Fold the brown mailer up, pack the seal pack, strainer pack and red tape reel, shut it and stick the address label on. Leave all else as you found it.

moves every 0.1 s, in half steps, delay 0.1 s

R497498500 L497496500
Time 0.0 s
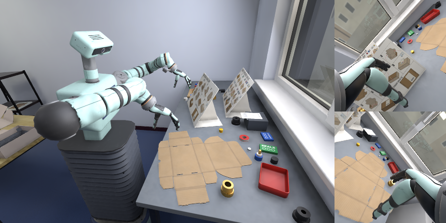C527 R491590396500600500599500487081t513490603i518589604m503590605e432540332 L518585509500600500401500513080t513510603i518411604m503411605e457563573

R497492500 L497492500e500488497
R497478500e499488501 L496478499e493466501
R494462500e496478501 L494462500500500497500e490448501
R494452500500500497500e494470503 L494450500e490446498
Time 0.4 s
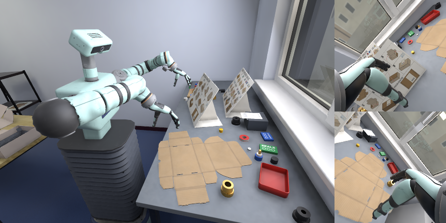C527 R491588396500600500599500487081t513490603i518589604m503590605e432538332 L518582509500600500401500513080t513510603i518411604m503411605e456559574

R496444499e493460504 L496444501e493442496
R497452500500500500500e496458504 L497450500e493446496
R499456501e497460506 L499456499e496452496
R500462500e497466503 L500462500e496460496
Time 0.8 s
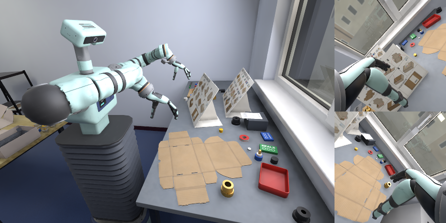C527 R490576396501600500599499487081t513490603i518589604m503590605e430530333 L517570509501600500401501513080t513510603i518411604m503411605e454546573

R500464497e497464503 L500462500e497460497
R499456499e496458504 L499456499e496452496
R497456500500500500500e497458506 L497456500500500500500e496452496
R497462500e499464504 L497462500e497458497
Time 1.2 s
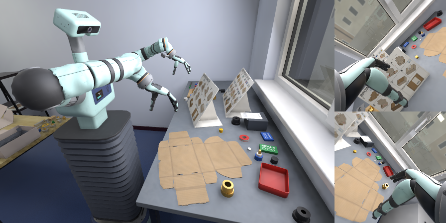C527 R490567396500600500599500487081t513490603i518589604m503590605e429521334 L517562509501600500401501513080t513510603i518411604m503411605e453536573

R500474500e500472503 L500474500e500462497
Re501484501 Le500476497
L499498499
L499498499500500500500
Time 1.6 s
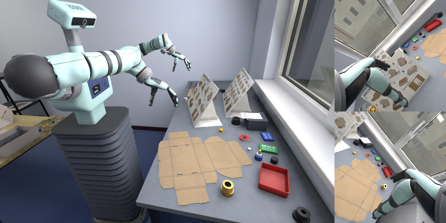C527 R491563396500600500599500487081t513490603i518589604m503590605e429515334 L518558509500600500401500513080t513510603i518411604m503411605e452528572

hold
R496496499500500500500
R496496499 L496494501500500500500
B503492505
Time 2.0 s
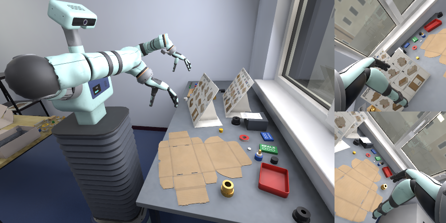C527 R491564396500600500599500487081t513490603i518589604m503590605e429515334 L518558509500600500401500513080t513510603i518411604m503411605e452528572

L497496500 B508478513
L500496489 B513465521
B516457526
B517455527
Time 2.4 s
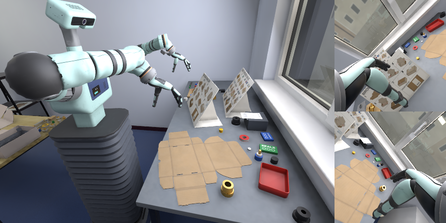C527 R496563391500600499600500491081t513490603i518589604m503590605e435515326 L517558505500600499400500508080t513510603i518411604m503411605e450528565

B515459524
B511470518
B506486509
hold
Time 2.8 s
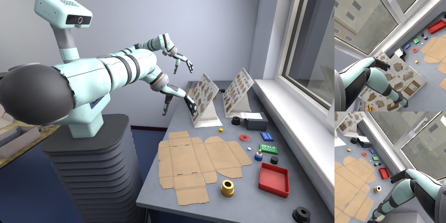C527 R505564377500600501600500498081t513490603i518589604m503590605e449515313 L519558493500600501400500502080t513510603i518411604m503411605e446528552

hold
hold
hold
hold
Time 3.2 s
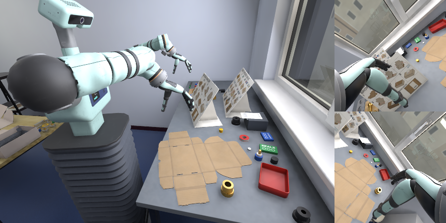C527 R504563382500600499600500498081t513490603i518589604m503590605e449515312 L518558498500600499400500502080t513510603i518411604m503411605e445528552

hold
hold
hold
hold
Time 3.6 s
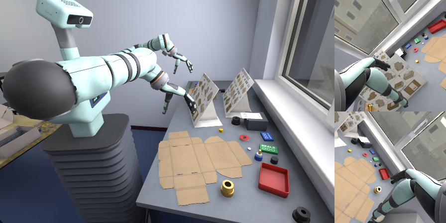C527 R504564379500600500600500498081t513490603i518589604m503590605e449515312 L519558495500600500400500502080t513510603i518411604m503411605e446528551

hold
Rm500497500
Ri498500500m500480498
Ri496500500m500457483
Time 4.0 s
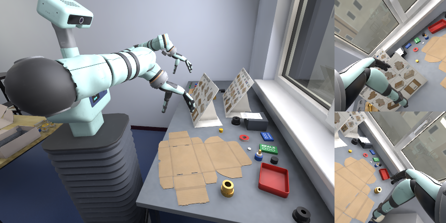C527 R504563380500600500600500498081t513490603i518589604m503587605e449515312 L518558496500600500400500502080t513510603i518411604m503411605e446528551

Ri496500500m502454463
Ri497500500m502471463
Rm502490478
hold
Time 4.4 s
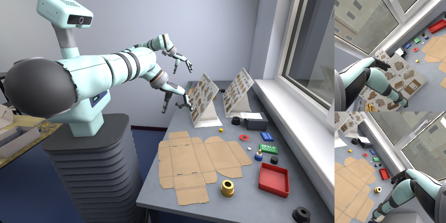C527 R504564380500600500600500498061t513490603i513589604m505538569e449515312 L518558496500600500400500502080t513510603i518411604m503411605e446528551

Rm500499495
hold
Lt509494502i500496498m500498500
Lt536473499i501487494m500491498
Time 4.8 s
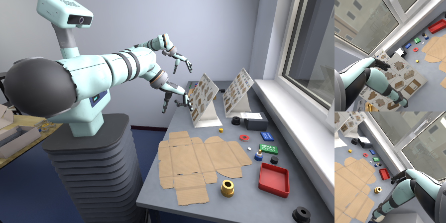C527 R504564380500600500600500498061t513489603i513589604m505537562e449515312 L518558496500600500400500502080t513510603i518411604m503410605e446528551

Lt550447486i503476485m500478494
Lt537428469i504474481m500471487
Lt501427460i504481483m500473484
Lm500486490
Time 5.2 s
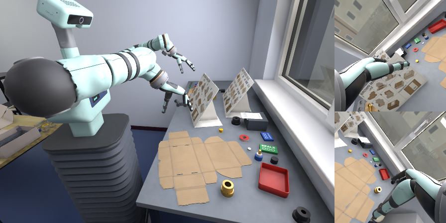C527 R504564380500600500600500498061t513489603i513589604m505537562e449515312 L518558496500600500400500502051t568450584i521388590m503384596e446528551

Lt487480488i501496496m500493494
Lt493495499m500501500
Lt495504507i501507506m500533517
Lt489509512i502517513m501577506
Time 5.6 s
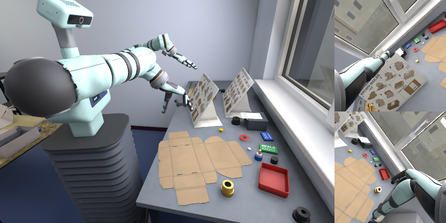C527 R504564380500600500600500498061t513489603i513589604m505537562e449515312 L518558496500600500400500502025t552417566i522382585m503376590e446528551

Lt482514512i502521514m501585468
Lt479513508i501514508m501555452
Li500509504
Lt495506500i500505503
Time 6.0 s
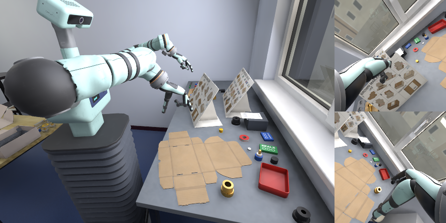C527 R504564380500600500600500498061t513489603i513589604m505537562e449515312 L518558496500600500400500502000t530429580i524403600m504466564e446528551

Lt499501499m500500494
Lt500502500i500502501m500500495
R497500503503500500500
R494508514510502504500
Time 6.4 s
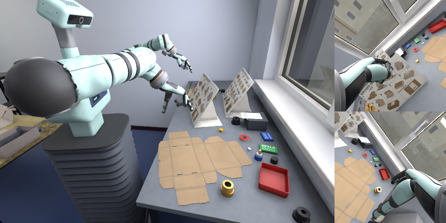C527 R504564380500600500600500498061t513489603i513589604m505537562e449515312 L518558496500600500400500502000t528433579i524407602m505467555e446528551

R490518529521502507500
R486528546535504513500e510520502
R478534563548508521500e513530502
R469536580560514531500e518544505
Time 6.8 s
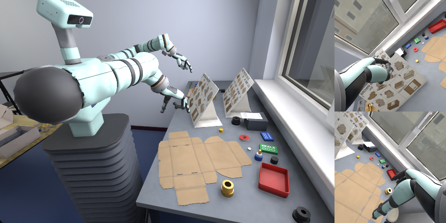C527 R502569389492598520600509496061t513489603i513589604m505537562e451518312 L518558496500600500400500502000t528434580i524408602m505467554e446528551

R460534594573520541500e518552505
R456522601584528553500e514562500
R453506604593536565500e511572500
R458486598602544580500e506580500
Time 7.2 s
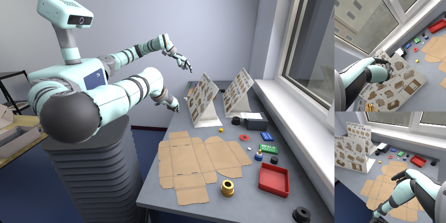C527 R493574412472564572589546494061t513489603i513589604m505537562e455529313 L518558496500600500400500502000t528434580i524408602m505467554e446528551

R473470584606550595500e500590500
R490456562610552611500e493598504
R506456541615554628500e484612507
R521470519621554652500
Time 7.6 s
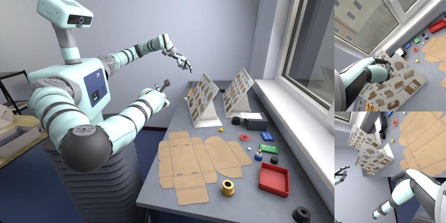C527 R489565430494473596534590527061t513489603i513589604m505537562e456547314 L518558496500600500400500502000t528434580i524408602m505467554e446528551

R534500492628550671500
R547540463628552676500e429658533
R548586440625554674500e414640538
R532626430620558662500e400628543
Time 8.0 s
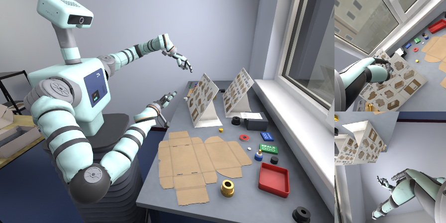C527 R502568424584459534473522594061t513489603i513589604m505537562e446577319 L518558496500600500400500502000t528434580i524408602m505467554e446528551

R506654431610560649500e390610547
R474664439599562635500e389588549
R449658449587562619500e393570547
R431640463572558603500e403554546
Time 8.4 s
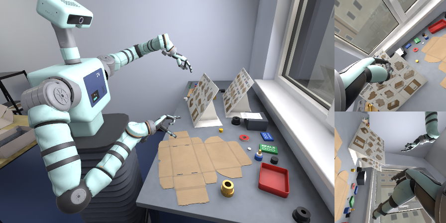C527 R501605409584554496539446575061t513489603i513589604m505537562e423601328 L518558496500600500400500502000t528434580i524408602m505467554e446528551

R426616474555552586500e416538542
R428588483541542569500e431526535
R441562490530532552500e449516527
R459538495519522531500e469510519
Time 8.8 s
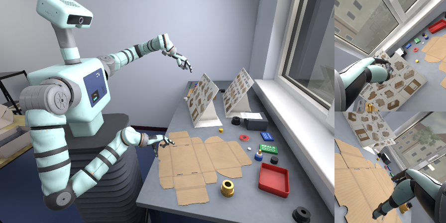C527 R485630404538592504587463532061t513489603i513589604m505537562e404609336 L518558496500600500400500502000t528434580i524408602m505467554e446528551

R480516497508512514500
R493502498
hold
hold
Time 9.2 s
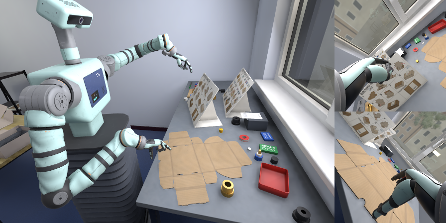C527 R481633404529596507593470523061t513489603i513589604m505537562e400611339 L518558496500600500400500502000t528434580i524408602m505467554e446528551

hold
hold
hold
R497496497
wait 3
R497518500501500501500t500505501i500495501 L496524476500512500500
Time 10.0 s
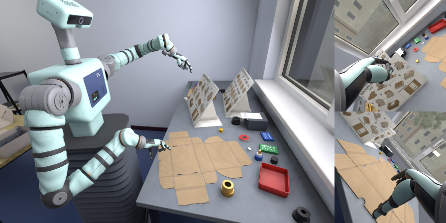C527 R481633404529596507593470523061t513489603i513589604m505537562e400611339 L518558496500600500400500502000t528434580i524408602m505467554e446528551

R497538500t500509500i500490499 L495552449500524500500
R499542499t500511495i500487493 L496566435499532499500
R499536499t500513489i500487487 L494574428499536499500
R497520497t500511488i500491489 L493578426499536499500
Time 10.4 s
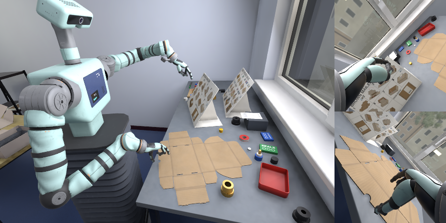C527 R480640404528596507593471523046t513499603i513577603m505537562e398611339 L518568487500600500402500518000t528434580i524408602m505467554e450535550

Rt500506499i500496500 L492578425499536499500
R497498500t500500497i500500498 L493578426499538499500
Rt500502498i500500499 L493578426499538499500
Rt500508497i501493496m500500499 L493578426499538499500
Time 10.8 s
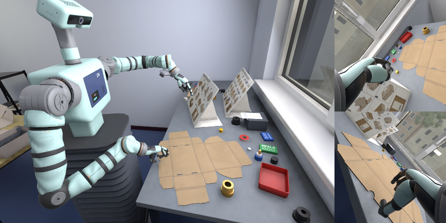C527 R480643404528596507593471523032t513508596i513569595m505537562e398611339 L517586471500600499410501545000t528434580i524408602m505467554e456548544

Rt500499499i500500499m500500501 L493578426499536499500
Rt500501499i500499499m500500501 L494580428499536499500
Rt499498498i499503500 L496578426499538499500
Rt500499498 L493578426499538499500
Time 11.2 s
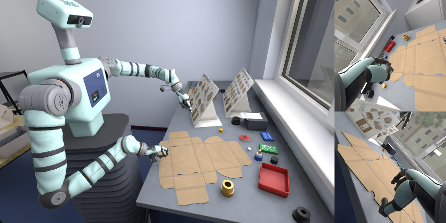C527 R480643404528596507593471523028t513511593i513567592m505537562e398611339 L516604455500600499427501568000t528434580i524408602m505467554e461562534

Rt500499499 L493578426499536499500
L494578428499536499500
L494578428500538497500
L494578428499536496500
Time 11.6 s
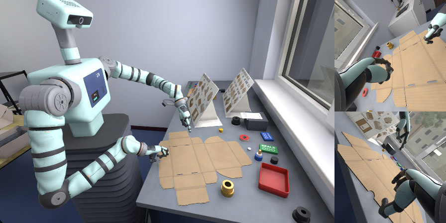C527 R480643404528596507593471523030t513510591i513568592m505537563e398611339 L515622438500600498449502586000t528434580i524408602m505467554e465573521

L494576431499534499500
L496564441499530499500
L497550456499524499500
L498544477499512499500
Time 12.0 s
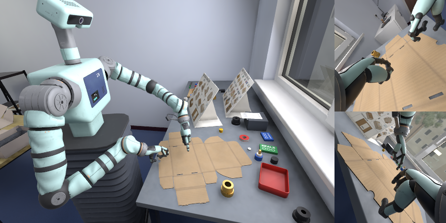C527 R480643404528596507593471523030t513510591i513568592m505537563e398611339 L514639423500600497474503596000t528434580i524408602m505467554e467581504

L499542493
L499534501
L500528503
L499530501
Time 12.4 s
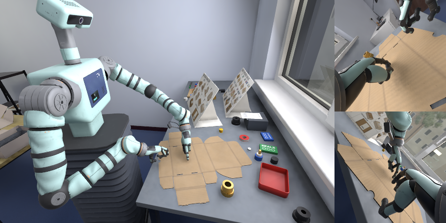C527 R480643404528596507593471523030t513510591i513568592m505537563e398611339 L514649420500600497479504598000t528434580i524408602m505467554e465585497

L496532501
L496532501i499503501
Li500504502
Li500508504
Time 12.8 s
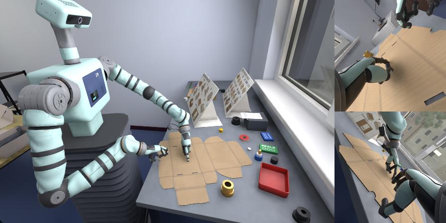C527 R480643404528596507593471523030t513510591i513568592m505537563e398611339 L514651420501600492479508597000t528434580i524401599m505467554e464588496

L500522494513502502500i500509504
Li500511505
Li500512505
Li500513506
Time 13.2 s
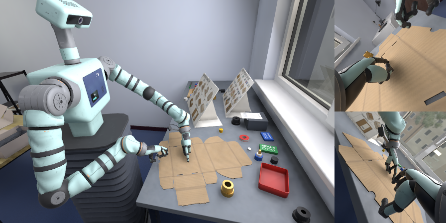C527 R480643404528596507593471523030t513510591i513568592m505537563e398611339 L514652420501600491479509597000t528434580i525400598m505467554e463588496

Li499514506
R504498496 Li499515506
R507500496
Li500515505
Li500516506
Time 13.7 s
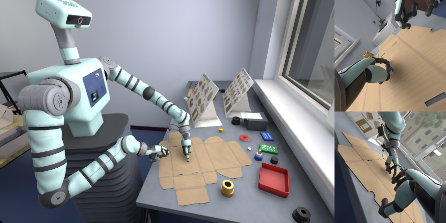C527 R480643404528596507593471523030t513510591i513568592m505537563e398611339 L514652420501600491479509597000t528434580i524401599m505467554e463588496

hold
Li500516506
Li499517506
R504500499 Li499519506
R506506497 Li499520506
R504522499
R503530497 Li499521506
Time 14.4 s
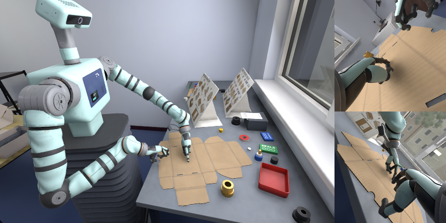C527 R481644404528596507593471523030t513510591i513568592m505537563e399611339 L514652419501600491479510597000t528434580i525402600m505467554e463588496

R503526497 Li499521506
R506518500e507498499 Li499521506
R511508500 Li499522506
R517502498 Li499523506
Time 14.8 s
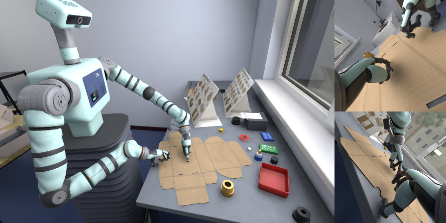C527 R481650404528596507593471523030t513510591i513568592m505537563e399611339 L514651419501600491479510597000t528434580i525403600m505467554e463588496

R521498499
R523496500 Li499524506
R520490500t498503499
R517482500t498506499 Li500525506
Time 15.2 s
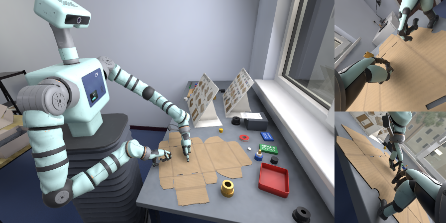C527 R484649404528596507593471523034t515506592i513568592m505537563e402611340 L514651419502600491478509597000t528434580i523403600m505467554e463588496

R516474502t497507498
R517472500t496508497 Li500526506
R520468500t496509496 Li501526506
R516470499t495510496
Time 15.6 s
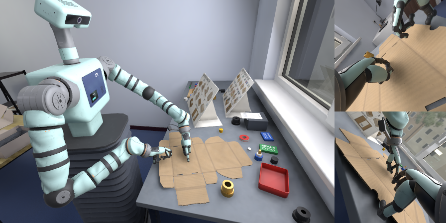C527 R485645404528596507593471523035t515505592i513568592m505537563e403611340 L514651419502600491478509597000t528434580i523404600m505467554e463588496

R497482497 Li501527506
R482502498t497505497 Li501528506
R473516498t501497501e479498493
R479526498 Li499528506
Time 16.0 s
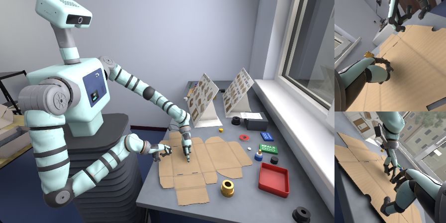C527 R483642404528596507593471523025t511515589i513568592m505537563e401611339 L514651419501600490478510597000t528434580i525404600m505467554e463588496

R490532498t502496501 Li499529506
R501530499t501498501 Li499529506
R511520500 Li499530506
R520510500 Li499530506
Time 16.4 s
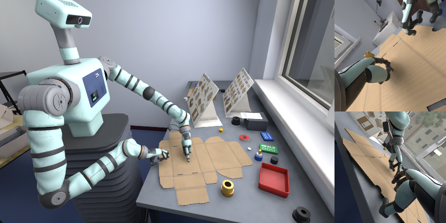C527 R481648404528596507593471523029t513511591i513568592m505537563e399611339 L514651419501600490478510597000t528434580i525405601m505467554e464588496

R527500502 Li498531506
R530492502 Li498532506
R534480501t498502499
R535474502
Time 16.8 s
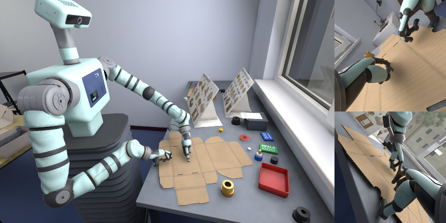C527 R484649404528596507593471523033t515507592i513568592m505537563e402611340 L514651419502600490478510597000t528434580i522406602m505467554e463588496

R535470502t496506498 Li501531504
R537472498t495508498 Li503531504
R540476489t495509498
R543480481t495510498e534490484 Li505529504
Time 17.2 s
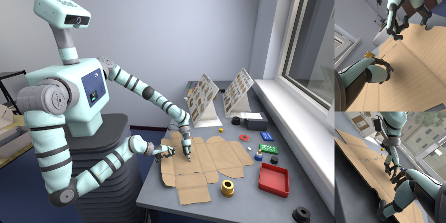C527 R488643404528596508593471523035t515505592i513568592m505537563e406611340 L514651419502600491477510597000t528434580i519407602m505467554e464588496

R549486478t494510497e536488482 Li506530504
R551494476 L497530506i506530504
R554504473t488508498
R547502477t492504498 Li505531504
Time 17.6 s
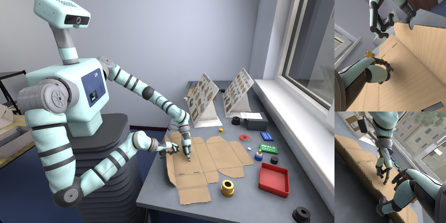C527 R495638401527596507593472522028t515512590i513568592m505537563e413609337 L514651419502600491477510597000t528434580i521406602m505467554e464588496

R537496478 Li503531504
R534498484t496501499 Li502531503
R534504489t498500500
R534508495t499498500
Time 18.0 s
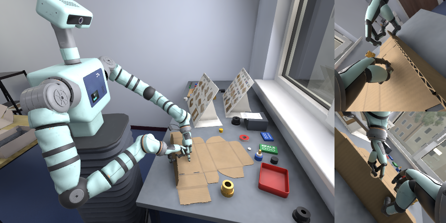C527 R504638397528596507593471523025t509515589i513568592m505537563e418607336 L515651419502599490477510597000t528434580i524408602m505467554e464588496

R531512498t500498501
R527514499t501498501
R517514500t501498501
R508510500t501498500
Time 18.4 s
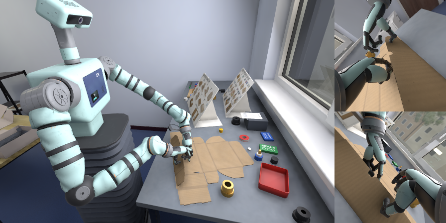C527 R510641397528596507593471523028t510512590i513568592m505537563e423606337 L515651419502599490477510597000t528434580i524408602m505467554e464588496

Rt501498500 Li502531504
R504508499t502498500
hold
Rt503497501
Li503531504
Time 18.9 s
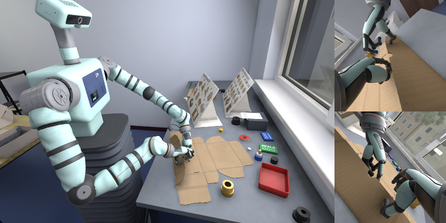C527 R511641397528596507593471523029t511511590i513568592m505537563e423606337 L515651419502599490477510597000t528434580i524408602m505467554e464588496

hold
Rt503498500
Rt503498500
hold
R503508500
Rt503499500
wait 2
R499504501
R489494500
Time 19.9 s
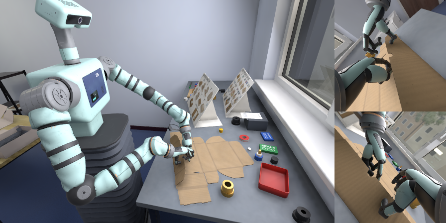C527 R511641397528596507593471523030t513509591i513568592m505537563e424606337 L515651419502599490477510597000t528434580i524408602m505467554e464588496

R477484500 Li503531505
R469482499t501500500e480500488
R465486501
R462490509t499501500 Li503531504
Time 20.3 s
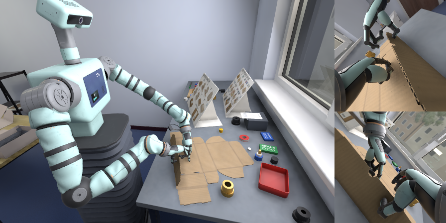C527 R506639397528596507593471523031t515509591i513568592m505537563e420606335 L515651419502599490477510597000t528434580i525407602m505467554e464588496

R460496516 Li502531504
R463502519
R467496518t499501500
R477474511 Li502530504
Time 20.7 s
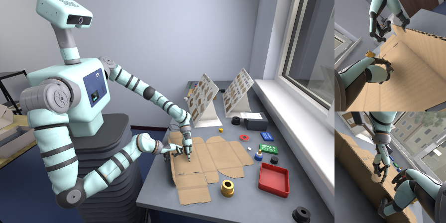C527 R497638400528596507593471523030t514510591i513568592m505537563e414608337 L515651419502599490477510597000t528434580i525408602m505467554e464588496

R490462504t499500500
R497476500
Li502530503
hold
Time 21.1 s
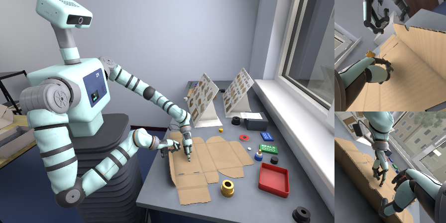C527 R495633401528596507593471523030t513510591i513568592m505537563e412609338 L515651419502599490477510597000t528434580i525408602m505467554e464588496

Li502529503
hold
hold
R497498503 Li502529504
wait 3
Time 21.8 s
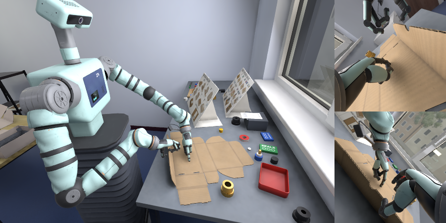C527 R495633402528596507593471523030t513510591i513568592m505537563e412609338 L515651419502599490477510597000t528434580i525408602m505467554e464588496

Rt508504502i500505502m500500503
Rt529518503i501521504m499505521
Rt542536494i505538499m498536541
Rt538551481i508541490m498574530
Rt514556471i508528488m499584500
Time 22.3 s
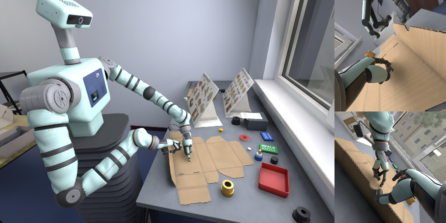C527 R495633402528596507593471523029t541525594i514590596m504543587e412609338 L515651419502599490477510597000t528434580i525408602m505467554e464588496

Rt493545473i505512492m502557482
Rt488526483i503505495m501515492
Rt490509496i502500500m501498501
Rt493498507i502492507m500465516 Li501530505
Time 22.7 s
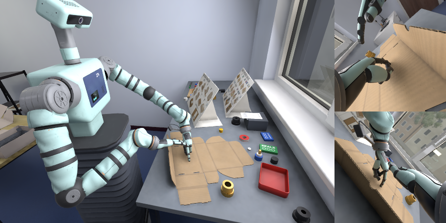C527 R495633402528596507593471523026t554583563i522618584m503624591e412609338 L515651419502599490477510597000t528434580i525408602m505467554e464588496

Rt490490513i502485512m501425500
Rt484485514i501477516m501421467
Rt482487509m501450449
Rt486492504 Li502530504
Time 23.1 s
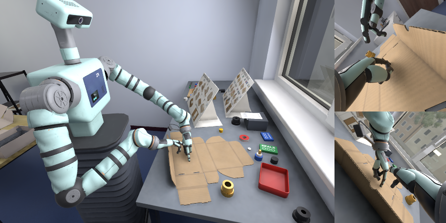C527 R495633402528596507593471523000t541576575i524604596m504549593e412609338 L515651419502599490477510597000t528434580i524407602m505467554e464588496

Rt493498499i500495502 Li502529504
Rt498498500m500500495
Rt500497502e506496494
Rt500497502e532478470
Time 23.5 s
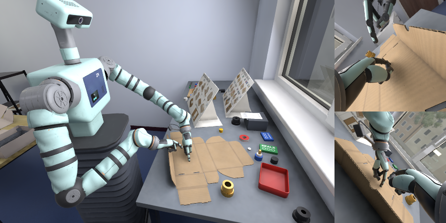C527 R495633402528596507593471523000t528569578i524592602m505534555e412609338 L515651419502599490477510597000t528434580i524408602m505467554e463588496

R500498500e565454443
Re585438438
Re587428447
Re588424459
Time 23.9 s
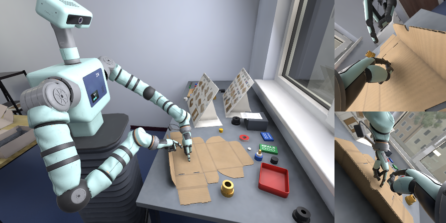C527 R495633402529596507593470523000t528566580i524592602m505534554e424601328 L515651419502599490477510597000t528434580i524408602m505467554e463588496

R500498500500500500500e477520511 L500498500500500500500i501529504
hold
Li498523501
hold
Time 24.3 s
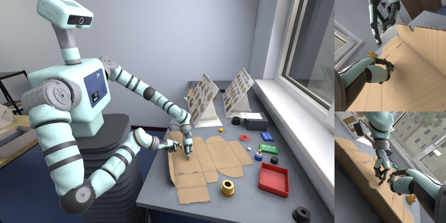C527 R495633402529596507593471522000t528566580i524592602m505534554e426599327 L516650418502599486476514596000t528434580i528423606m505467554e463589497

Li498514500
R497498500 L497510506i498510500
R479496493499496501500 Li497508500
R457492481499490501500 Li497506500
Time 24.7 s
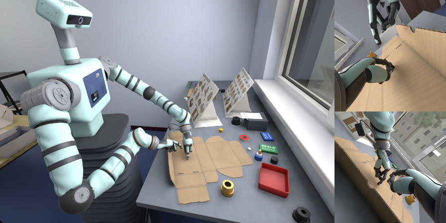C527 R495633401529596507593470523000t528566580i524592602m505534554e426599327 L516649418502599487476513596000t528435580i528426606m505467554e463588497

R447492471500488500500 Li497504500
R448494466500488500500 Li497503500
R454498461500488503500e471458447 Li497502501
R460502458500488503500e476450446 Li497501501
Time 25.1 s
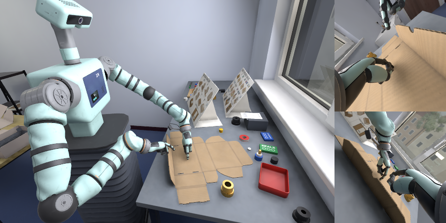C527 R484632396528596509591471530000t528566580i524592602m505534554e419594318 L515649418502599487477513596000t528435580i527424605m505467554e463588497

R468506456500486500500 Li497499500
R475512454500486500500 Li497497500
R483518453499486501500 Li496496500
R490524452500486503500 Li496495500
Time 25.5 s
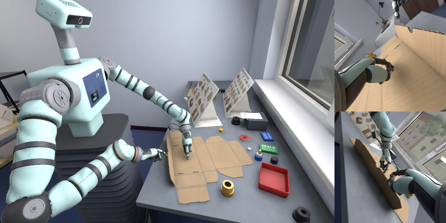C527 R477633386527596512587471540000t528566580i524592602m505534554e413583306 L515649419502599488477512597000t528435580i526422605m505467554e463588497

R497526453501486501500 Li496495499
R501528455500486500500 Li496494499
R506532458499488501500 Li497495499
R509534461499488501500 Li498494498
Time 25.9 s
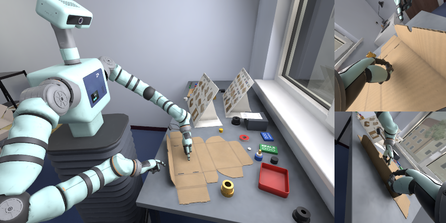C527 R475639376524596514583472549000t528566580i524592602m505534554e409574301 L515650419502599488477512597000t528435580i523414604m505467554e463588497

R512534463500488500500 Li499494498
R516534465500490500500 Li500494498
R518534466499490501500 Li500494498
R516532468499490501500 Li500496498
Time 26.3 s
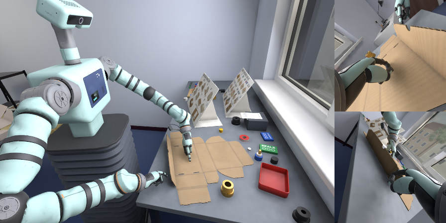C527 R479648367523596516578472556000t528566580i524592602m505534554e410573300 L515651419502599489477511597000t528435580i521407602m505467554e463588497

R522516476500494500500 Li501496498
R526498486 Li501498499
R531488492500494500500 Li502502501
R537486495499486501500 Li502505502
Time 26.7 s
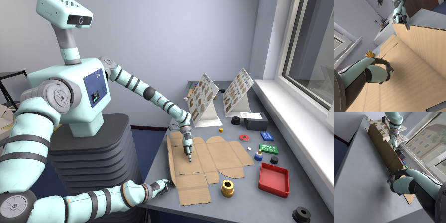C527 R484652361521596517575473560000t528566580i524592602m505534554e414572300 L515651419502599490477510597000t528435580i522402600m505467554e464588496

R541486497497476503500 Li502505502
R544486499497470503500 Li501504501
R544484505497468503500i500501500 Li501503501
R542484509497466503500 Li501503501
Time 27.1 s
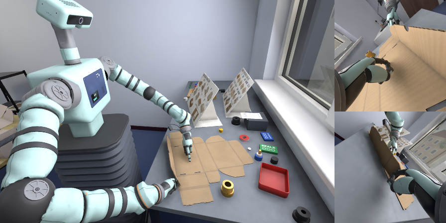C527 R493650360517597519564474572000t528566580i524591602m505534554e428565302 L515651419502599490477510597000t528435580i523406601m505467554e464588497

R541484516496466501500i500503499
R538486522496466501500
R533488526497466503500e554496536
R531488529497468503500i500503499e552500539 Li502502501
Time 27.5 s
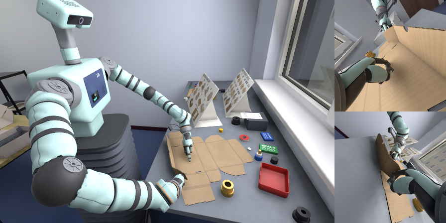C527 R502647363511597521544477587000t528566580i524591603m505534554e444559308 L516651419502599489477511597000t528435580i524407602m505467554e463588497

R526490533496468501500
R521492536496468501500i500503499
R516494537497470500500 Li501502501
R509496538500474500500i500503499
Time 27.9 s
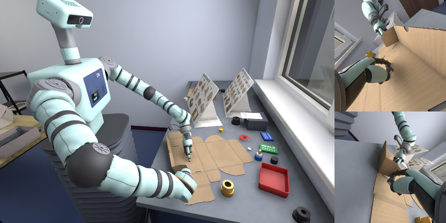C527 R508646370504598520521479596000t528566580i524592602m505534554e455559316 L516651419502599489477511597000t528435580i525408602m505467554e463588497

R502498537500476500500
R498500535500476500500i500503498 Li501501500
R494502534500476500500
R491502531499476499500i501501499 Li500501500
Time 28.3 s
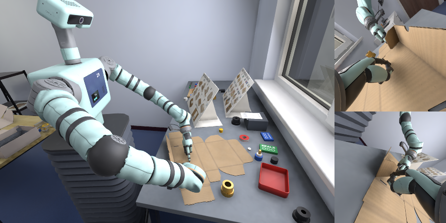C527 R509646377500598521502479598000t528566580i524594601m505534554e461561324 L515651419502599489477511597000t528435580i525408602m505467554e463588497

R485504528499480499500i501500500 Li500502500
R480506525500486500500
R480504517500492500500i500499500
R486500508i500499500 Li500503501
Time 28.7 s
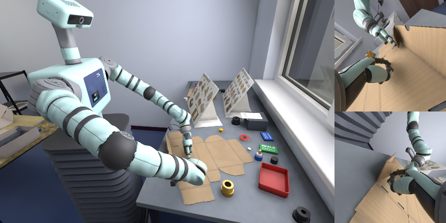C527 R506648383497598521487479597000t528566580i524594601m505534554e464562329 L515651419502599489477511597000t528435580i525408601m505467554e463588497

R491498503
Ri501499501 Li499503501
hold
Ri501498501
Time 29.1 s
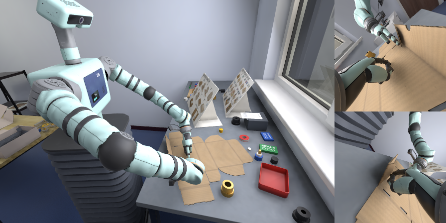C527 R505648384497598521486479597000t528566580i524594601m505534554e464562329 L515651419502599489477511597000t528435580i525408602m505467554e463588497

Li500503502
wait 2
Li500502501
hold
Ri500499500 Li500501500
R507494496500502500500
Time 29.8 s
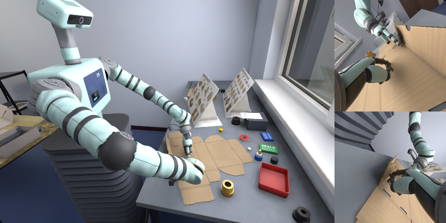C527 R505648384497598521486479597000t528566580i525592602m505534554e464562329 L515651419502599489477511597000t528435580i524408602m505467554e463588497

R519490488500504500500
R519488482500510500500
R513490476500520500500i500499501 Li499502501
R505492470500524500500
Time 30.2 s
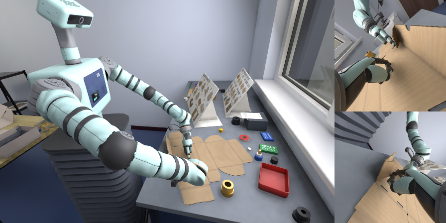C527 R508647382498598521490479597000t528566580i524591602m505534554e464562328 L515651419502599489477511597000t528435580i524408602m505467554e463588497

R502492468499526499500i500500501
R498492466499526499500i500501499
R495494466500526500500
R488498467501526501500i500501499
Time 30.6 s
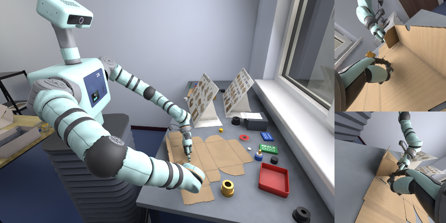C527 R509646374502598520509480597000t528566580i524591603m505534554e459560321 L515651419502599489477511597000t528435580i524408602m505467554e463588497

R484498469501526499500
R488498479501520499500
R493496493 Li500502500
hold
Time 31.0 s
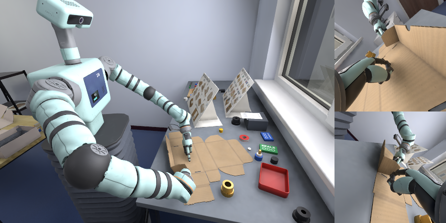C527 R507646368506598521527479594000t528566580i524592602m505534554e452559314 L515651419502599489477511597000t528435580i524408602m505467554e463588497

hold
hold
hold
Li500503501
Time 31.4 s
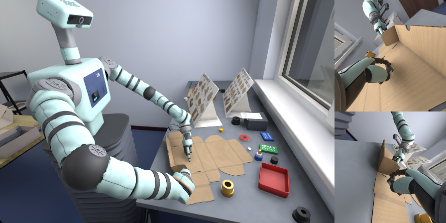C527 R507646368506598521527478594000t528566580i524592602m505534554e452559314 L515651419502599489477511597000t528435580i524408602m505467554e463588497

R499496504
hold
hold
R480476500500510500500
R463454496501520499500
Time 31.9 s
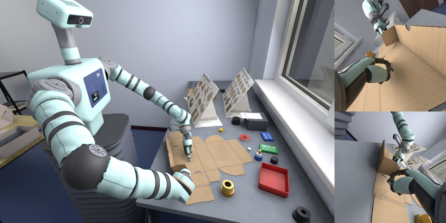C527 R506645368506598521528478594000t528566580i524592602m505534554e452559314 L515651419502599489477511597000t528435580i524408602m505467554e463588497

R455450493503522497500 Li499503502
R452454493501522499500
R449462496503522500500 Li499502501
R446472496503520500500 Li500501501
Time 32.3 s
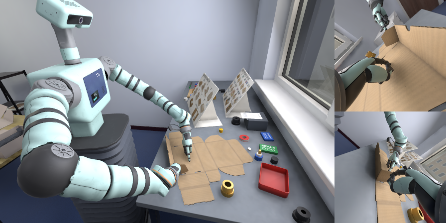C527 R497635366511597520544477587000t528566580i524592602m505534554e443550305 L515651419502599489477511597000t528435580i524408602m505467554e463588497

R445486498501516499500
R445500498501514499500
R449516496503512500500 Li500503501
R456530498503508500500 Li500504501
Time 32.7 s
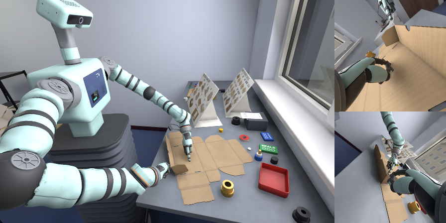C527 R485634365514597520554476580000t528566580i524592602m505534554e431548299 L515651419502599489477511597000t528435580i524408603m505467554e463588497

R465540498501508499500
R475546497501512499500 Li500502500
R490552496501516499500 Li500500499
R504552496501518499500
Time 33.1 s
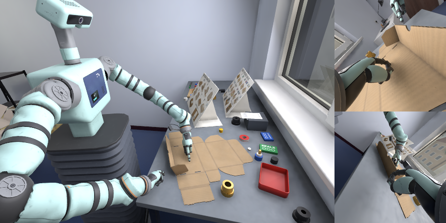C527 R478644364516597520561474575000t528566580i524592602m505534554e421558297 L515651419502599489477511597000t528435580i524409602m505467554e463588497

R519544493501522499500
R527532491500524497500 Li500502501
R530512491500516497500 Li500501501
R530494491
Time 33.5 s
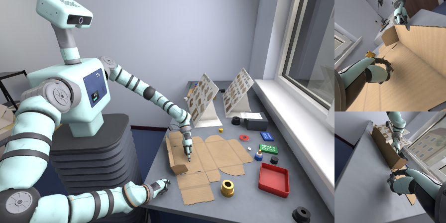C527 R483653362520596518571473565000t528566580i524592602m505534554e417571300 L515651419502599489477511597000t528435580i524408602m505467554e463588496

R531486492500498500500
R531484495499494501500
R535484499499482501500
R541484499499472501500
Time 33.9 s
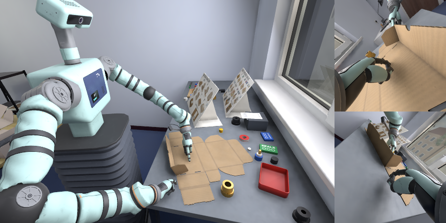C527 R490651360519596519569473567000t528566580i524592602m505534554e422569301 L515651419502599489477511597000t528435580i524408602m505467554e463588496

R542482504497468503500 Li500502501
R541482508496468501500
R539484512496468501500
R536484518497468503500
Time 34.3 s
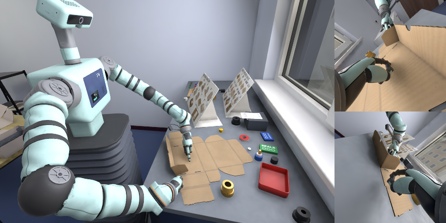C527 R500648361513597521552475582000t528566580i524592602m505534554e436562304 L515651419502599489477511597000t528435580i524408602m505467554e463588497

R534484520497468503500
R529486525496468501500 Li500501500
R526488530496468501500
R523490533496468501500
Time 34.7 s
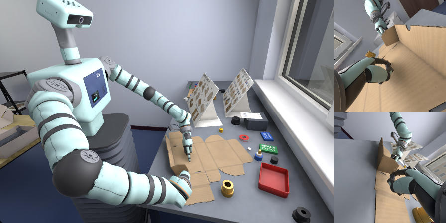C527 R507646366507597521530478593000t528566580i524592602m505534554e449560311 L515651419502599489477511597000t528435580i524408602m505467554e463588497

R516492534497470500500
R512494536497474500500
R506496535499474501500
R504498535500476500500
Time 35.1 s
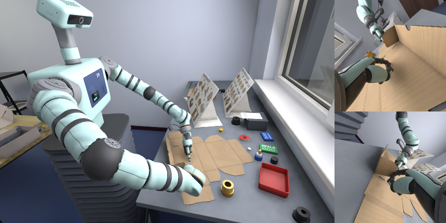C527 R511645373501598520509480598000t528566580i524592602m505534554e458560320 L515651419502599489477511597000t528435580i525408602m505467554e463588497

R498500535500476500500
R492502532500476500500 Li499502501
R491502531499476499500
R488504528499478499500
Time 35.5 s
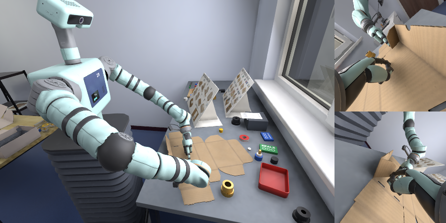C527 R510646380497598521490479597000t528566580i524592602m505534554e463562328 L515651419502599489477511597000t528435580i524408602m505467554e463588497

R480506522500486500500
R476506518500494500500
R479504509
R486502505i500501500
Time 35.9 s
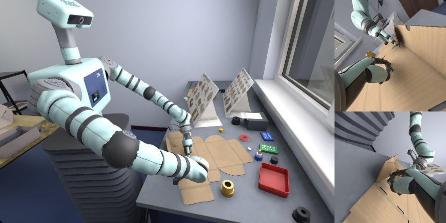C527 R506648385496598520481479596000t528566580i524592602m505534554e465563331 L515651419502599489477511597000t528435580i524408602m505467554e463588497

hold
hold
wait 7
R500496500i501500500
R511492495 Li500502500
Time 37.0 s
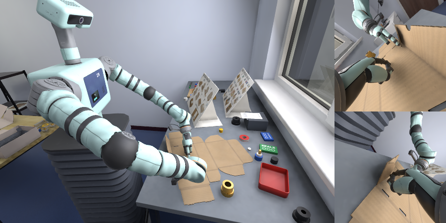C527 R505648385496598520481479596000t528566580i524592602m505534554e464563330 L515651419502599489477511597000t528435580i524408602m505467554e463588497

R521488488500502500500
R522486482500510500500
R515486475500520500500 Li500503501
R508488470500526500500
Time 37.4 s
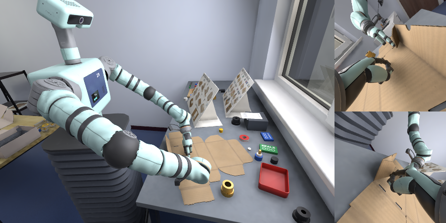C527 R509646382496598520484479597000t528566580i525592602m505534554e465563331 L515651419502599489477511597000t528435580i524408601m505467554e463588497

R503490469499526499500
R499492467499526499500
R494494465500528500500i499500500
R488498464503530500500 Li499503502
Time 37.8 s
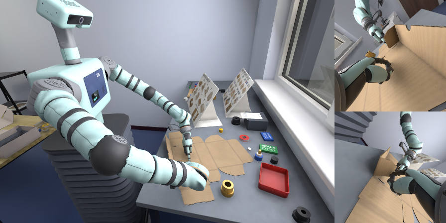C527 R511645375501598520504480598000t528566580i525592602m505534554e460561323 L515651419502599489477511597000t528435580i524408602m505467554e463588497

R485498467501528499500
R489498480501516499500 Li500502501
Li500502501
hold
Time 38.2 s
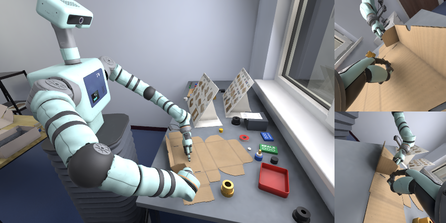C527 R509645368505598521522479595000t528566580i524592602m505534554e454560316 L515651419502599489477511597000t528435580i524408602m505467554e463588497

hold
R499494499 Li500501500
R500480477 L497504503
R504462458 L496508501
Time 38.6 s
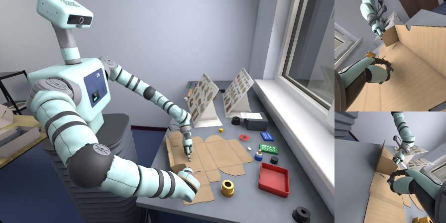C527 R509645368505598521522478595000t528566580i524592602m505534554e453560315 L515651419502599489477511597000t528435580i524408602m505467554e463588497

R502442456 L493506501
R502428462 L489506503i500503501
R503432472 L483504502
R502446482 L479504504i502505502
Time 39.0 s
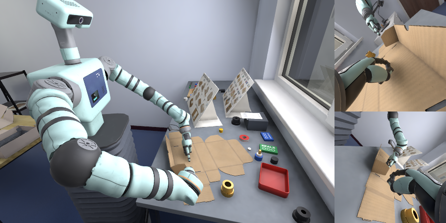C527 R510633359505598521522478595000t528566580i524592602m505534554e450551310 L515651419502599488477512597000t528435580i523405601m505467554e463589497

R499468490 L474504505
L472502505
R499496501 L477502505i502507503
L483502502i502508503
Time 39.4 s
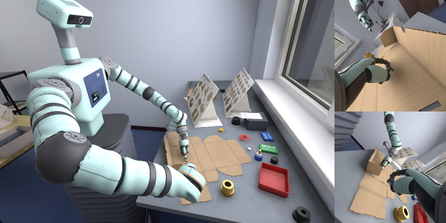C527 R510626356505598521522478595000t528566580i524592602m505534554e449546308 L510651420502599488476512596000t528435580i523404600m505467554e461590501

L489502503i502509503
hold
Li502509503
hold
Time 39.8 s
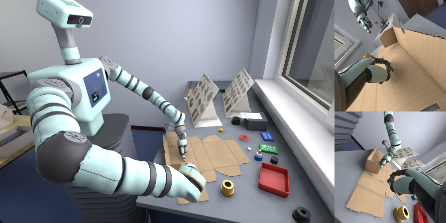C527 R510626356505598521522478595000t528566580i524592602m505534554e449546308 L508651420502599488476512596000t528435580i524406601m505467554e460590502

Li501509503
R505494509501502496500
R522490526506504489500 Li501510503
R544486546512508478500
R567478564518516464500e511536514
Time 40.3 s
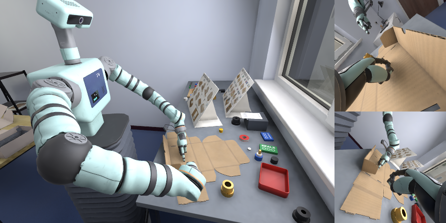C527 R513626358509597523522475594000t528566580i524592602m505534554e449548309 L508651420502599488476512596000t528435580i524407601m505467554e460590502

R585468574522524457500e511546520
R598460573524536455500e509560524 Li501510503
R602458557521550458500e501574527
R597468532516560468500e495584532 Li500510503
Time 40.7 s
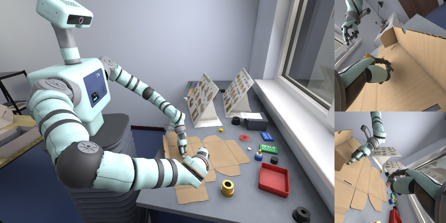C527 R532619373541585533528454584000t528566580i524592602m505534554e452557313 L508651420502599488476512596000t528435580i525407602m505467554e460590502

R582488502510568485500
R556518474506570506500e478596541
R526540452500564525500e471594542
R501548441492548541500e471582542
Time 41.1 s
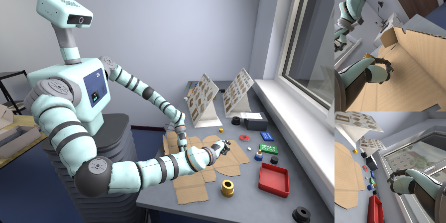C527 R551617374561578514558444559000t528566580i524592602m505534554e450574320 L508651420502599488476512596000t528435580i525407602m505467554e460590502

R484540437486528546500e479562539
R470530443485504548500e487546535
R454522458491484545500e491534531 Li499511504
R444514476499470537500e491528528
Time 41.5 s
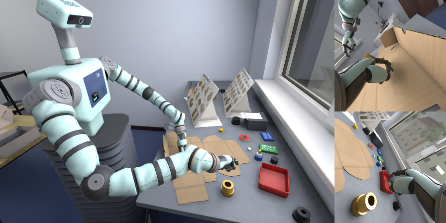C527 R548627360533594496584473548000t528566580i524592602m505534554e445588328 L508651420502599488476512596000t528435580i525407602m505467554e461590502

R444504488507460527500e494522525
R445498495511458517500e497520523 L496506504i499509503
R452494499513460507500e495516518
R462494501513464502500e498512516
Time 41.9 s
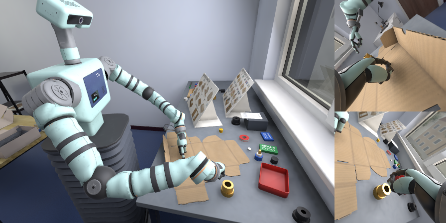C527 R536629356513599506572487568000t528566580i524592602m505534554e443593333 L508651420502599488477512596000t528435580i524408602m505467554e460590502

R473492501510474499500e500508511
R483494500506484497500e501504507
R490496501503492500500 Li500509502
hold
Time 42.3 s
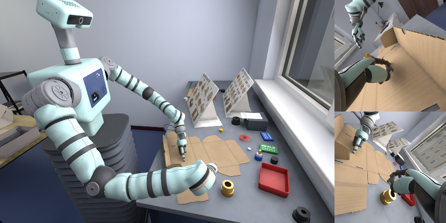C527 R530629356512598515556481580000t528566580i524592602m505534554e442596335 L508651420502599488477512596000t528435580i524407602m505467554e460590502

hold
R500534503 L497512503i500510503
R499572504 L497520503
R497580503 L497528503
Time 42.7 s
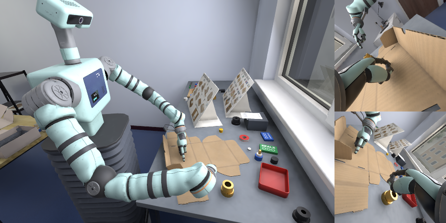C527 R529632356511598516556481581000t528566580i524592602m505534554e442596336 L508651420502599488477513596000t528435580i524407602m505467554e460590502

R499570501 L497532500i500511503
R500556500 L497530497
R501542499 L497528497i499513504
R501532499 Li499516505
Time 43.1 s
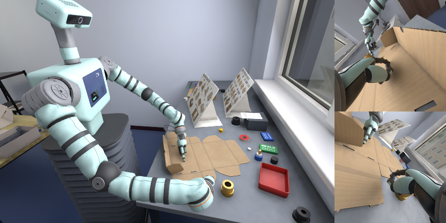C527 R529648357511598516556481581000t528566580i524592602m505534554e444597341 L508652420502599484476516596000t528435580i525404600m505467554e459591502

R500522500
R500510506 Li498517506
R501502510 Li498518506
R500500514i501499500
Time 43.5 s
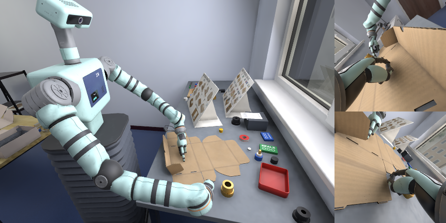C527 R529653358511598516556481581000t528566580i524593602m505534554e444598343 L508653420502599483477517596000t528435580i525404600m505467554e459592502

R500496517 Li498518506
R500490514 Li498516505
R498480510i504505499 Li498517505
R498474510i506507498 Li498518505
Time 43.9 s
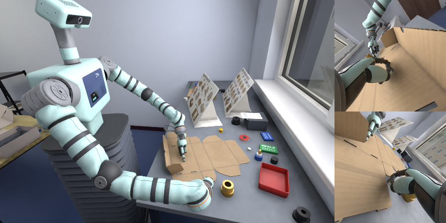C527 R528651361511598516556481580000t528566580i520586603m505534554e443599343 L508652420502599483477517596000t528435580i525405601m505467554e459592502

R498474507
R500484492499498501500i508509497
R502496479497498503500i508509497 Li497519506
R503506477494498503500i506507497
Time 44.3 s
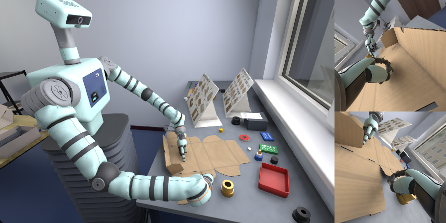C527 R528647360511598515557482580000t528566580i523589603m505534554e442599342 L508652420502598483477517596000t528435580i525405601m505467554e459592502

R503516480493498504500i499501500 Li497520506
R504520490493498507500i497498501 Li497521506
R503520500493500507500 Li497522506
R501512510
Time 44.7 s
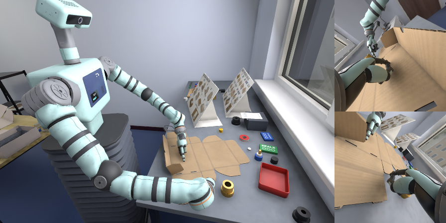C527 R529650357507599511556487582000t528566580i526594601m505534554e445597341 L508652420503599483477517596000t528435580i524405601m505467554e459592502

R500502517i499500500
R498502518 Li498522505
R500502520i501501499
R500502520500498500500i502502499
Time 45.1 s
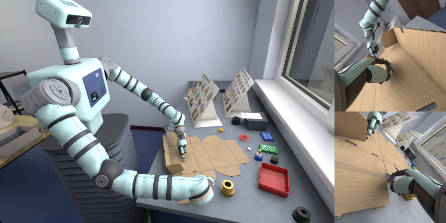C527 R528651360506599509557489582000t528566580i522589603m505534554e445597342 L508652420503599483477517596000t528435580i524406602m505467554e459592502

R498504518501498499500
R498500516506498497500i506507498
R498496513506498497500i508508498
R498490513506498497500i510513496
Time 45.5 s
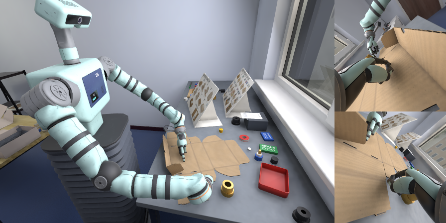C527 R528651362508599511557486581000t528566580i517583604m505534554e443599343 L508652419503598483477517596000t528435580i524407602m505467554e459592502

R498484513507496496500i510508498
R497484517509496495500i512517494
R497486520507496496500i513518493
R501486527i514520493 Li497520504
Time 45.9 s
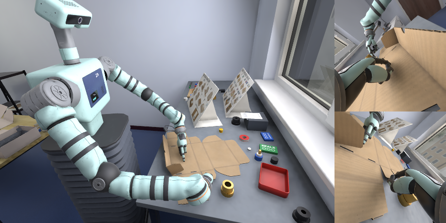C527 R528648363512598516557480580000t528566580i518581605m505534554e441600343 L508652419502598483477517596000t528435580i525408602m505467554e459592502

R505488531499496501500i514516494
R507484527i510510494
R502482523i505506496
R500482523i502504497
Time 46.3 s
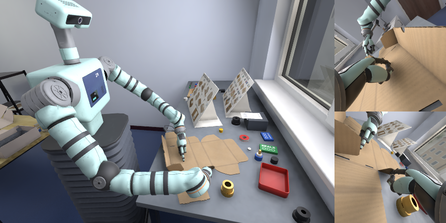C527 R529645368512598517556479580000t528566580i531598599m505534554e442600344 L508652420502598483477517596000t528435580i525407601m505467554e459592502

R500484523i499503498 Li496522504
R500488525i497498501
R499492528i497498502
R499498528i497497502e497510517 Li496522504
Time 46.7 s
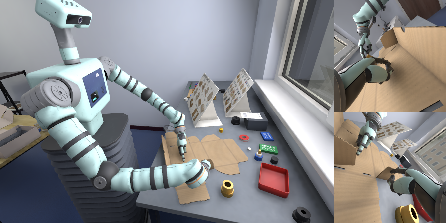C527 R528641374512598517556479581000t528566580i531601597m505534554e441601345 L508652419502598483477517596000t528435580i525407601m505467554e459592502

R499502528i497497502e497510520 Li496521505
R499508528i497498501
R498512527i498497502
R498516524i498498501 Li496523505
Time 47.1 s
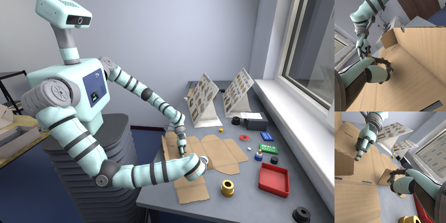C527 R528642380512598517555479581000t528566580i527596600m505534554e440603349 L508652420502598483477517596000t528435580i524407601m505467554e459592502

R500520523i498497501
R500522520i498498501
R500522514i498498501 Li496524505
R501518507i499498501
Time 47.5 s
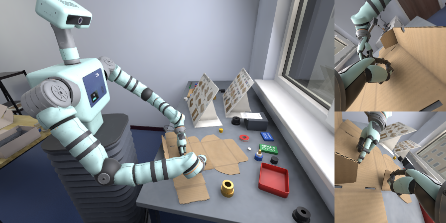C527 R527646386512598517555479581000t528566580i525594601m505534554e440604352 L508652420502598483477517596000t528435580i524407601m505467554e459592502

R503510503
R503504500i500498501
hold
Li496524506
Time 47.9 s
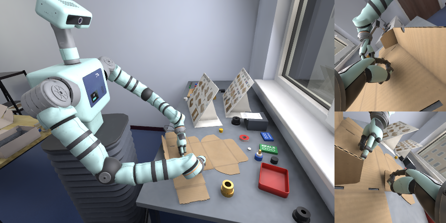C527 R527648387512598517555479581000t528566580i524593602m505534554e440604353 L508652419502598483477517596000t528435580i524407601m505467554e459592502

Ri500499500 Li496525506
hold
Li496523505
Ri500499500
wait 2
R503500497
R503490492
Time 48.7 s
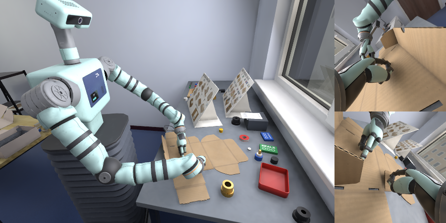C527 R527648387512598517555479581000t528566580i524592602m505534554e440604353 L508652420502598483477517596000t528435580i524407602m505467554e459592502

R505480485
R505476479
R503478475 Li496522504
R503484472
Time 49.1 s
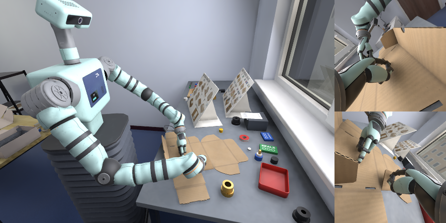C527 R527644385512598517556479581000t528566580i524592602m505534554e440604351 L508652420502598483477517596000t528435580i524408602m505467554e459592502

R506486472
R506490469i500501500 Li496523504
R505496468
R506500466
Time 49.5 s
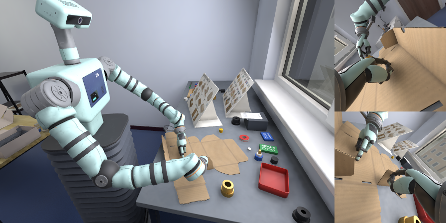C527 R528641379512598517555479581000t528566580i524592602m505534554e440602347 L508652419502598483477517596000t528435580i524408602m505467554e459592502

R506504466
R506510469 Li496523504
R505512473
R503508483
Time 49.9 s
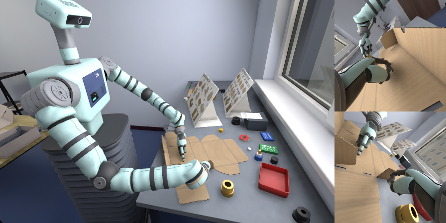C527 R528642372512598517555479581000t528566580i524592602m505534554e441601345 L508652419502598483477517596000t528435580i524408602m505467554e459592502

hold
hold
hold
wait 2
R506502497
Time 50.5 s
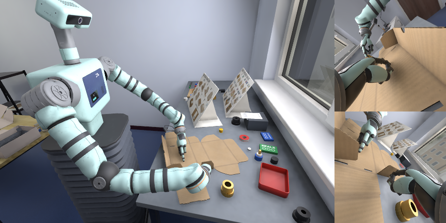C527 R528643370512598517555479581000t528566580i524592602m505534554e441601344 L508652419502598483477517596000t528435580i524408602m505467554e459592502

R507504496
hold
hold
hold
R486488491499498501500 L499512501508500500500
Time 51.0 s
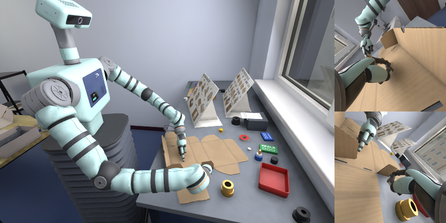C527 R529643370512598517555479581000t528566580i524592602m505534554e442600344 L508652419502598483477517596000t528435580i524408602m505467554e459592502

R469476485499496501500 L499492501503500500500
R459472492497494500500 L499478501504500501500
R453470506494490503500 L496470507506498500500i499513502
R456478529493482504500e486504497 L481468518504490499500i501499500
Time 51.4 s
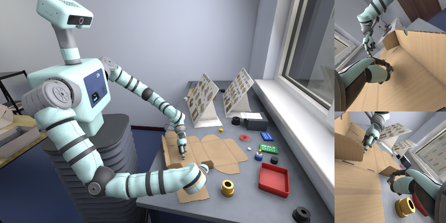C527 R524640367511598516554481582000t528566580i524592602m505534554e436602340 L508650419502598482477518596000t528435580i521425606m505467554e459591504

R464490546491478505500 L467472532501482499500i503484498
R476498559491478505500 L461476537499478499500i503481496
R486506563491480505500 L463478536497478497500
R489512561491482505500 L461478535497478497500i501493498
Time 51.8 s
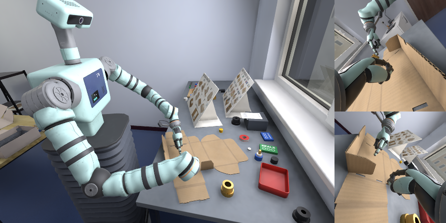C527 R516638376506599511541488590000t528566580i524592602m505534554e435603341 L503644425505598483466518592000t528435580i523415604m505467554e455591514

R489512558493484504500 L458476532499478499500
R488510559494486503500 L453474529499478499500
R486512558496490501500 L447472526499480499500
R482510553497492500500e504508533 L444472520499482499500
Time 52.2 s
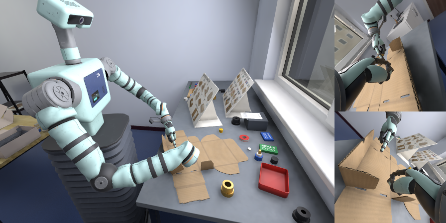C527 R514641389502600505530495595000t528566580i524592602m505534554e439603346 L494639432510598483451520585000t528435580i524408602m505467554e442596523

R481512549497494500500e499510531 L443472513499484499500
R487524529499496501500e497508523 L442474503499488499500
R494536508 L441482493500492500500
R499536499 L441494488500494500500
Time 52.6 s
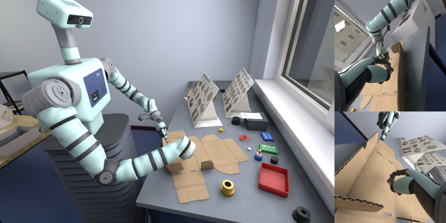C527 R511645399501600503526497597000t528566580i524592602m505534554e438605352 L482633435514598483442522578000t528435580i524408602m505467554e429601526

R500530497 L444508488500494500500
R497524500 L456526503500490500500
R496526501 L470538521499484499500
R497526503i500497501 L482542534499480499500
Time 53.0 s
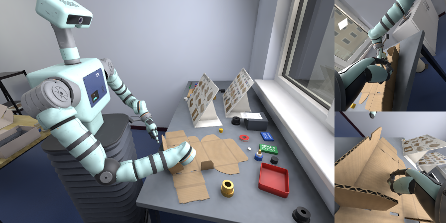C527 R511650399501600505525495597000t528566580i524595601m505534554e438605354 L470634434515597483437522574000t528435580i524408602m505467554e417606524

Ri500496502 L492540541499480499500
L498538544497478497500
Ri500494503 L501536544497478497500
L501532544499478499500
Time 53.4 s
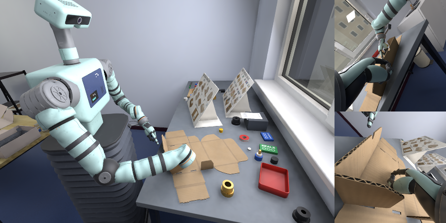C527 R511652399501600508526492596000t528566580i525600599m505534554e438605354 L467643442519597484426525563000t528435580i524408602m505467554e402607526

Ri500491504 L501530544499478499500
Ri500490504 L501532544499478496500
Ri500489505 L501528541500480497500
Ri499488505 L500516525500488500500
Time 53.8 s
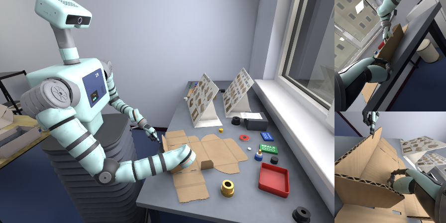C527 R511652399502600508526492596000t528566580i525600599m505534554e438606354 L467651452523596486417527549000t528435580i524408602m505467554e390606525

Ri499487505
Ri499486505 L501500501500498500500
Ri499485506
Ri499484506
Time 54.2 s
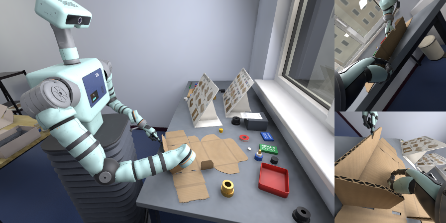C527 R511652399502600508526492596000t528566580i525599599m505534554e438606354 L467653455524596487415527545000t528435580i524408602m505467554e387606524

Ri499484506 L503498500
Ri499482506
Ri499482506 L504498501
Ri499481506 L506498500
Ri499480506
Ri498479506
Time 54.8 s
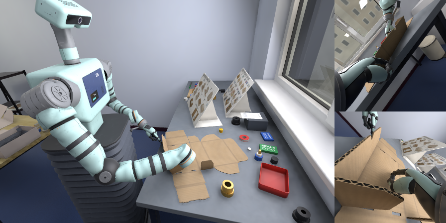C527 R511651399502600508526492596000t528566580i525597600m505534554e438606354 L467653455524596487415527544000t528435580i524408602m505467554e387606524

Ri498479506
Ri498478506
Ri498478506 L503498503
Ri498477506 L503498506
L510494510
Ri498476506 L521490516
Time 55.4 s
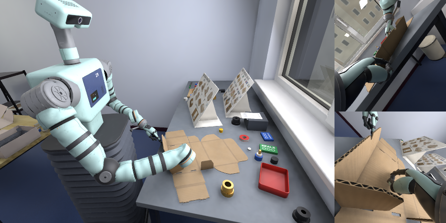C527 R511651400502600508526491596000t528566580i525596600m505534554e438606354 L468653456524596487415527544000t528435580i524408602m505467554e387606524

Ri498475506 L529486516500504500500
L535486513501508501500
Ri498474506 L539486509501514501500
Ri498473506 L539484506501518501500i500499499
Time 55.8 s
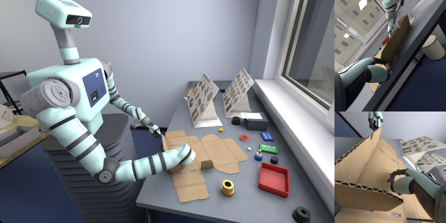C527 R511651400502600508526491596000t528566580i524596600m505534554e438606354 L473651459524596487416527547000t528435580i524408602m505467554e394604529

L541484502503520503500
Ri497472506 L541484497501520504500
L540484492501520504500
Ri497472505 L537484487503520503500
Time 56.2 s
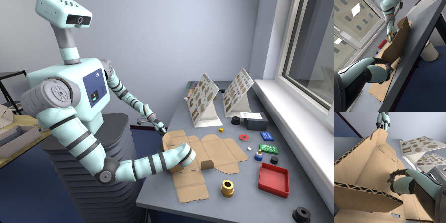C527 R511651400502600509526491596000t528566580i524594601m505534554e438606354 L481648460520597485423525559000t528435580i524409602m505467554e410598537

Ri497472505 L534486481503520503500
Ri497471505 L533488477501520504500
L530490474501520504500
L525492471501522501500i500498499e571466496
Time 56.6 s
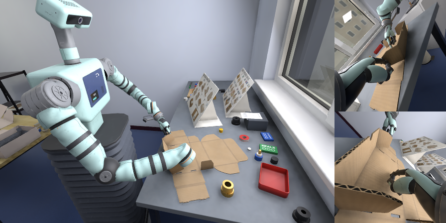C527 R511651400502600509526491596000t528566580i524594601m505534554e438606354 L488645456516598484433522571000t528435580i524409602m505467554e427592539

Ri497471505 L520494469501524501500
Ri497470505 L518496469500524503500
L512500469500524503500
L508502468500526500500i501498500
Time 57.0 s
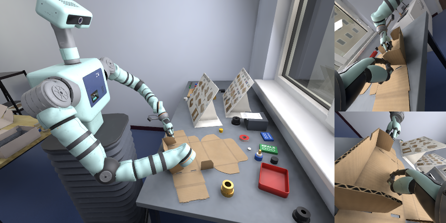C527 R511651400502600509526491596000t528566580i525594601m505534554e438606354 L493645450512598483446521582000t528435580i524408602m505467554e441585537

L505502468500526500500
Ri497470504 L501504469501526501500
L492506472501520501500
Ri496469504 L486508474500514500500
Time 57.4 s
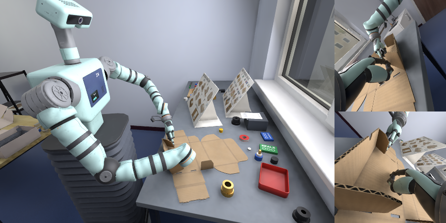C527 R511651400502600509526491596000t528566580i525593602m505534554e438606354 L494646444508598481464520591000t528435580i524407602m505467554e454577532

L483506480
L488502487
L493500493
L499500496
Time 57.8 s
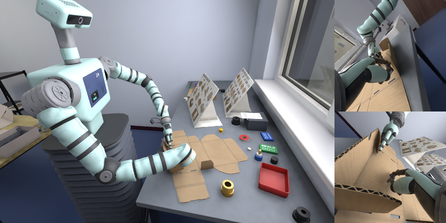C527 R511651400502600509526491596000t528566580i524593602m505534554e438606354 L491647440507598481469521593000t528435580i524407602m505467554e456578530

hold
Ri496469504 Li501500500
hold
Li501501500
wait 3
Li500501500
Ri496468504 L507496502
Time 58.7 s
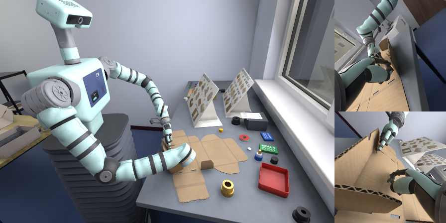C527 R511651400502600509526491596000t528566580i524593602m505534554e438606354 L490648439507598481469521593000t528435580i525407602m505467554e456578530

L517490512
L518488519501494501500
L512490521500484503500
L507490524500476500500
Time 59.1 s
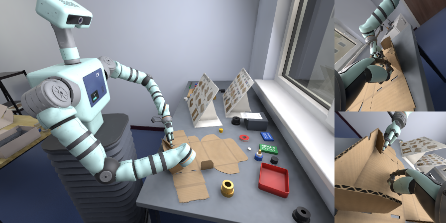C527 R511651400502600509526491596000t528566580i524593602m505534554e438606354 L493646442507598481467520592000t528435580i525408602m505467554e456575531

L501490527500474500500
L497494528500474500500
L492496527501474499500
L488498528501474499500
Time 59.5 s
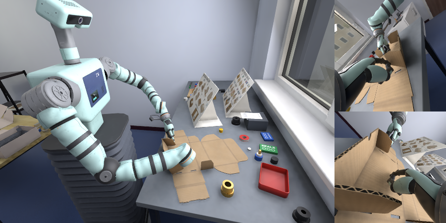C527 R511651400502600509526491596000t528566580i524593602m505534554e438606354 L493645449510598482450520584000t528435580i525408602m505467554e445582536

L484500527499476499500
L487502518499482499500
hold
Ri497467504 L500500500501498499500
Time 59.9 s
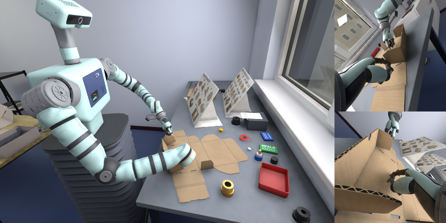C527 R511651400502600509526491596000t528566580i524593602m505534554e438606354 L490645455513598483437521574000t528435580i525408602m505467554e433589539

hold
hold
L501498496
Le487514493
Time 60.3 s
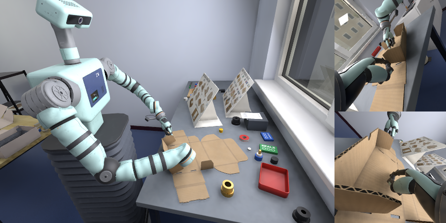C527 R511651400502600509526491596000t528566580i524592602m505534554e438606354 L490645455514598484436521574000t528435580i525408602m505467554e432589539

Le464536482
Le450550471
Ri496468503 Le443556461
Le440556449
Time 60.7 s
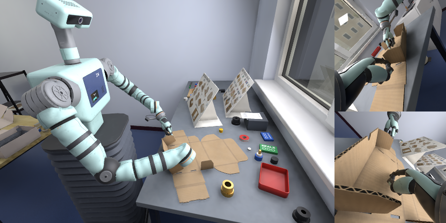C527 R511651400502600509526491596000t528566580i524592602m505534554e438606354 L490645455514598484436521574000t528435580i525408602m505467554e425596536

Le439556439
Ri496468503 Le457538452
hold
hold
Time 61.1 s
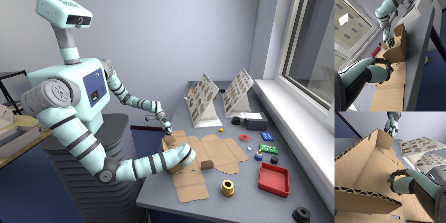C527 R511651401502600509526491596000t528566580i524592602m505534554e438606354 L490645455514598484436521574000t528435580i525408602m505467554e414606525

hold
L527500513500502500500
L553500532501504501500
L568502545501506501500e558472522
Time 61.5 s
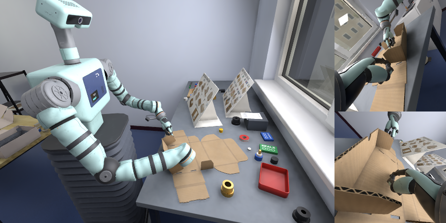C527 R511651401502600509526491596000t528566580i524592602m505534554e438606354 L492645456514598484437522574000t528435580i525408602m505467554e415606526

L575502550501508501500e560468520
Ri497469504 L580502551501508501500e563466514
L575500550501508501500e561470505
L564500541503506500500
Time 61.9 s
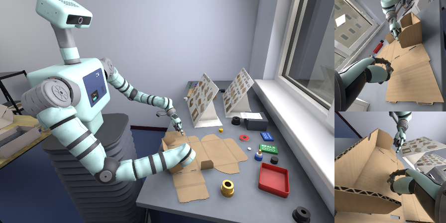C527 R511651401502600509526491596000t528566580i524592602m505534554e438605354 L508646467512598484441520578000t528435580i525408602m505467554e429599530

L549502531503504500500
L527516516
L507530502
L500528494
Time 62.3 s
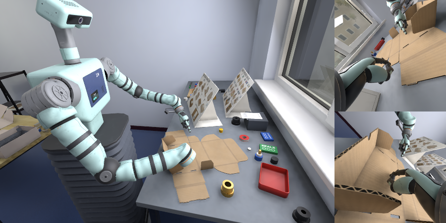C527 R511651400502600509526491596000t528566580i525592602m505534554e438605354 L519648475511598484444519580000t528435580i525408602m505467554e437595528

L500520494
L503512489
L503502483i499500500
L502498479
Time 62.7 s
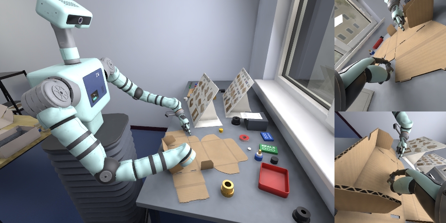C527 R511651400502600509526491596000t528566580i524592602m505534554e438605354 L519653474511598484444520580000t528435580i525408601m505467554e437597525

L502496479
L503486486i500501501
L503478489i501500500
L502472490i502497499
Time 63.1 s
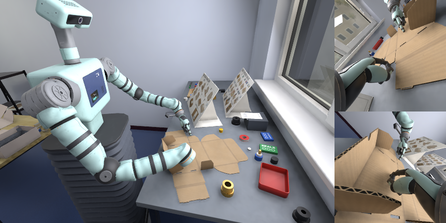C527 R511651401502600509526491596000t528566580i524592602m505534554e438605354 L519651471511598484443519580000t528435580i522412603m505467554e438597525

L502474493i503496499
L500482506501500501500i503493498
L497492520503500503500i503493498
L498506524507500504500i501497499
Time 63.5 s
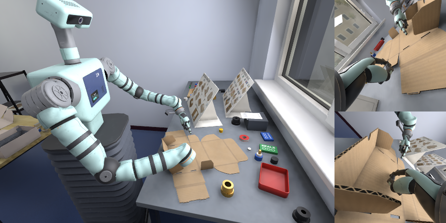C527 R511651400502600509526491596000t528566580i524592602m505534554e438605354 L519647471511598485443519580000t528435580i524409603m505467554e439596527

L500516517508500506500i499500500
L501520504507500504500i499501500
L502518493507500504500i499501500
L502510484
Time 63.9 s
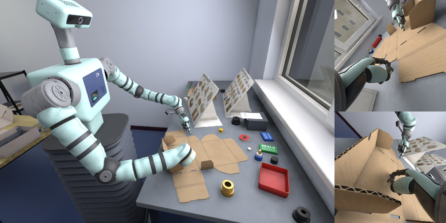C527 R511651400502600509526491596000t528566580i524592602m505534554e438605354 L519650475508599490443513581000t528435580i524407602m505467554e439595528

L503502480
L503500477501500501500
L503500477
Ri496469503 L503500480500500500500
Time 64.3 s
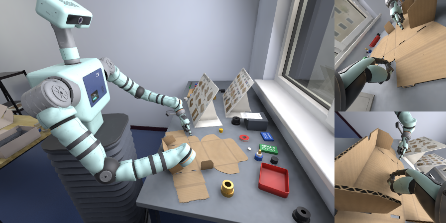C527 R511651400502600509526491596000t528566580i524592602m505534554e438605354 L519651472506599491442511581000t528435580i523408602m505467554e441595525

L503500480499502499500i502498500
L503498483497502497500i503494499
Ri497471503 L502494487494500497500i504494498
L502490487493500496500i505490496
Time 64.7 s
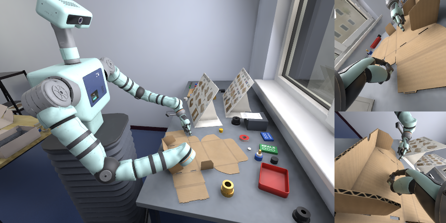C527 R511650401502600509526491596000t528566580i524590602m505534554e438605354 L519651470508599489443513581000t528435580i521416605m505467554e441596524

Ri497472503 L500484486493502496500i505488496
L499482484493502496500i506488496
L502482482494502494500i506487495
Ri496474503 L506484477497502497500i507485494
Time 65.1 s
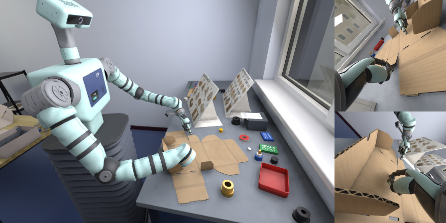C527 R511650400502600509526490596000t528566580i524589603m505534554e438605354 L520648468511598484443520580000t528435580i521416605m505467554e439597525

L509486472501502501500i508483494
Ri497476503 L509484469i506488495
Ri498476503 L506480475i499503501
L505480476i497506503
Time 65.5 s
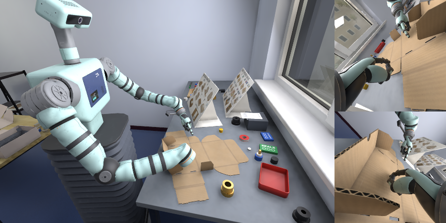C527 R511650400502600510526490596000t528566580i524590603m505534554e438605354 L521645463512598484444520580000t528435580i528401599m505467554e441596524

Ri497476504 L505484473i497505502
L506488472
Ri497477504 L506492469
Ri497478504 L506498469
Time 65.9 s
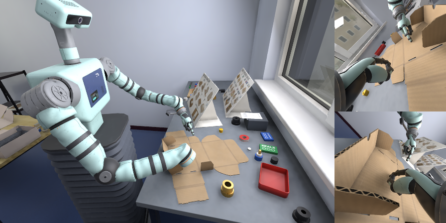C527 R511650400502600509526490596000t528566580i524590603m505534554e438605354 L522641458512598483444520580000t528435580i525407602m505467554e443596522

L505502468
Ri497478504 L505506470
L505510473
Ri497479504 L506514475
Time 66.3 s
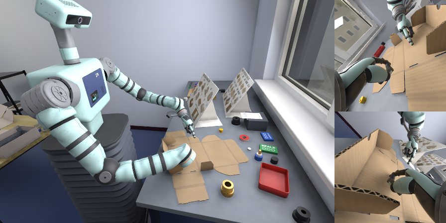C527 R511650400502600509526490596000t528566580i524591603m505534554e438605354 L522642451512598484444520580000t528435580i525408602m505467554e446597517

L506516475
L505520479
Ri498480503 L503522483
L503516489
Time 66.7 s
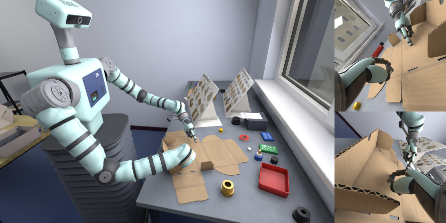C527 R511651400502600509526490596000t528566580i524591603m505534554e438605354 L523646446512598484444520580000t528435580i525408602m505467554e447598512

L502508493
L500504497
hold
hold
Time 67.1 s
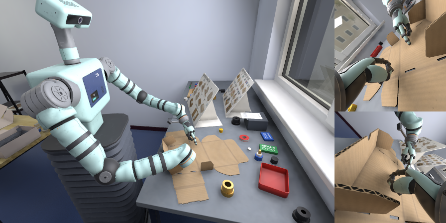C527 R511651400502600509526490596000t528566580i524591602m505534554e438605354 L523648444512598483444520580000t528435580i525408602m505467554e447599510

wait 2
Ri497480504
hold
Ri497481504
hold
L501496501
L501488507
Ri498481504 L500478514
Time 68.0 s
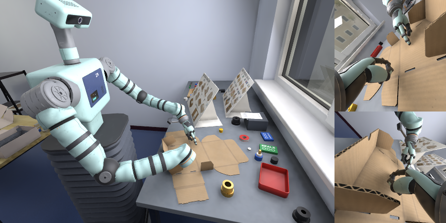C527 R511651400502600509526490596000t528566580i524591602m505534554e438605354 L523648444512598484444520580000t528435580i525408602m505467554e447599511

L500476520
L500478523
Ri498482505 L498480524
L498484527
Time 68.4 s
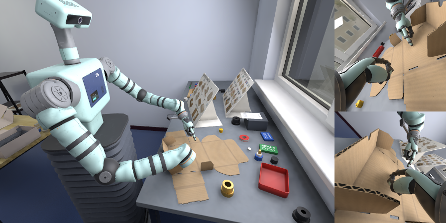C527 R511651399502600509526490596000t528566580i524591602m505534554e438605354 L523643449512598484444520580000t528435580i525407602m505467554e446597515

L498490530
Ri498483504 L498494532
Ri497481504 L498498530
L498504530
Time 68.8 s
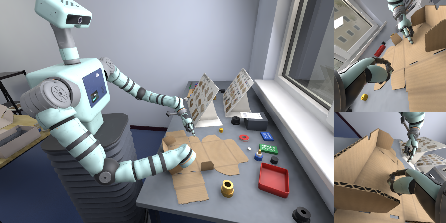C527 R511651399502600509526491596000t528566580i524592603m505534554e438605354 L522641455512598484444520580000t528435580i525407602m505467554e445596520

Ri497482504 L498510530
Ri498483504 L499512528
L501506516
L501502504
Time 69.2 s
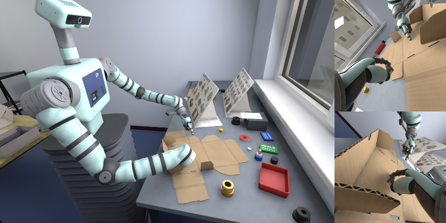C527 R511651399502600509526490596000t528566580i524591603m505534554e438605354 L521643461512598483444520580000t528435580i525408602m505467554e442595523

Ri498484503
hold
Ri498484503
hold
hold
L500500500
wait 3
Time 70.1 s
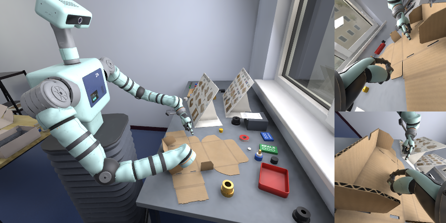C527 R511651399502600509526491596000t528566580i524592602m505534554e438605354 L521643462512598484444520580000t528435580i525408602m505467554e442595524

L497506525
L493512548501502501500e481500518
L492512552
Ri497483505 L491514545501502501500
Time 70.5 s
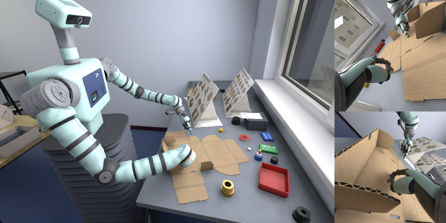C527 R511651399502600509526491596000t528566580i524592602m505534554e438605354 L520645468512598484444520581000t528435580i525407602m505467554e440595526

L495524527
L501532507
L503530497
Ri498484504 L504524496
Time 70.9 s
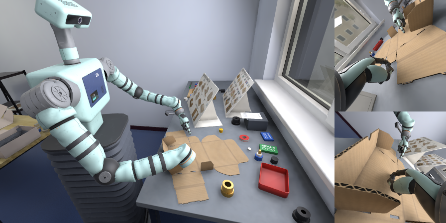C527 R511651399502600509526491596000t528566580i524592602m505534554e438605354 L518651473511598484445519581000t528435580i525407602m505467554e438596527

L503512492
Ri498484504 L503502486
L503500480
L505496476i500501501
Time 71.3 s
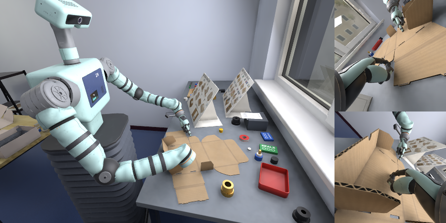C527 R511651399502600509526491596000t528566580i524592602m505534554e438605354 L519653471511598484445519581000t528435580i524408602m505467554e438597525

Ri499485503 L505488482
L503480486501500501500
L503474489i503493498
L502474493i504490497
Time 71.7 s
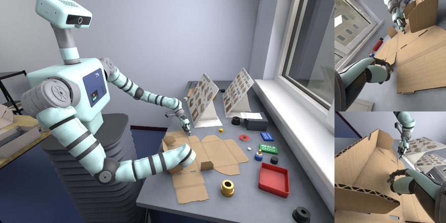C527 R511651400502600509526491596000t528566580i524591602m505534554e438605354 L519650468511598485444519581000t528435580i521416605m505467554e439597524

Ri498485504 L500482508501502501500i505489496
L498494524503502503500i505489496
L500508525504500504500i503492496
Ri498485504 L501518518507500504500i500499500
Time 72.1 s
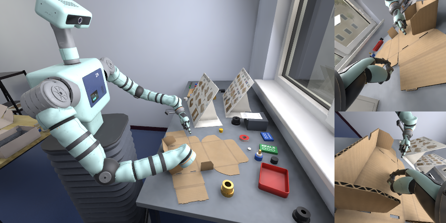C527 R511651399502600509526491596000t528566580i524593602m505534554e438605354 L519647471510599486444517581000t528435580i526405601m505467554e439595527

Ri498484504 L501520507508500506500i498503501
L501518499508500506500
L503510489
L505504482
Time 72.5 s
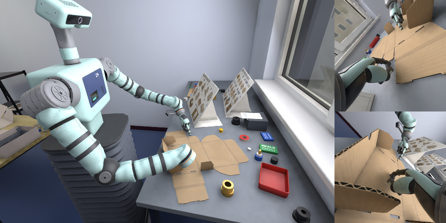C527 R511651399502600509526491596000t528566580i524592602m505534554e438605354 L519651472506599492444510582000t528435580i525407602m505467554e441595526

L505502476
L505500476
L503502477500500500500i501498499
Ri499484504 L503504477497500500500
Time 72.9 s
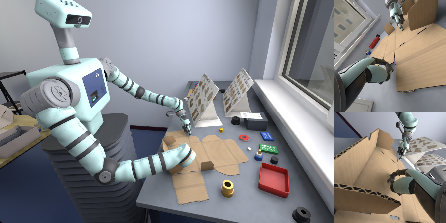C527 R511651400502600509526491596000t528566580i523591602m505534554e438605354 L519651469507599491444511582000t528435580i521414604m505467554e442595524

L503502483496500499500i504491497
Ri499485504 L502498487496502496500i504490498
L502492487496502496500i504488498
Ri499486504 L502486484494502497500i505487497
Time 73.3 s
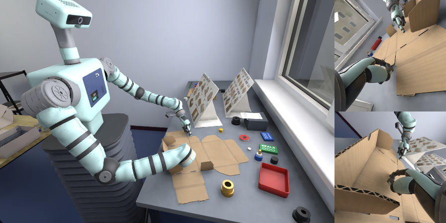C527 R511651400502600509526491596000t528566580i524591602m505534554e438605354 L519650467510599487444516581000t528435580i519420605m505467554e441596524

L502484482493502496500i506486496
Ri499487504 L502486482493502496500i507483494
L500492483i508480494
Li509479493
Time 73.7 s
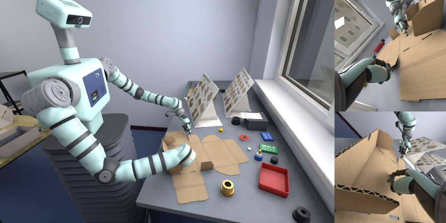C527 R511650400502600509526491596000t528566580i524591603m505534554e438605354 L520647466513598483444522580000t528435580i519423606m505467554e440597524

Li510477493
Li510476491
Ri499488503 L502498484i511475490
Ri499488503 L502492484i513474489
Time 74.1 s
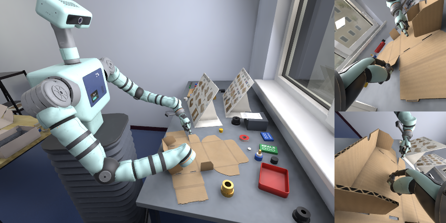C527 R511650400502600509526491596000t528566580i524590603m505534554e438605354 L520647466513598482444522580000t528435580i519420605m505467554e439597525

L500484483i512474489
L500482480i513475488
Ri499489503 L504480490500502500500i508487489
Ri499488503 L503480492i506491492
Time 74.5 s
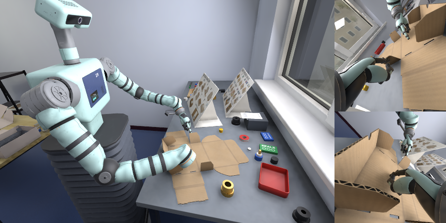C527 R511651399502600509526491596000t528566580i525593602m505534554e438605354 L520644463513598482445522580000t528435580i531397596m505467554e440596525

Ri498487503 L502484490i503493494
Ri498488503 L503490486i500498498
Ri498487503 L505494482i497502502
Li494508506
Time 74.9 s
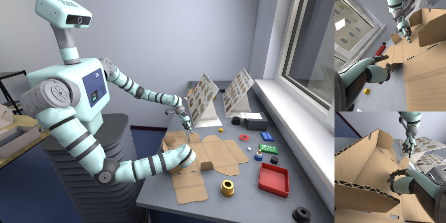C527 R511651399502600509526491596000t528566580i524592602m505534554e438605354 L520641461513597482445522580000t528435580i535389590m505467554e441595525

Li492511508
Li493511507
Ri498486504 L501500501i495508505
Li497506503
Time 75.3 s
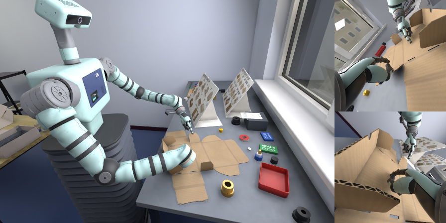C527 R511651399502600509526491596000t528566580i524593601m505534554e438605354 L520641460513597482445522580000t528435580i526401598m505467554e442596524

Li498506503
L503498514i499504502
L502496540501500501500
Ri498486505 L502500554
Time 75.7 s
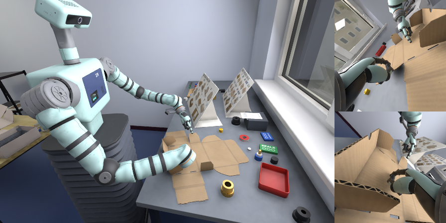C527 R511651399502600509526491596000t528566580i524593601m505534554e438605354 L520641462513598482445522581000t528435580i524407602m505467554e441595525

L502508551501502501500
L501526538
R497524500 L502548520501500501500
Ri498488504 L503548494
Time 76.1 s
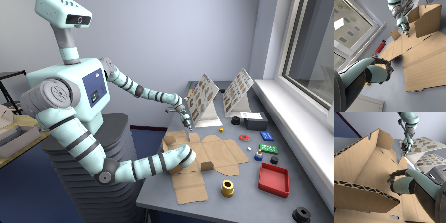C527 R511651399502600509526491596000t528566580i524592602m505534554e438605354 L520645472512598483446521581000t528435580i524408602m505467554e440594529

L505532470
Ri498487504 L506516463
Ri498485504 L506506472
L505492482
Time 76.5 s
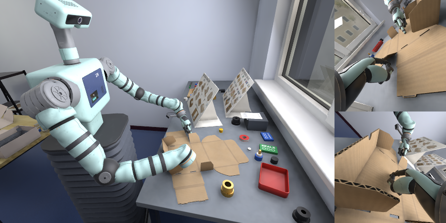C527 R511651399502600509525491596000t528566580i524593602m505534554e438605354 L521651466511598483445520581000t528435580i524408602m505467554e441597523

Ri498485503 L503480489
L503476492
Ri498486503 L503474489
Ri498487503 L503476483
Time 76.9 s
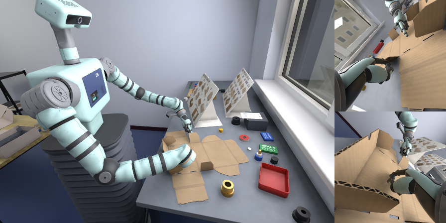C527 R511651399502600509525491596000t528566580i524592602m505534554e438605354 L521647463512598483445520581000t528435580i524408602m505467554e442596523

L503478480
L505480476
L505482473
L505486473
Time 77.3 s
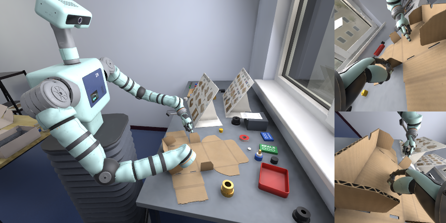C527 R511651399502600509526491596000t528566580i524592602m505534554e438605354 L522642458512598483445520581000t528435580i524409602m505467554e444595522

L505492473
L505498470i501498499
L505502470
L505504470i501497499
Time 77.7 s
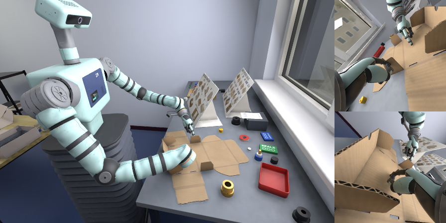C527 R511651399502600509525491596000t528566580i524592602m505534554e438605354 L522641452512598483445520581000t528435580i524409602m505467554e446596519

Ri498486504 L505508473
L503514475
L505518476
L505520479
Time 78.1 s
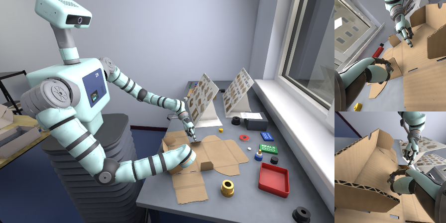C527 R511651399502600509526491596000t528566580i524592602m505534554e438605354 L523644446511598483445521581000t528435580i524407602m505467554e448597514

L503522483
L503520489
Ri497486505 L502512493
L503506497
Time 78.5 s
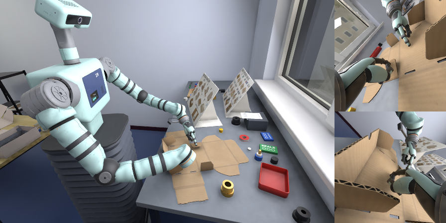C527 R511651399502600509526491596000t528566580i524593602m505534554e438605354 L523648442511598483445521581000t528435580i524407602m505467554e448598510

Li500501500
hold
Ri498485504
Ri498484504
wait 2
L501500501
Ri497485503
hold
Ri498486503 L501494504i500501501
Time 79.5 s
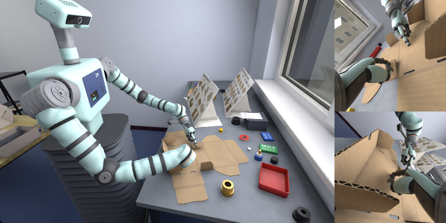C527 R511651399502600509525491596000t528566580i524592602m505534554e438605354 L523649442512598483445521581000t528435580i524407601m505467554e448598509

Ri498487503 L500482511e494502508
L500476517i500502501
L501476521
Ri498486504 L500478525i500501500
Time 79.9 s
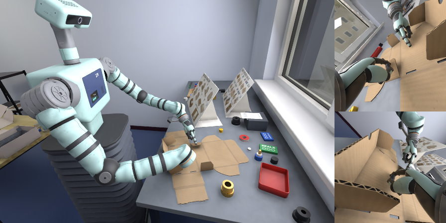C527 R511651399502600509525491596000t528566580i524593602m505534554e438605354 L523646444512598483445521581000t528435580i524408602m505467554e447598511

L499482528
Ri497485504 L498486530
L497492531i500499500
L498496532
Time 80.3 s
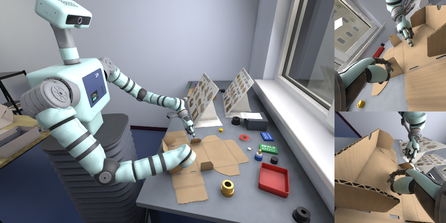C527 R511651399502600509525491596000t528566580i524593601m505534554e438605354 L523641450512598483445521581000t528435580i524409602m505467554e446597517

L501502533
L499506531
L498512530
L500510523
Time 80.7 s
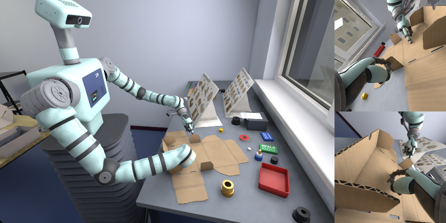C527 R511651399502600509525491596000t528566580i524593601m505534554e438605354 L522642457512598483445521581000t528435580i524408602m505467554e444596521

hold
Ri498484505 L503502503
hold
hold
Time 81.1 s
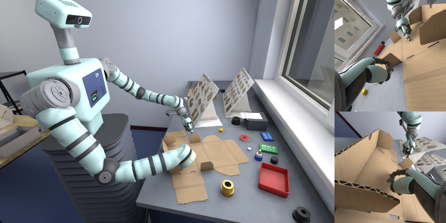C527 R511651399502600509525491596000t528566580i524592602m505534554e438605354 L521643460512598483445521581000t528435580i524408602m505467554e443596522

Ri498485504 Lt500501502i499500500m500500501
Lt499513513i498501501m500501511
Ri498486504 Lt494539525i496502501m500491534
Lt489559523i495503502m499465547
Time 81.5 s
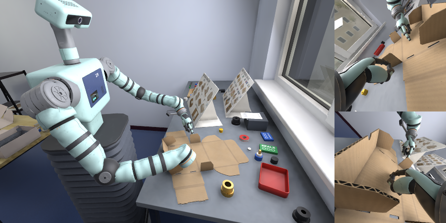C527 R511651399502600509525491596000t528566580i524592602m505534554e438605354 L522643460512598483445521581000t527441588i523408603m504468561e443596522

Lt489560511i495503501m500445538
Lt490538501i497502501m499453517
Ri498487504 Lt494521496
Lt497510497m499490499
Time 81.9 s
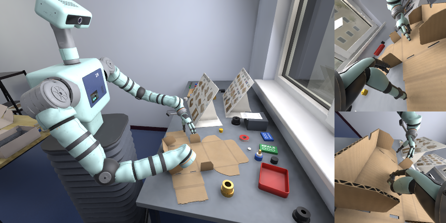C527 R511651399502600509525491596000t528566580i524592602m505534554e438605354 L522643460512598483445521581076t515503605i518411604m504416606e443596522

Ri498487503
Lm500498500
hold
Ri497486503
hold
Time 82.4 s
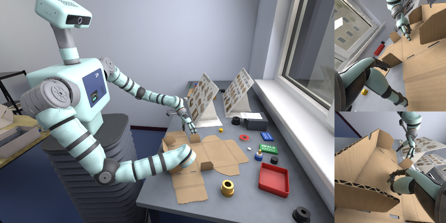C527 R511651399502600509525491596000t528566580i524593602m505534554e438605354 L522643460512598483445521581080t513510603i518411604m503410605e443596522

hold
Ri498485504
Ri498484504
hold
hold
hold
Ri497484505
hold
hold
Ri498485504
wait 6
L504476504501508501500t499492501i500503501m500503500
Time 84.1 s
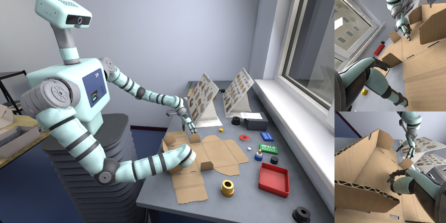C527 R511651399502600509525491596000t528566580i524592602m505534554e438605354 L522643460512598483445521581080t513510603i518411604m503410605e443596522

L510456507504518501500t499490501i500505501m500505500
L516452496506522503500t500491501m500505500
L520454483506522503500t500493500i500505500m500505500
L522460471506524503500t500493500i500505500m500505500
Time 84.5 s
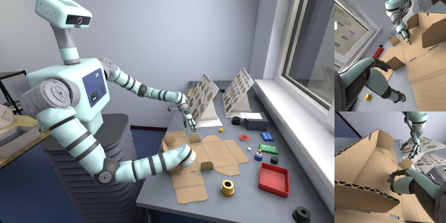C527 R511651399502600509526491596000t528566580i524592602m505534554e438605354 L523636460509598485454518587073t513501604i518416605m503415605e448591524

L521468461506524503500t500493500i500505500m500505500
Ri497486504 L519476454506524503500t500493500i500505500m500505500
L517482448507526504500t500493500i500504500m500505500
L508496445508530503500t500494500i500504500m500505500
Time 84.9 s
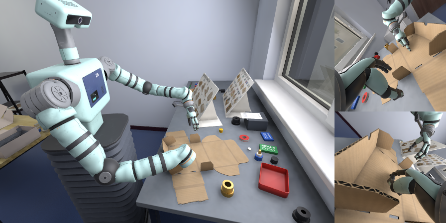C527 R511651399502600509525491596000t528566580i524592602m505534554e438605354 L527629452505599488471513595059t513493604i517422605m503421605e459585517

L501508449507528502500t500495500i500505500m500505500
Ri497486503 L498526472504518501500m500505500
L499540493t500497500i500505500m500505500
Ri497485504 L500544500t500497500i500505500m500505500
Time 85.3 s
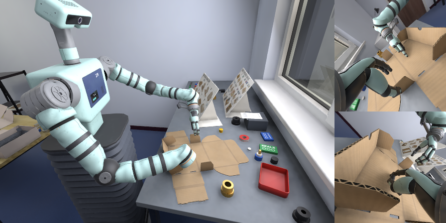C527 R511651399502600509525491596000t528566580i524593602m505534554e438605354 L527631442501600492489508599047t513487604i517428605m503427605e465583505

L500538503t500497500i500505500m500505500
L501522501t500497500i500505500m500505500
Lt500497500i500505500m500505500
Lt500497500i500505500m500505500
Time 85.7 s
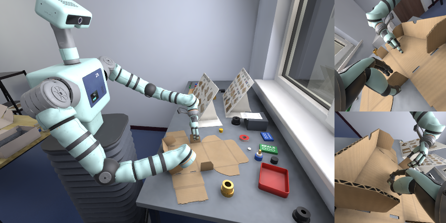C527 R511651399502600509525491596000t528566580i524593602m505534554e438605354 L527639442501600492490508599038t513484604i517434605m503433605e465585502

Lt500497500i500505500m500505500
Ri497484504 Lt500497500i500505500m500505500
Lt500497500i500505500m500505500
Lt500497500i500506500m500505500
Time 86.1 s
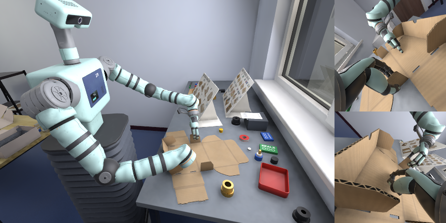C527 R511651399502600509525491596000t528566580i524593602m505534554e438605354 L527639442501600492490508599028t513480604i517440605m504439605e465585502

Lt500497500i500506500m500505500
Lt500496500i500506500m500505500
Lt500496500i500506500m500505500
Lt500496500i500506500m500505500
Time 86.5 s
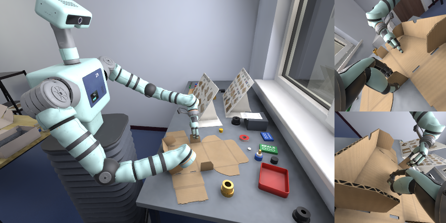C527 R511651399502600509525491596000t528566580i524592602m505534554e438605354 L527639442501600492490508599018t513477604i517447606m504445605e465585502

Lt500496500i500506500m500505500
Lt500496500i500506500m500505500
Ri498484504 Lt500496500i500506500m500505500
Lt500496500m500505500
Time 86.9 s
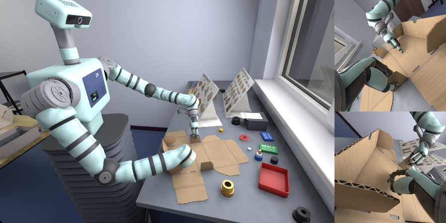C527 R511651399502600509525491596000t528566580i524592602m505534554e438605354 L527639442501600492490508599007t513472604i517454606m504452605e465585502

Lt500496500m500505500
Lt500499500i500503499m500501500
Lt501492497i500507497m500501498
L493496498504500496500t501485494i499511496m500503497
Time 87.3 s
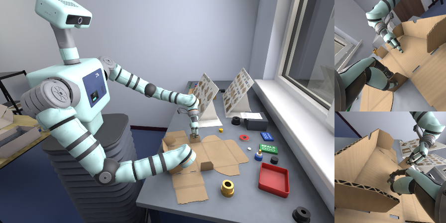C527 R511651399502600509525491596000t528566580i524592602m505534554e438605354 L527639442501600492490508599001t513470605i517458606m504456606e465585502

L483492497509502492500t502480491i499512494m500505497
L477490494509500492500i499511495
Ri496484504 L475490494509498492500t503481493i500513494
L475492494509498492500t504482493i502514494
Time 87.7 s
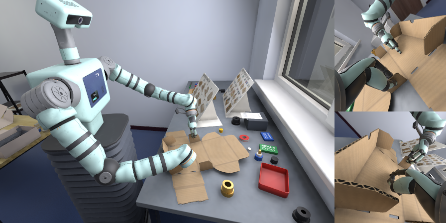C527 R511651399502600509525490596000t528566580i525592602m505534554e438605354 L525638441506600497490503599000t511468604i514458605m503457604e463586506

L473494492509498492500
L472498494506498492500
Ri496484505 L470502495503496492500
L472504497503498492500
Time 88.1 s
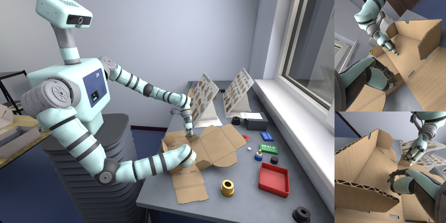C527 R511651399502600509525490596000t528566580i525592602m505534554e438605354 L520637440514599504488498599000t511468604i517458605m503458604e460588510

Ri495484505 L472508497502500493500
L472512497499500493500
L473514498500500492500
Ri495483504 L476516498500500492500t506482493
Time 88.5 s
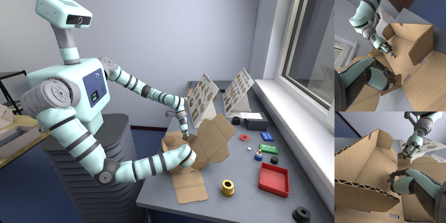C527 R511651399502600509525490596000t528566580i525593602m505534554e438605354 L514638439521598505487498599000t510468604i518458605m503458604e455591513

L479518498500500492500
L480520500499500490500
L483522500499500490500
Ri496484503 L489520500500500489500t507482492
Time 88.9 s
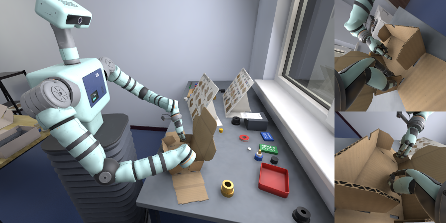C527 R511651399502600509525490596000t528566580i524592603m505534554e438605354 L510642439529596505486499599000t510468604i518459605m503458604e450595515

L494516500503500486500
Ri497485503 L497514500503500483500
L499512501502500482500
L500510503502500487500
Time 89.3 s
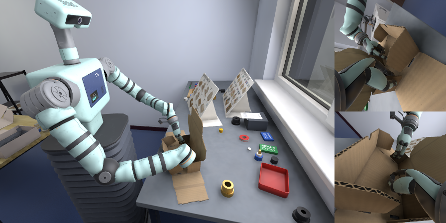C527 R511651399502600509525491596000t528566580i524592602m505534554e438605354 L509644439540591506486500599000t511468604i518459605m503458604e445598516

hold
Ri497484504
hold
L504506501t507479491i498516493m501506498
L503510500502500490500t508474488i498519491m501507497
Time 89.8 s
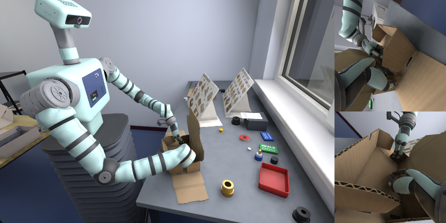C527 R511651399502600509525491596000t528566580i524593602m505534554e438605354 L508644439546589506486500599000t511468604i518459605m503458604e443600516

R499520499 L501514501505500479500t508474487m501508496
R501508499493500501500 L501518501505498473500t508473487
R504494499499500501500i498483504 L503518503505500473500
R506476497 L503516503503500483500t504473487i498518490m499506497
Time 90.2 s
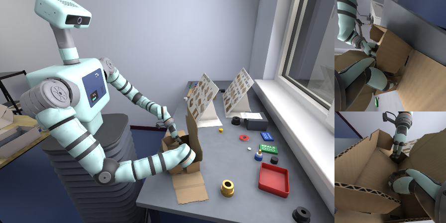C527 R511651399502600510525490596000t528566580i523591602m505534554e438606354 L508645438558581508486500599000t512469604i517460605m505459603e437603515

R500462497497502500500i499488502
R483460497499508499500i502506500
R466464494501514499500i502511498
R458466494503518497500i502512497
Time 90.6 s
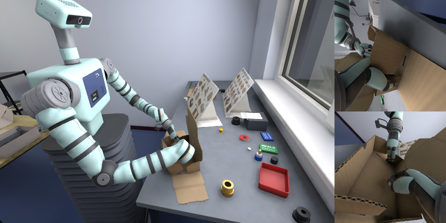C527 R509644399502600509528490596000t528566580i521577606m505534554e436606351 L508645438564576509486500599000t510469604i518460605m503459603e434605514

R453468492504518499500i501507498e439522486
R451472489504520499500i501506498e435520490
R451474486506522497500e429518490
R448478483506522497500
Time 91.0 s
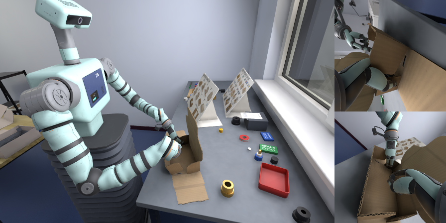C527 R499637397506599511541487590000t528566580i524590603m505534554e423610347 L508645438564576509486501599000t510469604i518460605m503459604e434605514

R448482481506524497500
R451486478506524497500i500501500
R452490476506524497500
R457498475504522499500e422504511
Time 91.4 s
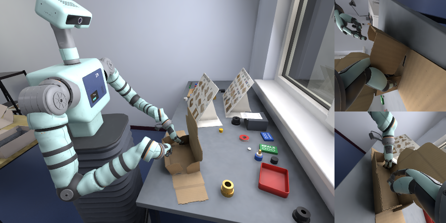C527 R488632393512598514556482581000t528566580i524592602m505534554e405613346 L508645438564576509486501599000t510469604i518460605m503459604e434605514

R461504474504520499500e425500517
R465512472504520499500e429496513
R471518470503518497500e436494511
R479524470503514497500e450494509
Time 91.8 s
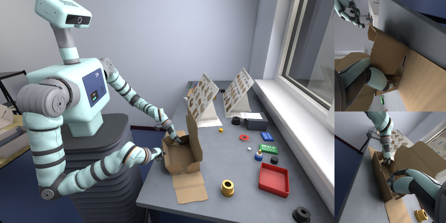C527 R478633387516597515568478569000t528566580i524593602m505534554e389613348 L508645438564576509486501599000t510469604i518460605m503458604e434605514

R488532473503510500500e466494505
R496540484e481498507
R503544494
R507534499
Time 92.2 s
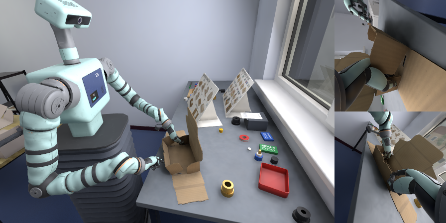C527 R475640382518597516573476564000t528566580i524593602m505534554e380612350 L508645438564576509486500599000t510469604i518460605m503458604e434605514

R510520502
R514504503
R516492502
R516488502
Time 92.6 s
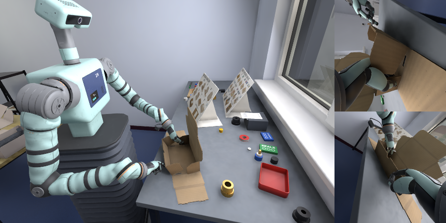C527 R476645382518597516573476564000t528566580i524593602m505534554e382613351 L508645438564576509486500599000t510469604i518460605m503458604e434605514

R520488503
R520490503
R520490503i500501499
R521492502
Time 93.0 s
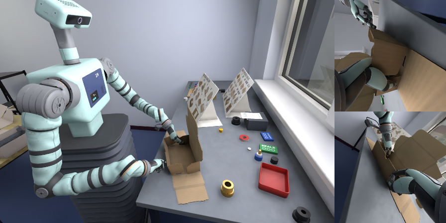C527 R480643382518597516573476564000t528566580i524592603m505534554e385613350 L508645438564576509486500599000t510469604i518460605m503458604e434605514

R521494502
hold
Ri500503499
hold
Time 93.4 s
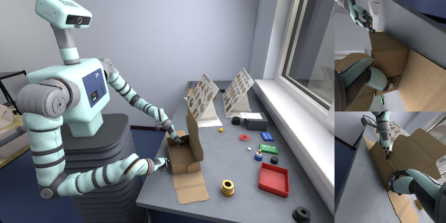C527 R483642382518597516573476564000t528566580i524590602m505534554e389614350 L508645438564576509486500599000t510469604i518460605m503458604e434605514

Ri500503499
Ri500504499
hold
L504514504503500494500
L501514504505500485500
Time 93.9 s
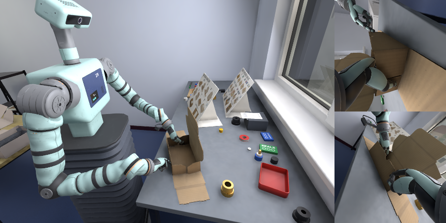C527 R483642382518597516573476564000t528566580i524592602m505534554e389614350 L508645438564576509486500599000t510469604i518460605m503458604e434605514

Ri500503498 L500516503505500476500
L500516503505500473500
Ri499503499 L501514504505500476500
Ri499502499 L503514503505500479500
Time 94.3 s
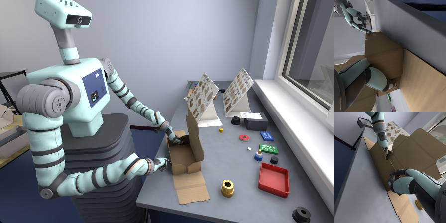C527 R483642382518597516573476564000t528566580i525593601m505534554e389614350 L508645438576565510486501599000t510469604i518460605m503458604e427609512

R501500501 L501514504506500480500
R496500501e491500508 L501512507506500483500
R486494494i499501500e483498502 L501512507
R478486483i500499501
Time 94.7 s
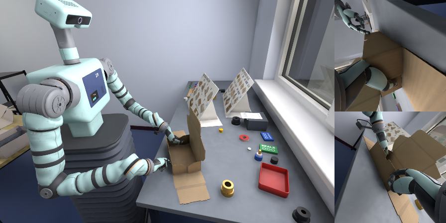C527 R483642382518597516573476564000t528566580i524594601m505534554e388614350 L508645438580559512486500599000t511469604i518460605m503459604e424610510

R475480468
R474474453i501498501
R493482443500494500500
R528500443499486501500i500499500e538486444
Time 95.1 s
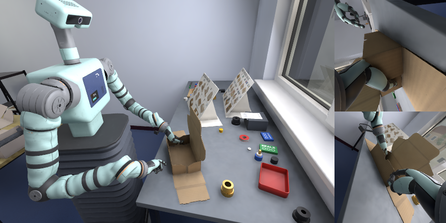C527 R477638375518597516573476564000t528566580i524593602m505534554e383611345 L508644438580559512486500599000t511469604i518460605m503459604e424610510

R558512436497478503500e575486442
R575516428497472503500e595480440
R579516421497472503500e603476448
R579516421496472501500
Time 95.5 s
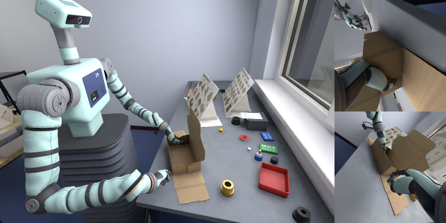C527 R487640361514597517562478575000t528566580i524592602m505534554e397607332 L508644438580559512486500599000t511469604i518460605m503459604e424610510

R578516422496472501500
R577516421496472501500
R569516428496474501500
R558512442496480501500
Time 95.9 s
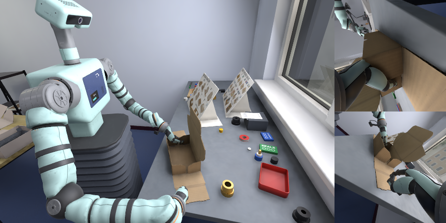C527 R504645343509598519544479587000t528566580i524592602m505534554e422599325 L508644438580559512486500599000t511469604i518460605m503459604e424610511

R537506464496486501500
R514502486
hold
hold
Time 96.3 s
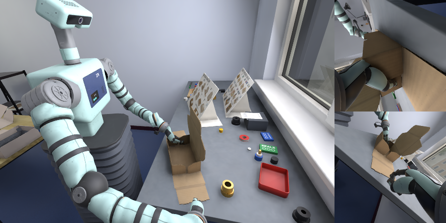C527 R513647333506598519534480592000t528566580i524592602m505534554e439591326 L509645438580559512486500599000t511469604i518460605m503459604e424610511

hold
hold
R499496504
R497496506
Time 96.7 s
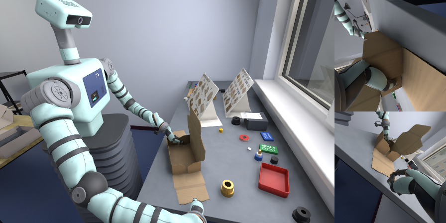C527 R513647333507598518534481592000t528566580i524592602m505534554e439592326 L508645438580559512486500599000t511469604i518460605m503459604e424610511

hold
hold
L501512507500500492500
L501512507500500497500
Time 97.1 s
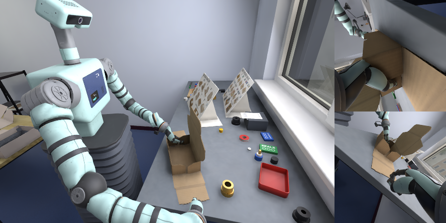C527 R513647334507598518534481592000t528566580i524592602m505534554e438592326 L508645438580559512486500599000t511469604i518460605m503459604e424610511

hold
hold
hold
L503506506501500496500
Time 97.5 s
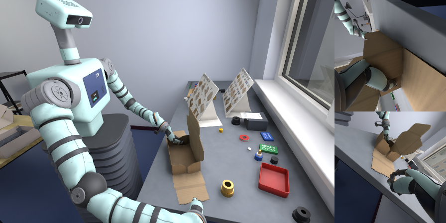C527 R513647334506598518534481592000t528566580i524592602m505534554e438592326 L508645438578561511486500599000t511469604i518460605m503459604e425610511

L503504506501500499500
L503504506500500497500
hold
hold
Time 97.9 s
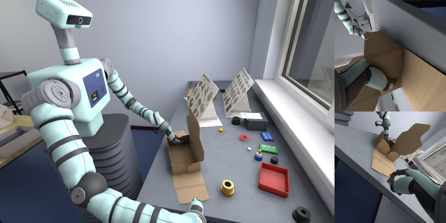C527 R513647334506598518534481592000t528566580i524592602m505534554e438592326 L508645438577563511486500599000t511469604i518460605m503459604e425609512

hold
L501502504501502501500
L501500504500502503500
L501498504500500500500
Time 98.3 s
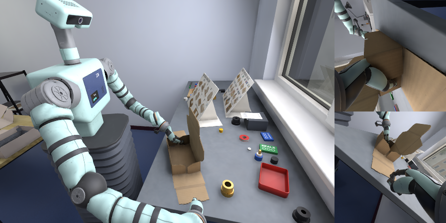C527 R513647334506598518534481592000t528566580i524592602m505534554e438592326 L508645438577563511486500599000t511469604i518460605m503459604e426609512

L501498504
hold
hold
hold
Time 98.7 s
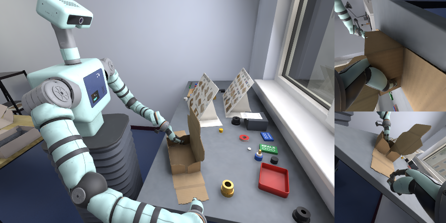C527 R513647334506598518534481592000t528566580i524592602m505534554e438592326 L509645438576564511486500599000t511469604i518460605m503458604e426609512

L499500501501500496500
L499498501502500493500
hold
hold
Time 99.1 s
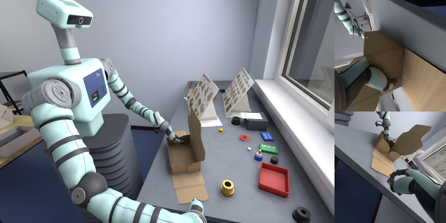C527 R513647334506598518534481592000t528566580i524592602m505534554e438592326 L509644438578562511486500599000t511469604i518460605m503458604e426609512

hold
R492496500500502500500
R486496500
R490510501501502499500
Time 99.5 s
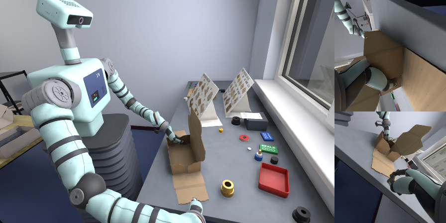C527 R512647334506598517535481592000t528566580i524592602m505534554e437592325 L509644438578562511486500599000t511469604i518460605m503458604e425609512

R496528504
R499528504
R497520506
R498508510
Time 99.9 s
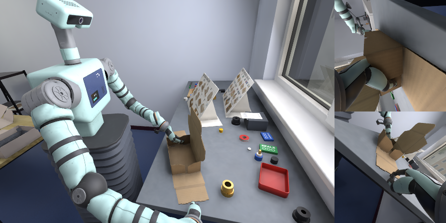C527 R511652334507598518536480591000t528566580i524592602m505534554e437593327 L509644438578562511486500599000t511469604i518460605m503458604e425609512

R498500516
R495498521
R495494524
R497486517i501499501
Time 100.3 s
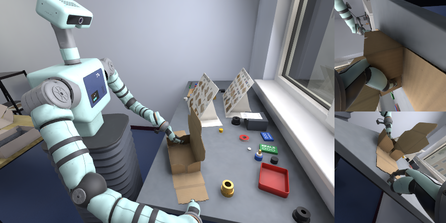C527 R511653337507598519536480591000t528566580i523591602m505534554e436595328 L509644438578562511486500599000t511469604i518460605m503459604e425609512

R498476510
R498472507i502503499
R497474506i502504499
R499482490497500500500
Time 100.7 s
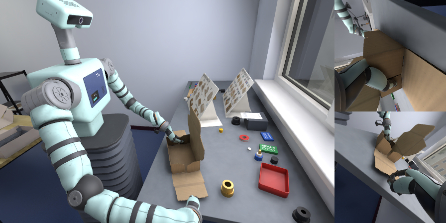C527 R511648339507598518536481591000t528566580i523588604m505534554e434595327 L509645439578561511486500599000t511469604i518460605m503459604e425609512

R500492475496500501500i502505498
R502506476494500503500i500503499
R500516486493500504500i499501499
R499518496491500503500i499500500
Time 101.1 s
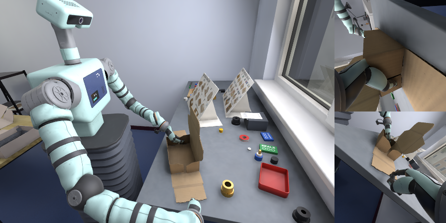C527 R511649334506599515536484592000t528566580i525593602m505534554e435594326 L509645439578562511486500599000t511469604i518460605m503459604e425609512

R499516504491500503500
R497508511
R497500520497500500500
R495500524i500499500
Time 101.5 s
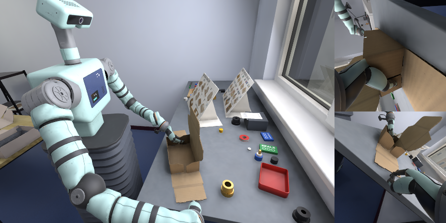C527 R511652335504599511536489592000t528566580i524593602m505534554e436594327 L509645439578561511486500599000t511469604i518460605m503459604e425609512

R495500524
R497498520501500499500
R497500517503500500500
R497496511504498499500i502502500
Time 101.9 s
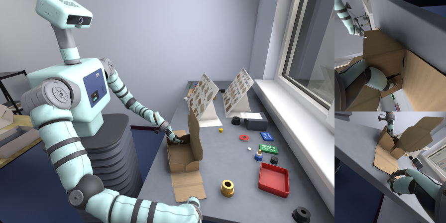C527 R511651339505599511537488592000t528566580i523589603m505534554e434595327 L509645439578561511486500599000t511469604i518460605m503459604e425609512

R497492508506498497500i502504499
R497486506506500497500 L499498501
R497478506506500497500i502504498
R497474506506500497500i502505498
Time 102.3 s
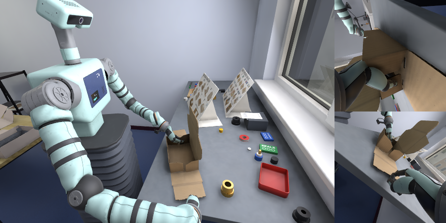C527 R510650340506599516536483592000t528566580i523588604m505534554e433596327 L509645439578561511486500599000t512469604i518459605m503459604e425609512

R497472508506500497500i502506498
R498470510506500497500i502507498
R497470511506500497500i502507497
R497480508i502507497
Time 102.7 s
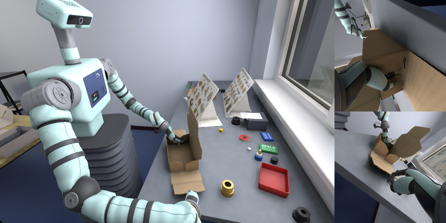C527 R510644341508598520536479591000t528566580i524590603m505534554e432596326 L509645439578561511486500599000t512469604i518459605m503459604e425609512

Ri502507497
Ri502507497
hold
hold
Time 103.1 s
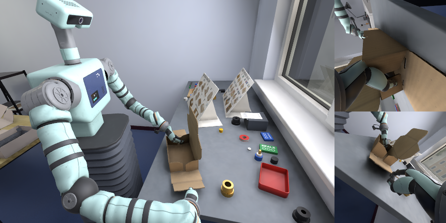C527 R510643342508597521536478591000t528566580i525593601m505534554e431596325 L509645439578561511486500599000t512469604i518459605m503459604e425609512

L499502501501500496500
Ri501504499 L497504500502500493500
Ri500503499 L497506500502500490500
R500496506 L499508501502500490500
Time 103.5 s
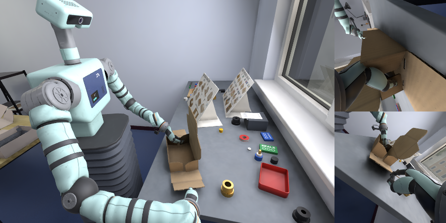C527 R510643342508597521536478591000t528566580i525595601m505534554e431596325 L509645438580559512486500599000t512469604i518459605m503459604e424610511

Ri500504498 L497508503503500492500
Ri501503498
L499508504
Ri501502499
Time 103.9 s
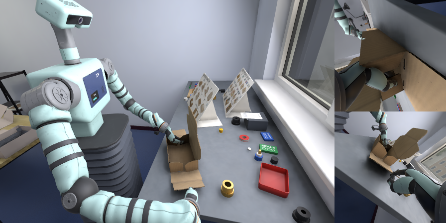C527 R510643342508597521536478591000t528566580i525594601m505534554e431596325 L509645438580558512486499599000t512469604i518459605m503459604e424610510

Ri500501500
hold
L499508504499500490500
Ri500501499 L499506504502502482500
L496506504503502475500
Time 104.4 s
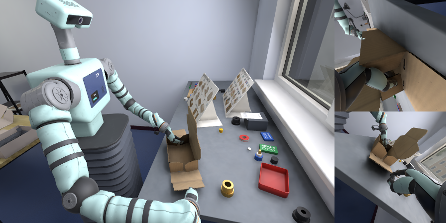C527 R510643342508597521536478591000t528566580i524593602m505534554e431596325 L509645438580558512486500599000t512469604i518459605m503459604e424610511

L496508504502500479500
hold
Ri500502499
hold
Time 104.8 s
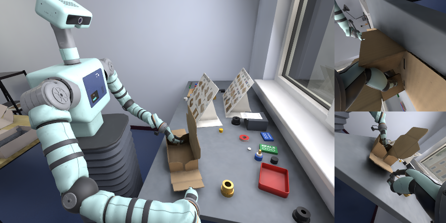C527 R510643342508597521536478591000t528566580i524592602m505534554e431596325 L509644438584554512486499599000t512469604i518459605m503460604e422611510

Ri500502500
Ri501503499
Ri501502499 Lt504474488i498518491
Ri501503499 L498510507499500487500t503477490i498516492m501504498
L498508507500500492500t503479491i498515493m501503498
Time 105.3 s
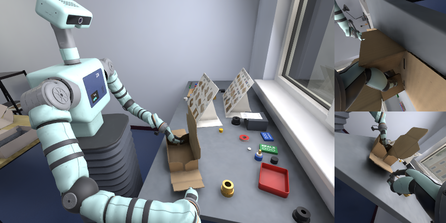C527 R510643342508597521536478591000t528566580i524591602m505534554e431596325 L509644438583554512486499599000t512469604i518459605m503460604e422611510

Lt503481492i498514493
L499506504499500487500t502482493i498513494m500502498
Lt502483494m500502499
Li497512495
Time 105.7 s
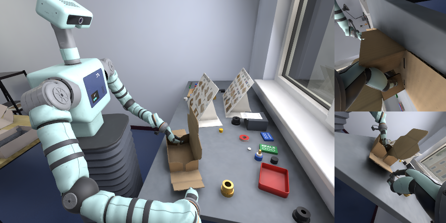C527 R510643342508597521536478591000t528566580i524592602m505534554e431596325 L509644438582555512486499599000t513470604i519459605m504459604e423611510

Lt502483494
Li497511495
Ri500502499 Lt502483494
hold
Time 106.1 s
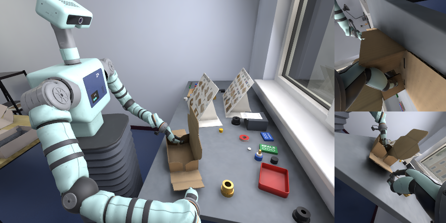C527 R510643342508597521536478591000t528566580i524592602m505534554e431596325 L509644438583555512486499599000t513470605i520459605m504459604e422611510

R499496504 Lt501484494
R494494514503500500500i500503499
R490490524504500499500
R487488529504500499500
R487484532504498499500
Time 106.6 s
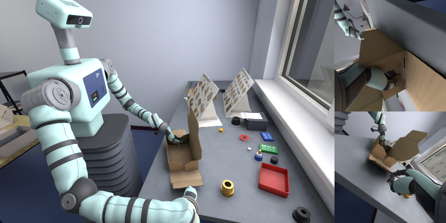C527 R509642344509597522536476590000t528566580i523593602m505534554e429597326 L509644438583555512486499599000t513471605i521460605m504459604e422611510

R492472538501494499500
R499460540500490500500i501502499
R501456544500488500500
R502458551500488500500i501501499
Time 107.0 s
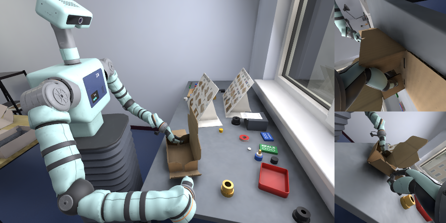C527 R508636352509597524532474591000t528566580i524594602m505534554e428597325 L509644438583555512486499599000t513471605i521460605m504459604e422611510

R502466557500490500500e515502513
R500474561501490501500i501500500
R499484562501488501500
R500490561500488500500
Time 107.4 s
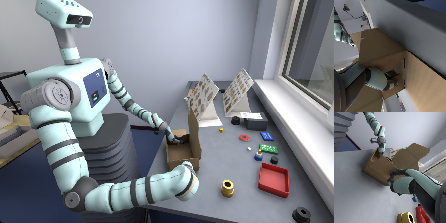C527 R508629364506597525524474594000t528566580i525593601m505534554e431597327 L509644438583555512486499599000t513471605i521460605m504459604e422611510

R500494558499488499500
R500498555497490500500
R500502552493490501500i500500499
R500508550490488501500i500501499
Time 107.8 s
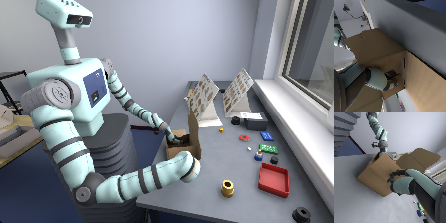C527 R509629376504597524516476596000t528566580i525592602m505534554e435598332 L509644438583555512486499599000t513471605i521460605m504459604e422611510

R501516541489488500500i500503499
R502520534487488501500i500502499
R505510528477486502500i500501500
R505496523470486501500i500501500
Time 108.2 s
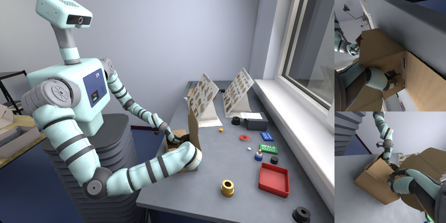C527 R509632385501599517507483598000t528566580i524592602m505534554e440597336 L509644438583555512486499599000t513471605i521460605m504459604e422611510

R503492514477492500500i500501500e522488512
Ri500502500
hold
R499498501
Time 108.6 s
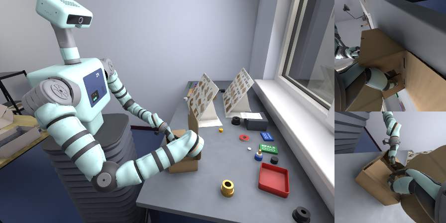C527 R510632388500600502501498600000t528566580i524592602m505534554e445595338 L509644438583555512486499599000t513471605i521460605m504459604e422611510

Rt496499502i492495502m500498505
Rt493486513i491495502m500501508
Rt492481518i492494502m500501508
Rt493482514i492494502m500502508
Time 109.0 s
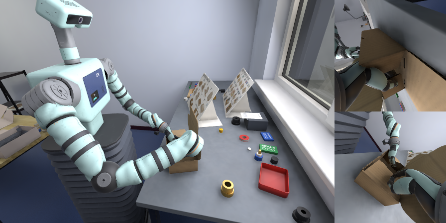C527 R510631388500600502501498600000t523560587i517590603m505534560e445595338 L509644438583555512486499599000t513471605i521460605m504459604e422611510

Rt494483510i495494502m500502508
Rt495485506i498494502m500503508
Rt497486505i504494502m500504508
Rt498487503i508498501m500505508
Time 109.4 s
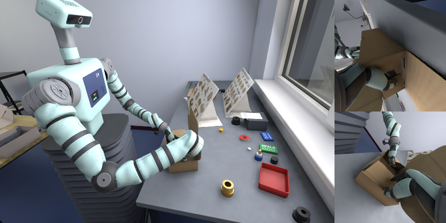C527 R510631388500600502501498600009t516539600i513585605m505536570e445595338 L509644438583555512486499599000t513471605i521460605m504459604e422611510

Rt498488502i508503499m499505508
Rt498488502i508506498m499506508
Rt498489502i506504499m500507508
R499498501500498500500i502499501m500507507
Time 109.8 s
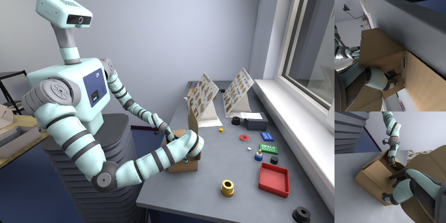C527 R510631388500600502501498600029t514524604i522588604m504543580e445595338 L509644438583555512486499599000t513470605i521460605m504459604e422611510

Ri496495502m500508507
Ri492494502m500509506
Ri492495501m500510506
Ri492498500m500510505
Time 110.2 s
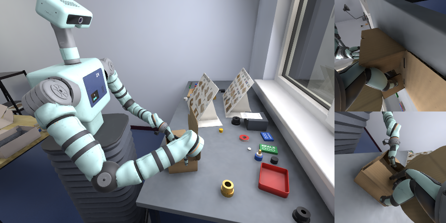C527 R510631388500600502500498600038t513519605i518586605m504553589e446595338 L509644438583555512486499599000t513470605i521460605m504459604e422611510

Ri494502499m500511505
Ri498505498m500511504
R493504501497498500500i503506498m500510503
R480514502497492500500i508508497m500508503
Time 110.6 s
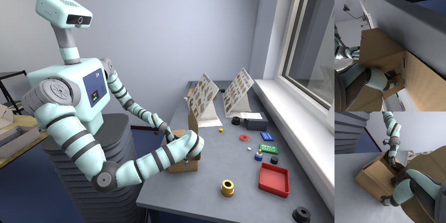C527 R510632388500600502500498600046t513519605i513588604m504566595e446595338 L509644438583555512486499599000t513471605i521460605m504459604e422611510

R479524504497490500500i509508497m500506503
R487532504i509506497m500504503
R496534504i506502499m500504503
R499532504i498498501m500504503
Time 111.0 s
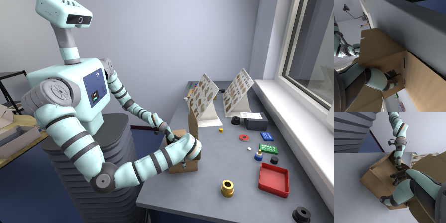C527 R507637388500600501495499600052t513518605i523593603m504574598e444596339 L509644438583555512486499599000t513470605i521460605m504459604e422611510

R500528503i495497501m500503502
R500522503m500502502
R500514503m499501503
Ri499499500
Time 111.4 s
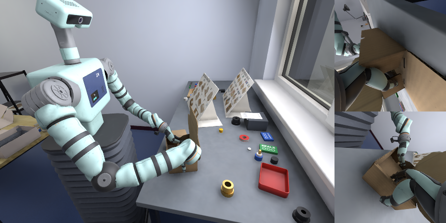C527 R507643389500600501495499600054t513518605i519590604m504580601e443598342 L509644438583555512486499599000t513470605i521460605m504459604e422611510

Rm499499503
Ri499499501m500500503
Ri499498501m501501502
Rt500498500i500494501m501500502
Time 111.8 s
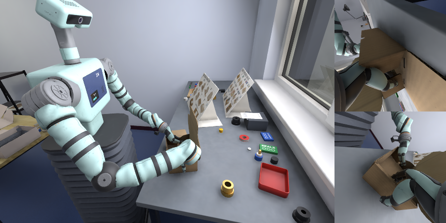C527 R507643389500600500495500600054t513518605i518589604m503581605e443598342 L509644438583555512486499599000t513471605i521460605m504459604e422611510

Rt500511500i501492502m500501501
Rt500515500i501485503m500490500
Rt500514499i502485502m500487500
Ri504485501
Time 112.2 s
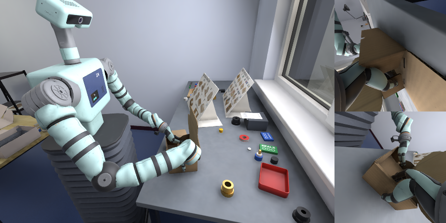C527 R507644389500600500495500600037t513528605i519578607m503578606e443598342 L509644438583555512486499599000t513470605i521460605m504459604e422611510

Rt501509498i504484500m500493500
Rt501512496i502485499m500494499
Rt500513496i499485499
Rt500513496
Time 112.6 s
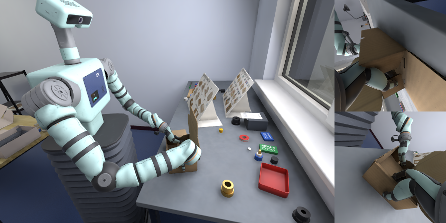C527 R507644389500600500495500600023t513531605i523565607m504568605e443598342 L509644438583555512486499599000t513470605i521460605m504459604e422611510

Rt500514495
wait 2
Rt501503499i495491498m500492501
Rt502506498i495490498m499490500
Rt502508497m499489499
Rt502511497m500488497
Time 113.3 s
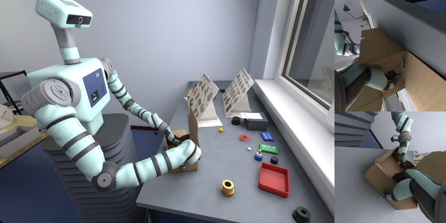C527 R507644389500600500495500600021t512530605i520563607m503563606e443598342 L509644438583555512486499599000t513470605i521460605m504459604e422611510

Rt503514496i498492499m500487495
Rt503517495m501487495
Rt503518494i498492498
hold
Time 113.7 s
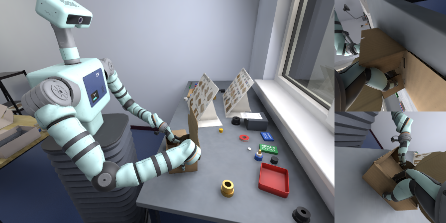C527 R507643389500600500495500600019t512529605i518561607m502560605e443598342 L509644438583555512486499599000t513470605i521460605m504459604e422611510

hold
Rt500505499i501495499m501493500
Rt501508497i501492500m500493501
Rt501511497
R499500499t501513496
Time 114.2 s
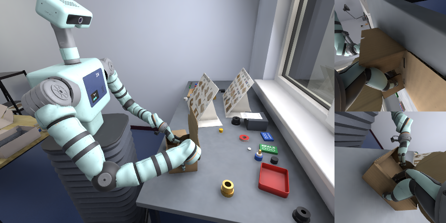C527 R507643389500600500495500600019t512528605i518560607m503560607e443598342 L509644438583555512486499599000t513470605i521460605m504459604e422611510

Rt501516495m500492500
Rt500518494
Rt501519494
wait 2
Rt501507498i499489498m501490496
Ri499488498m501488496
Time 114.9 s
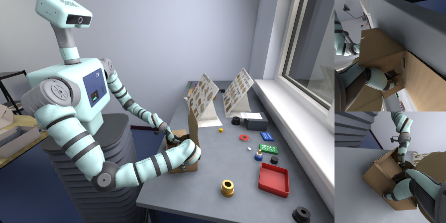C527 R507643389500600501495499600018t512529606i518561607m503561609e443598342 L509644438583555512486499599000t513470605i521460605m504459604e422611510

hold
Rm500490498
Rt500511497
Rt500514496m500491497
Rt500516495m501491497
hold
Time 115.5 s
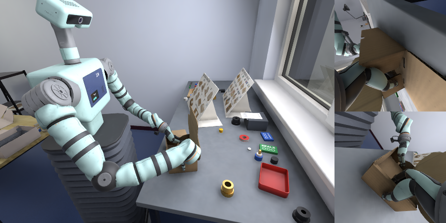C527 R507643390500600501495499600018t512528606i518559607m503558608e443598342 L509644438583555512486499599000t513470605i521460605m504459604e422611510

hold
Rt501510497m500489498
Rt502513496i500488498m500486495
Rt502515496
Rt502518495
Rt501520494
Rt501522493
Rt500522493
hold
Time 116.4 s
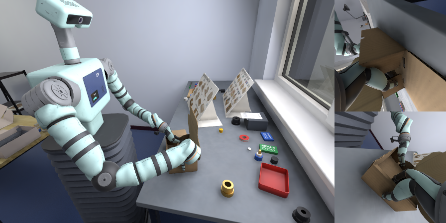C527 R507643390500600501495499600018t512528606i519558608m503558607e443598342 L509644438583555512486499599000t513470605i521460605m504459604e422611510

hold
R499498496503500500500
R496496496508502500500
R496496496511502500500
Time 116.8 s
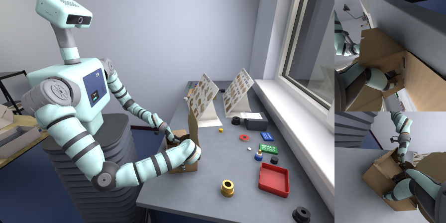C527 R506643390500600502495498600017t512528606i519558608m503558607e443598342 L509644438583555512486499599000t513470605i521460605m504459604e422611510

R496494499510500502500
R496494501506500500500
Rt502505498
Rt502503498m501489496
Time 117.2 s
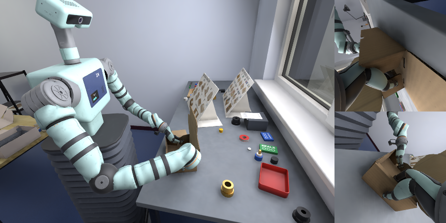C527 R506643389500600509496491600012t511530606i518555607m503555607e441599341 L509644438583555512487499599000t513470605i521460605m504459604e422611510

R500496503t502501498
Rt501505498i499493498
Rt501511497i499491497m501487494
Rt501519494i499490497m501487493
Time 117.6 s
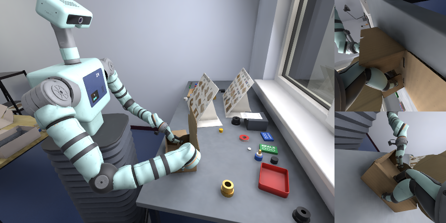C527 R506643390500600509496491600013t513526605i518552607m503551606e441599341 L509644438583555512487499599000t513470605i521460605m504459604e422611510

Rt500522493
hold
Rt499522492
Rt500521492
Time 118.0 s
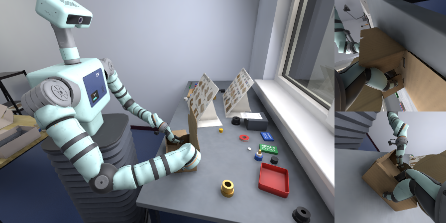C527 R506643389500600509496491600004t512530605i518547606m504547604e441599341 L509644438583555512487499599000t513471605i521460605m504459604e422611510

hold
hold
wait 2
R500500503494500500500
R500504503487500498500
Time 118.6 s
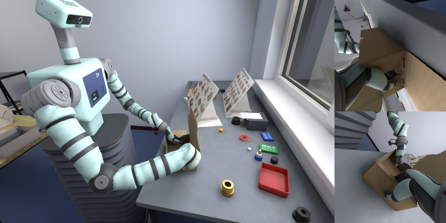C527 R506643389500600508496492600004t511531605i518548606m504547604e441599341 L509644438583555511487499599000t513471605i521460605m504459604e422610510

R499506504487500498500
R499508504492500500500
R499512501496500501500
R499514501
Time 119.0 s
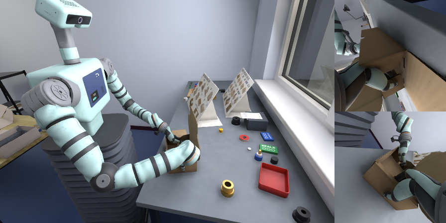C527 R506644389501600501496499600004t511531605i518548606m504547604e442599341 L509644438583555512486499599000t513471605i521460605m504459604e422611510

R499516501
R499518501
hold
Rt503504499
Rt504506499
Rt505509498
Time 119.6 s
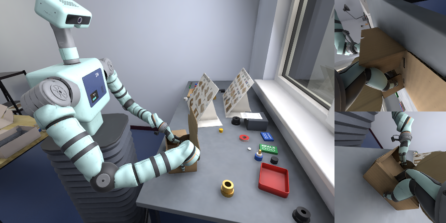C527 R506644389501600500496500600004t511530605i518547606m504546603e442599342 L509644438583555512486499599000t513471605i521460605m504459604e422611510

Rt505515497
R499508496t504520494
Rt504521494i500497499
Rt503512497i500507501m500498499
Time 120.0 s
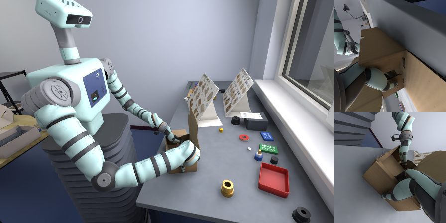C527 R506645390500600500496500600004t513528606i518545605m504545602e442599342 L509644438583555512486499599000t513471605i521460605m504459604e422611510

Rt499487501i501530501m500516503
Rt498461496i503552492m500543500
Rt499446487i500553484m499554493
Rt500453483i499533485m499545488
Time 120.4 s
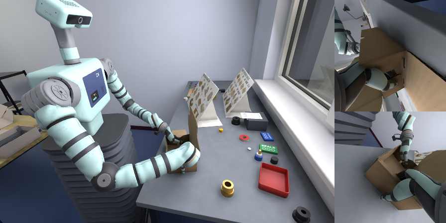C527 R506647389500600500496500600040t513516607i519574606m504563605e442599342 L509644438583555512486499599000t513471605i521460605m504459604e422611510

Ri498517489
Rm500513492
Rt500496496m500506496
R499498499
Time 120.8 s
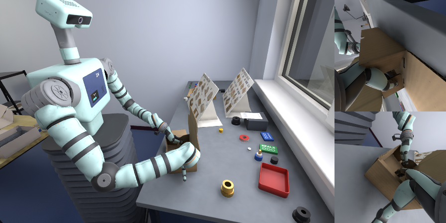C527 R506647389500600500496500600081t513470591i518609590m504608593e442599342 L509644438583555512486499599000t513471605i521460605m504459604e422611510

R497504491
R495512486500502500500
R496528490
R497538497
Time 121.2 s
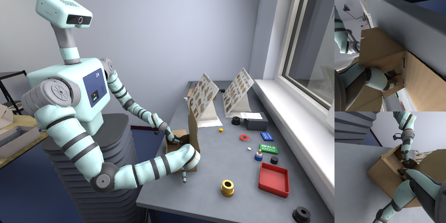C527 R506648387500600500496500600081t513469589i518610589m504611591e441599342 L509644438583555512486499599000t513470605i521460605m504459604e422611510

R499530499
hold
R499516493
R499514493
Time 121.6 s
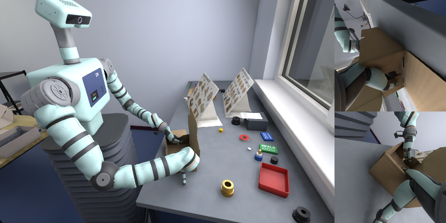C527 R506651388500600500497500600081t513469589i518610589m504611591e441600343 L508644439583555512486499599000t513470605i521460605m504459604e422611510

R499512493
hold
hold
L501502501500500494500t501492498i497505498m500501500
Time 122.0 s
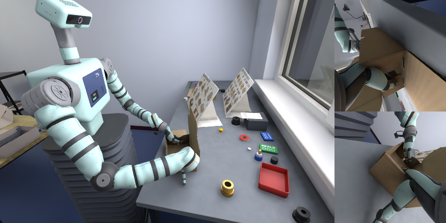C527 R506651388500600500497500600081t513469589i518610589m504611591e441600343 L508644438583555512486499599000t513470605i521460605m504459604e422611510

L500498500501500499500t500501500i500501500m500501500
L499496499500500497500i500499500m500499500
L499494499t500501500m500498500
Lt500501500i501497501m500497500
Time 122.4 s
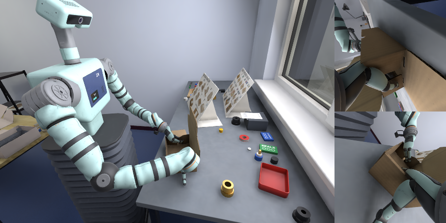C527 R506651388500600500497500600081t513469589i518610589m504611591e441600343 L508644439582556513486499599001t513473605i520460605m504459604e422611510

L501494499t500501499i501496501m500496500
L500488500t500507499i502486500m500490501
L500478500t500511499i500482500m500488501
L501460499t500512499i499486500m500489501
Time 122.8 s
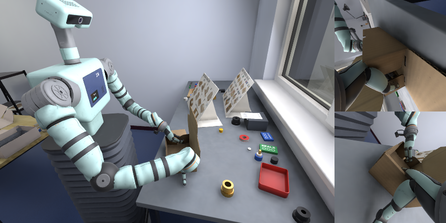C527 R506651388500600500497500600081t513469589i518610589m504611591e441600343 L508642439583555513486499599012t513477604i521453606m504451605e422611510

L501442499t500505500i499492500m499493500
L500434497t500499500i497498500
L500436503500500503500t500495500
L498454527496498513500t500495501
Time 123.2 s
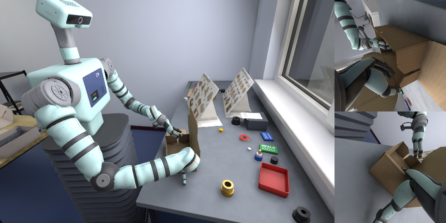C527 R506651388500600501497500600081t513469589i518610589m504611591e441600343 L508630439583555512486499599029t513484604i519442606m503442605e424609512

L495474549491498522500
L495488561488498528500
L493496565487498529500t500499500
L493502565487498529500
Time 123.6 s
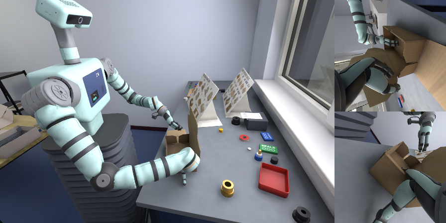C527 R506651388500600501497499600081t513469589i518610589m504611591e441600343 L506625450572569509484504599025t513480605i518442606m503442605e428604523

L493508562488498531500
L492514563487498532500
L492520566487498532500e500446558
L492526569485498534500e500444552
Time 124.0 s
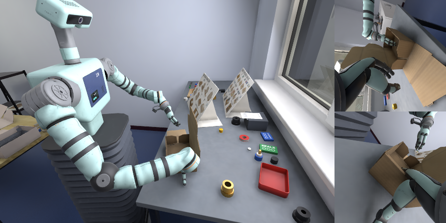C527 R506651388500600501497499600081t513469589i518610589m504611591e441600343 L504628464554584502481509598025t513479605i518442605m503442605e428593537

L492530572485498536500e503444547
L494536572485498536500e504452535
L496538571485498534500e502470520
L496538565487498532500
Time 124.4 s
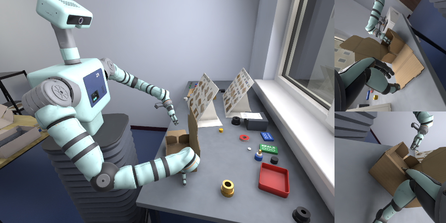C527 R506651388500600501497499600081t513469589i518610589m504611591e441600343 L502636480530595493477515596025t513479605i518442605m503442605e429581547

L496536557488498531500
L499534548490498527500
L501528541490498521500
L500516523494500514500
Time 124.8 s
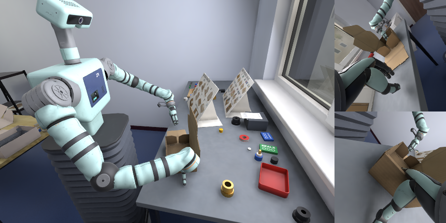C527 R506651388500600501497499600081t513469589i518610589m504611591e441600343 L500645492510598484472519594025t513479605i518442605m503442605e429581547

hold
L500498497
hold
Li500499500
Lt512494500i501489501m500496502
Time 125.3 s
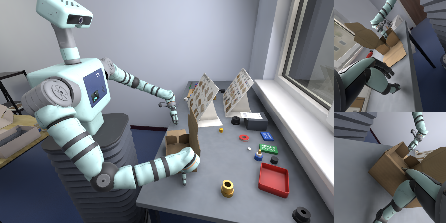C527 R506651388500600501497499600081t513469589i518610589m504611591e441600343 L500646494505598482471519594025t513479605i518442605m503442605e430582546

Lt533479493i502470497m500478504
Lt542463480i503453487m500451497
Lt530452467i504454479m500441483
Lt502450462
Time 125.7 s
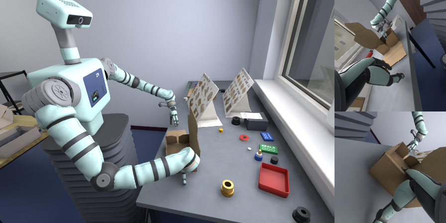C527 R506651388500600501497499600081t513469589i518610589m504611591e441600343 L500646494505598482471519594034t545462599i520413603m503418609e430582546

Li502485487
Lt491486490i500495496m501492493
Lt494499502i500502502m501503502
Lt496507509i501510509m500542517
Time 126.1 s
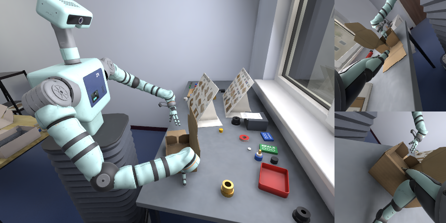C527 R506651388500600501497499600081t513469589i518610589m504611591e441600343 L500646494505598482471519594023t551414562i522382584m503375590e430582546

Lt490512514i502520515m500582499
Lt483516513m501579464
Lt482513508m502547451
Li500509504
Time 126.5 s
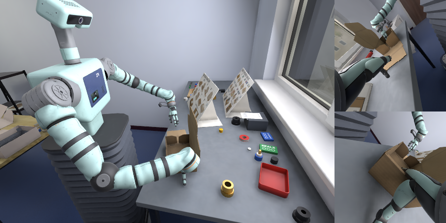C527 R506651388500600501497499600081t513469589i518610589m504611591e441600343 L500646494505598482471519594000t540426577i524399598m504455590e430582546

Lt495502499m500501488
Lt499503501m500500494
Lm500499496
L499498496500498500500t500502501
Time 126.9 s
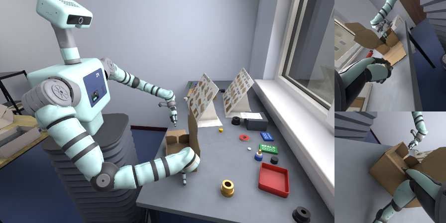C527 R506651388500600501497499600081t513469589i518610589m504611591e441600343 L500646494505598482471519594000t528432578i524408602m505467557e430582546

L499502493
L499516493
L500528494
L500528497
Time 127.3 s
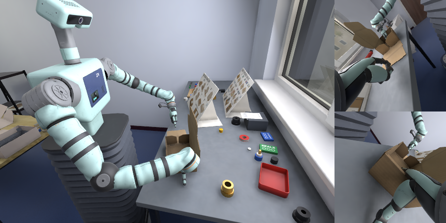C527 R506651388500600501497499600081t513469589i518610589m504611591e441600343 L500648493506598482471519594000t528434579i524408602m505466554e430583545

L500520494
L500508489
L500502483
L500500477
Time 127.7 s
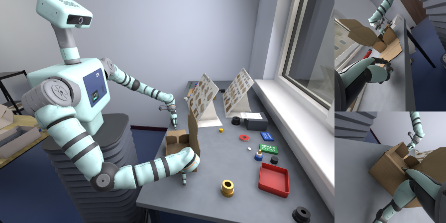C527 R506651388500600501497499600081t513469589i518610589m504611591e441600343 L500653493506598481471520594000t528434579i524407602m505466554e430586543

L500496477
L500488483
L500480486i501497499
L500474489
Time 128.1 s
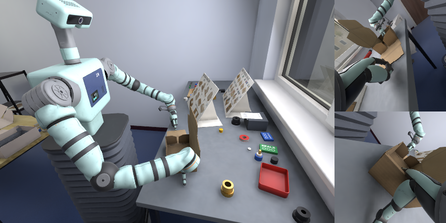C527 R506651388500600501497499600081t513469589i518610589m504611591e441600343 L500652489506598481471520594000t528434579i523414604m505466554e431586543

L499472493i502495499
L498480507i502493498
L500492520504500501500i502493498
L500506523507500502500i502491497
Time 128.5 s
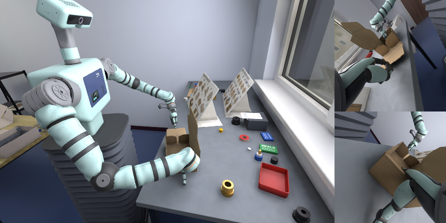C527 R506651388500600501497499600081t513469589i518610589m504611591e441600343 L500647490506598482471519594000t528434579i524412603m505466554e431583545

L500516517508500503500i500497499
L500518506508500503500
L500516494508500503500i499502501
L500510486
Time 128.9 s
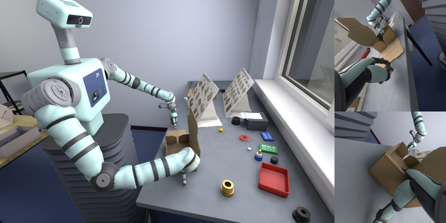C527 R506651388500600501497499600081t513469589i518610589m504611591e441600343 L500650494504599487470513595000t528434579i525406601m505466554e431583545

L500502480503500500500
L499500476
L500500475
L500502477500500500500i501499499
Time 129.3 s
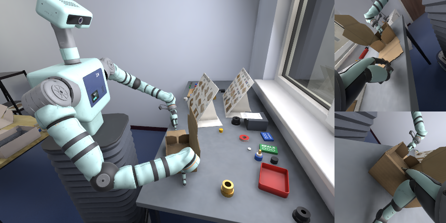C527 R506651388500600501497499600081t513469589i518610589m504611591e441600343 L500651491503599489470511595000t528434579i523409603m505466554e433583544

L500504477499500499500i501498499
L499502482496500499500
L499500487496500499500i502492498
L499492490496500499500
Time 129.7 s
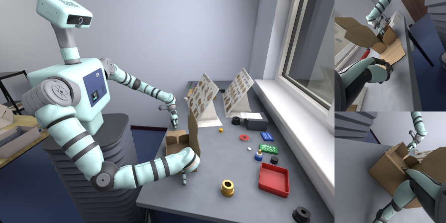C527 R506651388500600501497499600081t513469589i518610589m504611591e441600343 L501651488505599486470515594000t528434579i522419605m505466554e432584543

L499482490496500499500i503488497
L500474492496502499500i503488496
L499472490496502499500i503486496
L499470487494500497500i503485495
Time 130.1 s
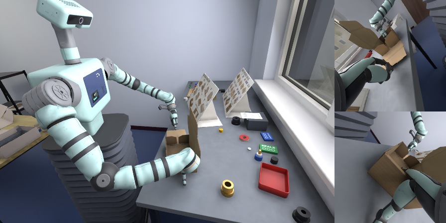C527 R506651387500600501497499600081t513469589i518610589m504611591e441600343 L501648487506598482470519594000t528434579i523418605m505466554e431584544

L499472484493500498500i503484495
L499482490497500500500i500498499
L500492497i499504501
Li498505502
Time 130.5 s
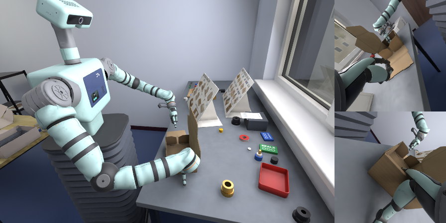C527 R506651387500600501497499600081t513469589i518610589m504611591e441600343 L501643485507597479471522593000t528434579i526402600m505466554e431583545

hold
hold
hold
L497496497
hold
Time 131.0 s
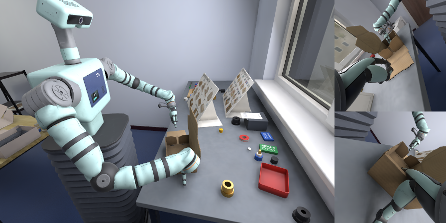C527 R506651387500600501497499600081t513469589i518610589m504611591e441600343 L501643485507597479471522593000t528434579i524407602m505466554e431583545

hold
hold
R497512497 L493506521503500500500e496490510
L489516541507498502500e490490513
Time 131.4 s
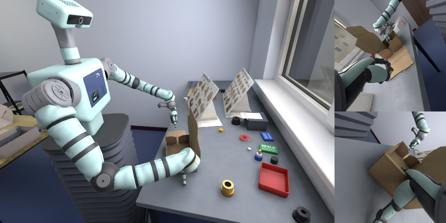C527 R506651387500600501497499600081t513469589i518610589m504611591e441600343 L500643485507598479471522593000t528434579i524407602m505466554e431583545

R497512497 L492530532e492506500
L495542515
L499536501
L500524494
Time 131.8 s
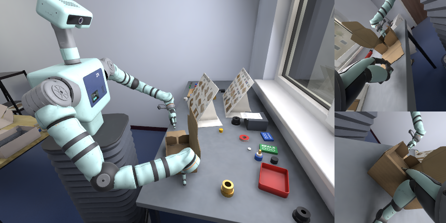C527 R506652388500600501497499600081t513469589i518610589m504611591e441600343 L499651492506598481470520593000t528434579i524407602m505466554e429584545

L502512487
L502502484
L500500483i500501500
L502500482
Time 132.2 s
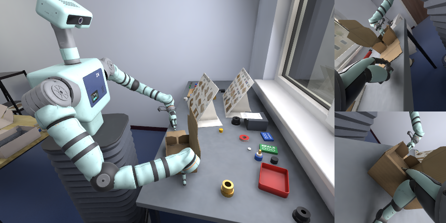C527 R506651387500600501497499600081t513469589i518610589m504611591e441600343 L499653490506598481470520593000t528434579i524407602m505466554e429586543

L500498480i501500500
L500500480i501499500
L500502483
hold
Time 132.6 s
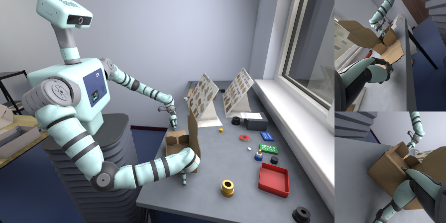C527 R506652388500600501497499600081t513469589i518610589m504611591e441600343 L499652488507598480469521593000t528434579i522415604m505466554e430586543

Li503492497
Li503490497
L499504490
L499496490i504490497
L500486489i504490497
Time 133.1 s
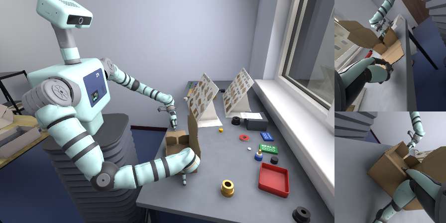C527 R506652388500600501497499600081t513469589i518610589m504611591e441600343 L499652487506598480469521593000t528434579i523414604m505466554e430586543

L500478489i503489496
L499472490i502488496
R497508497 L499470490i502487495
L499470487i502486495
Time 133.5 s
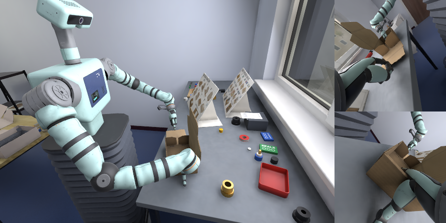C527 R506652387500600501497499600081t513469589i518610589m504611590e441600343 L499647486506598482470520593000t528434579i525411603m505466554e430584544

L500472489497500500500i499498499
Rm499498501 L502476490493500498500i498504502
L500484494i498506502
hold
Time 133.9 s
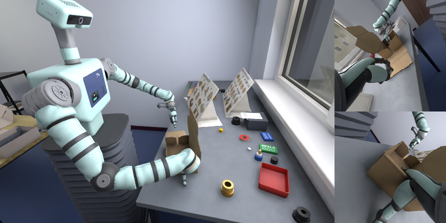C527 R506652387500600501497499600081t513469589i518610589m504612590e441600343 L500642484507598479470522593000t528434579i525405601m505466554e430582546

hold
hold
L495508521503500500500
Rm500498501 L491520539507498502500
L492534530
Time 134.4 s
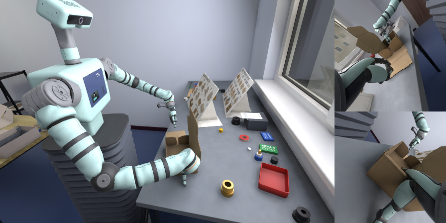C527 R506652387500600501496499600081t513469589i518610589m503611590e441600343 L499643486507598479470522593000t528434579i524408601m505466554e430582546

Rm500497501 L498542513
L500538500497500500500
Rm500497502 L500526494496500499500
L499512487497500497500
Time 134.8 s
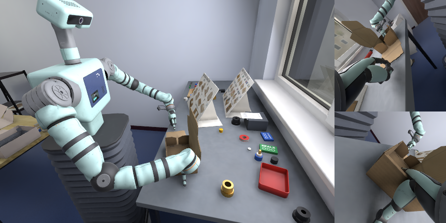C527 R506652387500600501497499600081t513469589i518610589m504611590e441600343 L498652490506598480469521593000t528434579i524408601m505466554e428586544

L500500483499500499500i500501501
L500498480499500499500
L500498480497500500500
L499498482
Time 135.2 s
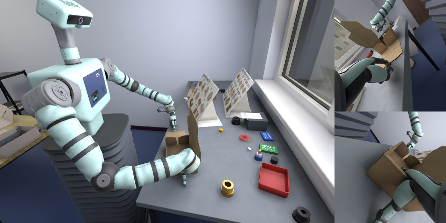C527 R506652387500600501497499600081t513469589i518610589m503611590e441600343 L499653488508597478469524592000t528434579i524410603m505466554e428588542

L499498482
L500496483i502493498
Rm500499502 L500494486
L499492490i503490497
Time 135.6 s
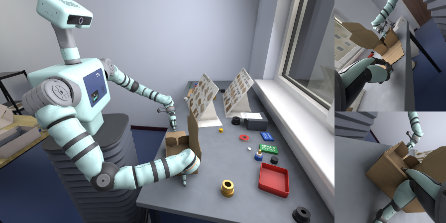C527 R506652387500600502497498600081t513469589i518610589m503610590e441600343 L499652485508597476469525592000t528434579i522416605m505466554e428588542

L499488493i503488496
L499490493i503487495
Li503486495
Li502485494
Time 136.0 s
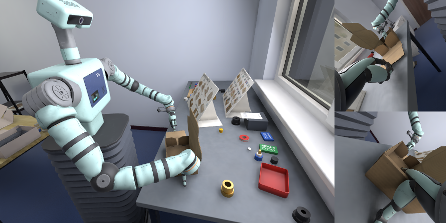C527 R506652387500600502497498600081t513469589i518610589m503611590e441600343 L499651485507597477469524592000t528434579i523416605m505466554e428587542

hold
Rt500500499 Li502484494
Rm500498503 L499490490499500499500
L497484489496498499500i503484494
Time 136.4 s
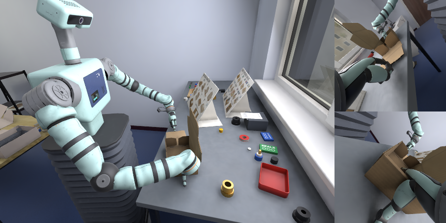C527 R506652387500600502497498600081t513469589i518610589m503611590e441600343 L499651485507597477469524592000t528434579i523414604m505466554e428587542

Rm500497503 L497482486496498499500i503483492
L499480484496500499500i503482491
Rt501500500 L500478486496500499500i501494496
Rm500495502 L499476490496500499500i499506502
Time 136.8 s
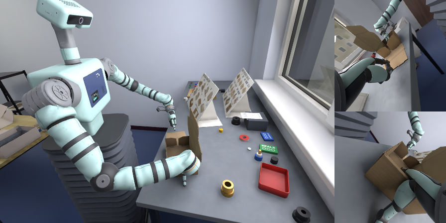C527 R506652387500600503497497600081t513469588i518610589m503612591e441600343 L498648483509596474469527591000t528434579i526400599m505466554e427587543

L499478490496500499500i499508503
L500480489496500499500i499505501
Rm500494503 L500486494i499504501
Li500498498
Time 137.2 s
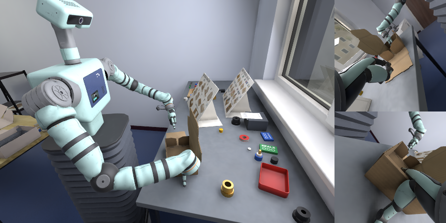C527 R506652387500600502497498600081t514469588i518610589m503612590e441600343 L499643480510595471469530590000t528434579i524410604m505466554e427586544

Rt500500501m500493504
Li501495497
R497504500t499500501 L499498504i501496498
R499496499492498500500m501493504 L499502528503502500500e501490507
R497488497492496500500t499500500m501492504 L502508551504502501500i500497498
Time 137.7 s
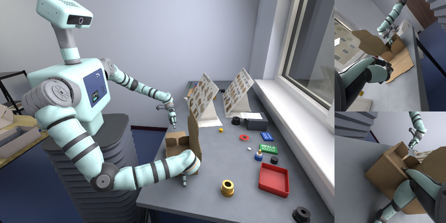C527 R506652387500600502497498600081t514469589i518610589m503612590e441600343 L499643481510595471469531590000t528434579i524411604m505466554e427586544

R499478493493496501500t498500500 L502524545500500500500i500497498
R500472489 L498540530496500499500i500497498
R500470489t500500499m500503498e502496493 L496528513i500497498
R497474489499500499500m500505497 Li501497498
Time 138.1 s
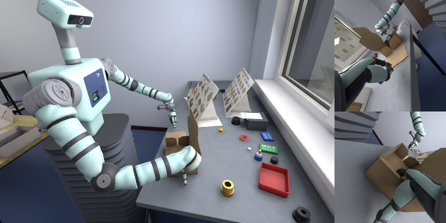C527 R506649386500600498494502600081t511469589i518610589m504605594e442599341 L499649490509595470470531590000t528434579i524411604m505466554e426587544

R497484494m499505497 L499498499i501497498
Rt501500500 Li501496498
hold
Rm500501500
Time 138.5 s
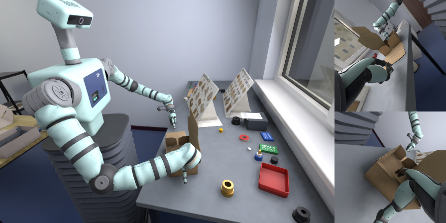C527 R506645384500600498494502600081t513469588i518610589m503610591e441599340 L499650490510595470470531590000t528434579i524411604m505466554e426588543

Li500497498
Li500497498
R497496497 Li500497498
R497496494 Li500497498
Li500497498
Li501497498
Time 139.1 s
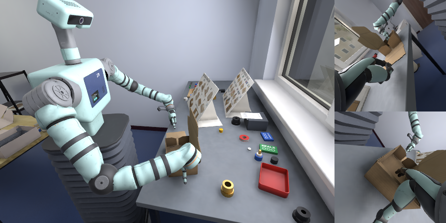C527 R506645384500600498494502600081t513469589i518610589m503611591e441599340 L499650490510595471470531590000t528434579i524411604m505466554e426588543

Li501496498
hold
Rt504505507i502495505m500496506
Rt505512511i501495505m500492506 Li500497498
Rt500516511i501487507m500488505 Li500497498
Rt494517508i501487507m499488505 Li500497498
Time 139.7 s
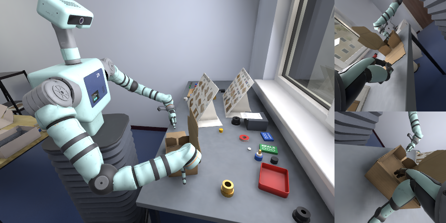C527 R506645384500600498494502600081t517476597i519606594m503605596e441599339 L499650490510595471470531590000t528434579i524411604m505466554e426588543

Rt493526508i504489506m498488504 Li501497498
Rt495530507i503487505m499489504 Li501497498
Rt499529504i501486504m500489503 Li501497498
Rt501523501i499486503m500490503 Li500496498
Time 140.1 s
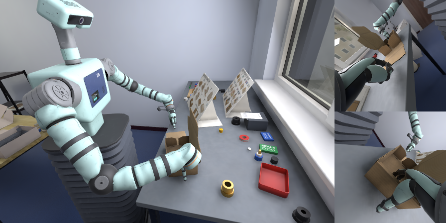C527 R506645384500600498494502600071t509506607i522589602m502590601e441599339 L499650490510595471470531590000t528434579i524411604m505466554e426588543

Rt502516499i499488502m500490502
Rt502510499i499489502m500490502
Rt502509499i499490502m500490502
Rt502508498i499490501m501490501
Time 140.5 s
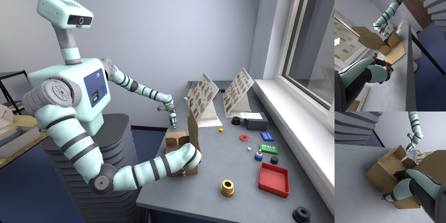C527 R506645384500600498494502600037t511526606i521574605m502578604e441599339 L499650490510595471470531590000t528434579i524411604m505466554e426588543

Ri499490500m501490500 Li501497498
Ri497490500m501490501 Li501497498
Ri499494501m500493502 Li501497498
Ri499490499m500490499 Li500497498
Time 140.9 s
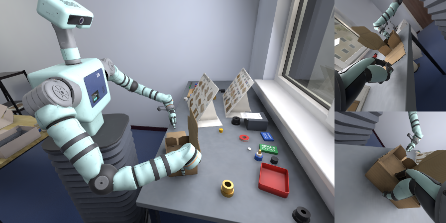C527 R506645384500600498494502600019t513532605i518561605m503565605e441599339 L499650490510595471470531590000t528434579i524411604m505466554e426588543

Ri500489498m500489498 Li500497498
Ri500488498m501488498 Li500497498
Ri499490498m501490498 Li500497498
Rt499502499i499490497m501490497 Li501496498
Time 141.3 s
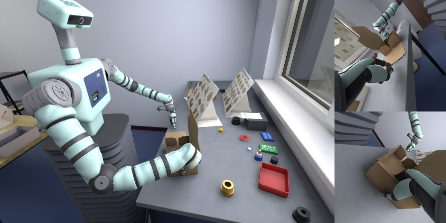C527 R506645384500600498494502600008t513531605i519551605m503552604e441599339 L499650490510595471470531590000t528434579i524411604m505466554e426588543

Rt499506498i499488495m500490496
Rt500510496i499487494m500489495
Rt501514496i499487494m500489495 Li500497498
Rt501519494i499488494m501489494 Li500497498
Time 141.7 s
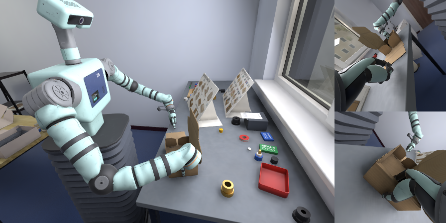C527 R506645384500600497494503600005t512528605i518545603m503545602e441599340 L499650490510595471470531590000t528434579i524411604m505466554e426588543

Rt502522493i499488493m501489493 Li500497498
Li500497498
R499496499503500500500 L497500497i501497498
R497496497507500502500t501511497i495493497m499491495 L496508490i501497498
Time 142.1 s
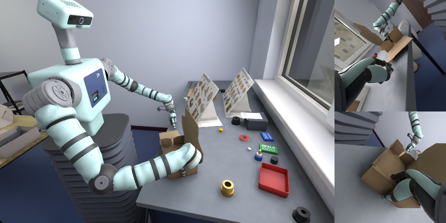C527 R506645384500600498494502600004t512526606i522541601m505544602e441599339 L499650490510595471470531590000t528434579i524411604m505466554e426588543

R499498496510500502500t502517495i496494498m499489493 L496512487i501496498
R499498496511500500500t503523493i497494499 L497512486
R497496494511500500500t503526491i497493498m502489492 L499508487
R497496494508500500500t502527489i496491496 Li500497498
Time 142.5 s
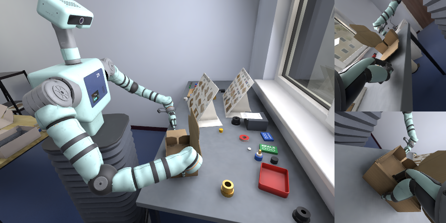C527 R506645383499600505494495600004t513526606i521543603m504543601e441599339 L499653488510595470470531590000t528434579i524411604m505466554e426590541

R497496497506500500500t502528488i496488493 Li500497498
Li500497497
R500498500 Li500496497
Rt500510498i499490495m502493496
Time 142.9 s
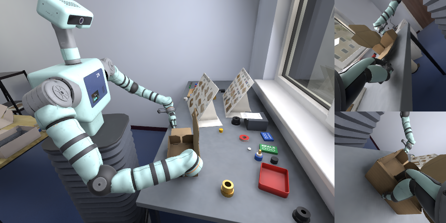C527 R506645383499600508494492599003t513528606i518544604m502543601e440599339 L499653487510595470470531590000t528434579i524409603m505466554e426590541

Rt500514496i498487493m502490493 Li500499499
Rt500519494m501489492 L508496500499508499500
Rt500525491i496488493m500489491 L527496502499520499500
Rt500527490i494489493 L540496501496522499500
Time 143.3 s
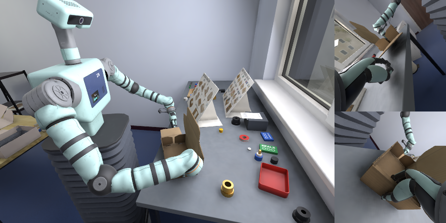C527 R506645383499600508494492600004t512525606i522540602m504542601e441599339 L500653488509595469474532591000t528434579i524408601m505466554e428590540

Rt501528489i494489493 L544496497493512498500
L540498489493502498500
L530498485496500499500
L517496481497500497500
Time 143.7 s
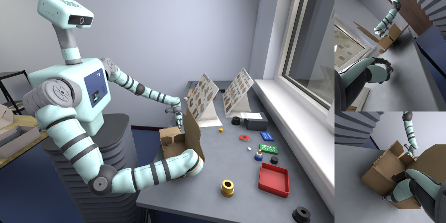C527 R506645383499600508494492600003t510526606i520540602m505543601e441599339 L510653486507593464482537591000t528434579i524408602m505466554e439592532

L505496476
R497496500499500499500 L499492476
R497496503494500497500 L498488477
R497498503493500498500 L498480480501500501500
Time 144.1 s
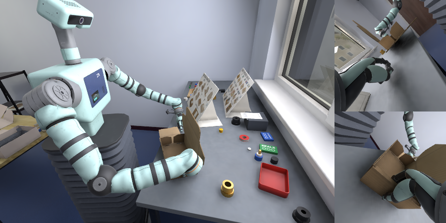C527 R506645383500600507494493600003t510526606i520540602m505543601e440599339 L511653481508593463482538591000t528434579i524408602m505466554e441592530

R497498503492500500500 L495474483506500503500
R499496504492500500500 L496468484510500502500e504478521
R500496503492500500500 L496464487511500500500e508472523
R499498501494500500500 L497470491510500502500
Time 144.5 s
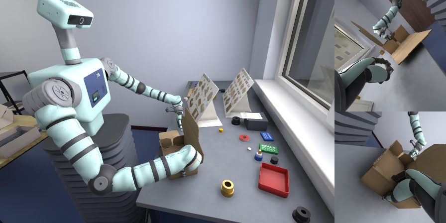C527 R506645384500600500494500600003t510526606i520540602m505543601e441599339 L511647478507595468482532593000t528434579i524408602m505466554e441590533

R497500500 L499482496
hold
L499496501
hold
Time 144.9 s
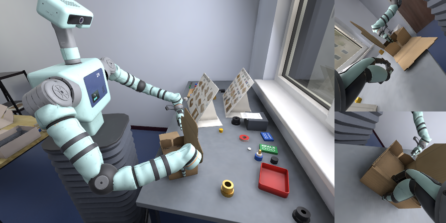C527 R506645384500600498494502600003t510526606i520540602m505543601e441598340 L511644477506596471481529594000t528434579i524408602m505466554e442587535

R497498500
hold
hold
hold
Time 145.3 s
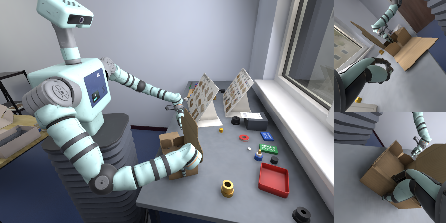C527 R506645384500600498494502600003t510526606i520540602m505543601e441598340 L511644477506596471481529594000t528434579i524408602m505466554e442587535

hold
L497496500
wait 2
Rt502506499i499498499m499497499
Rt501502500i499499500m500499500
Rt500499500i500501500m501500500
Rm501501500
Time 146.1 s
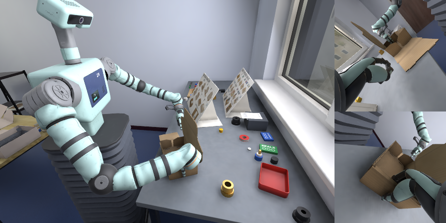C527 R506645384500600498494502600006t510524606i520542603m504544601e441598340 L511644477506596471481529594000t528434579i524408602m505466554e442586535

Rt500499499i501501499m500502499
Rt500499500i501502500m500502500
Rt501495499i502508501m500507501
Rt502492499i500516503m500510503
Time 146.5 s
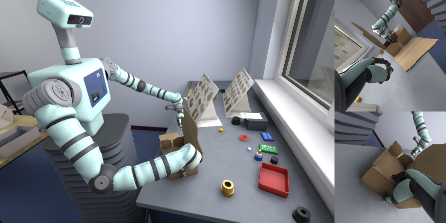C527 R506646384500600498494502600010t510522606i521544602m505546601e441598340 L511644477506596471481529594000t528434579i524408602m505466554e442587535

Rt502489499i499520503m499520504
Rt501487499i499519502m499523503
Rt501485500i498520501m499518502
Rt500483500i497520500m499518501
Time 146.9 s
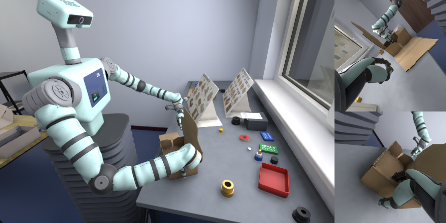C527 R506646384500600498494502600045t512510605i521566606m504569605e441598340 L511644477506596471481529594000t528434579i524408602m505466554e442586535

Rt501486499i497516499m499520498
Rt500484496i498518495m500518496
Rt500484494i499515494m500519492
Rt501482491i500518489m500520488
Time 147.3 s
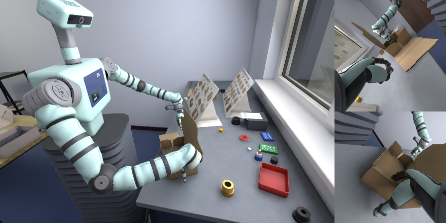C527 R506645384500600498494502600081t513490603i518590603m503591603e441598340 L511644477506596471481529594000t528434579i524408602m505466554e442586535

Rt498483489i500515490m500514491
R497500497500498500500t498487489i500511492 L492498500500498500500
R500506489500490500500t500493493i500508494m500505496 L466498502499494499500
R502512482503482500500 L443500505497490497500
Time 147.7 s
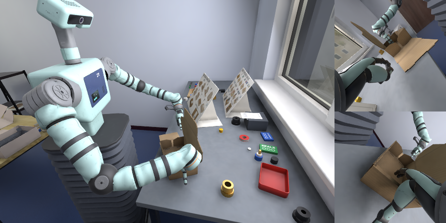C527 R506646383500600498492502600081t511470591i518607592m503608593e441598340 L509644477506596471480529594000t528434579i524408602m505466554e441587536

R500510483503482500500i500502498 L435502507496486499500
R502508487501486499500 L436504509496484499500
R500520492 L439504509496484499500
R499528496500498500500 L442506509494484500500
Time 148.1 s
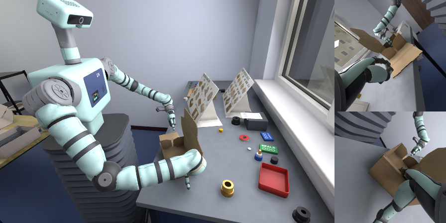C527 R507649380500600500481500598081t513469589i518610590m503611591e444597341 L496646479511595470470532590000t528434579i524408602m505466554e427587543

R497522497 L446508510494484500500
L449508507497486500500
L453508506499486499500
L452508505497486500500
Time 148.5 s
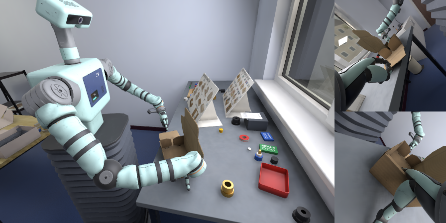C527 R506651381500600500480500598081t513469589i518610590m503611591e445597342 L484648482515594469460535585000t528434579i524408602m505466554e413587547

L452508505497486500500
L452510505496488499500e448496506
L453510503496488499500e449496502
L460508502499490499500e453498498
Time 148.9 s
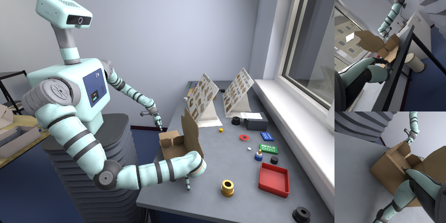C527 R506651381501600500480500598081t513469589i518610590m503611591e445597342 L473650483519593468452537579000t528434579i524408602m505466554e401586549

L479502501e473500498
Le492500500
hold
hold
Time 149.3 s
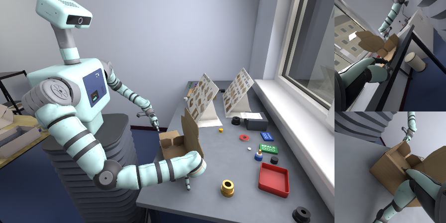C527 R506651381500600500480500598081t513469589i518610590m503611591e445597342 L469651484521593469450538578000t528434579i524408602m505466554e395586549

hold
L500498497
L503498494
hold
hold
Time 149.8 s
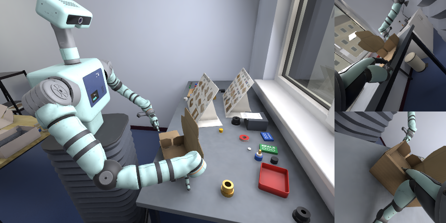C527 R506651381501600500480500598081t513469589i518610590m503611591e445597342 L469651484521593468450538578000t528434579i524408602m505466554e395586549

L503500497
L504516493497500500500
L506532489
L507534482497500497500
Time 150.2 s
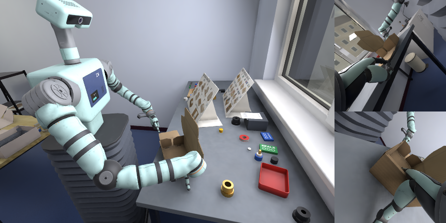C527 R506651381501600500480500598081t513469589i518610590m503611591e445597342 L470654483521592467450539577000t528434579i524408602m505466554e395588547

L508528473497500497500
L506514469
L508500470
R499512496 L509486475
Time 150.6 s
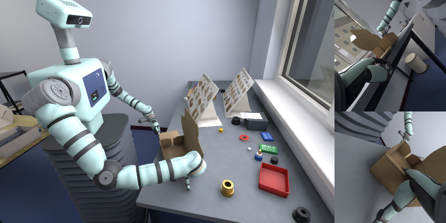C527 R506651381501600500480500598081t513469589i518610590m503611591e445597342 L471659478522591466450541576000t528434579i524408602m505466554e395595541

R499512499 L507476479
R497512500 L505470485501500501500
R497512500 L506464486504500501500i500501501
R499512501 L506458486507500504500
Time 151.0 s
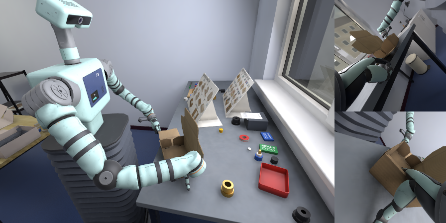C527 R506651381501600500480500598081t513469589i518610590m503611591e445597342 L472654474522592467450540577000t528434579i524408602m505466554e399592544

R499512501 L506456486508500506500i501500500e542460532
R497512500 L503470492506500506500i501499500e521478516
L501488496503500503500i501498499e507494504
Li500498499
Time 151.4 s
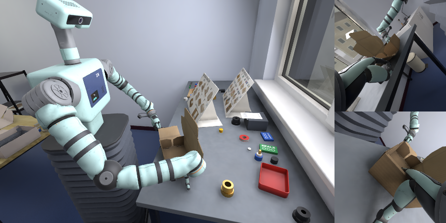C527 R506651381500600501480499598081t513469589i518610590m503611591e445597342 L473647472519594471449535578000t528434579i525409603m505466554e406585550

hold
hold
R499510496494500500500 L510482499503506503500
R499510493489500500500 L518468499507512504500i500498500
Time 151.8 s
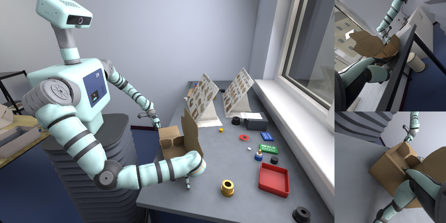C527 R506651381500600500480500598081t513469589i518610590m503611591e445597342 L473647472518594471449534579000t528434579i524408602m505466554e407585550

R499510493487500498500 L526466498508514506500
R500510492489500497500 L530464494508516506500
Rm500497502 L530460482507514504500i500498499
L527458471504510501500i499499499
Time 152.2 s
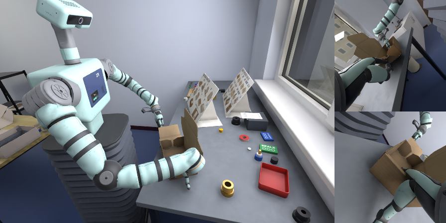C527 R507651381502600494480507598081t513469589i518610589m504613589e445597342 L479640472512596475457527586000t528434579i525407602m505466554e416580552

Rm500496503 L525458459503506500500
Rm500495503 L519460451500504500500i500498499
L518466444500504500500i500500499
Rm500494504 L520474440500504500500
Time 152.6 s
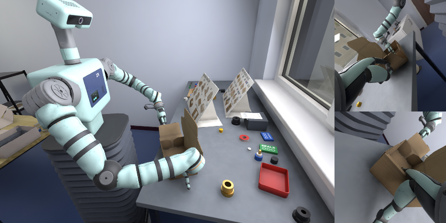C527 R507651381502600494480506598081t513469589i518610589m504613589e445597342 L484631463511597476461526588000t528434579i524407602m505466554e425580549

L522482440500504500500
Rm499493504 L522490442500504500500i500501500
L522494445501504501500
Rm499492505 L524498447504504501500
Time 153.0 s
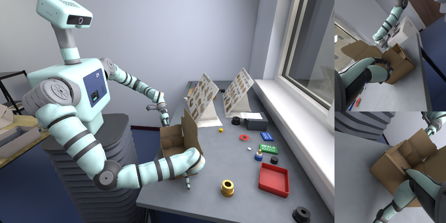C527 R507651381502600494480506598081t513469589i518610589m504613589e445597342 L488629450510597476464526590000t528434579i524409602m505466554e434585542

L524504450507504502500
Rm500492505 L524508455508504503500
Rm500491505 L523516464511504503500
L523522469513504504500i499496500e532508458
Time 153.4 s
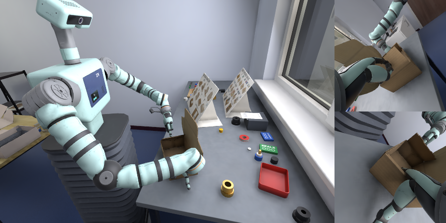C527 R507651381502600495480506598081t513469589i518610589m503612590e445597342 L493630441507598481467520592000t528434579i524412602m505466554e444588532

Rm500491505 L519510473523508506500i499496500e546492458
L513494479530514508500e559474460
Rm500490505 L507492487520510506500i500497499
L503494494
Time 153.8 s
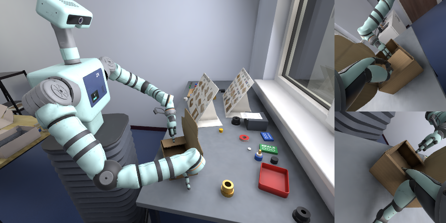C527 R507651381502600495480506598081t513469589i518610589m503612590e445597342 L497632436501600496474504596000t528434579i524408602m505466554e454586523

L500498497503500500500
Rm500490506
Rm500489506
Lt496501503i492505503m500502505
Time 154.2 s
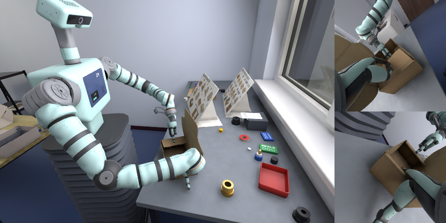C527 R507651381502600495480505598081t513469589i518610589m503612590e445597342 L497632436501600498474502597000t528434579i524406602m505466554e456585522

Lt493515514i491505503m500499508
Lt493519517i491506502m500499508
Lt493518514i492507502m500498508
Rm500488506 Lt494517510i495506502m500497508
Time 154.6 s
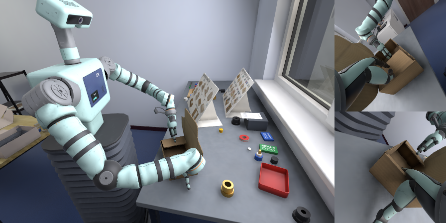C527 R507651381502600495480505598081t513469589i518610589m503612590e445597342 L497632436501600498474502597000t521448593i515410604m505466562e456585522

Lt495516507i500506502m500497508
Lt496514505i505506502m500496508
Lt497513503i508501501m500495508
Rm500487506 Lt498511502i508494498m500495508
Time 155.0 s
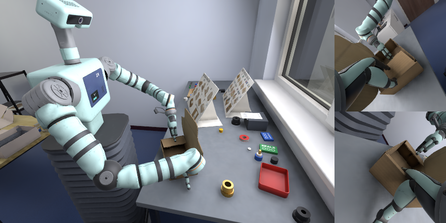C527 R507651381502600495480505598081t513469589i518610589m503612590e445597342 L497632436501600498474502597013t515466602i515418606m505462573e456585522

L499498499t498512501i509490497m500494508
Lt498510501i507491497m499493508
Lt499507501i502492497m500492507
Rm500487507 Li495493497m500492507
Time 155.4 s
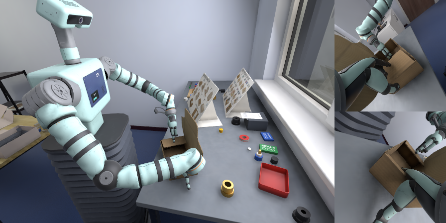C527 R507651381502600495480505598081t513469589i518610589m503611590e445597342 L497631436501600498474502597035t513479604i524409603m504454583e456585522

Li492498499m500491506
Li491504501m500490506
L499500499i492511504m500490505
Li494510503m500489505
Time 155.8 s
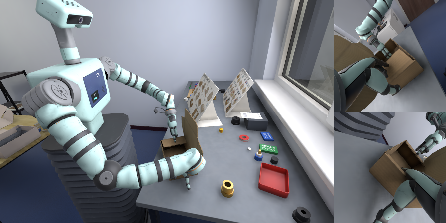C527 R507651381502600495480505598081t513469589i518610589m503611591e445597342 L497631436501600498474502597044t513482604i516407602m504443591e456585522

Rm501487506 Li498506502m500489504
L501500499i503506502m500490503
Li507506502m500493503
Li507506502m500495503
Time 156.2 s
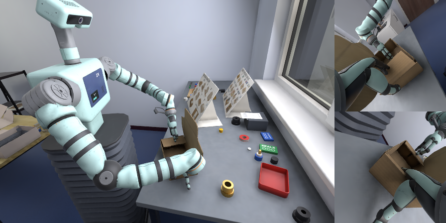C527 R507651381502600495480505598081t513469589i518610589m504611591e445597342 L497632436501600498474502597046t513481605i515414605m504430596e456585522

Li507506502m500496503
Lm500496503
Li502500500m500496502
Li497492497m500496502
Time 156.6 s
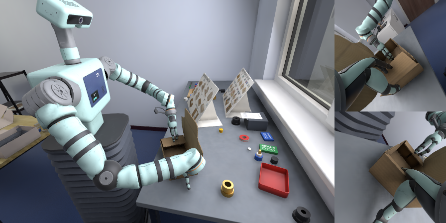C527 R507651381502600496480505598081t513469589i518610589m504611591e445597342 L497632436501600498474502597047t513481605i522419607m504424600e456585522

Li493488496m500496502
L499502496501502501500i493489496m500496502
L495512491503510500500i492490495m500496502
L493522487503514500500i496493497m500496502
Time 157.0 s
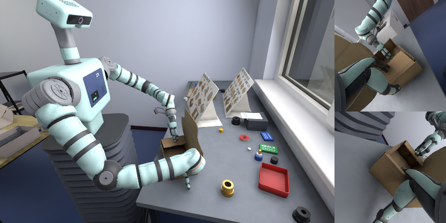C527 R507651381502600495480505598081t513469589i518610589m503611591e445597342 L497632436501600498476502597054t513481604i515409603m504419603e456585522

Rm500487507 L496530490503510500500i502500500m500496501
L497532494i504503502m500496501
L499532496501500501500i504504502m500496501
L500530494m500498502
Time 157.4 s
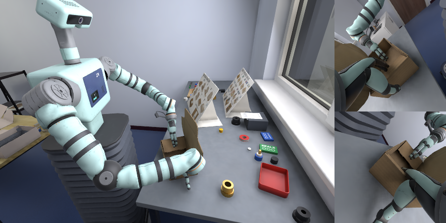C527 R507651381502600496480505598081t513469589i518610589m503611591e445597342 L496639434500600499482501598058t513482604i516408603m503412604e456587519

L503524494i501502501m501500502
L501516496i501503501m501501503
Li501503501
Lm500502501
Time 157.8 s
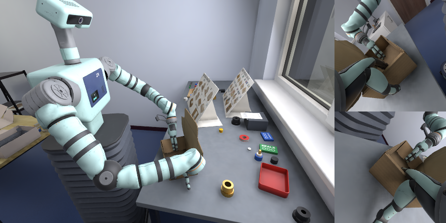C527 R507651381502600496480505598081t513469589i518610589m503611591e445597342 L496644433500600499481501598058t513482605i518411604m504410606e455589517

Li500505502m499503499
Li500506502m499500498
Rm501487506 Lt500498500i500502501
Lt500486500m500504499
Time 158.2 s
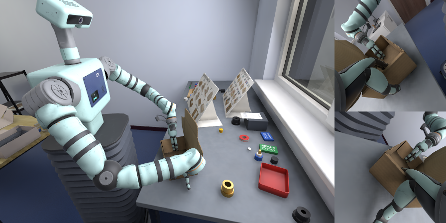C527 R507651381502600496480505598081t513469589i518610589m503611591e445597342 L496644433500600500481500598056t513481605i518414605m503411605e455589517

Li500499500m500515501
Lt500488499m500515501
Lt500495500m499509503
Lt500494499m499515499
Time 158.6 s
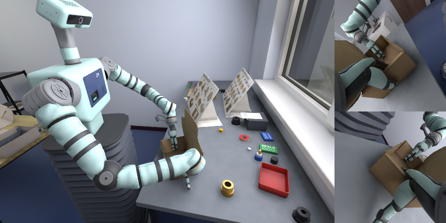C527 R507651381502600496480505598081t513469589i518610589m504611591e445597342 L496644433500600500481500598040t513469605i518413605m503420606e455589517

Lt501491497m498515499
Lt500493498
L500500497
Rm500487506 Lt500495498
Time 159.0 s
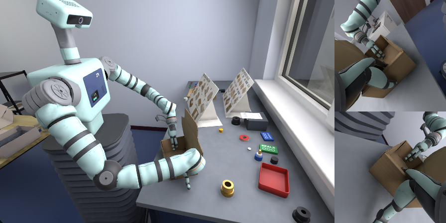C527 R507651381502600496480505598081t513469589i518610589m504611591e445597342 L496644434500600500481500598033t513468605i518413605m501430606e455589517

L500498497t500496498
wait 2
Lt501496499i500497499m503508499
Lt502492498i500505501m503511499
Lt503489497i501515503
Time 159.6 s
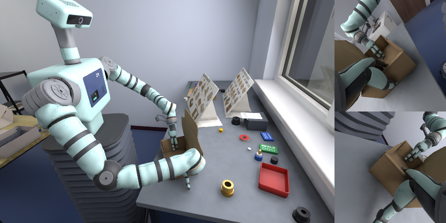C527 R507651381502600496480505598081t513469589i518610589m503611591e445597342 L496644434500600500481500598033t512468604i518413605m501431606e455589517

Lt503486495i502515503
Lt502486495i502515502m500508499
Lt501486495i500515500
Lt500486495i499515499
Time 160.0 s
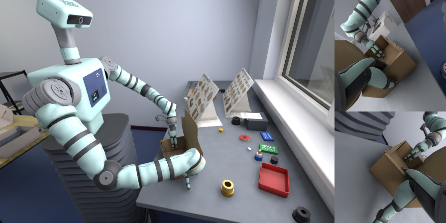C527 R507651381502600496480505598081t513469589i518610589m503611591e445597342 L496644434500600500481500598023t514467604i520429608m503433607e455589517

Rm500487505 Lt499486495i499515499
Li499515498
hold
hold
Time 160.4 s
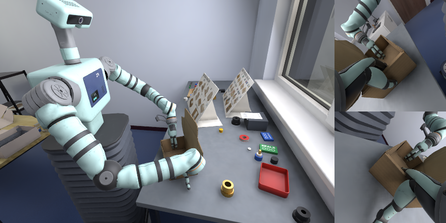C527 R507651381502600496480505598081t513469589i518610589m503610591e445597342 L496644434500600500481500598020t512468605i520435608m503435607e455589517

L500498500496500499500
L499498501490500498500
Rm500488506 L499498501489500497500
L499496501490500498500
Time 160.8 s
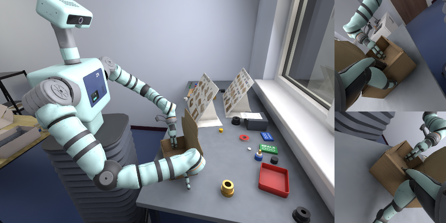C527 R507651381502600495480505598081t513469589i518610589m503610590e445597342 L496644434501600496481504598019t512468605i520436608m503436607e453590518

Rm500489506
hold
hold
hold
L500496500
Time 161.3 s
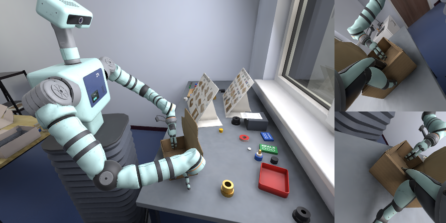C527 R507651381502600495480505598081t513469589i518610589m503610591e445597342 L496644434502600492481509598019t512467605i520436608m503436607e452591519

L500494500
Rm501489507
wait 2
Rm500490506 Lt501504501i498505499m500511498
Lt502505501i498508499m500511499
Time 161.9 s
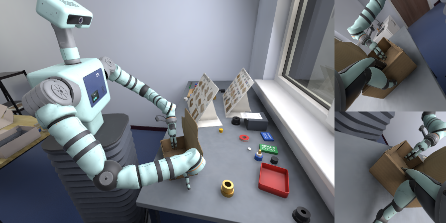C527 R507651381502600496480505598081t513469589i518610589m504610591e445597342 L496644434501600492481509598018t512467605i520436608m503436607e452591519

Lt503506501
Lt502503501
L499498504t500499500i499505499
Lt499497499
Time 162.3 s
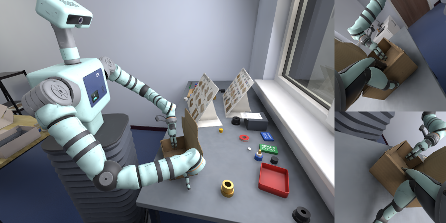C527 R507651381502600496480505598081t513469589i518610589m503611591e445597342 L496643433502600491481509598021t514473606i518439608m503439608e452591519

Lt498496499
hold
Lt498495499
Lt498494499
Rm500490505 Lt498492498i499505499m501508497
Lt498491498
Lt498495499i500501499m501503497
Lt499498500i501512498m501512498
Lt499500500m501514496
Lt500503500
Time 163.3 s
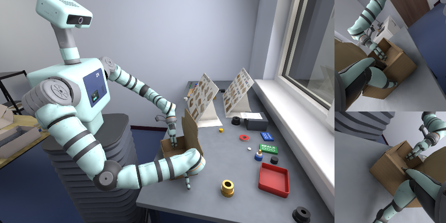C527 R507651381502600496480505598081t513469589i518610589m503610591e445597342 L496643434502600491481509598019t512469606i518438607m503437608e452591519

Lt500503500i499510498
Lt500503500
Lt500501499
Lt500499500m500511496
Rm500491505
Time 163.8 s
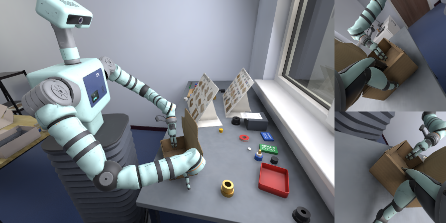C527 R507651381502600495480505598081t513469589i518610589m503611591e445597342 L496643433502600491481509598020t512473606i518441607m503441607e452591519

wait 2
L500498506493500498500t500497500
L499496504486500497500t501496499
L499494504487500496500t501495499
L500494503490500498500t501494498
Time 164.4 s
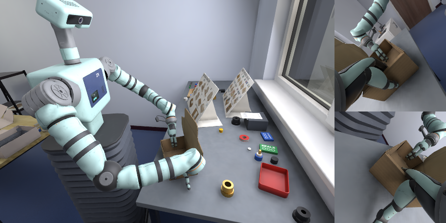C527 R507651381502600495480505598081t513469589i518610589m503611591e445597342 L496643433503599486481514597018t512473606i518442607m503442607e450592520

L500496503494500500500t501493498
L500496503t501491498m501510496
hold
hold
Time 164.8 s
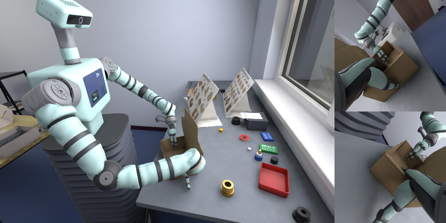C527 R507651381502600495480505598081t513469589i518610589m503610591e445597342 L496643433503598481482519596017t513473606i518443607m503443607e449592521

Lt500491497i500505499m500505499
Lt500488496i500509499m500511497
Lt499486496
Lt499483495
Lt499480494
Lt499478493
Lt499478492
hold
Rm500492505
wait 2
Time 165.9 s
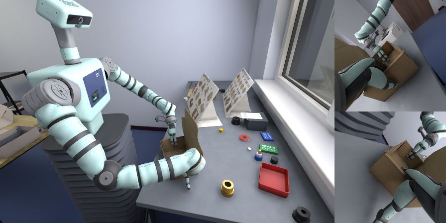C527 R507651381502600495480505598081t513469589i518610589m503610591e445597342 L496643433503598481482519596016t511471606i518443608m503443608e449592521

Lt502492497i500490500m500490500
Lt503491497m500491500
Lt503490497i499490500m501492499
Lt502489496i499489499m501491499
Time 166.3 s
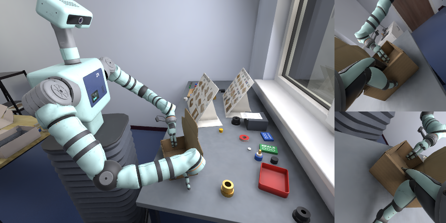C527 R507651381502600495480505598081t513469589i518610589m503610591e445597342 L496643433503598481482519596021t513470605i518436608m503436608e449592521

Lt501488496m500491499
Lt501487495i501500500m499493500
hold
Rm500493505 Lt499499500i501509501m500507501
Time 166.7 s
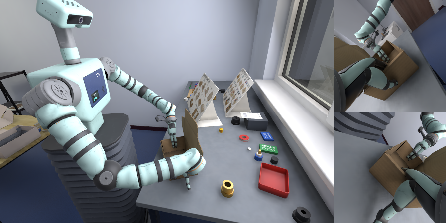C527 R507651381502600495480505598081t513469589i518610589m503610591e445597342 L496643434504598481482519596030t513468604i518426607m503425607e449592521

Lt499498500i501511501m500508501
Lt499494498i501512500
Lt499490497i500514499
Rm500494505 Lt499489496i499510499
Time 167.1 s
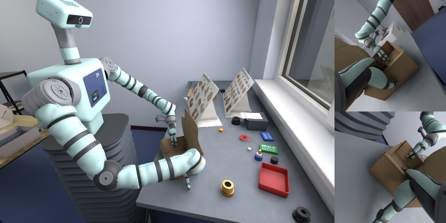C527 R507651380502600496480505598081t513469589i518610589m503610591e445597342 L496643433504598481482519596025t513470605i519434608m503432608e449592521

Lt499488496i498506499
L500498497503500500500
L500502497513500502500
L500506494521500505500
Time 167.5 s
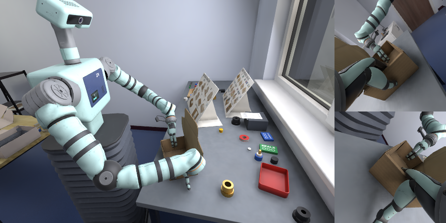C527 R507651380502600496480505598081t513469589i518610589m503610591e445597342 L496643433503598482482518597021t512469605i518438608m503432608e449592521

L502508493527500505500
Rm501494504 L503510494527500505500t501499500i501495500
L501512496521500505500t503497500i502492500
Rm501495504 L500510497515500505500t504495498i503491500
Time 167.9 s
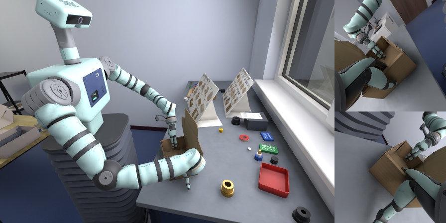C527 R507651380502600496480505598081t513469589i518610589m503610591e445597342 L496644433501600499481501598022t512468605i518435608m503432608e455589517

L500502497t504493497
L499500499503500500500t502493497i500501500
Lt501491497i498505500m500502499
hold
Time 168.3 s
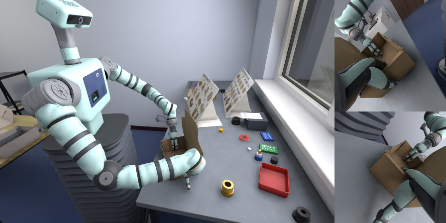C527 R507651380502600496480505598081t513469589i518610589m504610591e445597342 L496645434499600506481494598026t514468604i520427608m503431608e457588515

Rm500495503 Lt499499500i498499499m501505498
Lt499496500i499514499m500511499
Lt499493498i500515499m500510500
Lt500489497
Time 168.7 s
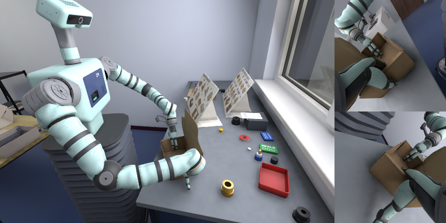C527 R507651380502600496480505598081t513469589i518610589m504610591e445597342 L496645433499600506481494598023t512469605i518434607m503434607e457588515

hold
Rm500495504 Lt500488496i500509499m500507499
hold
Lt500490496
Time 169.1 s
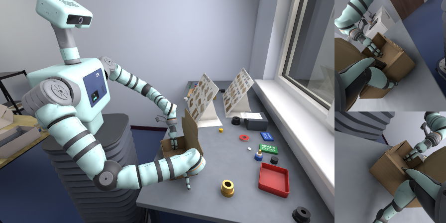C527 R507651380502600495480505598081t513469589i518610589m503610591e445597342 L496645433499600506481494598020t512469605i519436607m503436608e457588515

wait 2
Lt501498500i499503499m501505497
Lt501495499i499512498m501512497
Rm500496504 Lt502491498
Lt502489496i500511498
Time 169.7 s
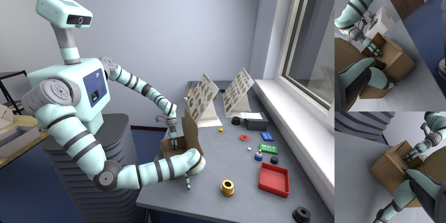C527 R507651380502600495480505598081t513469589i518610589m503611591e445597342 L496645433499600506481494598020t512470605i518437607m503437607e457588515

Lt502488496m500509498
hold
Lt501487495i499507499
L500498500
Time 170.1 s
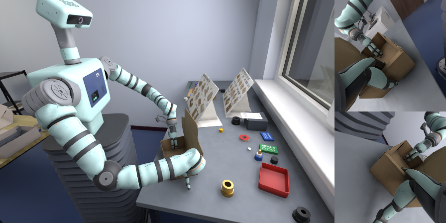C527 R507651380502600495480505598081t513469589i518610589m504611591e445597342 L496645433499600506481494598015t513468605i519440607m503440607e457588515

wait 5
L501500501
Rm500496503
L500498500
hold
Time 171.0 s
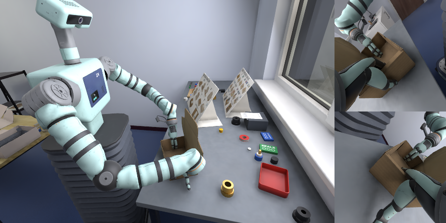C527 R507651380502600495480505598081t513469589i518610589m503611591e445597342 L496645433499600506481494598015t513468604i518440607m503440607e457588515

Lt500499500i500505498m501504498
Lt500498500i500510499m501510499
Lt500496499
Lt500492498
L500500503t501488497m500509498
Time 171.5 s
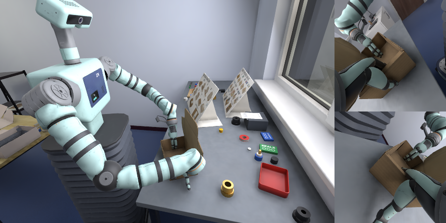C527 R507651380502600495480505598081t513469589i518610589m503611591e445597342 L496645433499600506481494598015t513470605i518442607m503442608e457588515

Lt501484495
hold
hold
hold
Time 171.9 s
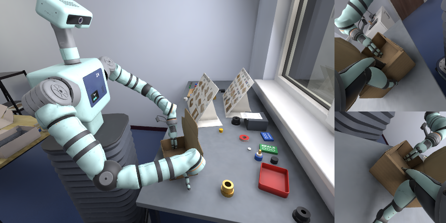C527 R507651380502600495480505598081t513469589i518610589m503611591e445597342 L496645433499600506481494598013t513468605i518442607m503442608e457588515

hold
Lt500505501i499501499m500504497
Lt499508502i499510498m500511497
Lt499510502
Lt499506501
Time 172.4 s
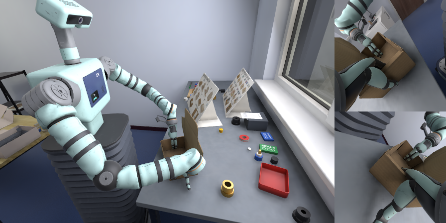C527 R507651380502600495480505598081t513469589i518610589m503611591e445597342 L496645433499600506481494598015t513471606i518443607m503443607e457588515

Lt500499500
Lt501495499
hold
hold
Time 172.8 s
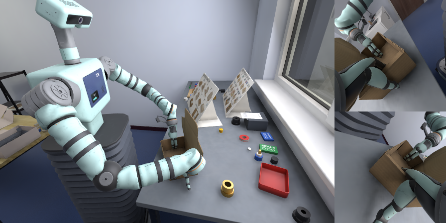C527 R507651380502600495480505598081t513469589i518610589m503611591e445597342 L496645433499600506481494598016t512474607i518446607m503446608e457588514

Lt500498499
Lt500497499
Lt500496499
Lt500495499
Lt501485495i500504498m501504498
Lt502482493i500513496m501513494
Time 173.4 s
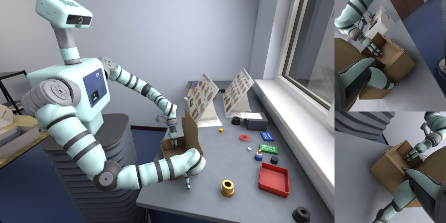C527 R507651380502600495480505598081t513469589i518610589m503611591e445597342 L496645433499600506481494598012t513471606i518446607m503446608e457588514

Lt502483494
Lt501485495i499514496
Li499509497
Rm500496504 Lt501486495
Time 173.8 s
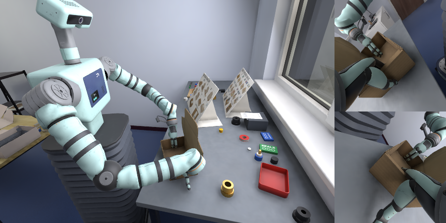C527 R507651380502600495480505598081t513469589i518610589m504611591e445597342 L496646433499600506481494598004t513467605i519450606m503450606e457588515

Lm501508497
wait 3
L500500500
L500504500497500500500
L499506501496500499500
L499508501496500499500
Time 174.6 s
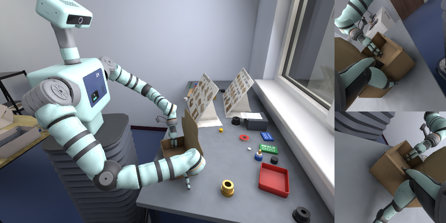C527 R507651380502600495480505598081t513469589i518610589m503611591e445597342 L496646433499600505481495598004t513468605i519451606m504451606e457589515

L500510500
hold
hold
Rm501496503
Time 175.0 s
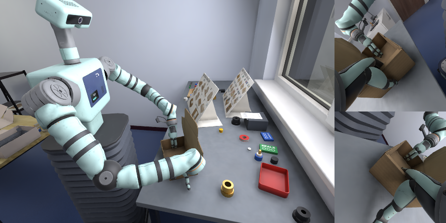C527 R507651380502600495480505598081t513469589i518610589m503611591e445597342 L496646433500600503481497598004t513468605i519451606m504451606e456589515

Lt502488496i499504498m500507497
Lt501504501i500486501m500496500
Lt499530501i502461497m500472500
L499506499t499554491i500446488m500454495
Lt498554485i501454484m499447485
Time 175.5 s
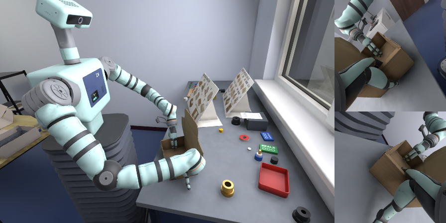C527 R507651380502600495480505598081t513469589i518610589m504610591e445597342 L496647433500600504481496598022t513475606i519436606m504443606e456590515

Rm500497503 Lt500535484i498475486
Lt500517489i499490493
R496512496493500501500 Lt501507494
Lm500498498
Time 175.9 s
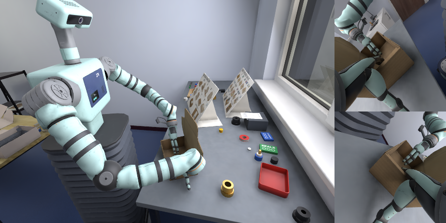C527 R507651380502600495480505598081t513469589i518610589m504611591e445597342 L496648433500600504481496598080t512529592i518391591m503391593e455590515

R497512497 L499500504497500500500
L498504513493500498500
L498516513
L497534506497500500500
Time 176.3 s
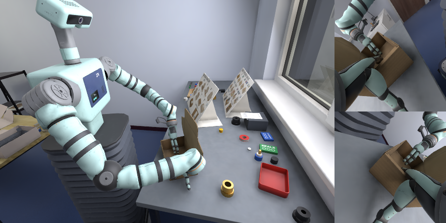C527 R507651380502600495480505598081t513469589i518610589m503611591e445597342 L496648435500600501481499598080t513531589i518390590m503389591e454590517

L499534501
L498528507
L498522510
L498518510
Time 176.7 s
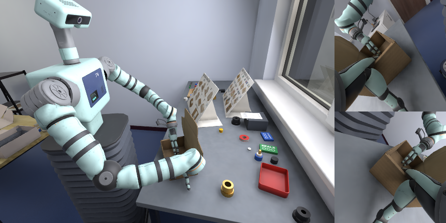C527 R507651380502600495480505598081t513469589i518610589m503611591e445597342 L496651434501600499481501598080t513531589i518390590m503389591e453591515

L498516510
hold
hold
R497508497 L498510507
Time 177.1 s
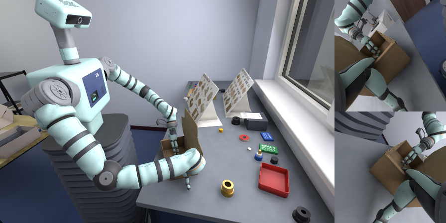C527 R507651380502600495480505598081t513469589i518610589m503611591e445597342 L496651434500600500481500598080t513531589i518390590m503389591e453591516

R499504499497500500500m501496504 L500506503
R501504496497502500500 L507506502499502499500
R504504493497504500500m501496503 L513506502499506499500
R509504489497508500500 L523506498499508501500
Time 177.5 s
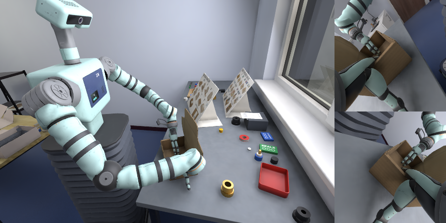C527 R507651380501600495481505598081t513469589i518610589m504611592e445597341 L497651434501600500483500598080t513531589i518390590m503389591e454591515

R512504486497510500500 L531506495500510503500
R514504483497510500500m500495502 L535506494501510501500
R514504483497510500500 L535504494500510500500
R512504486497510500500 L528504495500508500500
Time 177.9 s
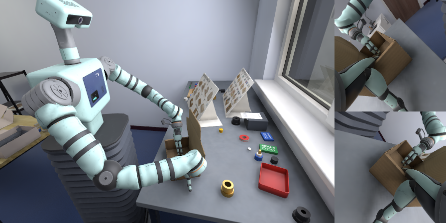C527 R509651378501600495488506599081t513469589i518610589m504611591e445596341 L503651433501600500490500600080t513531589i518390590m503389591e458590511

R507504490499508501500 L520504498500504503500
R502508493496504501500 L510504499500502503500
R500512494
R499514496496500501500
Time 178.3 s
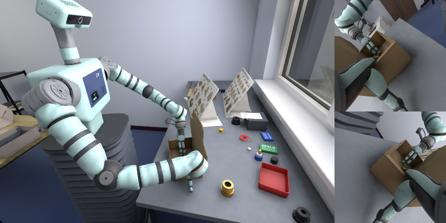C527 R511651377501600494492506600081t513469589i518610589m504611590e446596341 L507651432501600500494501600080t513531589i518390590m503389591e460588507

Rm499494503
hold
hold
R499512493 L499490501500500500500t500495505i499506505m500506505
Rm499495504 L499472501t500490508i499512509m500511509
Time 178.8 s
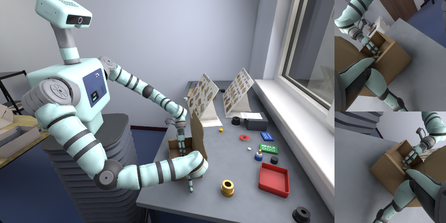C527 R511651377501600494492506600081t513469589i518610589m504611590e446596341 L507651432501600499494501600080t513531589i518390590m503389591e460589506

L499446499t500489508i500513509m500512509
Rm498494504 L499426496i500514508m500512508
R497512494 L500422497t500495503i500509506m500511507
Rm498494505 L501426499500502500500t500497502i500504503m500505503
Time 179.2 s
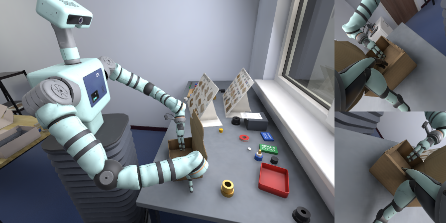C527 R511651377502600494492506599081t513469589i518610589m504611590e446596341 L506640432501600499493501600080t513520598i518404600m503402601e462584511

Rm498494505 L508434500499504499500t500495503i500504502m500505502
L516442502500508497500t500494503
L516444502500512494500t500498501i500504501
L514440503499516490500t500492502i500509503m500505501
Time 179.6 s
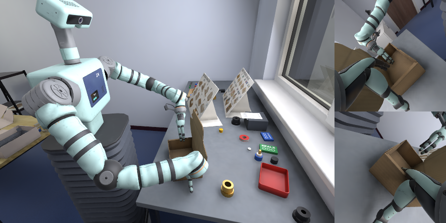C527 R511651377501600494492506600081t513469589i518610589m504611590e446596341 L508626432503600499497501600080t513515601i518410604m503409605e466577514

Rm497493504 L511434503499520487500t500497501i500499500m500500501
L510432502499522487500m500499500
L511436500499524487500
Rm497494505 L514442497499524487500
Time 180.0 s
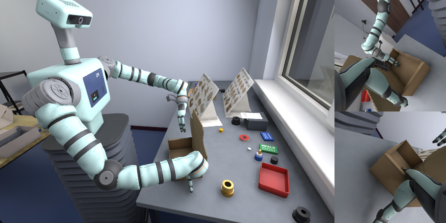C527 R511651377501600495492506600081t513469589i518610589m504611590e446596341 L511612433512599497511501599080t513510603i518412605m503411606e469570515

L521452493499522487500t500501500
L531460489499518487500
L538476485499514490500
Rm497493504 L540496484499508496500
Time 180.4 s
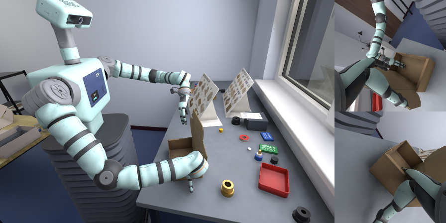C527 R511651377501600495492505600081t513469589i518610589m504611591e446596341 L516601432521598493528500596080t513511603i518410604m503410605e473565513

L527524491
L509548497501500499500
L499554499
L499546499499496499500
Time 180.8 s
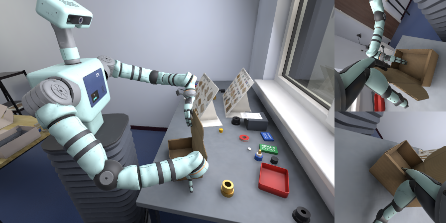C527 R511651377501600495492505599081t513469589i518610589m504611591e446596341 L522605430523597492531500595080t513511603i518410604m503410605e474567508

L494526494499472499500
L489508491500450500500
L486500491500452500500t500499501
L485500490500462500500t501498501
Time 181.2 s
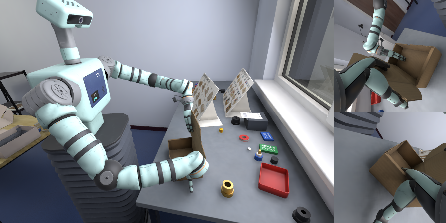C527 R511651377501600495492505599081t513469589i518610589m504611591e446596341 L521612429524597497512500599080t512512602i518410604m504410605e471571510

L488498487500466500500
L489498483500470500500t503496501
L489500480500476500500t504497501m498499500
L488500479500482500500t504497501
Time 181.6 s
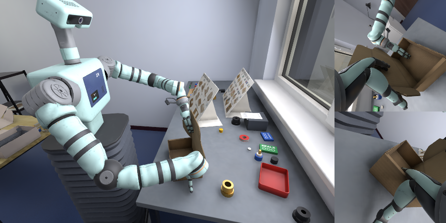C527 R511651377501600495492505600081t513469589i518610589m504611591e446596341 L518612427524597503486500599080t511511603i518410604m505412605e470571512

L486498474500488500500m498497500
L488498473500496500500m498497500
L491496470500506500500t503498501
L498494469501510499500m500500499
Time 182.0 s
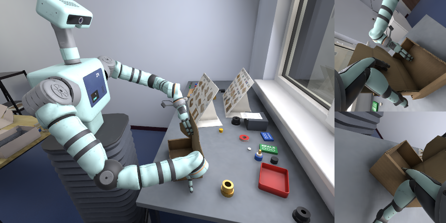C527 R511651377501600495492505600081t513469589i518610589m504611591e446596341 L515612423524597505477501597080t513511603i518410604m503410605e471573509

L501494469501508499500t502498500
L502496470500506500500t501498500m501501500
L508496470500506500500t500498500
L513496471500506500500t501498500
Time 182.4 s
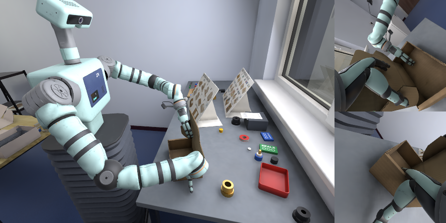C527 R511651377501600495492505600081t513469589i518610589m504611591e446596341 L515611416524597504484500599080t515511603i518410604m503410605e473572504

L518496472500508500500t500498500
L520496475500510500500t499498500
L523496478500510500500t499497501
L523496481500510500500t498496501
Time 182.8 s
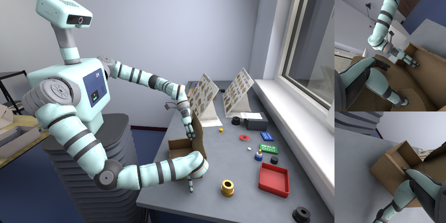C527 R511651377501600495492505600081t513469589i518610589m503610591e446596341 L519611411524597502490500599080t515510603i518410604m503410605e475570497

L522500485500508500500t498495501
L517500489t497495501
L511498495500502497500t497497500
Rm499495505
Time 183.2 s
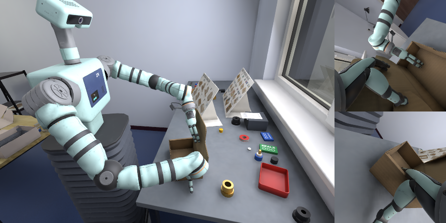C527 R511651377501600495492505600081t513469589i518610589m502610591e446596341 L523611407524597501495500600080t515508603i518410604m503410605e476569492

Lt497498500
Rm500495504 L500500500
Rm500495504
hold
Rm500495504
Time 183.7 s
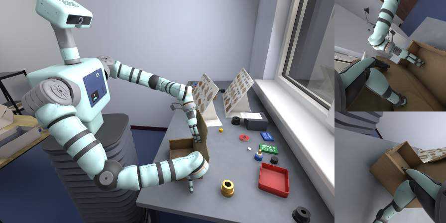C527 R511651377501600495492505600081t513469589i518610589m502610591e446596341 L524611407525597501496500600080t513507603i518410604m503410605e476569491

hold
Rm501495504
hold
hold
Rm501495503
hold
Rm501496503
hold
Lt498499500
hold
Rm502496504
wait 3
L497498500
Rm502496503 L482498504500496500500
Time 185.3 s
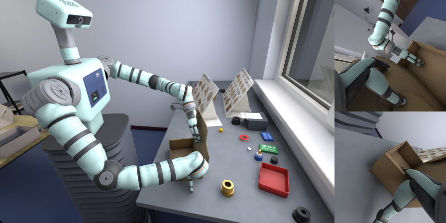C527 R511651377501600495493505600081t513469589i518610589m503611591e445596341 L524611407525597501496500600080t513507603i518410604m503410605e476569491

L469498508500492500500
L467498515499490501500
L473500521499488501500
L477502525501490501500t500499500
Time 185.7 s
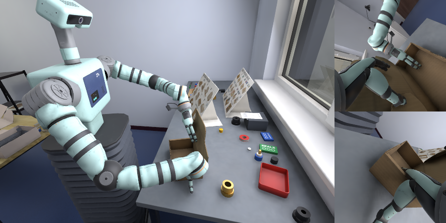C527 R511651377501600495493505600081t513469589i518610589m503610591e445596341 L518611409525597502491501600080t512507603i518410604m503410605e475570496

L482502528501492501500
L488502531500492500500t501500500
L495500530t501503501
L499498528t501504500
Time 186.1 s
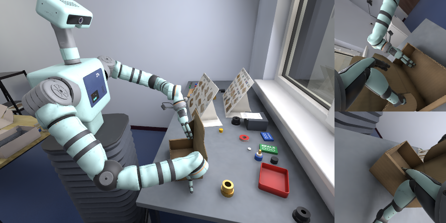C527 R511651377501600495493505600081t513469589i518610589m503611591e445596341 L514612415525597504483500599080t512506603i518410604m503410605e473572503

L501498527
L501498516t500502500
hold
hold
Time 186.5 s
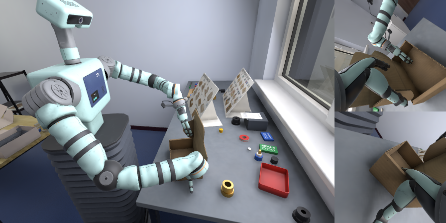C527 R511651377501600495493505600081t513469589i518610589m503610591e445596341 L514612420524597504483501599080t513510603i518410604m503410605e471572508

Rm502497503 L499498499
hold
R497502497t500505505i500494505m501494506 L490504504501500501500
R499484499497500500500t500510508i500489509m500489509 L476516512501500504500
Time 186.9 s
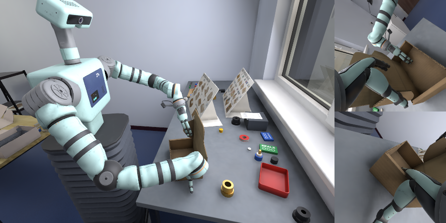C527 R511651377501600495493505600081t513469589i518610590m503611591e445596341 L514612421524597504483500599080t513511603i518410604m503410605e471572508

R497458500500500500500t500511509i500489509m500487510 L466524519501504510500
R496432501i500488508m500486508 L466528522502508517500
R496420501t500505503i500488507m500488506 L467530521502510520500
R499422501t500504502i500493504m500494503 L470534521504510521500
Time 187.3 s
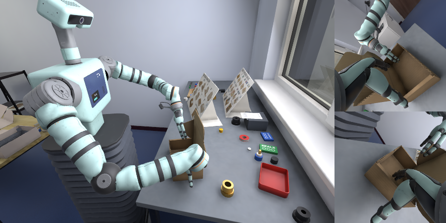C527 R511640377502600495493505600081t513481599i518596600m503596602e445595337 L508618424515599505487497599080t513511603i518410604m503410605e469573512

R506430500501496499500t500505502i500495502m500496502 L473536521504510521500
R516440499503492494500t500506503i500498501e523478498 L476536518504510518500
R520444498504488493500t500501500i500498501e525480503 L481548512501508513500
R521440496506484492500t500509502i500491503m500495501 L490568507
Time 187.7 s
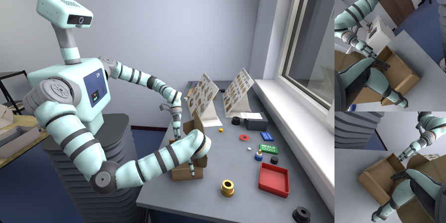C527 R514626376505600496489505599081t513486602i518590604m503590605e448589333 L502627428502600507495493600080t513511603i518410604m503410605e468575513

R517440495504482490500t500503501i500499500m500500501 L496578501
R514440495504482490500t500509503i500496501m500497501 L497572500
R513440496504482490500t500498501i500505499m500502500 L497558500
R513442499506482489500 L497540500
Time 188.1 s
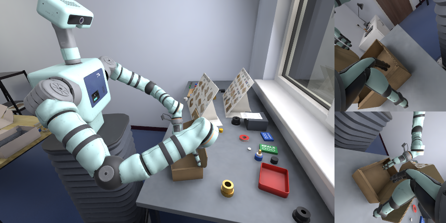C527 R518613375512599501476502597081t512493604i518585605m503588606e453583332 L501643429500600506496494600080t513511603i518410604m503410605e464583509

R515446505507482490500 L499528501
R518450510506484492500 L499522501
R522462520503484492500 L497522503
R529478530503486492500 L499522504
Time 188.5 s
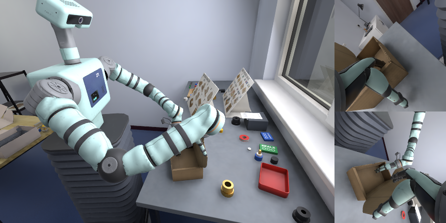C527 R522602377519598507463500593081t512489603i518589604m503590606e458577332 L501648428501600504496496600080t513511603i518410604m504411604e462586508

R524488527503492494500 Lm500499502
R512494513 L500518503508500503500
Lm499499503
hold
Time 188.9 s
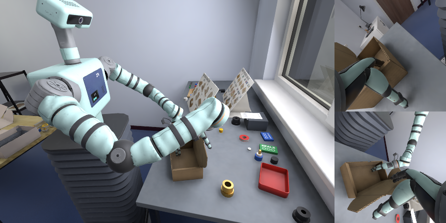C527 R526600382522597510458500591081t512489603i518589604m503590606e463574337 L501648429501600502496498600080t513511603i518410604m504410603e461587508

hold
L497518503m498498503
Lm498498503
R503500497 Lm498498503
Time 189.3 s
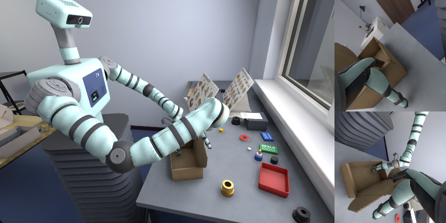C527 R526600382522597510458501591081t512489603i518589604m503590606e463575337 L501648429501600502496498600080t513511603i518410604m504411604e461587508

R503500497 L499520501
hold
hold
R503498497
R503502494500498500500
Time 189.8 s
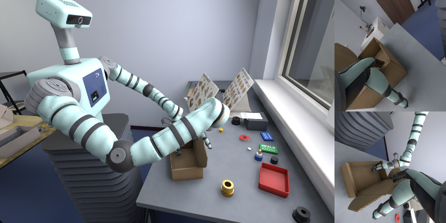C527 R526600381522597510458501591081t512489603i518589604m503590606e463574337 L501648429501600502496498600080t513511603i518410604m504411605e461587508

R501526496 Lm498497502
R501550499
R501554499
R499546499500504500500
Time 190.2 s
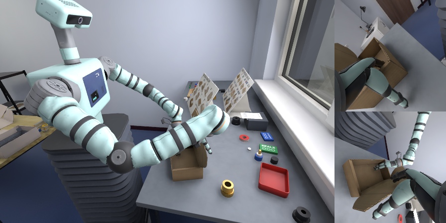C527 R526607381522597510457500590081t512489603i518589604m503590606e462577339 L501648429501600501496499600080t513511603i518410604m504411606e461587508

R494526500500528500500e470538495
R489508503501550499500e456546484 Lm498496501
R486500503501550499500
R487500504503540500500t502501501
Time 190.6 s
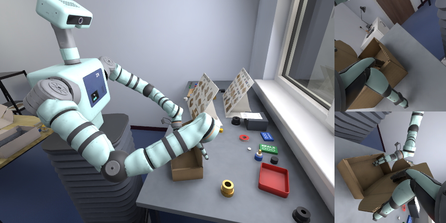C527 R525612382524597504480501598081t511488603i518589604m505590605e456584338 L501648429501600501496499600080t513511603i518410604m504411606e461587508

R489500508501534501500t503502501 Lm498496501
R488500511500530500500t504502501m497501499 Lm498496501
R488500514500524500500t505502501
R487500518500520500500
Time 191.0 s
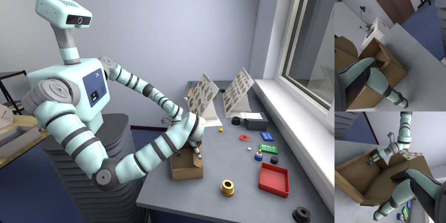C527 R521612383524597498504501600081t510489603i518589604m506587605e450589335 L501648429501600502496499600080t513511603i518410604m503411606e461587508

R487500521t505501501m496504499
R485498522
R490496524503496500500m497504500 Lm498495500
R495496527501490501500
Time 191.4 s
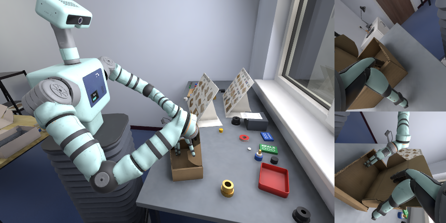C527 R518612388524597497510501599081t514488603i518589604m502590605e447592335 L501648429501600502496499600080t513511603i518410604m503411606e461587508

R498496530500490500500t501503501m501500500
R499496528500494500500m502498500
R505498526500496500500t500503501e511502523
R512498527500496500500t499503501
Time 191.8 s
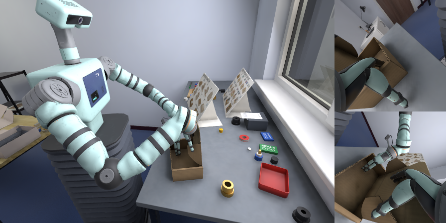C527 R518611394524597499504500600081t515489603i518589604m502591605e449591338 L501648429501600502496498600080t513511603i518410604m503410605e461587508

R515496527500492500500
R518496524500488500500t499503501
R521498522500488500500t498503501
R524500519500490500500
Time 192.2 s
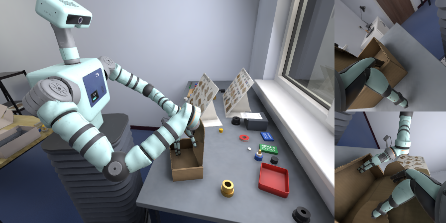C527 R521611400524597500497500600081t515489603i518589604m503590605e454590343 L501648429501600502496498600080t513511603i518410604m503410605e461587508

R521500516500494500500
R518500510500496500500t498503501
R511500503t497503501
Lm498496502
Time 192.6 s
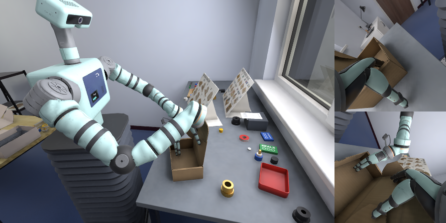C527 R525611404524597501492501600081t514489603i518589604m503590605e458587348 L501648429501600502496498600080t513511603i518410604m503410604e461587508

hold
Lm498497502
hold
Rt497502500
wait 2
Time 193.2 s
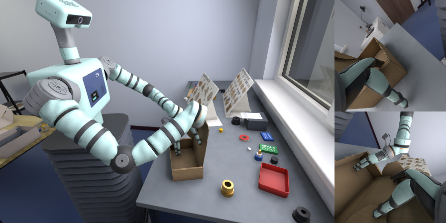C527 R525611404524597501493501600081t513490603i518589604m503590605e458587348 L501648429501600502496498600080t513511603i518410604m503410605e461587508

Rt498501500
hold
hold
hold
Rt499500500
Lm498497501
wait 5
Rt499500499
hold
R500500497 Lm498497501
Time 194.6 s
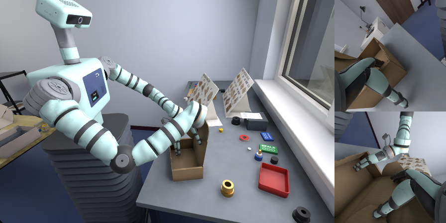C527 R525611404524597501493501600081t513490603i518589604m503590605e458587348 L501648429501600502496498600080t513511603i518410604m503410605e461587508

R485498493500502500500t497502500
R472498485500506500500t498503501
R471500478501510499500t499504501
R476502473501512501500t500505501
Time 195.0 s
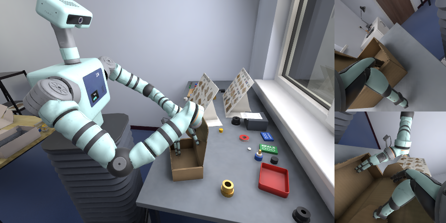C527 R522611403524597500495501600081t512490602i518589604m503590605e455589345 L501648429501600501496499600080t513511603i518410604m504410605e461587508

R482502470501512501500 Lm498498501
R488502467500510500500
R494502467500506500500e482508484
R499502467501504501500t500498500
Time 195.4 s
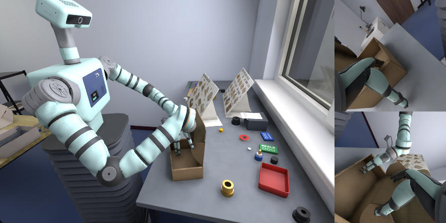C527 R517611396525597499504500600081t512494603i518589604m503590605e450592339 L501648429501600502496498600080t513511603i518410604m503410605e461587508

R503500469t501496500
R508498470t501496500
R506500480t501497500
Rt500498500
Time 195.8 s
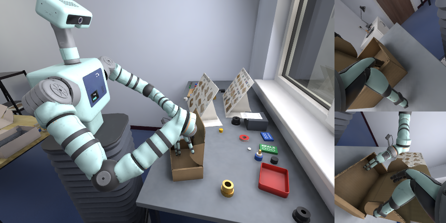C527 R517612390524597499506500600081t513491603i518589604m503590605e448592336 L501648429501600502496498600080t513511603i518410604m503410605e461587508

hold
Lm498498502
hold
R490500501499502501500 L499510501510500502500t500506497i500494497m498491498
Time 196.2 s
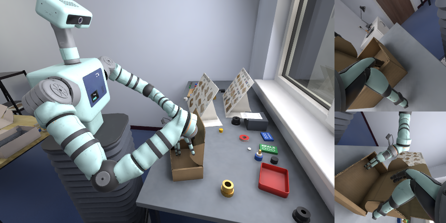C527 R518612389524597499506500600081t513489603i518589604m503590605e447592336 L501648429501600502496498600080t513511603i518410604m503410605e461587508

R470500506500506506500 L499492499503500500500t500510495i500490495m498488496
R455500510503508509500 L500468497500500500500t500508496i500491495m498487495
R447496512503508509500 L499438499i500493496m501494496
R437494516503512514500e475510488 L496418501i500496497m502501498
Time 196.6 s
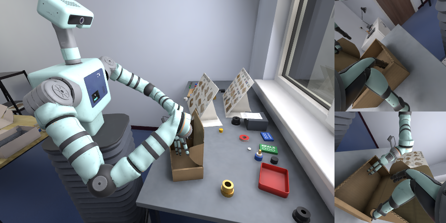C527 R511612391520598498510500599081t513489603i518589604m503590605e444593334 L501644428501600501496499600080t513519599i518404601m501398601e461586510

R425492520504520521500e476510487 L494406503t500501499i500497497
R423492518504522524500e476506481 L493416513i500497497
R430494514504518521500e476502481 L488446534499498501500i500497497m500501500
R450498509504512516500e480502488 L485464548499496501500i500497497
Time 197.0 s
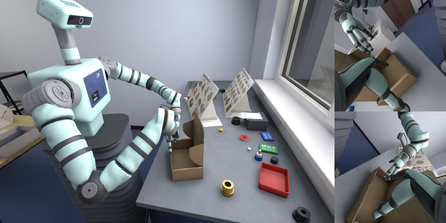C527 R495611394506600499524500597081t513489603i518589604m503590605e438595330 L500626430502600502496498600080t513520598i517404601m503400599e466577515

R477498505503506509500 L485470553i501497497
L485470556501496501500i501497497e478486549
R499498501 L483468560501492501500i500497497e472482555
L483464569500488500500i500497497
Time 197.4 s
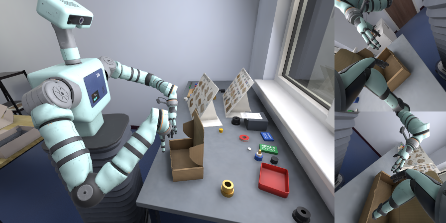C527 R490611395500600500529500596081t513489603i518589604m503590605e436595328 L497619442501600502492499600080t513520598i518404601m503401599e461573527

L482460576499486501500i500497497
L483456583499482501500i500497497
L484454590501476501500i500497497
L485450597501470501500i500497497
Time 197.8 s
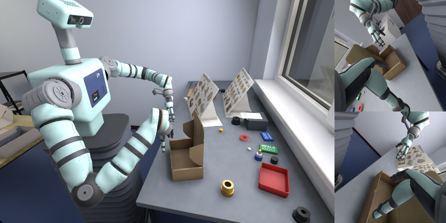C527 R490611395500600500528500596081t513489603i518589604m503590605e436595328 L494610460502600501479499598080t513520598i517404601m503401599e452565542

L487448602499466501500i501497497
L487448604499462501500i501497497
L487446604499458501500i500497497
L488446603500456500500i500497497
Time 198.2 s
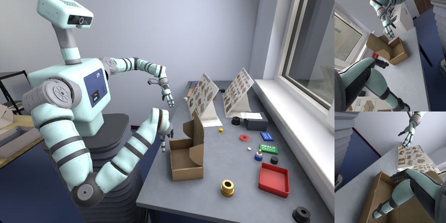C527 R490611396500600500528500596081t513489603i518589604m503590605e436595328 L491599483501600501454500589080t513520598i518404601m503401599e436550556

L488446603500456500500i500497497
L487444602500456503500i500497497
L484444599500456503500i500497497
L482446600500456500500i500497497
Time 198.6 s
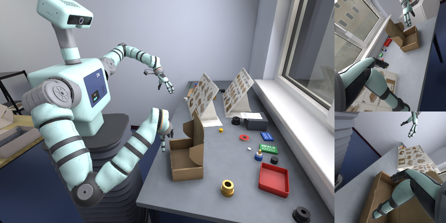C527 R490611396500600500528500596081t513489603i518589604m503590605e436595328 L488587506500600500427500568080t513520598i517404601m503401599e417525561

L480444600500458500500i500497497
L480446589500462500500i501497497
L482456573500470500500i501497497
L486472552501480501500i500497497
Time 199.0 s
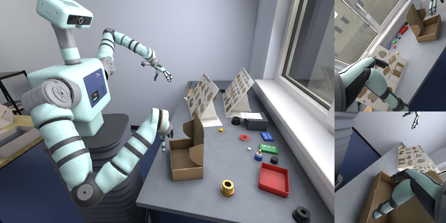C527 R490611395500600500528500596081t513489603i518589604m503590605e436595328 L485576526501600499409501542080t513520598i518404601m503401599e402499551

L492486524i500497497
Li500497497
L499498499500500500500i500497497
Li500497497
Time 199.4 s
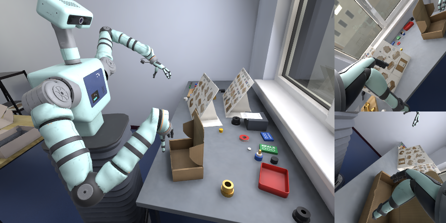C527 R490611396500600500528500596081t513489603i518589604m503590605e436595328 L484574531500600500407500537080t513520598i517404601m503401599e398497549

L497496497i500497497
hold
Li501497497
R496496499 L494496497i501497497
Li500497497
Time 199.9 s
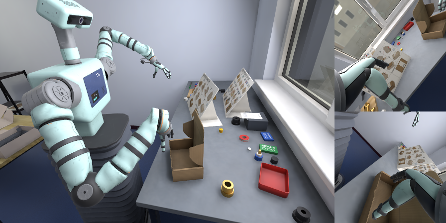C527 R490611396500600500528500596081t513489603i518589604m503590605e436595328 L484574531500600500407500537080t513520598i518404601m503401599e398497549

R496498499 Li500497497
Li500497497
Li500497497
Li500497497
Li500497497 B500501496
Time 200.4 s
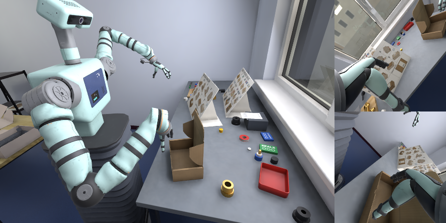C527 R490611396500600500528500596081t513489603i518589604m503590605e436595328 L483574531500600500407500537080t513520598i517404601m503401599e398496549

Li500497497 B501501489
B502502481
Li501497497 B502504473
Li501497497 B502505466
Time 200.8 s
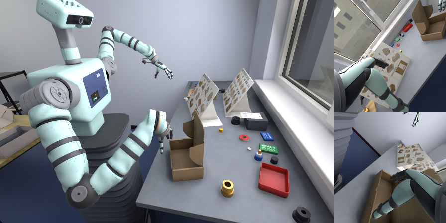C527 R489611392500600500533500595081t513489603i518589604m503590605e433595327 L488574528500600500409500541080t513520598i517404601m503401599e403496549

Li501497497 B503505459
Li500497497 B504506452
Li500497497 B504507445
Li500497497 B505507440
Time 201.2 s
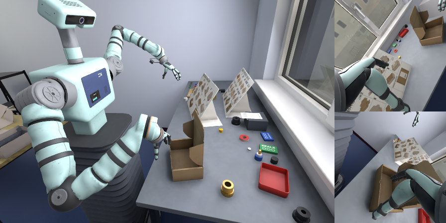C527 R485611383500600500545500589081t513489603i518589604m503590605e421595326 L502574517500600500415500553080t513520598i518404601m503401599e419496550

Li500497497 B505508435
Li500497497 B505509430
Li500497497 B506509427
Li500497497 B507510424
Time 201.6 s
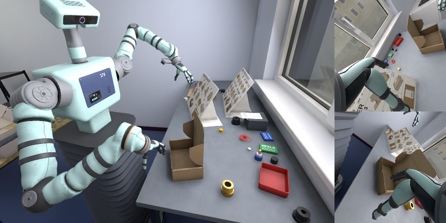C527 R476611369500600500562500578081t513489603i518589604m503590605e403595326 L521574496500600500428500569080t513520598i517404601m503401599e445496546

Li500497497 B506510421
Li500497497 B506510419
Li500497497 B507510418
B507510419
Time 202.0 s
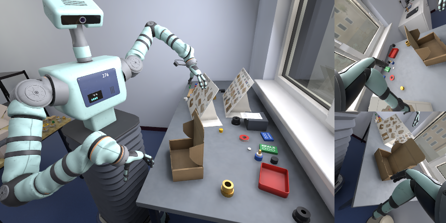C527 R462611355500600500580500560081t513489603i518589604m503590605e381595332 L537574468500600500447500585080t513520598i517404601m503401599e475496535

Li501497497 B506510420
Li501497497 B506510421
Li501497497 B506510423
Li500497497 B506509427
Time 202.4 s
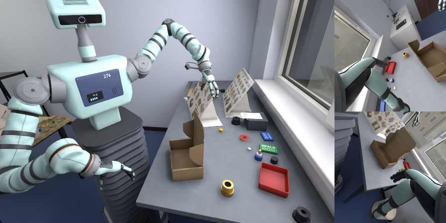C527 R445611345500600500592500539081t513489603i518589604m503590605e361595342 L545574436500600500469500595080t513520598i518404601m503401599e502496516

Li500497497 B506509431
Li500497497 B505508435
Li500497497 B505508440
Li500497497 B504507446
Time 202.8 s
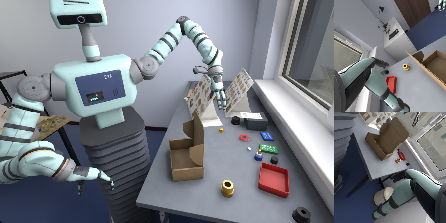C527 R430611340500600500598500519081t513489603i518589604m503590605e346595356 L547574408499600500490500599080t513520598i518404601m503401599e522496495

Li500497497 B504506452
Li500497497 B503505459
Li500497497 B502504466
Li500497497 B502503473
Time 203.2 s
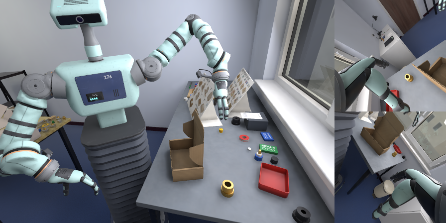C527 R418611339500600500600500505081t513489603i518589604m503590605e337595367 L544574390500600500504500600080t513520598i517404601m503401599e532496478

B502503481
B501502489
Li501497497
Li501497497
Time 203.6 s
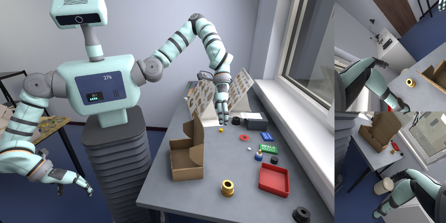C527 R415611339500600500600500500081t513489603i518589604m503590605e334595372 L542574383500600500509500600080t513520598i517404601m503401599e535496470

Li500497497
Li500497497
Li500497497
Li500497497
Li500497497
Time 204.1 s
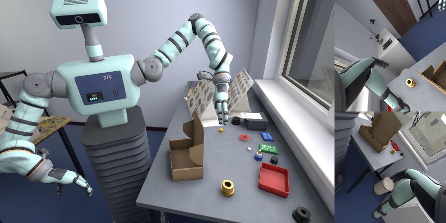C527 R414611339500600500600500500081t513489603i518589604m503590605e334595372 L542574383500600500509500600080t513520598i517404601m503401599e536496470

Li500497497
hold
hold
Li501497497
L497502497501502499500i501497497
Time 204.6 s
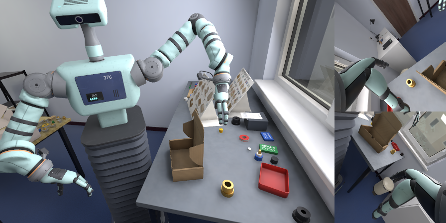C527 R415611339500600500600500500081t513489603i518589604m503590605e334595371 L542574383500600500509500600080t513520598i517404601m503401599e535496470

L496510487503508497500i500497497
L498520474504514496500i500497497
L499530462504516493500i500497497
L505536453504514490500i500497497
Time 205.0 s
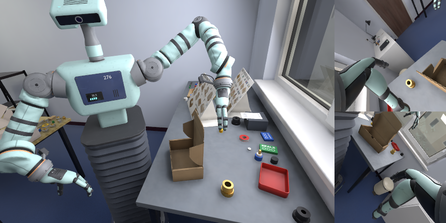C527 R414611339500600500600500500081t513489603i518589604m503590605e334595371 L542578379502600503516497599080t513520598i517404601m503401599e539500467

L515542447502508487500i500497497
L532546444496500487500i500497497
L555548447492484486500e539630482
L583550462488466484500e526648495
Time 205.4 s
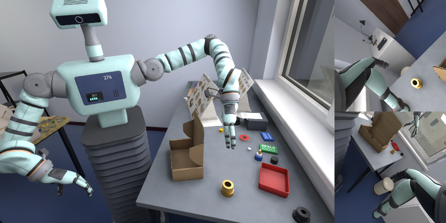C527 R415611339500600500600500500081t513489603i518589604m503590605e334595371 L548588367510599503519495598080t513520598i517404601m503401599e550520459

L616556494486448486500i501497497e505650514
L639566535489432486500i501497497e487646532
L654576582493418487500i500497497e469642546
L652582629500410489500i500497497e454628553
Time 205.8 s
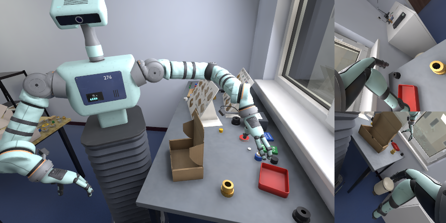C527 R415611339500600500600500500081t513489603i518589604m503590605e334595372 L575602369518598502476502597080t513520598i518404601m503401599e552552462

L634590665507410490500i500497497e445608556
L604586683512416489500i500497497e441588554
L570572677513428490500i500497497e445568547
L542554648514444492500i500497497e455548534
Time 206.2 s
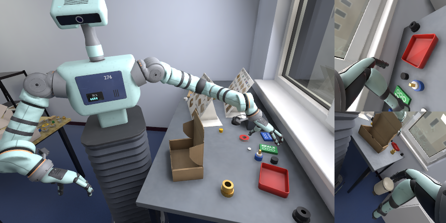C527 R415611339500600500600500500081t513489603i518589604m503590605e334595372 L603622405516597518422501563080t513520598i517404601m503401599e541575474

L521532599511464495500e470530521
L506512547507482496500
Li501497497
L497498500501500499500i501497497
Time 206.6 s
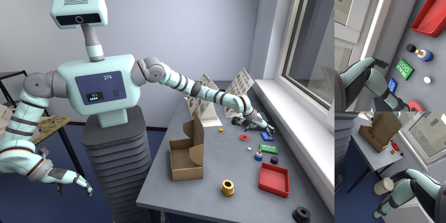C527 R415611339500600500600500500081t513489603i518589604m503590605e334595371 L607628424513595528410500544080t513520598i517404601m503401599e534582480

hold
Li500497497
Li500497497
Li500497497
L499492499i500497497
Li500497497
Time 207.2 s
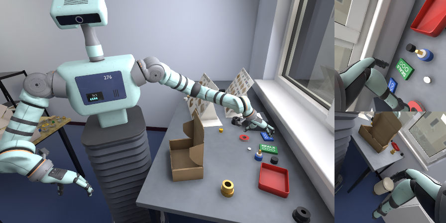C527 R415611339500600500600500500081t513489603i518589604m503590605e334595371 L607628423513595528410500544080t513520598i518404601m503401599e534582480

Li500497497
Li500497497
Li500497497
L500502500
L510520496
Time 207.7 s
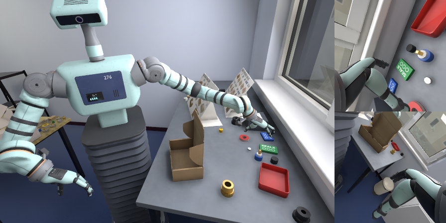C527 R415611339500600500600500500081t513489603i518589604m503590605e334595371 L607628423514595528410500544080t513520598i517404601m503401599e534582479

L519538490500498500500
L523546486
L527544485
L534534481
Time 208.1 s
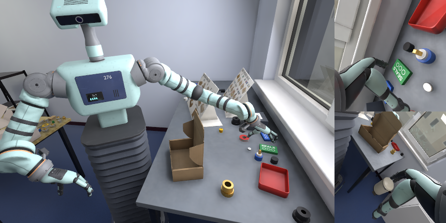C527 R415611339500600500600500500081t513489603i518589604m503590605e334595371 L612637421513595528410499543080t513520598i517404601m503401599e535585474

L539524480
L530524485
L520528492
L509522497
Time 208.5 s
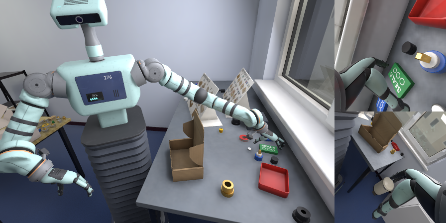C527 R415611339500600500600500500081t513489603i518589604m503590605e334595371 L620645417513595528410499543080t513520598i517404601m503401599e538585463

L500514500
L497506500
hold
hold
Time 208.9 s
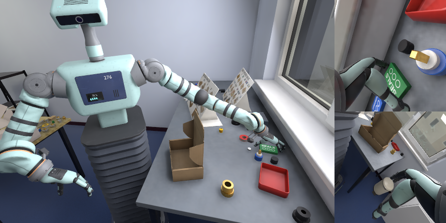C527 R415611339500600500600500500081t513489603i518589604m503590605e334595372 L620648416513595528410500543080t513520598i517404601m503401599e538586459

Lt500499500
Lt500494503i500513504m500506504
Lt500489506i500519505m500512506
Li501515503m500512505
L497496503500498500500t500493503i501498499m500512502
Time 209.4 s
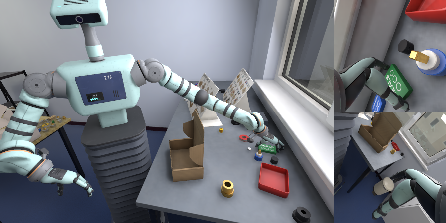C527 R415611339500600500600500500081t513489603i518589604m503590605e334595372 L620648416513595528410500543080t513514602i517420607m503409604e538586459

Lt500499500i501492498m500511501
Lt501499500i500497499m500500501
Lt500492502i500506501m500499500
Lt500485504i499512502m500501500
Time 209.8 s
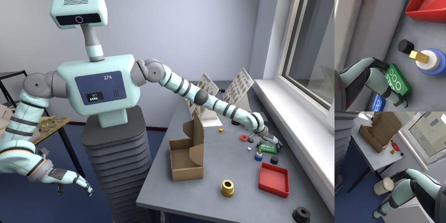C527 R415611339500600500600500500081t513489603i518589604m503590605e334595372 L620648416513595528409500542080t513511603i518416605m503417606e538586459

Lt500480504i499514501m500508500
Li500514500m500507500
Lt501482503
hold
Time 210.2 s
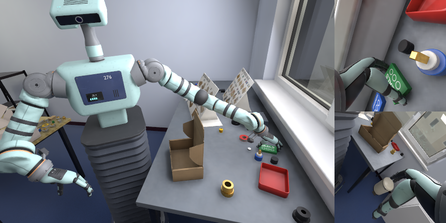C527 R414611339500600500600500500081t513489603i518589604m503590605e334595372 L620648416513595528409500542076t512507604i518419605m503418606e538586459

hold
Li499512501
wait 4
L499490501
L499482501
L496474501
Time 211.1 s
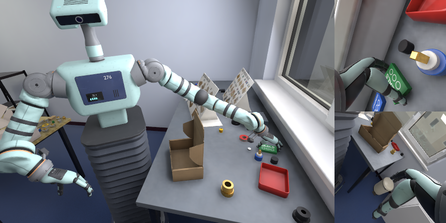C527 R415611339500600500600500500081t513489603i518589604m503590605e334595371 L620648416513595528409499542075t512507604i518419605m503418605e538586459

L493470504
L479472509
L461476518
L447468526
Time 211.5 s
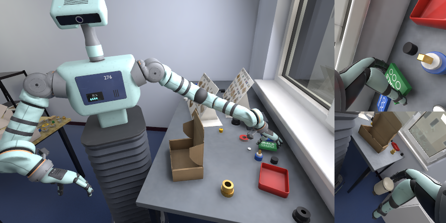C527 R415611339500600500600500500081t513489603i518589604m503590605e334595372 L618643417513595528409500542075t513507604i518419605m503418605e538585464

L439452531t501484503i500513501
L451456525
L477478511
hold
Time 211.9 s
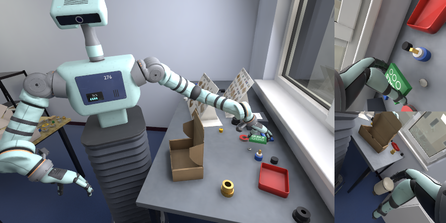C527 R414611339500600500600500500081t513489603i518589604m503590605e334595372 L607635423513595528409500543076t513507604i518419605m503418605e533585477

hold
hold
hold
L474492519500502500500
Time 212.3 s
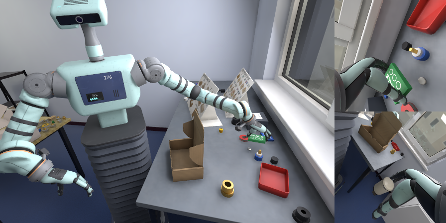C527 R415611339500600500600500500081t513489603i518589604m503590605e334595371 L607635423513595528409500542076t513507604i518419605m503418605e533585478

L450488537500506500500
L435488548500506500500
L428488555500506500500e455486574
L425488555500508500500e450480575
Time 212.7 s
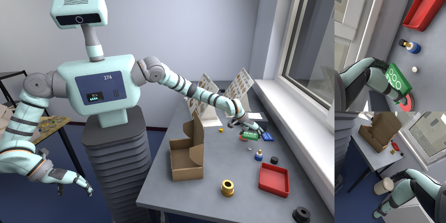C527 R415611339500600500600500500081t513489603i518589604m503590605e334595372 L598633429514595528411500545076t513507604i518419605m503418605e527584488

L428488552500508500500e448480570
L440490547
L454492536501504501500
L474494519t499484503
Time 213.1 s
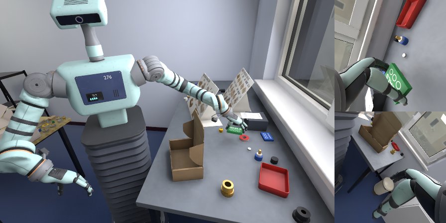C527 R414611339500600500600500500081t513489603i518589604m503590605e334595371 L584631441516595527413501549076t513507604i518419605m503418605e516581502

hold
hold
hold
hold
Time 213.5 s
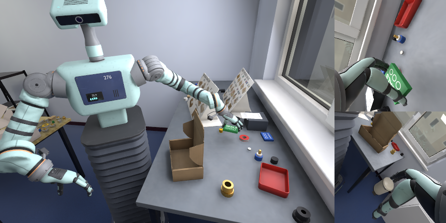C527 R414611339500600500600500500081t513489603i518589604m503590605e334595371 L580631443516595527414500551076t512508604i518420605m503418605e514579505

hold
L497498500
hold
L500498500
Lt501485503i500513501
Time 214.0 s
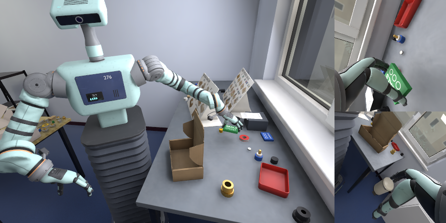C527 R414611339500600500600500500081t513489603i518589604m503590605e334595371 L580631443516595527414500551076t512508604i518420605m503418605e514579505

hold
hold
L499496499
L497496494 B500500502
L499496493 B500500504
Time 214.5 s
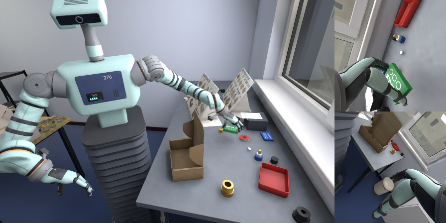C527 R415611339500600500600500500081t513489603i518589604m503590605e334595371 L581631443516595527414500551076t512508604i518420605m503419605e514580505

L499496490500502500500 B500500505
L499496487500504500500 B500500506
L499496484 B500500507
L499498482499504499500 B500500508
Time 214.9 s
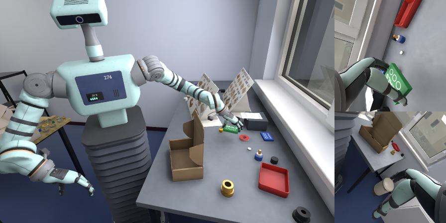C527 R416611339500600500600500501081t513489603i518589604m503590605e335595370 L581631443515595527414500551076t512508604i518420605m503419605e514580505

L499498479 B500500510
L498496477500504500500 B500500511
L498496474500506500500 B500500512
L499496470499506501500 B500500513
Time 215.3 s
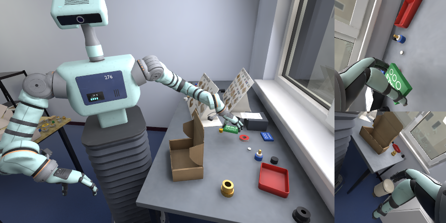C527 R419611339500600500600500504081t513489603i518589604m503590605e338595368 L581631443516595527414500550076t512508604i518420605m503419605e514582505

L499496467499506501500 B500500514
L499496465500506500500 B499500515
L499496465500506500500 B499500517
L499496465500506500500 B500500518
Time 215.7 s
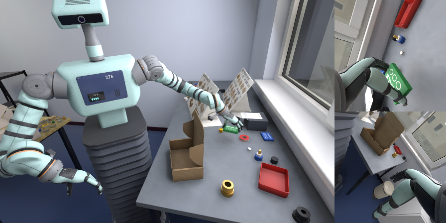C527 R423611339500600500600500509081t513489603i518589604m503590605e341595365 L581631443515595527414500551076t512508604i518420605m503419605e515583506

L498496460499508499500 B500500518
L498496458500508500500 B500499519
L499496456500508500500 B500499520
L498496455500508500500 B500500521
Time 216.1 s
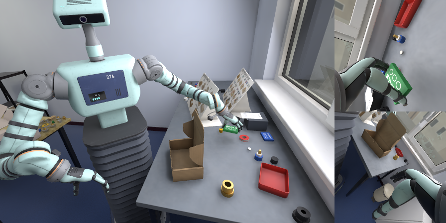C527 R429611339500600500599500514081t513489603i518589604m503590605e345595360 L581631443515595527414500550076t513508604i518420605m503419605e514585506

L499496453499508499500 B500500521
L499496453497508500500 B500500522
L498496452499510501500e523504472 B499500523
L500496450500510500500e525502471 B499500523
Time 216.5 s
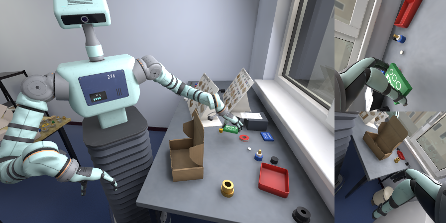C527 R435611340500600500598500521081t513489603i518589604m503590605e350595355 L581631443515595527413500550076t513508604i518420605m503419605e514588506

L498496449500510500500e523506469 B500500523
L498496449500510500500 B500500524
L500496448500508500500 B500500524
L500494448499508499500 B500500524
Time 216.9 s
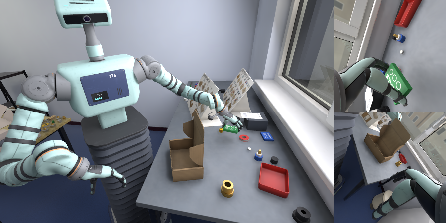C527 R442611342500600500596500528081t513489603i518589604m503590605e356595351 L581632444515595527414500550076t513508604i518420605m503419605e514589507

L497496448499510499500 B500500524
L498496449500510500500 B500500524
L498496449500510500500 B499500524
L498496449499510501500t502485503i499514501 B499499524
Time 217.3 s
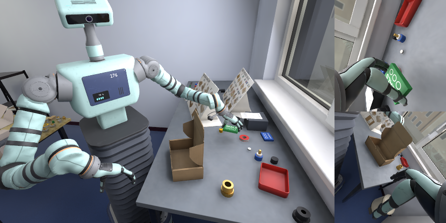C527 R449611344500600500594500535081t513489603i518589604m503590605e363595346 L581631444515595527413500550076t513508604i518420605m503419605e514591506

L498496449497510500500 B500499524
L498496446499510499500 B500500524
L500496448500510500500 B500500524
L500496450500508500500 B500500523
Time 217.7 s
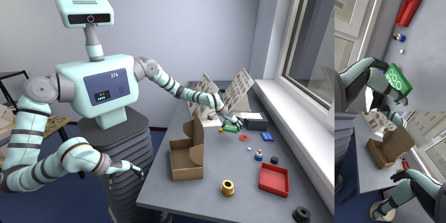C527 R456611346500600500591500542081t513489603i518589604m503590605e370595343 L580631444515595527413500550076t514508604i518420605m503419605e512593505

L498496452500508500500t499484503m500504500 B500500523
L498496455500510500500 B500500522
L498496455499510499500 B500500521
L498496455499508499500 B499500521
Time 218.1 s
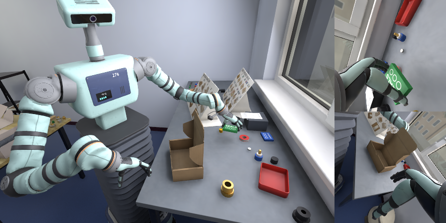C527 R463611349500600500588500548081t513489603i518589604m503590605e377595339 L581631445515595527413499550076t513508604i518420605m503419605e511595505

L499496456500506500500 B499500520
L499496459500508500500 B500500519
L499496462499508499500 B500500518
L499496462500506500500 B500500518
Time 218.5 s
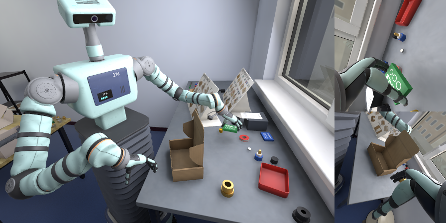C527 R468611353500600500584500554081t513489603i518589604m503590605e383595337 L580631445515595527413500549076t513508604i518420605m503419605e509596504

L499496465499506501500 B500500517
L498496466497506500500 B500500515
L498496469499506499500 B500499514
L499496473500506500500 B500499513
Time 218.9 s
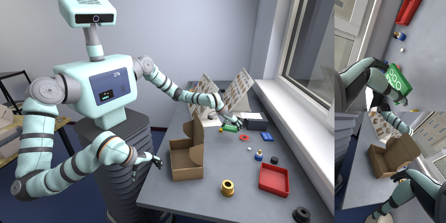C527 R472611355500600500581500558081t513489603i518589604m503590605e388595335 L581631445515595527413500549076t513508604i518420605m503419605e508596503

L499496473500506500500 B500500512
L499496476 B500500511
L500496480500504500500 B500500510
L499496482 B500500509
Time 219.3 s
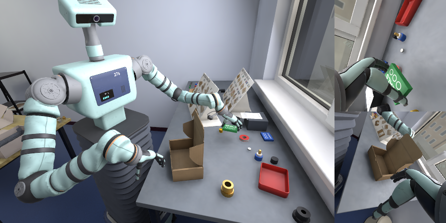C527 R475611357500600500579500561081t513489603i518589604m503590605e392595334 L580631445515595527413500549076t513508604i518420605m503419605e507596502

L497498486500502500500 B499500507
L497496489500502500500t499484503i500513501 B499500506
L497494491 B500500505
L499496493499502499500 B500500503
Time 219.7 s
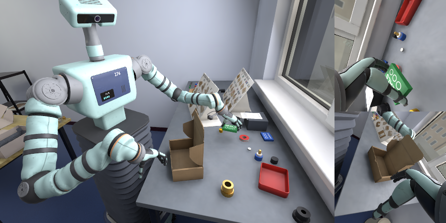C527 R477611359500600500578500563081t513489603i518589604m503590605e394595334 L580631446515595527413499549076t513508604i518420605m503419605e507596502

B500500502
hold
L497496500
hold
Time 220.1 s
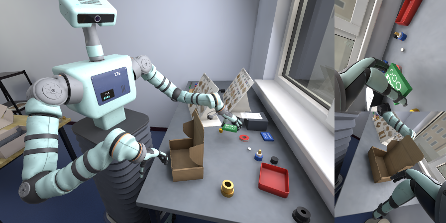C527 R478611359500600500577500563081t513489603i518589604m503590605e395595334 L580631446515595526413500549076t512508604i518420605m503419605e506596502

hold
L496490501500502500500
L487462498500510500500
L477430497500520500500
L470410495500526500500
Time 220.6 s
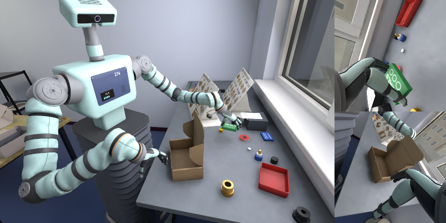C527 R478611359500600500577500563081t513489603i518589604m503590605e395595334 L579628446516595526415500552076t512508604i518420605m503419605e507596504

L468398495500528500500
L465394495500530500500
L462396492501530501500
L455400485501530501500
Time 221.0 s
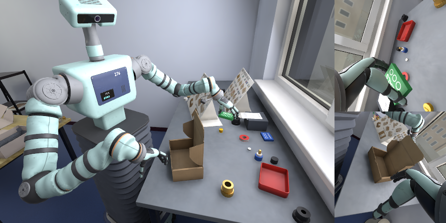C527 R477611359500600500577500563081t513489603i518589604m503590605e395595334 L573607444522595522427501569076t512508604i518420606m503419605e510590509

L445404478500528500500
L437408472500528500500
L429414466500528503500t502484503i499513501
L422426459500526503500
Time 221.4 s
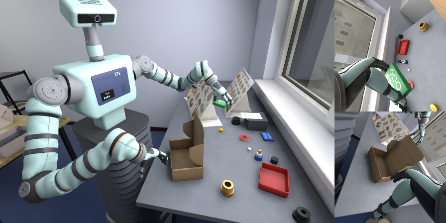C527 R478611359500600500577500563081t513489603i518589604m503590605e395595334 L562586439527595517444501583076t512508604i518420606m503419605e516581511

L416440453501524501500
L413454447500520503500e535460464
L412466446500518503500e532468455
L416480447499514501500e526474450
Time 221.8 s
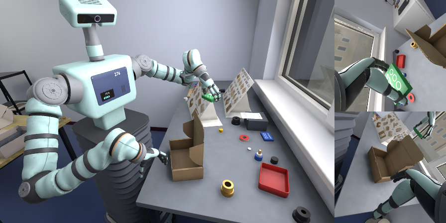C527 R478611359500600500577500563081t513489603i518589604m503590605e395595334 L544574429529595513460500592076t513508604i518420606m503419605e524571507

L423494449499512501500e521484449
L429504452500510503500t499485503e515492447
L432510455500508503500e512498444
L436516456499508501500e507506444
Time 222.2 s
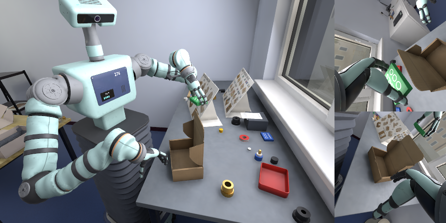C527 R478611359500600500577500563081t513489603i518589604m503590605e395595334 L527572418530595510468500595076t513508604i518420606m503419605e529567496

L437524458499508501500e500516445
L441532459500508500500e493526446
L444540462500506500500e484536449
L448548464499506501500
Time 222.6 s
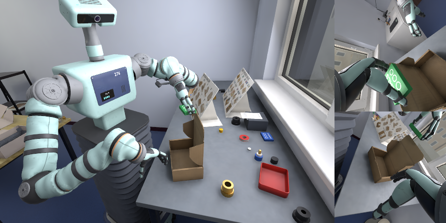C527 R478611359500600500577500563081t513489603i518589604m503590605e395595333 L514578408530595509474500597076t512509604i518420606m503419605e529569483

L451554467499508501500
L458562471500508500500
L465568475500508500500
L473570481499508501500
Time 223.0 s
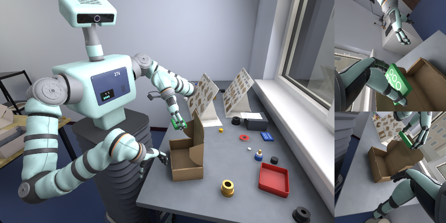C527 R477611359500600500577500563081t513489603i518589604m503590605e395595334 L504591400530595507479499598076t512509604i518420606m503419605e523580475

L480570485497508500500
L490568496499510499500
L500566503500510500500
L506562506499510501500
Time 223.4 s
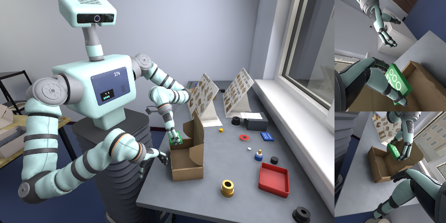C527 R477611359500600500577500563081t513489603i518589604m503590605e395595334 L499607396531595505485500599076t512509604i517421606m503419605e516590478

L510560507499510501500
L510558507500510500500
L507552507499508499500
L504530504
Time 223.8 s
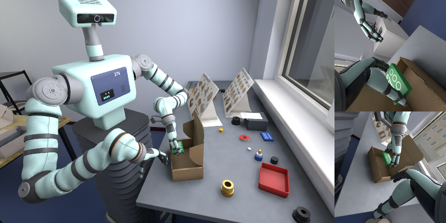C527 R477611359500600500577500563081t513489603i518589604m503590605e395595334 L501621397531595503492499600076t512509604i517421606m503419605e515592486

L501506504500502500500
L500498503
hold
L503498500
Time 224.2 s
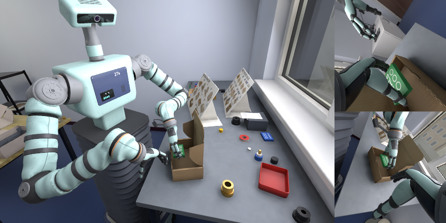C527 R477611359500600500577500563081t513489603i518589604m503590605e395595334 L502626398531595502495500600076t512509604i517421606m503419605e514592489

L523508495
L543524490
L534544492
L514558497
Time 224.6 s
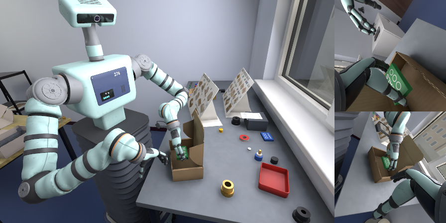C527 R477611359500600500577500563081t513489603i518589604m503590605e395595334 L507629396531595502495499600076t512509604i517421606m503419605e515591489

L501562501
L497558503
L497542503
L499526501
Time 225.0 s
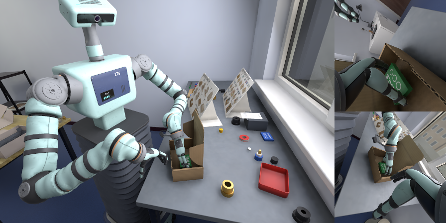C527 R477611359500600500577500563081t513489603i518589604m503590605e395595334 L509642396531595502495499600076t512509604i517421606m503419605e512594490

L499516501
L499510501
hold
hold
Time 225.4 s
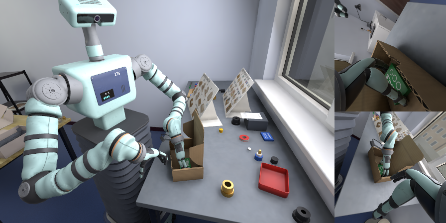C527 R477611359500600500577500563081t513489603i518589604m503590605e395595334 L509647396531595502495499600076t512509604i517421606m503419605e510596490

Lt501488503i500509501m500503501
Lt500496501i500503500m500501500
Lt500501500i500499500m500499500
Lt500501500i500499500m500499500
Lt500501500i500498501m500498500
Lt500502499i500498500m500497500
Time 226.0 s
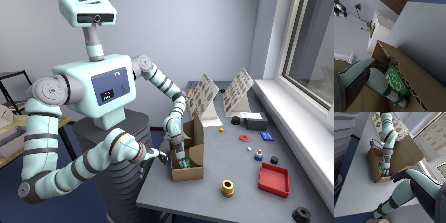C527 R477611359500600500577500563081t513489603i518589604m503590605e395595334 L509647396531595502495499600080t512511603i518418605m503418606e510596490

Lt500505497i500494499m500493500
Lt501505497i500493497m500492498
Lt501502498i500491496
Lt501499501i500494498m500497499
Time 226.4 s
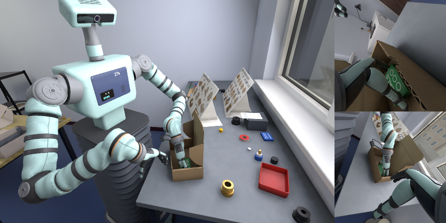C527 R477611359500600500577500563081t513489603i518589604m503590605e395595334 L509647396531595502495500600080t512516600i518413605m503410605e510596490

Lt500498502i500496498
hold
hold
Lt500499500
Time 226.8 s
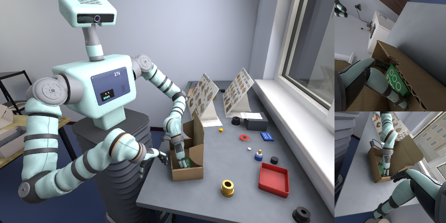C527 R477611359500600500577500563081t513489603i518589604m503590605e395595334 L509647396531595502495500600080t512514602i518409603m503408604e510596490

hold
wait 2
L499486501
L499474501
L499456501e517484498
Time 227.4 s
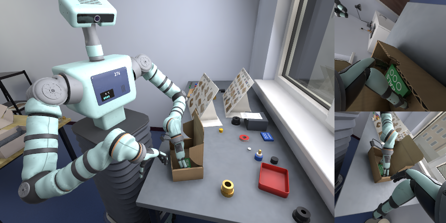C527 R477611359500600500577500563081t513489603i518589604m503590605e395595334 L509646396531595502495500600080t512513602i518408603m503408604e510596490

L499440501
L500430500
L494426503
L470440509
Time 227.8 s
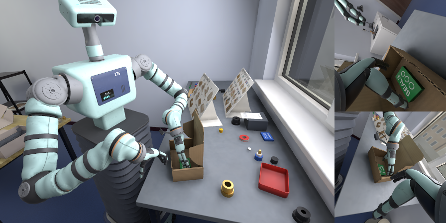C527 R477611359500600500577500563081t513489603i518589604m503590605e395595334 L509635396531595502495500600080t512513602i518408603m503408604e514592489

L450462515
L463480511
L487492504500500500500
hold
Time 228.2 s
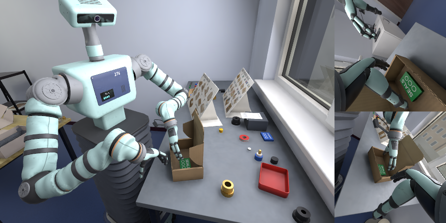C527 R477611359500600500577500563081t513489603i518589604m503590605e395595334 L502625398531595502495500600080t512513602i518408603m503408604e514592489

hold
hold
hold
L497498503
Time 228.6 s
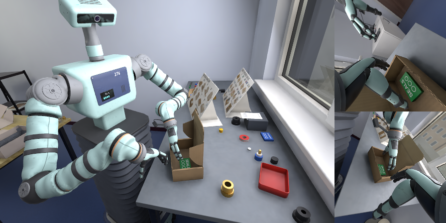C527 R478611359500600500577500563081t513489603i518589604m503590605e395595334 L502626398531595502495500600080t512513602i518408603m503408604e514592489

hold
hold
hold
L503466509500498500500t500495502i500505502m500505501
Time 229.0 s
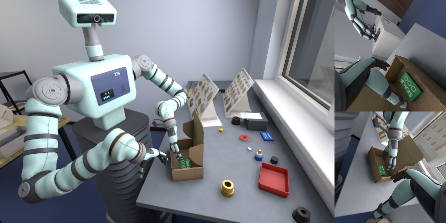C527 R477611359500600500577500563081t513489603i518589604m503590605e395595334 L502626398531595502495500600080t512513602i518408603m503408604e514592489

L507434516i500509503
L508422517500498500500i500506503e530466496
L508420517500496500500i500501501m500505500
L510420516500496500500t500498501i500502500
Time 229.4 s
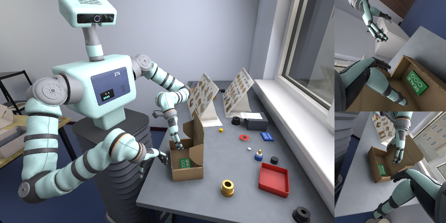C527 R477611359500600500577500563081t513489603i518589604m503590605e395595334 L504612401531595502493500600080t513508604i518415605m503413605e518588489

L511420517500496500500i500503500
L515416519500494500500t500497501i500501500
L521414519500492500500t500493502i500501501m500502501
L531412518503488500500t500498500i500501500m500501500
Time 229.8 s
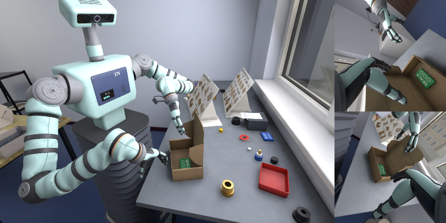C527 R477611359500600500577500563081t513489603i518589604m503590605e395595334 L507595405531595503489501599077t513506605i518417606m503417605e524579488

L541412519503482500500t500498500i500503500m500501500
L553420518500476500500t500493501i500507501m500503500
L569434517500472500500t500486502i500508500m500505500
L583456517500466500500t500486502i500506500m500505500
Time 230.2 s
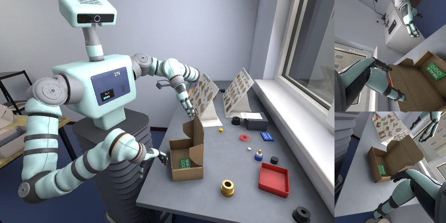C527 R477611359500600500577500563081t513489603i518589604m503590605e395595334 L518577408530595508474500597065t513500606i517425608m503419605e532562488

L593478516500460500500i500502499e502480517
L597504515499458499500t500512498i501487497m500495500e497502511
L597526515500458497500i501487497e496516510
L593542516500460497500
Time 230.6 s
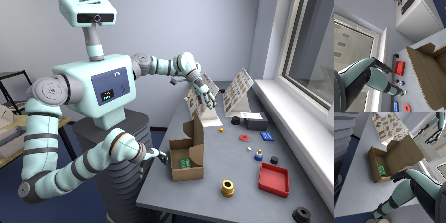C527 R477611359500600500577500563081t513489603i518589604m503590605e395595334 L539575412526595516447500585059t513495607i517427608m503420605e533556492

L587552516500462497500i500492498
L583558517500464497500t500502499i500494498
L579562519500468497500i500494498
L575566523500470497500i500494498
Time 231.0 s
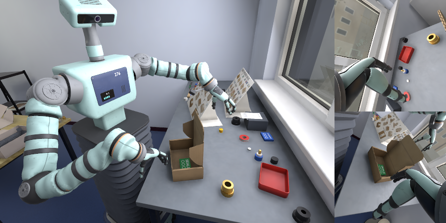C527 R478611359500600500577500563081t513489603i518589604m503590605e395595333 L558587416520595523425500566072t513504605i518421607m503417605e531561493

L570568524500470497500
L570568524499472499500
L569570525499472499500
L567576530500472497500
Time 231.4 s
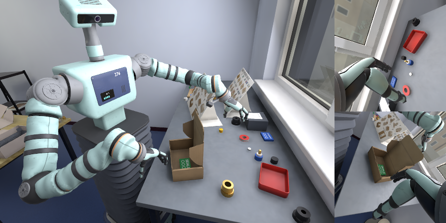C527 R478611359500600500577500563081t513489603i518589604m503590605e395595333 L575602421514595527412499547073t513504604i517419607m503417605e530567492

L569578534500474497500
L570580538500474497500
L567580538500474497500
L557570534500478497500
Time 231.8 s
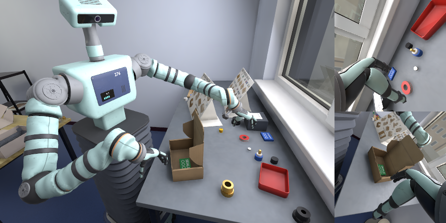C527 R478611359500600500577500563081t513489603i518589604m503590605e395595333 L591619428508595530404499527073t513504604i517419607m503417605e528572488

L542554526500484497500
L522528515500492497500
L504508504
L496500501
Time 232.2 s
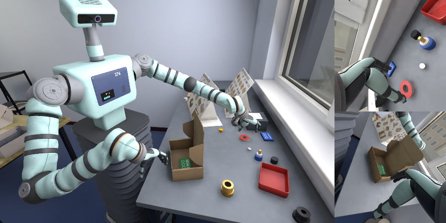C527 R478611359500600500577500563081t513489603i518589604m503590605e395595333 L599629433505595530401500517073t513504604i517419607m503417605e527574482

hold
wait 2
L499498501
L499496504 B500500499
L498496507500498500500 B500500498
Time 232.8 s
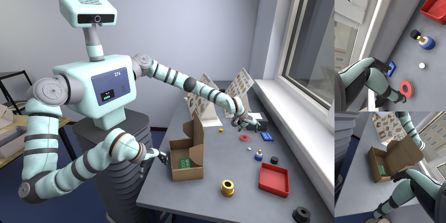C527 R478611359500600500577500563081t513489603i518589604m503590605e395595333 L599630433506595530402500517073t513504604i517419607m503417605e527574482

L497496508 B500500497
L497496511500498500500 B500501495
L498496513 B499501494
L498498516500498500500 B499501494
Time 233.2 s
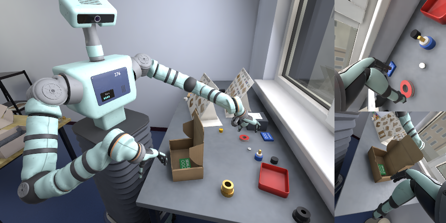C527 R477611358500600500578500563081t513489603i518589604m503590605e394595334 L599629433506595530401500517073t513504604i517419607m503417605e528574482

L498496518500496500500 B500501493
L498496521500496500500 B500501491
L500498523500496500500 B499501490
L500498525500496500500 B499501489
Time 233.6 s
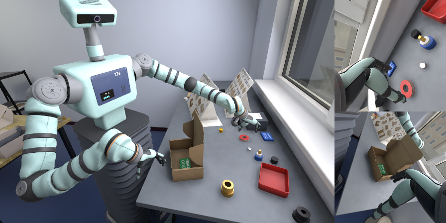C527 R475611358500600500579500561081t513489603i518589604m503590605e391595335 L599629433505595530401500517073t513504604i517419607m503417605e529574483

L497496528500496500500 B499501488
L497496531500494500500 B499501487
L498496532500494500500 B499501486
L499496534500494500500e501492521 B499501485
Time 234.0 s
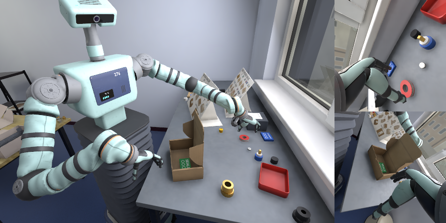C527 R472611356500600500582500558081t513489603i518589604m503590605e388595337 L599630433505595530401500517073t513504604i517419607m503417605e530575484

L499498537500494500500 B499502484
L498496538500494500500 B499502483
L499496540500492500500 B499502483
L499498542500492500500 B499502482
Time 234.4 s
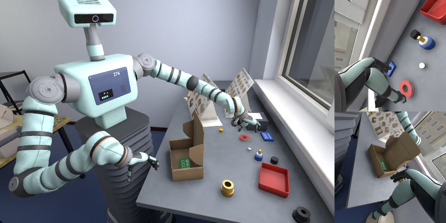C527 R468611354500600500584500554081t513489603i518589604m503590605e382595339 L599629433506595530402500517073t513504604i517419607m503417605e532573486

L499496542500492500500 B499502481
L499496545500492500500 B498502480
L498496547500492500500 B498502480
L498496549501492499500 B499502479
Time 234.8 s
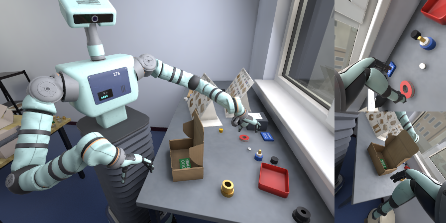C527 R463611353500600500587500549081t513489603i518589604m503590605e377595343 L599630433506595530401500517073t513504604i517419607m503417605e534573487

L499496548501492501500 B499502479
L499496548501490501500 B498502478
L499498551500490500500 B498502477
L498496552500492500500 B499503477
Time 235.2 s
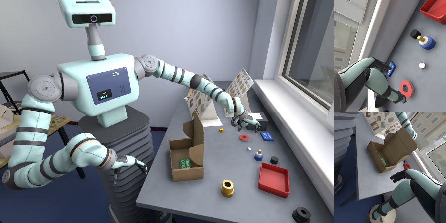C527 R457611351500600500590500543081t513489603i518589604m503590605e371595347 L599630433505595531401500517073t513504604i517419607m503417605e537572488

L499496554500490500500 B499503477
L499498554500490500500 B498502477
L500496555500490500500 B498502476
L498494555500490500500e499480534 B498503476
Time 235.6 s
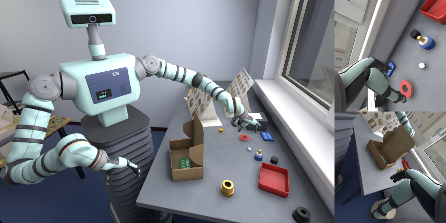C527 R451611350500600500593500536081t513489603i518589604m503590605e364595351 L599630433505595530401500517073t513504604i517419607m503417605e540570489

L498496555500490500500 B498503476
L499498557500490500500 B499502475
L499498557501490501500 B499502475
L499496554503490500500 B498503476
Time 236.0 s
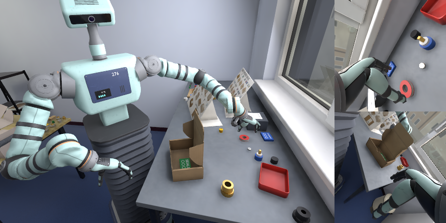C527 R444611349500600500596500529081t513489603i518589604m503590605e358595357 L598630433506595530401500517073t513504604i517419607m503417605e543565489

L499494554501490499500 B498503476
L499496557500490500500 B498502475
L499496557500490500500 B498502475
L498496555500490500500 B499503476
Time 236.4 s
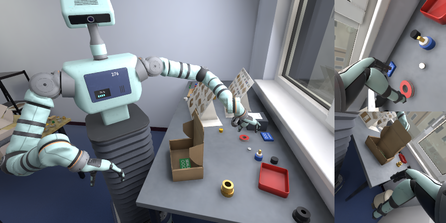C527 R437611349500600500598500522081t513489603i518589604m503590605e352595363 L599630433506595530401500517073t513504604i517419607m503417605e546561489

L499496554500490500500 B499503477
L500498552500490500500 B498502477
L498496552500492500500 B498502477
L496494551500492500500 B499502477
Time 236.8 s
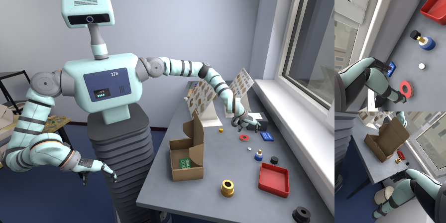C527 R431611349500600500599500514081t513489603i518589604m503590605e347595370 L599630433506595530401500517073t513504604i517419607m503417605e549556487

L499494551501490501500 B499502477
L500496550501490501500 B498503478
L499498548500492500500 B498503479
L499498548500492500500 B499502479
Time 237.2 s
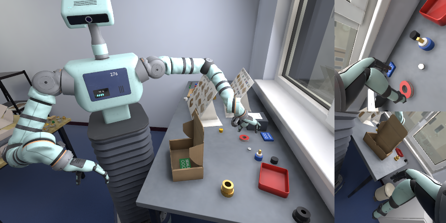C527 R424611349500600500600500507081t513489603i518589604m503590605e342595376 L598629432505595530402500517073t513504604i517419607m503417605e552549485

L499496548501492499500 B499502480
L498494544501492499500 B498502481
L498494541500492500500 B499502481
L499496542500492500500 B499502482
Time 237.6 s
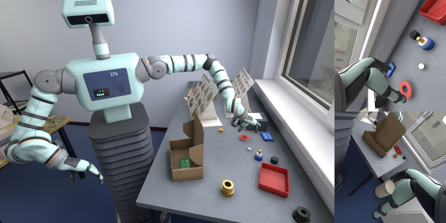C527 R419611350500600500600500501081t513489603i518589604m503590605e338595382 L598630432506595530402501518073t513504604i517419607m503417605e554543481

L499498540500494500500 B499501483
L498496538500494500500 B499501484
L498494535500494500500 B499502484
L499496534501494501500 B499502485
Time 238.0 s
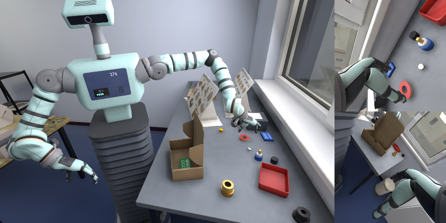C527 R414611351500600500600500496081t513489603i518589604m503590605e335595387 L598630432506595530402501518073t513504604i517419607m503417605e556537476

L499496531501494501500 B499501486
L498496530500494500500 B499501488
L497494528501494499500 B499501489
L497494525501496499500 B499501489
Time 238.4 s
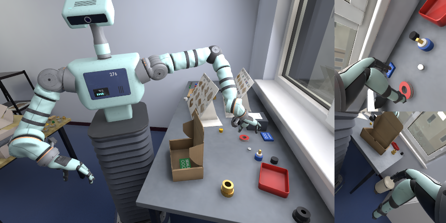C527 R410611352500600500600500492081t513489603i518589604m503590605e333595392 L598630432505595530402500518073t513504604i517419607m503417605e557532471

L500496523500496500500 B499501490
L500498520 B499501491
L498496518500498500500 B500501493
L498496516500496500500 B500501494
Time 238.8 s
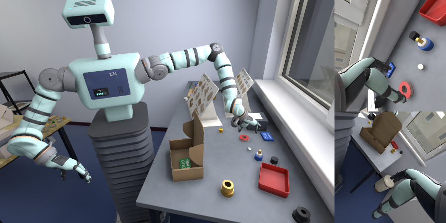C527 R407611353500600500599500488081t513489603i518589604m503590605e332595395 L598630432506595531402500518073t513504604i517419607m503417605e557529467

L498496513 B500501495
L498496510 B500500496
L498494507 B499500497
L497494506 B499500498
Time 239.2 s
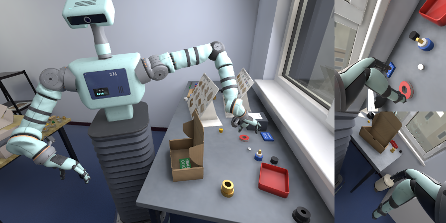C527 R406611353500600500599500487081t513489603i518589604m503590605e331595397 L598630432505595531402500518073t513504604i517419607m503417605e558527464

L497496506
hold
hold
hold
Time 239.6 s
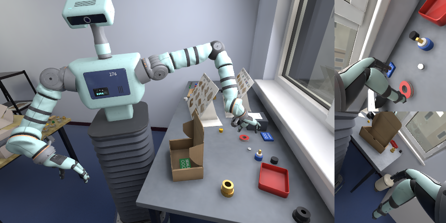C527 R406611354500600500599500487081t513489603i518589604m503590605e331595397 L598629432506595531402500518073t513504604i517419607m503417605e557527464

L522506517
L547516535
L560522545
L564524547
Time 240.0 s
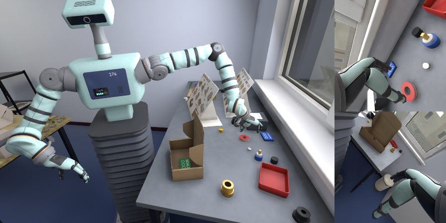C527 R406611354500600500599500487081t513489603i518589604m503590605e331595397 L604632435505595531402500518073t513504604i517419607m503417605e558530465

L564524541
L564524532499498499500
L563524514
L559522498
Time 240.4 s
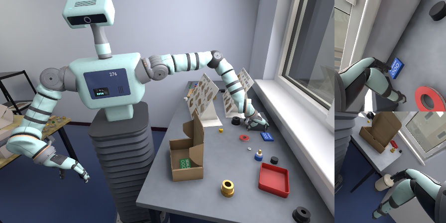C527 R406611354500600500599500487081t513489603i518589604m503590605e331595397 L618638444505595530402499517073t513504604i517419607m503417605e558540470

L557516493
L550512491
L530514494
L510516499
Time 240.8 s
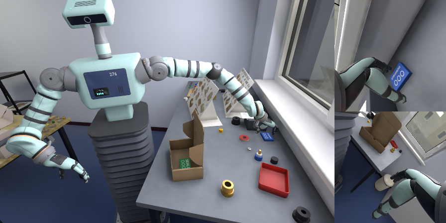C527 R406611354500600500599500487081t513489603i518589604m503590605e331595397 L631643443504595530401499517073t513504604i517419607m503417605e557555466

L501518501
L499518501
L497510500
hold
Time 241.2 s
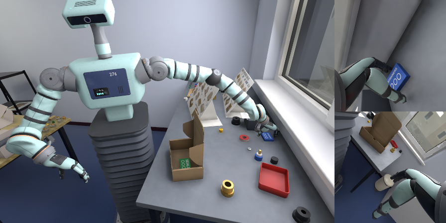C527 R406611354500600500599500487081t513489603i518589604m503590605e331595397 L633648442505595530401500517073t513504604i517419607m503417605e556561464

L499498501
hold
Li500498499
Li500497498
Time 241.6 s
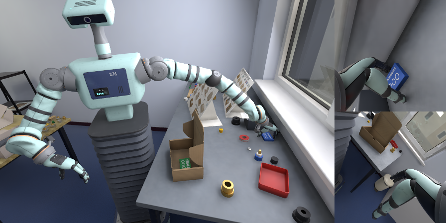C527 R406611354500600500599500487081t513489603i518589604m503590605e331595397 L633648442505595530402500517073t513504604i517419607m503417605e556562464

Li501496498
L497494500i501495497
hold
Li500496497
Li500501500
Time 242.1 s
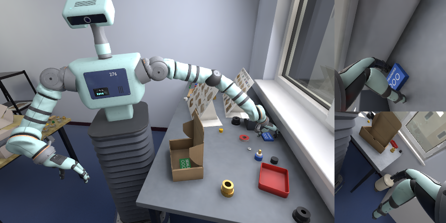C527 R406611354500600500599500487081t513489603i518589604m503590605e331595397 L633648442505595530402500517075t513504604i518416604m503417605e556562464

hold
hold
Lt500494500i500509501m500505500
Lt500488500i500514500m500511500
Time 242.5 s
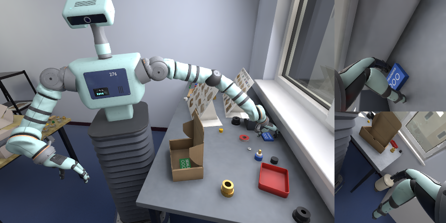C527 R406611354500600500599500487081t513489603i518589604m503590605e331595397 L633648442505595530401500517073t513504604i518417605m503417605e556562464

Lt500488500i500512500m500512500
Lt500488500i500511500m500512500
Lt500488500i500512500m500512500
Lt500489500i500507500m500511500
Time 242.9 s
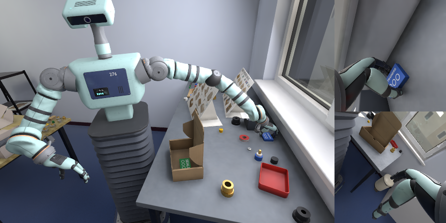C527 R406611354500600500599500487081t513489603i518589604m503590605e331595397 L633648442505595530401500517045t513490605i518432605m503432605e556562464

Lt500495499i500502499m500499499
Lt501488499i499505499m500500499
Lt501482497i499509498m500502498
Lt501484498m500504499
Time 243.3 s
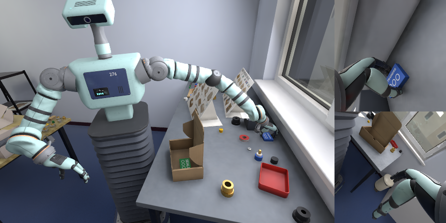C527 R406611354500600500599500487081t513489603i518589604m503590605e331595397 L633648442505595530401500517044t513489605i518433605m503432605e556562464

Lt501483497i500513498m501507499
hold
hold
Lm500506499
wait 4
L496490501
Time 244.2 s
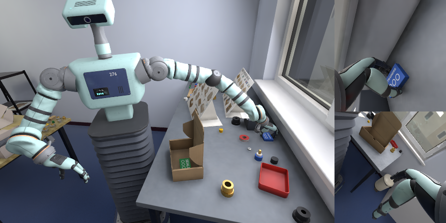C527 R406611354500600500599500487081t513489603i518589604m503590605e331595397 L633648442505595530401500517042t513489604i518434605m504433605e556562464

L496482501
L494476503
L490472504
L477474505
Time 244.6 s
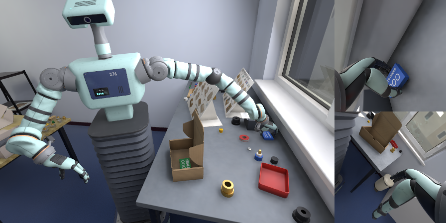C527 R406611354500600500599500487081t513489603i518589604m503590605e331595397 L632645442505595530402500517042t513489604i518434605m504433605e557558465

L460476508
L445470512500500500500
L435456513
L446460510
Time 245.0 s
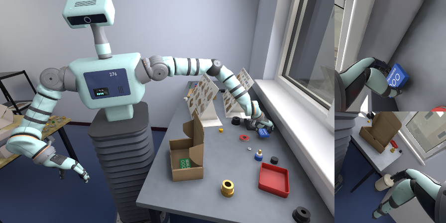C527 R406611354500600500599500487081t513489603i518589604m503590605e331595397 L625640444506595530402501518042t513489604i518434605m504433605e558547470

L472480505
hold
hold
hold
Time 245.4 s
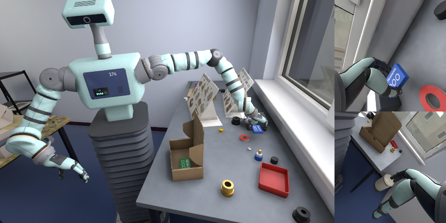C527 R406611354500600500599500487081t513489603i518589604m503590605e331595397 L618635445506595530402501518042t513489604i518434605m504433605e558537470

L479486484
L460476467
L446474464
L436476470
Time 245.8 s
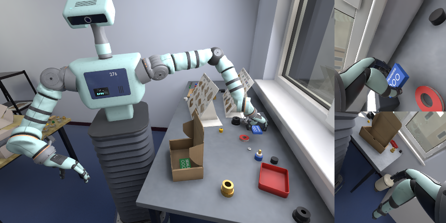C527 R406611354500600500599500487081t513489603i518589604m503590605e331595397 L614634441506595530402500517042t513489604i518434605m504433605e558534468

L434482480
L441490488
L463496494
hold
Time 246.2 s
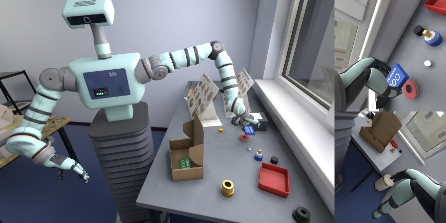C527 R406611354500600500599500487081t513489603i518589604m503590605e331595397 L600630436506595530402501518042t513489604i518434605m504433605e557526464

hold
hold
hold
L499494499 B500500501
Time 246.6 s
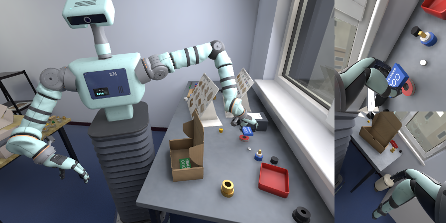C527 R406611354500600500599500487081t513489603i518589604m503590605e331595397 L599631436506595530402500517042t513489604i518434605m504433605e557526464

L497496494500502500500 B500500503
L499496493 B501499504
L499496490500502500500 B501499505
L497496486500504500500 B501499506
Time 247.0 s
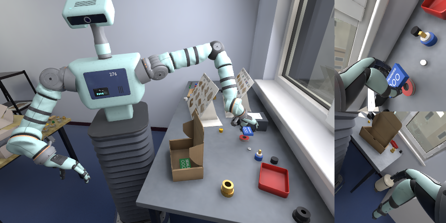C527 R407611353500600500599500487081t513489603i518589604m503590605e331595396 L599631436505595530402500517042t513489604i518434605m504433605e557527465

L499496484 B501499508
L498496483500504500500 B501499509
L498496480 B502498510
L498496477499504499500 B502498511
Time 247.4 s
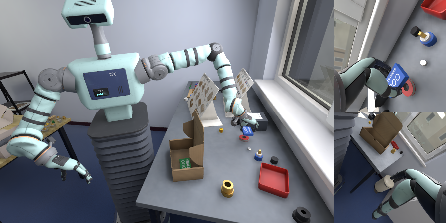C527 R409611352500600500599500490081t513489603i518589604m503590605e332595394 L599631435505595531402500518042t513489604i518434605m504433605e557529468

L496496473499506499500 B502498512
L498496472500506500500 B502498514
L499496470500506500500 B502498515
L499496467499506499500 B503497516
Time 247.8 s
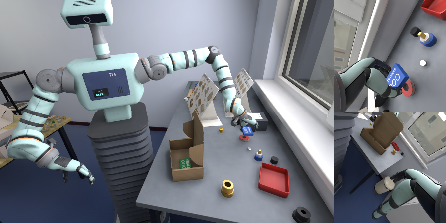C527 R412611351500600500600500494081t513489603i518589604m503590605e334595389 L599631435505595531402500518042t513489604i518434605m504433605e556533473

L498496466499508499500 B503497517
L495496463500508500500 B503498517
L497496462500508500500 B503497518
L499496459499508499500 B503497519
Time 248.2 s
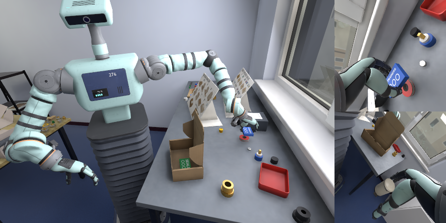C527 R416611349500600500600500499081t513489603i518589604m503590605e336595383 L599631435506595531402500518042t513489604i518434605m504433605e554539478

L498496458499508499500 B503497520
L498496458499508501500 B503497521
L497496456499510501500 B503496522
L495496455499510499500 B504496522
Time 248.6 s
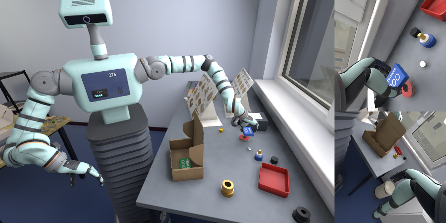C527 R421611347500600500600500506081t513489603i518589604m503590605e339595376 L599631434505595530402500518042t513489604i518434605m504433605e552545482

L495494452499510499500 B504497522
L497496450500510500500 B503497523
L500498450500510500500t502483498i500512499 B503496524
L498496452499510499500 B504496524
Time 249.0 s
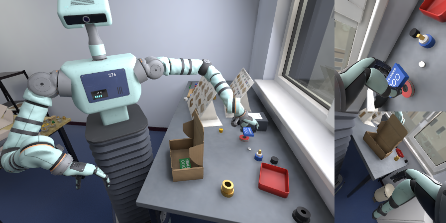C527 R428611345500600500599500513081t513489603i518589604m503590605e343595369 L599631434505595531402500518042t513489604i518434605m504433605e548551486

L497494450499510499500 B504496524
L495496449500510500500 B504496524
L495498449500510500500 B504496524
L498496449499510499500 B504497524
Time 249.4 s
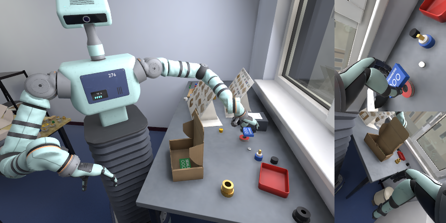C527 R434611344500600500598500520081t513489603i518589604m503590605e348595361 L599631434505595530402500519042t513489605i518434606m504433605e545558487

L498496449499510499500 B504497524
L497496450500510500500 B504496525
L497496450500510500500 B504496524
L495496449499510499500 B504496524
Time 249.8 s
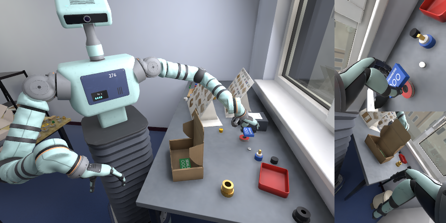C527 R441611343500600500596500527081t513489603i518589604m503590605e354595354 L599631434505595531402500519042t513489605i518434606m504433605e542563488

L495496449499510499500 B504496524
L495496452500510500500 B503497523
L497496453500510500500 B503497522
L498496455499510499500 B504496522
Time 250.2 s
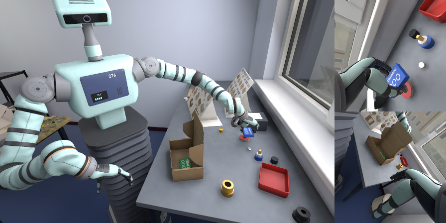C527 R447611343500600500594500534081t513489603i518589604m503590605e360595347 L599631433506595531402500519042t513489605i518434606m504433605e539567487

L498496455499508499500 B504496522
L495496455500508500500 B503497521
L495496457500508500500 B503497520
L498496460499508499500 B503497520
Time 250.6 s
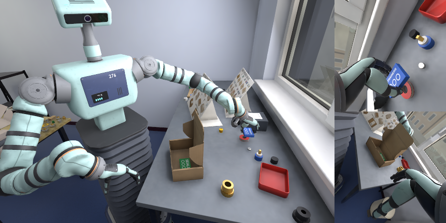C527 R453611343500600500591500540081t513489603i518589604m503590605e366595341 L599631433506595530402500519042t513489605i518434606m504433605e536570486

L498494460499508499500 B503497519
L497496462500508500500 B503497518
L496496465500508500500 B503498517
L496496467500506500500 B503498516
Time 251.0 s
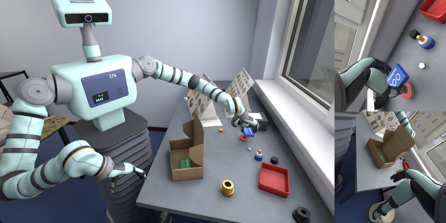C527 R458611343500600500589500546081t513489603i518589604m503590605e371595337 L599631433506595530402500519042t513489605i518434606m504433605e533572485

L499496470499506499500 B502497514
L498496472499506499500 B502498514
L496494473500506500500 B502498513
L496496476500504500500 B502498511
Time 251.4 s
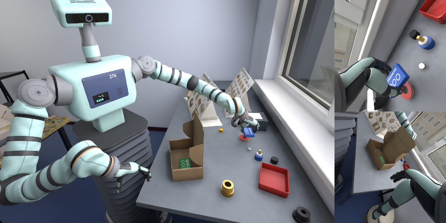C527 R462611344500600500587500550081t513489603i518589604m503590605e376595333 L599630433506595530402500519042t513489605i518434606m504433605e532573485

L496498479500504500500 B502498510
L498496480500504500500 B501499509
L498496483500504500500 B501499508
L497496489 B501499507
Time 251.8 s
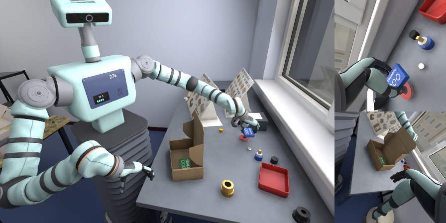C527 R465611344500600500585500552081t513489603i518589604m503590605e379595331 L599631433506595530402500519042t513489605i518434606m504433605e530574483

L499496490499502499500 B501499506
L497496491 B501499504
L497496494 B500499503
hold
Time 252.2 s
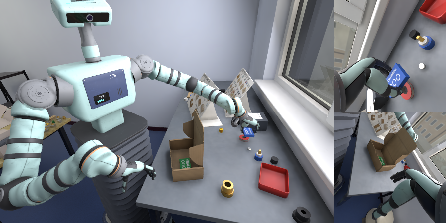C527 R466611344500600500584500554081t513489603i518589604m503590605e381595329 L599631433506595530402500519042t513489605i518434606m504433605e530574483

L497494500
hold
hold
hold
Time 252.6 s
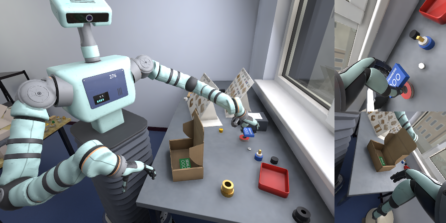C527 R466611345500600500584500554081t513489603i518589604m503590605e381595329 L599630433506595530402500519042t513489605i518434606m504433605e529574483

L485462493500510500500
L469426485500518500500
L458408482500524500500
L454398481500526500500
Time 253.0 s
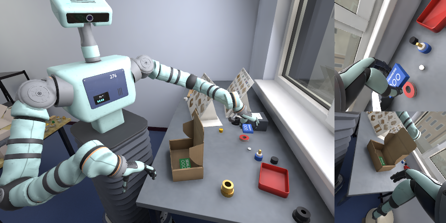C527 R467611344500600500584500554081t513489603i518589604m503590605e381595329 L595621430509595529404501528042t513489605i518434606m504433605e530571487

L452394479501528501500
L454392478501528501500
L454394478501526501500
L452394476500526503500
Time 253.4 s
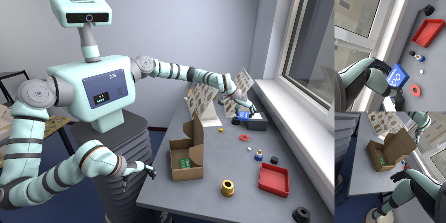C527 R466611345500600500584500554081t513489603i518589604m503590605e381595329 L586598426516595527412501547042t513489605i518434606m504433605e531562494

L447396473500526503500
L441400471500524500500
L438402468500522500500
L438404465501520501500
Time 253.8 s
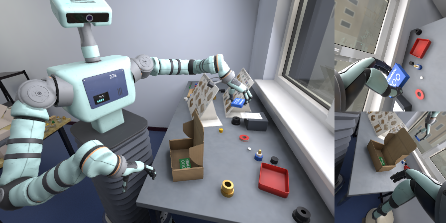C527 R466611345500600500584500554081t513489603i518589604m503590605e381595329 L574576420520595523422501563042t513489605i518434606m504433605e533552496

L437406463501518501500
L433412462500518503500
L426420458500518503500
L419428453500516500500
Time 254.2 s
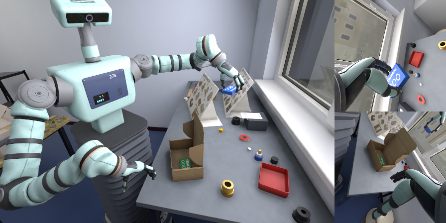C527 R466611344500600500584500554081t513489603i518589604m503590605e381595329 L561557411523595521432500573042t513489605i518434606m504433605e536542490

L410440450500514500500
L406454449500512500500
L402480447500512503500
L401506449500512503500e504482429
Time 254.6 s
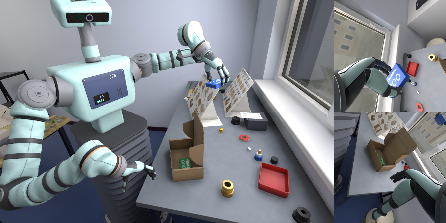C527 R466611344500600500584500554081t513489603i518589604m503590605e381595329 L542547400526595518440501580042t513489605i518434606m504433605e539531478

L406536457500512500500e503504434
L416558467500512500500e502522445
L430568479499512501500e502538459
L444574488499512501500e501552469
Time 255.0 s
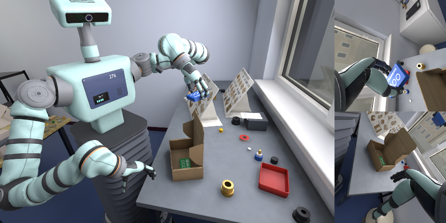C527 R466611344500600500584500554081t513489603i518589604m503590605e381595329 L522556391527595517447500585042t513489605i518434606m504433605e539530465

L456572498500514503500e499560484
L463572502500514503500e497568494
L467572504500514500500
L469574505500514500500
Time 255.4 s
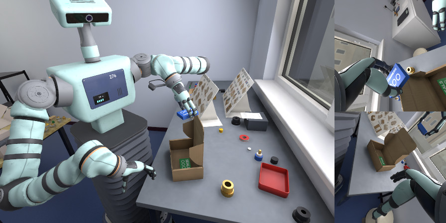C527 R466611344500600500584500554081t513489603i518589604m503590605e381595329 L513573390528595514456500590042t513489605i518434606m504433605e539543460

L470574506499516501500
L476574509500516500500
L479572512500518500500
L481572515500520500500
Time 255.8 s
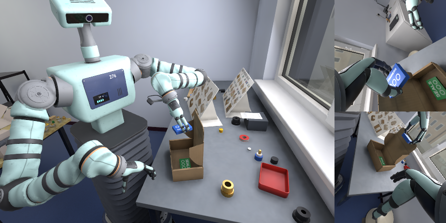C527 R466611344500600500584500554081t513489603i518589604m503590605e381595329 L507590391529595510467500595042t513489605i518434606m504433605e537559462

L483574517500520500500
L484574518500518500500
L484572518500518500500
L484572515499520501500
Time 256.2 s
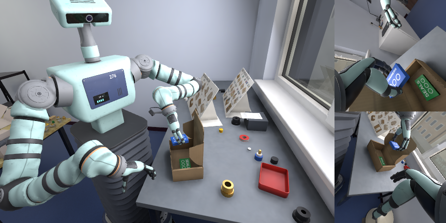C527 R466611344500600500584500554081t513489603i518589604m503590605e381595329 L504607394530595506482499598042t513489605i518434606m504433605e532572472

L486566514497518500500
L487556515499514499500
L493532510500508500500
L496508504t501482497m500504500
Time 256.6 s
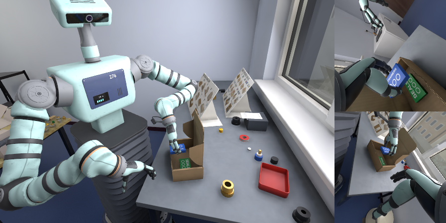C527 R466611344500600500584500554081t513489603i518589604m503590605e381595329 L501621397531595502494500600042t513489605i518434606m504433605e528578481

hold
hold
L524510491
L546524481
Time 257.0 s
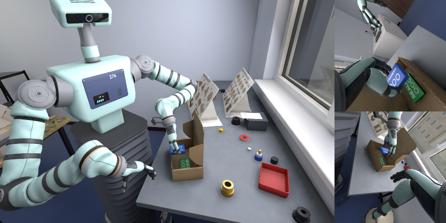C527 R466611344500600500584500554081t513489603i518589604m503590605e381595329 L502622397531595502494500600043t513489605i519434606m504433606e527578481

L534542487500502500500
L513558496
L501562501
L497558503
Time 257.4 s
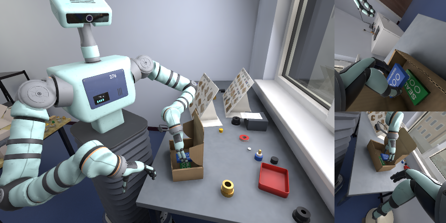C527 R466611344500600500584500554081t513489603i518589604m503590605e381595329 L508634394531595502495499600043t513489605i519434606m504433606e527579482

L497542500
L499526501
L499516501
L499510501
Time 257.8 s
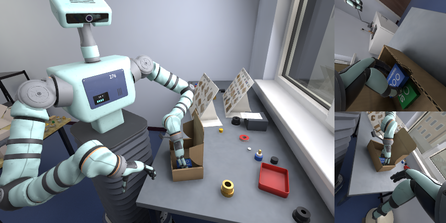C527 R466611344500600500584500554081t513489603i518589604m503590605e381595329 L508643394531595502495500600043t513489605i519434606m504433606e523584483

L499504501
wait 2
Lt500491499i499506499m500503499
Lt500501500i500501500m500501500
Li500499500m500499500
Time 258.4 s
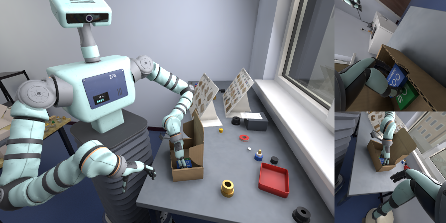C527 R466611344500600500584500554081t513489603i518589604m503590605e381595329 L508644394531595502495500600043t513489605i518434606m504433606e523585483

Lt500501500i500498500m500498500
Lt500501500i500498500m500497500
Lt500502500i500497500m500497500
Lt500507500i500493500m500493500
Lt500505500
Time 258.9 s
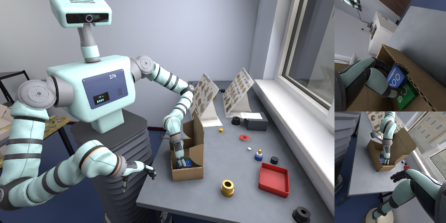C527 R466611344500600500584500554081t513489603i518589604m503590605e381595329 L508644394531595502495500600049t513492605i518431606m504430606e523585483

hold
Lm500499500
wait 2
L499492501
L499482501e507488496
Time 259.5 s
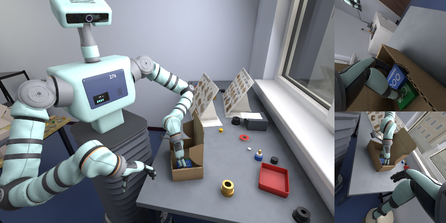C527 R466611344500600500584500554081t513489603i518589604m503590605e381595329 L508644394531595502495500600059t513497605i518425606m504424606e523585483

L499464501e513482496
L497446500e514478497
L499436501e518474496
L499426501e521468493
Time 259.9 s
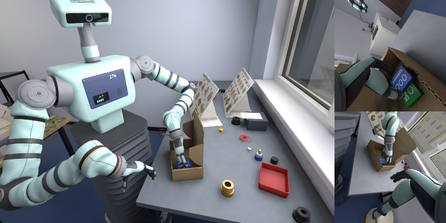C527 R466611344500600500584500554081t513489603i518589604m503590605e381595329 L508637394531595502495500600059t513497605i518425606m504424606e525581482

L483432505e514478492
L459450515
L456470515
L474488508
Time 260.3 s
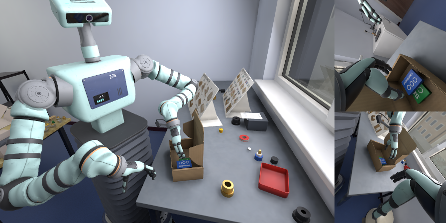C527 R466611344500600500584500554081t513489603i518589604m503590605e381595329 L504623395531595502495500600059t513497605i518425606m504424606e528577481

hold
hold
hold
hold
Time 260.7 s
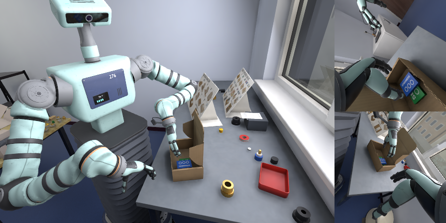C527 R466611344500600500584500554081t513489603i518589604m503590605e381595329 L501622396531595502495500600059t513497605i518425606m504424606e527578481

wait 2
L500498503
hold
L499498501
hold
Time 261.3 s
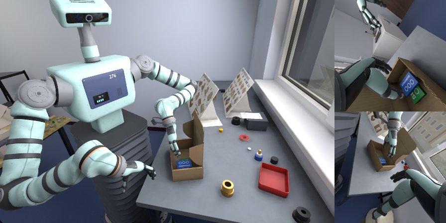C527 R466611344500600500584500554081t513489603i518589604m503590605e381595329 L501622396531595502495500600059t513497605i518425606m504424606e527578481

L500492500t500504500i499496500m500496500
L503462492500510500500t500510500i499491500m500491500
L506428483500520500500t500514498i500490499m500486499
L508406476500526500500t500514496i500486496m500485497
L509396472500530500500i500490496
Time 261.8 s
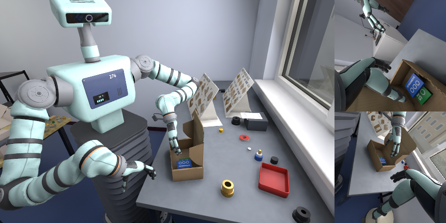C527 R466611344500600500584500554081t513489603i518589604m503590605e381595329 L502614394531595499502500600077t513506605i518416606m503416606e531573479

L512390472500532500500
L516388473500530500500
L524390479499522501500
L540400487499510501500
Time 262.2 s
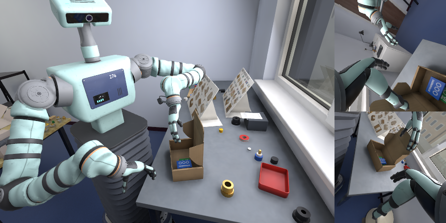C527 R466611344500600500584500554081t513489603i518589604m503590605e381595329 L505591388531595493525499597080t513515601i518406602m503406603e538553475

L565428504500488500500
L584458521500466500500
L588488534500452500500
L586510540500446500500
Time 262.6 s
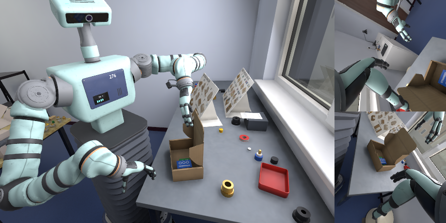C527 R466611344500600500584500554081t513489603i518589604m503590605e381595329 L519575388530595495518500598080t513515601i518406602m503405603e538540481

L581520541500444500500
L580524540501444499500
L580528540501444499500
L580532543500444497500
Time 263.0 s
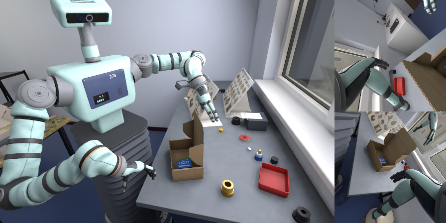C527 R466611345500600500584500554081t513489603i518589604m503590605e381595329 L538579397529595507476500597080t513515601i518406602m503405603e537538489

L583540548500446497500
L582548551501446499500
L580554554501450499500
L577560554500454497500
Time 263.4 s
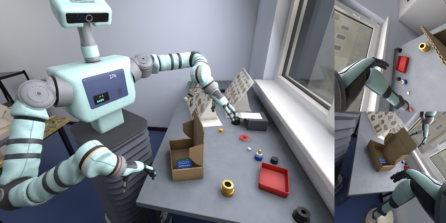C527 R466611344500600500584500554081t513489603i518589604m503590605e381595329 L556588408524595519439499579080t513515601i518406602m503405603e536540492

L571568554500460497500
L565572554500464497500
L563574554500466497500
L564576555501468499500
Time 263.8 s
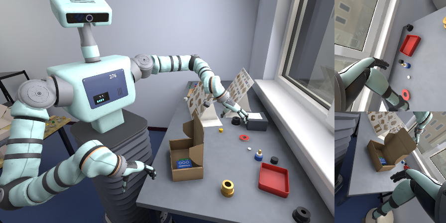C527 R466611344500600500584500554081t513489603i518589604m503590605e381595329 L573603419517595525417500556080t513515601i518406602m503405603e535546494

L563576554501468499500
L563574554500468497500
L563574554500468497500
L558572552500468497500
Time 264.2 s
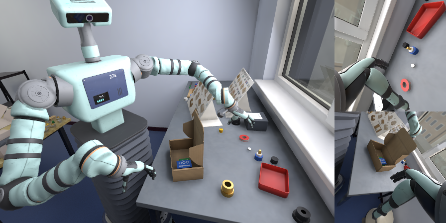C527 R466611345500600500584500554081t513489603i518589604m503590605e381595329 L587619431510595529406499534080t513515601i518406602m503405603e534554493

L549562545500474497500
L537548536501480499500
L519526520
L503508506500498497500
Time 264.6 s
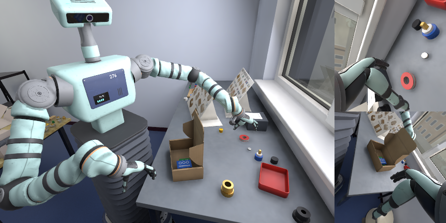C527 R466611345500600500584500554081t513489603i518589604m503590605e381595329 L599633441504595531401499514080t513515601i518406602m503405603e533562487

hold
hold
L496496499500500500500
Le503494494
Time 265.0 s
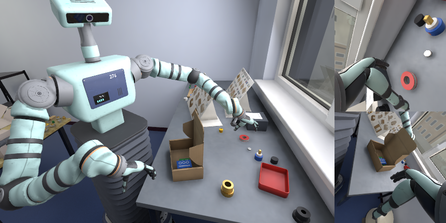C527 R466611345500600500584500554081t513489603i518589604m503590605e381595329 L600634442504595531401500513080t513515601i518406602m503405603e533563487

hold
hold
L499514501t500494503i500506503m500507502
L499532501t500488503i500512503m500512502
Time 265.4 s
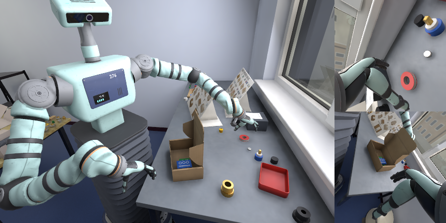C527 R466611344500600500584500554081t513489603i518589604m503590605e381595329 L600634442504595531401500513080t513515601i518406602m503405603e533562487

L499542501t500487503i500513503m500512502
L499544501i500509501m500510500
L499538501t500497500i500509500m500512500
L499530501t500499500i500512500m500512500
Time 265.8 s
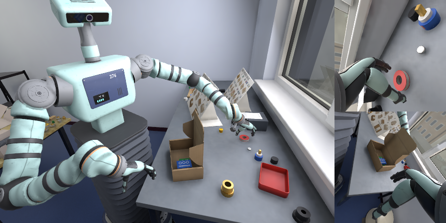C527 R466611345500600500584500554081t513489603i518589604m503590605e381595329 L600644442504595531401500513071t513503604i518419605m504419605e532567483

L496516501t500496500i500513500m500512500
Lt500491500i500512500m500512500
Lt500488500i500507500m500505500
L499498501t500488500i500505500m500505500
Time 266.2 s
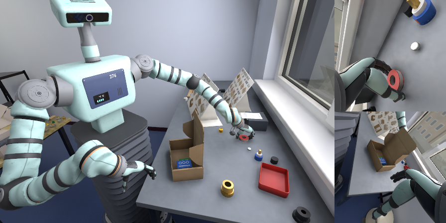C527 R466611344500600500584500554081t513489603i518589604m503590605e381595329 L600648442504595531401500513052t513498604i517433605m504434605e532570481

Lt500499500i500501500m500501500
Lt500495500i500505499m500504499
Lt500488500i500509499m500505499
Lt501483499i500511499m500506499
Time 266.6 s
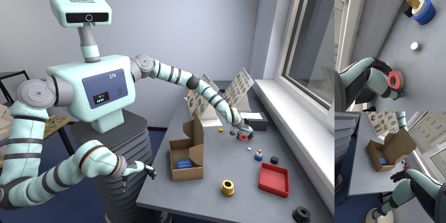C527 R466611344500600500584500554081t513489603i518589604m503590605e381595329 L600648442504595531401500513046t513495604i517435605m504436605e532570481

hold
Lt501483498i500512498m500507498
Lt501483498
L497496500
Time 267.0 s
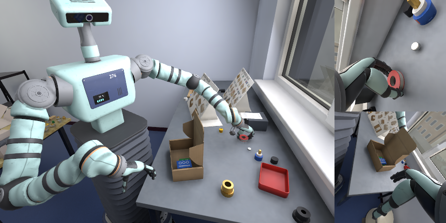C527 R466611345500600500584500554081t513489603i518589604m503590605e381595329 L600648442504595531401500513044t513493605i517436605m503436605e532570481

L497486500
L497472500
L497450500
L499434501
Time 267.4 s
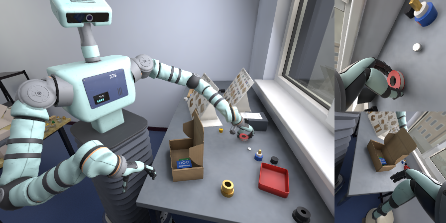C527 R467611344500600500584500554081t513489603i518589604m503590605e381595329 L600646442504595531401500513044t513493605i518436605m503437605e532569482

L499454501
L497482500
hold
hold
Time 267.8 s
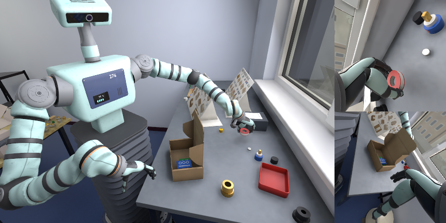C527 R466611345500600500584500554081t513489603i518589604m503590605e381595329 L600637442504595531401500513044t513493604i518436605m503437605e533564486

hold
hold
hold
L497494500
hold
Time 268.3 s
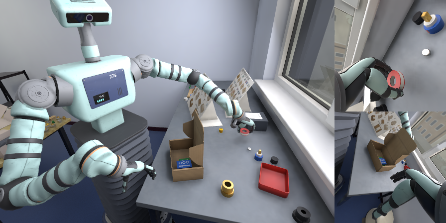C527 R466611345500600500584500554081t513489603i518589604m503590605e381595329 L600637442504595531401500513044t513493604i518436605m503437605e533564486

hold
hold
L476472481500502500500
L454446461e507474507
L442432451500502500500e508468506
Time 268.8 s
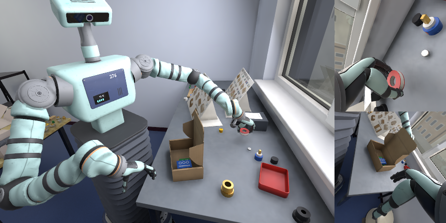C527 R467611345500600500584500554081t513489603i518589604m503590605e381595329 L598635440504595531401500513044t513493604i518436605m503437605e533563487

L435426446500504500500
L433420442501504501500
L433420442501504501500
L433422442
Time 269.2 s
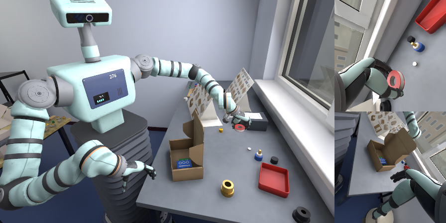C527 R466611345500600500584500554081t513489603i518589604m503590605e381595329 L585619429505595530401501516044t513493604i518436605m503437605e535557487

L433422442501502501500
L433422442501504501500
L430420442501504501500
L430422442501506501500
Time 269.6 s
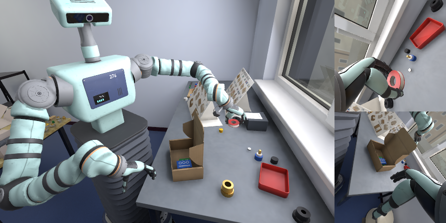C527 R466611344500600500584500554081t513489603i518589604m503590605e381595329 L571603416506595530402501519044t513493604i518436605m503437605e537552482

L429424443501508501500
L423428443500514500500
L418434446500522500500
L410440450501530501500
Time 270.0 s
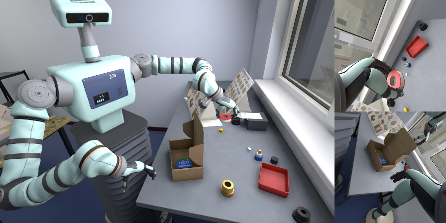C527 R466611344500600500584500554081t513489603i518589604m503590605e381595329 L555587403509595530403501526044t513493604i518436605m503437605e539545471

L405446453501538501500
L400456457501546501500
L397466463501552501500
L393484472499554501500
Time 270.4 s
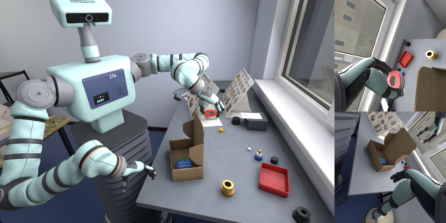C527 R466611344500600500584500554081t513489603i518589604m503590605e381595329 L535576393517595527415500552044t513493604i518436605m503437605e539538461

L393506484499550501500e494528465
L411540505501532501500e493544473
L433572528501514501500
L457590542499498501500
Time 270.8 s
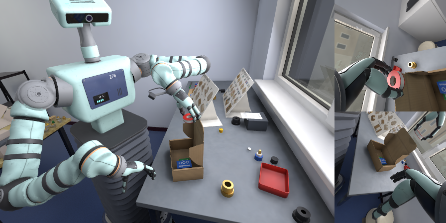C527 R466611344500600500584500554081t513489603i518589604m503590605e381595329 L514579389525595520437500578044t513493604i518436605m503437605e538543454

L474596550499486501500
L481598552501482501500e491562517
L482596551501480501500e488568520
L483598552500480500500e483570525
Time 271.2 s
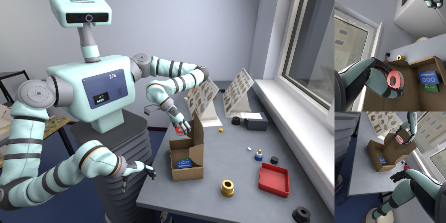C527 R466611344500600500584500554081t513489603i518589604m503590605e381595329 L507600399523595521432500573044t513493604i518436605m503437605e537555457

L485594551500482500500
L486580544500484500500
L488560534500488500500
L491532520500492500500
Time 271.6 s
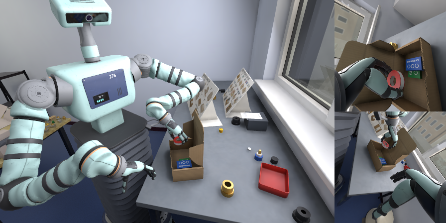C527 R466611344500600500584500554081t513489603i518589604m503590605e381595329 L504621409520595524422500563044t513493604i518436605m503437605e533569462

L496508507
hold
hold
hold
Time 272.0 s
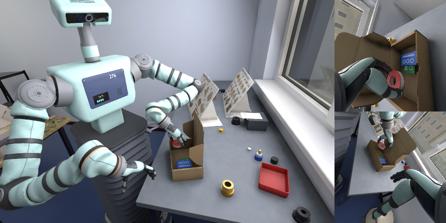C527 R466611344500600500584500554081t513489603i518589604m503590605e381595329 L503625412519595525420500560044t513493604i518436605m503437605e531572464

hold
hold
L500498503
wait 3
L522506515
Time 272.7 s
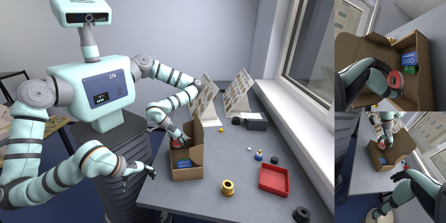C527 R466611344500600500584500554081t513489603i518589604m503590605e381595329 L503625412519595525420500560044t513493604i518436605m503437605e532572464

L543520528
L533542523
L514560512
L504564504e492520500
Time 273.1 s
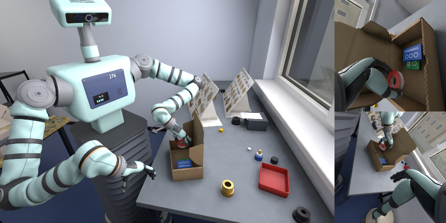C527 R466611344500600500584500554081t513489603i518589604m503590605e381595329 L510631416519595525420500560044t513493604i518436605m503437605e532570471

L499558501e492518494
L497540500
L497524500
L499516501
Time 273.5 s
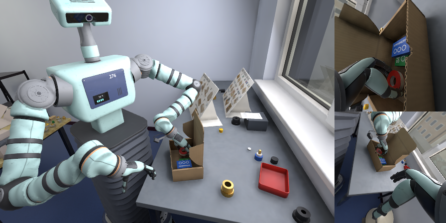C527 R466611344500600500584500554081t513489603i518589604m503590605e381595329 L510644416519595525420500560044t513493604i518436605m503437605e530575471

L499510501
L499504501
hold
hold
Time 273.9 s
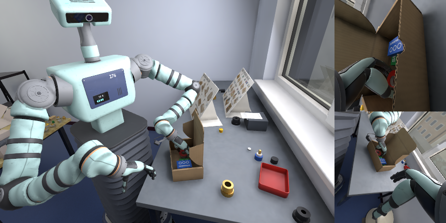C527 R466611344500600500584500554081t513489603i518589604m503590605e381595329 L510647416519595525420500560044t513493604i518436605m503437605e530576471

Lt501487499i499509498m501505499
Lt500496500i500503500m500502500
Lt500501500i500499500m500499500
Lt500501500i500498500
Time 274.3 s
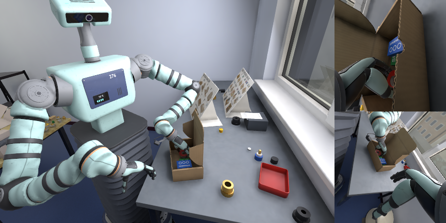C527 R466611344500600500584500554081t513489603i518589604m503590605e381595329 L510647416519595525420500560045t513494604i518436605m504437605e530576471

Lt500501500i500498500m500498500
Lt500502500i500498500m500497500
Lt500505500i500493500m500493500
Lt500507500i500489500m500488500
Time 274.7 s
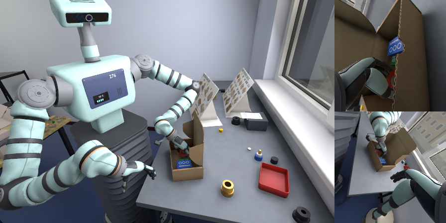C527 R466611344500600500584500554081t513489603i518589604m503590605e381595329 L510647416519595525420500560050t513496604i518433605m503434605e530576471

Lt500504500
Lt499500500
Lt500497500
hold
L499496501
L499486501
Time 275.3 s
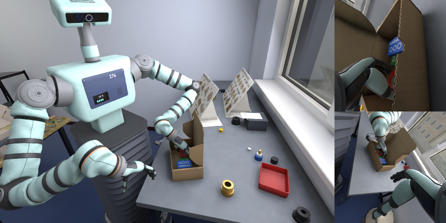C527 R466611344500600500584500554081t513489603i518589604m503590605e381595329 L510647416519595525420500560064t513499604i518423605m503423605e530576471

L499474501
L499456501
L499440501e514474503
L499430501e517466500
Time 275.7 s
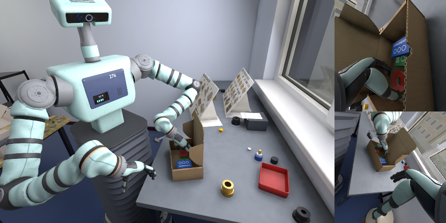C527 R466611344500600500584500554081t513489603i518589604m503590605e381595329 L510641416519595525420500560063t513499604i518423605m503423605e530574472

L496426499e514472497
L472440485e502498473
L454462472
L465480478
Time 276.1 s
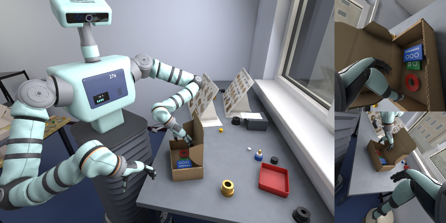C527 R466611345500600500584500554081t513489603i518589604m503590605e381595329 L508627415519595525420500560063t513499604i518423605m503423605e533570470

hold
hold
hold
hold
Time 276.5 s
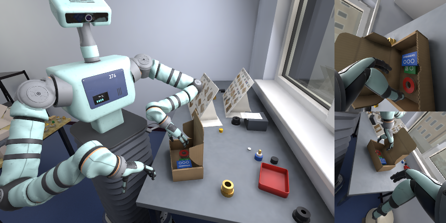C527 R466611344500600500584500554081t513489603i518589604m503590605e381595329 L504625412519595525420500560063t513499604i518423605m503423605e531572465

hold
hold
L497498503
hold
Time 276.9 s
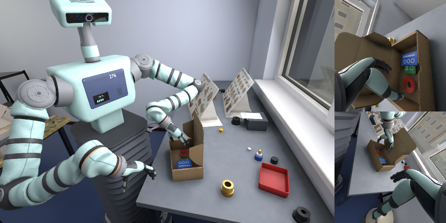C527 R466611344500600500584500554081t513489603i518589604m503590605e381595329 L504625412519595525420500560063t513499604i518423605m503423605e531572465

L499498501
hold
hold
L478492483500516500500
L457488464500532500500
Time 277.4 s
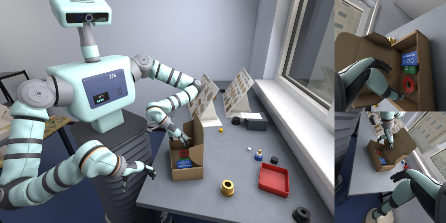C527 R466611344500600500584500554081t513489603i518589604m503590605e381595329 L504625412519595525420500560063t513499604i518423605m503423605e531572465

L453486459500534500500
L458486465500530500500
L476490481499518501500
L493496496
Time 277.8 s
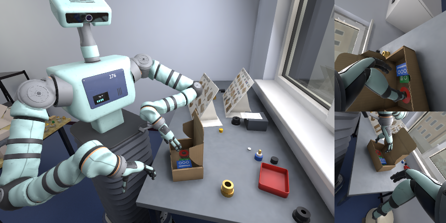C527 R466611344500600500584500554081t513489603i518589604m503590605e381595329 L495623404524595520436500577063t513499604i518423605m503423605e530574456

hold
L500498503500500500500
B500500501
B499499507
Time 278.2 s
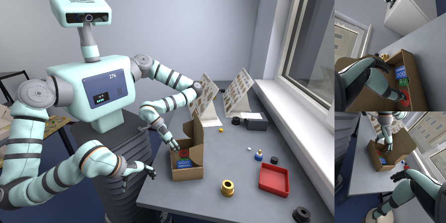C527 R466611344500600500584500554081t513489603i518589604m503590605e381595329 L494623403524595519438500579063t513499604i518423605m503423605e530574456

B497498517
B494497529
B492496541
L496496504 B490494552
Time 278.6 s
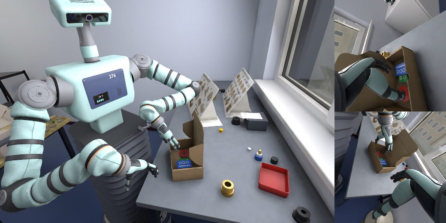C527 R469611347500600500582500558081t513489603i518589604m503590605e385595328 L494623407523595521434500575063t513499604i518423605m503423605e527574462

B489493560
B488492567
B487492572
B486492575
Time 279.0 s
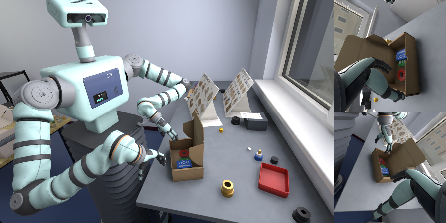C527 R478611359500600500570500572081t513489603i518589604m503590605e398595325 L491623422519595524422500562063t513499604i518423605m503423605e514574482

B486491575
B486491573
B487492570
B488493565
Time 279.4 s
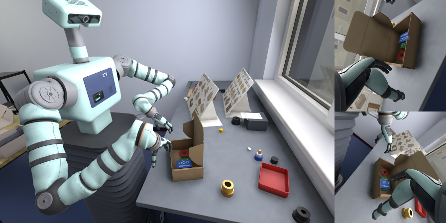C527 R485611376500600500552500586081t513489603i518589604m503590605e416595324 L484623441513595528410500543063t513499604i518423605m503423605e492574504

B490493557
B492494547
B493496537
B495498525
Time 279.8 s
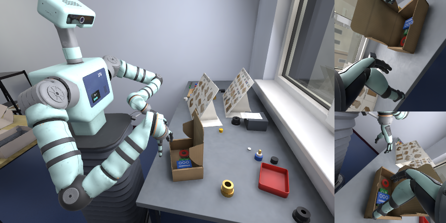C527 R489611389500600500536500593081t513489603i518589604m503590605e430595327 L476623453508595530403500526063t513499604i518423605m503423605e473574517

B498499513
hold
hold
hold
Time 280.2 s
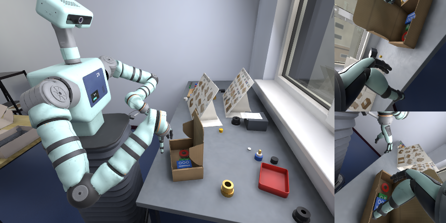C527 R489611394500600500531500595081t513489603i518589604m503590605e433595328 L473623456507595530402500521063t513499604i518423605m503423605e467574520

hold
hold
hold
hold
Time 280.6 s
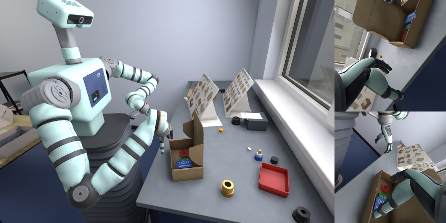C527 R489611393500600500531500595081t513489603i518589604m503590605e433595328 L474623456507595530402500521063t513499604i518423605m503423605e467574520

hold
hold
L497498500501502501500
L497500497504504507500e497506500
L496504493507510513500e493514498
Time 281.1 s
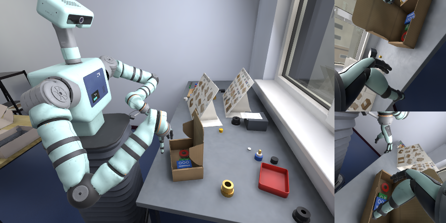C527 R489611393500600500531500595081t513489603i518589604m503590605e433595328 L474623456506595531403498522063t513499604i518423605m503423605e467573520

L496506490510514519500e490518498
L496506487509520524500e486524497
L495506483508526531500e482528498
L496504482506532535500e477534497
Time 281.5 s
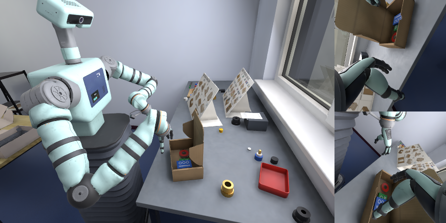C527 R489611393500600500531500595081t513489603i518589604m503590605e433595328 L473625454494592538408480534063t513499604i518423605m503423605e465578519

L499502479501538538500e473536498
L500500477492544538500e469538497
L506494480485548536500e465540498
L512492480475550532500e462542498
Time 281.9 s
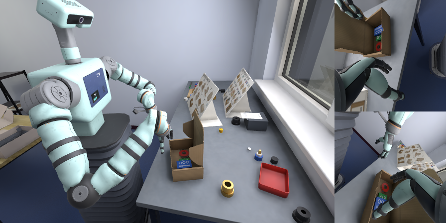C527 R489611393500600500531500595081t513489603i518589604m503590605e433595328 L473625449480589541432457560063t513499604i518423605m503423605e460585518

L519488485467550526500e459540498
L524486491459550518500e456540498
L531486498455546508500e453538498
L535486505451538498500e453534498
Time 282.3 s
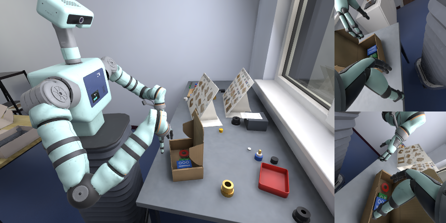C527 R489611393500600500531500595081t513489603i518589604m503590605e433595328 L478623445476594524468469589063t513499604i518423605m503423605e451594518

L539486512449532491500e455530499
L541488519452524485500e458528496
L541490525458516479500
L536492526464510477500
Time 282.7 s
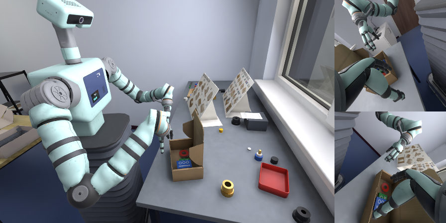C527 R489611393500600500531500595081t513489603i518589604m503590605e433595328 L487621447485599492488506599063t513499604i518423605m503423605e441601518

L529494527471506478500
L524494525478502480500
L517494517485500484500
L508496511492500491500
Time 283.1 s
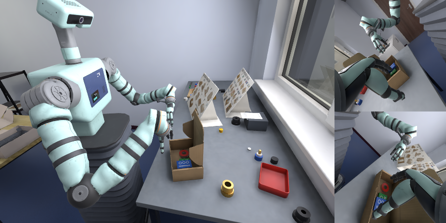C527 R489611394500600500531500595081t513489603i518589604m503590605e433595328 L494619452499596471494529596063t513499604i518423605m503423605e434604517

hold
hold
L499498499
hold
R500492503 L501500496t500503500i500497500m500497500
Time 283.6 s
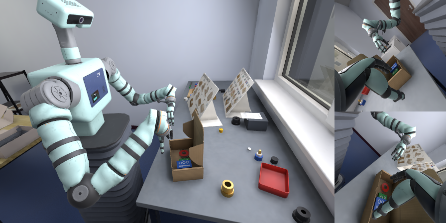C527 R489611393500600500531500595081t513489603i518589604m503590605e433595328 L495619453502595469495531595063t513499604i518423605m503423605e433605517

R514470520500506500500 L520518481t500508500i500492500m500492500
R529444536500512500500 L539538463t500511499i500491500m500488500
R540426545501518499500 L545542457i500493499
R543418548501522499500e573460530 L542538463i500496499
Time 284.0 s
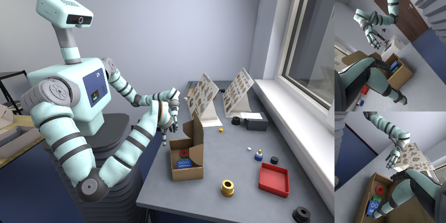C527 R494603399500600500537500593081t513489603i518589604m503590605e440592329 L501625447501595469495531595080t513508604i518413605m503413606e436605512

R540420542501526499500e567458532 L523538475
R539426538501528499500e559456529 L503538489
R537432536501528499500e553454529 L496528496t500501500
R539438532500530497500e550454532 L497522500
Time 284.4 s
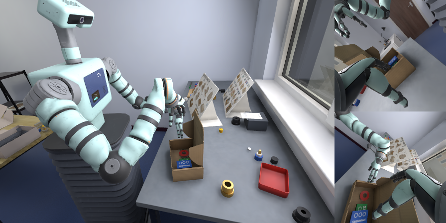C527 R504587408500600501555499584081t513489603i518589604m503590605e455582336 L506634443501595469495531595080t513510603i518411604m503410605e440606505

R546442531500532497500e547456535 L499520501
R555448528501534499500 L499518501
R565456527503538497500 Lm500503501
R572468525501542496500 Li500504501m500505501
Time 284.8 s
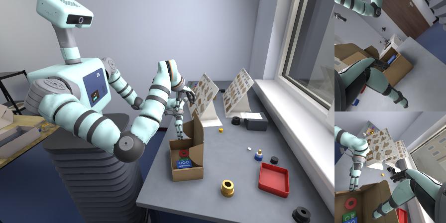C527 R515575415501600501574499567081t513489603i518589604m503590605e466571343 L506637443502594467495533594080t513511603i518407603m503406604e439607503

R579486521500542497500 Lm500507502
R579502516500540497500 L499510499i500505502
R571516510501534496500 L499510499507500502500i500505502m500508502
R559528504501526496500 Li500506502
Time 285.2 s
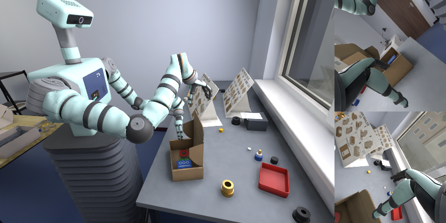C527 R532573419502600500591498541081t513489603i518589604m503590605e473563354 L506637443502594466495534594080t513511603i518408603m503406604e439607503

R552532500500522497500 Lm500509503
R547530499500520497500 Li500507502m500509503
R527518499 L499512501m500510503
R509506497 Li500506502
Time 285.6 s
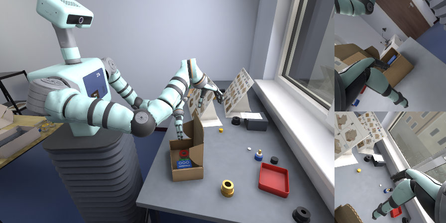C527 R543579420503600500597497526081t513489603i518589604m503590605e474563361 L506637442502594466495534594080t513511603i518410604m503408604e439607503

R500502497501500499500 Li500506502
Lm501510503
R500502497 Lm501511503
R500522497 Lm501511502
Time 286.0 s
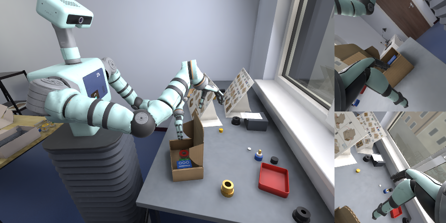C527 R544580420504600501597496526081t513489603i518589604m503590605e474563361 L506637442502594466495534594080t513511603i518411604m503408605e439607503

R500542497 Lm500512502
R500544497
R492532497
R456516498 Li500506501
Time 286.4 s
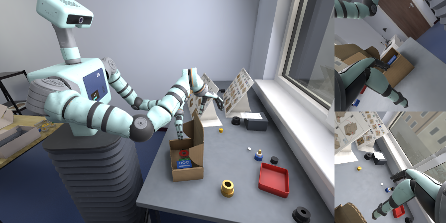C527 R543588419504600501597496526081t513489603i518589604m503590605e472567360 L506636442502594466495534594080t513511603i518411604m504409605e439607503

R419504494 Li500506501m500512502
R404506492 Li500506501
R404516492 Li500505501
R407528495 Li500504501
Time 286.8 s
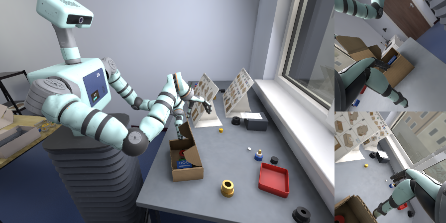C527 R527591418505600501597495526081t513491604i518589604m503590605e467575354 L506636442502594466495534594080t513511603i518412604m503410605e439607503

R410540495 Li500503500
R417552497t500497499 Li500502500
R425560497 Li500502500
R435566496t501496499 Li500501500
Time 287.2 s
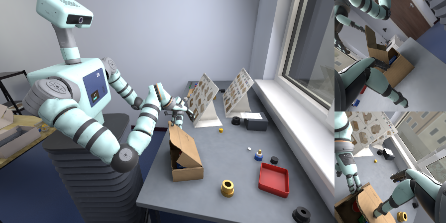C527 R507601417505600501597495526081t512491604i518589604m503590605e458586348 L506636442502594466496534594080t513511603i518412604m503410605e439607503

R446572496 Li500501499m500512502
R456576498t501497499 Li500500499
R465578498500500500500 Li501500499
R470570498503500489500 Li501500499
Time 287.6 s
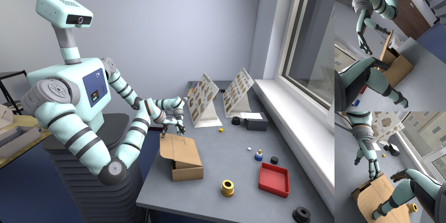C527 R496617417504600501597496526081t513488603i518589604m503590605e447595344 L506636442502594466496534594080t513511603i518410604m503409605e439607503

R477560497506500475500 Li501499499m501513502
R483550497509500466500 Li500499499
R489542497511500462500t501500500 Li500499499
R492534497511500459500e455510476 Li500499499
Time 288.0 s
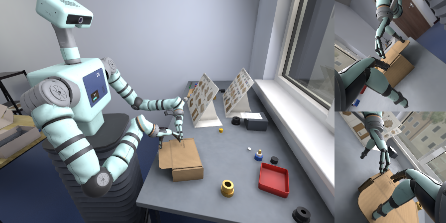C527 R492630416523597506594476525081t513488603i518589604m503590605e436600339 L506637442502594466495534594080t513511603i518410604m504409605e439607503

R492532497511500459500t500501500e459510481 Li500498498
R492528497511500462500
R494520497509500466500 Li501498498m500514502
R506502497508498476500 Li501498498
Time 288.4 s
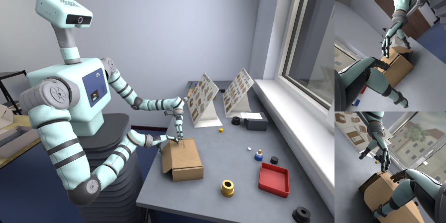C527 R491636416549586512583449522081t512490603i518589604m503590605e427603335 L506637442502594466495534594080t513511603i518409604m503409605e439607503

R516488499506498483500 Li501498498
R523478500503500489500t501500500 Li501498498
R525474500 Li501497498
R528472501499502504500t499503500 Li501497498m501515502
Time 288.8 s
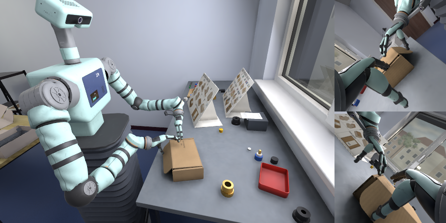C527 R493633416557580516577440521081t514486602i518589604m503590605e425603334 L506637442502594466495534594080t513511603i518409604m503409605e439607503

R530470502497502511500t498504501 Li501497498
R532472502495500515500t498505501e541484505 Li501497498
R535476502493500521500t500507502e547480508 Li501497498
R535482502492500524500t498509502e546480514 Li501497498
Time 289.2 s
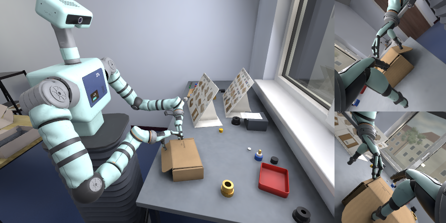C527 R498628416549586513583449523081t514487602i518589604m503590605e431601335 L506637442502594466495534594080t513511603i518409603m503409605e439607503

R534488503494500525500t498508502e545482515 Li501497498m501515503
R528494503495500521500t498507502e536486515 Li501497498
R523498503497500514500t499506502e525488512 Li500497498m501516503
R513498502498500507500e515492507 Li500497498
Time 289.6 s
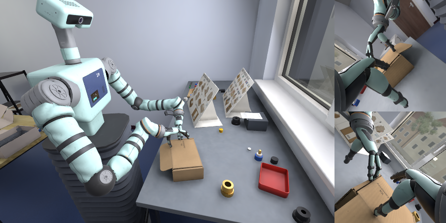C527 R504627417533594509591465524081t512494604i518589604m503590605e440597338 L506637442502594466495534594080t513511603i518408603m504409605e439607503

Rt501502500 Li500497498
R501498499 Li500497498m500517503
Rt501499499
Rt501497498
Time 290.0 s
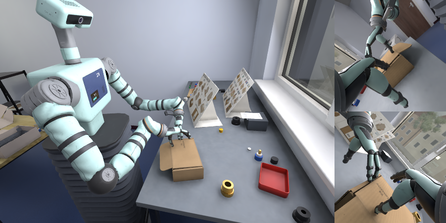C527 R505627417531595509591467525080t513497604i518589604m503590605e442596338 L506637442502594466495534594080t513511603i518408603m504409605e439607503

Rt501497499 Lm500518503
Rt501498500
Rt500495500 Li500498498
Li500498498
Li500498498
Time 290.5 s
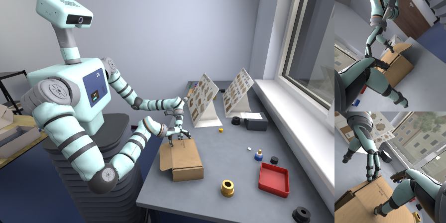C527 R505627417531595509591467525081t513493604i518589604m503590605e442596338 L506637442502594466496534594080t513511603i518408603m504409605e439607503

Li500497498m500518502
Rt500498499 Li500497498m500519502
Li500497498
Rt500498500 Li500497498
Li500497498
Rt499499500 Li500497498
Li500497498
Rt499499499
Li501497498
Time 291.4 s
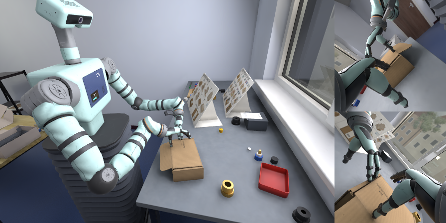C527 R505627417531595509591467524081t513490603i518589604m503590605e442596338 L506637442502594466496534594080t513511603i518409603m503410605e439607503

Li501497498
Li501497498
Rt500501500 Li500497498
Li500497498m500519503
Rt500502501 Li500497498
Rt500503501 Li500497498
Rt500504501 Li500497498
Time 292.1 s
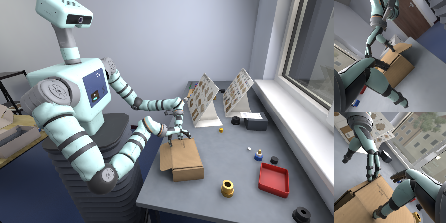C527 R505627417531595509591467524081t513490603i518589604m503590605e442596338 L506636442503594466496534594080t513511603i518409603m503410605e439607503

Li501497498
Li501497498
Rt500502500 Li501497498
Li500497498
Li500497498m501519502
Rt501501500 Li500497498
Li500497498
Li500497498
Li500497498
Li500497497m500519502
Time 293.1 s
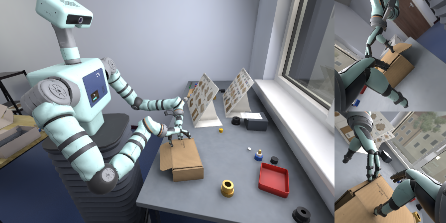C527 R505627417531595509591467525081t513494603i518589604m503590605e442596338 L506636442503594466496534594080t513511603i518409603m504410605e439607503

hold
R500496500 Li500500499
R497472500 Li500503502
R492446500
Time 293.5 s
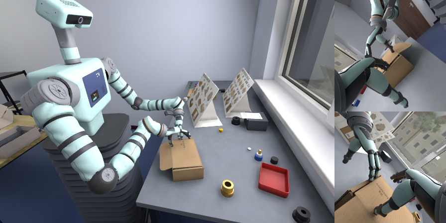C527 R505626417531595509591467524081t514495603i518589604m503590605e442596338 L506636442503594466496534594080t513511603i518407601m503410605e439607503

R486434500t500498500 Li500504502
R483430500t499496500e511492500 Li500504502
R482434501t499496500e513492502 Li500505502
R483442500e508496506
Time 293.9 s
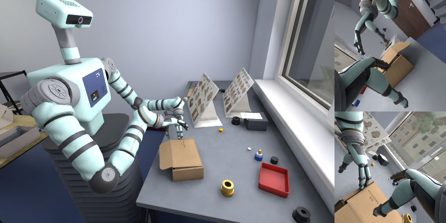C527 R502612417532594509591467525081t513492603i518589604m503590605e443595338 L506636442502594466496534594080t513511603i518408603m503410605e439607503

R489464500t500498499 Li500505502
Rt500499500 Lm500518502
hold
R501498501
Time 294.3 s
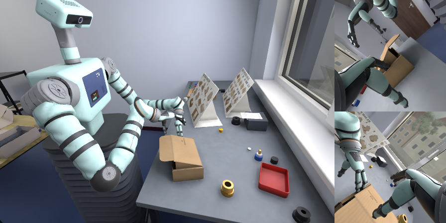C527 R500606416532594509591467524081t513489603i518589604m503590605e444594339 L506636442503594466496534594080t513511603i518410604m503410605e439607503

hold
Li500504501
R499502501497500508500
R499510501492500524500
R497516503491500534500
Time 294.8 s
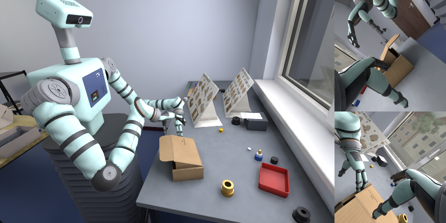C527 R500606417529595508592470525081t513489603i518589604m503590605e445594339 L506636442503594466496534594080t513511603i518410604m503411605e439607503

R497516503491498537500e524492525
R499518501491498528500
R499524501494500514500 Li500505501m501517502
R493534501
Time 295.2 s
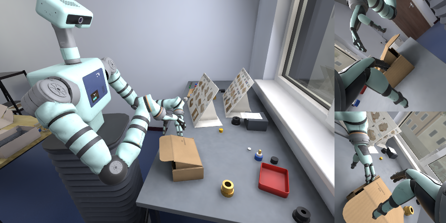C527 R498610417505600501596494527081t513489603i518589604m503590605e449593344 L506636442503594466496534594080t513511603i518410604m503410605e439607503

R480552500
R472562497503500494500 Li500506502
R472560497506500483500 Li500508503
R477554497508500470500 Li499509503m500517503
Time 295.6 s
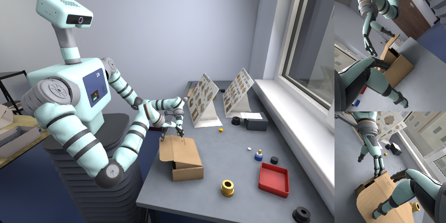C527 R495621417505600501596495526081t513490603i518589604m503590605e443597343 L506636442502594466495534594080t513511603i518411604m504410605e439607503

R486546497509500463500e453514468 Li499510502
R492540497512500461500e455510471
R493534498512500461500e454512478 Li500510502m500516502
R493528498511500462500e455514485 Li500511503m500515502
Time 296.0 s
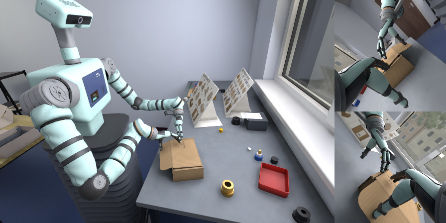C527 R492632416530595508592469525081t513489603i518590604m503590605e433601336 L506636442503594466495534594080t513511603i517413604m503411606e439607503

R492522497511500465500e461512491 Li500512503
R493516498508498473500e470510495
R499510501503498486500e484506498 Li500513502
Re496502501 Lm501514501
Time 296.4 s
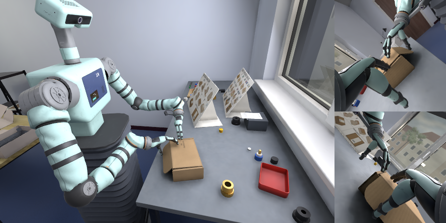C527 R490636416552584514581446523081t513489603i518589604m503590605e424603334 L506636442503594466495534594080t513511603i517413605m503412606e439607503

Li500512502m501513501
Li500512503m501512501
Rt499503501 Lm501511501
R506496500500502497500t499504501 Li501512502
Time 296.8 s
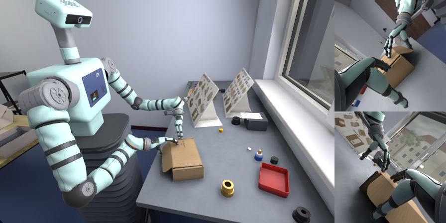C527 R490637416554583515580444523081t513487602i518589604m503590605e424604334 L506636442502594466495534594080t513511603i517414605m503413605e439607503

R514488500502502493500 Lm501510502
R520478500503500489500t499505501
R523474500t499506502 Lm501509502
R524472502500500500500t499507502 Li500512503m501509502
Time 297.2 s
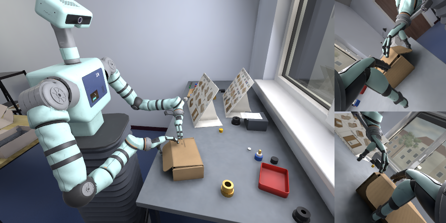C527 R492635416557580516577441522081t513486602i518589604m503590605e424604334 L506636442502594466495534594080t513511603i518415605m503412606e439607503

R528470503498502507500t498508502 Li500511502m501509501
R532470502497502511500t498510503e537486504 Lm502509501
R534474503495500518500t499509503 Lm502508501
R535478505492500524500t499509502
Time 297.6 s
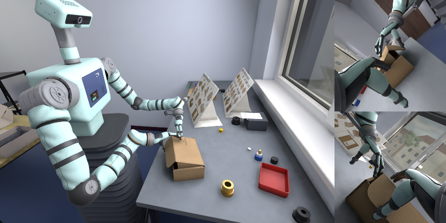C527 R496629416554583515580444522081t512487602i518590604m503590605e429602334 L506636442502594466495534594080t513511603i517414605m503412605e439607503

R535482505492500527500t499508502 Li501512503
R532488505492500524500t500507502 Lm501508502
R532494505494500520500 Lm501507502
R528500503497500514500
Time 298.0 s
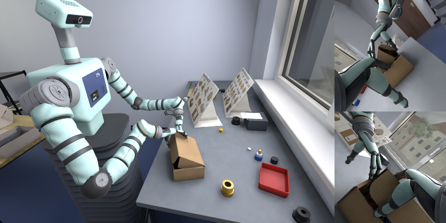C527 R502627417537592510589461525081t512491603i518590604m503590605e438598337 L506636442502594466495534594080t513511603i518413605m504411605e439607503

R516498502t501505501
hold
hold
Rt502503500 Li500513502m500508501
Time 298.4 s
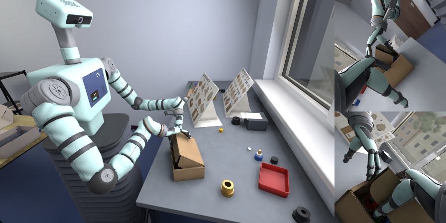C527 R505627417532594509591467525081t512492604i518590604m503590605e441597338 L506636442502594466495534594080t513511603i518413605m504410605e439607503

hold
hold
hold
Rt501501500 Li500512503m501507501
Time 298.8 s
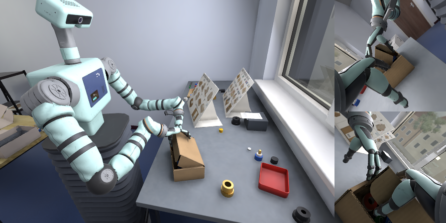C527 R505627417532594509591467525081t513493603i518590604m503590605e441597338 L506636442502594466495534594080t513511603i518414605m503411605e439607503

Lm501506501
Rt502503501i500499501m501499501 L497516503
Ri500495501m501486501
Ri501486503m500485501
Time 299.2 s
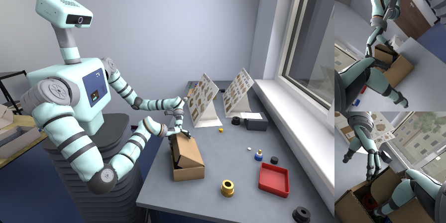C527 R505627417532594509591467525081t513493603i518590604m503590605e441597338 L506636442502594466495534594080t513511603i518413605m504411605e439607503

Ri502485503m499487501
Ri503485503m498488501 Lm500506502
Ri503485502m498487500
Ri503485502m498486499
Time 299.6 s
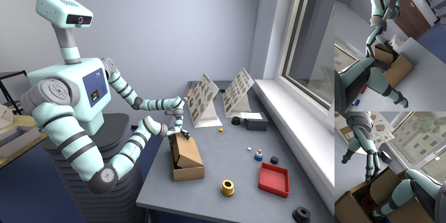C527 R506626417533594509591466525075t514491603i519579607m503577607e441597338 L506636442502594466495534594080t513511603i518413605m504410605e439607503

Ri502485501m499486498
Ri501485501 Lm501507502
Rt498507502
hold
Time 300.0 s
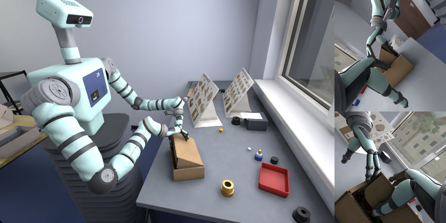C527 R506627417532594509591466525064t515492603i522570608m501566606e441597339 L506636442502594466495534594080t513511603i518413605m503410605e439607503

hold
hold
R479504498499500504500e496500496
R458508496497500508500 Li499513502
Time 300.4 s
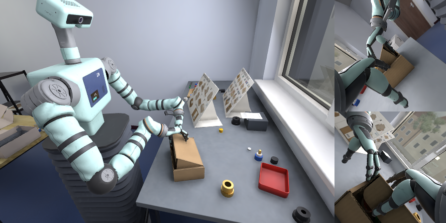C527 R505627417532594509591467525062t515492604i522569609m501565605e441597339 L506636442502594466495534594080t513511603i518413605m504410605e439607503

R452510496496500513500
R458510496497500514500i500494500 Lm500508501
R469512499495498515500i500493500
R480516500494498517500i500491499 Li500513503
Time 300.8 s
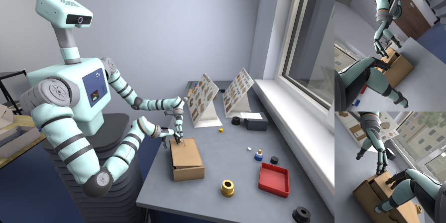C527 R495629416523597506594476525053t514498605i522564609m501562605e437599338 L506636442502594466495534594080t513511603i517413604m503410605e439607503

R489518500i500491499
R494516500i499491499 Lm501506501
R500510500i499493499 Li500513503
Ri499492498
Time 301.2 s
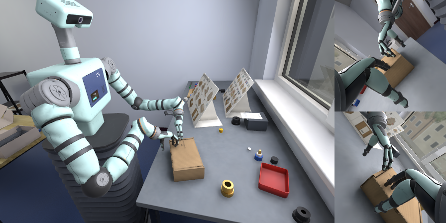C527 R493633416518598505595482526049t514498605i522556608m501562605e436600338 L506636442502594466495534594080t513511603i517413605m503410605e439607503

Lm501506502
Li501513503
R499504499t499509499i498505499m502509500 L499514501t500497501i501512503m501507501
R497494500t499504499i493527495m502515500 L497504500504500501500t500492501i500512501m500511500
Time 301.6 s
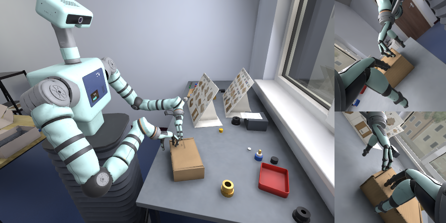C527 R493633416518598505595481526048t513498605i522555608m501562605e436600338 L506636442502594466495534594080t513511603i518413605m503410605e439607503

R499480499500500500500t499496499i493529496m502518500 L497494500501500499500t500489501i500513501m500512500
R500458500t500492499i496525496m501513500e511492497 L497488500t500489500i500512500m500499500
R500444494500500497500t500494500i500508500e514488495 L497484500503500500500t500488500i500511500m500495500
R505454465499506493500i502500501m500503500e498486474 L499470501t500488500i500511500
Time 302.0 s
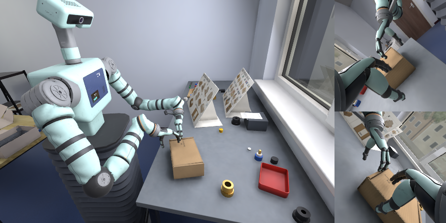C527 R493627416518598505595481526073t512497604i516585604m503581605e437599338 L506635442503594466495535594066t513498604i518425605m503415605e438607504

R510472432499510487500t500499500e478482449 L494458503503500500500t500497500i500501500m500503500
R516478407499512482500e466472430 L480464514513496502500t500489499i500505499m500510500
R518478394499514479500e459466423 L466476525525488503500t500496500i500504500m500505500
R519478390500516477500e456460426 L454478533532484505500t500496500i500505500m500506500
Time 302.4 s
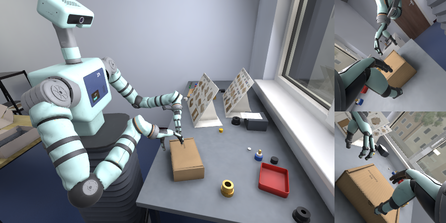C527 R497620400529596503594471519075t512496604i518584605m503583605e433595328 L503628445503596472492528596050t513488604i518432605m503419605e439606507

R521478391500516477500e453458431 L450478540534484506500m500509500
R522478393499516479500e453456440 L457482536531486506500m500512500
R520478394499516479500e453456445 L468486528524490505500m500512500
R522478393499516479500e453456454 L483492517514494503500t500494499i500505499m500501500
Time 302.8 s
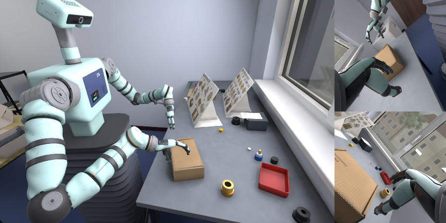C527 R502615375544590499589456508075t512496604i518584605m503583605e423585312 L493624453501600496480504598041t513486604i518435605m503429605e435604517

R522478393499516479500e454458461 Lt501482497i500512498m500502500
R521478391498516477500e455462468 Lt500501500i500499500m500504500
R519478393498516477500e459470475 L497498500
R520476394499516479500e462476481
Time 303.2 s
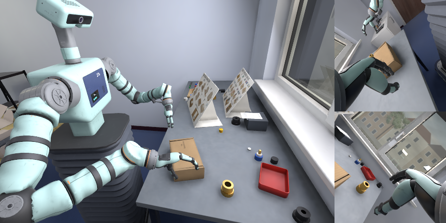C527 R507611351558581492581442499075t512496604i518584605m503583605e413575303 L492624454500600501478500598029t513479604i518440605m504434605e435603519

R520478394499516479500e468482487
R520478394500516477500e472488491
R520478394500516477500e477496497
R520476394498516477500e482504501
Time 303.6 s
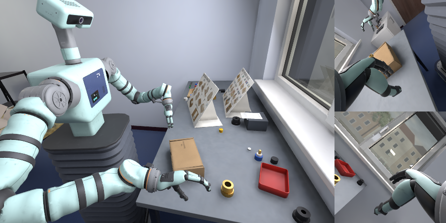C527 R513606326569571485570430489075t512496604i518584605m503583605e405570299 L492624454500600500478500598037t513486604i518436605m504436605e435603520

R520478397498516477500e487510504
R517482414499514482500
R513484435499512487500
R505490465500506492500
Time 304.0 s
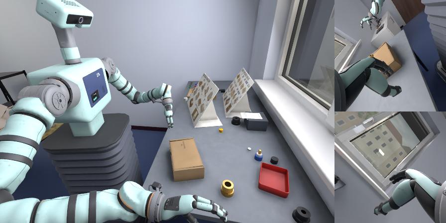C527 R517601305576561477558420483075t512496604i518584605m503583605e402571299 L492623454500600501478500598037t513486604i518436605m504436605e435603520

R500496492
R499498501499502499500
hold
hold
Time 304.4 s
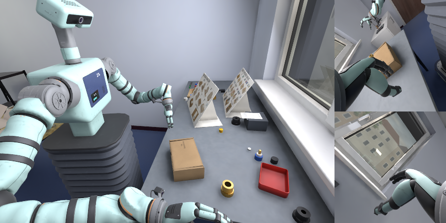C527 R518601302577559476556419482075t512496604i518584605m503583605e402572300 L492624454500600501478500598037t513486604i518436605m504436605e435603520

hold
hold
R499494504
R500494506
hold
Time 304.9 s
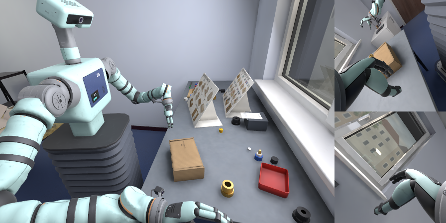C527 R518601302577558476556419482075t512496604i518584605m503583605e402572300 L492624454500600501478500598037t513486604i518436605m504436605e435603520

hold
hold
B501501505
R497496503 B504502514
B507503525
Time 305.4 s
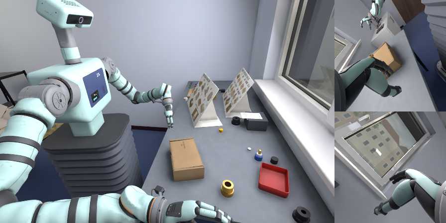C527 R519601303578558476556419483075t512496604i518584605m503583605e404573300 L492623455500600501478499598037t513486604i518436605m504436605e435603520

B510504535
B513506545
B516507553
B518508561
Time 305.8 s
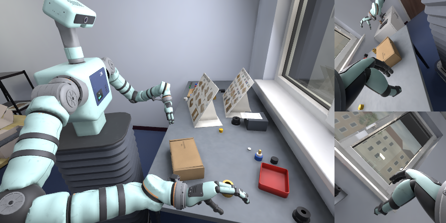C527 R536601318580558484557419489075t512496604i518584605m503583605e421573304 L493623466500600501468499595037t513486604i518436605m504436605e430603525

B519509567
B521510572
B522511575
B522511577
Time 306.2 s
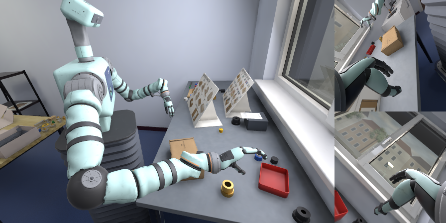C527 R564601353581558501558419501075t512496604i518584605m503583605e455573315 L492624489500600501449500586037t513486604i518436605m504436605e418603534

R497496503 B522511578
B522511577
B521510573
B519510569
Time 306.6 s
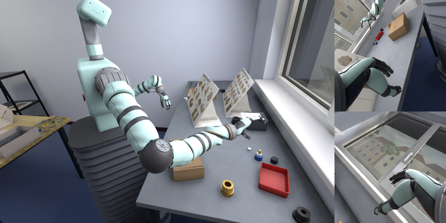C527 R587601400579559520557419514075t512496604i518584605m503583605e490573337 L485624516500600500430500572037t513486604i518436605m504436605e402603541

B518509564
B516508556
B514506548
B511505539
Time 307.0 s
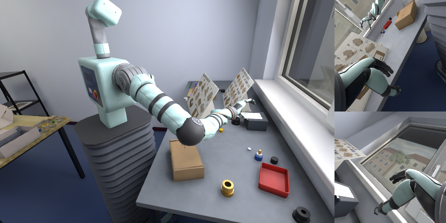C527 R597601442573559535553419525075t512496604i518584605m503583605e514573361 L474624535500600500418500557037t513486604i518436605m504436605e388603544

B508504529
B506502519
hold
hold
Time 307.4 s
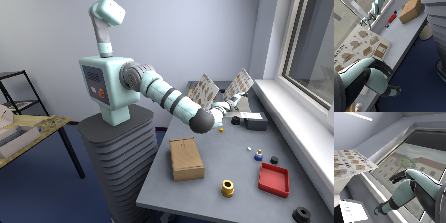C527 R598601463570558542550419530075t512496604i518584605m503583605e524573374 L468624544500600500413500549037t513486604i518436605m504436605e381603544

hold
hold
hold
hold
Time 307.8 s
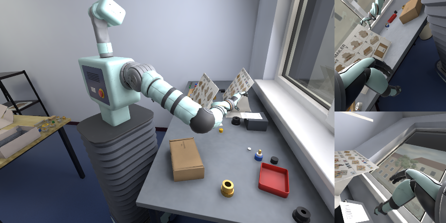C527 R599601463569558542550419530075t512496604i518584605m503583605e524573374 L468623543500600501413500548037t513486604i518436605m504436605e381603544

R503524511t500506500i500494500m500495500
R508554523
R512574530t500505500i500494500m500495500e498554549
R512582533t500505500i500494500m500495500
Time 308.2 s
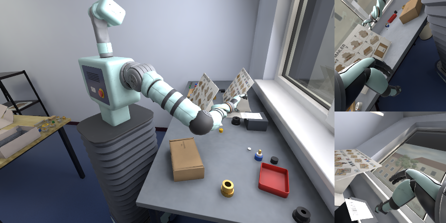C527 R600607465570558542550419530067t513500604i518579605m504580605e523578378 L468624544500600500413500548037t513486604i518436605m504436605e381603544

R511580528500502500500t500506500i500494500m500495500
R508576523t500506500i500494500m500495500
R505564514499500501500t500505500i500494500m500495500
R504548507t500505500i500494500m500495500
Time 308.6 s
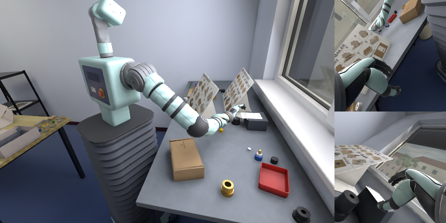C527 R603626472570558542550419530054t513506604i518572605m504574605e522589391 L468624544500600501413500549037t513486604i518436605m504436605e381603544

R510526507t500505500i500495500m500495500
R517510512t500505500i500495500m500495500
R527500516t500504500i500495500m500495500
R534498520t500504500i500496500m500495500
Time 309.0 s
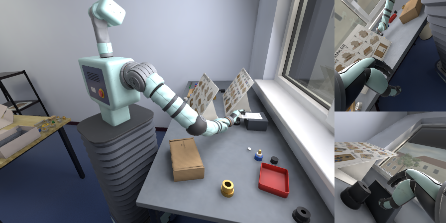C527 R606633474569559541550419530042t513512604i518565605m504568605e523592398 L468624544500600501413500548037t513486604i518436605m504436605e381603544

R532498519t500504500i500496500m500495500
R525496515t500504500i500496500m500495500
R511494509t500504500i500496500m500495500
Rt500504500i500496500m500495500
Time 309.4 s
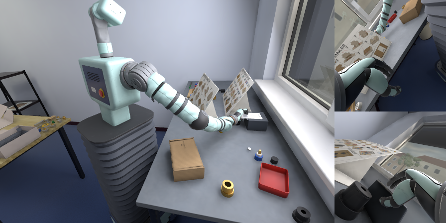C527 R613634478569559541550419531032t513516604i518560605m504561605e527591407 L468624544500600500413500548037t513486604i518436605m504436605e381603544

R499494499t500504500i500496500m500495500
Rt500504500i500496500m500495500
R497494500t500504500i500496500m500495500
Rt500504500i500496500m500495500
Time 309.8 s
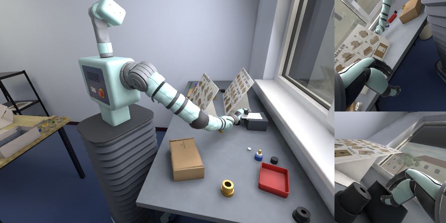C527 R614633478569559541551419530022t513521604i518555605m504555605e527590408 L468624544500600501413500548037t513486604i518436605m504436605e381603544

Rt500504500i500496500m500495500
Rt500505500i500496500m500499500
R499496499t500505500i500495500
R499496499t500505500i500500499m500500499
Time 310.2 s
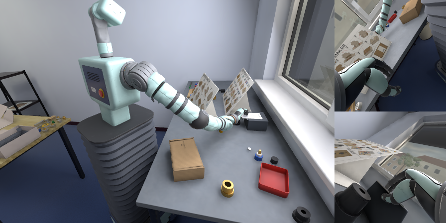C527 R614633479569559541550419530013t513525605i518551605m504552606e527590407 L468624544500600500413500548037t513486604i518436605m504436605e381603544

Rt500505500i500501500
R497496500t500505500
R497494500t500505500
Rt500502499i500497499m500499500
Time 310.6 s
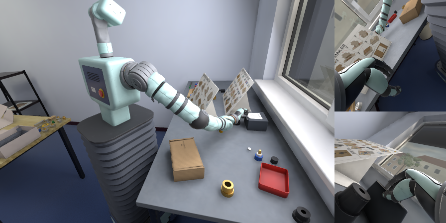C527 R614633478569559541551419530008t513531605i518551606m504552605e527590407 L468624544500600500413500548037t513486604i518436605m504436605e381603544

R497494500t501505498i500494498m500498500
R497494500t500503498
R497488500t500503499
R497480500i499495498m500499499
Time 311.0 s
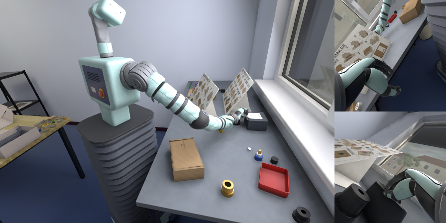C527 R614632478569559541551419530003t513535603i518550605m504550605e527590407 L468624544500600500413500548037t513486604i518436605m504436605e381603544

R497472500
R499464499t500503499
R496454499t501507498i500498500m500499500e507484479
R496448499t500503499i500499500m500500501e508482476
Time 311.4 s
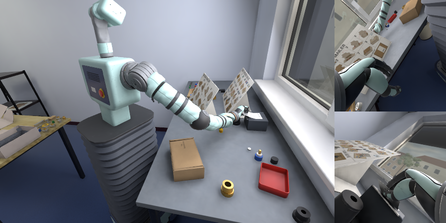C527 R614627478569559541551419530001t513535604i517547604m504549604e527589404 L468624544500600500413500549037t513486604i518436605m504436605e381603544

R499442499e509482478
R500442500i500498500e510480479
R497444500
R497452500m500499499
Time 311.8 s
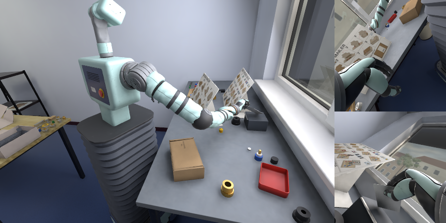C527 R614616478569559541551419531000t513536603i517546604m504549605e529585398 L468624544500600500413500548037t513486604i518436605m504436605e381603544

R497470500t500502499
Rt501503499i500498499
Rm500499500
Rt501504499
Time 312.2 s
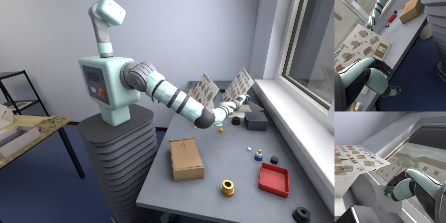C527 R614610478569559541551419531000t513536603i517546604m504549604e530582396 L468624544500600500413500548037t513486604i518436605m504436605e381603544

R496492499t501505499i500496499m500498500
R487470490m500498499
R479450478
R467450468t501506498i500495498m500498499
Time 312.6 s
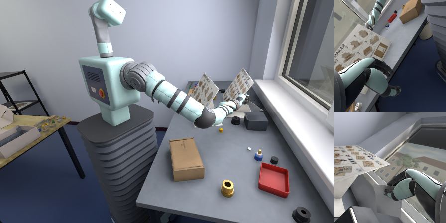C527 R613607478569559541551419530000t513536604i518546605m504548605e530581393 L468624544500600500413500549037t513486604i518436605m504436605e381603544

R457458458t501508497i500494498m500497499e490466440
R450472451t501509496i499493497e483470439
R447488448t501510496e474478442
R453494454i499493497m500497499e474482450
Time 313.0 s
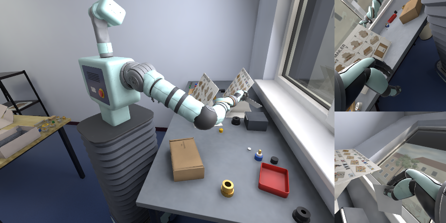C527 R604599469569559541551419531000t513537603i518545605m504548604e528574380 L468624544500600500413500549037t513486604i518436605m504436605e381603544

R461494462e477484459
R478494477
R490496493
Rt501507497i500494498m500498499
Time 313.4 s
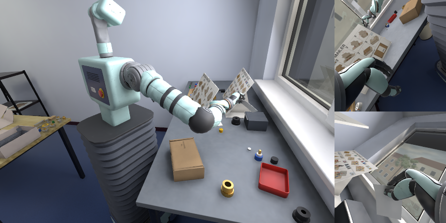C527 R596598461569559541551419531000t513537603i517545604m504547605e523570372 L468624544500600500413500548037t513486604i518436605m504436605e381603544

Rt501505498i500495498
hold
B499499494
Rt501506498i500496498 B497497483
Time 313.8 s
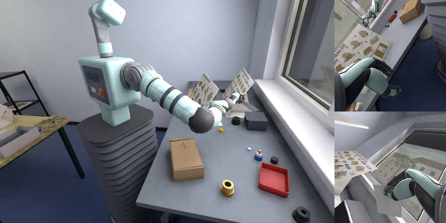C527 R596598461569559541551419530000t513536603i517545604m503547604e523570371 L468624544500600500413500549037t513486604i518436605m504436605e381603544

B494496472
B492495461
B490493450
B489491442
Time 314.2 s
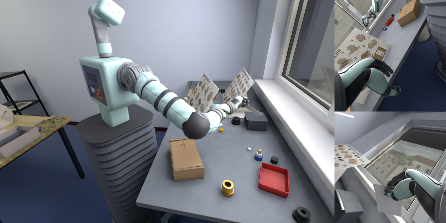C527 R596598444573559535553419526000t513536603i518545604m503547604e515570361 L474624537500600500417500555037t513486604i518436605m504436605e388603545

R499498499 B487490435
B486490429
B485490425
B485490424
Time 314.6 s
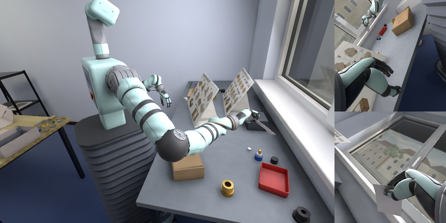C527 R589599403578559521557419515000t513536603i518545604m503547604e494571338 L488624518500600501429499571037t513486604i518436605m504436605e405603543

B485489425
B485489427
B486490431
B488491438
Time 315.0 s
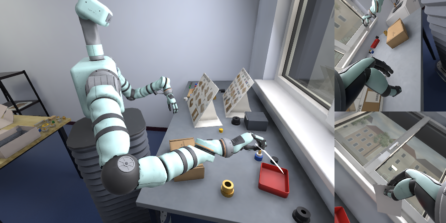C527 R571599358581559502559419502000t513536603i518545604m503547604e463571317 L499624494500600501448499585037t513486604i518436605m504436605e424603537

B489492445
B491494454
B493495465
B495496476
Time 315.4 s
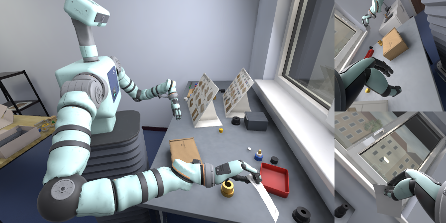C527 R551599328580559488558419492000t513536603i518545604m503547604e438571306 L504623474500600501463499593037t513486604i518436605m504436605e437603529

B498498488
hold
hold
hold
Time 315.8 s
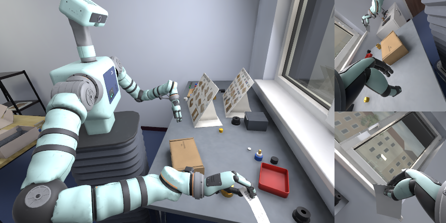C527 R545599321579559484558419489000t513536603i518545604m503547604e431571304 L505623468500600501467499595037t513486604i518436605m504436605e441603527

hold
hold
Re497508503
Re486538517
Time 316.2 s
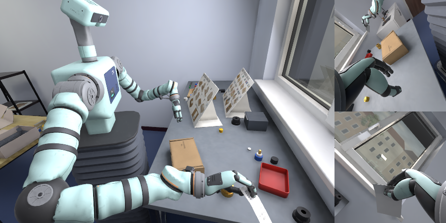C527 R545599321579559484558419489000t513536603i518545604m503547604e431571304 L505624469500600501467500594037t513486604i518436605m504436605e441603527

R500498503e475568532
Re475576543
Ri499494498e479574548
Re485566551
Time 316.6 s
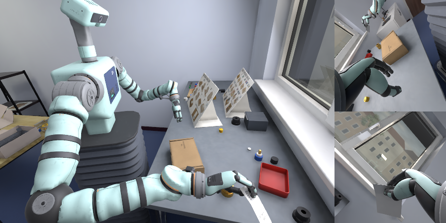C527 R545599321579559485558420489000t513536603i518545604m503547604e427582310 L505624469500600501467500594037t513486604i518436605m504436605e441603527

Rt501507498m500497499e489560552
Rt501508497i500493497e493554551
Rt502509497e496536537
hold
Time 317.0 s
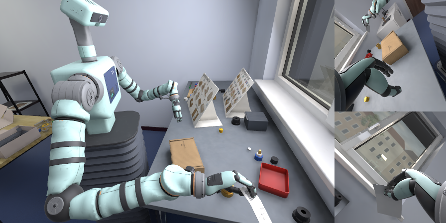C527 R545599321579559485558419489000t513536604i517545604m503547604e424595320 L505624469500600501467500594037t513486604i518436605m504436605e441603527

Rt501505498i499495498m500498499
hold
hold
R481506532509484497500t501506498 L513486471
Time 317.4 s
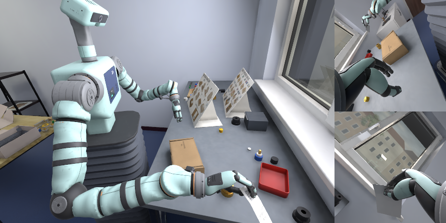C527 R545599321579559484558419489000t513536604i517545604m503547604e424597322 L505624469500600501467500594037t513486604i518436605m504436605e441603527

R462516564517468495500 L528472440
R449520580521462493500 L534462420500502500500e569490450
R440518588523460492500t501508498i500494498 L537458409e573486438
R433512589520464492500t501509497i500493497m501497499 L534458406499504499500e571480435
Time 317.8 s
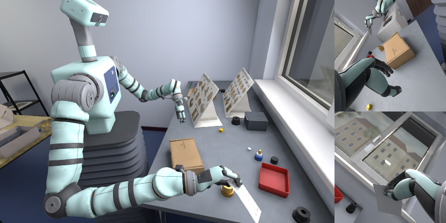C527 R538602333582557506557419491000t513536604i517545604m503547604e417598324 L510619457500600501468499595037t513486604i518436605m504436605e451601520

R429506588517470495500t502510496m501497498 L531458409499504499500e565476435
R426502585514474497500i499491496m500496498 L529460414499504499500e556474435
R426500582511478497500 L523464420499506499500e549470439
R431498578510480496500 L517468423499508499500e549460456
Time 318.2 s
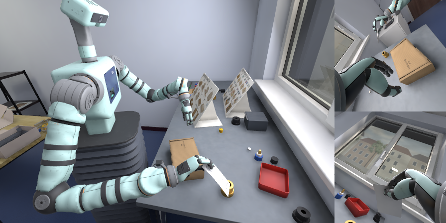C527 R524604353580551531556417493000t513537604i517545604m504546604e404601330 L518611437499600501471499596037t513486604i518436605m504436605e466596505

R436496572509482497500 L514472425496510499500e552452470
R441496568507484496500 L510476429496512499500e549448475
R444496568507486496500 L506482431496514499500e543448473
R445496570509484497500 L498488435496516499500e536452471
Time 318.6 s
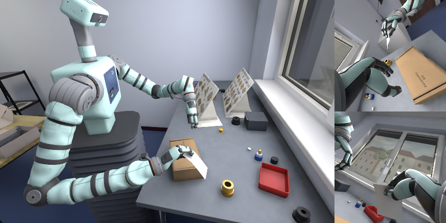C527 R510604369576547544555416495000t513536604i516544604m503546604e393601336 L521605420500600500478500598037t513486604i518436605m504436605e477585497

R451500570509482497500 L493492443496516499500e523466469
R465506570510480496500 L494496467496510499500
R479512567513478496500 L497498491499504499500
R500516558514474497500
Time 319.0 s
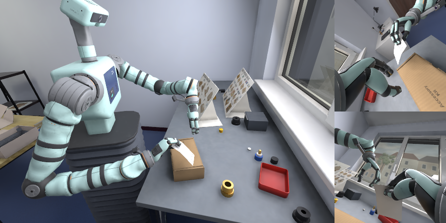C527 R500604384572542556553415496000t513536604i516544604m503546604e387601342 L521604407500600498489502599037t513486604i518436605m504436605e482578491

R519520548513474496500 L499496504
R529524539513476496500
R532520530511478497500
R518510516506486500500
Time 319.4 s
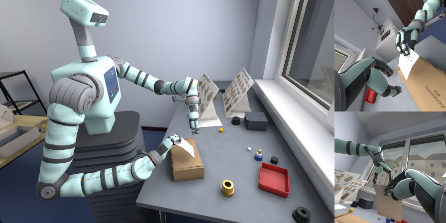C527 R503609395561533572551414496000t513536604i516544604m503546604e397606343 L521604407500600498489502599037t513486604i518436605m504436605e482578491

R504500504t501508497i501493497m501498499
Rt501507498i501494498m501499500
Rt501506498
R497498503
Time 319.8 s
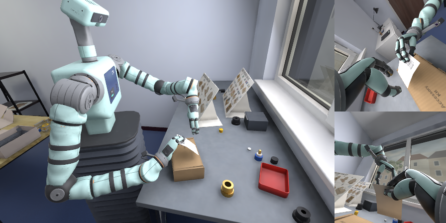C527 R506611397557531577551414497000t513536604i518544604m504546604e402607342 L521604407500600498489502599037t513486604i518436605m504436605e482578491

L499498501
hold
R499500501
hold
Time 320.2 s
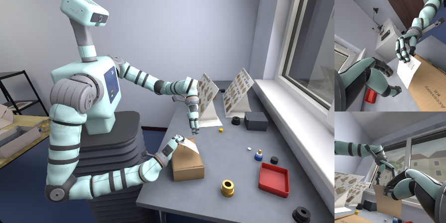C527 R506611397557531576551414497000t513536604i518544604m504547605e402607342 L521604407500600498489502599037t513486604i518436605m504436605e482578491

hold
hold
R497510506504502499500 L499526487
R496522507508504500500 L499554473
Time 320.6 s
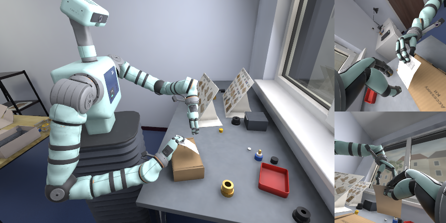C527 R506611397557531576551414497000t513536604i518544604m504547605e402607342 L521604407500600498489502599037t513486604i518436605m504436605e482578491

R496526507510504502500 L496564467
R496526507507504502500 L496560470499500499500
R496520504504504501500 L496536482
R497516503 L497510494
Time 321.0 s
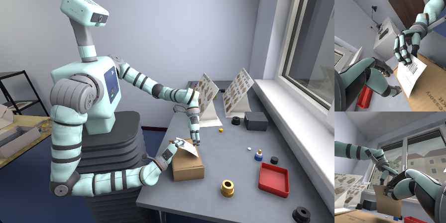C527 R505617399559526577551415490000t513536604i518544604m504547605e401610349 L521617401500600498489502599037t513486604i518436605m504436605e479582484

R493518501
R487518501 L497500503
R484520501 L496512501
R484520501 L494522500
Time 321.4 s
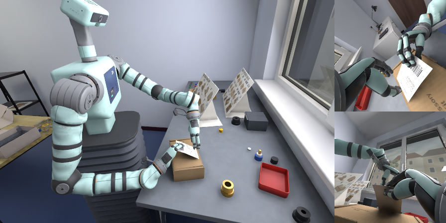C527 R504622399559526576552415488000t513536604i518544604m504547605e400610351 L521619400500600498489503599037t513486604i518436605m504436605e478583483

R487520501 L493526501
R490518501 L494528503
R493516501 L494526503
R496510501 L493524501
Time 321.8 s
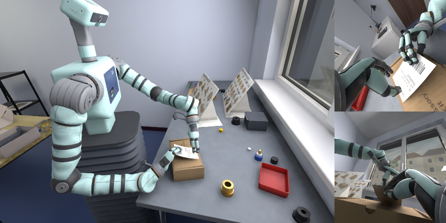C527 R501627398559526576552415488000t513536604i518544604m504547605e399610352 L520625400500600497489503599037t513486604i518436605m504436605e476585482

R496504501 L494522500
L496518501
R499498501 L497514503
L497512503
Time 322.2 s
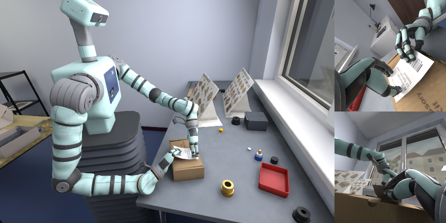C527 R501628398559526576552415488000t513536604i518544604m504547605e399610352 L519631400500600498489503599037t513486604i518436605m504436605e475587482

hold
hold
L500510503
Lt501500501
hold
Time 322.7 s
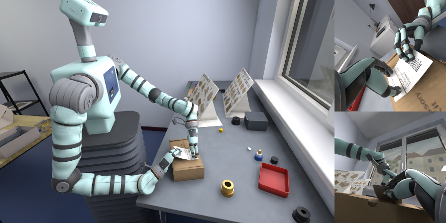C527 R501629398559526576552415489000t513536604i518544604m504547605e400610352 L519631400501600498489502599037t512486604i518436605m504436605e475587481

hold
Rt501504499i500497499m500499499
Rt500499500i500499500m500499500
Ri500501500m500501500 Lm500499500
Rt500498500i500502500m500502500
Rt500498500i500503500m500503500
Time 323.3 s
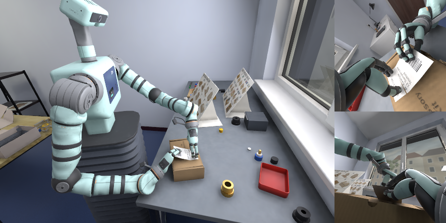C527 R501628398559526576552415489000t512535604i518544605m504547605e400610352 L519631400501600498489502599037t513486604i518436605m504436605e475587481

Rt500497500i500503500m500504500
Rt500491500i500506500m500506500 Lt501500501
Rt501490500i500506500m500504500
Rt501490500i500505501
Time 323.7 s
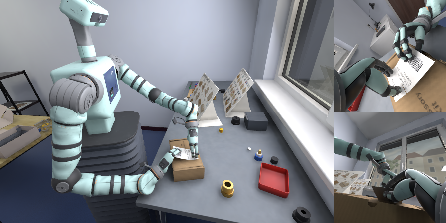C527 R501628398559526576552415489007t512531604i518548605m504552605e400610352 L519631400501600498489502599037t513486604i518436605m504435605e475587481

Rt502493500
Rm499500500 Lm500501500
Rt503497500
R499498501
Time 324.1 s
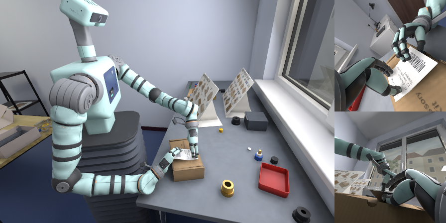C527 R501628398559526576552415489018t511523604i518553606m504554605e400610352 L519631400501600499489502599037t513486605i518436605m504435605e475587481

Rt503497501
R494498500t503498501
R487498501
R479498501t503499501
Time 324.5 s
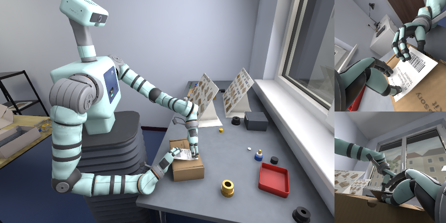C527 R501628398559526576552415489018t512523604i518553606m503554605e400610352 L519631400500600499489501599037t513486605i518436605m504436605e475587481

R472498499 Lt499500500
R466494497t503499501
R465490498t500501500
R465484498t498503500 Lt499501500
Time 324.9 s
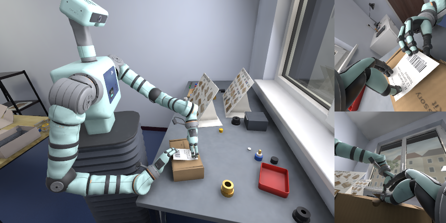C527 R495628398559526576552415489019t515522605i518553606m503554605e395609352 L519631400501600499489502599037t513485605i518436605m504436605e475587481

R470474498
R480474500
L500510503
R499496501
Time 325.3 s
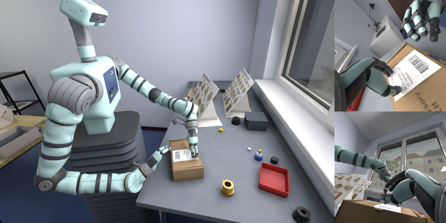C527 R488624398559526576552415489016t513525605i518553606m503554605e388605351 L519631400501600498489502599037t513485604i518436605m504436605e475587481

hold
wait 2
R503498500
R504496499
hold
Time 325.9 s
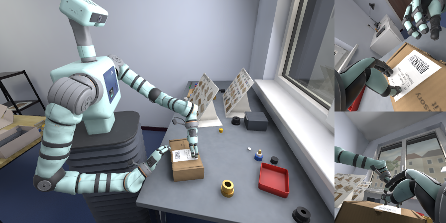C527 R488623398559526576552415489016t513525605i518553606m503554605e387605351 L519631399501600498489502599037t513486604i518436605m504436605e475587481

hold
hold
R496488473e493492490 L500494511
R493476443e485482473 L501482521
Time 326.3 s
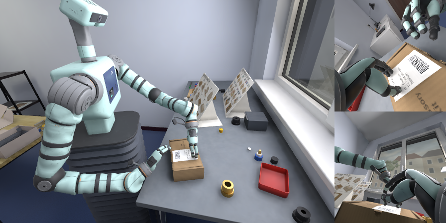C527 R488623397559526576552415488016t513525605i518553606m503554605e388605351 L519631400500600499489501599036t513485604i518436605m504436605e475587481

R489468425 L499484528
R483464416 L497496534
R483464413 L495510524
R485464418 L496518510
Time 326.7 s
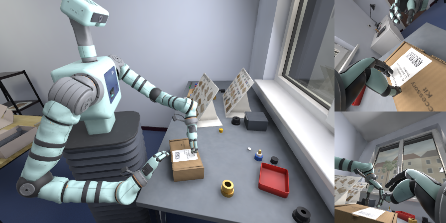C527 R486616379559526576552415489016t513525605i518553606m503554605e384599342 L519630406501600498489502599038t512486605i518436605m504436605e474588487

R489470430 L497514503
R491478447 L497508503t501499500
R496488473 L490494501
R502494493 L476484501
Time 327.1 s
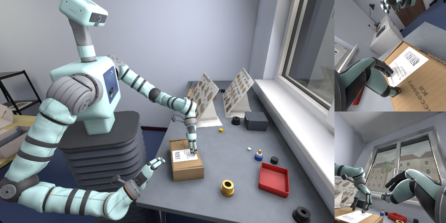C527 R483611365559526576552415489016t513525605i518553606m503554605e381592333 L518631406501600498489502599037t511486604i518436605m504436605e474589488

L459486501
L449498499
L463510499
L486520500
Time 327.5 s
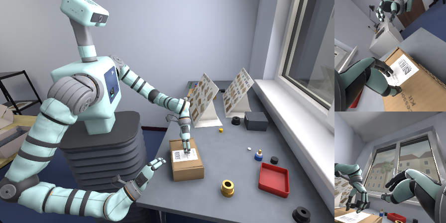C527 R484611364559526576552415489016t513525605i518553606m503554605e381592333 L510630406501600498489503599037t513486604i518436605m504436605e471592491

L497514500
L501508501
L501494496
L502482487m500499500
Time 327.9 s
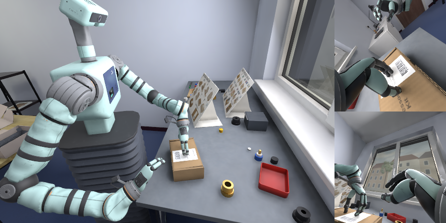C527 R483611364559526576552415489016t513525605i518553606m503554605e381592333 L509632405501600498489502599038t512487604i518436605m504436605e470593491

L503482475
L501494469
L499510479
L500518494
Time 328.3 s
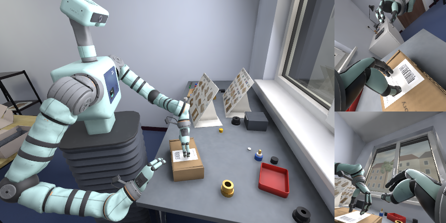C527 R484611364559526576552415488016t513525605i518553606m503554605e381592333 L510630399500600498489502599037t513485604i518436605m504435605e472591487

L500514503
L496508504
L489496503
L476484501
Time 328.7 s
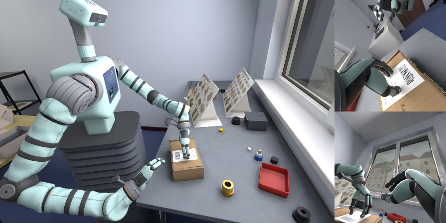C527 R483611364559526576552415489016t513525605i518553606m503554605e381592333 L509631399501600498489502599036t511485604i518436605m504435605e471591485

L459486498t501501500
L449498499e477524511
L465510501
L486520503
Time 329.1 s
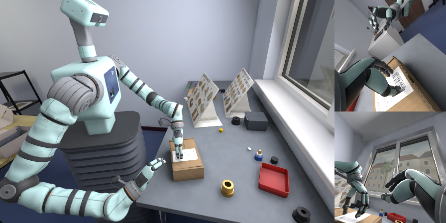C527 R484611364559526576552415489016t513525605i518553606m503554605e381592333 L501631399501600498489503599038t513486604i518436605m504435605e469594488

R499498501 L497514500
L500508503
L501496510
L500482520t501499501
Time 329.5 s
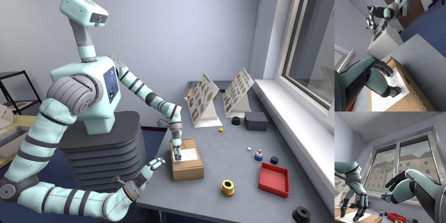C527 R483611364559526576552415489016t513525605i518553606m503554605e381592333 L500632399501600498489502599037t512486604i518436605m504435605e468595487

L497482528
L496496537
L497512525
L497520508
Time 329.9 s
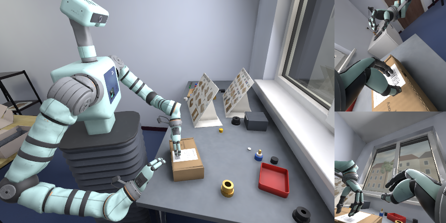C527 R484611364559526576552415489016t513525605i518553606m503554605e381592333 L500631405501600497489503599037t513485605i518436605m504435605e467596493

L499514501
L500508500
L501494501
L500474506
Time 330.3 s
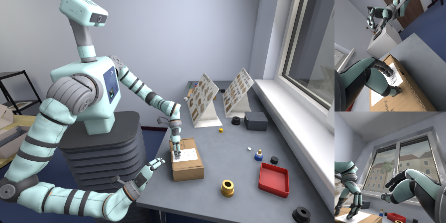C527 R483611364559526576552415489016t513525605i518553606m503554605e381592333 L500632405501600498489502599038t512486605i518436605m504435605e467596493

L495452521
L489436538e526470547
L485424551e531460559
L483420555
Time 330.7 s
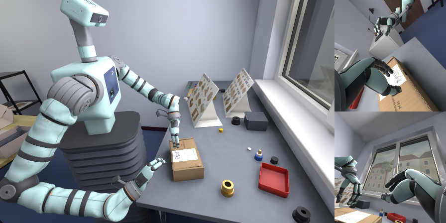C527 R484611364559526576552415489016t513525605i518553606m503554605e381592333 L498621410501600497489503599037t513485605i518436605m504435605e470593499

L485428548
L489444535
L494468520
hold
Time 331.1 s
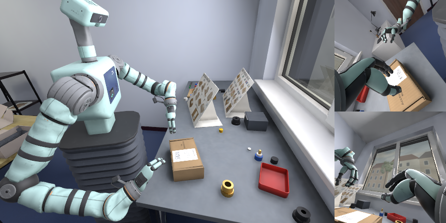C527 R484611364559526576552415489016t513525605i518553606m503554605e381592333 L496608419501600497489503599037t513485605i518436605m504435605e474586510

hold
hold
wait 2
R496496504
hold
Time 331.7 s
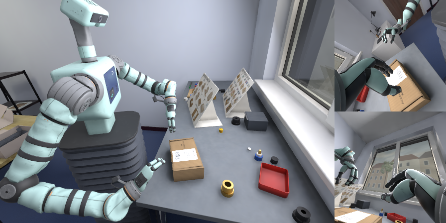C527 R484611364559526576552415489016t513525605i518553606m503554605e381592333 L496607419501600497489503599037t513485605i518436605m504435605e475585510

hold
hold
R497488489t500495500i500505500m500505501 L483492522t500506499i500495500m500495500
R495478477t500490500i500510500m500510501 L465486545t500511499i500489500m500489500
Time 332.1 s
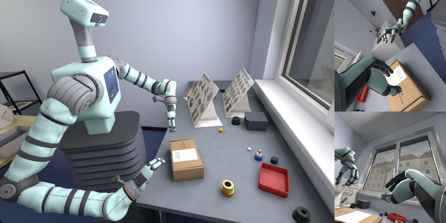C527 R483610364559526576552415488016t513525605i518554606m503554605e381592333 L495607420500600497489503599037t513485605i518435605m504435605e475585510

R493472473t500485499i500515499m500514500 L459486553t500516500i500485500m500485500
R493472473t500483499i500517500m500515500 L459486553t500516500i500483500m500483500
R495474474t500482500i500518500m500517500 L459486553t500514499i500487499m500487500e472498549
R495474474t500482500i500518500m500518500 L461486552m500492500
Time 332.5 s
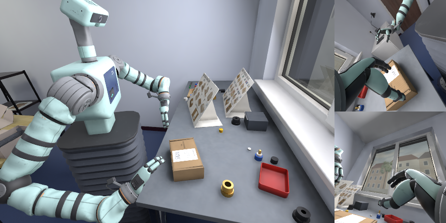C527 R482605358559526576552415489050t513508605i518572606m503570606e380588330 L487605431501600497489503599074t513503605i518416606m503417605e470584521

R495476474t500485499i500513499m500515500 L462488550
R496478476 L465490545
R497484486 L480492528
hold
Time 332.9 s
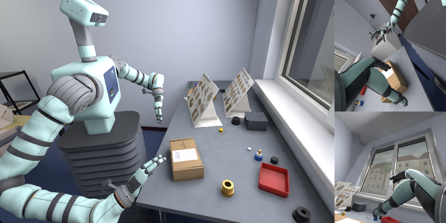C527 R481601352559526576552415489081t513491604i518586605m503587606e379584327 L479602441501600497489503599080t513509604i517416606m503412605e464583532

hold
L500498500
hold
hold
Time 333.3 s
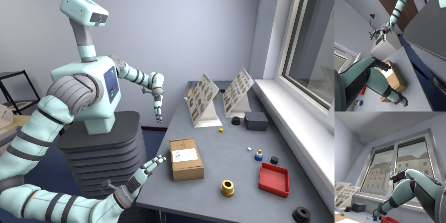C527 R481601352559526576552415489081t513491604i518586605m503588606e378584327 L479602441501600497489503599080t513509604i517416606m503412605e464583533

hold
hold
hold
hold
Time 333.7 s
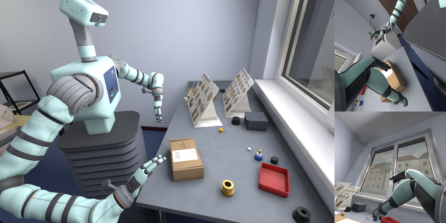C527 R481601352559526576552415489081t513491604i518586605m503588606e378584327 L479602441501600497489503599080t513509604i517416606m503412605e464583533

hold
hold
hold
hold
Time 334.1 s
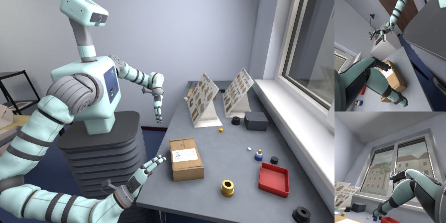C527 R481601352559526576552415489081t513491604i518586605m503588606e378584327 L479602441501600497489503599080t513509604i517416606m503412605e464583533

done
